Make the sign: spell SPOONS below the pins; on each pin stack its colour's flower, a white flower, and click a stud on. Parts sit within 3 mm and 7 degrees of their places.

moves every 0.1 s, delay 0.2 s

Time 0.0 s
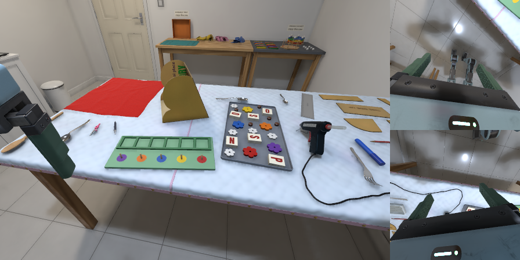C538 R603563282500600500402500478110e650528224 L449545278500600500598500521110e384511241 E487538

hold
R500498500e500496499 L500497500e500505505
R500491500e500489498 L500491499e500512513
R500483500e500481497 L500484500e502512517
R500477500501500500500e500479498 L500478500e505508517
R500474500e500480501 L500474500e507502515
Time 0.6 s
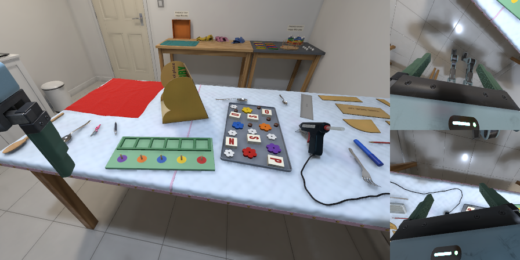C538 R603563283500600500402500478110e650527225 L448544279500600500598500521110e384518246 E487538

R500477500e501482502 L500476499e506495509
R500480500e501482501 L500480500501500501500e503488503
R500481500e501482501 L500481500e502483499
R500480500e501482501 L500481500500500500500e501481498
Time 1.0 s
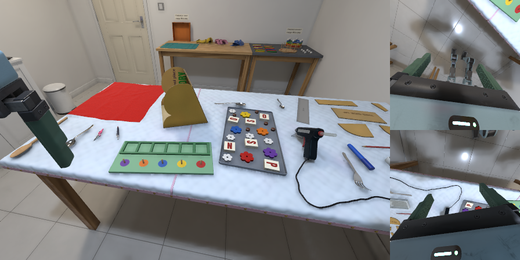C538 R603561285500600501402500478110e650527227 L448543281500600501598500521110e386524252 E487538

R500480500e501482501 L500480500e501480497
R500481500e501482501 L500482500e501481497
R500484500e501481501 L500484500e501482497
R500490500499500500500e501481500 L500490501499500500500e500485497
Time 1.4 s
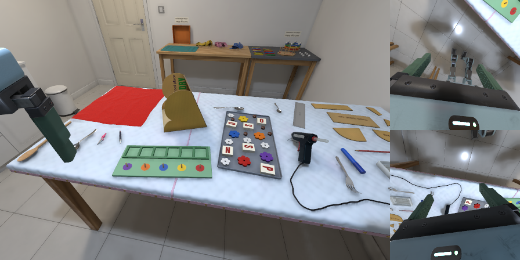C538 R602561287500600501402500478110e649529230 L447543283500600501598500521110e386526254 E487538

Re500489500 L500498501
R500501501
hold
R500498500
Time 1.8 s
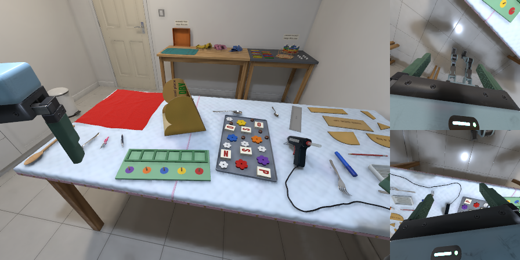C538 R602565290500600499402500478110e649529233 L447547286500600500598500521110e385527255 E487538

hold
B501500499
B507502497
B517506493
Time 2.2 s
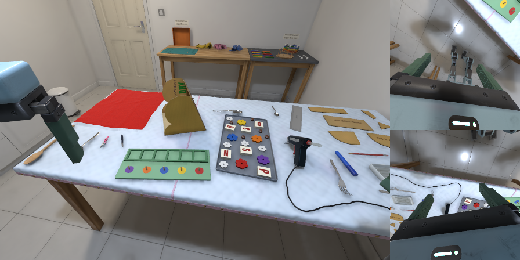C538 R602564290500600500402500478110e649529233 L447546286500600500598500521110e385527255 E487538

B529510489
B540513484
B548516481
B555518478
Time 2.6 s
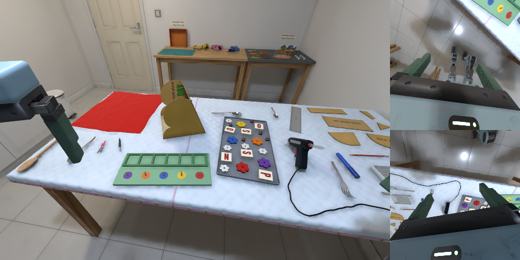C538 R602564290500600500402500478110e649529233 L447546286500600501598500521110e385527256 E487538

B560519476
B563519475
B564520474
B563520475
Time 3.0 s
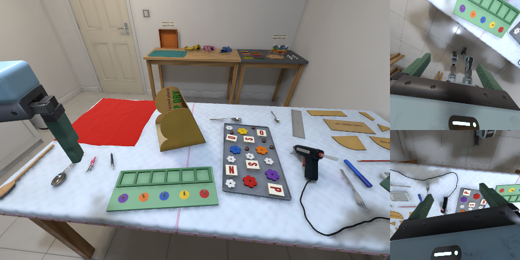C538 R602564290500600500402500478110e649529233 L447546286500600500598500521110e385527255 E487538

B559519476
B554517478
B547515481
B539512484
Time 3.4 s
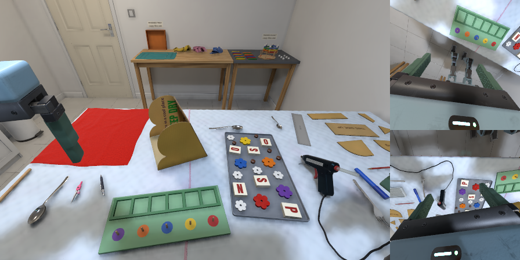C538 R602564290500600500402500478110e650529232 L447546285500600500598500521110e386527255 E487538

B529509488
B518506493
hold
hold
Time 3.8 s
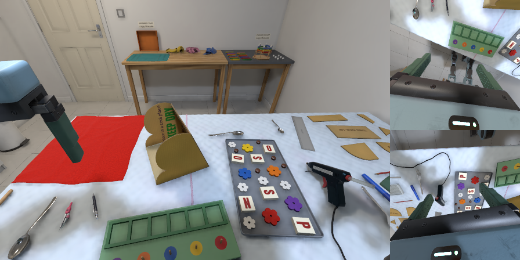C538 R602564290500600499402500478110e650529231 L447547285500600500598500521110e386527253 E487538

hold
hold
hold
hold
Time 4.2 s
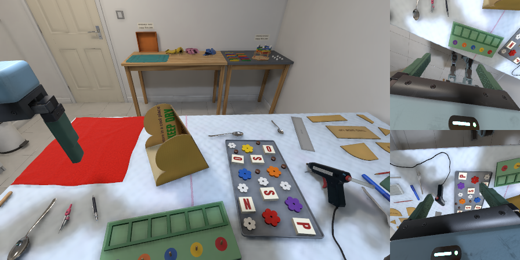C538 R602564290500600500402500478110e649529233 L447546286500600500598500521110e385527256 E487538

L500500500
hold
hold
hold
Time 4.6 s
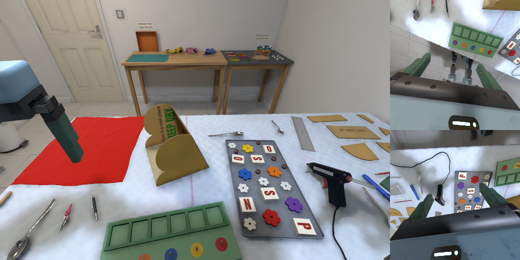C538 R602564290500600500402500478110e649529233 L447546286500600500598500521110e385527255 E487538

R498504506
R496508513500501500460
R493515522500506500460
R490519529500512500462
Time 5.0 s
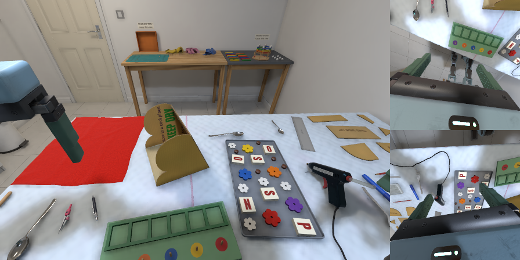C538 R601566292500600500402500478102e649531236 L447546286500600500598500521110e385527256 E487538

R489522534500522500500
R489523534500530500500
R490521532500534500500
R490519529500535500500e486527531
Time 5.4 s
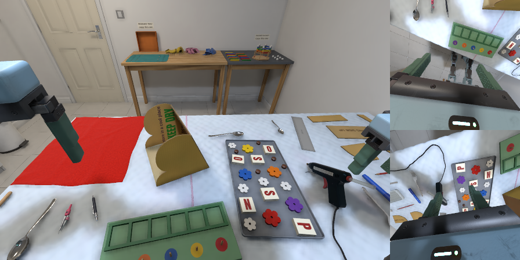C538 R597575306500600499400500508064e647547254 L447546286500600500598500521110e385527255 E487538

R491517526500535500500e489513522
R492516525501534499500e491509517
R493516524501534499500e490507517
R493515524500534500500e491506515
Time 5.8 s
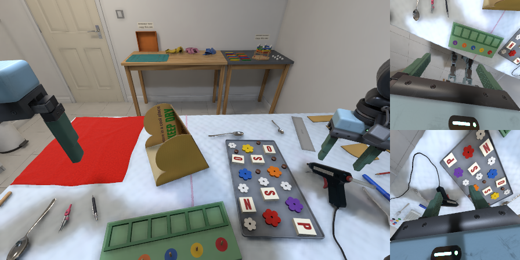C538 R593582318500600499417500556064e642556265 L447546286500600500598500521110e385527255 E487538

R493514523500535500500e490506516
R493514522501535500500e491503514
R493514521501534500500
R493513522501534500500
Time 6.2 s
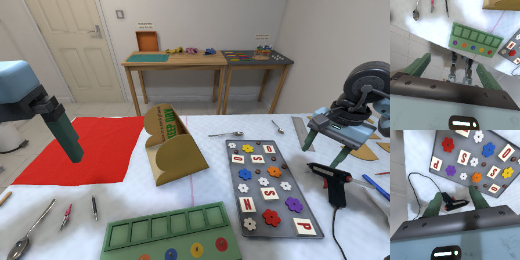C538 R590589327500600499456501590064e637558272 L447546285500600500598500521110e385527255 E487538

R493514521500534500500
R493514521500534500500
R493514521501534500500
R493515522501535499500e487505513
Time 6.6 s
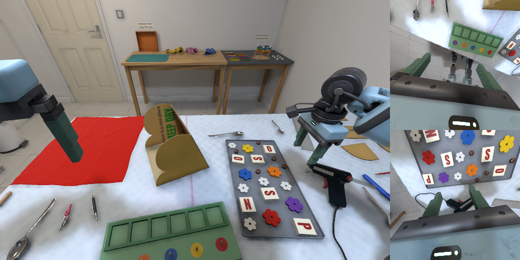C538 R587594337499600499505501600064e632562278 L447546285500600500598500521110e385527255 E487538

R493515522500535500500e488500513
R493514523501534500500
R493515523501534500500
R493515523500534500500
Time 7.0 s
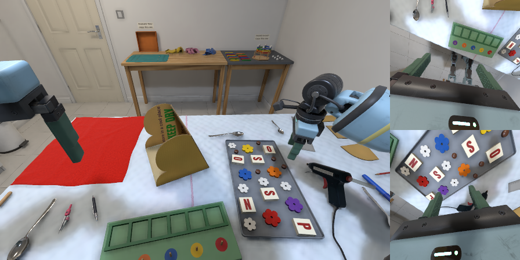C538 R584600345500600499548501588064e628563283 L447546286500600500598500521110e385527255 E487538

R493516524500534500500
R492517526501534499500
R491518528501534499500
R490519530501534500500
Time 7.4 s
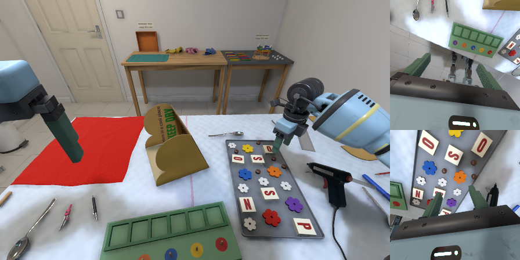C538 R581608357500600500588500547064e618568291 L447546286500600500598500521110e385527255 E487538

R490522530501532500500
R491526528501528500500
R494527521501517500500
R497525513500507500500
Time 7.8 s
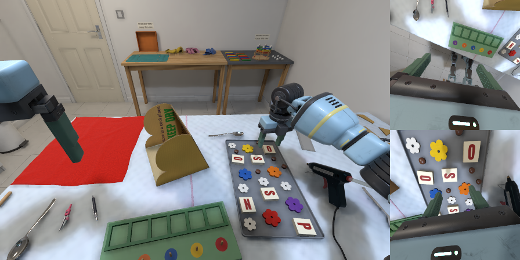C538 R577616368500600500600500507064e608570297 L447546286500600500598500521110e385527255 E487538

R499519506
R499513502
R500507501
hold
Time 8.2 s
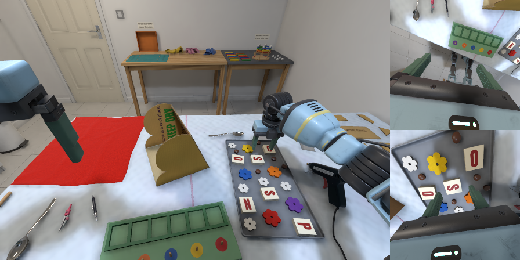C538 R576626373500600499600500496064e600573300 L447546286500600500598500521110e385527255 E487538

R500500500
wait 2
R498505498
R497512496
R495518494501501499500
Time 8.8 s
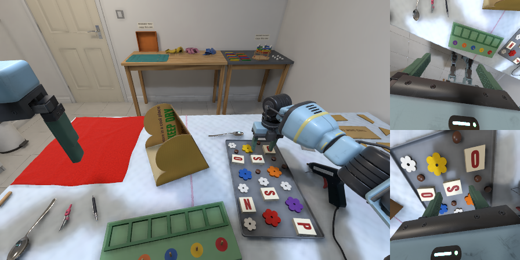C538 R576627373500600500600500496064e600574300 L447546286500600500598500521110e385527255 E487538

R495521494
R496520496
R498517498
R499513499
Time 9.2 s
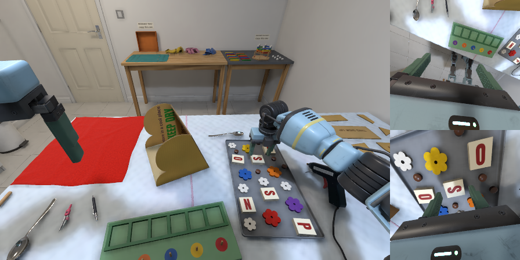C538 R574634371500600500600500495064e600578298 L447546286500600500598500521110e385527255 E487538

R500510500
hold
hold
R500500500
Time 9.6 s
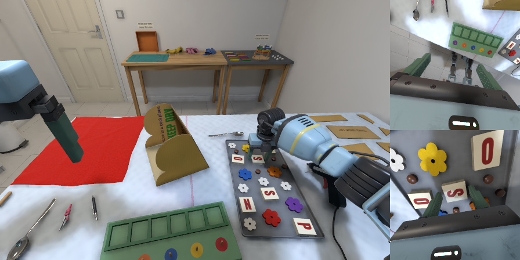C538 R573640371500600501600500495064e599579298 L447546286500600500598500521110e385527255 E487538

hold
R500500500500500500475
hold
hold
hold
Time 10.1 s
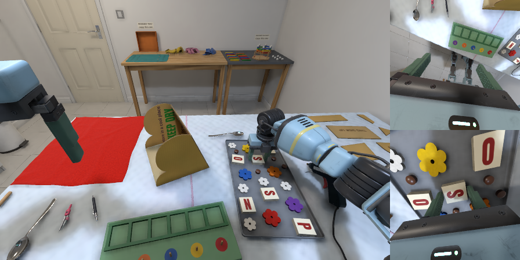C538 R573640371500600501600500495051e599579298 L447546286500600500598500521110e385527255 E487538

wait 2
R500493500
R500485499500499500500
R498475498500497500500
R495469495500494500500
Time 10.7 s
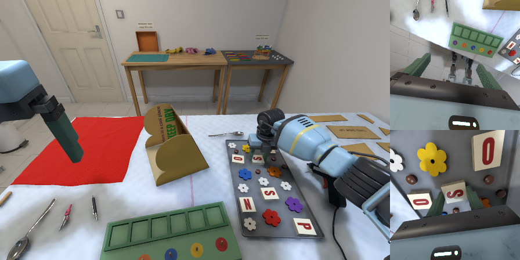C538 R573638371500600501600500495051e600578298 L447546286500600500598500521110e385527255 E487538

R489471488500489500500
R482478479499483500500
R475488471499477500500
R469494465499471501500
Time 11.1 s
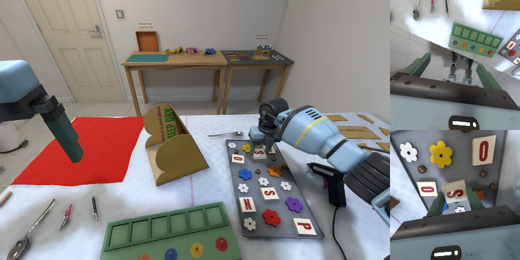C538 R570626367501600501600499508051e605575297 L447546286500600500598500521110e385527255 E487538

R467498462499468501500
R468497463499466500500
R470498465499466500500
R470498467499466500500
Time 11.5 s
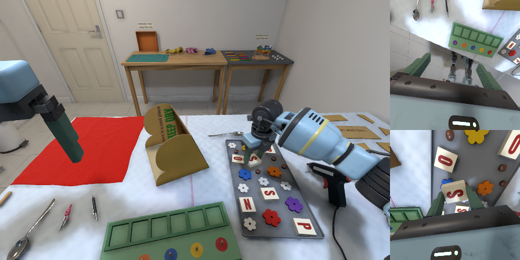C538 R559623354500600501590500544051e608576294 L447546286500600500598500521110e385527255 E487538

R470498467499466500500
R470498466499466500500
R469498465499466500500
R468498464499466500500
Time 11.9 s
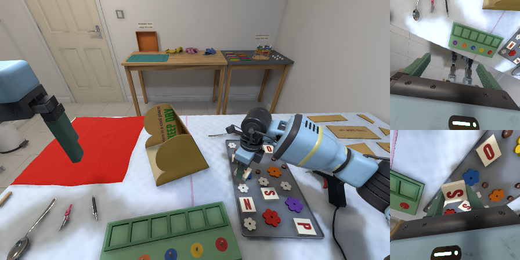C538 R544622337500600501552499586051e607578294 L447546286500600500598500521110e385527255 E487538

R467497462500468501500
R467498461500470501500
R469501465499475500500
R474505470499482500500
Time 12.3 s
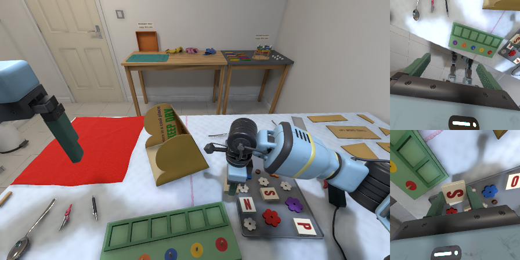C538 R533621324500600501511499599051e604579296 L447546286500600500598500521110e385527255 E487538

R481512478500490500500
R488517486500496500500
R494516493
R498512498
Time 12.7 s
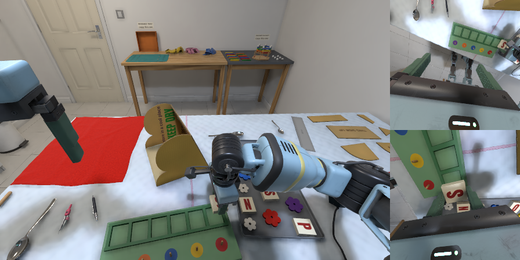C538 R521625310500600500482500598051e596583297 L447546286500600500598500521110e385527255 E487538

R500507500
hold
hold
hold
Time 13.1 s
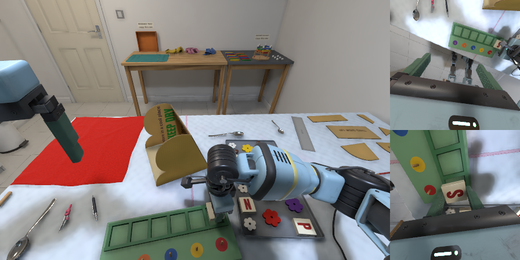C538 R520629309500600500482500598051e595585297 L447546286500600500598500521110e385527255 E487538

R500500500
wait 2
R500501500
R501503500
R501505501
R501506501
R501506501
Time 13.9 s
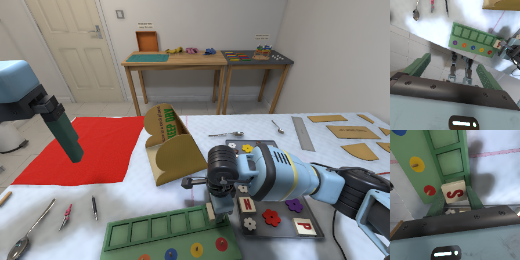C538 R520630309500600500482500598051e595585296 L447546286500600500598500521110e385527255 E487538

R501506501
R501506501
R500506501
R500505501
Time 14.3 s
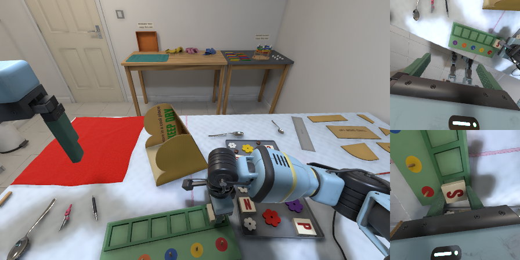C538 R520633310500600500482500598051e596586296 L447546286500600500598500521110e385527255 E487538

R500505500
R500505500
R500505500
R500504500
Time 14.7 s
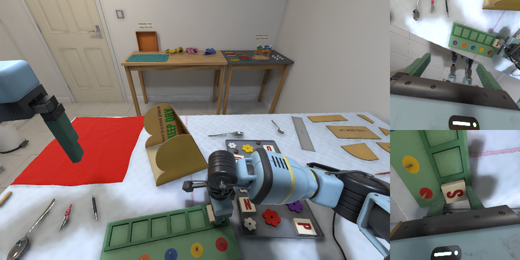C538 R520635310500600500482500598051e596587295 L447546286500600500598500521110e385527255 E487538

R500504500
R500504500
R500504500
R500504500
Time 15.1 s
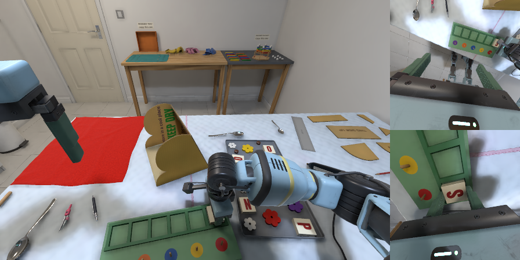C538 R520637310500600500482500598051e596587295 L447546286500600500598500521110e385527255 E487538

R500503500
hold
hold
R500501500500499500510
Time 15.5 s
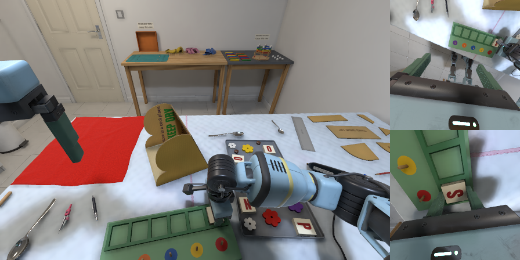C538 R520638310500600500482500598051e596588295 L447546286500600500598500521110e385527255 E487538

R500501500500499500508
hold
hold
hold
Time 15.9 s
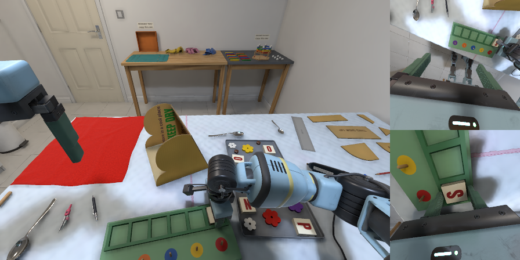C538 R520638310500600500481500598059e596588294 L447546286500600500598500521110e385527255 E487538

hold
R500492500
R501484500500500500505
R504475500500498500500
R509471499500495500500
R519474497500489500500
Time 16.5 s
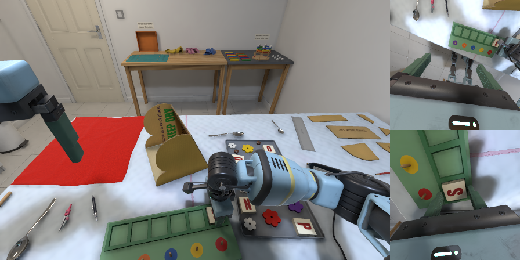C538 R520635310500600500481500598064e596587295 L447546286500600500598500521110e385527255 E487538

R531483495499484500500
R543490494499477500500
R552495493500471500500
R555498492500468499500
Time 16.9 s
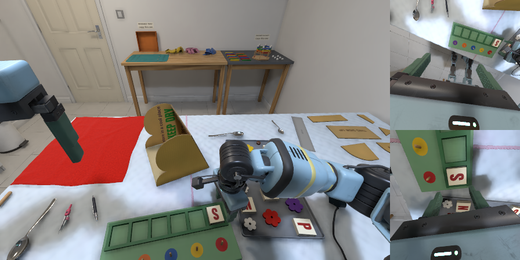C538 R529625309500600500466500594064e604581295 L447546286500600500598500521110e385527255 E487538

R554498491499466499500
R554498492499465500500
R554498492500465500500
R555498492500466500500
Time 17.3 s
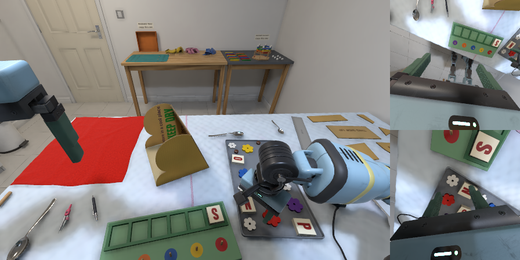C538 R554623305500600500424500565064e630569279 L447546286500600500598500521110e385527255 E487538

R555498492500468500500
R550500493500474499500
R542504494500481499500
R531512496500488500500
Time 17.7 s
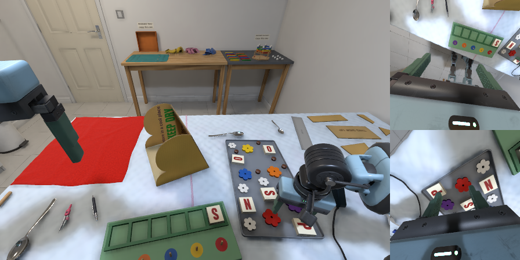C538 R577622301500600500403500522064e644556260 L447546286500600500598500521110e385527255 E487538

R521517497500494500500
R511517498
R503513500
R500507500
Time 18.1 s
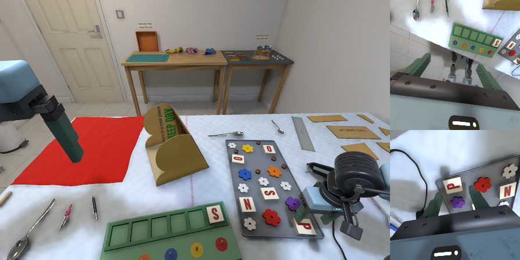C538 R589628299500600500400500507064e647552253 L447546286500600500598500521110e385527255 E487538

hold
R500500500
hold
hold
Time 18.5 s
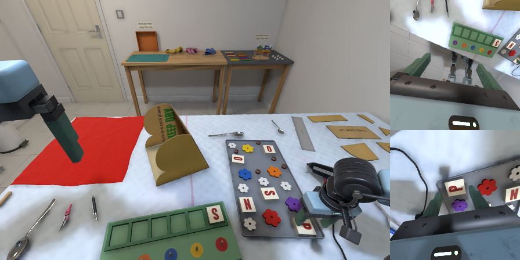C538 R589630299500600500400500507064e647552254 L447546286500600500598500521110e385527255 E487538

R500507502
R500514503
R500518503
R500517502
R500515501
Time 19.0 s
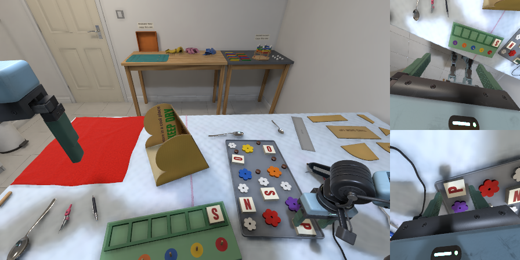C538 R589635300500600500400500507064e646554255 L447546286500600500598500521110e385527255 E487538

R500511500
R500506500
hold
hold
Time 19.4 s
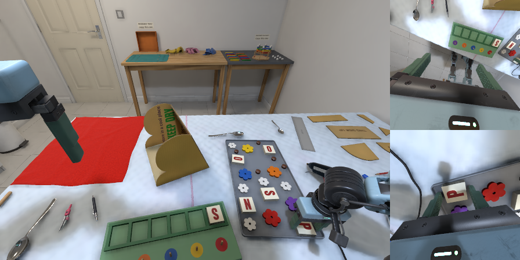C538 R589640301500600500400500508064e646556256 L447546286500600500598500521110e385527255 E487538

hold
R500500500500500500475
hold
hold
hold
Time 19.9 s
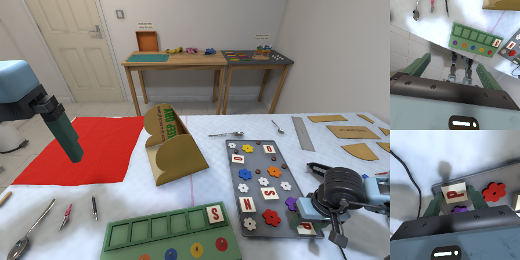C538 R589640301500600500400500508054e645556256 L447546286500600500598500521110e385527255 E487538

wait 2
R500493500
R499485500
R497475500500502500500
R493470501499505500500
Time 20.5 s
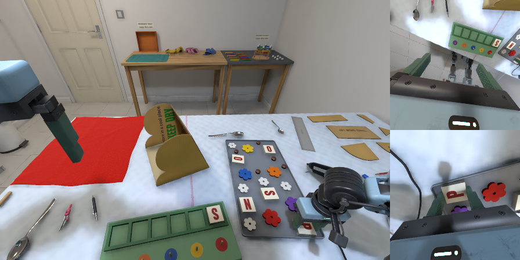C538 R589638301500600500400500507051e646555256 L447546286500600500598500521110e385527255 E487538

R484472502500508500500
R473479502500511500500
R460488503500516500500e485518529
R450495504500522500500e476525540
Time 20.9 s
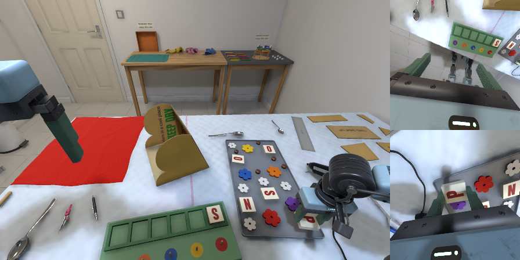C538 R584627301500600500401500516051e645556258 L447546286500600500598500521110e385527255 E487538

R442499505500527500500
R437500504500531500500
R436499505500534500500
R437500504500534501500
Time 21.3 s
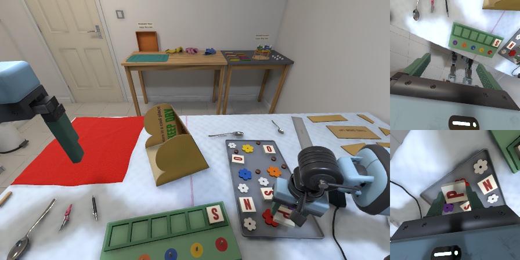C538 R562624303500600500412501548051e631568277 L447546286500600500598500521110e385527255 E487538

R436500504500534501500
R436500504500533500500
R439500504500529500500
R444500504501524500500e446505522
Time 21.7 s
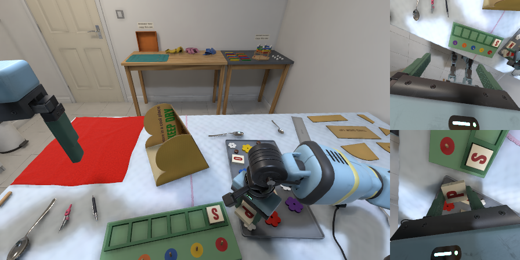C538 R539624305500600499441501581051e614578290 L447546286500600500598500521110e385527255 E487538

R452502503501519500500e455496519
R460506503501514501500e463499512
R472514502500508501500
R483518501
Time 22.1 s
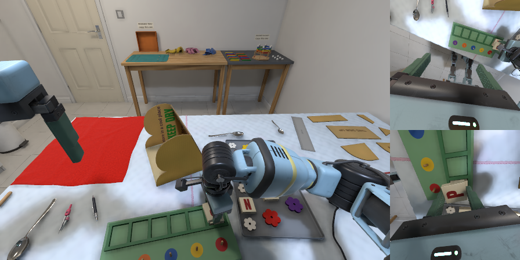C538 R513625307501600500477500597051e587582301 L447546286500600500598500521110e385527255 E487538

R492517500
R497512500
R499507500
hold
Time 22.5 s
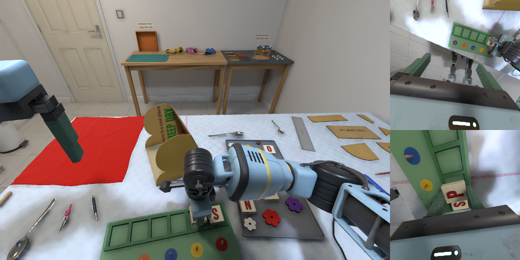C538 R506631307500600500481500598051e582585300 L447546286500600500598500521110e385527255 E487538

R500500500
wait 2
R500501500
R500502500
R500504500
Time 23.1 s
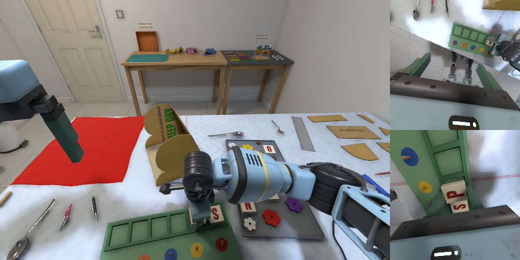C538 R506633307500600500481500598051e582585300 L447546286500600500598500521110e385527255 E487538

R500504501
R500504501
R500504500
R500504500
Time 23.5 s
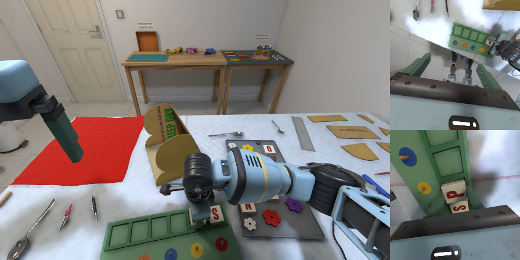C538 R506634307500600500481500598051e582586300 L447546286500600500598500521110e385527255 E487538

R500504500
R500504500
R499504500
R499504500
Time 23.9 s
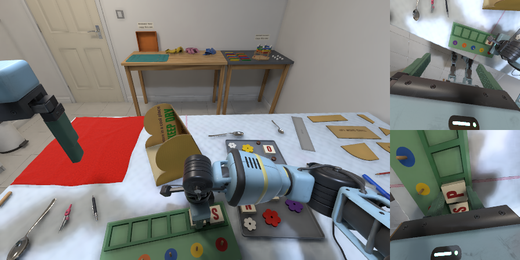C538 R506636307500600500481500598051e582586299 L447546286500600500598500521110e385527255 E487538

R500504500
R501503500501500500500
R501503500
hold
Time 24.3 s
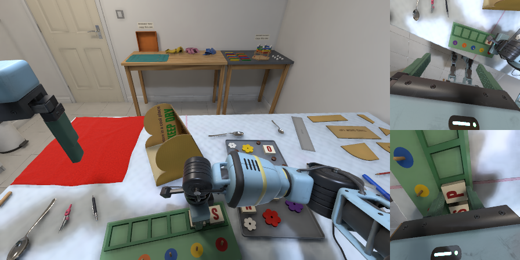C538 R505637307500600500481500598051e582587299 L447546286500600500598500521110e385527255 E487538

R500501500
hold
hold
R500500500500500500510
R500500500500500500508
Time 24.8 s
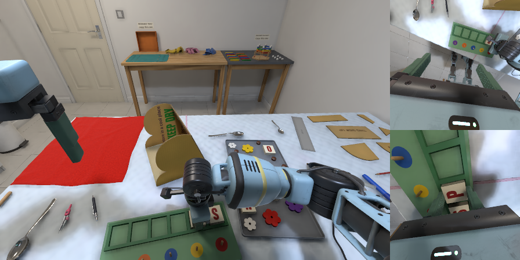C538 R506638307500600500481500598051e582587299 L447546286500600500598500521110e385527255 E487538

hold
hold
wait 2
R500493500
R500485500
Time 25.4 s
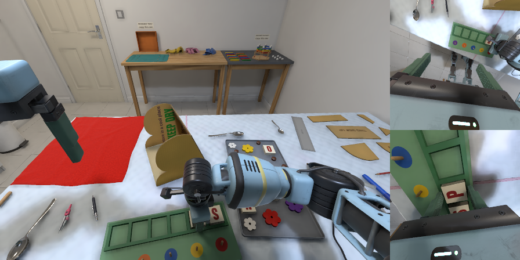C538 R506638307500600500481500598059e582587299 L447546286500600500598500521110e385527255 E487538

R503476502500501500500
R508471504
R517474507500502500500
R527482511500504500500
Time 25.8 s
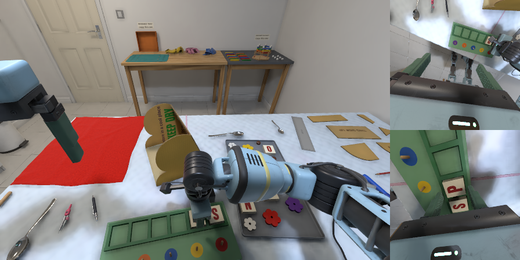C538 R507629308500600500482500598059e584583301 L447546286500600500598500521110e385527255 E487538

R539491517499505500500
R549496522499507500500
R554498529500508499500
R554499535500509499500
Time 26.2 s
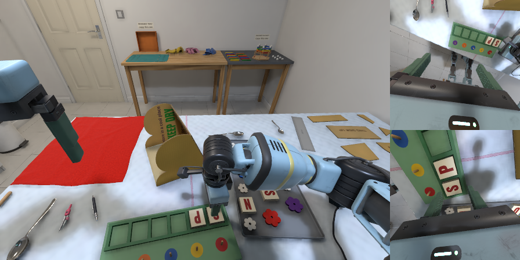C538 R523624315500600500490500599059e598579298 L447546286500600500598500521110e385527255 E487538

R550499542500510500500
R544498548500511500500
R534498555500510499500
R523498559500509499500
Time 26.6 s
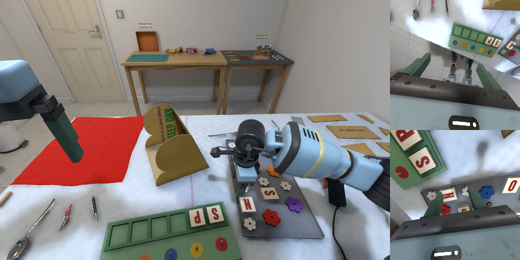C538 R544623332500600500504500600059e611574294 L447546286500600500598500521110e385527255 E487538

R513498559501508500500
R506499556501507500500
R502502549501505499500
R501505541501504499500
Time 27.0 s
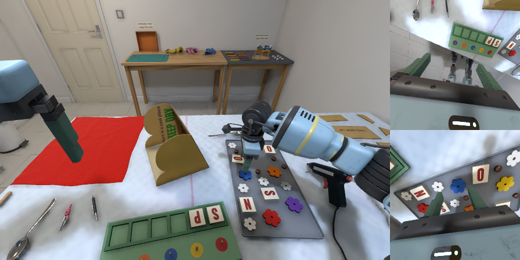C538 R551622356500600499517501599059e603571299 L447546286500600500598500521110e385527255 E487538

R500512530
R500517519
R499517509
R499513504
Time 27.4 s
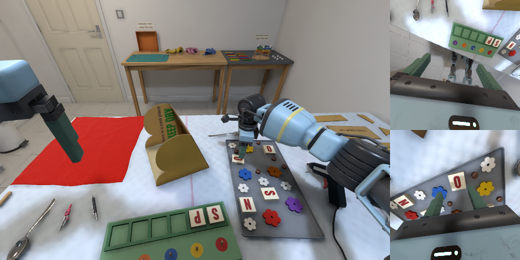C538 R552627370500600499520501598059e591571304 L447546286500600500598500521110e385527255 E487538

R499507501
hold
hold
hold
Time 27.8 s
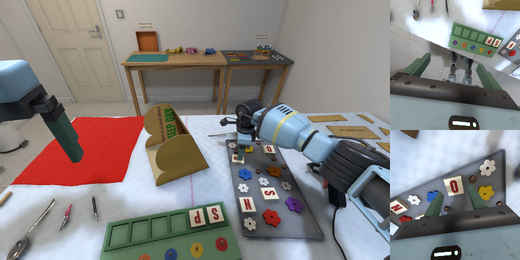C538 R552630371500600500520500598059e590572304 L447546286500600500598500521110e385527255 E487538

hold
R499507499500500500497
R499514499500500500497
R499517499
R500516500
R500514500
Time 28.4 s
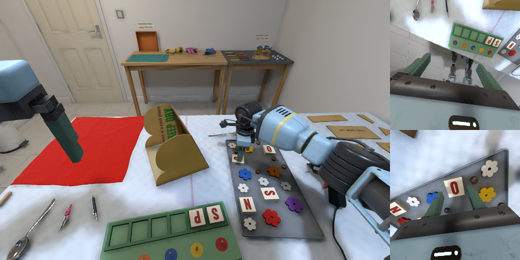C538 R552634371500600500520500598056e589574304 L447546286500600500598500521110e385527255 E487538

R500511499
R500506500
R500502500
hold
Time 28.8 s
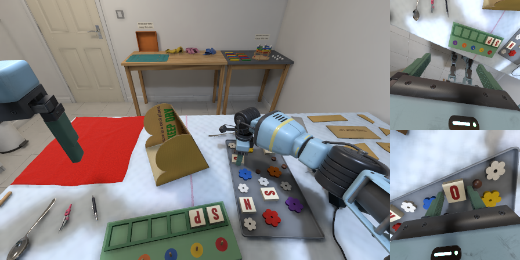C538 R552639370500600500520500598056e588575303 L447546286500600500598500521110e385527255 E487538

hold
R500500500500500500477
hold
hold
hold
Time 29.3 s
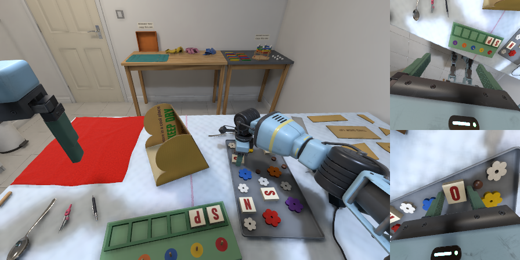C538 R552640370500600500520500598048e588576303 L447546286500600500598500521110e385527255 E487538

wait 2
L496496497e496493493
L491490494e493484485
L484483489e490478477
L480478486e488478472
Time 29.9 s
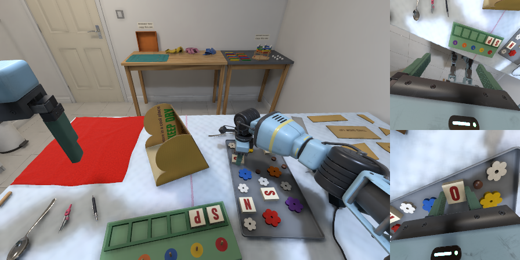C538 R552640370500600500520500598045e588576303 L446545285500600500598500521110e384524252 E487538

L476473484e487478468
L475472483e489481469
L478475485e491483471
R500499500 L482479487e494484474
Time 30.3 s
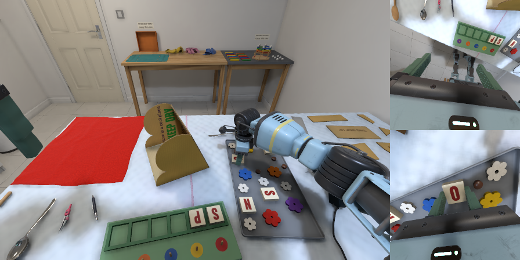C538 R552640370500600500520500598045e588576303 L437535279500600500598500521110e379515240 E487538

R500492500 L486484491500500500500e496486478
R500485500 L490490494e498490484
R499475497500502501500 L495495496e499495491
R499469492500504501500
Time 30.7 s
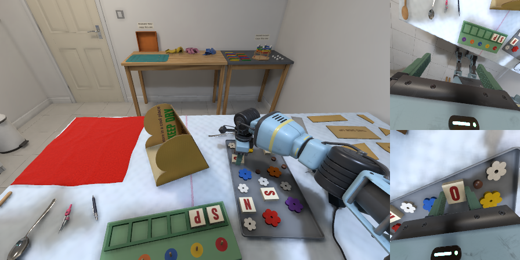C538 R552638370500600500520500598045e589574303 L429527274500600500598500521110e377509230 E487538

R498471483500506500500
R495479472500508500500
R491490458500511500500
R489497447499514501500
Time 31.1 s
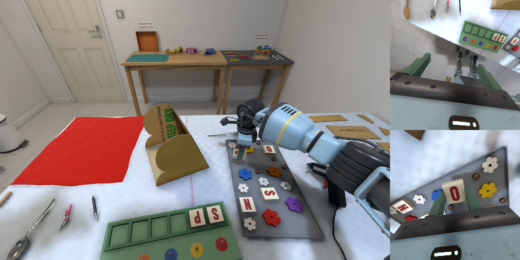C538 R551626365500600500527500596045e597572301 L429526273500600500598500521110e377509230 E487538

R486500439499517501500
R482500437499520501500
R476500436499522500500
R471501438499523500500
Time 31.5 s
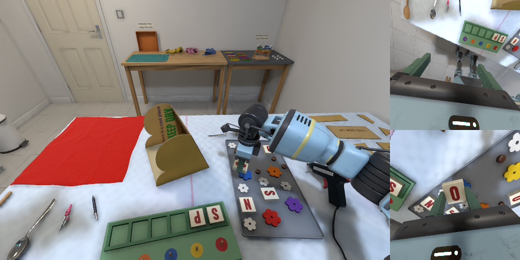C538 R546624342500600501547499588045e608576295 L429526273500600500598500521110e377509230 E487538

R463501442499524500500
R456500447499524501500e475515506
R449500457499524501500e463507515
R443500466499523500500e453498521
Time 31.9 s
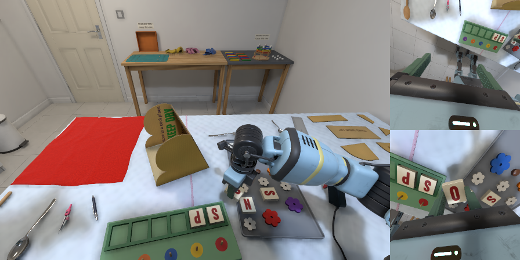C538 R532624317500600501574500567045e603582294 L429526273500600500598500521110e377509230 E487538

R437500478499522500500e442498520
R434499488500521501500e438493518
R436500493500518501500e439494512
R441499495501515500500
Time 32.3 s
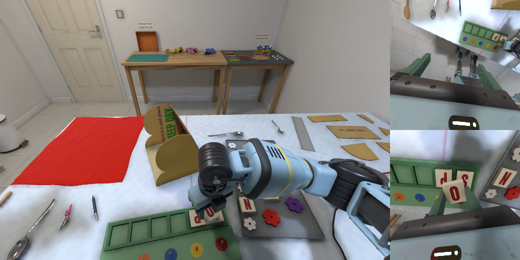C538 R507624304500600500592500540045e580581303 L429526273500600500598500521110e377509230 E487538

R449501496500511500500 L500499500
R458506497500507501500
R470513498501504501500
R480518499
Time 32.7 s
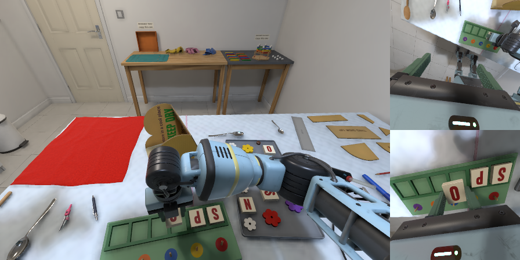C538 R484624302500600500598500521045e558581303 L429526273500600500598500521110e377509230 E487538

R490517500
R497513500
R500507500
hold
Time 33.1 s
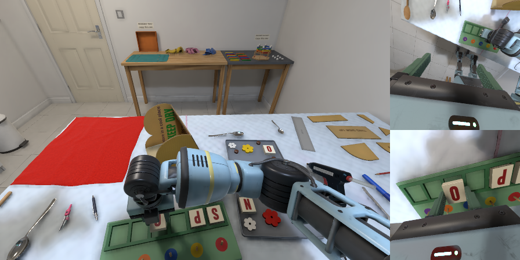C538 R476631302500600501598500518045e553583301 L429526273500600500598500521110e377509230 E487538

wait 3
R500501500
R500503500499500500500
R500504500
R500504500
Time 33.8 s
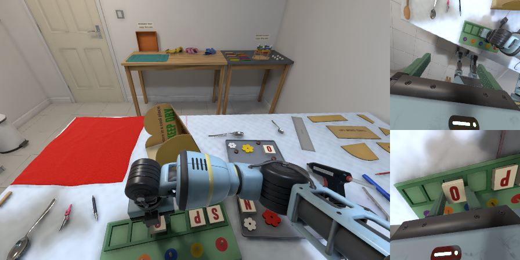C538 R476633302500600501598500518045e553584301 L429526273500600500598500521110e377509230 E487538

R500504500
R500505500
R500505500
R500504500
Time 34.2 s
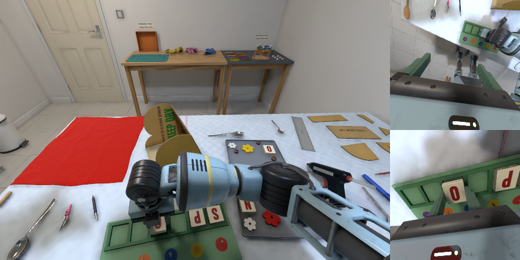C538 R476634302500600500598500518045e553585300 L429526273500600500598500521110e377509230 E487538

R500503500
R500504500
R500504500
R500504500
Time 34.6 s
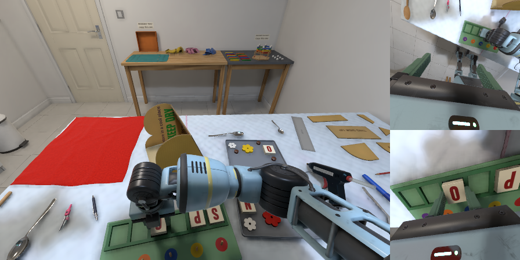C538 R476636302500600500598500518045e553585300 L429526273500600500598500521110e377509230 E487538

R500503500
R500503500
R500502500
hold
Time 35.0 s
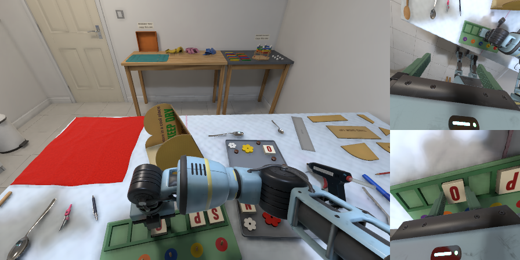C538 R476638302500600500598500518045e553586300 L429526273500600500598500521110e377509230 E487538

hold
R500500500500499500510
R500500500500499500504
hold
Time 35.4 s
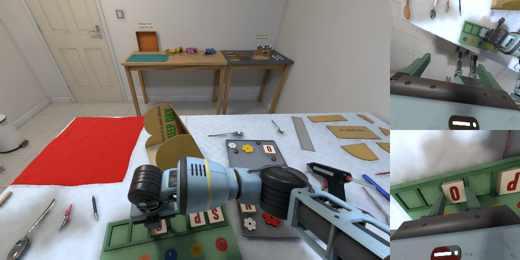C538 R476638302500600500598500519049e553586300 L429526273500600500598500521110e377509230 E487538

hold
hold
hold
R500493500
R500485500500500500515
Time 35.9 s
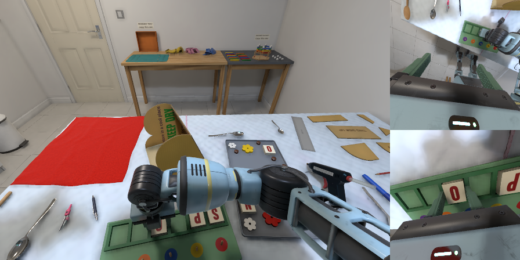C538 R476638302500600500598500519049e553586300 L429526273500600500598500521110e377509230 E487538

R503477501500498500500
R508472502500496500500
R516475503500492500500
R525481505500487499500
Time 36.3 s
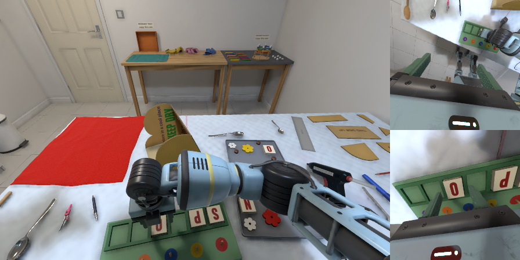C538 R477631302500600500598500521064e554584301 L429526273500600500598500521110e377509230 E487538

R538490508499480499500
R547495511499474500500
R551498512500470500500
R551498511500468500500
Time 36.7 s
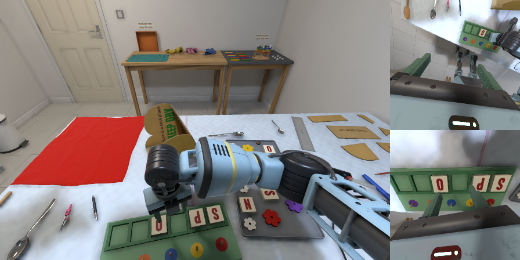C538 R493624305500600500588500548064e569578305 L429526273500600500598500521110e377509230 E487538

R551498511500467499500
R550498511500467499500
R550498511500467500500
R552498511499467500500
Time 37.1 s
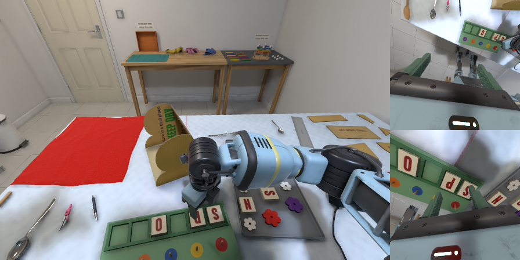C538 R514623310500600500556500583064e591573303 L429526273500600500598500521110e377509230 E487538

R552498511500469499500
R550499511500473499500
R544502510500478500500
R537506508500484500500
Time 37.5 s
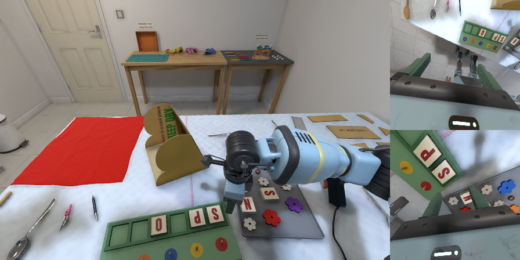C538 R536622315500600500514500599064e611568296 L429526273500600500598500521110e377509230 E487538

R526513505500491500500
R517518504500496499500
R508516502
R503512501
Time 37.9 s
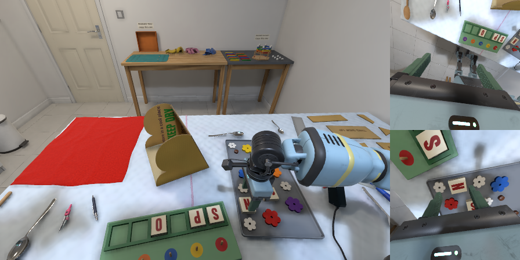C538 R548627317500600500498500600064e620567289 L429526273500600500598500521110e377509230 E487538

R500506500500500500500
R500502500
hold
hold
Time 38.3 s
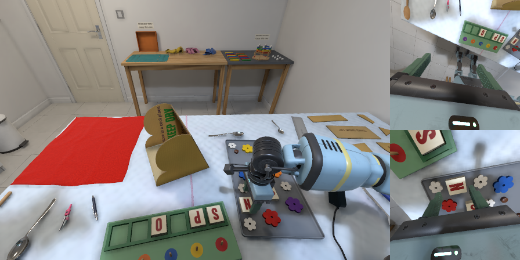C538 R549630317500600500498500600064e620568289 L429526273500600500598500521110e377509230 E487538

hold
R500506501
R501512502500500501500
R501516502
R501517503e498503500
R500514501
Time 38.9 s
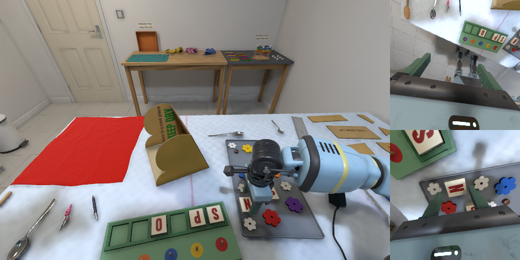C538 R549634318500600500498500600064e620570288 L429526273500600500598500521110e377509230 E487538

R500510501
hold
R500502500
hold
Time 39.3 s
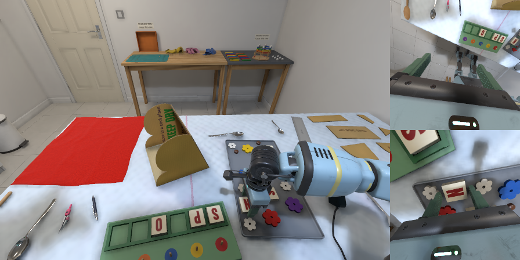C538 R549639318500600500498500600064e619571288 L429527273500600500598500521110e377509230 E487538

hold
R500499500500500500475
hold
hold
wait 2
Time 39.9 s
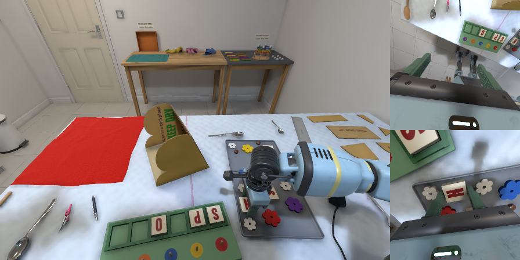C538 R549639318500600500498500600051e619571288 L429526273500600500598500521110e377509230 E487538

hold
R500493500
R499484500
R496475499
R491471498
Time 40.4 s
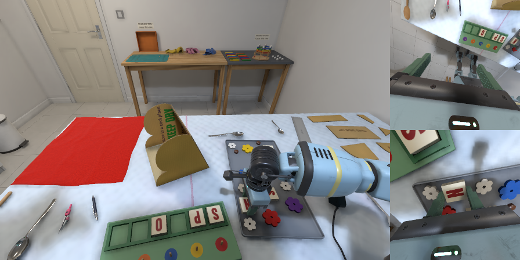C538 R549638318500600500498500600051e619571288 L429526273500600500598500521110e377509230 E487538

R481473496500499500500
R470481493499498500500
R457490490499498500500
R446496488500497500500e456506525
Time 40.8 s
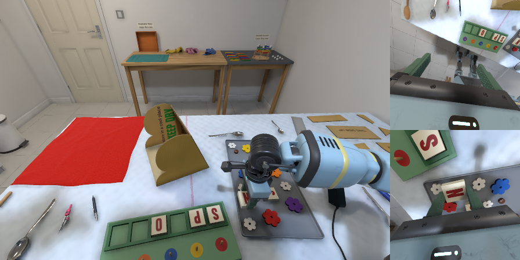C538 R543626317499600500497500600051e615568293 L429526273500600500598500521110e377509230 E487538

R439499487501496500500
R435499486500496500500
R434499485500496500500
R434499484500496500500
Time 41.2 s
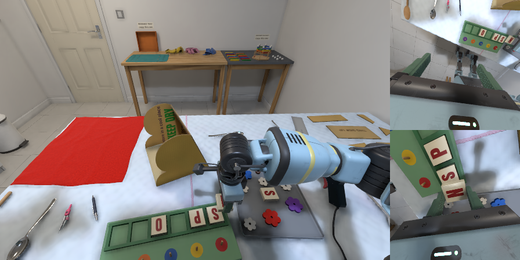C538 R520624312500600500492500600051e593571303 L429526273500600500598500521110e377509230 E487538

R435499485501496500500
R435499485501496500500
R438500486500496501500
R442500487500497501500
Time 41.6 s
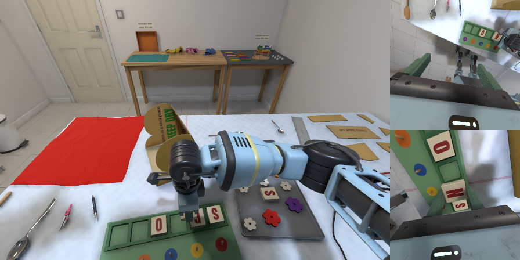C538 R492624306501600500486500599051e565573307 L429526273500600500598500521110e377509230 E487538

R450501489500498501500
R459505490
R471512493501499500500
R482518496501499500500
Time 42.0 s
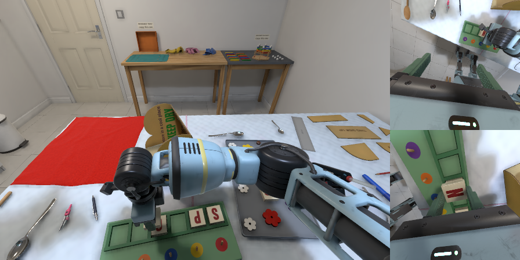C538 R469624300500600499482501598051e544573303 L429526273500600500598500521110e377509230 E487538

R491517499
R497513499
R499507499
hold
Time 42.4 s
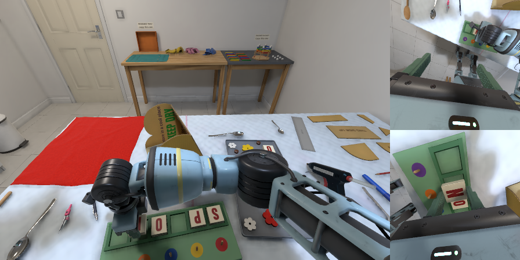C538 R462630299501600500482500598051e539575300 L429526273500600500598500521110e377509230 E487538

hold
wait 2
R500501501
R500502501
R500503501
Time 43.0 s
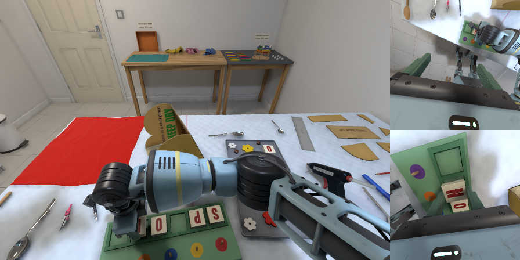C538 R461632299500600500481500598051e538576300 L429526273500600500598500521110e377509230 E487538

R500504500500500501500
R500504500
R500504500
R500504500
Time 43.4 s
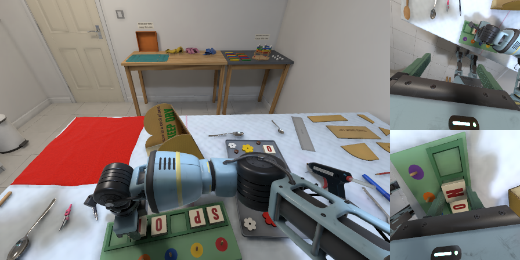C538 R461633299499600500482500598051e539576300 L429526273500600500598500521110e377509230 E487538

R500504500
R500504500
R500504500
R500504500
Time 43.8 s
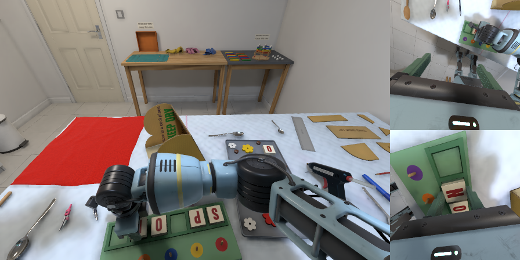C538 R461635299499600500482500598051e539577300 L429526273500600500598500521110e377509230 E487538

R500504500
R500504500
R500503500
hold
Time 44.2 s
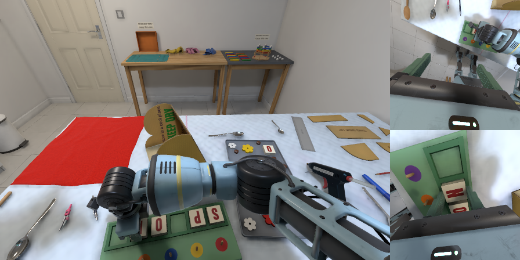C538 R461637299499600500482500598051e539578299 L429526273500600500598500521110e377509230 E487538

hold
R500500500
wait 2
R500500500500500500510
R500500500500500500508
hold
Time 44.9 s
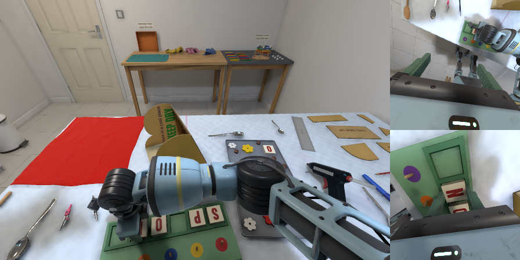C538 R461637299499600500482500598051e539578299 L429526273500600500598500521110e377509230 E487538

hold
hold
hold
R500493500
R500485500
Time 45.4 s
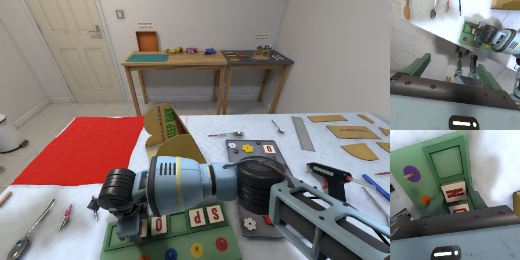C538 R461637299499600500482500598059e539578299 L429526273500600500598500521110e377509230 E487538

R500475500
R500468500
R500466500500501499500
R500470500
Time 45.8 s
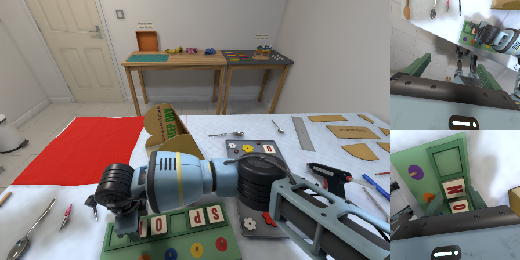C538 R461630299499600500481500598059e539574301 L429526273500600500598500521110e377509230 E487538

R499477500
R499484500
R500491500
hold
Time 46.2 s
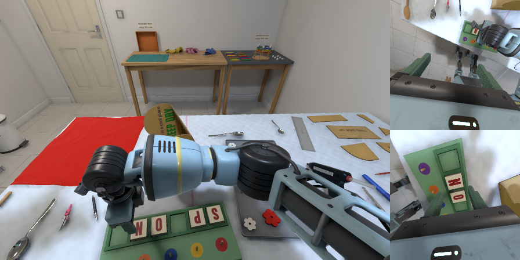C538 R461618299500600500482500598059e538568302 L429526273500600500598500521110e377509230 E487538

hold
hold
B504499505
B516495518
B531491535
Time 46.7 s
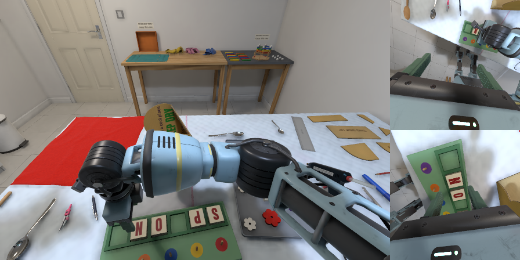C538 R461616299500600500482500598059e538568303 L429526273500600500598500521110e377509230 E487538

R500502503499500500500 B543489548
B546489551
B539490544
B524494528
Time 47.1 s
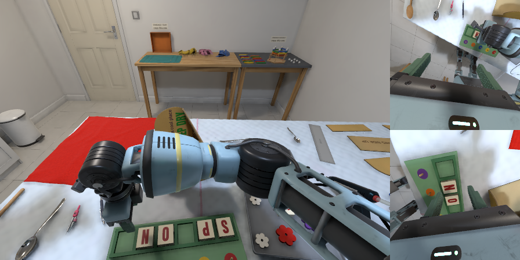C538 R461616299500600500482500598059e538568303 L429526273500600501598500521110e376509230 E487538

hold
hold
hold
hold
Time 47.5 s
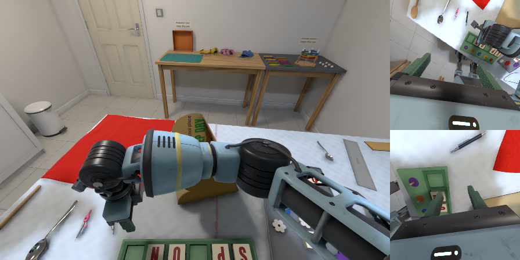C538 R461617299500600500482501598059e538568302 L429526273500600500598500521110e377508229 E487538

hold
hold
hold
hold
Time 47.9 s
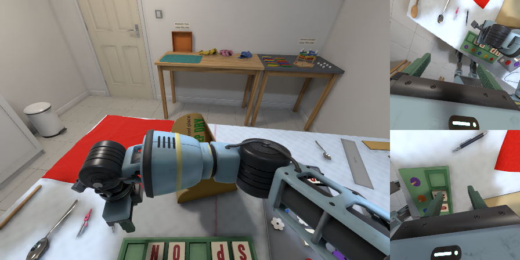C538 R461617299500600500482500598059e538568302 L429526273500600500598500521110e377509229 E487538

E512513
E532534
E549554
E551555
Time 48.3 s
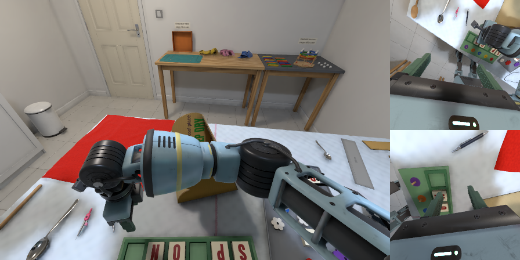C539 R462616299500600500483500599059e539568302 L429526274500600500598500520110e377508231 E488539

hold
hold
hold
hold
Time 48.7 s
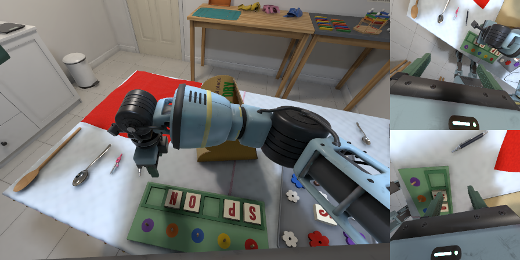C551 R477612308500600500502500600059e552563296 L440521290500600500600500501110e380504257 E499551

hold
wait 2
R500493500 L495504499
R501484500500500500505 L490509497
R504473499 L482514495
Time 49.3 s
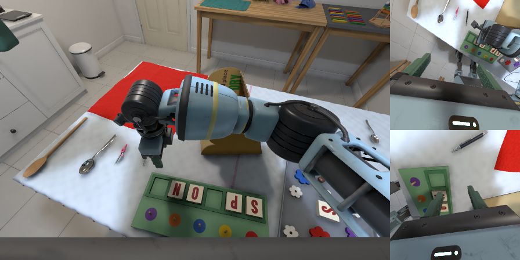C552 R478611309500600500504500600059e554563296 L441521291500600500600500499110e381503260 E500552

R510465498500501500500 L476519493500499500500
R519463496500502500500e520473507 L469526491500497500500
R529467494500503500500e531465508 L464530490500496500500
R542476491499503500500e544471505 L461532489499495500500e475529468
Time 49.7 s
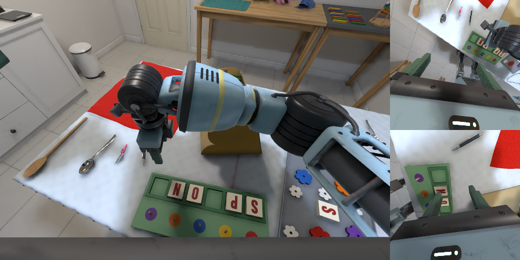C552 R481599308500600500505500600064e558554298 L432528289500600501600500500110e372512253 E500552

R553485489499503500500 L461532489499494500500e477529465
R561494488499504500500 L465529491500494500500e482527468
R565500487499504500500 L469526492500495501500e486524471
R567503488499505499500 L475521493500496501500
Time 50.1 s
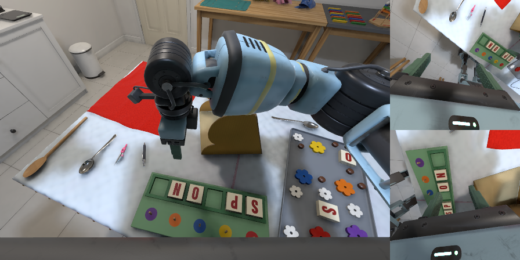C552 R497590305500600500509500600064e573547299 L418540285500600500600500507110e364521243 E500552

R567503489499505499500 L480516494500497500500
R567503491499505500500 L484513496
R567503494500505500500 L489509497
R568503496500506499500 L495504498
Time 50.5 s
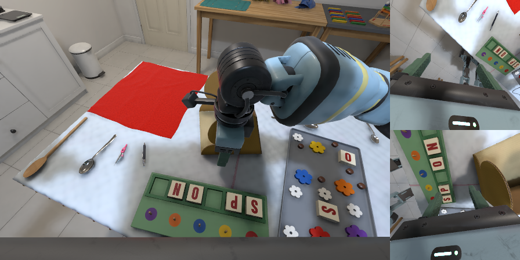C552 R525590300500600500515500599064e600548292 L406549282500600500599500513110e359531232 E500552

R568503498499506499500
R568503501499506500500 L500500500
R567503504500506500500e544493447
R567503507500506499500
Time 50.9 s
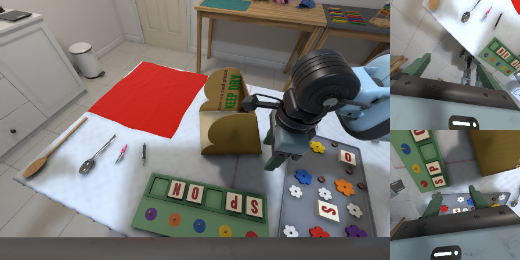C552 R553591298500600500523500597064e626549274 L403552281500600500599500514110e358533229 E500552

R566502510500505499500
R566502514500505499500
R565502518500505499500
R564503521500505500500
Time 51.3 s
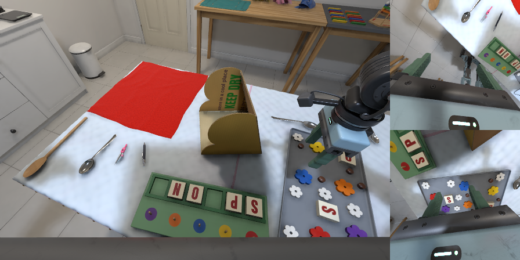C552 R585592301500600500532500595064e643546248 L403552281500600500599500514110e359533229 E500552

R562504523500505500500
R560506523500505499500
R557510523500504499500
R551517521501504499500
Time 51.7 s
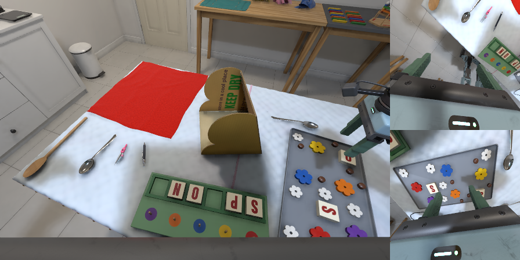C552 R612593310499600499539501592064e646546241 L403552281500600500599500514110e359533229 E500552

R544525518501503499500
R535531514500502499500
R526535511500502499500
R517537508
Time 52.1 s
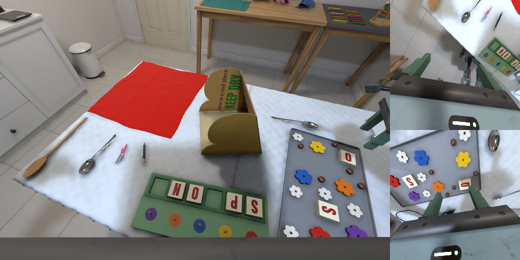C552 R633602318499600500544501590064e645548243 L403552281500600500599500514110e359533229 E500552

R511537505
R507533503
R503528502
R501521500e499501503
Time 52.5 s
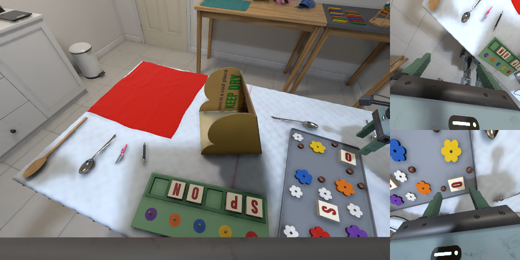C552 R640617321500600499545501589064e644553245 L403552281500600500599500514110e358533229 E500552

R500514500e499500502
R500506500
hold
hold
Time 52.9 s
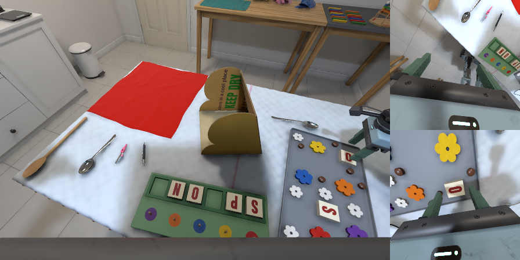C552 R641625322500600500546500589064e643553246 L403552281500600500599500514110e359533229 E500552

hold
hold
R499506500
R498513499
R498517499
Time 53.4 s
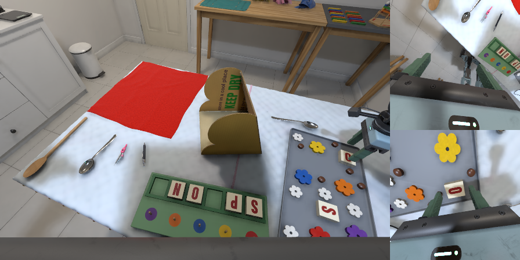C552 R641625322500600500546500589064e643554246 L403552281500600500599500514110e359533229 E500552

R499516500
R500514500
R500510500
R500506499
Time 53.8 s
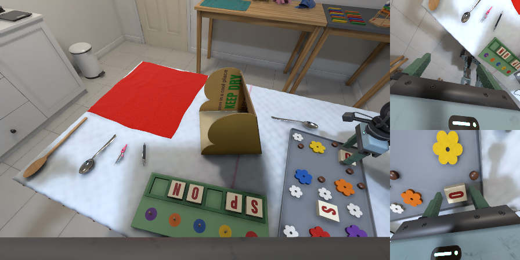C552 R640632321500600500546500589064e643556247 L403552281500600500599500514110e359533229 E500552

hold
R500500500
hold
R500500501500500500475
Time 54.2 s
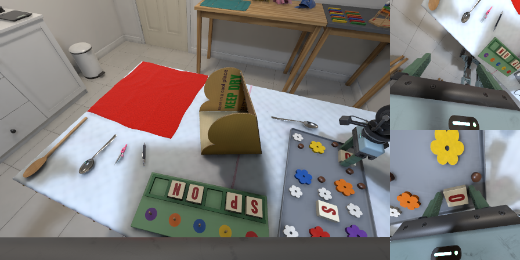C552 R640634321500600500546500589064e642557247 L403552281500600500599500514110e359533229 E500552

hold
hold
hold
hold
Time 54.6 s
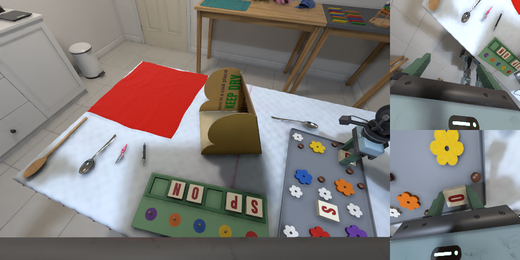C552 R640634321500600500546500589051e642557248 L403552281500600500599500514110e359533229 E500552

hold
R500492500
R499484499
R497474498
R493469496
R484472493500499500500
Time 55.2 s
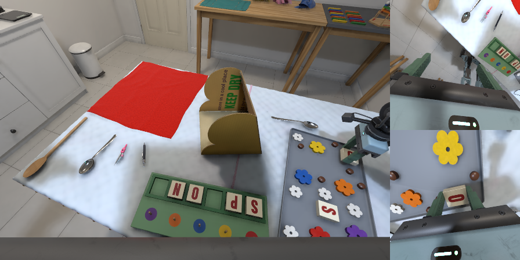C552 R640628321500600500546500589051e643555246 L403552281500600500599500514110e358533229 E500552

R474480488500498500500
R463489481500498500500
R453495476500498501500
R445499473499497501500
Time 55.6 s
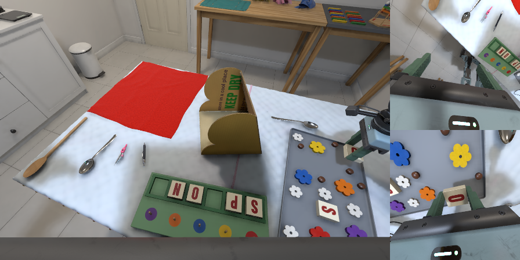C552 R632619317501600501544499590051e645552243 L403552281500600500599500514110e359533229 E500552

R441500473499496501500
R438501473500495501500
R437500474500495501500e496504511
R437500475500495500500e492506520
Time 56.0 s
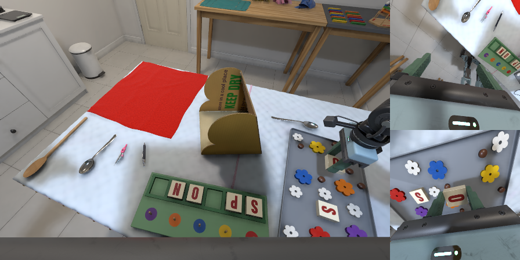C552 R605619304500600500538500592051e646552240 L403552281500600500599500514110e359533229 E500552

R437500477499495500500
R436500478499496500500
R435499481500496501500
R435500484500495501500e470519544
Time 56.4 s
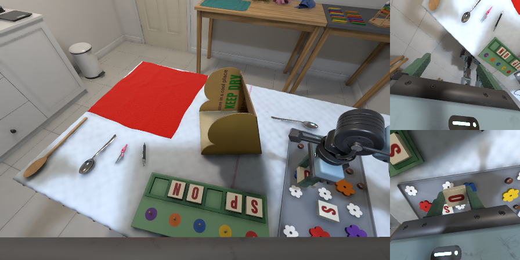C552 R578619294501600500532500595051e641556251 L403552281500600500599500514110e359533229 E500552

R434500486500495500500e461519549
R433500489500496500500e453519550
R434500492500496501500
R437500493
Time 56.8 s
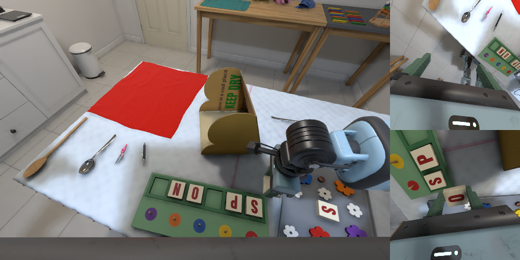C552 R550619288501600501526499597051e625565271 L403552281500600500599500514110e358533229 E500552

R441500494500498500500 L500500500
R449502494500498500500
R458506495500498500500
R471513497
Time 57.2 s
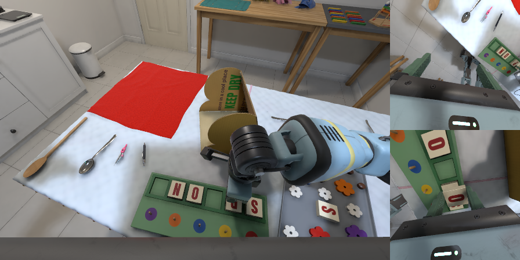C552 R527619286500600500522499597051e607570283 L403552281500600500599500514110e359533229 E500552

R481518498
R490517499
R497513500 L500500500
R500507500
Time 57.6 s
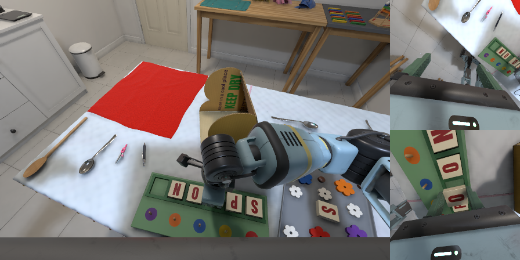C552 R516625284501600500521500598051e593575288 L403552281500600500599500514110e359533229 E500552

hold
R500500500
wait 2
R500501500
R501502501
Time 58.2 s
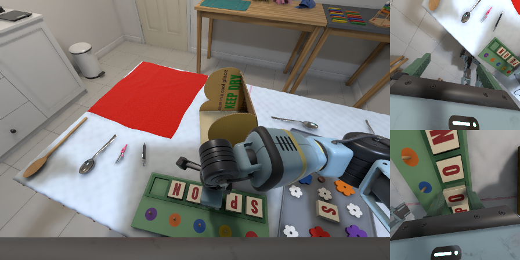C552 R515627285500600500521500598051e592577287 L403552281500600500599500514110e359533229 E500552

R501504501499500501500
R501504501
R501504500500500500500
R500504500
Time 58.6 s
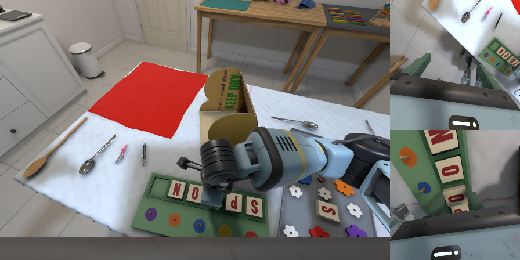C552 R516628285500600499521501598051e593577287 L403552281500600500599500514110e358533229 E500552

R500504500
R500504500
R500504500
R500504500
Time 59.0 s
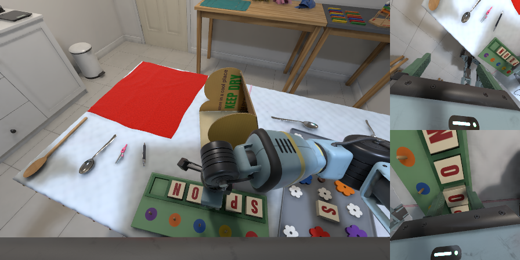C552 R516630285500600500521500598051e593578286 L403552281500600500599500514110e359533229 E500552

R500504500
R500504500
R500503500
R500503500
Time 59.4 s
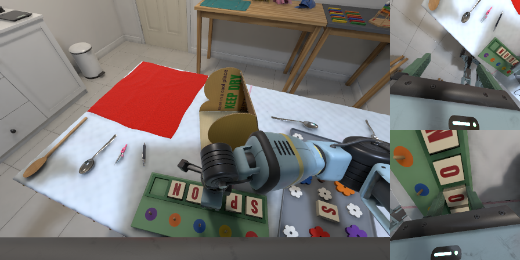C552 R516632285500600500521500598051e593579286 L403552281500600500599500514110e359533229 E500552

hold
hold
hold
R500500500500500500510
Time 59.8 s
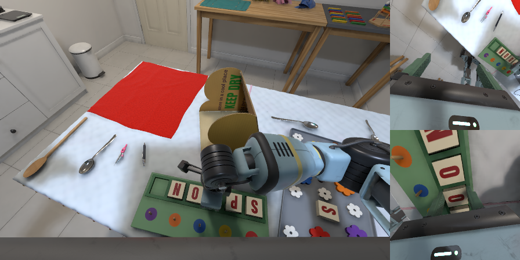C552 R516633285500600500521500598051e593579286 L403552281500600500599500514110e359533229 E500552

R500500500500500500508
hold
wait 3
R500493500
R501485500500500500505e501490505
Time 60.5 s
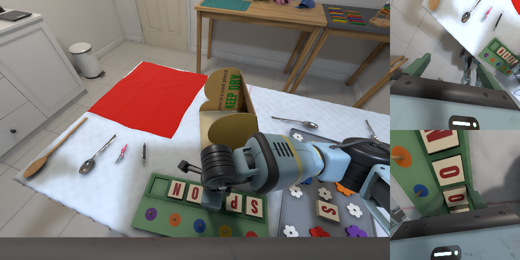C552 R516633285500600500521500598059e593579286 L403552281500600500599500514110e359533229 E500552

R503476501500498500500
R508471503500495500500
R518475505500492500500
R528483508500489500500
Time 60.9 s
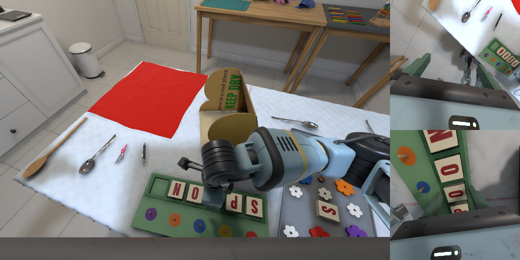C552 R516627285500600500520500598064e594576287 L403552281500600500599500514110e359533229 E500552

R541491511500484500500
R551495514500479500500
R559498514500473500500
R563499513500469500500
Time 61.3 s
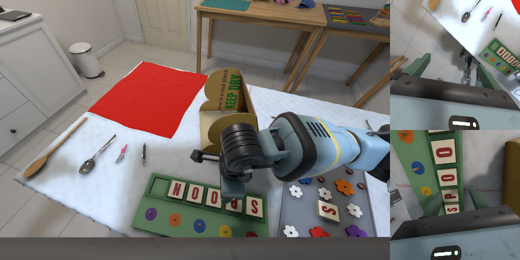C552 R528619288500600500503500600064e605569285 L403552281500600500599500514110e359533229 E500552

R564499511500467499500
R564498509500466499500
R564498505500465499500
R564498500500466500500
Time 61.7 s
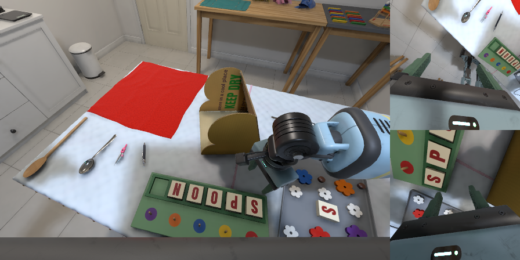C552 R554618294500600500461500592064e628561270 L403552281500600500599500514110e358533229 E500552

R559498492500469500500
R552499484500473499500
R542499475500478499500
R534500469500481500500
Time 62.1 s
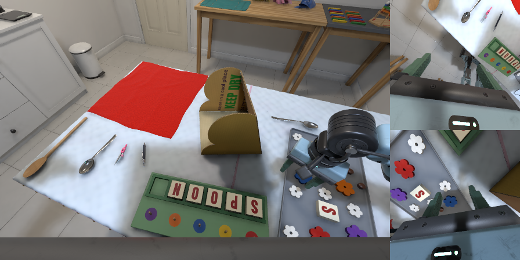C552 R583617293499600500420499560064e645551243 L403552281500600500599500514110e358533229 E500552

R528502468500485500500
R524506470500488499500
R518512477
R512517485499498500500
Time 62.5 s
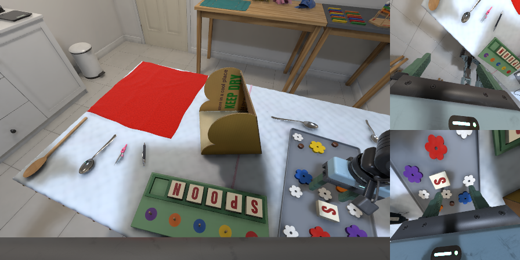C552 R596617281499600500408499539064e649546227 L403552281500600500599500514110e358533229 E500552

R506517493
R502513498
R500507499
hold
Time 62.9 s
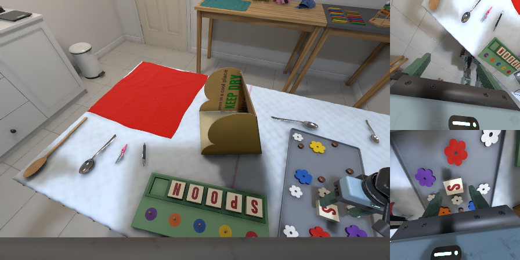C552 R602623274500600500406500534064e650544220 L403552281500600500599500514110e358533229 E500552

hold
hold
hold
R502506502
R504513503
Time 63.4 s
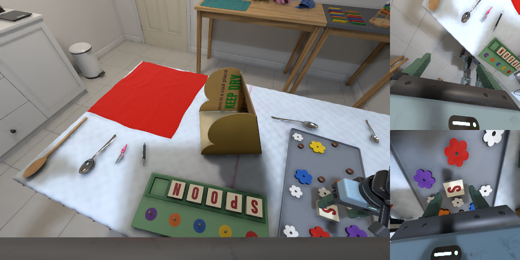C552 R602625274500600500406500534064e650544220 L403552281500600500599500514110e359533229 E500552

R503517502501501500500
R502516501
R501513501
R500511500
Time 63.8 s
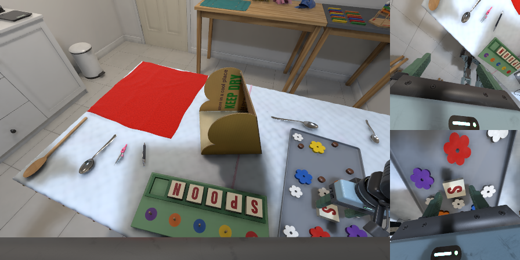C552 R603630275500600500406500534064e650545221 L403552281500600500599500514110e359533229 E500552

R500506500
hold
hold
R500500500
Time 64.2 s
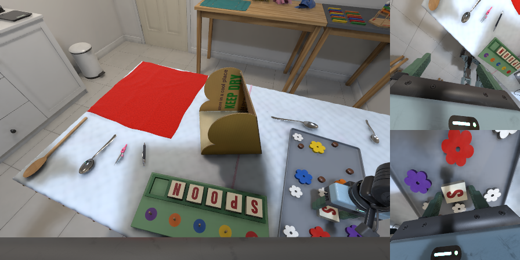C552 R603634275500600501406500535064e650546223 L403552281500600500599500514110e359533229 E500552

R500500500500500500475
hold
hold
hold
hold
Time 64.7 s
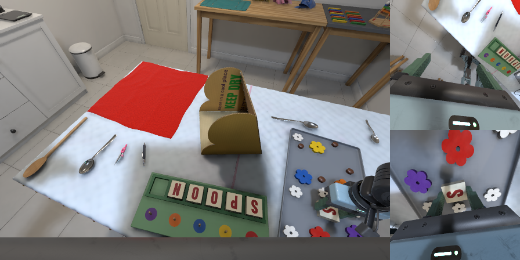C552 R603634275500600501406500535051e650546223 L403552281500600500599500514110e359533229 E500552

hold
R500493500
R499484501
R497474503500501500500
R493469506500503500500
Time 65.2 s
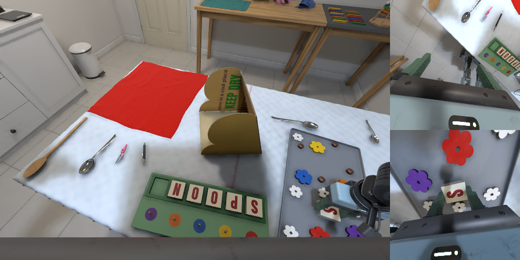C552 R603632275500600501406500535051e650546222 L403552281500600500599500514110e358533229 E500552

R485472513499506500500
R477480520499508500500
R466490528500511500500e492514545
R456497533500515500500e485516559
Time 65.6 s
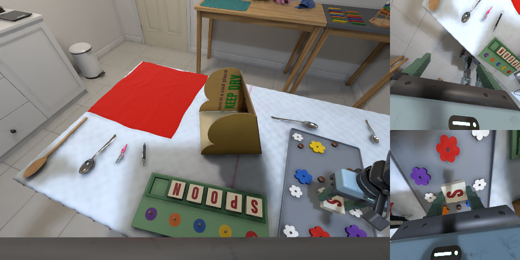C552 R598621279500600500409500540051e650545223 L403552281500600500599500514110e359533229 E500552

R447500534500518500500
R440501530500521500500
R436500525501523500500
R434499519501525500500e457517559
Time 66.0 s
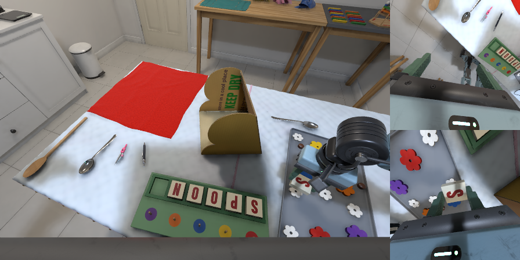C552 R576619294500600500423501564051e640554253 L403552281500600500599500514110e358533229 E500552

R432500513500526500500e453515554
R432500508500526501500e449515547
R432500503501526501500e445515541
R432500499501526500500
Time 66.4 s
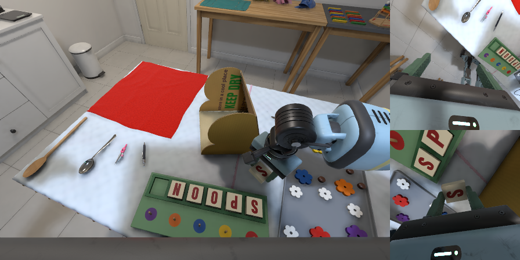C552 R547619300501600500452501587051e620561277 L403552281500600500599500514110e359533229 E500552

R431500495500525500500
R431500493500524501500
R432500492500523501500
R433499491500521501500
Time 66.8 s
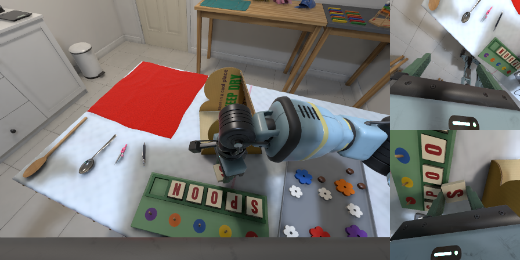C552 R522619299501600499482501598051e601566288 L403552281500600500599500514110e359533229 E500552

R436499491501518500500
R440500491501515500500
R448503492501511500500
R457506494500507501500
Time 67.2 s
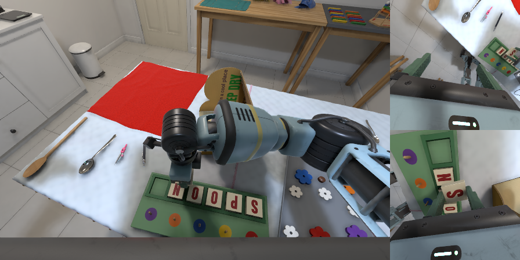C552 R490619295501600500514500599051e567571294 L403552281500600500599500514110e359533229 E500552

R469512496500504501500
R480518498
R490518499
R497513500
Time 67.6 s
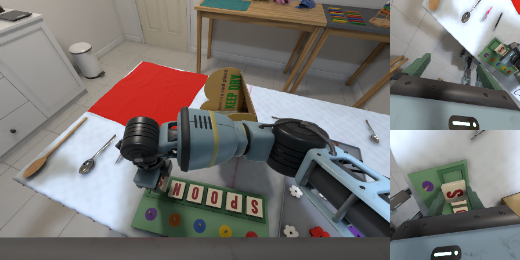C552 R476624293501600499521500598051e553573292 L403552281500600500599500514110e359533229 E500552

R500506500
R500502500
hold
hold
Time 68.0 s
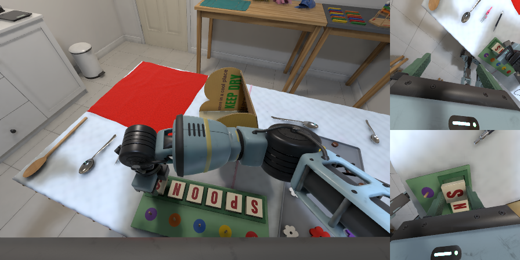C552 R475627293500600500521500598051e552574291 L403552281500600500599500514110e359533229 E500552

hold
R500501500
R500503501
R499505501
R500506500501500500500
R500506500
R500504500
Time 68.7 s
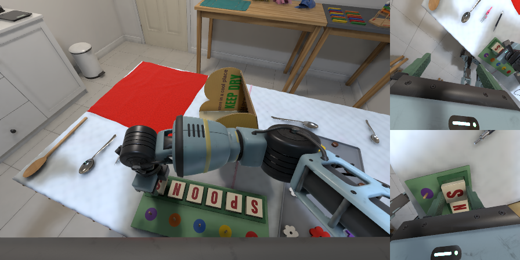C552 R475629293500600500521500598051e552575291 L403552281500600500599500514110e359533229 E500552

R500504500
R500504500
R500504500
R500504500
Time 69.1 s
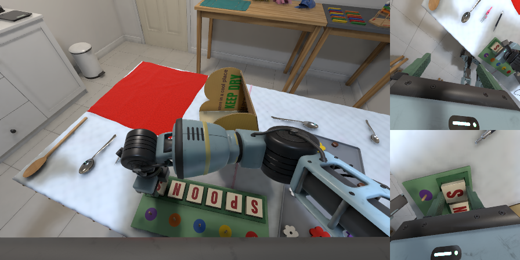C552 R475630293500600500521499598051e552576291 L403552281500600500599500514110e359533229 E500552

R500503500
R500503500
hold
hold
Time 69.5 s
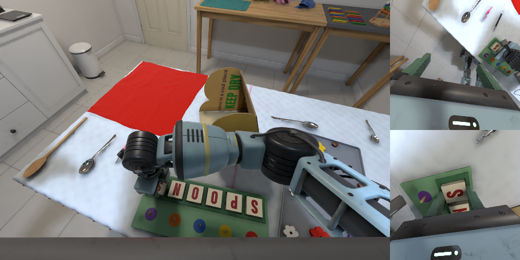C552 R475632294500600500521500598051e552577290 L403552281500600500599500514110e359533229 E500552

hold
R500501500500500500510
R500501500500500500508
hold
hold
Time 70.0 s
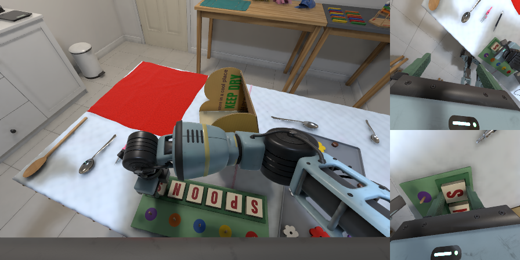C552 R475632293500600500521500598052e552577290 L403552281500600500599500514110e358533229 E500552

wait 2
R500493500
R500485500500500500509
R503476500
R508472499
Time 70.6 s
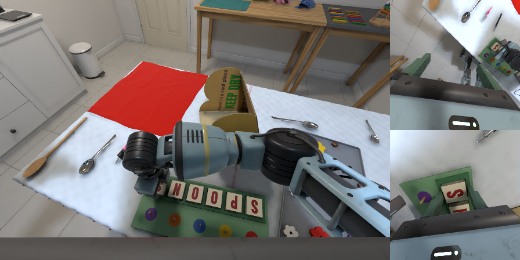C552 R475631293500600500521500598059e552575291 L403552281500600500599500514110e359533229 E500552

R517474499
R526481498
R539490498
R550496497499500500500
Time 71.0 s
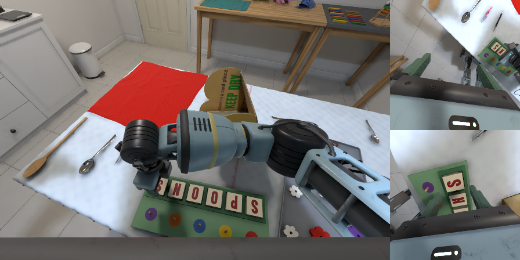C552 R480620293500600501521499598068e559571294 L403552281500600500599500514110e359533229 E500552

R558499497
R562500496
R564500496
R564499497499501500500
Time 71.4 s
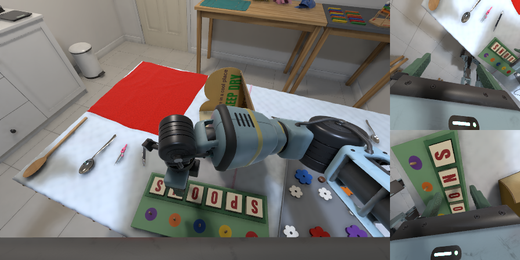C552 R502618292500600500521500598068e582571292 L403552281500600500599500514110e358533229 E500552

R564499498
R564499499
R564499500
R564499501
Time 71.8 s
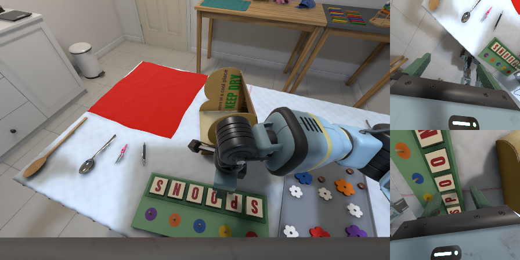C552 R529618290499600500522500598068e610569282 L403552281500600500599500514110e358533229 E500552

R565499502
R565499504500501499500
R563499507e540477454
R561499511
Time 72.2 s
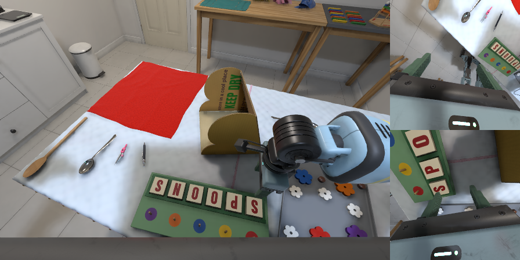C552 R557617291499600500522500598068e632562263 L403552281500600500599500514110e358533229 E500552

R556499515
R551500518
R543503518
R535507515
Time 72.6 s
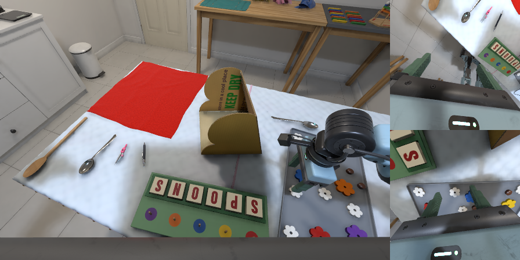C552 R582617296500600500523500597068e643554247 L403552281500600500599500514110e358533229 E500552

R525513510
R516517507
R508516503
R503512501
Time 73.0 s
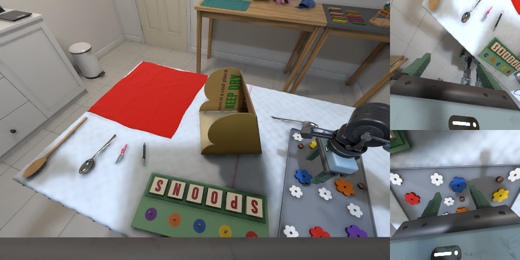C552 R595620301500600500523500597068e644553243 L403552281500600500599500514110e358533229 E500552

R500507500
hold
hold
R500500500
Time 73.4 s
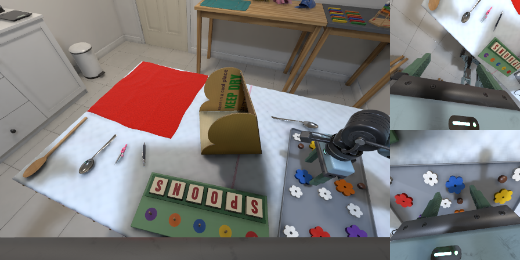C552 R597625302500600500523500597068e644555243 L403552281500600500599500514110e358533229 E500552

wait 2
R500505500
R500511500
R501515500
R501515500
R500514500
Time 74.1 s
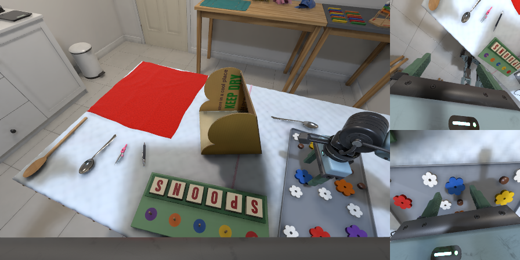C552 R597627302500600500523500597068e644556244 L403552281500600500599500514110e359533229 E500552

R500512500
R500510500
R500508500
R500505500
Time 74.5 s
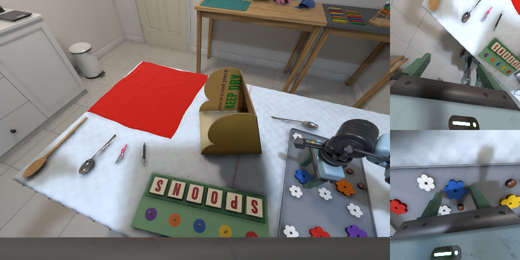C552 R597634302500600500523500597068e643558244 L403552281500600500599500514110e359533229 E500552

hold
hold
hold
R500500500500500500475
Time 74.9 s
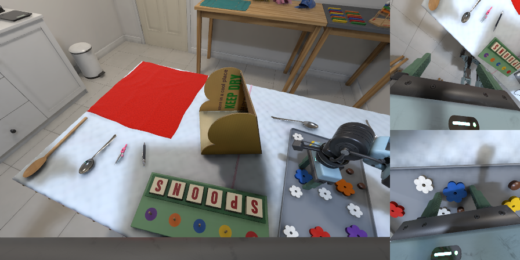C552 R597636302500600500523500597068e643559245 L403552281500600500599500514110e359533229 E500552

hold
hold
hold
hold
hold
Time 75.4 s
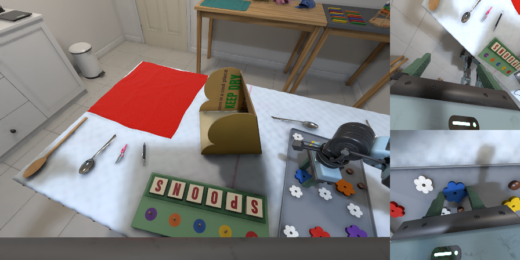C552 R597636302500600500523500597053e643559245 L403552281500600500599500514110e359533229 E500552

R500493500
R499484500
R497474500e502488500
R492469499500499500500
R483471497500498500500
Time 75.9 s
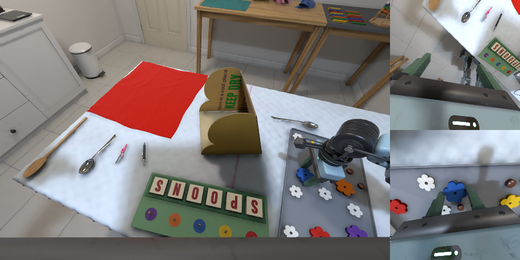C552 R596630302500600500523500597053e644556244 L403552281500600500599500514110e358533229 E500552

R473479494500497500500
R460487492500496500500
R449494490500495500500
R441497487499493500500
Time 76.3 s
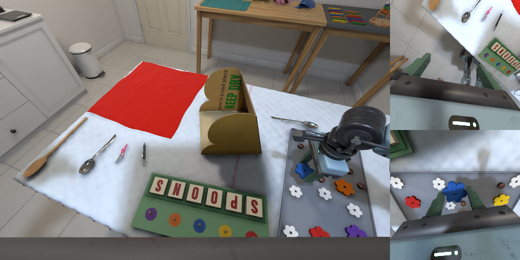C552 R585620300500600500519500598053e642556249 L403552281500600500599500514110e358533229 E500552

R437498485499492500500e472515541
R435498484500491501500e466515543
R435497483500491501500e460516543
R436498481500491500500e454517542
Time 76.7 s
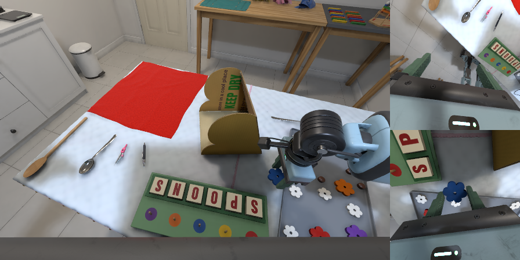C552 R563619295500600500509500600053e634561261 L403552281500600500599500514110e358533229 E500552

R437497479500491500500e449515540
R439498477500492501500e445514535
R442498475500493501500
R450498471500494500500
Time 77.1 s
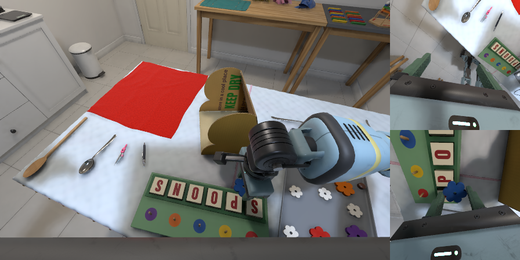C552 R532618285500600500494500600053e609568282 L403552281500600500599500514110e359533229 E500552

R458498468500494500500
R465501469500496501500e458506512
R472505472499497500500e464497511
R480512479e474499506
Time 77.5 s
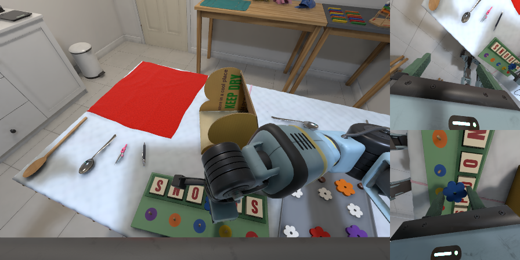C552 R514617272500600501486499599053e588573290 L403552281500600500599500514110e359533229 E500552

R487517487500499500500
R494517493
R498512498
R500507499
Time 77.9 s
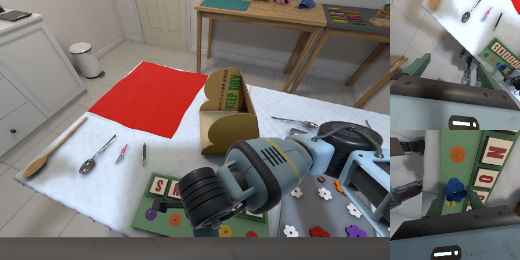C552 R507624266500600500485500599053e580575292 L403552281500600500599500514110e359533229 E500552

hold
R500500500
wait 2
R500501500
R501503500
R501504500
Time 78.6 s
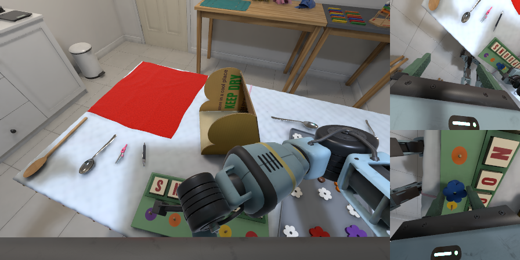C552 R507625266500600500485500599053e580576291 L403552281500600500599500514110e358533229 E500552

R501504500500500501500
R500504500
R500505500
R500505500
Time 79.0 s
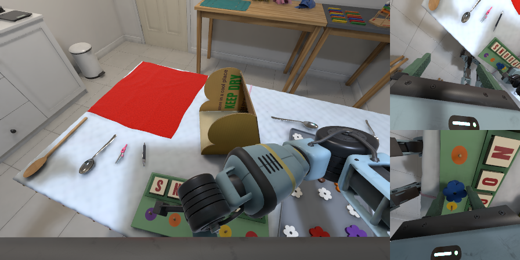C552 R507627266500600500485500599053e581576291 L403552281500600500599500514110e359533229 E500552

R500506500
R500506500
R500505500
R500505500
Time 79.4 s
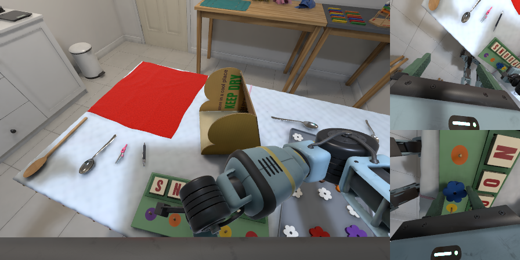C552 R507629266499600500485500599053e581578290 L403552281500600500599500514110e359533229 E500552

R500506500
R500506500
R500505500
R500505500
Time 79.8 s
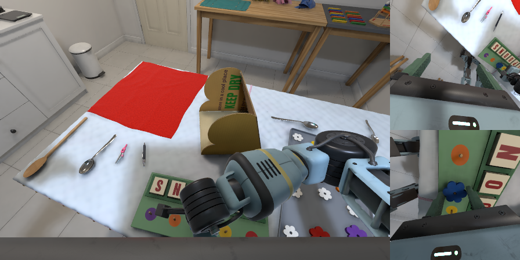C552 R507631266499600500485500599053e581578289 L403552281500600500599500514110e359533229 E500552

R500505500
R500505500
R500504500
hold
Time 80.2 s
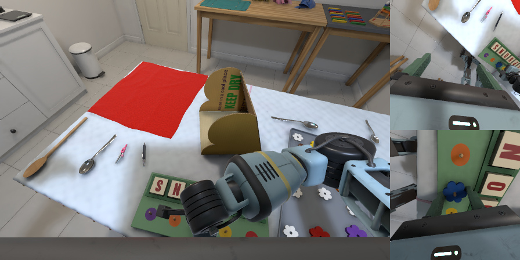C552 R507634266499600500485500599053e581579289 L403552281500600500599500514110e359533229 E500552

hold
R500501500500500500510
R500501500500500500508
hold
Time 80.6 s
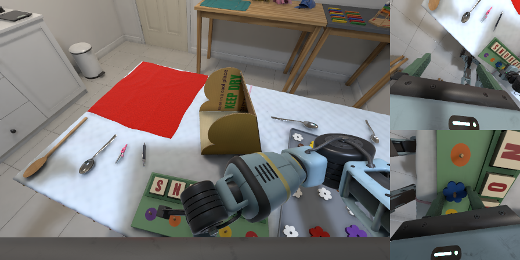C552 R507634266499600500485500599057e581580289 L403552281500600500599500514110e359533229 E500552

hold
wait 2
R500492500
R501484500500500500491
R502474502
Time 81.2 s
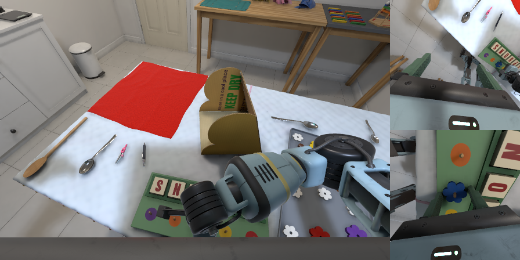C552 R507634266499600500485500599061e581580289 L403552281500600500599500514110e359533229 E500552

R506469506
R514472512
R523479518
R533488526
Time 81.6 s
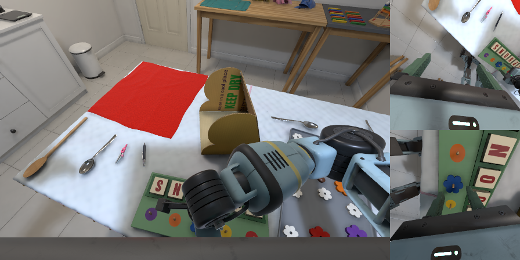C552 R510622269499600500485500599052e584573291 L403552281500600500599500514110e359533229 E500552

R542495533500501499500
R550498537
R555499537
R559499535
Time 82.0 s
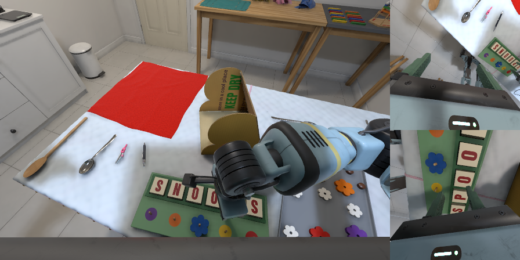C552 R527619281500600500485500599052e604566286 L403552281500600500599500514110e359533229 E500552

R560498531500501500500
R562498527e546481463
R564498522e542481460
R566498514e538483456
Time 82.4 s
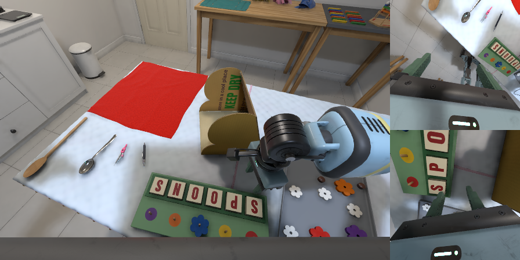C552 R553618295499600500486500599052e627559271 L403552281500600500599500514110e358533229 E500552

R566498506501501499500
R566498495
R565499485
R563499477
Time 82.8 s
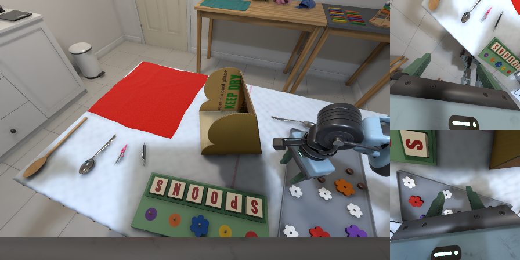C552 R581617297500600501487499599052e642552250 L403552281500600500599500514110e358533229 E500552

R560499471
R556498469500501499500
R552499471
R545501475
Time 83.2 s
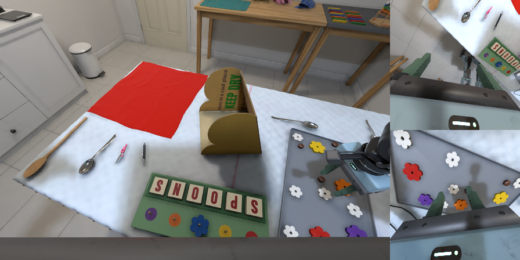C552 R607617286500600501488499599052e650544224 L403552281500600500599500514110e358533229 E500552

R538505479
R527512485e499496479
R518518490
R509517495
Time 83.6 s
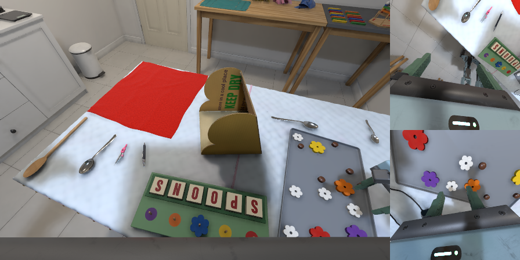C552 R623619277500600501488499599052e650539209 L403552281500600500599500514110e359533229 E500552

R504513498
R500507500
hold
hold
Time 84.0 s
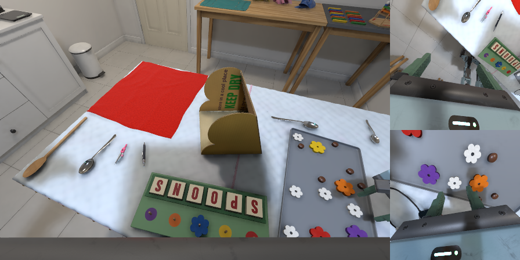C552 R625624276500600501488499599052e650539208 L403552281500600500599500514110e359533229 E500552

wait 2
R498506500
R497512500499500501500
R497516500
R497517500
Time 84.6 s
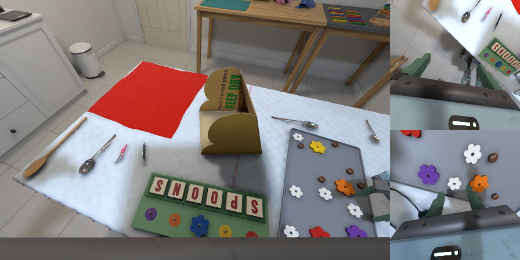C552 R625626276500600501488500599052e650540210 L403552281500600500599500514110e359533229 E500552

R498516499
R500513499
R500511500
R500509500
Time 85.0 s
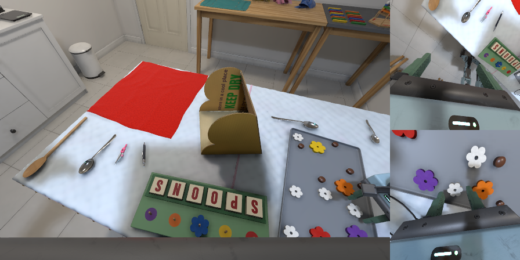C552 R624633275500600500488500599052e650541213 L403552281500600500599500514110e359533229 E500552

R500505500
hold
hold
R500500500500500500475
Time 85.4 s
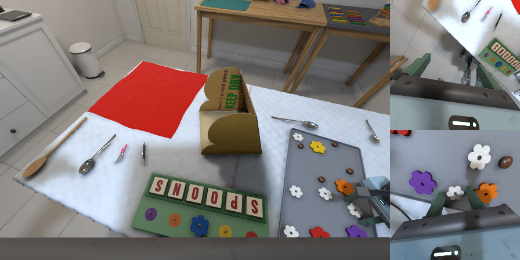C552 R624636276500600500488500599052e650542214 L403552281500600500599500514110e359533229 E500552

hold
hold
hold
hold
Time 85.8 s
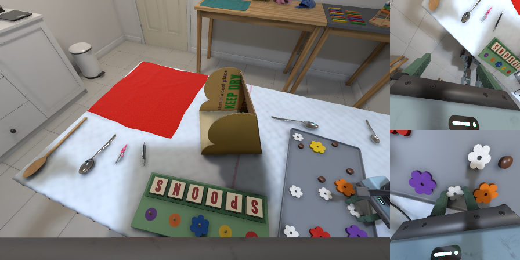C552 R624636276500600500488500599037e650542214 L403552281500600500599500514110e359533229 E500552

hold
R500493500
R499484500
R497474502
R493469505500501500500
R484472509
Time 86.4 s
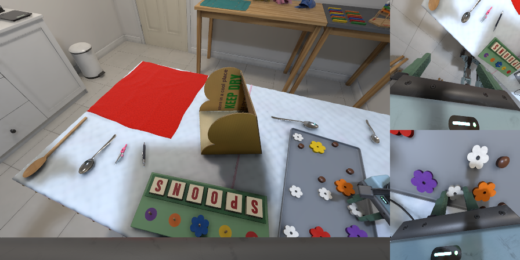C552 R624633276500600500488500599037e650541213 L403552281500600500599500514110e358533229 E500552

R475479514500501500500
R463488521500502500500
R453495526500503500500
R445499528500503500500
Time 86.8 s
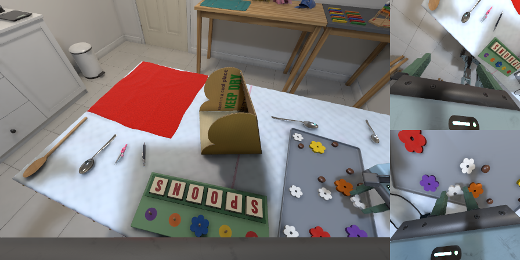C552 R616620280500600500490500599037e650542218 L403552281500600500599500514110e359533229 E500552

R440499527500503500500e488517560
R437499524500503500500
R436498521500503500500
R434499515500504501500
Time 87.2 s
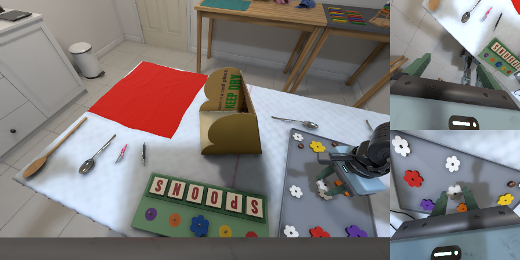C552 R595620290500600500494500600037e647549236 L403552281500600500599500514110e358533229 E500552

R434498510500504501500
R433498502500504500500e462513552
R433498494500504500500e458512548
R436498484501504500500e456513541
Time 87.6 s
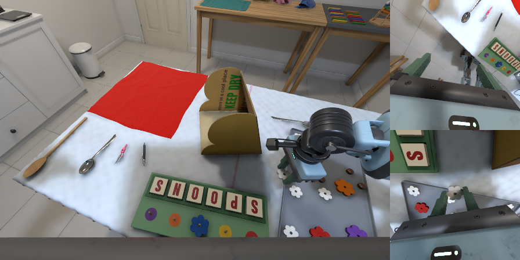C552 R564619297500600499500501600037e631557267 L403552281500600500599500514110e358533229 E500552

R439499475500504500500e454514536
R443499466500503501500
R446499460500503501500
R451498460500503500500
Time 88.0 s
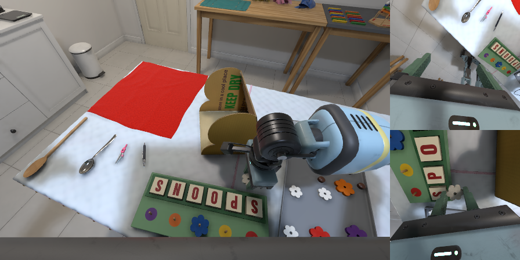C552 R537618290501600500505500600037e611563283 L403552281500600500599500514110e359533229 E500552

R455499463
R461502468500502500500
R467506473
R477512480
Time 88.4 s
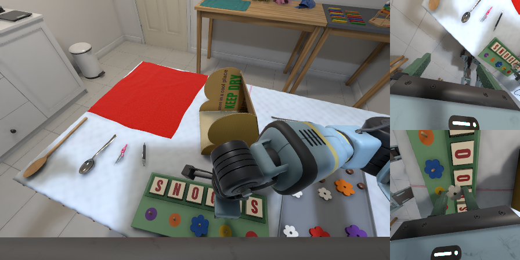C552 R517618273501600500508500600037e589570291 L403552281500600500599500514110e359533229 E500552

R485517487e483510500
R493517494
R498513498
R500507499
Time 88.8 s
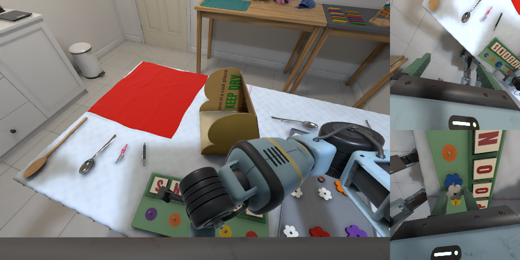C552 R508623266501600500510500600037e580575292 L403552281500600500599500514110e359533229 E500552

R500502500
hold
hold
hold
R500501500
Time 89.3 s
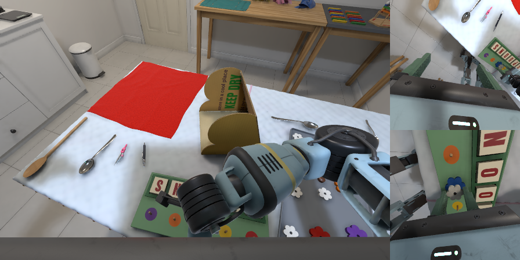C552 R507626266501600500510500600037e580576291 L403552281500600500599500514110e359533229 E500552

R500504501500499501500
R500505501
R500505500
R499505500
R499505500
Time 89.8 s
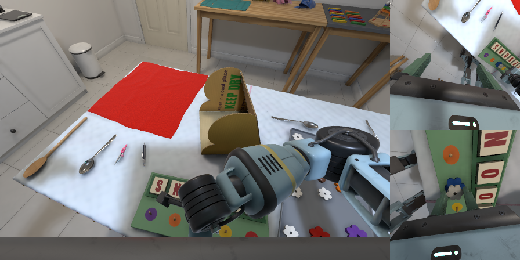C552 R507628266500600500509500600037e580576291 L403552281500600500599500514110e358533229 E500552

R500504500
R500504500
R500505500
R500505500
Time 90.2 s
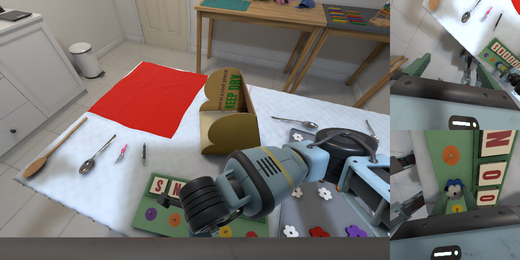C552 R507629266500600500509500600037e580577290 L403552281500600500599500514110e359533229 E500552

R500505500
R500505500
R500504500
R500503500
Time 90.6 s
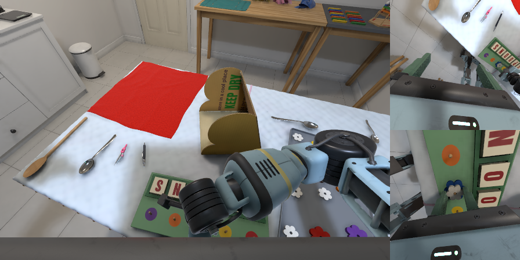C552 R507632266500600500509500600037e581578290 L403552281500600500599500514110e359533229 E500552

hold
hold
R500500500500500500510
R500500500500500500508
hold
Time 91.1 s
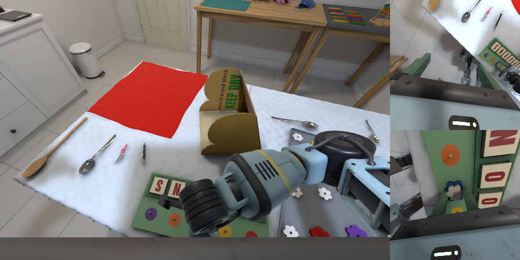C552 R507632266500600500509500600043e581579289 L403552281500600500599500514110e359533229 E500552

R500499500
hold
hold
hold
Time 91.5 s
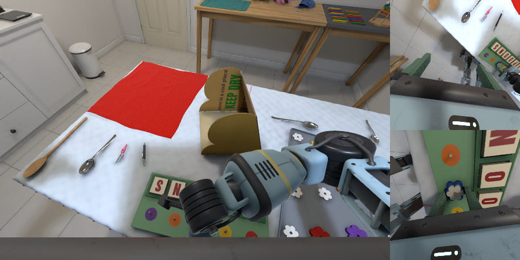C552 R507632266500600500509500600045e581579289 L403552281500600500599500514110e359533229 E500552

hold
R500493500
R500484500500500500487
R501472501500501500500
R501463501499502500500
R502456503500504500500e498475510
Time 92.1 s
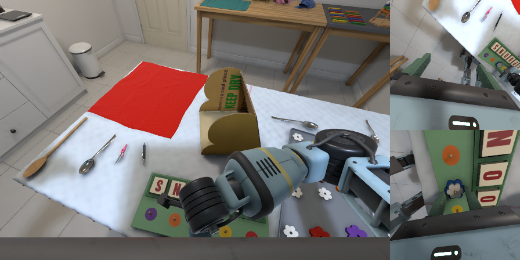C552 R507629266500600500509500600045e580577290 L403552281500600500599500514110e359533229 E500552

R504453505500505500500e499460514
R507450508500506500500e504457512
R510450511499507500500e510454508
R515451516499508500500e518452503
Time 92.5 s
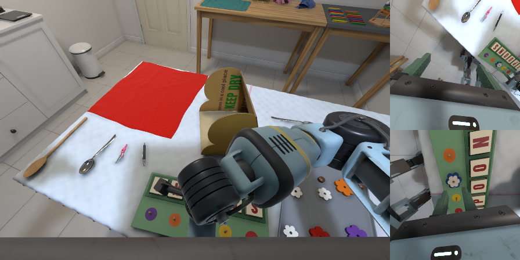C552 R509608268499600500515500599032e581561296 L403552281500600500599500514110e359533229 E500552

R521454522500509500500e527460498
R528461530500509500500e536473492
R535471537499510499500
R541482543500511499500
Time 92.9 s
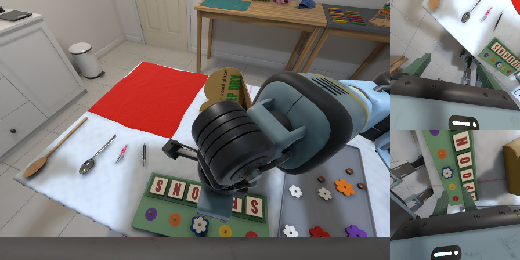C552 R516588275499600500527500596032e592545295 L403552281500600500599500514110e359533229 E500552

R546491546500512500500
R549497546500513500500
R551499544500513499500
R553499542501513499500
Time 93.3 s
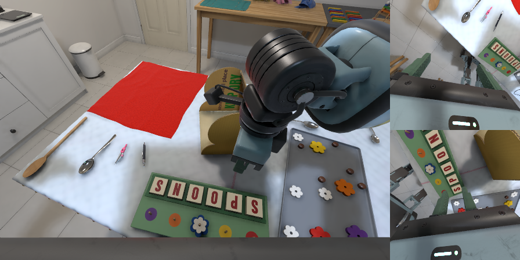C552 R534581293499600499542501591032e612543286 L403552281500600500599500514110e359533229 E500552

R555499540501513499500
R557499537500513499500e528497475
R559500534500513499500
R560500530501512500500
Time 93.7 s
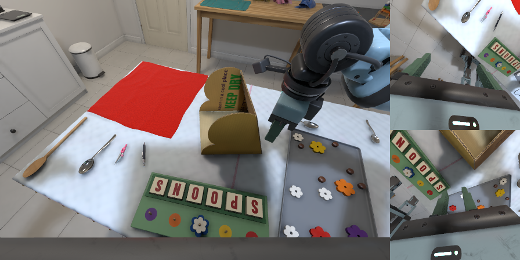C552 R557580311500600499559501581032e625543275 L403552281500600500599500514110e359533229 E500552

R561501527501512500500
R558508525500511499500
R553517522500510499500
R544527518500509499500
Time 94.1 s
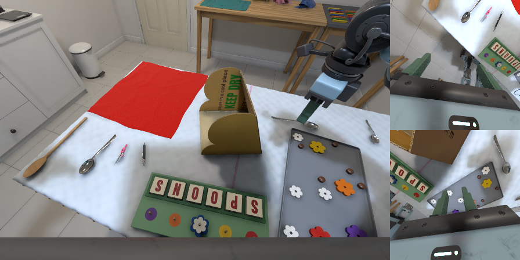C552 R580580322499600500571501570032e632543268 L403552281500600500599500514110e359533229 E500552

R535534514501507499500
R526539511501506499500
R519540508500506499500
R513540505500505500500
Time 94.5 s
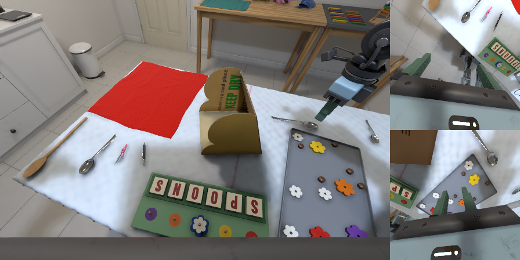C552 R599591330500600499580501560032e635547263 L403552281500600500599500514110e358533229 E500552

R508539504501503500500
R506538502501502500500
R504535501
R503532501500501500500
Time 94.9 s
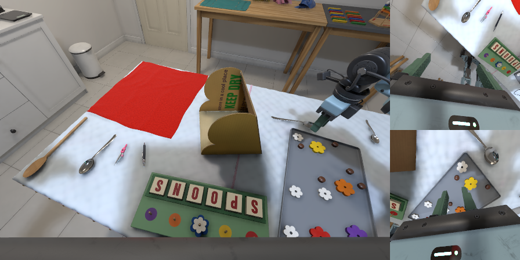C552 R606610333500600500584500554032e635554262 L403552281500600500599500514110e359533229 E500552

R501528501
R500521500
R500514500
R500507500
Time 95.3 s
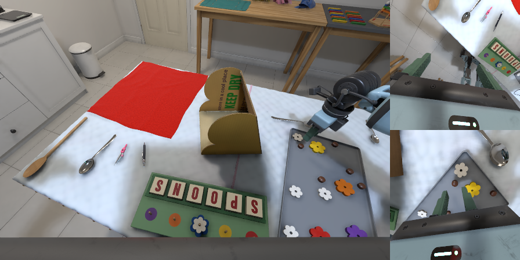C552 R607622333499600499585501553032e634557262 L403552281500600500599500514110e358533229 E500552

hold
hold
hold
hold
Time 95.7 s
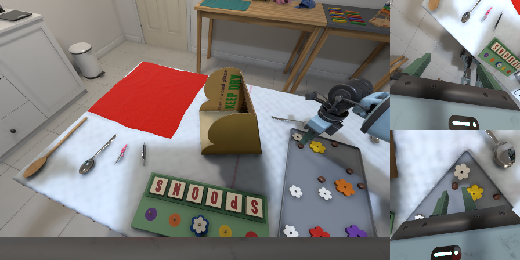C552 R607625333500600500585501553032e634559262 L403552281500600500599500514110e359533229 E500552

R500505500500500499497
R500510499
R500514499
R501515500501500500500
R500515499
R500513499
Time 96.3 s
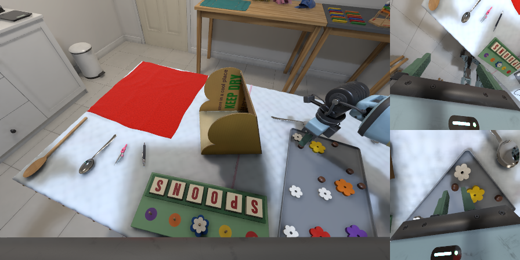C552 R607630333500600500585500553029e633561262 L403552281500600500599500514110e359533229 E500552

R500510500
R500508500
R500505500
hold
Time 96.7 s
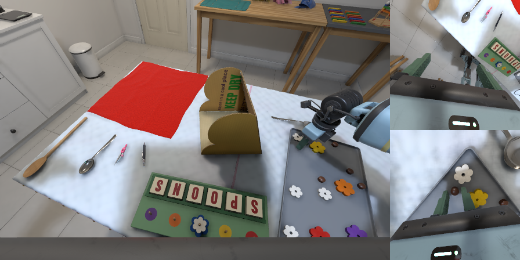C552 R607634333500600500585500553029e633562262 L403552281500600500599500514110e359533229 E500552

hold
hold
R500499500500500500471
hold
hold
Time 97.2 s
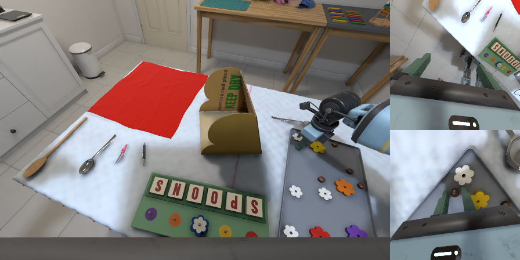C552 R607636333500600500585500553029e633563262 L403552281500600500599500514110e359533229 E500552

hold
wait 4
R500493500
R500484500
R499473500
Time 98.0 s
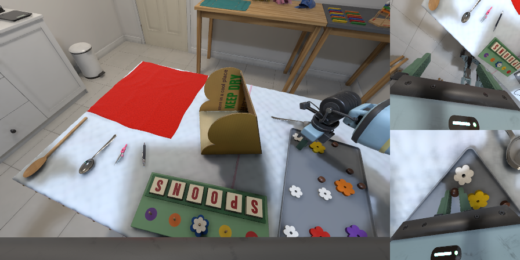C552 R607635333500600500585500553019e633562262 L403552281500600500599500514110e359533229 E500552

R498464500
R496456499500499500500e505482499
R494454497499498500500e504481500
R490452495e503482500
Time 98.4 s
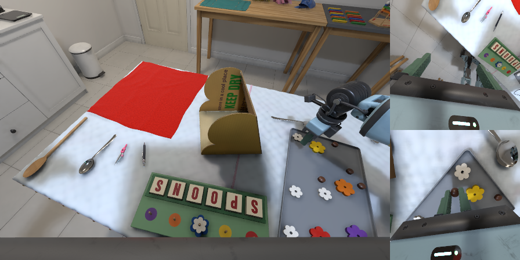C552 R606625333500600501585499553019e634559262 L403552281500600500599500514110e359533229 E500552

R486452494500499500500
R479453491500498501500
R472455488499497501500
R465460484499497500500
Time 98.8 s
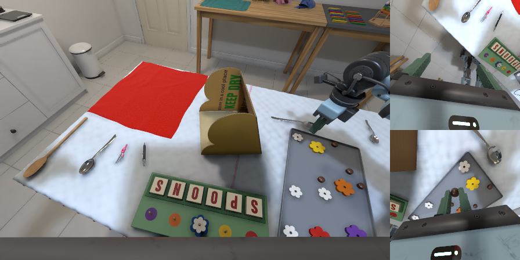C552 R601602331501600501584499555019e636550261 L403552281500600500599500514110e358533229 E500552

R458466481500498500500
R452474478500498500500
R447480475499497501500e488493517
R443488473499496501500e484494520
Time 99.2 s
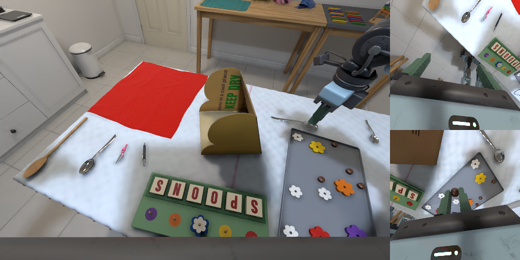C552 R588588324500600501582499558019e635547264 L403552281500600500599500514110e359533229 E500552

R441494471499496500500
R440497470500496500500
R441499469499497501500e472491527
R442498467499497501500e469485527
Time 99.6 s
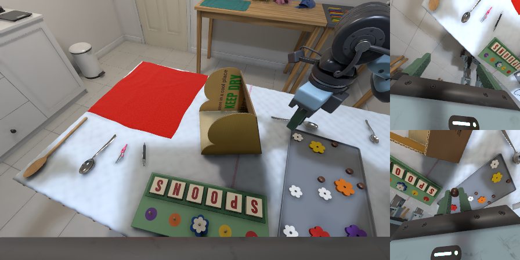C552 R561581311501600500578499563019e625545276 L403552281500600500599500514110e358533229 E500552

R443498465499497501500e462490528
R444498463500496501500e459493527
R447498461500496501500
R454498460
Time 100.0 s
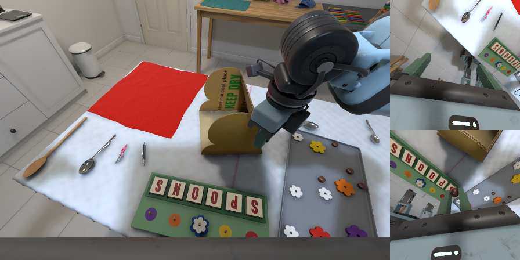C552 R537580297500600500575500566019e609540288 L403552281500600500599500514110e359533229 E500552

R461500460499498500500
R469505464499498500500
R475513468500498501500
R480526473500498501500
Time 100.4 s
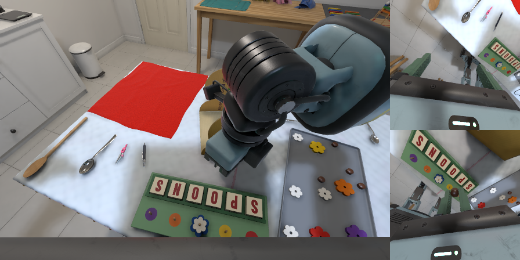C552 R518580280501600500572500569019e591539296 L403552281500600500599500514110e359533229 E500552

R484537477500498500500
R488542483499498500500
R492542489
R495541493500498500500e494523499
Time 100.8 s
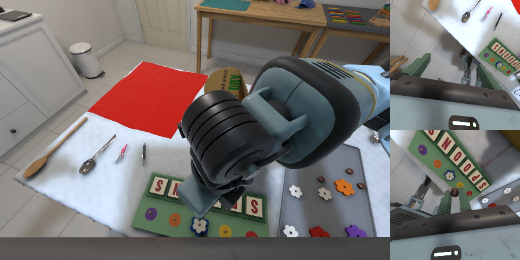C552 R511590270500600500570500571019e582544298 L403552281500600500599500514110e358533229 E500552

R496539495e496520499
R498537496
R499535497
R499531499
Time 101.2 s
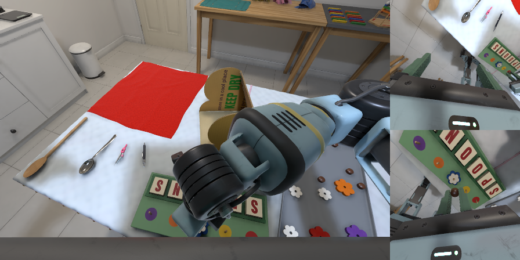C552 R508610266500600499569500573019e578556297 L403552281500600500599500514110e359533229 E500552

R500527500
R500521499
R500514499
R500507500
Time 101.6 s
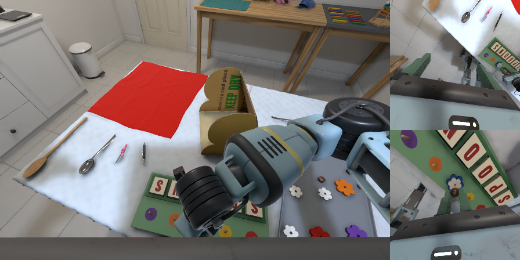C552 R507623266500600499569500573019e578564295 L403552281500600500599500514110e359533229 E500552

hold
hold
hold
hold
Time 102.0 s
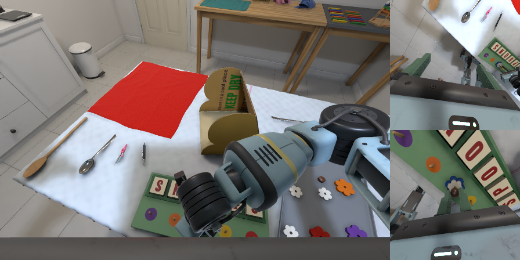C552 R507625266500600500569500573019e578565295 L403552281500600500599500514110e359533229 E500552

R500500500
R500501500501500501500
R500503500
R501503500
R500504500
R500504500
R500505500
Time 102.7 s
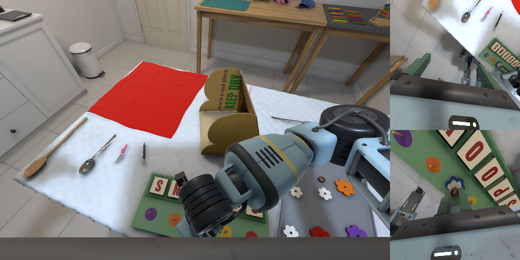C552 R507626266499600500569500573019e579566295 L403552281500600500599500514110e359533229 E500552

R500505500
R500505500
R500504500
R500504500
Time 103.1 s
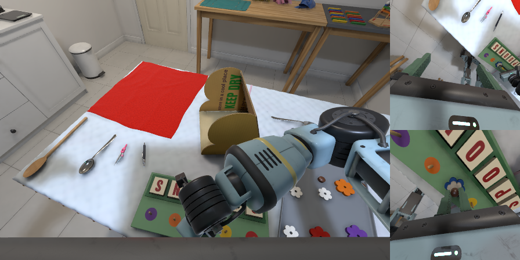C552 R507628266499600500569500573019e579566295 L403552281500600500599500514110e359533229 E500552

R500503500
R500502500
hold
hold
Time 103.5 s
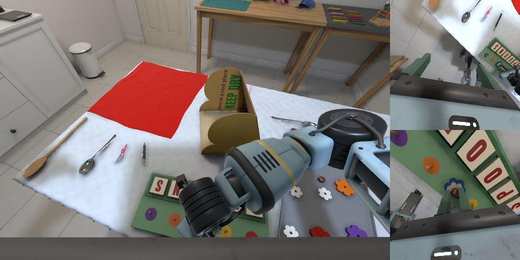C552 R507630266499600500569500573019e579567294 L403552281500600500599500514110e359533229 E500552

R500502500
R500505500
R500506500
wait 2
R501506500
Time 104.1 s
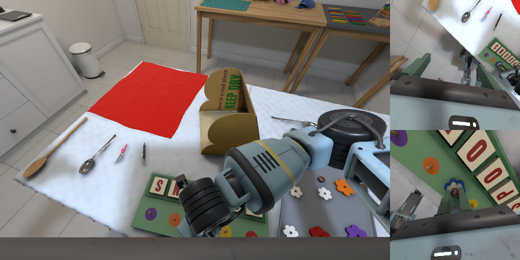C552 R507630266499600501569500573019e579568294 L403552281500600500599500514110e358533229 E500552

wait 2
R500500500500500500510
R500500500500500499507
R500497500
R500493500
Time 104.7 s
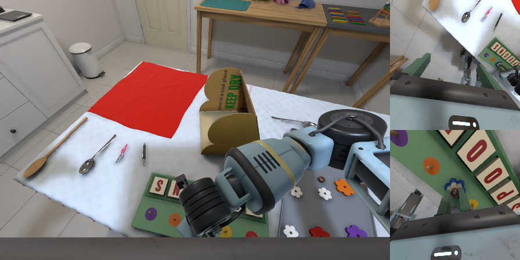C552 R507630266499600501569500573028e579568294 L403552281500600500599500514110e359533229 E500552

R500491500499500500500
R499493500
hold
hold
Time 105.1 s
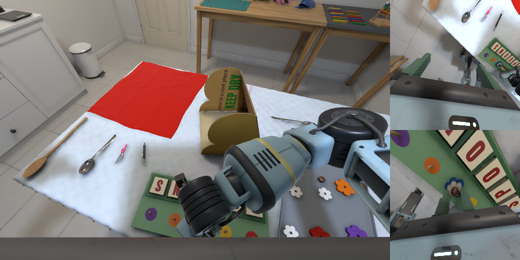C552 R507628266500600500569500573026e579566295 L403552281500600500599500514110e359533229 E500552

R500500500500500499474
hold
hold
hold
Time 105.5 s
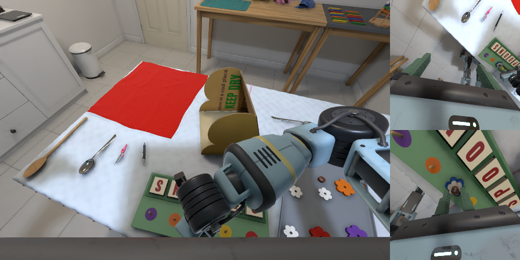C552 R507627266501600500569500573017e578566295 L403552281500600500599500514110e359533229 E500552

hold
hold
R500503500
R500507500
R500510500
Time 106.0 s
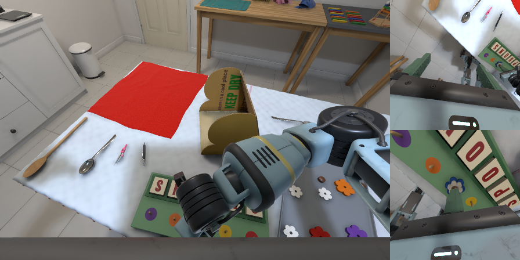C552 R507627266501600500569500573000e578566295 L403552281500600500599500514110e359533229 E500552

R501513500
R501516500
hold
R501516500
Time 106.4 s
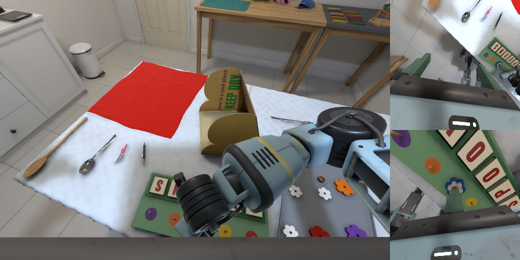C552 R507628266500600500569500573000e578567295 L403552281500600500599500514110e358533230 E500552

hold
R501517500
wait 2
R500493501
R501485501499500500540
R504480504500500501540
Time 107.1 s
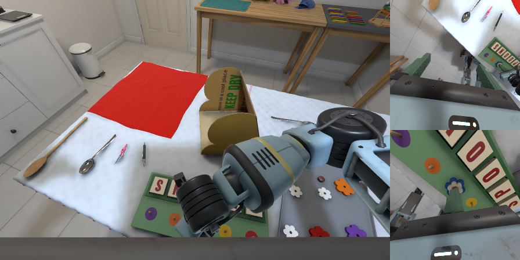C552 R507628266501600500569499573000e578567295 L403552281500600500599500514110e358533230 E500552

R509482509500500500540
R516486518500500500540
R524493525500500500531
R534497531
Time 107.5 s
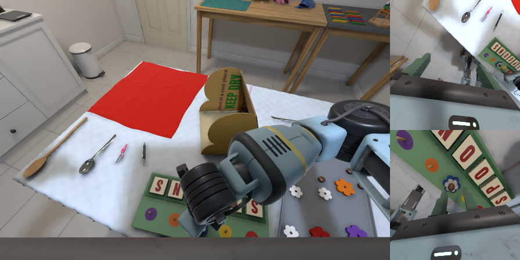C552 R511619270501600500569500573051e584561295 L403552281500600500599500514110e359533229 E500552

R543499534
R550499535e556484479
R555499533
R558499527
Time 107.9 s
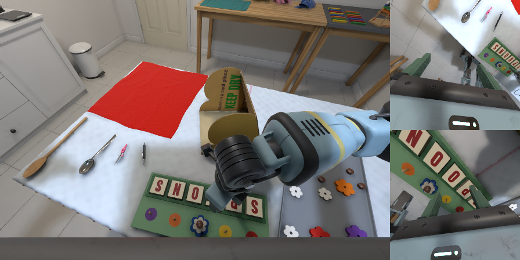C552 R528618284500600500569500573067e605556289 L403552281500600500599500514110e358533229 E500552

R560499522
R562499517
R563499513
R564499508e539488452
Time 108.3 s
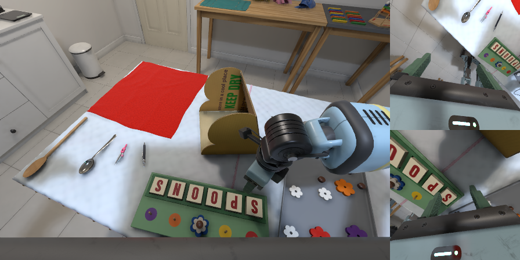C552 R550618293500600500569500573067e622552277 L403552281500600500599500514110e358533229 E500552

R564499503e534489450
R564499500e529491449
R564499497e524492449
R564498496
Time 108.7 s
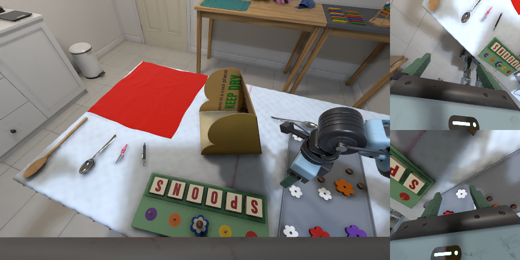C552 R578618296500600500569500573067e639548257 L403552281500600500599500514110e358533229 E500552

R563499496
R560499497
R554500497
R546502497
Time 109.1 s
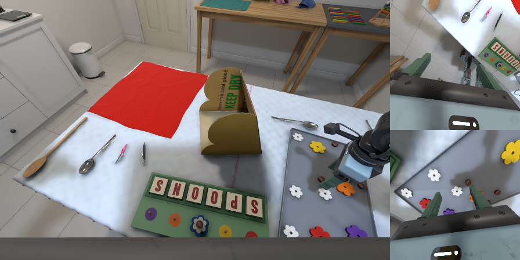C552 R608617294500600500569500573067e649545231 L403552281500600500599500514110e358533229 E500552

R538506497
R527513498
R518518499
R509517499
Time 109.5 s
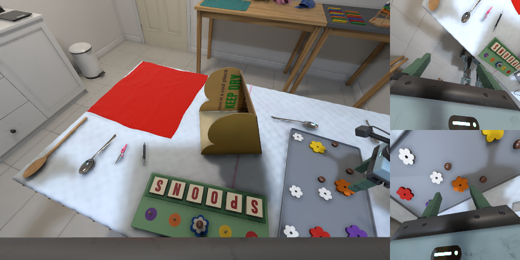C552 R624619293499600500569500573067e650544223 L403552281500600500599500514110e358533229 E500552

R503512500
R500506500
hold
hold
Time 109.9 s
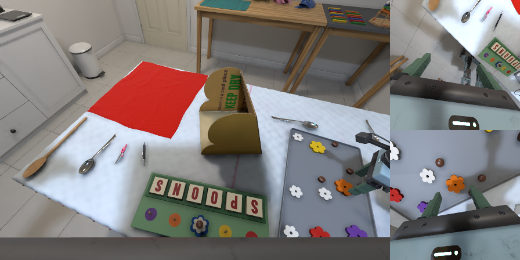C552 R627625293500600500569500573067e650545223 L403552281500600500599500514110e359533229 E500552

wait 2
R500506501
R500511501
R500515501
R500516501
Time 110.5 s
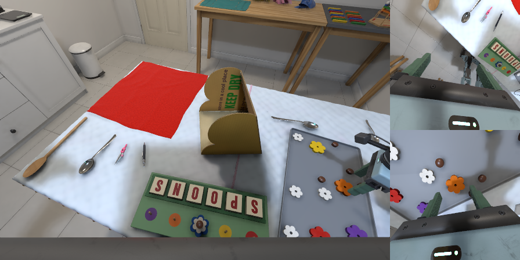C552 R627626293500600500569500573067e650545224 L403552281500600500599500514110e359533229 E500552

R500516501
R500513500500499499500
R500511499
R500508500500500500500
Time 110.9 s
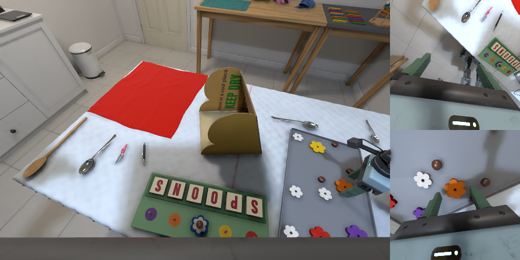C552 R626633293500600500569500573067e649546227 L403552281500600500599500514110e359533229 E500552

R500505500
hold
hold
hold
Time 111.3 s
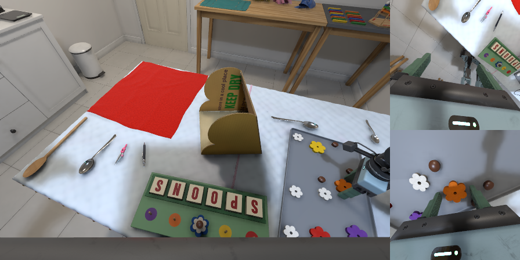C552 R626636293500600500568500573067e649547228 L403552281500600500599500514110e358533229 E500552

R500500500500500500475
hold
hold
hold
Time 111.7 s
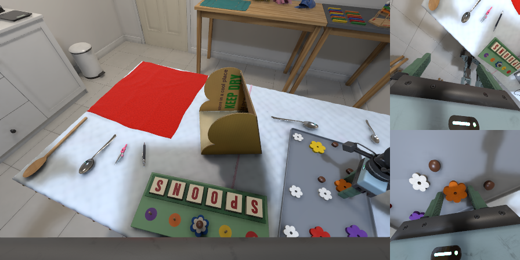C552 R626636293500600500568500573054e649547228 L403552281500600500599500514110e359533229 E500552

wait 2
R500492500
R499484500
R496474501
R492469501
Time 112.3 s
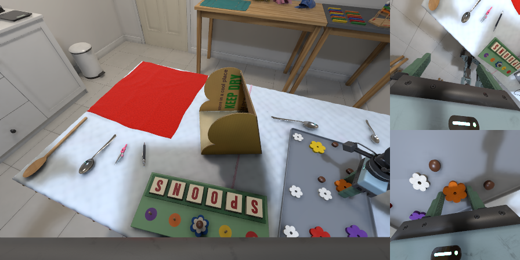C552 R626635293500600500568500573054e649547227 L403552281500600500599500514110e358533229 E500552

R483472502
R471479503
R457488504
R446495504e495501530
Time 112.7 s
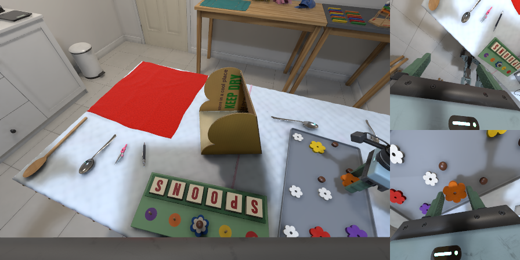C552 R621622294500600500568500573054e649545226 L403552281500600500599500514110e358533229 E500552

R437498504
R434498505
R432500503500500501500
R432498503e477506552
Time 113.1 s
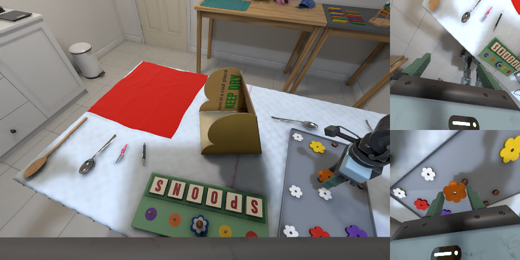C552 R597620295501600500568500573054e646547242 L403552281500600500599500514110e359533229 E500552

R432498501e471505554
R433498500e464508554
R432499499e460508552
R432499498e453508550
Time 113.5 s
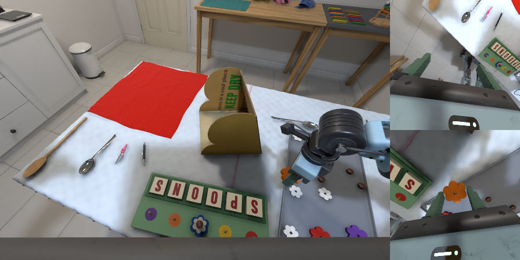C552 R572619296501600500568500573054e638548259 L403552281500600500599500514110e358533229 E500552

R433498496e449508546
R433498494500499501500e445508541
R433498490e440507536
R434498486
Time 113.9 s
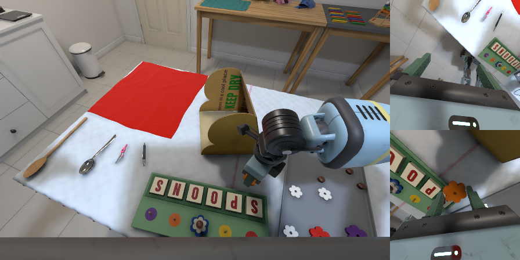C552 R540618295501600500568500573054e612553285 L403552281500600500599500514110e359533229 E500552

R439499479
R445499474
R451499469
R456499466
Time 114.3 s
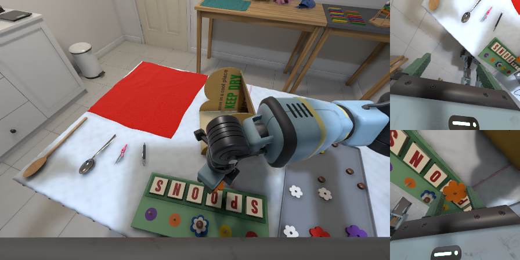C552 R513618288500600500568500574054e586557296 L403552281500600500599500514110e359533229 E500552

R462501467e454505503
R468505472
R477512480
R486518487
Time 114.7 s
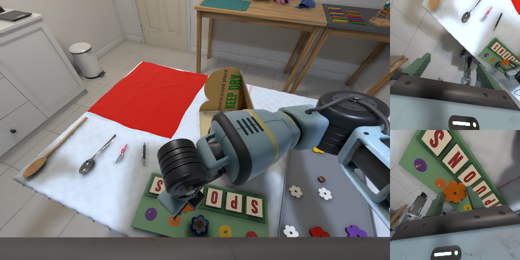C552 R495618274500600500568500574054e566560297 L403552281500600500599500514110e359533229 E500552

R493517494
R498513498
R500507499
R500502500
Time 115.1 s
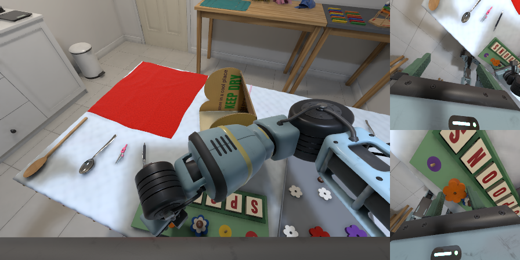C552 R489624270500600500568500574054e562563296 L403552281500600500599500514110e359533229 E500552

hold
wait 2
R500501500
R500502501
R500503501
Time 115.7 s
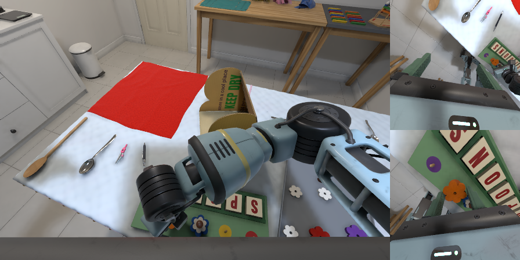C552 R489626269500600500568500574054e561565296 L403552281500600500599500514110e358533229 E500552

R500503500
R500504500
R500505500
R500506500
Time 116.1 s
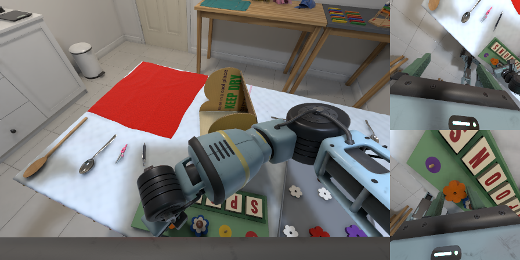C552 R489627270500600500568500574054e561565296 L403552281500600500599500514110e358533229 E500552

R500506500
R500505500
R500505500
R500505500
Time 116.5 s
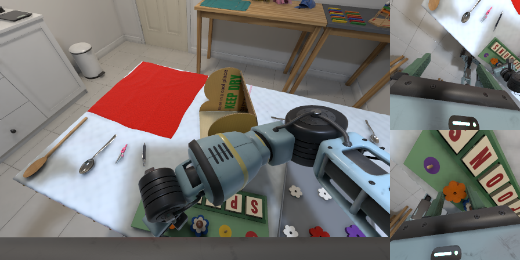C552 R489630270500600500568500574054e562567295 L403552281500600500599500514110e358533229 E500552

R500506500
R500506500
R500505500
R500505500
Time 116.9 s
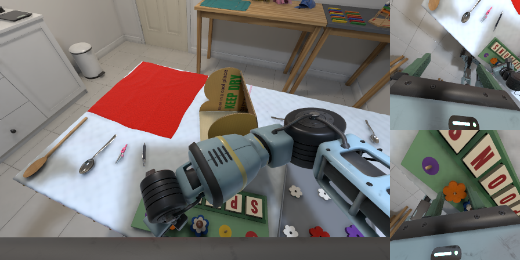C552 R489632270500600500568500574054e562568295 L403552281500600500599500514110e358533229 E500552

R500505500
R500505500
R500504500
hold
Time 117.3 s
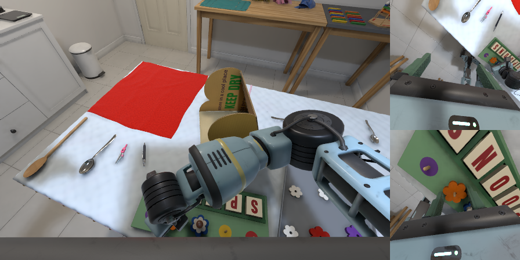C552 R489634270500600500568500574054e562569295 L403552281500600500599500514110e358533229 E500552

hold
R500501500500500500510
R500501500500500500508
hold
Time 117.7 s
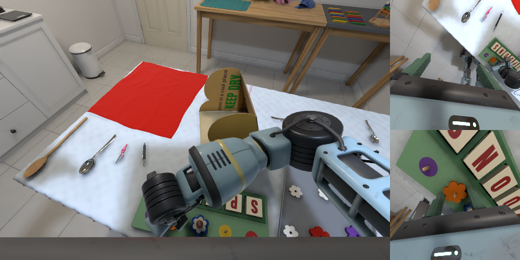C552 R489635270500600500568500574061e561569295 L403552281500600500599500514110e358533229 E500552

hold
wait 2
R500493500
R500484500500500500490
R503475500
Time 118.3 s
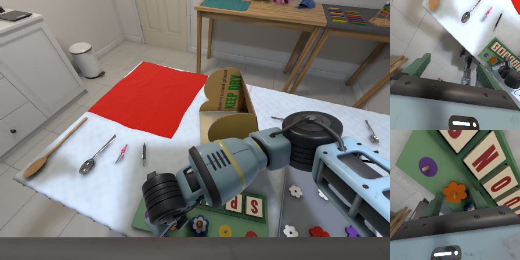C552 R489635270500600500568500574062e561569295 L403552281500600500599500514110e358533229 E500552

R507470501
R516472503
R526478504e526483505
R539487506500499500500
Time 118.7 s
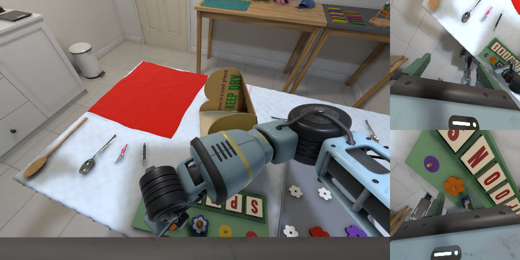C552 R491624270500600500567500574052e565563297 L403552281500600500599500514110e359533229 E500552

R549494508
R558498510
R562499512500499500500
R564499513e570487476
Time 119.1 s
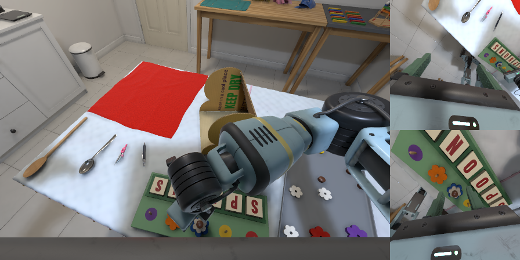C552 R509619273500600500567500574052e587558295 L403552281500600500599500514110e359533229 E500552

R564499513500499499500e569485469
R564499515500499499500e566486461
R564499516e563487454
R563499518500499500500e556487450
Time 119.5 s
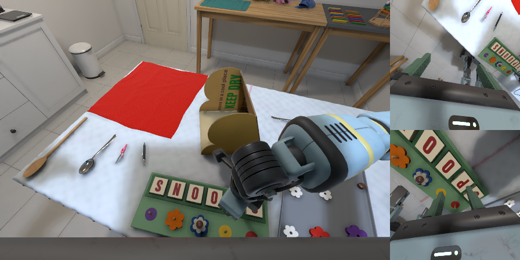C552 R536618278500600501566500575052e616553282 L403552281500600500599500514110e358533229 E500552

R563499520e546489448
R562499522500499499500e538489450
R561499525500498499500
R559499528
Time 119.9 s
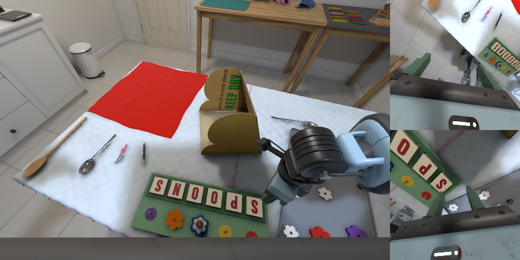C552 R563618286499600500565500576052e637547260 L403552281500600500599500514110e358533229 E500552

R557499532
R552499538500499499500
R545499543
R533499548501498499500e494497514
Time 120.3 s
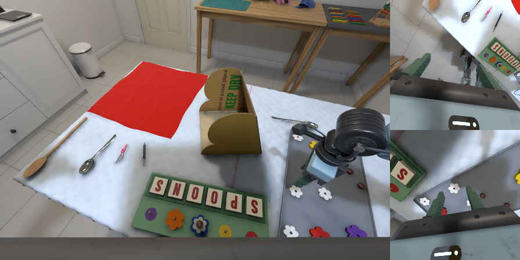C552 R585617297500600500564500577052e643546248 L403552281500600500599500514110e358533229 E500552

R523499551e489497524
R516499553e484499531
R514500552e480501535
R511502547
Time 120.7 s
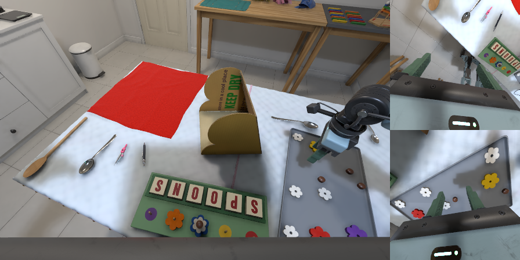C552 R601617319500600500562500578052e640545256 L403552281500600500599500514110e359533229 E500552

R509506539
R506512528
R504517518
R502517509
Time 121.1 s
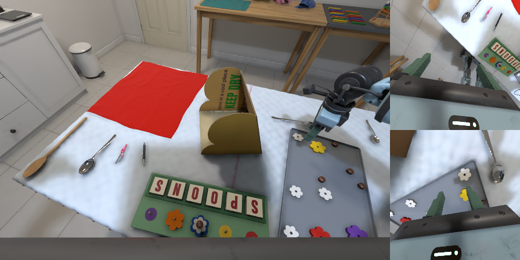C552 R606617336500600500562500578052e633546266 L403552281500600500599500514110e359533229 E500552

R500513503
R499507500500499500500
hold
R500500500
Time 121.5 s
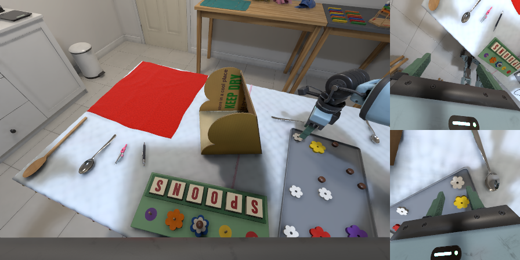C552 R607624341500600500562500578052e630549270 L403552281500600500599500514110e359533229 E500552

hold
hold
R501506502500500500460
R501513505500500500460
R501518505500500499460
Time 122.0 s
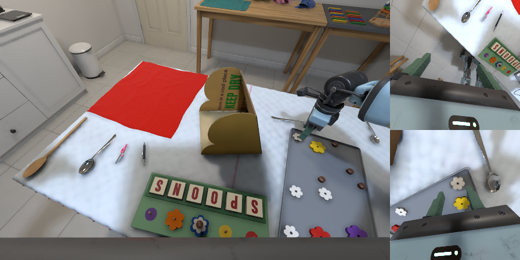C552 R607625342500600500561500579044e629550270 L403552281500600500599500514110e359533229 E500552

R502518505500500499471
R501514503
R500511501
hold
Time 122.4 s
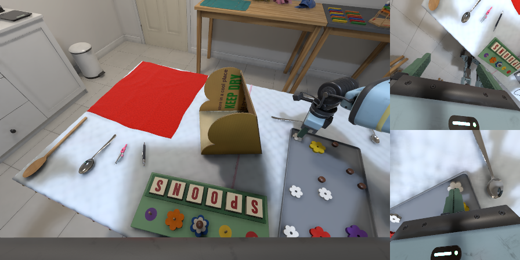C552 R608633343500600500561500579000e627553273 L403552281500600500599500514110e359533229 E500552

R500502500
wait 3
R500501500
R500502499
R499503497
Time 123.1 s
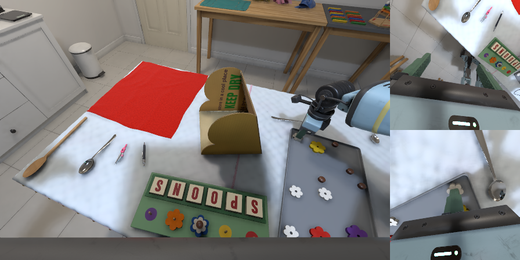C552 R608634343500600500562500579000e626554273 L403552281500600500599500514110e359533229 E500552

R499502495
R499503493
R499503494
hold
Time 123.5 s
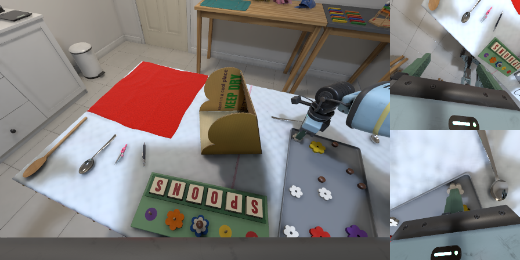C552 R607634342500600501562499579000e627554272 L403552281500600500599500514110e359533229 E500552

hold
hold
R500494499499500500540
R501488499499499500540
R500482500500497500540
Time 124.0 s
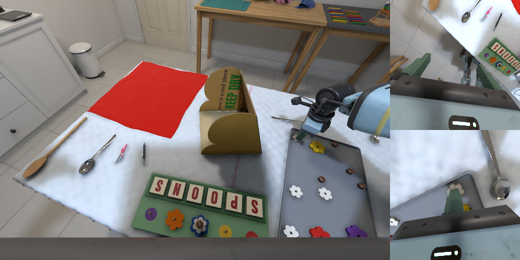C552 R607634341500600500561499579000e628553271 L403552281500600500599500514110e359533229 E500552

R500481499500495501530
R500483500499495501500
R501489500499496500500
R500494500
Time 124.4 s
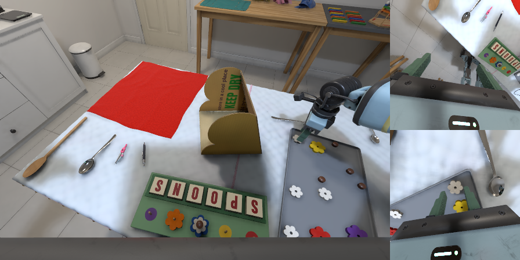C552 R607627341500600500557500582050e629550270 L403552281500600500599500514110e359533229 E500552

hold
hold
hold
hold
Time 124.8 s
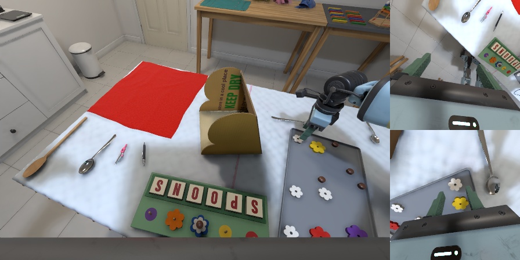C552 R607625341500600499555501583050e629550270 L403552281500600500599500514110e359533229 E500552

R499506501
R499512501
R499516501
R500516501501500500500
R500515500
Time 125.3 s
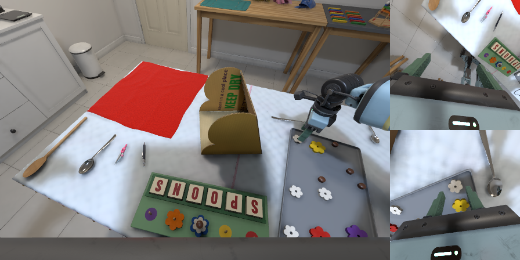C552 R607629341500600499555501583050e628552271 L403552281500600500599500514110e359533229 E500552

R500512500
R499510500
R499509500
R500505500
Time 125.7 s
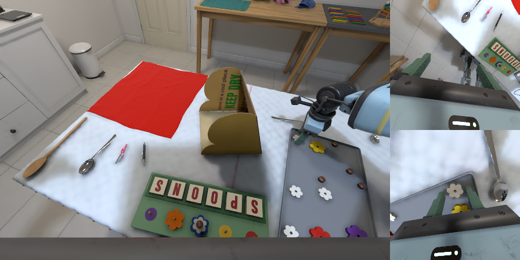C552 R607634341500600500555500583050e627554272 L403552281500600500599500514110e359533229 E500552

hold
hold
R500500500500500500477
hold
hold
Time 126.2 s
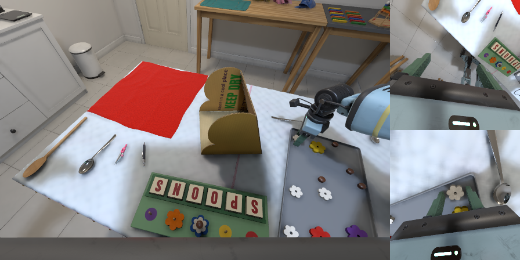C552 R607636341500600500555500583050e627555272 L403552281500600500599500514110e359533229 E500552

hold
hold
hold
R500493500
R500485500
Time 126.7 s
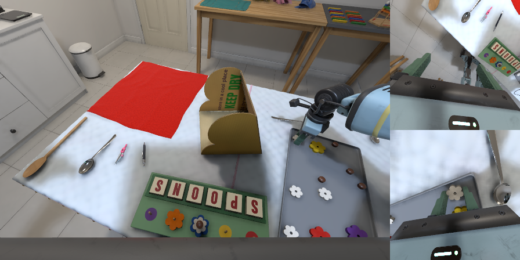C552 R607636341500600500555500583037e627555272 L403552281500600500599500514110e359533229 E500552

R500475498
R498470493
R496472485500501500500
R493479476
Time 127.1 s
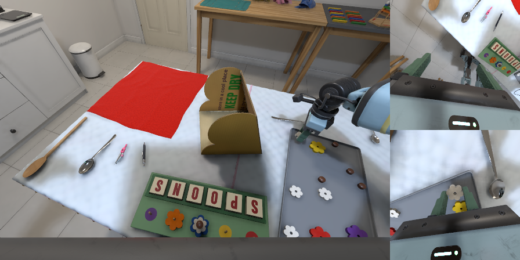C552 R606628341500600500555500583037e629552270 L403552281500600500599500514110e359533229 E500552

R490487465499502501500e518489477
R487494454499503501500
R481497447500504500500
R475498443500504500500
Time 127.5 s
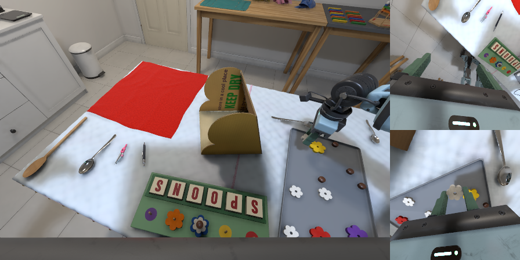C552 R602620326500600500558500582037e638546259 L403552281500600500599500514110e359533229 E500552

R468499444499504501500
R462499447499504501500
R456499452499505501500
R452499457499505500500e495501511
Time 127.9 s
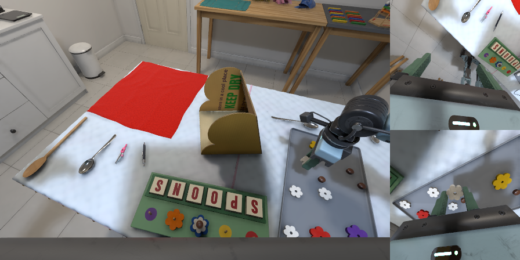C552 R592619305500600501562500579037e642546250 L403552281500600500599500514110e358533229 E500552

R447499463499505500500e488502525
R444498468499505501500e480505535
R441498472499505501500e471509544
R440498477500505500500e461511551
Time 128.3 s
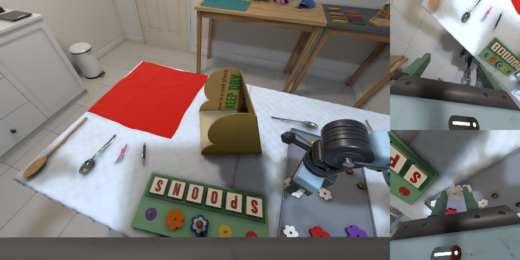C552 R568619286500600500568500573037e638548258 L403552281500600500599500514110e359533229 E500552

R438499482500505500500e451513554
R436499486500505501500e443513551
R436499488500505501500e437512546
R436499488500505500500
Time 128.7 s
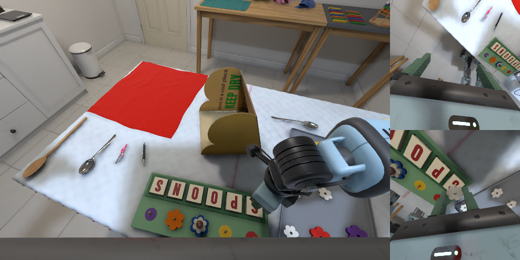C552 R545618278500600500572500569037e624552275 L403552281500600500599500514110e359533229 E500552

R436498489500504500500
R437498490500503500500
R441499490499503501500e436506515
R446499491500503501500
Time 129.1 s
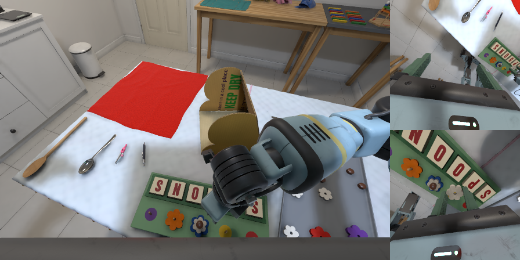C552 R515617273501600500577499564037e588558295 L403552281500600500599500514110e359533229 E500552

R454502493
R463507493
R474513495
R483517497
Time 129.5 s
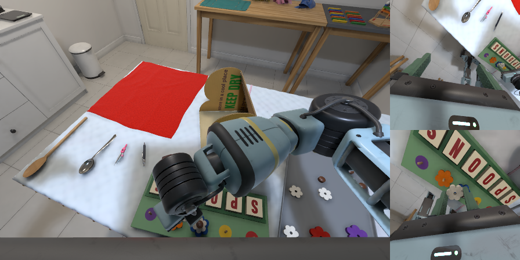C552 R496618270500600500579500562037e570560297 L403552281500600500599500514110e359533229 E500552

R492516499
R497512500
hold
R500502500
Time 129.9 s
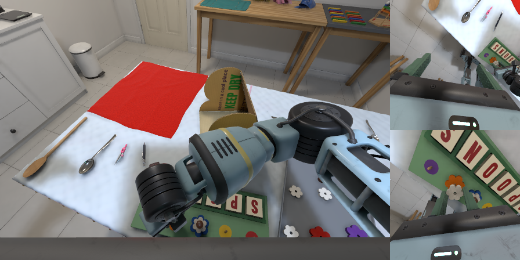C552 R490625269500600500579500562037e562565296 L403552281500600500599500514110e359533229 E500552

hold
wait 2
R500501500500501500500
R499502501
R499504501500501500500
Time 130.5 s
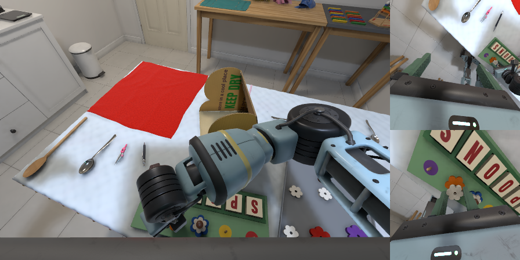C552 R490625269500600500579500561037e562565296 L403552281500600500599500514110e359533229 E500552

R499504501
R500504500
R500505500
R500505500
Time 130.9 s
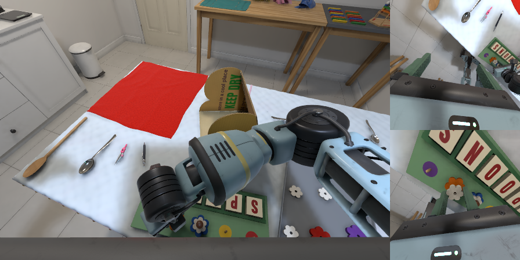C552 R489627269500600500580500561037e562566296 L403552281500600500599500514110e359533229 E500552

R500505500
R500505500
R500505500
R500504500
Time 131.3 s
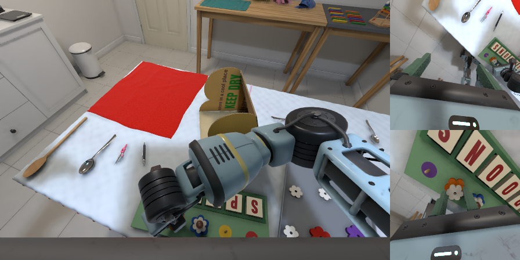C552 R489629269500600500580500561037e562567295 L403552281500600500599500514110e359533229 E500552

R500504500
R500504500
R500505500
R500504500
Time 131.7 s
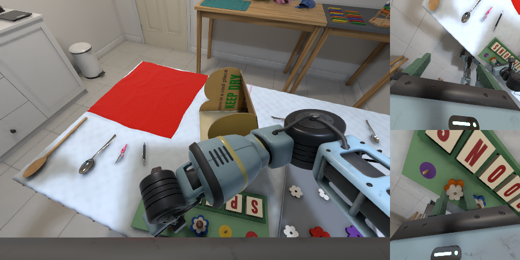C552 R489631269500600500580500561037e562568295 L403552281500600500599500514110e359533229 E500552

R500503500
R500502500
hold
hold
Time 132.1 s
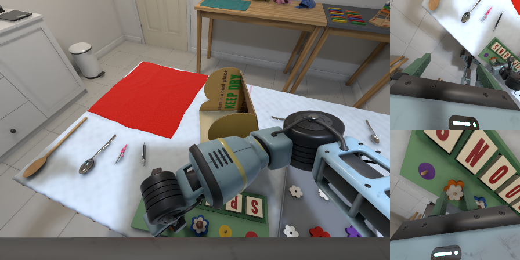C552 R489632269500600500580500561037e562569295 L403552281500600500599500514110e359533229 E500552

R500501500500500500510
R500501500500500500508
hold
hold
hold
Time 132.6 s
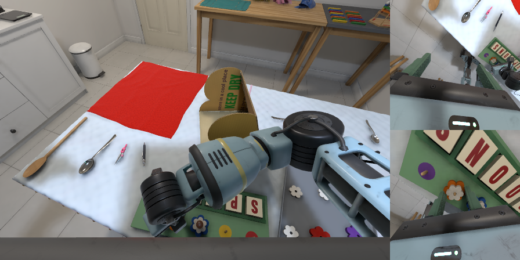C552 R489633269500600500580500561045e562569295 L403552281500600500599500514110e359533229 E500552

hold
R500493500
R501484500500501500487
R504475501
R509471503500502500500
R520476505500503500500e520483505
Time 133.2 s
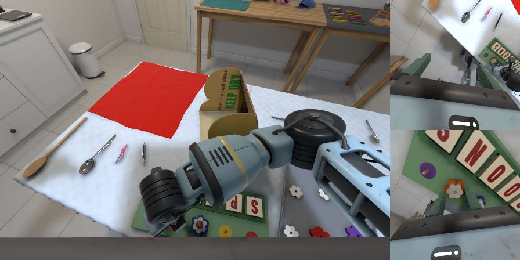C552 R489629269500600500580500560041e562568295 L403552281500600500599500514110e359533229 E500552

R531484508500504500500
R544492512500507500500
R554497515499509500500
R561499517499511500500
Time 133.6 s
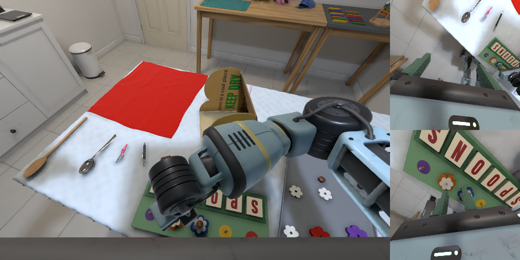C552 R497620272500600500582500557032e571561297 L403552281500600500599500514110e359533229 E500552

R564499518500512499500
R565499519500513499500e568487473
R564499520500514499500
R565499521500515500500
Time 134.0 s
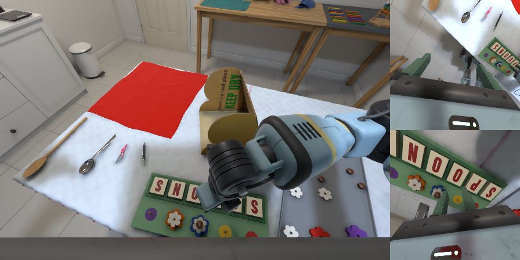C552 R526618279500600500591500541032e606557288 L403552281500600500599500514110e358533229 E500552

R565499522500516500500
R564499523500516499500
R563499524500516499500e539487455
R563499525500516499500e532487458
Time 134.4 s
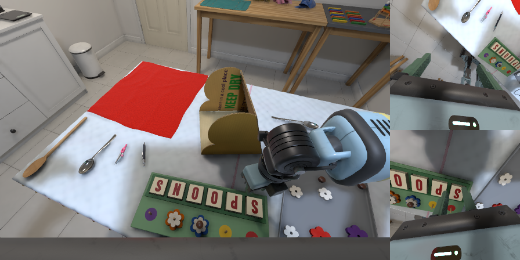C552 R553618288499600500598501520032e630553268 L403552281500600500599500514110e358533229 E500552

R563499526500516499500e525490462
R562499528500515500500e518493468
R562499530500515500500e512493476
R560500531500515499500
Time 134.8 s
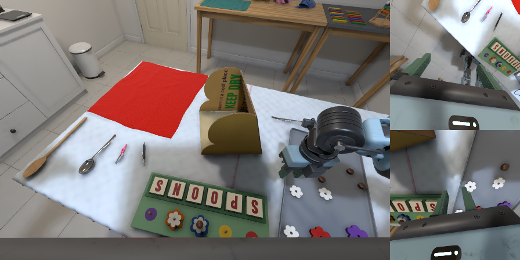C552 R580617299500600500600500496032e642548252 L403552281500600500599500514110e359533229 E500552

R559499533500514499500
R558498534501513499500
R557499535501512499500
R554499533500510499500
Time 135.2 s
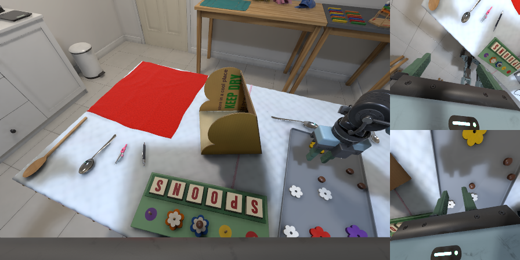C552 R606617313499600499597500475032e644547247 L403552281500600500599500514110e359533229 E500552

R550500532500508499500
R544502528500505499500
R536505523501503499500e492501516
R525512517e492502514
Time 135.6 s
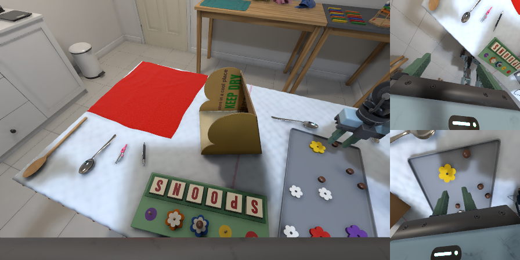C552 R628617327500600499592500462032e641548253 L403552281500600500599500514110e359533229 E500552

R516517511
R508518506
R503514502
R500507500
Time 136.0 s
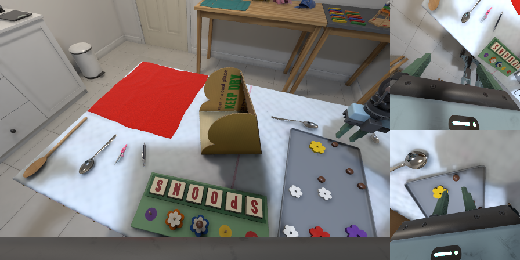C552 R639622333500600500592500460032e638550258 L403552281500600500599500514110e359533229 E500552

R499502500500500500500
hold
hold
hold
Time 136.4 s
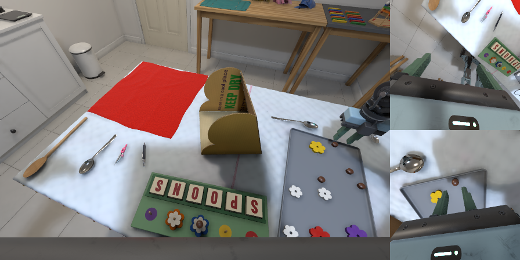C552 R639625333500600500592500460032e638551258 L403552281500600500599500514110e359533229 E500552

R502505501500500500468
R504510503
R504514504
R503514504
R502512502
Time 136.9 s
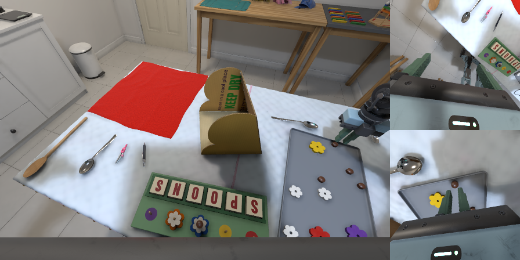C552 R640629334500600500592500460001e636553260 L403552281500600500599500514110e358533229 E500552

R501509500
R500505500
hold
hold
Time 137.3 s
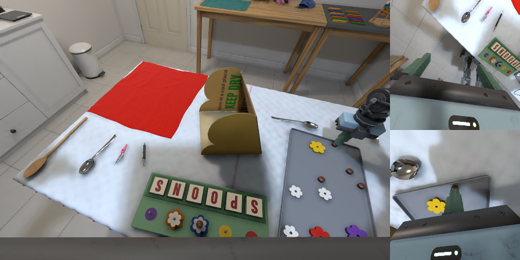C552 R640633335500600500592500460000e635555261 L403552281500600500599500514110e358533229 E500552

hold
R501500500
R501501500
R499502499
R498502497
R498502495
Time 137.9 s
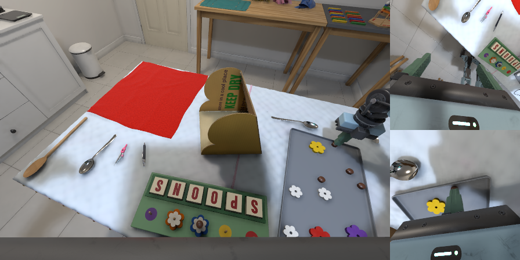C552 R640633335500600500592500460000e635555261 L403552281500600500599500514110e359533229 E500552

R497503494
R497503495
hold
hold
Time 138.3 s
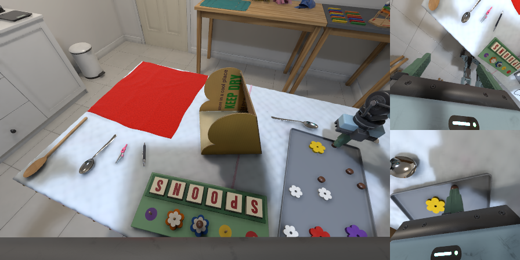C552 R639633333500600500592500460000e637555260 L403552281500600500599500514110e359533229 E500552

hold
R500495500499500500532
R500490499
R500485500
R500484499500499500500
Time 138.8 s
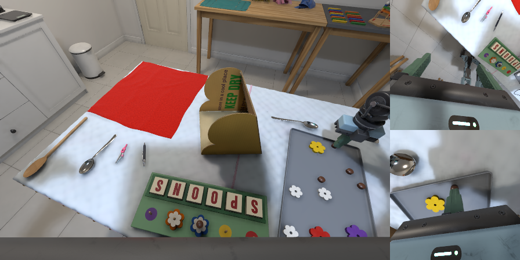C552 R639633333500600500592500460002e637554259 L403552281500600500599500514110e359533229 E500552

R499486499
R500490499
R500495500
hold
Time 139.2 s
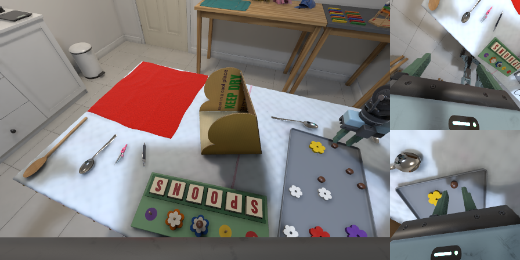C552 R639626332500600500592500461032e638552258 L403552281500600500599500514110e359533229 E500552

hold
hold
hold
R500505501
R501510503
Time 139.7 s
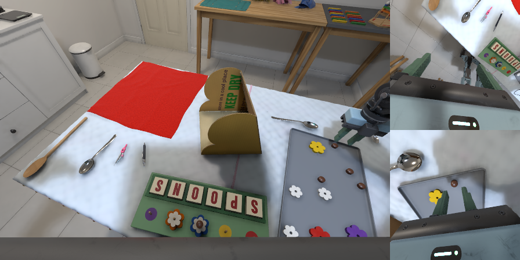C552 R639625332500600500592500461032e638551258 L403552281500600500599500514110e359533229 E500552

R501514504
R501516504
R500515502
R501513500
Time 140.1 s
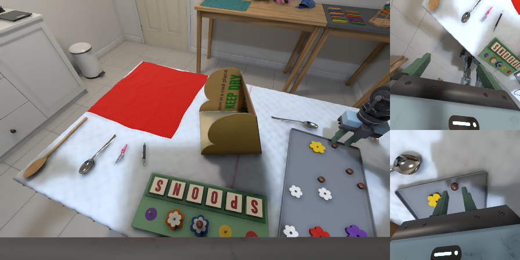C552 R639631334500600499592500461032e636554260 L403552281500600500599500514110e359533229 E500552

R500510500
R500509500
hold
hold
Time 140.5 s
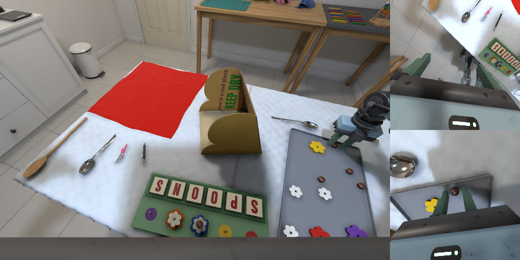C552 R639636334500600499592500461032e635556261 L403552281500600500599500514110e358533229 E500552

hold
R500500500500500500468
hold
hold
hold
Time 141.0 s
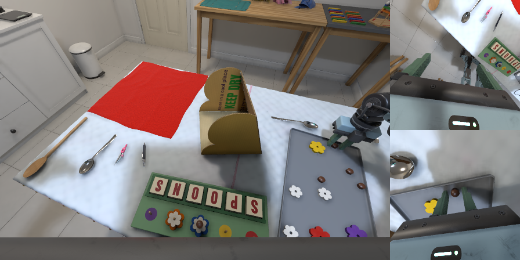C552 R640636334500600500592500461028e635556261 L403552281500600500599500514110e359533229 E500552

hold
hold
R500493500
R499484499
R497473498
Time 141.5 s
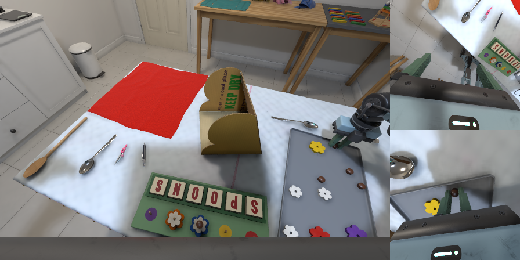C552 R639635334500600499592500461019e636556261 L403552281500600500599500514110e358533229 E500552

R493469495500498500500
R484472490500497500500
R474480484500496501500
R462488478500493501500
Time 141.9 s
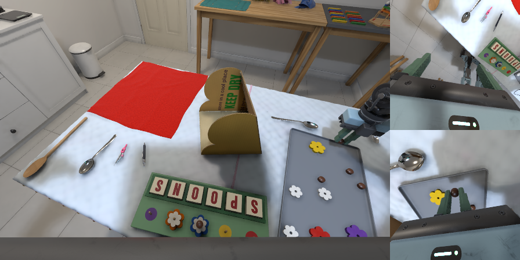C552 R636623331500600500593500463019e639551256 L403552281500600500599500514110e359533229 E500552

R453495472500491500500
R445499468500490500500e507494486
R442500466499488501500
R440499466499487501500
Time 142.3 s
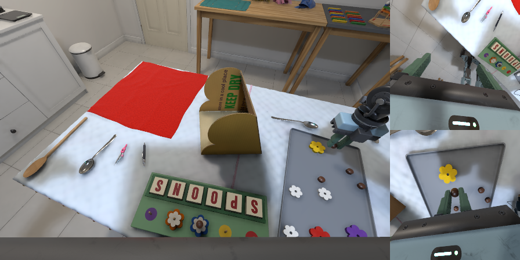C552 R617620320501600501597499474019e643548249 L403552281500600500599500514110e358533229 E500552

R439500466499486501500
R438499468500485501500
R438499468499484501500
R439499469499484500500e487504525
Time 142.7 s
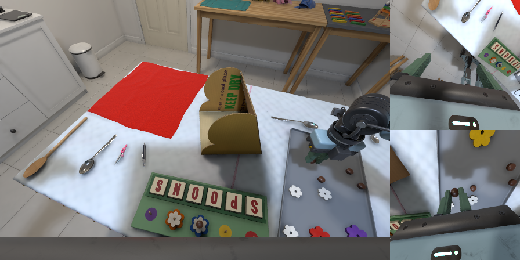C552 R591619306500600501600500495019e643549250 L403552281500600500599500514110e358533229 E500552

R438499471500484500500e482505532
R437499472500484500500e477508537
R437499472499485501500e468510542
R437499474499485501500e459511545
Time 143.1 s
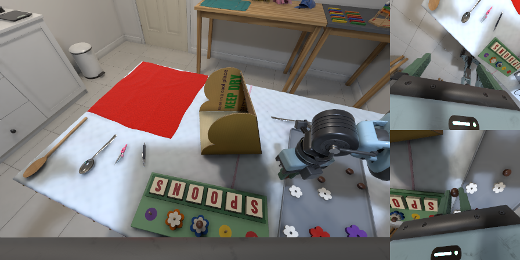C552 R565619293501600501598499519019e635552263 L403552281500600500599500514110e359533229 E500552

R436499476500485500500e451512547
R435499478500486500500e442512546
R434499480500487501500e436511541
R434499482500487501500e431510535
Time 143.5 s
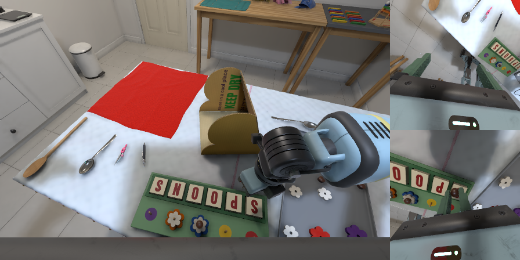C552 R541618284501600501593499537019e621556278 L403552281500600500599500514110e358533229 E500552

R434498483500488500500e428509528
R437499483500490500500e430507520
R441499484500492501500
R449502486500494501500
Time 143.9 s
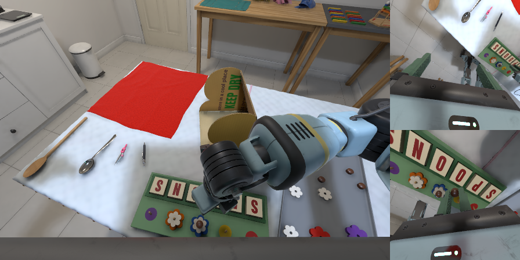C552 R510618275501600501584499555019e584561295 L403552281500600500599500514110e359533229 E500552

R457505489
R470512493500498501500
R481517495
R490517498500500500500
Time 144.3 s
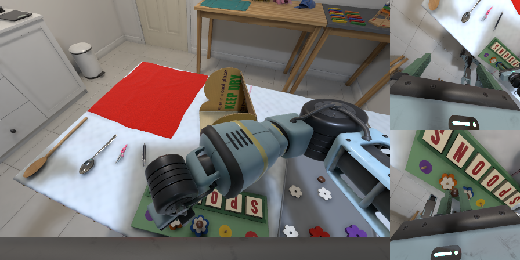C552 R492621270500600500580500560019e564564296 L403552281500600500599500514110e359533229 E500552

R496514499
R499507500
hold
hold
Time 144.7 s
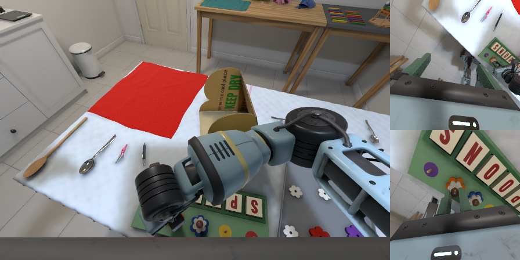C552 R489626270500600500580500560019e561567295 L403552281500600500599500514110e359533229 E500552

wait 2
R501501500
R501503499
R501505499
R501505499
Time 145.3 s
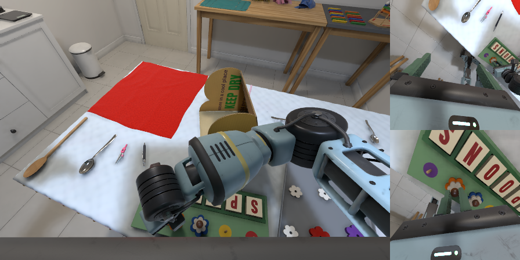C552 R489626270500600500580500560019e562567295 L403552281500600500599500514110e359533229 E500552

R500504500
R500504500
R500505500
R500505500
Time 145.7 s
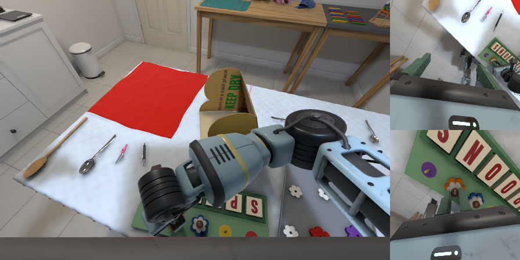C552 R489629270500600500580500560019e562569295 L403552281500600500599500514110e359533229 E500552

R501505500
R501503500
R500500500
R500500500500500500500
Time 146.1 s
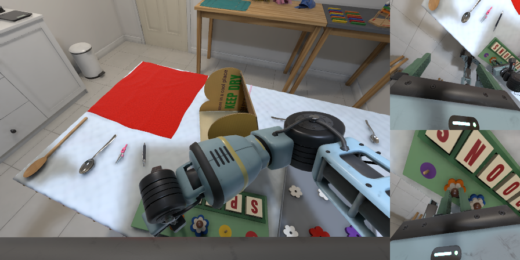C552 R489630270500600500580500560019e562569295 L403552281500600500599500514110e359533229 E500552

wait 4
R500500500500500500510
R501500500500500500507
hold
R500500500
hold
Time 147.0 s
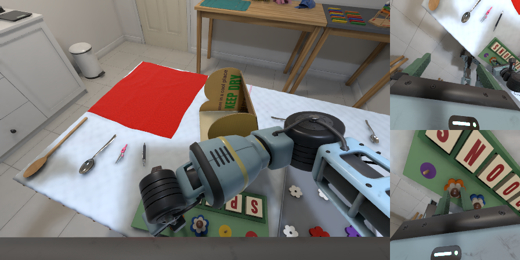C552 R489630270500600500580500560029e562569295 L403552281500600500599500514110e359533229 E500552

R500497500
R500493500
R500492500
R499493501
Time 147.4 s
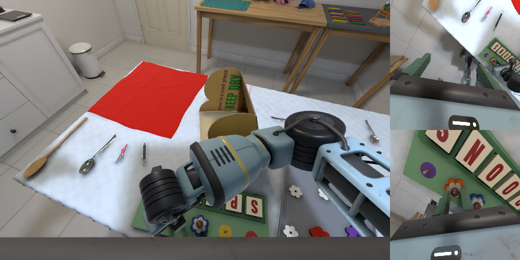C552 R489629270500600500580500560026e562569295 L403552281500600500599500514110e358533229 E500552

R499495501
hold
hold
R500500500499500500474
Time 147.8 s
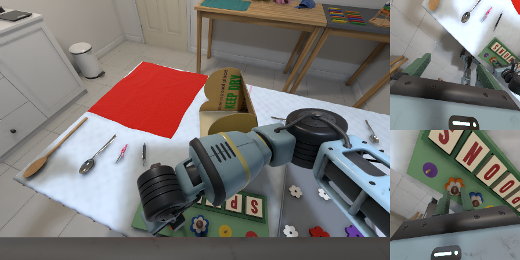C552 R489626270500600500580500560026e562568295 L403552281500600500599500514110e359533229 E500552

hold
R500500500500500500500
hold
hold
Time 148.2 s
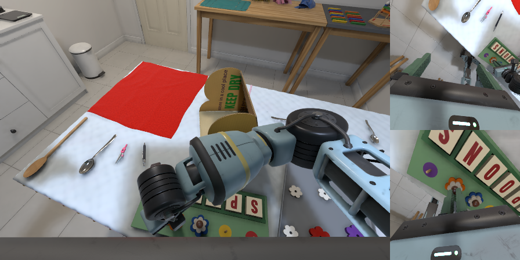C552 R489626270500600500580500560000e562568295 L403552281500600500599500514110e358533229 E500552

hold
R500502500
R500506500
R500510500
R501511500
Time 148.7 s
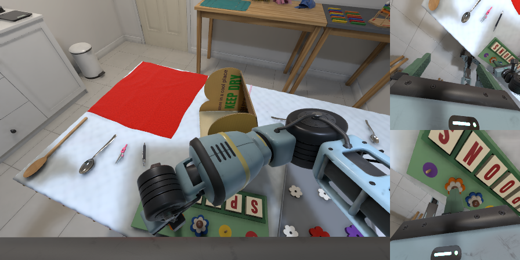C552 R489627270500600500580500560000e562568295 L403552281500600500599500514110e358533229 E500552

R501514500
R501516500
R501516500
R501517500
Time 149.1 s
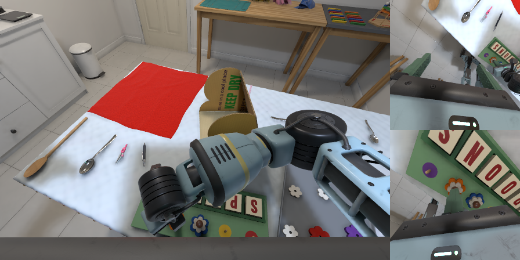C552 R489628270499600500580500560000e562569295 L403552281500600500599500514110e358533230 E500552

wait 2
R500493501
R502485500499500499540
R506480501500500500540
R515481503500500500540
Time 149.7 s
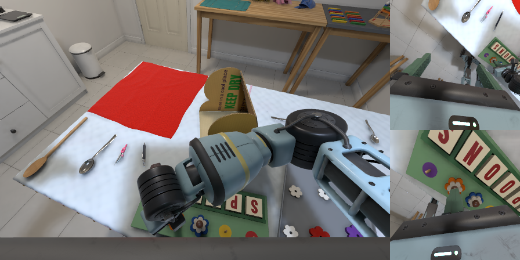C552 R489625270500600500580500560006e562567295 L403552281500600500599500514110e359533229 E500552

R527486506500500500540
R538493508500500500533
R551497511
R560498513
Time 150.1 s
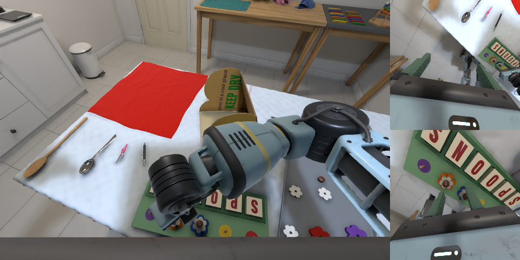C552 R498619272500600500580500560056e569564296 L403552281500600500599500514110e359533229 E500552

R565499514e572488483
R566499515e572485475
R566499516e571485467
R566499517e567485460
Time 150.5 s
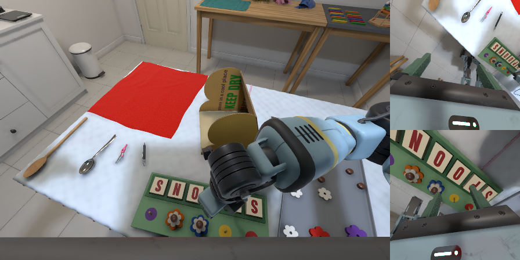C552 R527619278500600500580500560068e603559289 L403552281500600500599500514110e358533229 E500552

R566499517e561485454
R566498519e553485450
R566499520e546486448
R565499521e537486450
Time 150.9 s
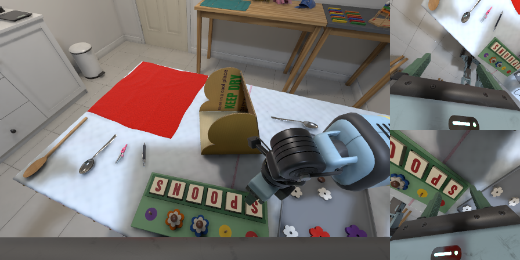C552 R551618284500600500580500560068e624554275 L403552281500600500599500514110e358533229 E500552

R565499523
R564499525500500499500
R562499528
R560499531
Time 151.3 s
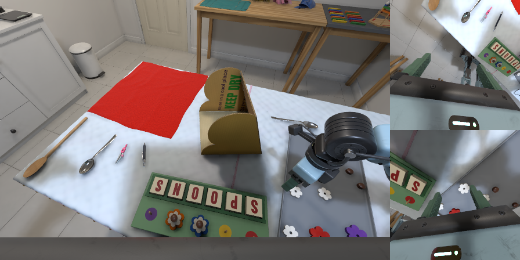C552 R579617293500600500580500560068e641548253 L403552281500600500599500514110e358533229 E500552

R554499535
R548499539500500499500
R540499543
R534499544e490498524
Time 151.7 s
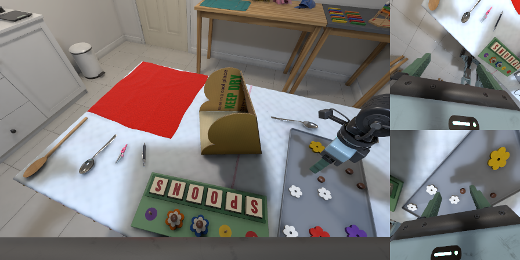C552 R603617307500600499580500560068e645547244 L403552281500600500599500514110e358533229 E500552

R529502541
R525505536
R518513526
R511518517
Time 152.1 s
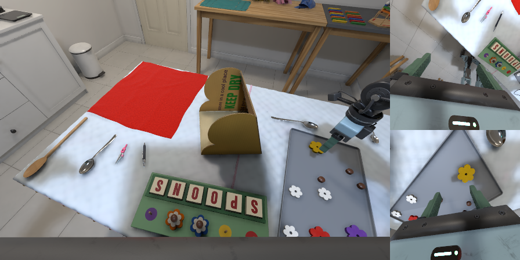C552 R619618327500600499580501559068e640547255 L403552281500600500599500514110e359533229 E500552

R505518508
R502513503
R500507500
hold
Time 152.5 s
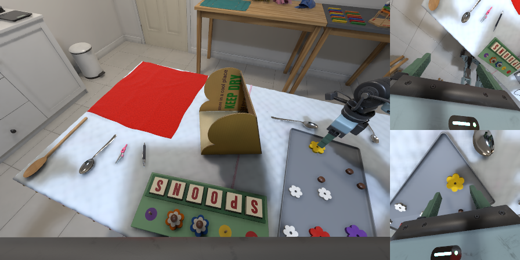C552 R622624331500600499580501560068e638549258 L403552281500600500599500514110e359533229 E500552

hold
hold
hold
R500506501
R499512502
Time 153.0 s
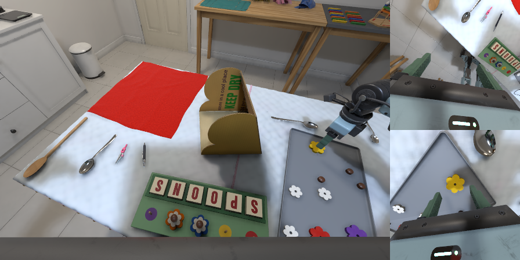C552 R622625331500600500580500560068e638550259 L403552281500600500599500514110e358533229 E500552

R499516502
R499517501
R500515500
R500513500501500500500
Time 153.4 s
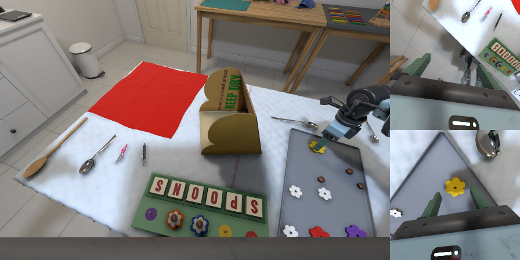C552 R622631332500600499580500559068e636552260 L403552281500600500599500514110e358533229 E500552

R500511501
R500509500
R500505500
hold
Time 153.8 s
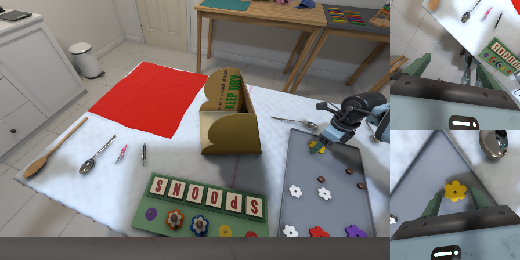C552 R622635332500600500580500559068e636554261 L403552281500600500599500514110e358533229 E500552

hold
hold
R500500500500500500475
hold
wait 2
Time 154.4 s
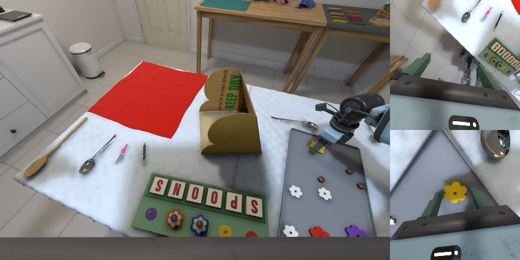C552 R622636332500600500580500559055e636555261 L403552281500600500599500514110e359533229 E500552

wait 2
R500494500
R500488500
R500479500
R499473500
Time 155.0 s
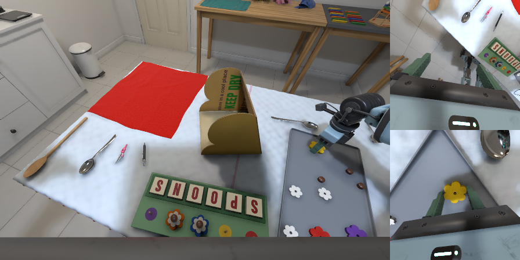C552 R622634332500600500580500559053e636554260 L403552281500600500599500514110e358533229 E500552

R500468500
R500467500
R500469500
R500475500e502488498
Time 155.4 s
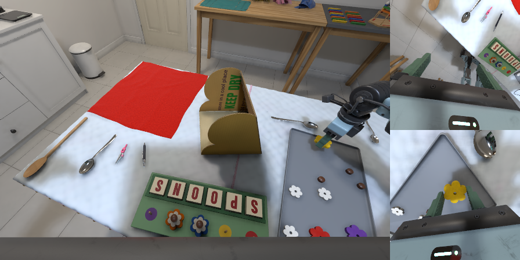C552 R622623332500600500580499560053e638549258 L403552281500600500599500514110e358533229 E500552

R500482500
R499487500
R499493500
hold
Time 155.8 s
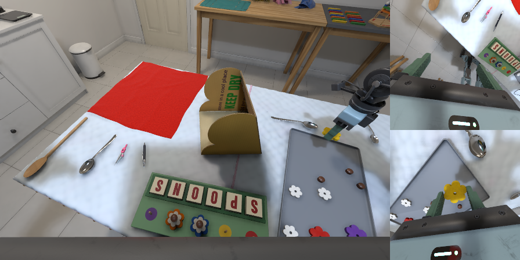C552 R622613332500600500580500560053e639546258 L403552281500600500599500514110e359533229 E500552

hold
hold
B496500500
B484501499
B467502498
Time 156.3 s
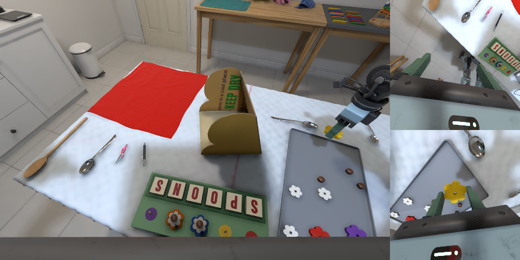C552 R622612332500600500580500560053e639546258 L403552281500600500599500514110e358533229 E500552

B454503498
B449503498
B452503498
B462502498
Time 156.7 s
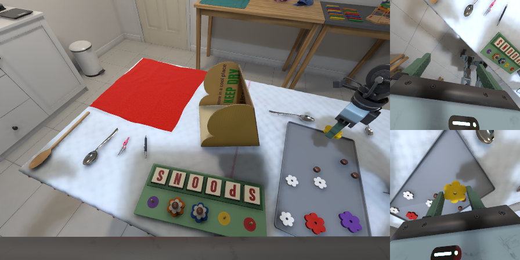C552 R622612332500600500580500560053e639546255 L403552281500600500599500514110e358533227 E500552

B479501499
hold
hold
hold
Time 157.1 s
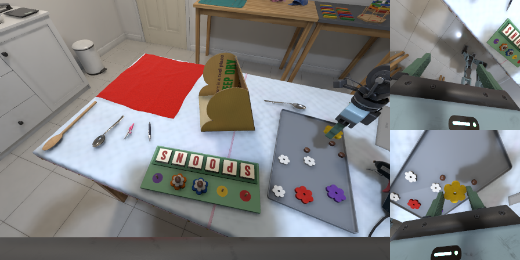C552 R622611333500600501580499560053e639546259 L403552282500600501599500514110e359533231 E500552

hold
hold
hold
hold
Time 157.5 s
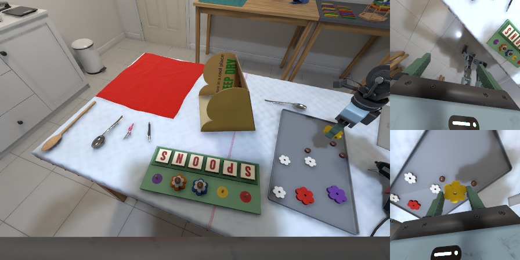C552 R622612332500600500580500560053e639546257 L403552281500600500599500514110e358533229 E500552

hold
hold
hold
R494500497
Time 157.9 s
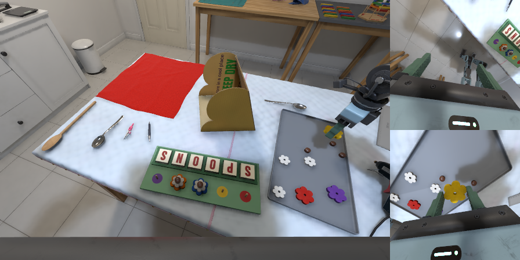C552 R622612332500600500580500560053e639546257 L403552281500600500599500514110e358533229 E500552

R486501494
R476502489500499500500
R466502485500498500500
R456502481500496500500
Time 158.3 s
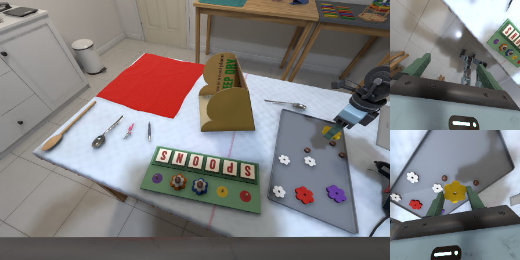C552 R619612331500600500580499560053e639546257 L403552281500600500599500514110e358533229 E500552

R448503477499493501500
R443504475499491501500
R441504474500489501500e492500513
R440503473500488501500
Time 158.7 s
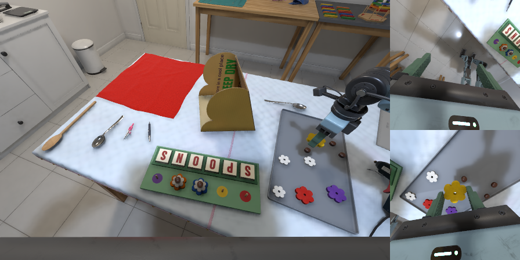C552 R598613322500600500575500566053e639547258 L403552281500600500599500514110e358533229 E500552

R440503473500488500500
R440503473499488500500
R440503474499487501500
R441503474499487501500e472505531
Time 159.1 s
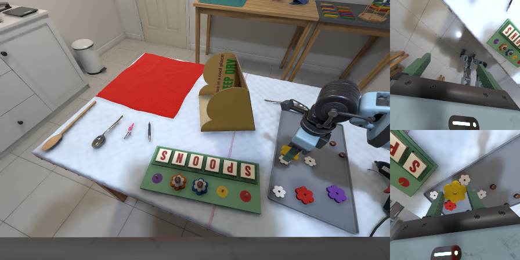C552 R576614312501600501564499576053e635547263 L403552281500600500599500514110e358533229 E500552

R441504474500488500500e467504533
R444503475500490500500e463506532
R448504476500492501500e462508529
R455506480500494501500
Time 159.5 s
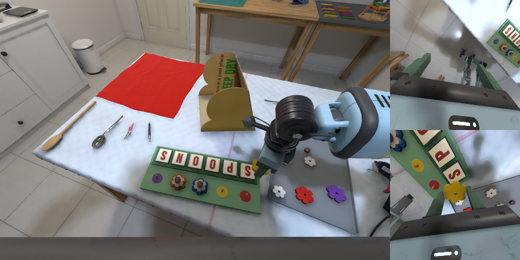C552 R547616299501600500547499588053e619551280 L403552282500600500599500514110e358533229 E500552

R463509484500495500500
R474514488
R484519493
R493517497
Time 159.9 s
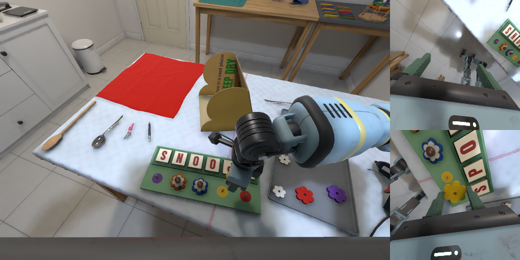C552 R530619291501600500539500592053e605555289 L403552281500600500599500514110e359533229 E500552

R498513499
hold
R500502500
hold
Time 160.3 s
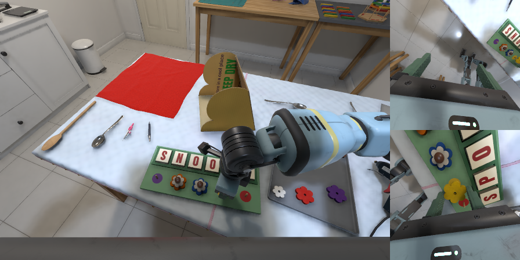C552 R527625290500600500540500592053e603559289 L403552281500600500599500514110e358533229 E500552

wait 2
R499501500
R498502500
R498504500500499501500
R499504500
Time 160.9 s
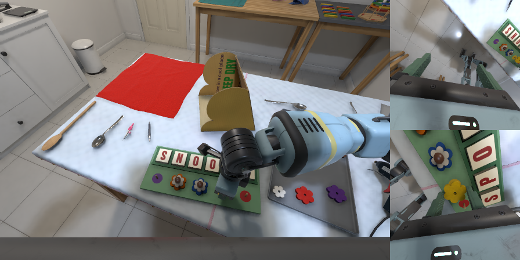C552 R526626290500600500540500592053e602559289 L403552281500600500599500514110e358533229 E500552

R500504500
R500505500
R500506500
R500505500
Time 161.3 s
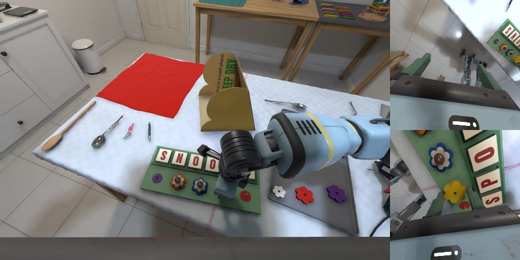C552 R526627290499600500539500592053e602560289 L403552281500600500599500514110e358533229 E500552

R500505500
R500506500
R500506500
R500505500
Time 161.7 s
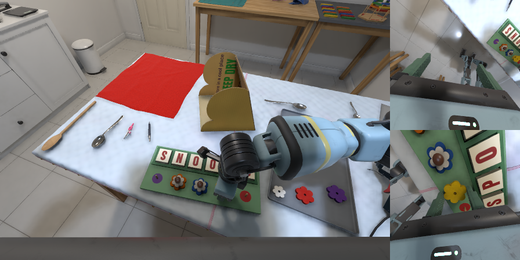C552 R526630290499600500539500592053e602562289 L403552281500600500599500514110e358533229 E500552

R500505500
R500506500
R500506500
R500505500
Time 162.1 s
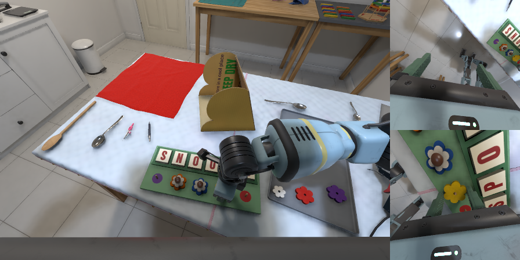C552 R526633290499600500539500592053e602563288 L403552281500600500599500514110e358533229 E500552

R500504500
R500503500
R500502500
hold
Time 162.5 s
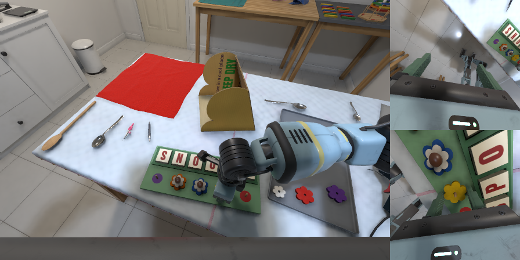C552 R526634290499600500539500592053e602564288 L403552281500600500599500514110e358533229 E500552

hold
R500501500499500500510
R500501500499500500508
R500501500500500500500
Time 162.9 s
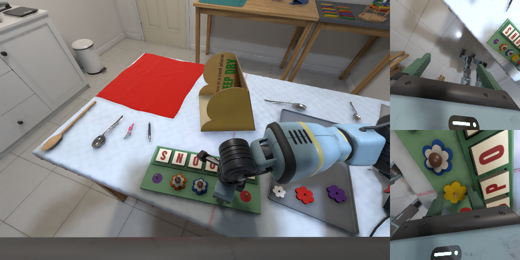C552 R526634290499600500539500592053e602564288 L403552281500600500599500514110e359533229 E500552

R500500500
hold
hold
R500493500e500493502
R500485500500500500507
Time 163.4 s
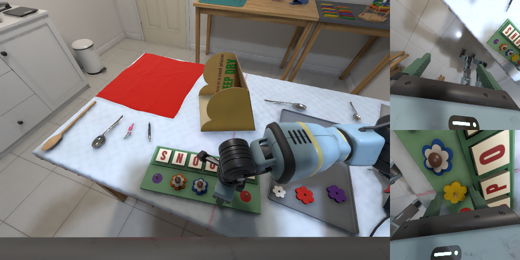C552 R526635290500600500539500592061e602564288 L403552281500600500599500514110e358533229 E500552

R502475501
R506470502
R515472505
R524478508
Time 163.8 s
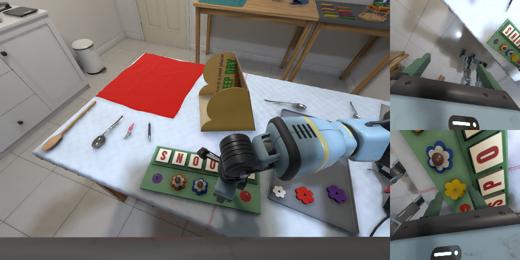C552 R526629290499600500539500592061e603560289 L403552281500600500599500514110e359533229 E500552

R536486511
R546493513
R556496512e543487467
R561497509
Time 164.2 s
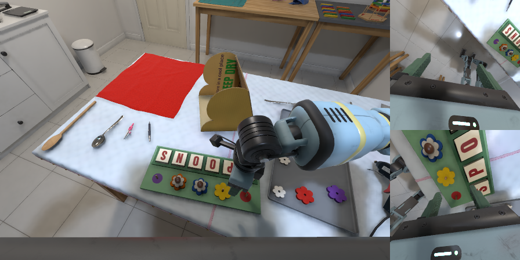C552 R536619293500600500539500592068e613554284 L403552281500600500599500514110e359533229 E500552

R563497501
R563498493500500499500
R557498486
R550499483
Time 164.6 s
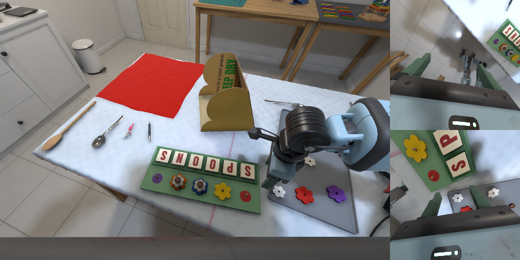C552 R561618296499600500539500592068e632549267 L403552281500600500599500514110e358533229 E500552

R542501483
R535505485
R525512488
R516518493
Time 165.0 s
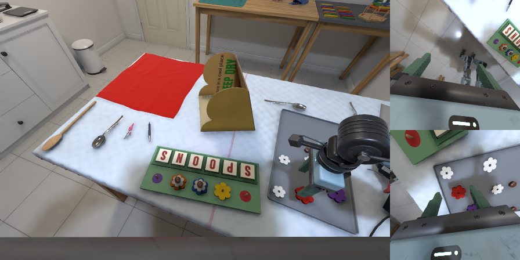C552 R585618289500600500539500592068e646547241 L403552281500600500599500514110e358533229 E500552

R508517497
R503512499
R500506500
R500502500
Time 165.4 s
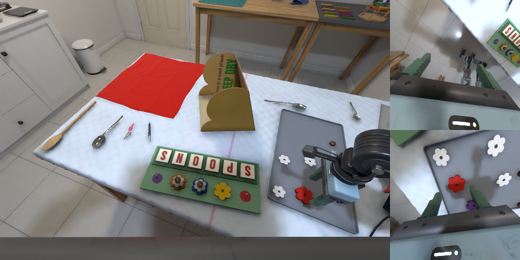C552 R591624286500600500539500592068e647548238 L403552281500600500599500514110e358533229 E500552

hold
hold
hold
R500506501
R501511502
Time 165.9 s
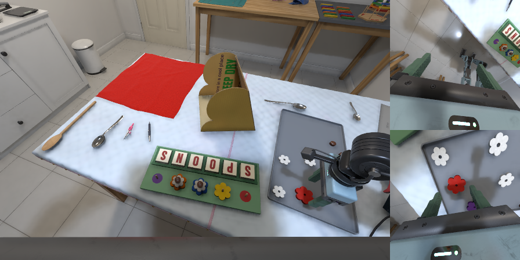C552 R591625286500600500539500592068e647548238 L403552281500600500599500514110e358533229 E500552

R501515502e499501505
R501516501e498501506
R501515501
R501514500
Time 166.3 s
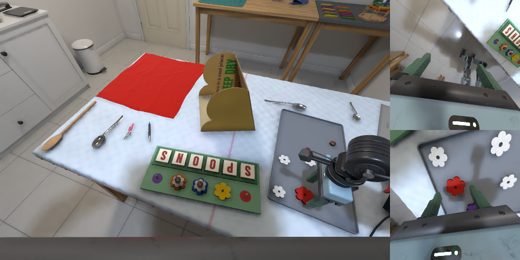C552 R591630287500600500539500592068e646549240 L403552281500600500599500514110e358533229 E500552

R500511500
R500508500
R500505500
hold
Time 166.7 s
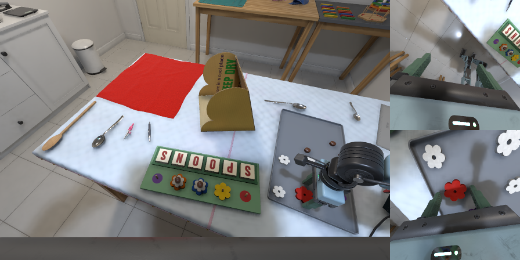C552 R591635287500600500539500592068e646551241 L403552281500600500599500514110e358533229 E500552

hold
hold
R500500500500500500475
hold
hold
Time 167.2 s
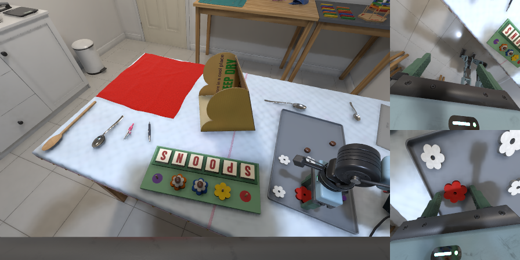C552 R592636287500600500539500592068e646551241 L403552281500600500599500514110e358533229 E500552

hold
hold
hold
R500493500
R499485500
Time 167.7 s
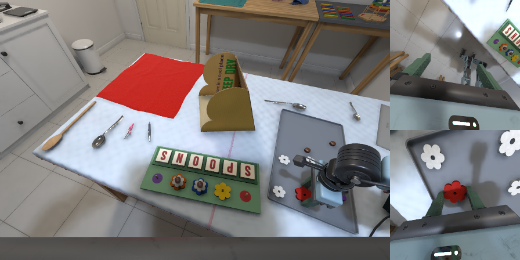C552 R592636287500600500539500592053e646551241 L403552281500600500599500514110e358533229 E500552

R497476501
R494471503
R487471507
R478477511500499500500
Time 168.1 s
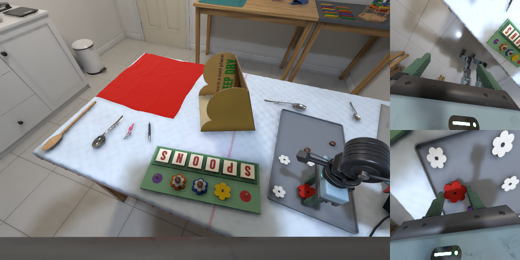C552 R590627288500600500539500592053e646549240 L403552281500600500599500514110e358533229 E500552

R467485516
R457492518500499500500e479502546
R449495513500499500500e473500551
R445496505500499500500e470503548
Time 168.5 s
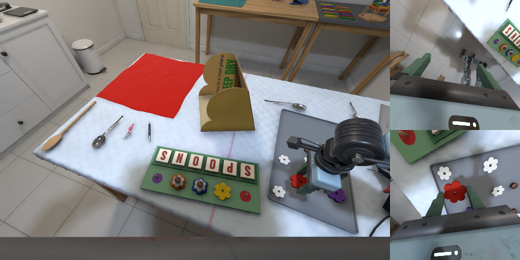C552 R580620293500600500538500592053e643548248 L403552281500600500599500514110e358533229 E500552

R447496494500499500500e470506541
R452497485e473507533
R461501481500499501500e475506526
R468505483e477508521
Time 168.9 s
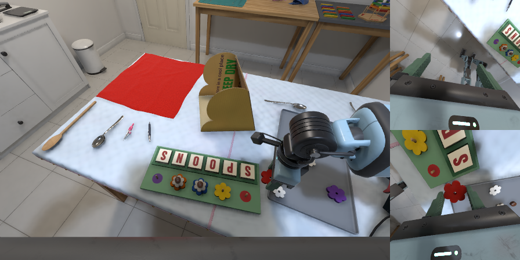C552 R558618293501600500537500593053e631550268 L403552281500600500599500514110e359533229 E500552

R477512487500499500500
R486517492
R493516496
R498512498
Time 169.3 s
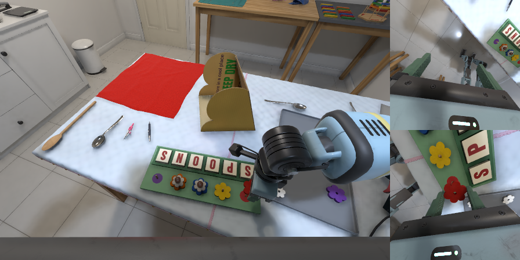C552 R545623286501600500535499593053e620555279 L403552281500600500599500514110e359533229 E500552

R500506499
R500502500
hold
hold
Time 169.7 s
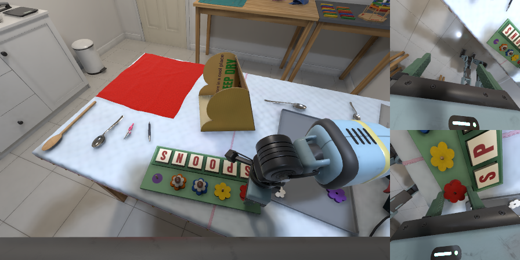C552 R544626286500600500536500593053e619557279 L403552281500600500599500514110e359533229 E500552

hold
R501501500
R501502501
R501503501500500501500
R500503501
R500504500
R500505500
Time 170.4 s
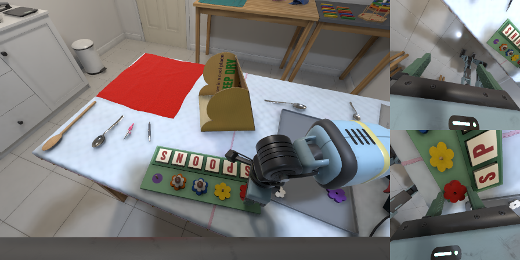C552 R544627286500600500536500593053e620557278 L403552281500600500599500514110e359533229 E500552

R500505500
R500505500
R500505500
R500506500
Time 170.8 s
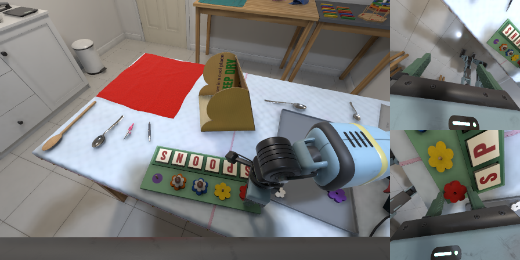C552 R544629286500600500535500593053e620558278 L403552281500600500599500514110e359533229 E500552

R500506500
R500505500
R500505500
R500505500
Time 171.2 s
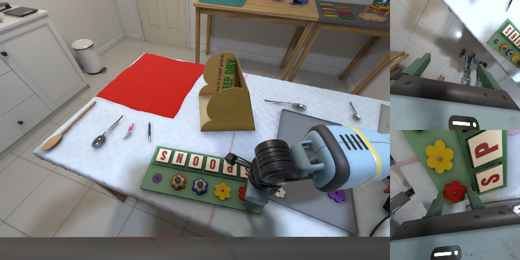C552 R544631286500600500535500593053e619560278 L403552281500600500599500514110e359533229 E500552

R500506500
R500506500
R500505500
R500503500
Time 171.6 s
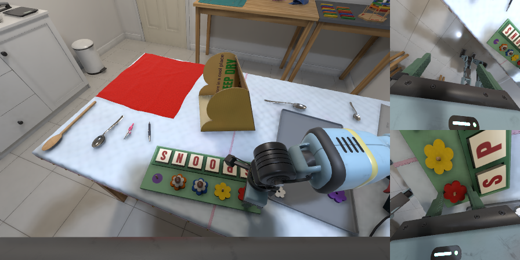C552 R544633286500600500535500593053e619561278 L403552281500600500599500514110e359533229 E500552

hold
hold
R500501500500500500510
R500501500500500500508
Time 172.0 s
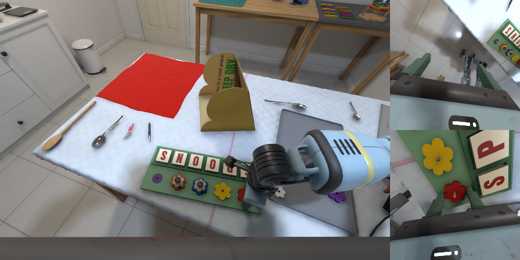C552 R544635286500600500536500593053e619562278 L403552281500600500599500514110e359533229 E500552

hold
hold
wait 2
R500492500
R500484500500500500491
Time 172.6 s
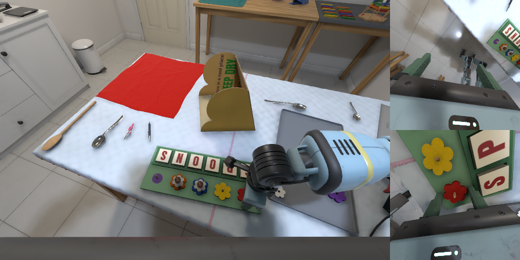C552 R544635286500600500536500593061e619562278 L403552281500600500599500514110e359533229 E500552

R501474502e503483502
R504469506
R510471513
R516478518499501500500
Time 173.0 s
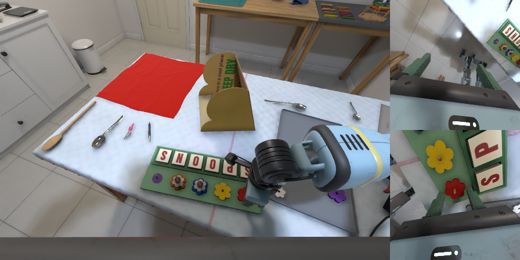C552 R545627287500600500535500594052e621556278 L403552281500600500599500514110e358533229 E500552

R523486523
R528493524500501499500
R533496515500501499500
R535497503500502500500
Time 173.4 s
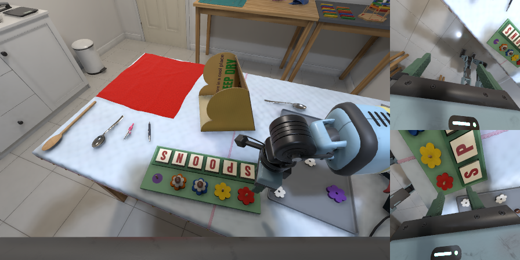C552 R551619294499600500536501593052e625551275 L403552281500600500599500514110e359533229 E500552

R535500491
R532504485
R524511486
R516517491500500499500e509500486
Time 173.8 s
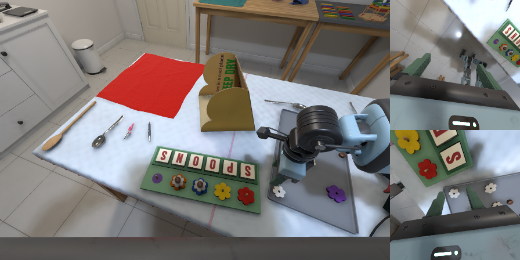C552 R567618295500600500538500592052e637549260 L403552281500600500599500514110e358533229 E500552

R508517495
R503512499
R501507499
hold
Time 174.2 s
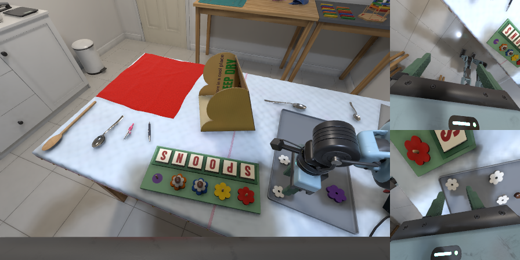C552 R573624292500600500538500592052e639550257 L403552281500600500599500514110e358533229 E500552

hold
hold
hold
R498507498500500500460
R497513496500500500460
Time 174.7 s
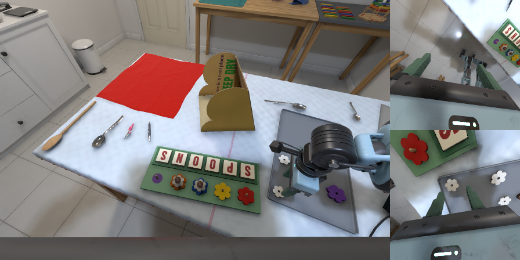C552 R573625291500600500538500592052e639551257 L403552281500600500599500514110e358533229 E500552

R497517495500500501460
R498517496501500501468
R499515497
R499511499
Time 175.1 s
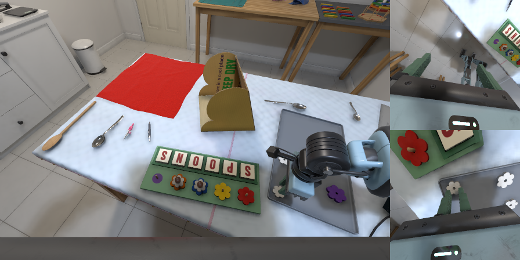C552 R572632290500600500538500592004e638553257 L403552281500600500599500514110e358533229 E500552

R500506500
hold
hold
R500500500
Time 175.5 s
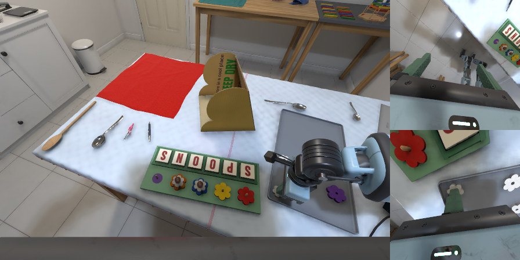C552 R572635290500600500538500592000e638555257 L403552281500600500599500514110e358533229 E500552

hold
R500501500
R502502501
R504502502
R506502502
R507502502
hold
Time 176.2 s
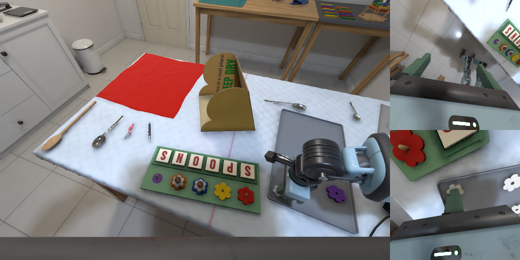C552 R573635290499600500538500592000e638555257 L403552281500600500599500514110e359533229 E500552

hold
hold
R501494500500500499540
R501487500500501499540
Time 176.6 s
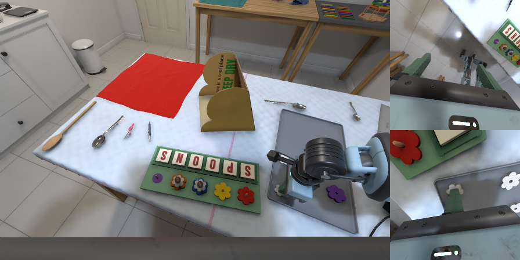C552 R574635290499600500538500592000e639555256 L403552281500600500599500514110e359533229 E500552

R500482501500501500540
R500482500
R501484500
R501488499500500499500
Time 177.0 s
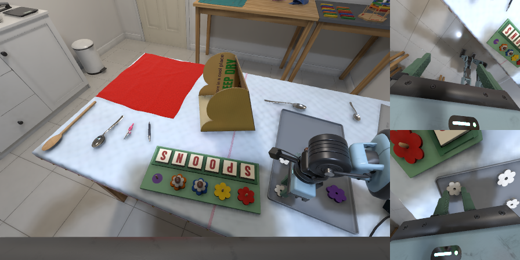C552 R574631290500600500539500592036e639553255 L403552281500600500599500514110e358533229 E500552

hold
R500498500
hold
hold
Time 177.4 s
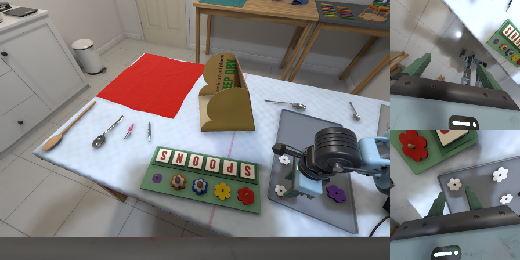C552 R575625290501600500539499592047e640551255 L403552281500600500599500514110e359533229 E500552

hold
R499506501
R498512501499500501500
R498515500
R499516500
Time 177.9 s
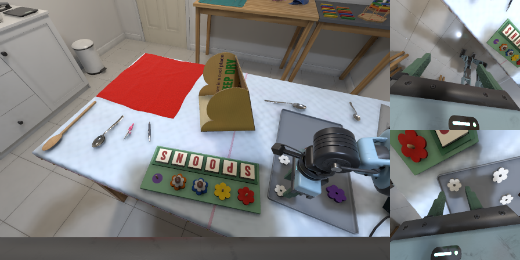C552 R574628290500600500539500592047e639552255 L403552281500600500599500514110e359533229 E500552

R500515500
R500513500
R500511499
R500509499
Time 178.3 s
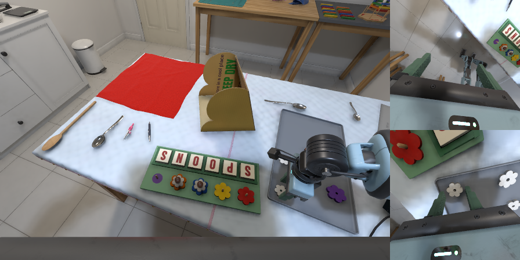C552 R574634291500600499539501592047e639555256 L403552281500600500599500514110e358533229 E500552

R500505500
hold
hold
hold
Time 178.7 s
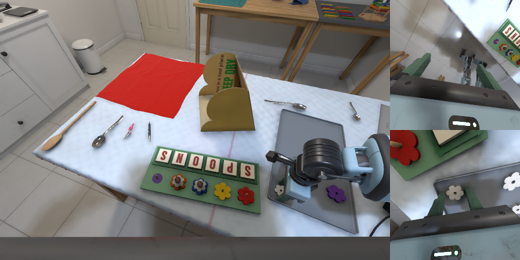C552 R574636290500600499539501592047e638556256 L403552281500600500599500514110e358533229 E500552

R500500500500500500480
hold
hold
hold
hold
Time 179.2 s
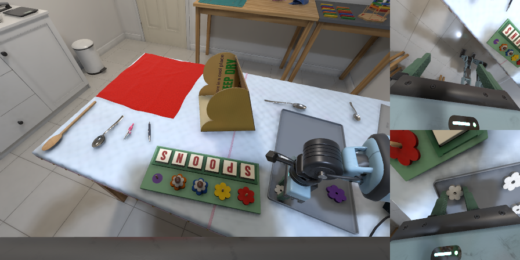C552 R574636290500600499539501592037e638556256 L403552281500600500599500514110e358533229 E500552

hold
R500493500
R499484500500499500500e502491500
R497474502500497500500e502487501
R494469504500495500500e500487503
R487470509500493500500
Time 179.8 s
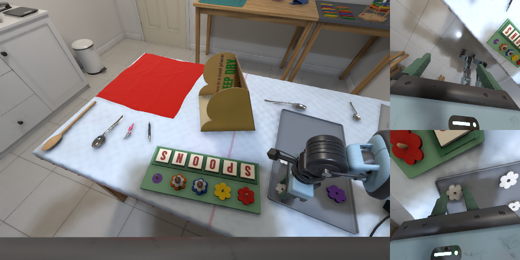C552 R573630290500600500537501593037e639553256 L403552281500600500599500514110e358533229 E500552

R479477512500490500500
R470486515500487500500
R464492514500485500500
R463496503500485500500
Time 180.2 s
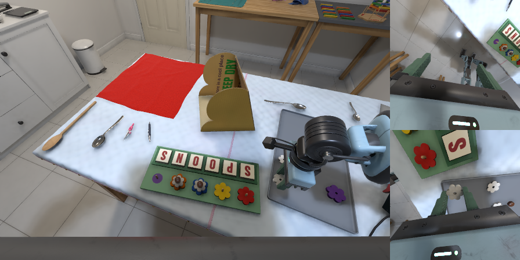C552 R565620295500600500523500597037e634550264 L403553282500600500599500514110e358533229 E500552

R465497491501486500500e477500525
R469499480501487500500
R474503476500488500500
R482511479500492500500
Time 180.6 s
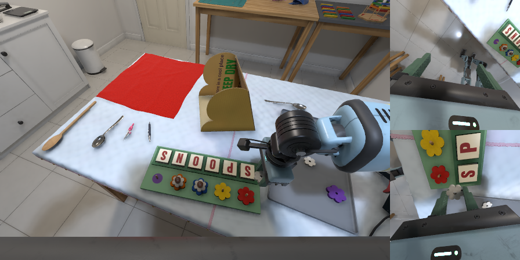C552 R550619293500600501502499600037e624551276 L403552282500600500599500514110e359533229 E500552

R488517486500495500500
R494517492
R498512497
R500506500
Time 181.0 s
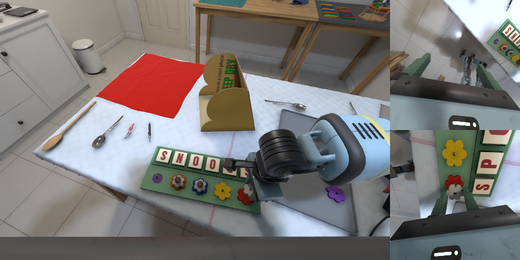C552 R544625286500600500494500600037e620555279 L403552282500600500599500514110e358533229 E500552

R500502500
hold
hold
hold
R501501501
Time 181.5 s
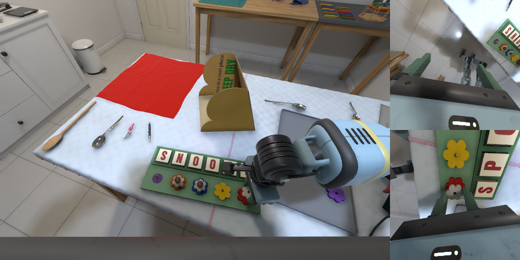C552 R544626286500600500494500600037e619556279 L403552282500600500599500514110e358533229 E500552

R501503501
R501504501
R501504500
R500504500
R500505500
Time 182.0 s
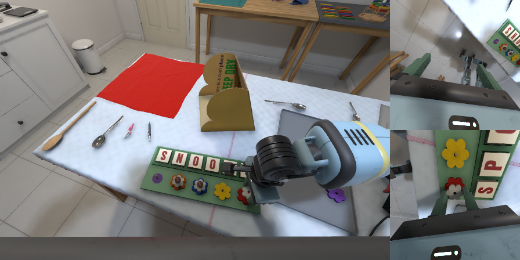C552 R545628286500600500494500600037e620557279 L403552282500600500599500514110e358533229 E500552

R500505500
R500504500500499501500
R500504500
R500505500500500500500
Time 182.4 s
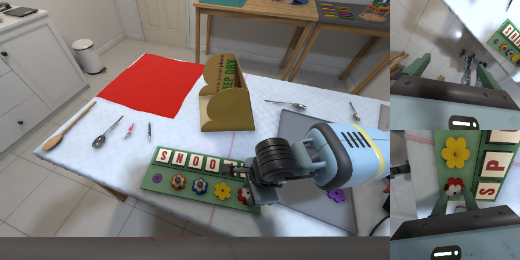C552 R545629286500600500494500600037e620558278 L403552282500600500599500514110e358533229 E500552

R500505500
R500505500
R500505500
R500505500
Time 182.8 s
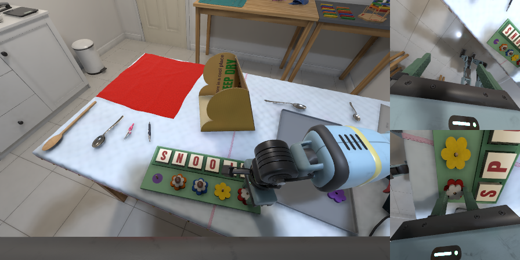C552 R544632286500600500493500600037e619559278 L403552282500600500599500514110e358533229 E500552

R500504500
R500503500
hold
hold
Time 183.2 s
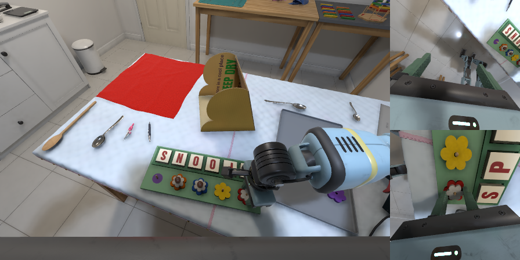C552 R544633286500600500493500600037e619560278 L403552282500600500599500514110e358533229 E500552

R500501500500500500510
R500500500500500500508
hold
hold
hold
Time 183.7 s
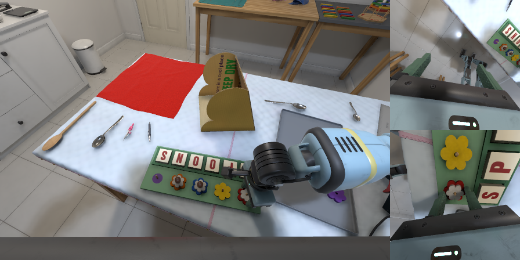C552 R544633286500600500493500600045e619560278 L403552282500600500599500514110e358533229 E500552

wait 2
R500493500
R501486501500500500485e502489502
R503478502
R506473504500501500500
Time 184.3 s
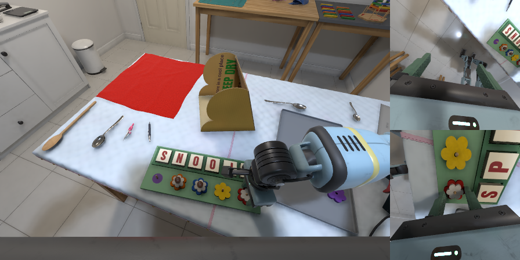C552 R545630286500600500493500600045e620558278 L403552281500600500599500514110e358533229 E500552

R513475509
R522483513499502500500
R532490520500503500500
R541495526500503500500
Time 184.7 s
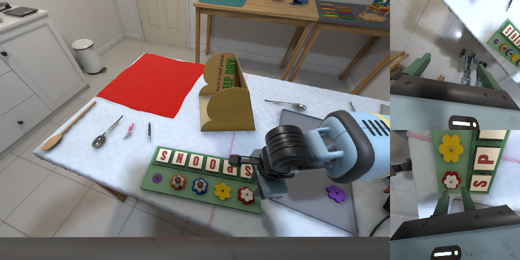C552 R550620290500600500495500600030e625552275 L403552281500600500599500514110e359533229 E500552

R548498530500504500500
R551498533500505499500e520492475
R553498533500505499500e516492478
R553498534500506500500e513494481
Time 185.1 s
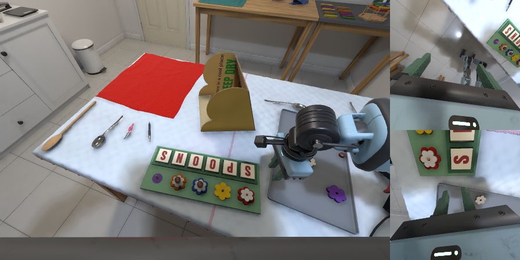C552 R569619302500600500501500600030e635548264 L403552281500600500599500514110e358533229 E500552

R553499533500506500500e509495486
R552498533501505499500
R549498530500504499500
R544499527500503499500
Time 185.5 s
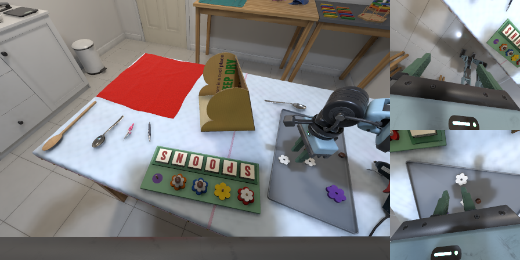C552 R592618316500600500509500600030e639546257 L403553282500600500599500514110e358533229 E500552

R537502523500503499500
R530506519
R521513514501501500500
R513517509
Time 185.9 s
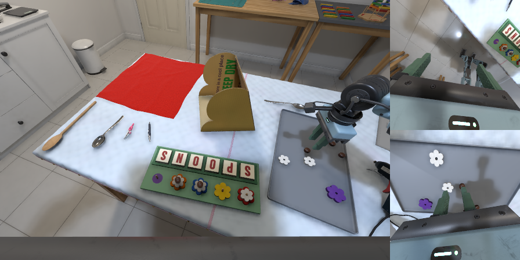C552 R607618326500600499513501599030e639547257 L403553282500600500599500514110e358533229 E500552

R507516504
R503511501
R500506500
hold
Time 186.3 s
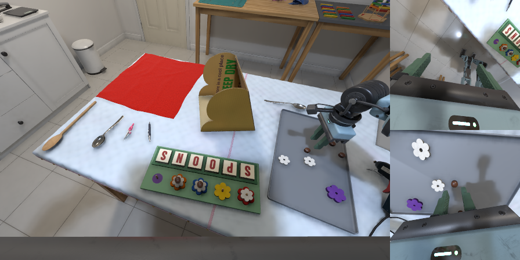C552 R612625329500600500513500599030e638549259 L403553282500600500599500514110e358533229 E500552

hold
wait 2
R499505500
R498511499
R498516499
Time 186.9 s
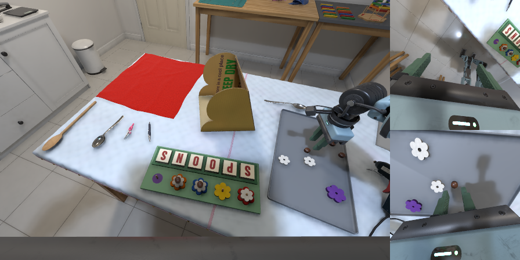C552 R612626329500600500513500599030e637550259 L403553282500600500599500514110e358533229 E500552

R499516500
R500515500
R500512500
R500511500
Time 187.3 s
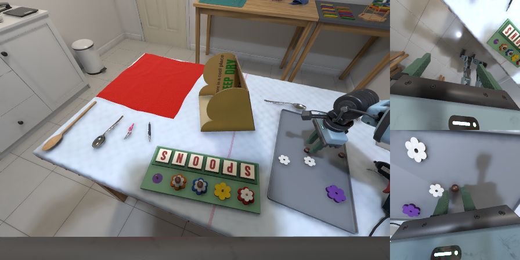C552 R611632329500600500514500599030e636552260 L403553282500600500599500514110e358533229 E500552

R500509500e498500504
hold
hold
hold
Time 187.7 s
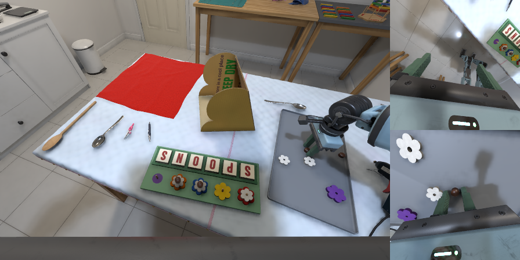C552 R611636329500600500514500599030e636553261 L403552281500600500599500514110e358533229 E500552

hold
R500500500500500500470
hold
hold
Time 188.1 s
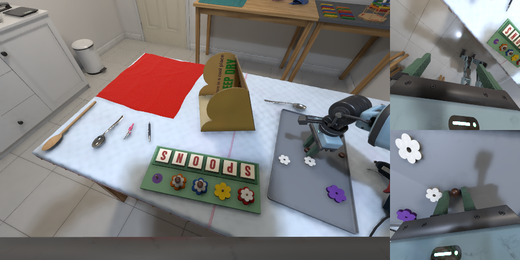C552 R611636329500600500514500599026e636553261 L403552281500600500599500514110e358533229 E500552

hold
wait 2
R500494500
R500486500
R498476499
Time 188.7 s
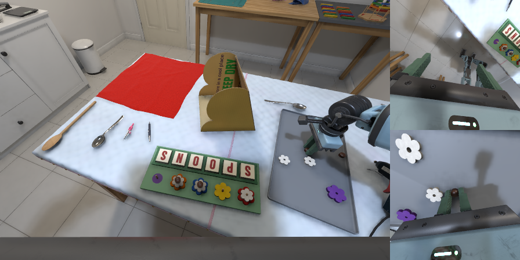C552 R611635329500600500514500599018e636552261 L403552281500600500599500514110e358533229 E500552

R494471496
R488472492
R480477488
R470485482
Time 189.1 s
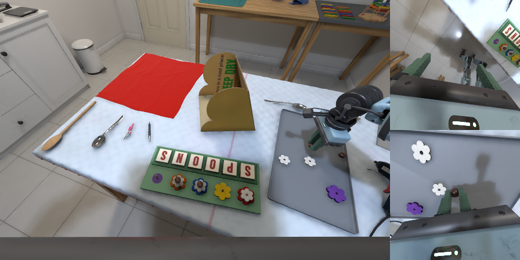C552 R609624327500600500513500599018e638549259 L403552281500600500599500514110e358533229 E500552

R460493475
R452497470
R448498468e496499507
R447498467e493500511
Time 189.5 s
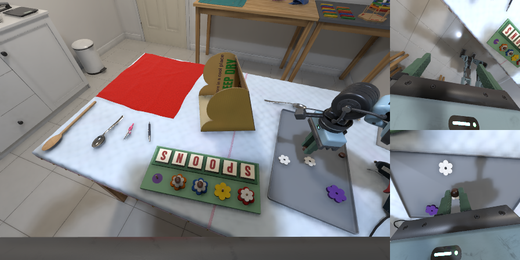C552 R595620319500600500513499599018e639547257 L403552281500600500599500514110e358533229 E500552

R447498466e489501516
R446498466
R447498466
R451498469
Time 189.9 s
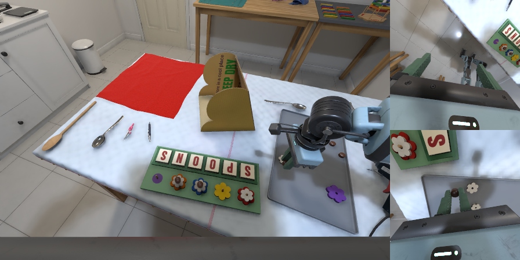C552 R570619303501600500513499599018e635548264 L403552281500600500599500514110e358533229 E500552

R456499472
R463502476e477505524
R469506480
R478512486499500500500
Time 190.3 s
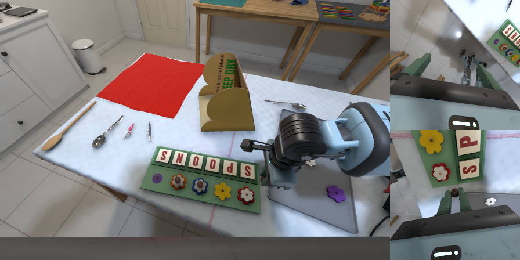C552 R553619292501600501513499599018e628551272 L403552281500600500599500514110e359533229 E500552

R486517491
R494516496
R498512499
R500507499
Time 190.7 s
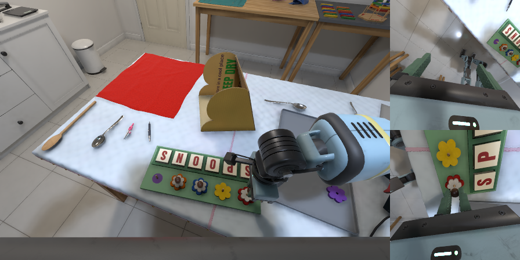C552 R545624286501600499513500599018e620554279 L403552281500600500599500514110e359533229 E500552

hold
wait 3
R500500501
R500502501500500501500
R500503500
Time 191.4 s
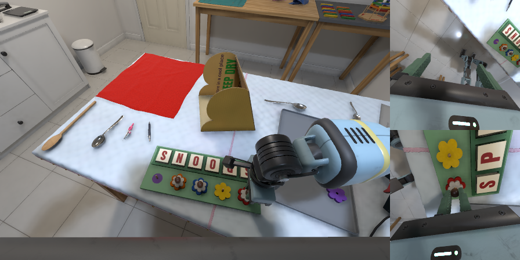C552 R544626286501600500513500599018e619556279 L403552281500600500599500514110e358533229 E500552

R500504500501500501500
R500505500
R500505500
R500505500
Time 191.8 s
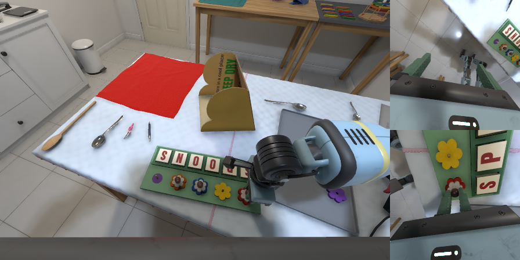C552 R544627286500600500513500599018e620557278 L403552281500600500599500514110e358533229 E500552

R500505500
R500504500
R500503500
R500502500
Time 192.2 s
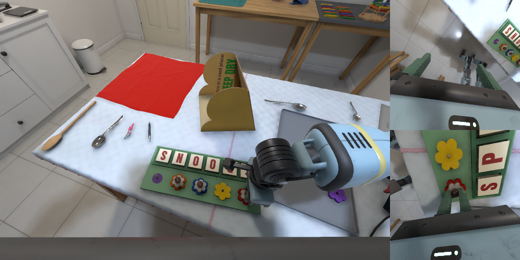C552 R544630286499600500513500599018e620558278 L403552281500600500599500514110e359533229 E500552

hold
hold
R501501500499500500510
R501499500500500500508
R500496500
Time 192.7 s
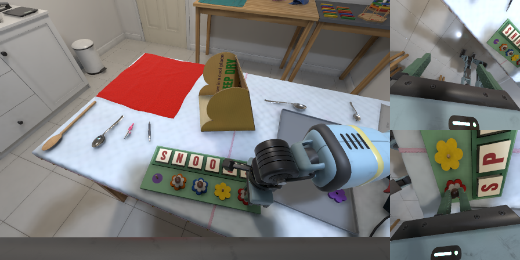C552 R544630286500600500513500599018e619559278 L403552281500600500599500514110e359533229 E500552

R500492500
R500491500499500500500
R500493500
hold
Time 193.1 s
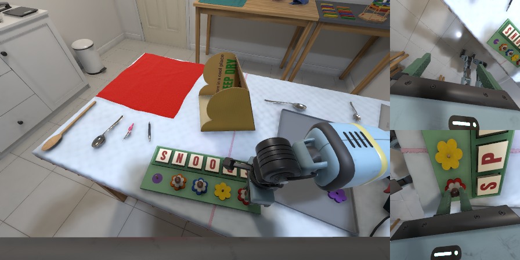C552 R544627286500600500513500599026e620557278 L403552281500600500599500514110e358533229 E500552

R500499500500500499500
R500500500500500499474
R500500500
hold
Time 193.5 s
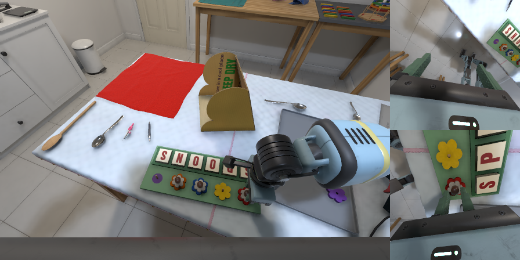C552 R544626286500600500513500599020e620557279 L403552281500600500599500514110e358533229 E500552

hold
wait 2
R500503500
R500507500
R500510500
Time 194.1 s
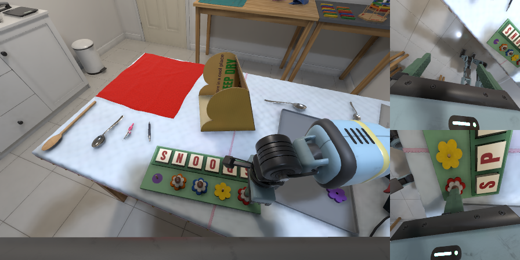C552 R544627286500600500513500599000e619557279 L403552281500600500599500514110e359533229 E500552

R500512500
R501515500
R501516500
hold
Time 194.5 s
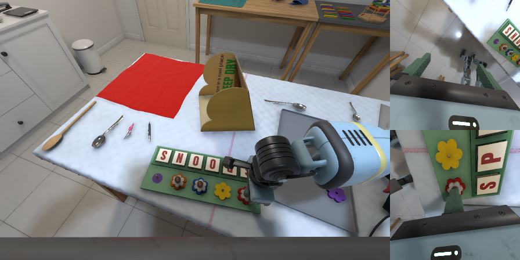C552 R544628287500600500513500599000e619558279 L403552281500600500599500514110e359533230 E500552

R501516500
R501517500
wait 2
R500493501
R501485501499501500540
R505479505500500501540
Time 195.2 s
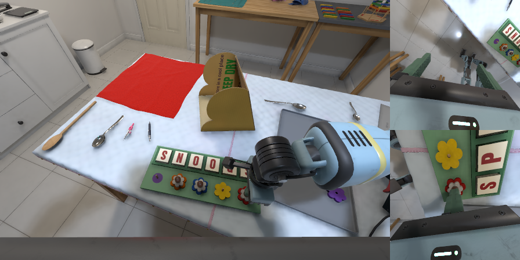C552 R544628287500600500513500599000e620558279 L403552281500600500599500514110e359533230 E500552

R512480508500500501540
R522485517500500500533
R532493525
R542497533
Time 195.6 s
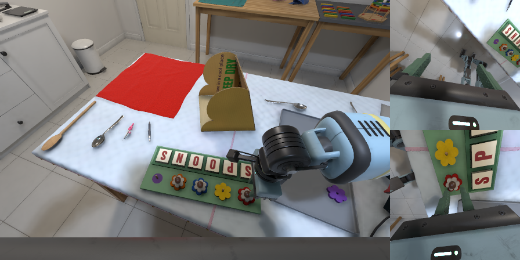C552 R548620289500600500514500599040e624553275 L403552281500600500599500514110e359533229 E500552

R548498538e523489476
R550498538e518490479
R548498536e513492484
R541500532
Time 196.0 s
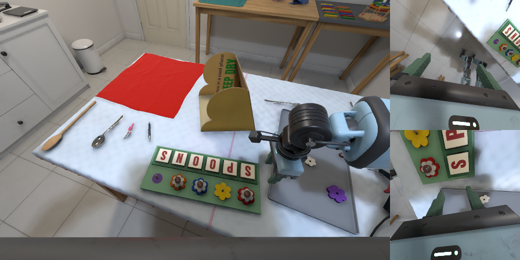C552 R566618303500600499514501599052e633549266 L403552281500600500599500514110e358533229 E500552

R534504527
R525511519
R517517512
R508517506
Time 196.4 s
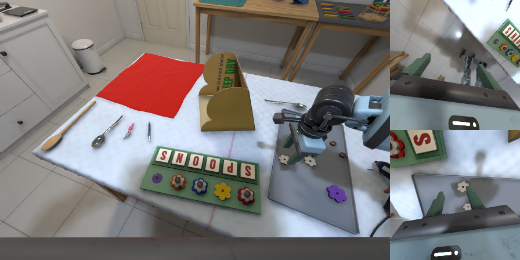C552 R581618315500600499514501599052e635547263 L403552281500600500599500514110e359533229 E500552

R503514502
hold
R500503500
hold
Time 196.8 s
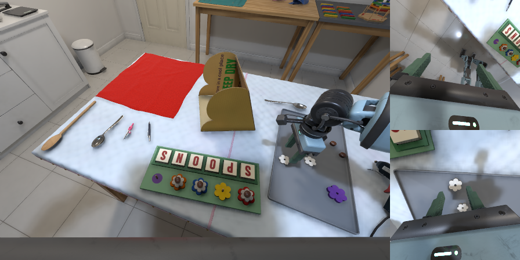C552 R586625318500600499514501599052e635550263 L403552281500600500599500514110e359533229 E500552

hold
hold
R500505500
R499510500
R499514500501500500500
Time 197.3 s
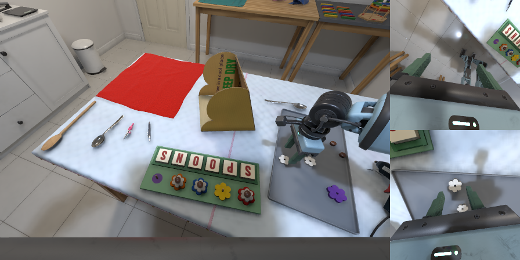C552 R586625318500600499514501599052e635550263 L403552281500600500599500514110e359533229 E500552

R499515500
R500515499
R500513500
R500510501
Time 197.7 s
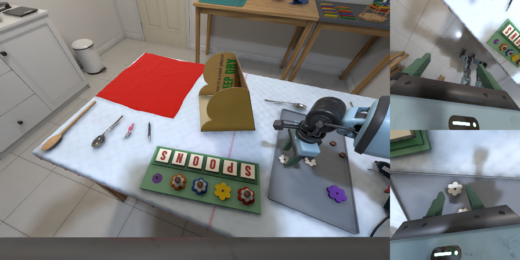C552 R585632318500600500514500599052e634553263 L403552281500600500599500514110e359533229 E500552

R500508500
hold
R500501500
hold
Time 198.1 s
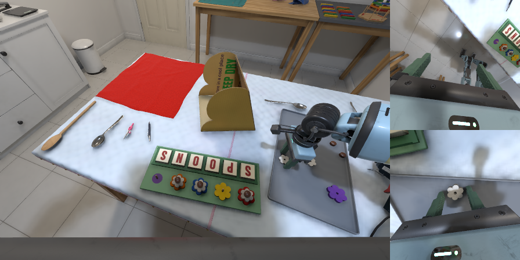C552 R585635318500600500514500599052e634554264 L403552281500600500599500514110e359533229 E500552

hold
R500500500500500500475
hold
hold
hold
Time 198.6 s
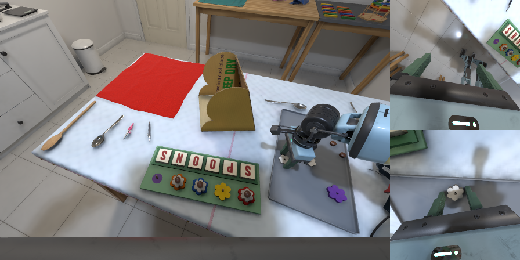C552 R585636318500600500514500599037e634555264 L403552281500600500599500514110e359533229 E500552

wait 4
R500494500
R500486500
R498476499500501500500
R494470497
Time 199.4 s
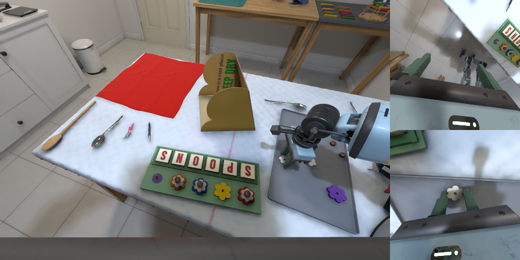C552 R585634318500600500514500599037e634553263 L403552281500600500599500514110e359533229 E500552

R486471494500502500500e500487502
R478477490499503500500
R467486485499505500500
R458493480500506500500
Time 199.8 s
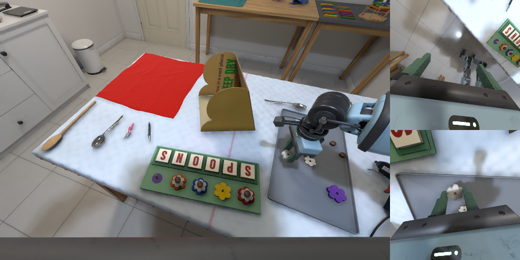C552 R583624317500600500516500599037e635550263 L403552281500600500599500514110e358533229 E500552

R450496476500507500500
R445496473500508500500
R443497472500509500500e472504529
R444497473500509500500e466503531
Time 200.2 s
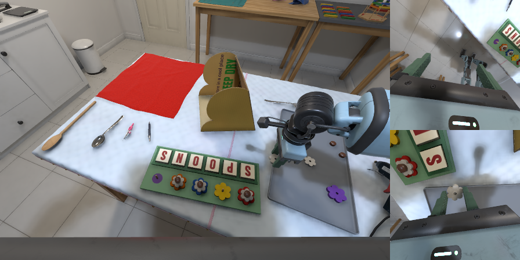C552 R563619307500600500525500597037e628551272 L403552281500600500599500514110e358533229 E500552

R448497475499508501500e465505528
R453498477499507501500e465507525
R460502480500506500500
R467506484500504500500
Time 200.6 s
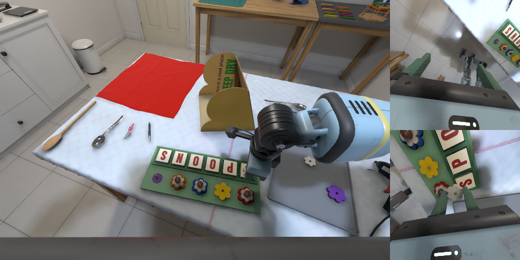C552 R540618296500600500537500593037e613553284 L403552281500600500599500514110e359533229 E500552

R477512489
R486517493
R493516496
R497512499
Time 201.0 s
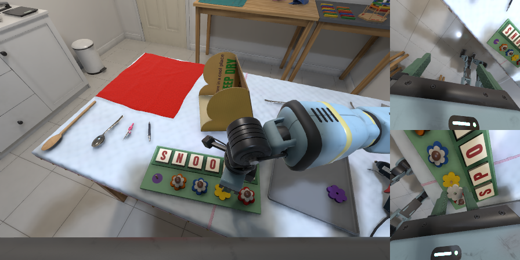C552 R528621290501600500541500591037e603557289 L403552281500600500599500514110e359533229 E500552

R499506500
R500502500
hold
hold
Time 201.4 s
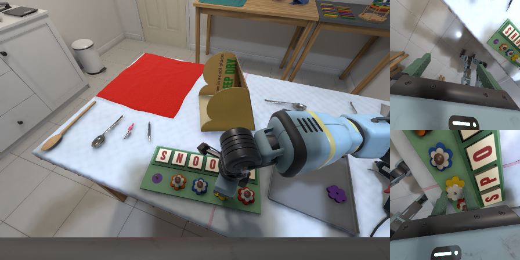C552 R526625290500600500541500591037e602559289 L403552281500600500599500514110e359533229 E500552

hold
R500501500500501500500
R500502501
R500503501
R500503500500500501500
R500504500
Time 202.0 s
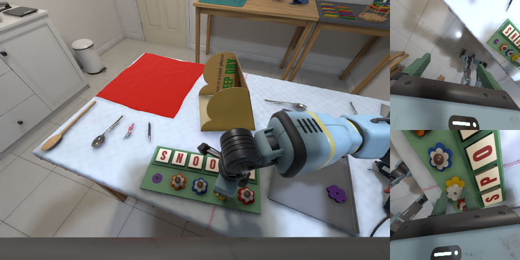C552 R526626290500600500542500591037e602560289 L403552281500600500599500514110e359533229 E500552

R500504500
R500504500
R500505500
R500505500
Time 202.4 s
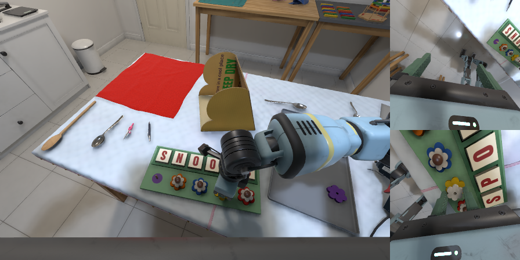C552 R526627290499600500542501591037e603561289 L403552281500600500599500514110e358533229 E500552

R500505500
R500505500
R500505500
R500505500
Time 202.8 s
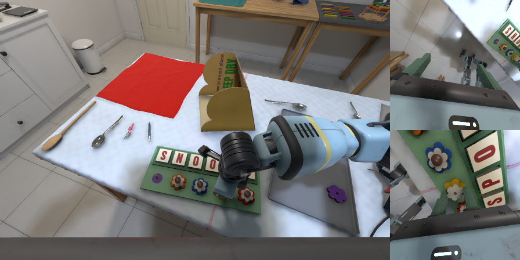C552 R526630290499600500542500591037e603562288 L403552281500600500599500514110e359533229 E500552

R500505500
R501504500
R500503500
hold
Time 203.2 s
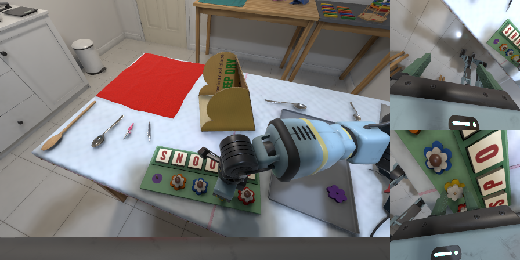C552 R526632290499600500542500591037e602563288 L403552281500600500599500514110e359533229 E500552

hold
R500501500500500500510
R500501500500500500508
hold
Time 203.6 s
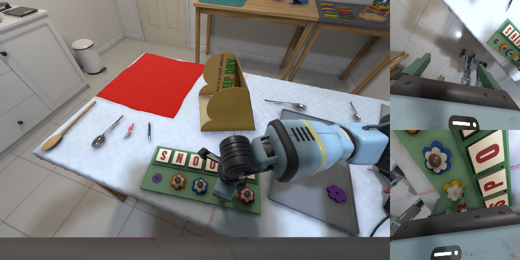C552 R526632290500600500542500591037e602563288 L403552281500600500599500514110e359533229 E500552

hold
hold
hold
R500492500
R501484500500500500487e501488502
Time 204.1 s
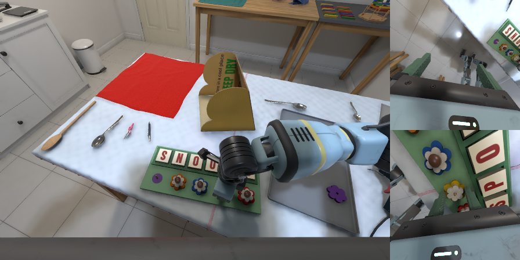C552 R526632290500600500542500591045e602564288 L403552281500600500599500514110e359533229 E500552

R502475504
R504471509
R508476519
R514484529
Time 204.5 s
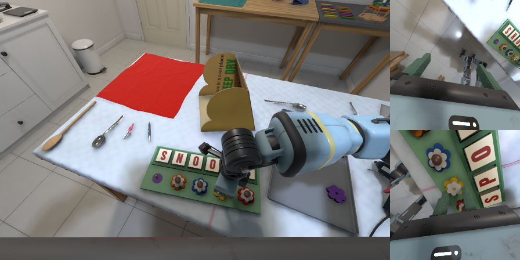C552 R527625291499600500542500591032e603560289 L403552281500600500599500514110e359533229 E500552

R522492541
R529497549
R537499552501499500500
R544499550501499499500
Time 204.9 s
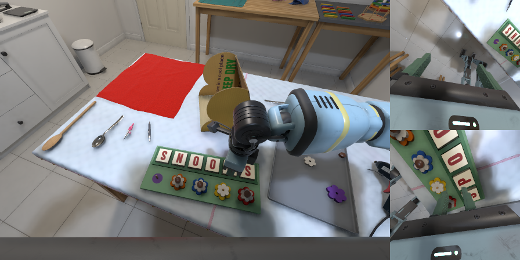C552 R534619305500600500542501591032e608554287 L403552281500600500599500514110e359533229 E500552

R552499543e520491488
R557498537
R561498528500499500500
R564498519
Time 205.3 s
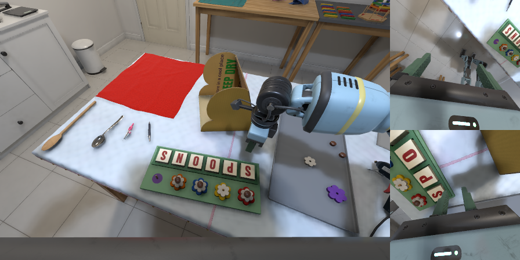C552 R554618325500600500541500591032e616551283 L403552281500600500599500514110e359533229 E500552

R567499510
R568499504501499499500
R568499498e526494470
R567499493e525493468
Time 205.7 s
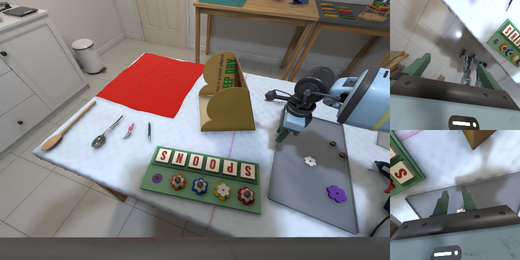C552 R585617332500600500540500592032e630549270 L403552281500600500599500514110e358533229 E500552

R567498490e522495469
R567499489499499500500e519497470
R563498490
R559499491
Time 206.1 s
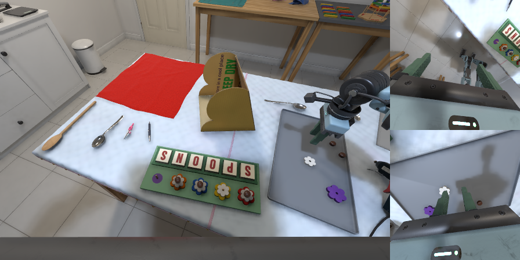C552 R614617329500600500539500592032e639547257 L403552281500600500599500514110e358533229 E500552

R551501492500500499500
R543505493
R531512495
R520517497
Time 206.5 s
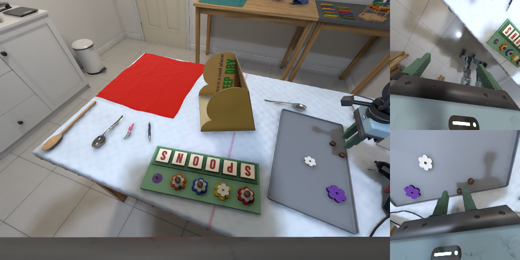C552 R636618325500600500539500592032e643547250 L403552281500600500599500514110e358533229 E500552

R510517498
R504513500
R500507500
R500502500
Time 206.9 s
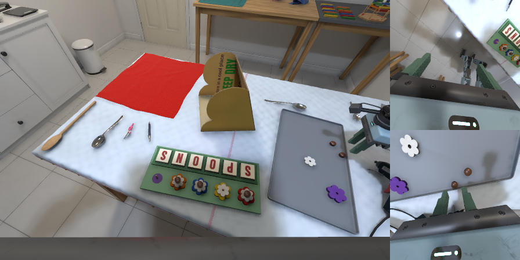C552 R642624324500600500539500592032e643549249 L403552281500600500599500514110e358533229 E500552

hold
hold
hold
R499506500
R498512499
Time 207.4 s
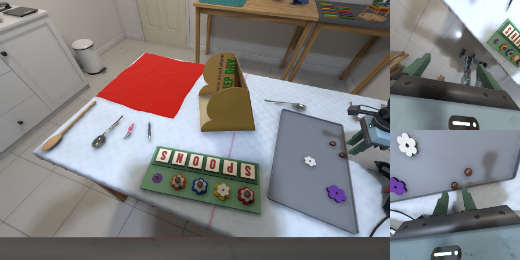C552 R642625324500600500539500592032e643549249 L403552281500600500599500514110e358533229 E500552

R498516499
R499517500
R500515500500499500500
R500513499
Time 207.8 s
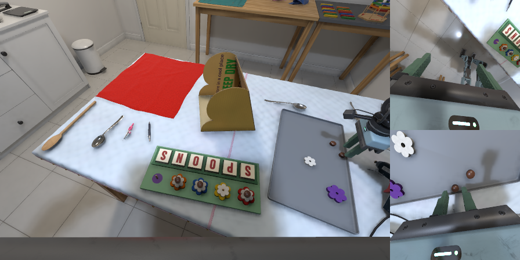C552 R641630324500600500539500592032e642551250 L403552281500600500599500514110e358533229 E500552

R500510500
R500509500
R500505500
hold
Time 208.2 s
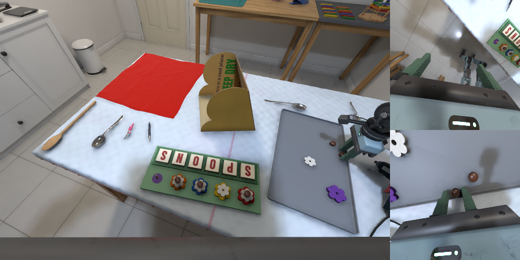C552 R641636324500600500538500592032e641553252 L403552281500600500599500514110e358533229 E500552

R500500500
hold
R500500500500500500468
hold
hold
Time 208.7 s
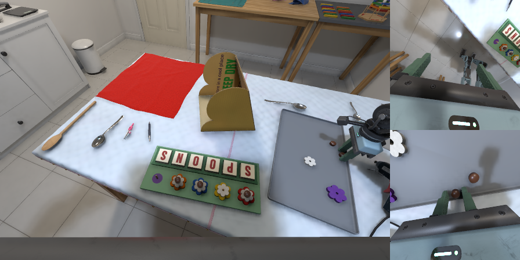C552 R641636324500600500538500592028e641553252 L403552281500600500599500514110e358533229 E500552

hold
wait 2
R500492501
R499484500e502491499
R496474499
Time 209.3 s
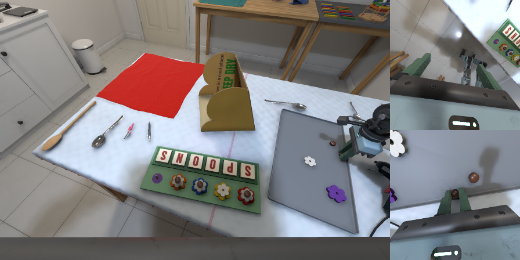C552 R641636324500600500538500592018e641553251 L403552281500600500599500514110e358533229 E500552

R492469497
R482472495
R471479492
R457488489
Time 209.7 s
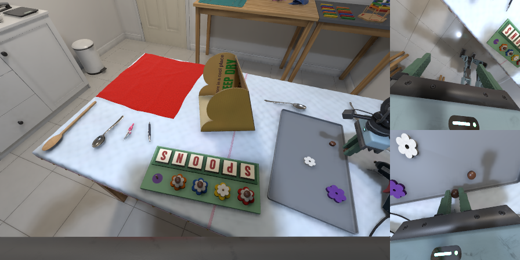C552 R638625323500600500538500592018e643549248 L403552282500600500599500514110e358533229 E500552

R447495486
R439498483
R436499481
R434499481e495499513
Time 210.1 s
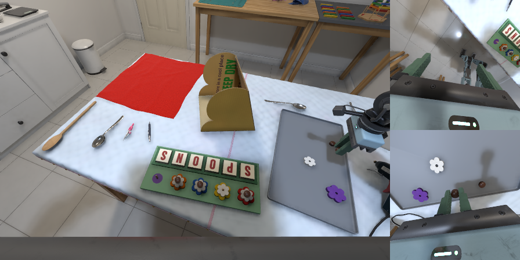C552 R619620318501600500538499592018e644548247 L403552282500600500599500514110e358533229 E500552

R433498481
R434497482500501501500
R434498482
R434499481
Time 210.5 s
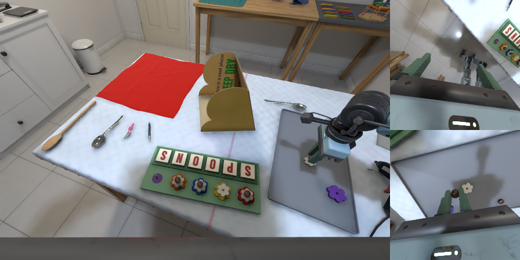C552 R595619310501600500538499592018e642548252 L403552281500600500599500514110e358533229 E500552

R434499481e474505537
R435498481e468504540
R435498481e462506541
R437499482e458509539
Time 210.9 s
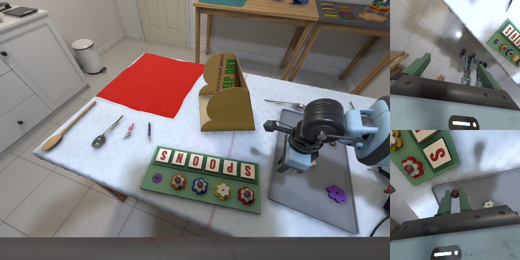C552 R563619302501600500539499592018e629551270 L403552281500600500599500514110e358533229 E500552

R442499484e456509535
R450501486e460509528
R458504488e464508522
R470511491
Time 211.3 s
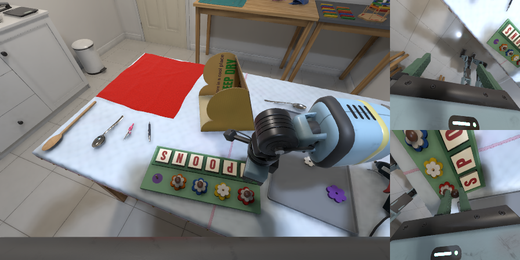C552 R540618295501600500539499592018e615554282 L403552281500600500599500514110e359533229 E500552

R481518494
R490518497
R496513499
R500507499
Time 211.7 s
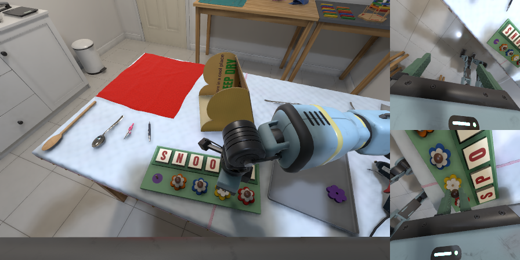C552 R526623291501600500539500592018e602560289 L403552281500600500599500514110e359533229 E500552

hold
hold
hold
hold
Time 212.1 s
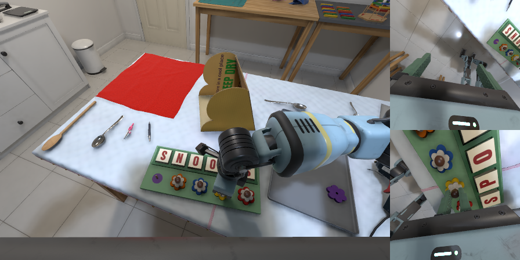C552 R525626290500600500539500592018e602561289 L403552281500600500599500514110e359533229 E500552

R500501500
R501503499500499501500
R501505499
R501505499
R500505500
R500505500
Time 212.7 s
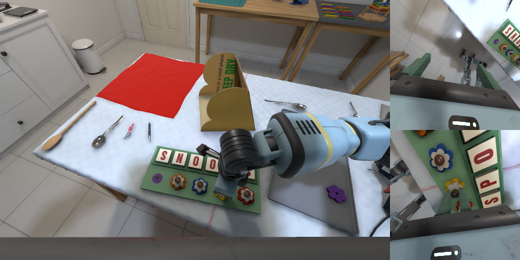C552 R526627290500600500538500592018e602562289 L403552281500600500599500514110e358533229 E500552

R500505500
R500504500
R500504500
R500504500
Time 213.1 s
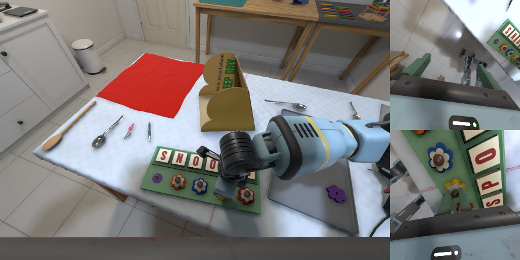C552 R526629290499600500538500592018e602563288 L403552281500600500599500514110e359533229 E500552

hold
R500500500
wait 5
R501500500500500500510
R501500500500500500508
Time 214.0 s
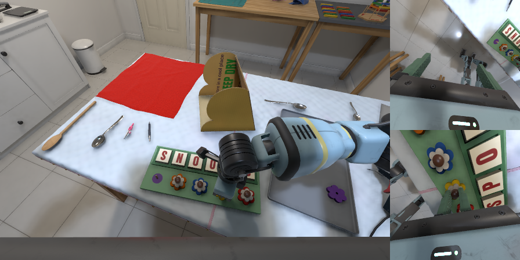C552 R526630290500600500538500592018e602563288 L403552281500600500599500514110e359533229 E500552

hold
hold
hold
R499496500
R500492500
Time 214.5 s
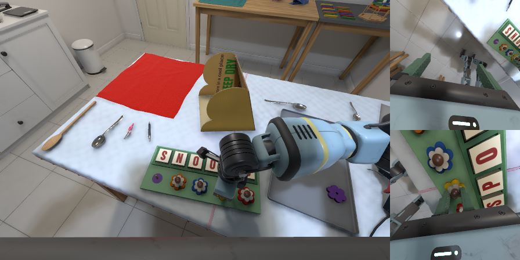C552 R526630290500600500538500592026e602563288 L403552281500600500599500514110e358533229 E500552

R501491500
R502493499
R501496499
hold
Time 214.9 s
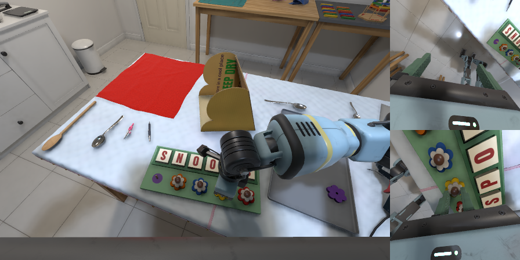C552 R526627290500600500538500592026e603561288 L403552281500600500599500514110e359533229 E500552

hold
R500500500499501500474
hold
R500500500500500500500
hold
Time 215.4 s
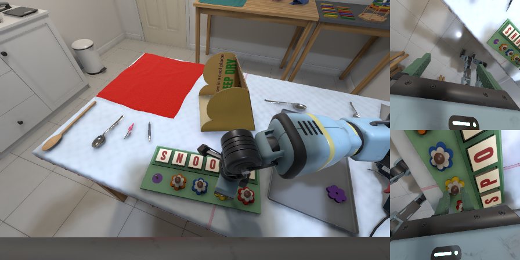C552 R526627290500600499539501592018e603561288 L403552281500600500599500514110e359533229 E500552

hold
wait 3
R500502500
R500507500
R500511500
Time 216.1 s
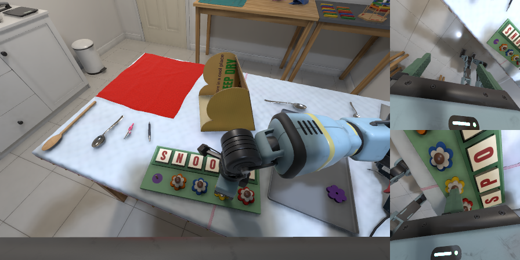C552 R526627290500600500539500592000e603561288 L403552281500600500599500514110e359533229 E500552

R500512500
R500515500
R500516500
R501517500
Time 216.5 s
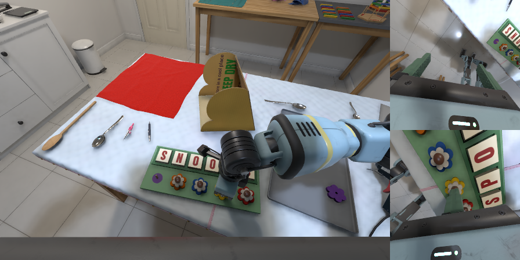C552 R526628291499600500539500592000e603562289 L403552282500600500599500514110e358533230 E500552

hold
R500517500
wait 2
R500494501
R501486501499500500540
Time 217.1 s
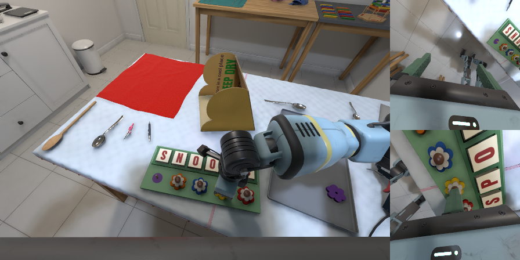C552 R526628291500600500538500592000e603563289 L403552281500600500599500514110e358533230 E500552

R506480502500500500540
R514481502500500500540
R526486506500500500540
R537493509500500500537
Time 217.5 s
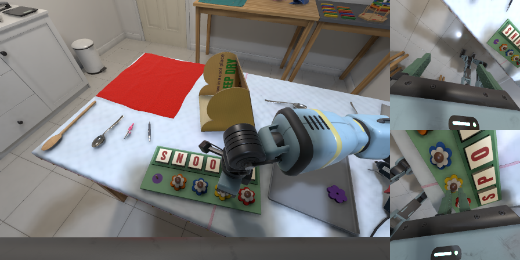C552 R529621291500600500539500592030e606558288 L403552281500600500599500514110e359533229 E500552

R549497511
R558498512e545487465
R564498510e548486457
R566498508e542488454
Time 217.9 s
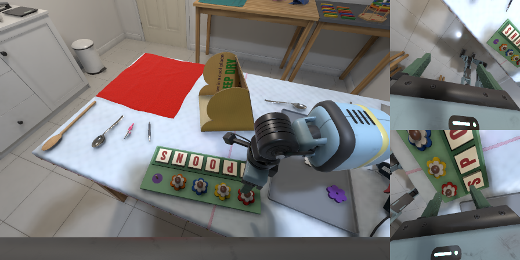C552 R549619295500600500539500592067e623554276 L403552281500600500599500514110e358533229 E500552

R567498504500500499500e538489451
R567498501e533489449
R567498496
R566497491
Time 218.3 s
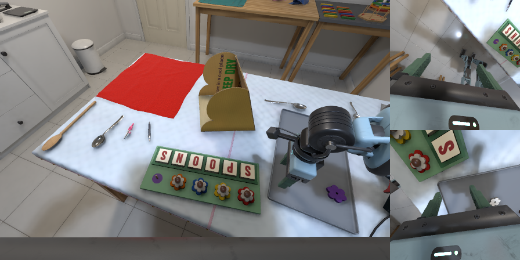C552 R573618297500600500538500592067e637550260 L403552281500600500599500514110e358533229 E500552

R561498487499500499500
R556499484
R548501485
R540505488
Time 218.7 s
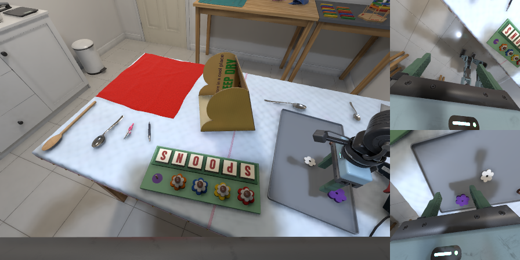C552 R603617292500600499539501592067e648546232 L403552281500600500599500514110e358533229 E500552

R529512492
R519517494
R509517497
R503513499
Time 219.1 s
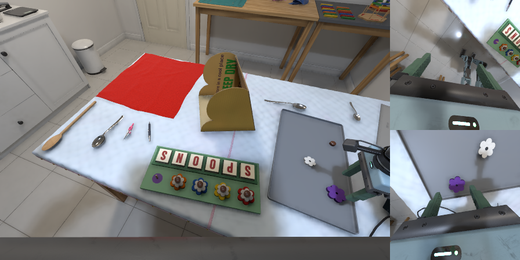C552 R616621288500600499539501592067e650544223 L403552281500600500599500514110e358533229 E500552

R500507499
R500502500
hold
hold
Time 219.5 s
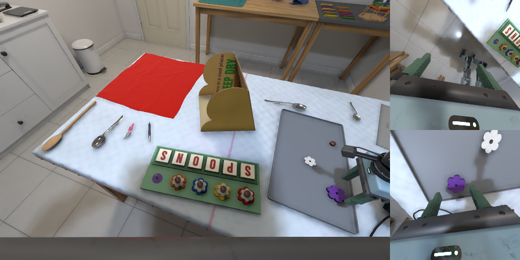C552 R617625287501600499539501592067e650545223 L403552281500600500599500514110e358533229 E500552

hold
R500506501
R500512502501500500500
R501516502
R501517501
R500515500
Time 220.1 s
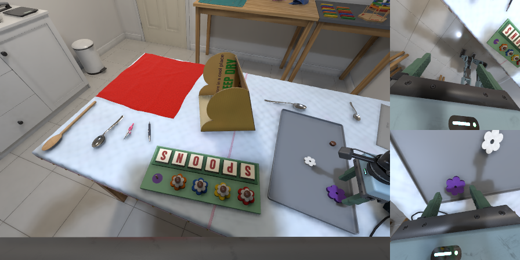C552 R618629288501600500539500592067e650546224 L403552281500600500599500514110e359533229 E500552

R500513500
R500511500
R500509500
R500505500
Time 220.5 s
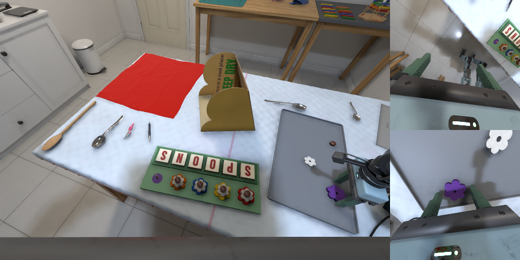C552 R618635288500600500539500592067e649547226 L403552281500600500599500514110e359533229 E500552

hold
hold
R500500500500500500475
hold
hold
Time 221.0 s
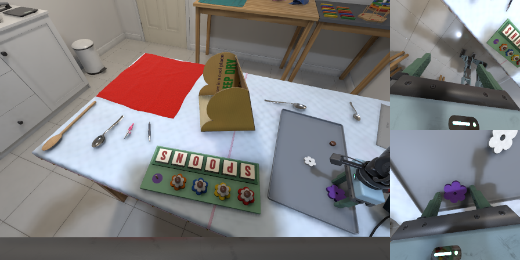C552 R618636288500600500539500592067e649547227 L403552281500600500599500514110e359533229 E500552

hold
hold
hold
R500492500
R500484500
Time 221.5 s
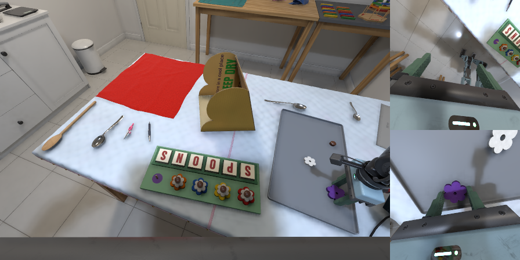C552 R618636288500600500539500592053e649547227 L403552281500600500599500514110e359533229 E500552

R497474500
R492469500
R482472502
R471479503500500501500
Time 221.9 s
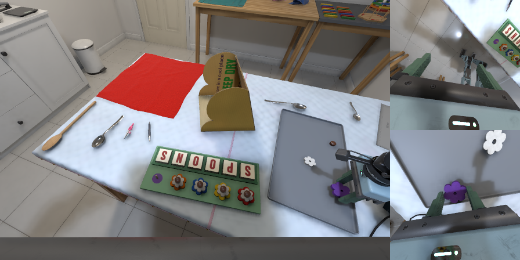C552 R617628288501600500539500592053e649546225 L403552281500600500599500514110e358533229 E500552

R457488504
R447494505e493505536
R439498506e488506548
R434498507e483507555
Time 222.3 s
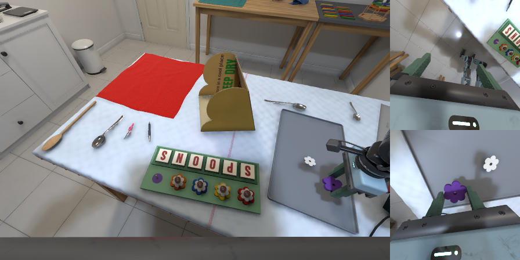C552 R602620290500600500539500592053e649546229 L403552281500600500599500514110e358533229 E500552

R432499505
R433498505
R433498506
R433499506500500501500e455509557
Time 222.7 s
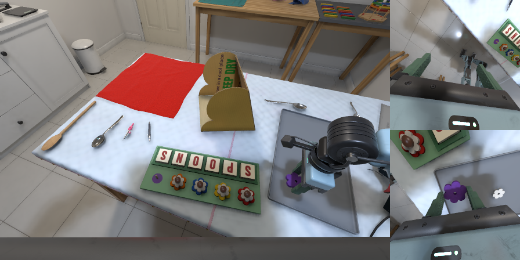C552 R571619292500600500539500592053e638550257 L403552281500600500599500514110e359533229 E500552

R432498506e451507553
R433498506e446508548
R433499505e443509542
R433498505e438506537
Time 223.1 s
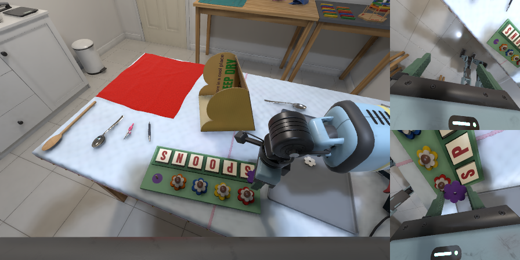C552 R542619295500600500539500592053e618554281 L403552281500600500599500514110e359533229 E500552

R433498506
R433498506
R433498506
R434498506
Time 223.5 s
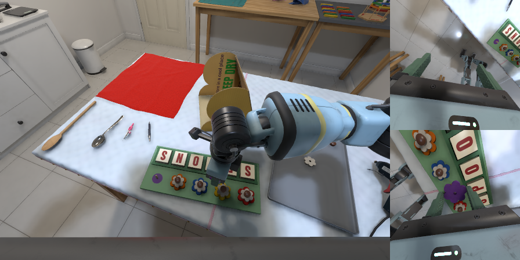C552 R514618297500600500539500592053e591557294 L403552281500600500599500514110e359533229 E500552

R437498505
R441499505
R449501505
R459505504
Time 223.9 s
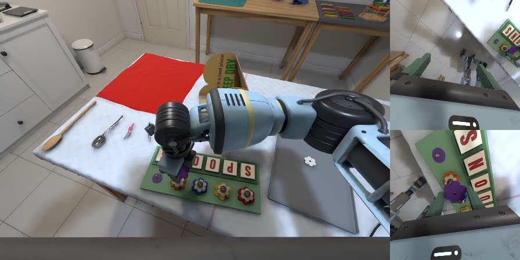C552 R487617300500600499539500592053e564558298 L403552281500600500599500514110e359533229 E500552

R471512504
R481517503
R491517502
R497513501501499500500
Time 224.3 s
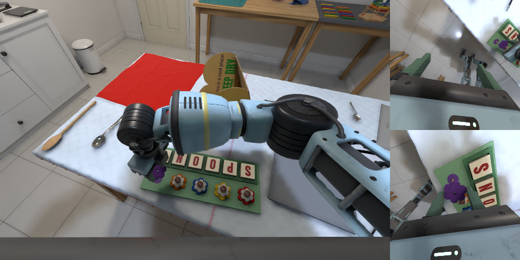C552 R474621301500600500539500592053e552560296 L403552281500600500599500514110e359533229 E500552

R499507500
hold
hold
hold
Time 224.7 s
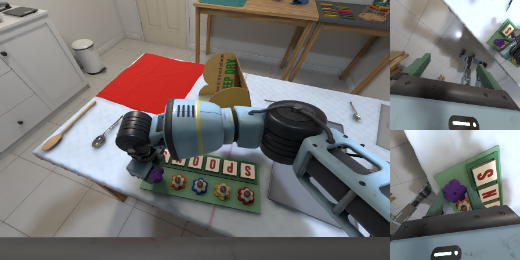C552 R472625301500600500538500593053e549562295 L403552281500600500599500514110e358533229 E500552

hold
R500501500
R500503499
R499505499
R500505499
R500505500
R500505500
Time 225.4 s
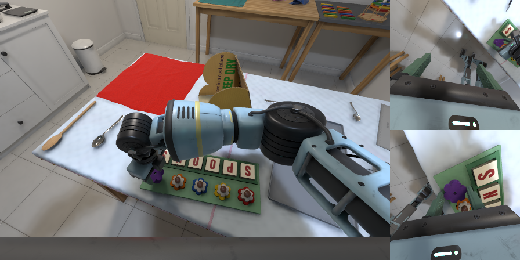C552 R472626301500600500538500593053e548563295 L403552281500600500599500514110e358533229 E500552

R500505500
R500506500
R500506500
R500505500
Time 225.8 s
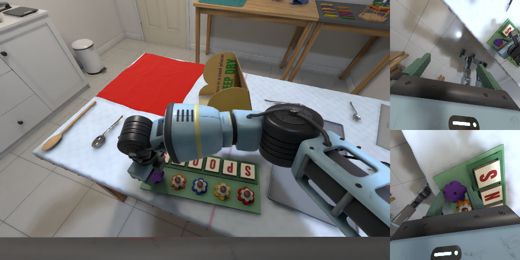C552 R472628301500600500538500593053e548564294 L403552281500600500599500514110e358533229 E500552

R500505500
R500506500
R500506500
R500505500
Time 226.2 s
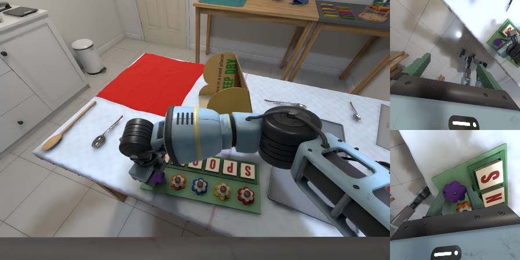C552 R472631301500600500538500593053e548566294 L403552281500600500599500514110e358533229 E500552

R500505500
R500505500
R500505500
R500504500
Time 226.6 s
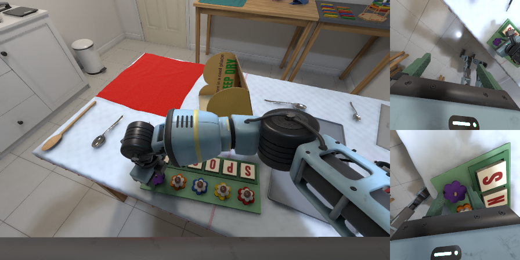C552 R472633301500600500538500593053e548567293 L403552281500600500599500514110e358533229 E500552

hold
hold
R500501500500500500510
R500501500500500500508
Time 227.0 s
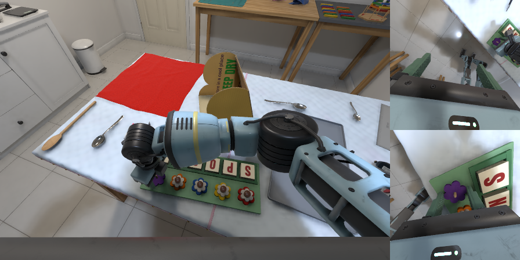C552 R472635301500600500538500593053e548567293 L403552281500600500599500514110e358533229 E500552

hold
hold
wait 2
R500493500
R501485500500500500491
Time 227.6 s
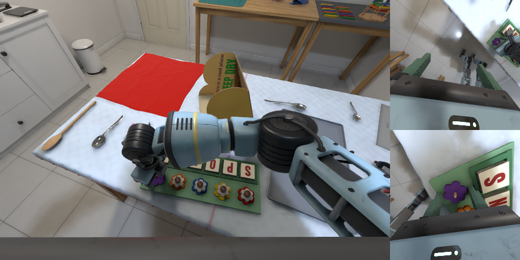C552 R472635301500600500538500593061e548567293 L403552281500600500599500514110e358533229 E500552

R503475501
R507470501
R515472502
R525478503
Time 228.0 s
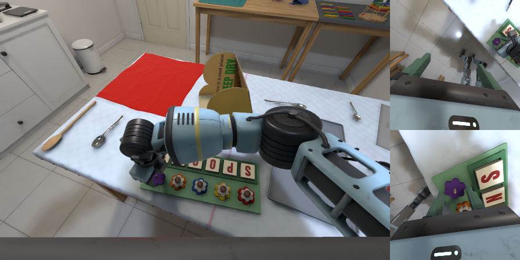C552 R473627301500600500538500593052e550562295 L403552281500600500599500514110e359533229 E500552

R537487505499500500500
R548494506
R557498507
R562499507e560493497
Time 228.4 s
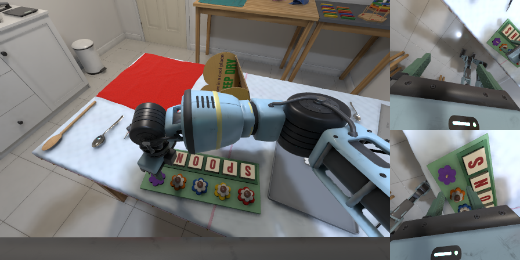C552 R485619302500600500538500593052e565559298 L403552281500600500599500514110e359533229 E500552

R564499507
R564499507
R564500507
R564499508
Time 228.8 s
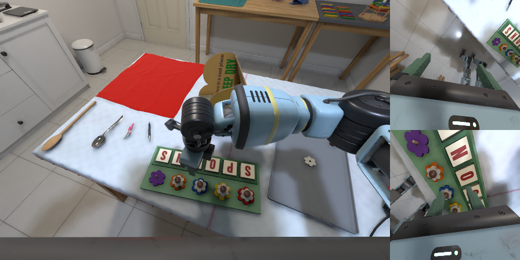C552 R508618305499600500538500593052e585557296 L403552281500600500599500514110e358533229 E500552

R564499508
R564499508499501499500
R564499507e545490469
R564499507e543489466
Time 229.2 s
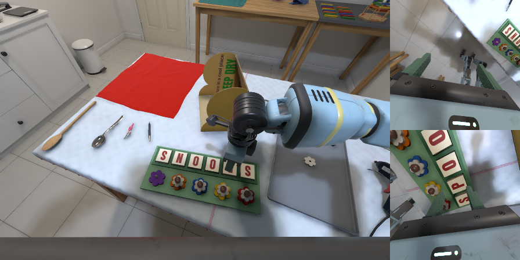C552 R539618309499600500538500593052e615554283 L403552281500600500599500514110e358533229 E500552

R564499508e539491464
R564499508e534494463
R564498508e529494464
R563499507e525493466
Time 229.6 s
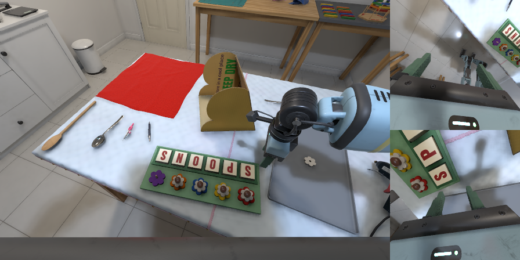C552 R563618311500600499539501592052e628551271 L403552281500600500599500514110e358533229 E500552

R560499507e520494470
R555500506e514495476
R546502506
R538506505
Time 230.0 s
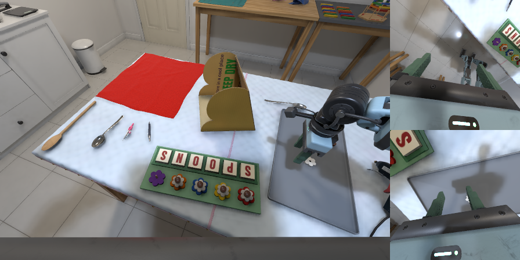C552 R593617315499600499539501592052e640548254 L403552281500600500599500514110e358533229 E500552

R527513503
R518518501
R509517501
R503512500
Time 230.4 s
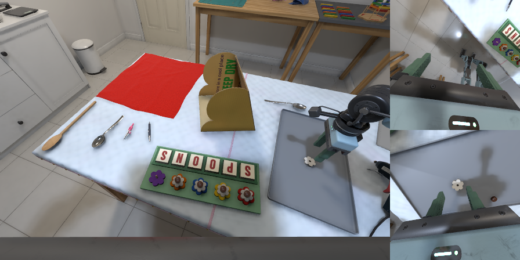C552 R607621317499600499539501592052e642549250 L403552281500600500599500514110e358533229 E500552

R500506500
R500502500
hold
hold
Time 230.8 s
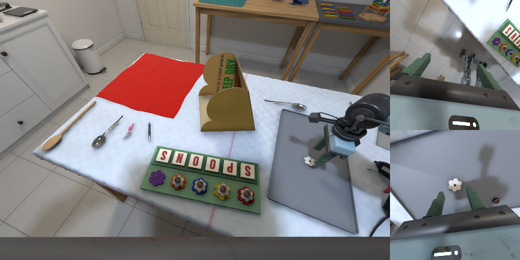C552 R609626317500600499539501592052e642550250 L403552281500600500599500514110e359533229 E500552

hold
R499505500
R498511500501500499500
R499515500
R500515501
R500515500
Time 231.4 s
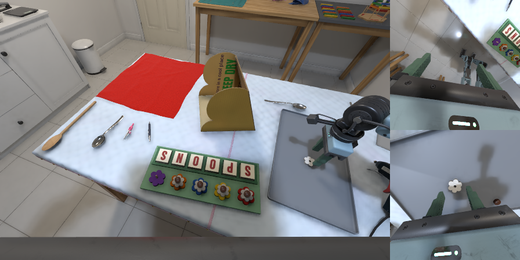C552 R608629317500600500539500592052e642551251 L403552281500600500599500514110e358533229 E500552

R499513500
R500510500
R500508500
R500505500
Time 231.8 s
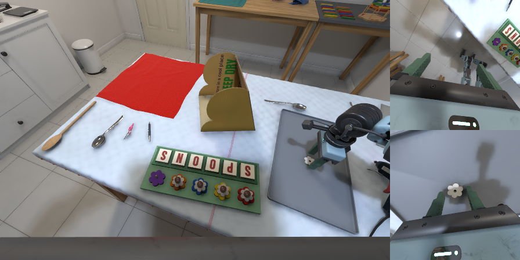C552 R608634317500600500539500592052e641553252 L403552281500600500599500514110e358533229 E500552

R500502500
hold
hold
R500500500500500500475
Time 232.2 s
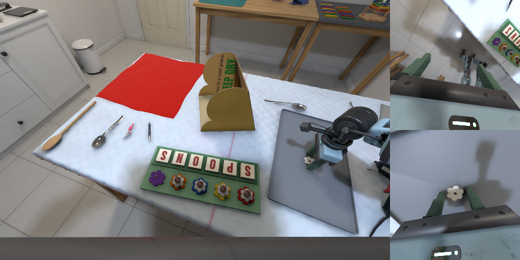C552 R608636317500600500539500592052e641554253 L403552281500600500599500514110e358533229 E500552

hold
hold
hold
hold
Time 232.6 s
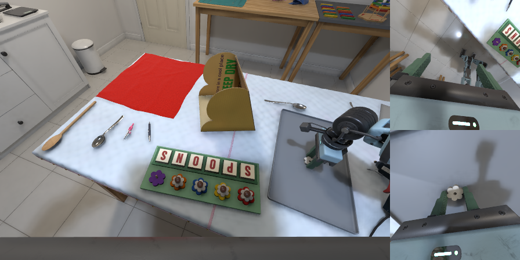C552 R608636317500600500539500592037e641554253 L403552281500600500599500514110e358533229 E500552

hold
R500493500
R500485500
R498475500
R493470499
R484472499
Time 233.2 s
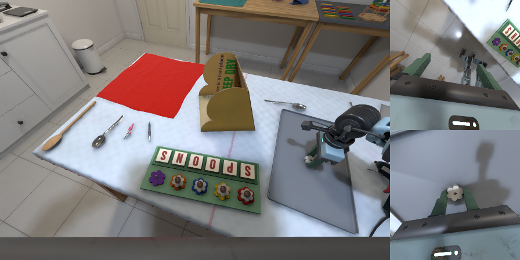C552 R608632317500600500539499592037e641552251 L403552281500600500599500514110e358533229 E500552

R475478497e498492506
R462487496e495495512
R451494494e489499521
R442498493
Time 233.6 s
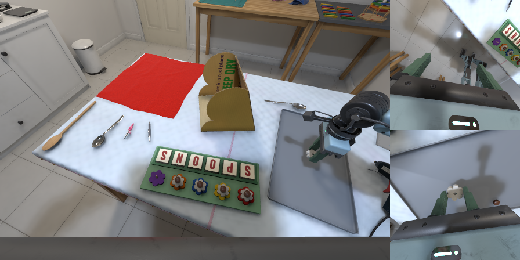C552 R602622316501600501539499592037e641550252 L403552281500600500599500514110e358533229 E500552

R438498494500500501500
R436499493
R435498493
R435498492e466505537
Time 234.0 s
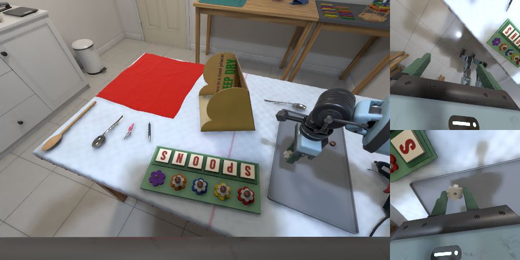C552 R575620313501600500539500592037e632551267 L403552281500600500599500514110e359533229 E500552

R436499492500499501500e461504536
R436498492
R436498493
R436499492
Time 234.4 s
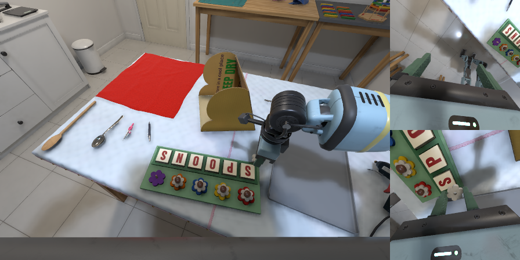C552 R548619310500600500538500593037e616554282 L403552281500600500599500514110e359533229 E500552

R436498492
R436498492e443503523
R436499493e441501519
R436499493500499500500
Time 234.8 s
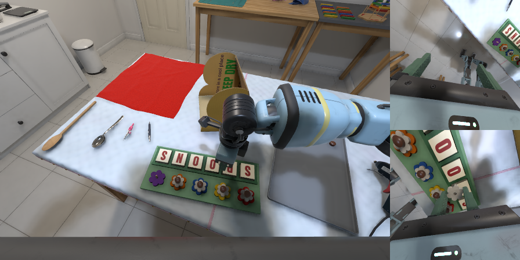C552 R520618307500600500538500593037e593557294 L403552281500600500599500514110e358533229 E500552

R437498493
R441498493
R446499493
R454502494
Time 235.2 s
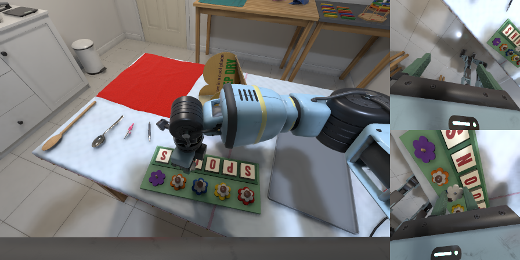C552 R493618304501600500537500593037e567558298 L403552281500600500599500514110e359533229 E500552

R462506496
R474512497
R483517498
R492517499
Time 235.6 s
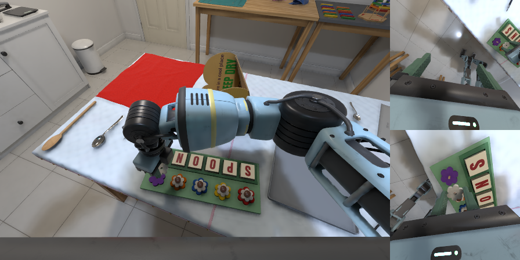C552 R475619301500600499537500593037e550559296 L403552281500600500599500514110e359533229 E500552

R497512500
R500506501
hold
hold
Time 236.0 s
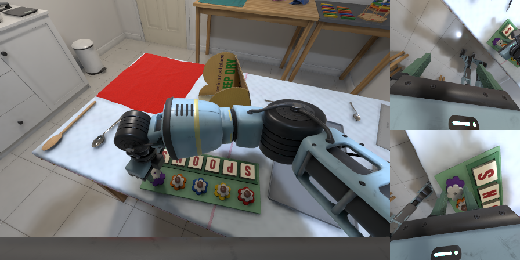C552 R471625301500600500537500593037e548562295 L403552281500600500599500514110e359533229 E500552

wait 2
R500501500
R500502500501499500500
R501504499
R501504499
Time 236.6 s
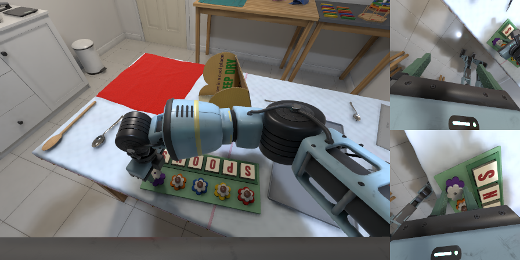C552 R472626301500600500537500593037e548562295 L403552281500600500599500514110e359533229 E500552

R500504500
R500504500
R500505500
R500505500
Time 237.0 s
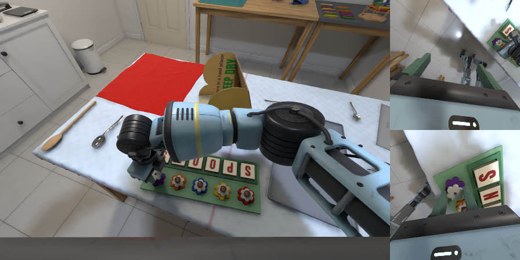C552 R472627301500600501536499593037e548563295 L403552281500600500599500514110e358533229 E500552

R500504500
R500504500
R500505500
R500506500
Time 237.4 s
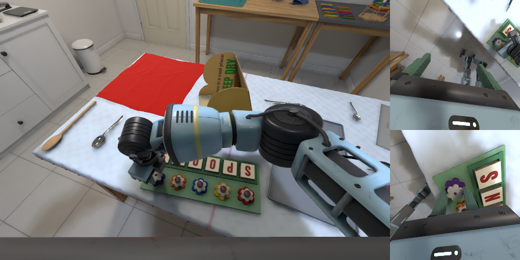C552 R472629301500600501536499593037e548564294 L403552281500600500599500514110e359533229 E500552

R500505500
R500505500
R500504500
R500503500
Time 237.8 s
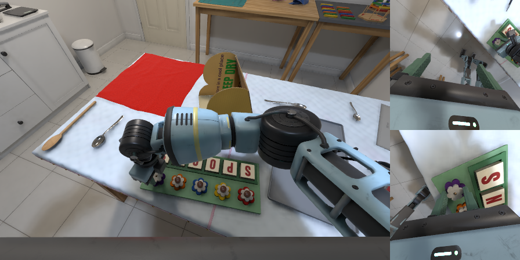C552 R472631301500600501536499593037e548565294 L403552281500600500599500514110e359533229 E500552

R500502500
hold
hold
R500501500500500500510
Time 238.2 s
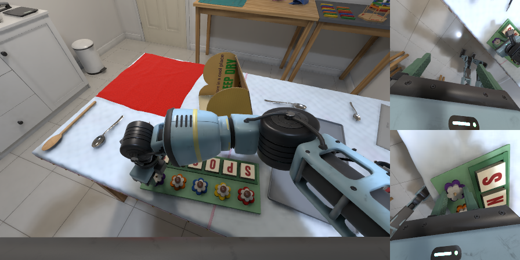C552 R472633301500600501536499593037e548566294 L403552281500600500599500514110e358533229 E500552

R500501500500500500508
hold
hold
hold
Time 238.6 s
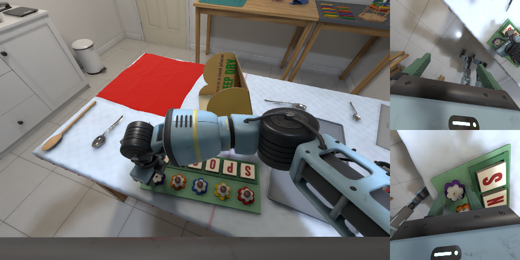C552 R472633301500600500536500593045e547566293 L403552281500600500599500514110e359533229 E500552

hold
R500492500
R501484500500500500487
R504476501
R509472502
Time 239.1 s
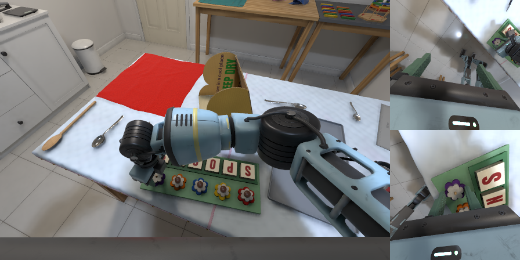C552 R472631301500600501536500593045e548565294 L403552281500600500599500514110e359533229 E500552

R518475504
R529483506
R541492509
R552497511499501500500
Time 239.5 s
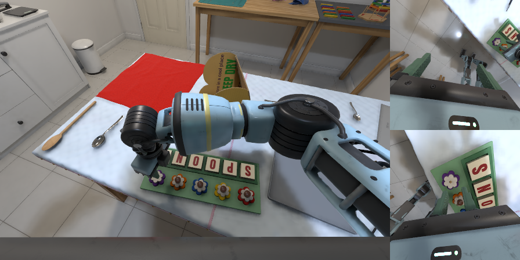C552 R477620302500600501536499593032e553560296 L403552281500600500599500514110e359533229 E500552

R560499513
R563499514
R564500514
R564500513
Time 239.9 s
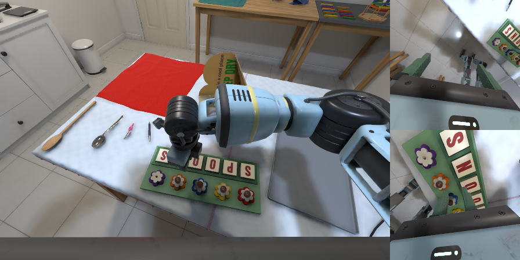C552 R504619308500600500537500593032e580558297 L403552281500600500599500514110e358533229 E500552

R565499513e556492482
R565499514e553490479
R564500514
R564500513
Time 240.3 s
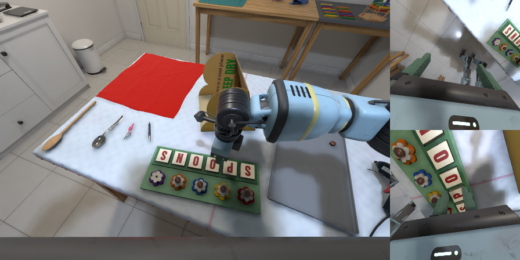C552 R531618314499600501537500593032e604555289 L403552281500600500599500514110e358533229 E500552

R564499514500501500500
R565499514
R565499514
R565499514e528492472
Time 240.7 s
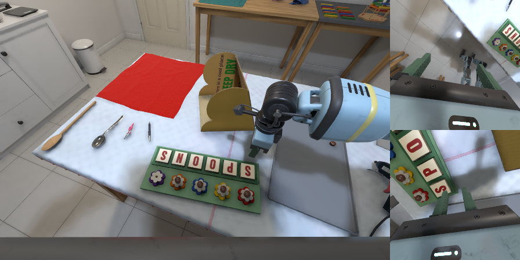C552 R559618319499600500538500593032e623553277 L403552281500600500599500514110e358533229 E500552

R565499513500501499500e524492474
R565499513e520495476
R565500513e516496479
R564499514
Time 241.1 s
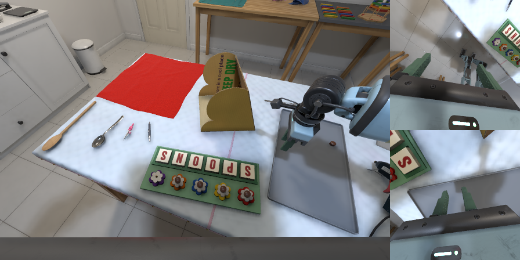C552 R583618324500600500538500592032e632550267 L403552281500600500599500514110e358533229 E500552

R564499514
R564500513
R561499512499500499500
R556500511
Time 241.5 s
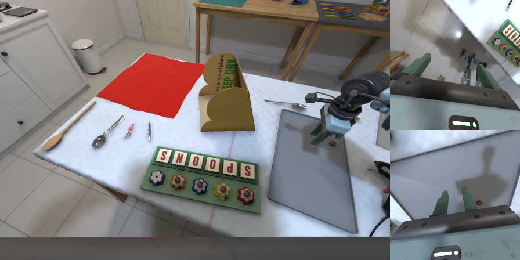C552 R611618330499600500539500592032e637549259 L403552281500600500599500514110e358533229 E500552

R548502511
R540506509
R528512506
R517517503
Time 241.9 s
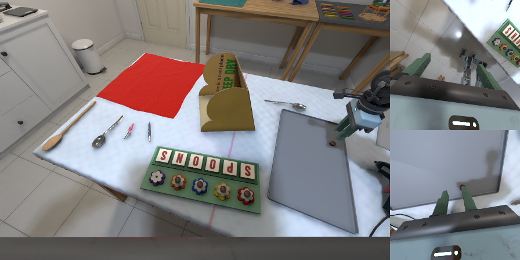C552 R633618335499600499539501592032e638550259 L403552281500600500599500514110e358533229 E500552

R509517502
R503513501
R500507501
R500502500
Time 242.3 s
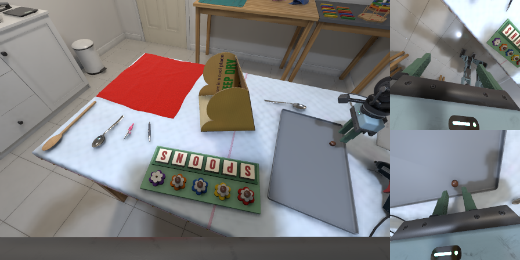C552 R640625336499600499539501592032e636552261 L403552281500600500599500514110e358533229 E500552

hold
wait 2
R499505500
R498511500
R498515500501500499500
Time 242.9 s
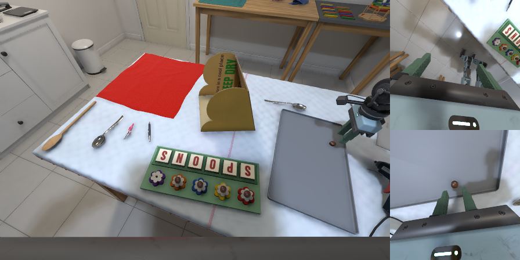C552 R640626336500600500539500592032e635553262 L403552281500600500599500514110e358533229 E500552

R499515500e499502501
R499514500
R499512500
R499510500
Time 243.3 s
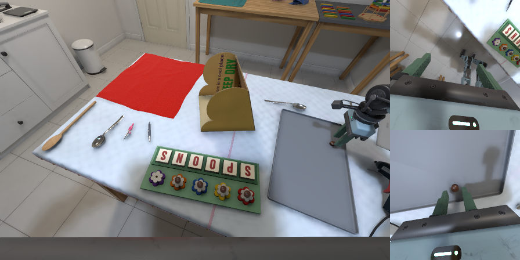C552 R639632336501600500539499592032e635555262 L403552281500600500599500514110e358533229 E500552

R500508500
hold
R500501500
hold
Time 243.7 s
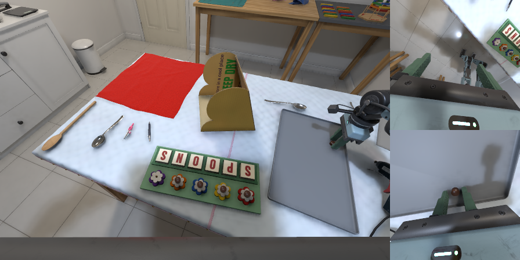C552 R639636336500600500539500592032e634556263 L403552281500600500599500514110e358533229 E500552

hold
R500500500500500500468
hold
hold
hold
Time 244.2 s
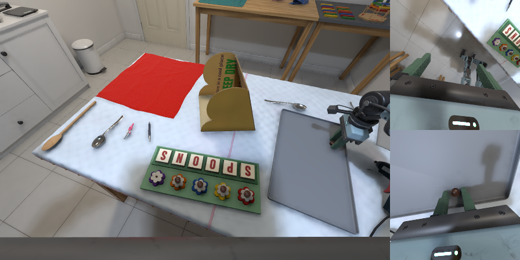C552 R639636336500600500539499592023e634556263 L403552281500600500599500514110e358533229 E500552

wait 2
R500493500
R500485500
R497475500
R492470499
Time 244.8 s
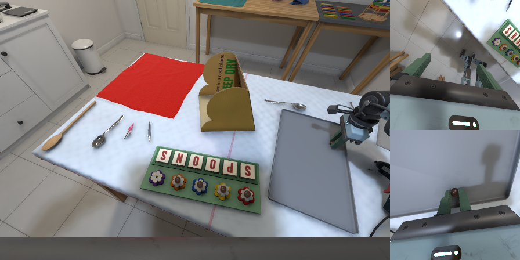C552 R639634336501600501539499592018e635555262 L403552281500600500599500514110e358533229 E500552

R484471497
R474478495
R461488492
R449495490500501501500
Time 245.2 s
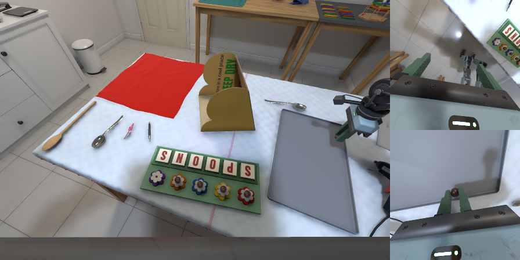C552 R636623336501600501539499592018e637551260 L403552281500600500599500514110e359533229 E500552

R441499488e499497502
R437499487
R435498487
R434499487
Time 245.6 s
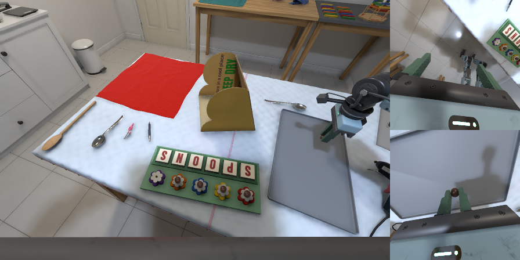C552 R612620331501600501539499592018e637550260 L403552281500600500599500514110e358533229 E500552

R435499487499500501500
R435499486e483503522
R435498486e480500525
R435498487
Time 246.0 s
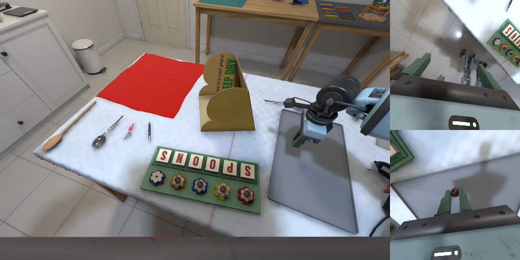C552 R588620326500600500539499592018e633551265 L403552281500600500599500514110e358533229 E500552

R435498487
R435499487
R435499487
R435499486e458504528
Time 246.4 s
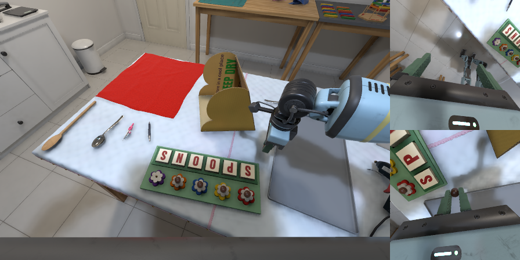C552 R557618319500600500539500592018e619553280 L403552281500600500599500514110e359533229 E500552

R435498486e453503527
R436498487e451504524
R436499487500500501500e448505521
R435498487
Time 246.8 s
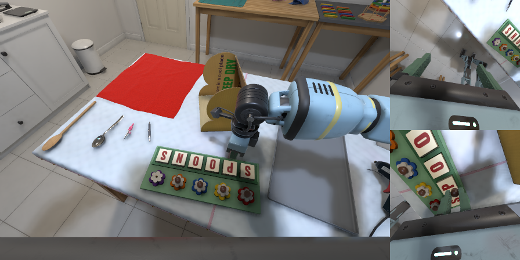C552 R529618313501600500539500592018e599555292 L403552281500600500599500514110e358533229 E500552

R435498487
R436498486
R440499487
R444499488
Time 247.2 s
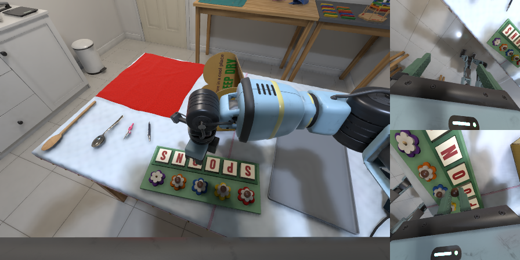C552 R501617308500600500539500592018e574557298 L403552281500600500599500514110e359533229 E500552

R452502490
R460505492
R472512494
R482517496
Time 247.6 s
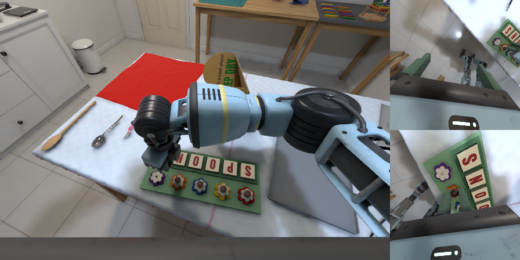C552 R479617303500600500539500592018e554558297 L403552281500600500599500514110e359533229 E500552

R492517498
R497513500
R499507500
R500502500
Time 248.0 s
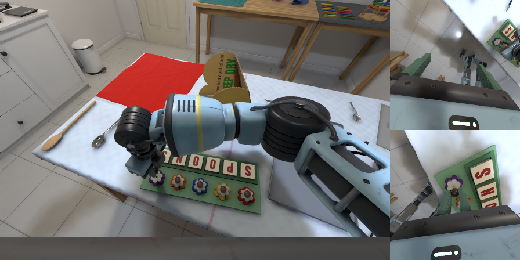C552 R472624301500600500539500592018e548561295 L403552281500600500599500514110e359533229 E500552

hold
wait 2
R501501499
R501503498
R500504498
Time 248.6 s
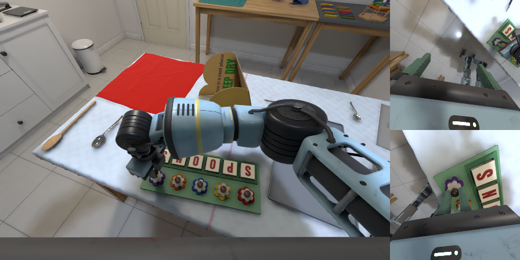C552 R472625301500600500539500592018e549562295 L403552281500600500599500514110e359533229 E500552

R500504499
R500504499
R500505500
R500505500
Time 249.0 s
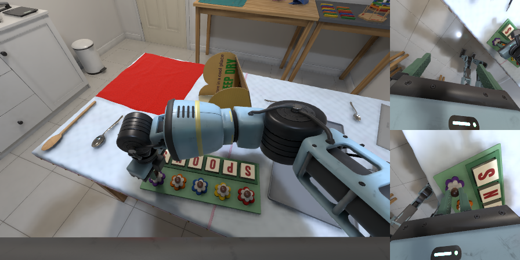C552 R472626301500600500539500592018e549562295 L403552281500600500599500514110e359533229 E500552

R500505500
R500504500
R500504500
R500505500
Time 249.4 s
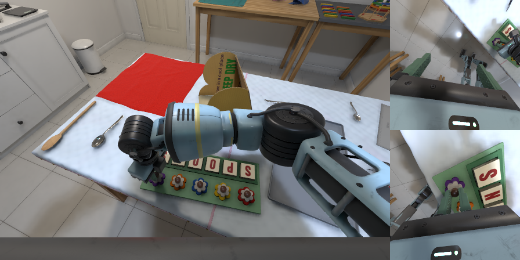C552 R472628301500600500539500592018e548564294 L403552281500600500599500514110e359533229 E500552

hold
R501502500
R500500500
hold
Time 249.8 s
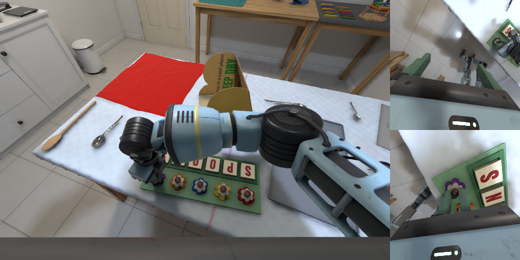C552 R472630301500600500539500592018e548564294 L403552281500600500599500514110e359533229 E500552

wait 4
R501500500500500500510
R501500500501500500507
hold
hold
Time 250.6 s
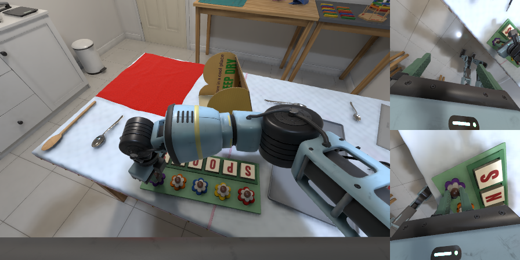C552 R472630301500600500539500592028e548564294 L403552281500600500599500514110e359533229 E500552

R500499500
R500495500
R500492500
R499492500
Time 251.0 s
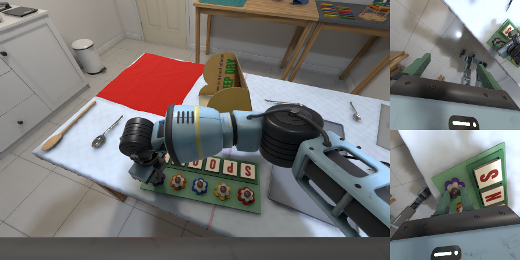C552 R472629301500600501539500592025e549564294 L403552281500600500599500514110e359533229 E500552

R499494500
hold
hold
R501500500500500499475
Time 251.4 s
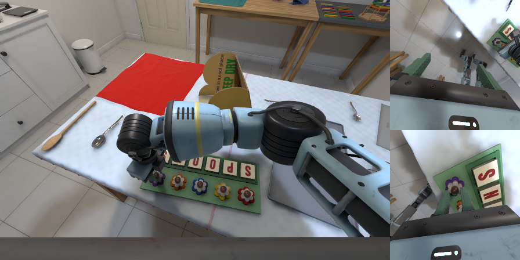C552 R472626301500600501539500592025e548563295 L403552281500600500599500514110e359533229 E500552

hold
R500500500
hold
hold
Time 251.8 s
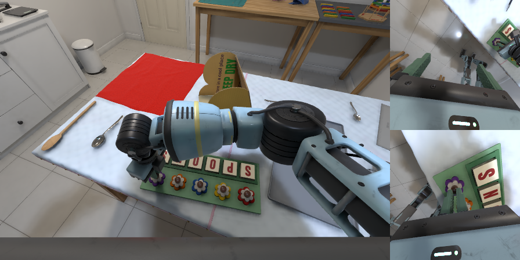C552 R472626301501600501539499592001e548562295 L403552281500600500599500514110e359533229 E500552

hold
R500502500
R500507500
R500510500
R500511500
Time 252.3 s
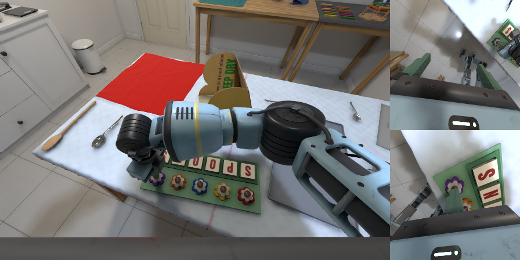C552 R472627301501600501539499592000e548563295 L403552281500600500599500514110e359533229 E500552

R500515500
R501517500
R501518500
R501518500
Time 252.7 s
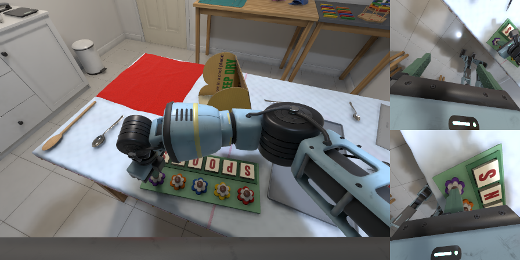C552 R472628301500600501539499592000e548563295 L403552281500600500599500514110e358533230 E500552

R501519500
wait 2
R500494501
R502486500499500500540 L499500502
R507477501500500501540
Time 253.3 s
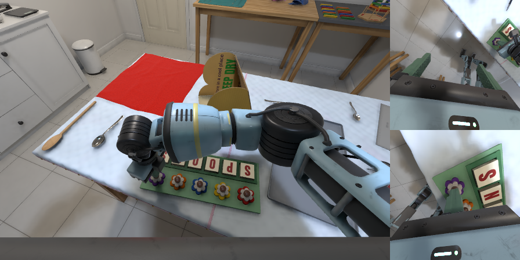C552 R472628301500600501539499592000e547563295 L403552281500600500599500514110e358533230 E500552

R516473501500500500540
R527470504499500500540
R539472506499500500540
R548472507499500500540
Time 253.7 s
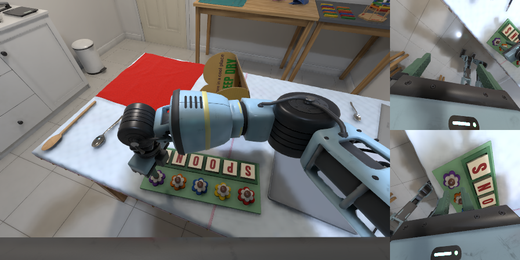C552 R478616302500600500539500592040e555557297 L403552281500600500599500514110e359533229 E500552

R553471507499500500533
R550472507
R544475506
R536480505499500499500
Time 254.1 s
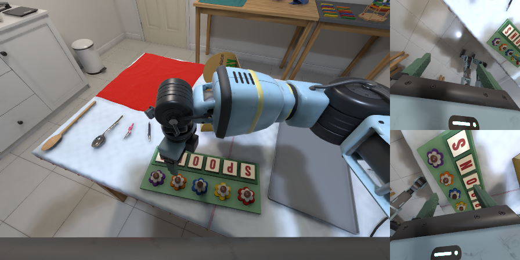C552 R499604305499600500539500592088e577551298 L403552281500600500599500514110e358533229 E500552

R530483504
R522488503
R515492502
R508496502
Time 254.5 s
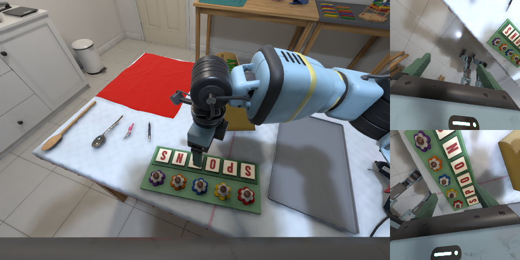C552 R512597306500600499539501592088e587548297 L403552281500600500599500514110e359533229 E500552

hold
hold
hold
hold
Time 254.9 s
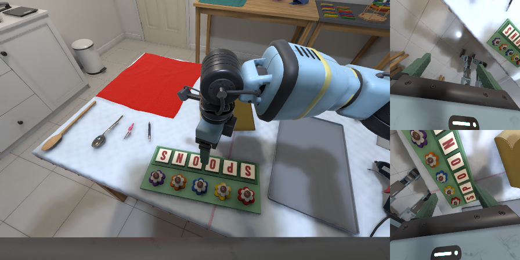C552 R515595307500600499539501592088e591546296 L403552281500600500599500514110e359533229 E500552

hold
hold
hold
hold
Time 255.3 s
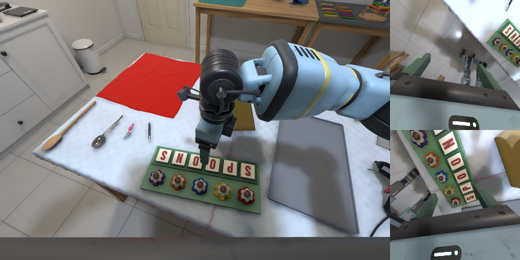C552 R515595307500600499539501592088e591546296 L403552281500600500599500514110e359533229 E500552

hold
hold
hold
hold
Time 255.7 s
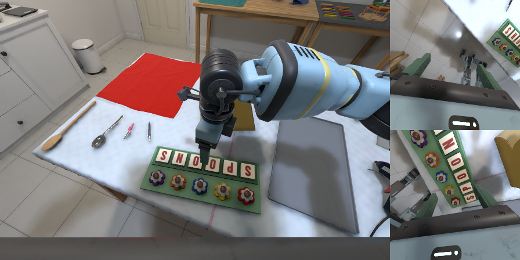C552 R515595307500600499539501592088e591546296 L403552281500600500599500514110e359533229 E500552

done
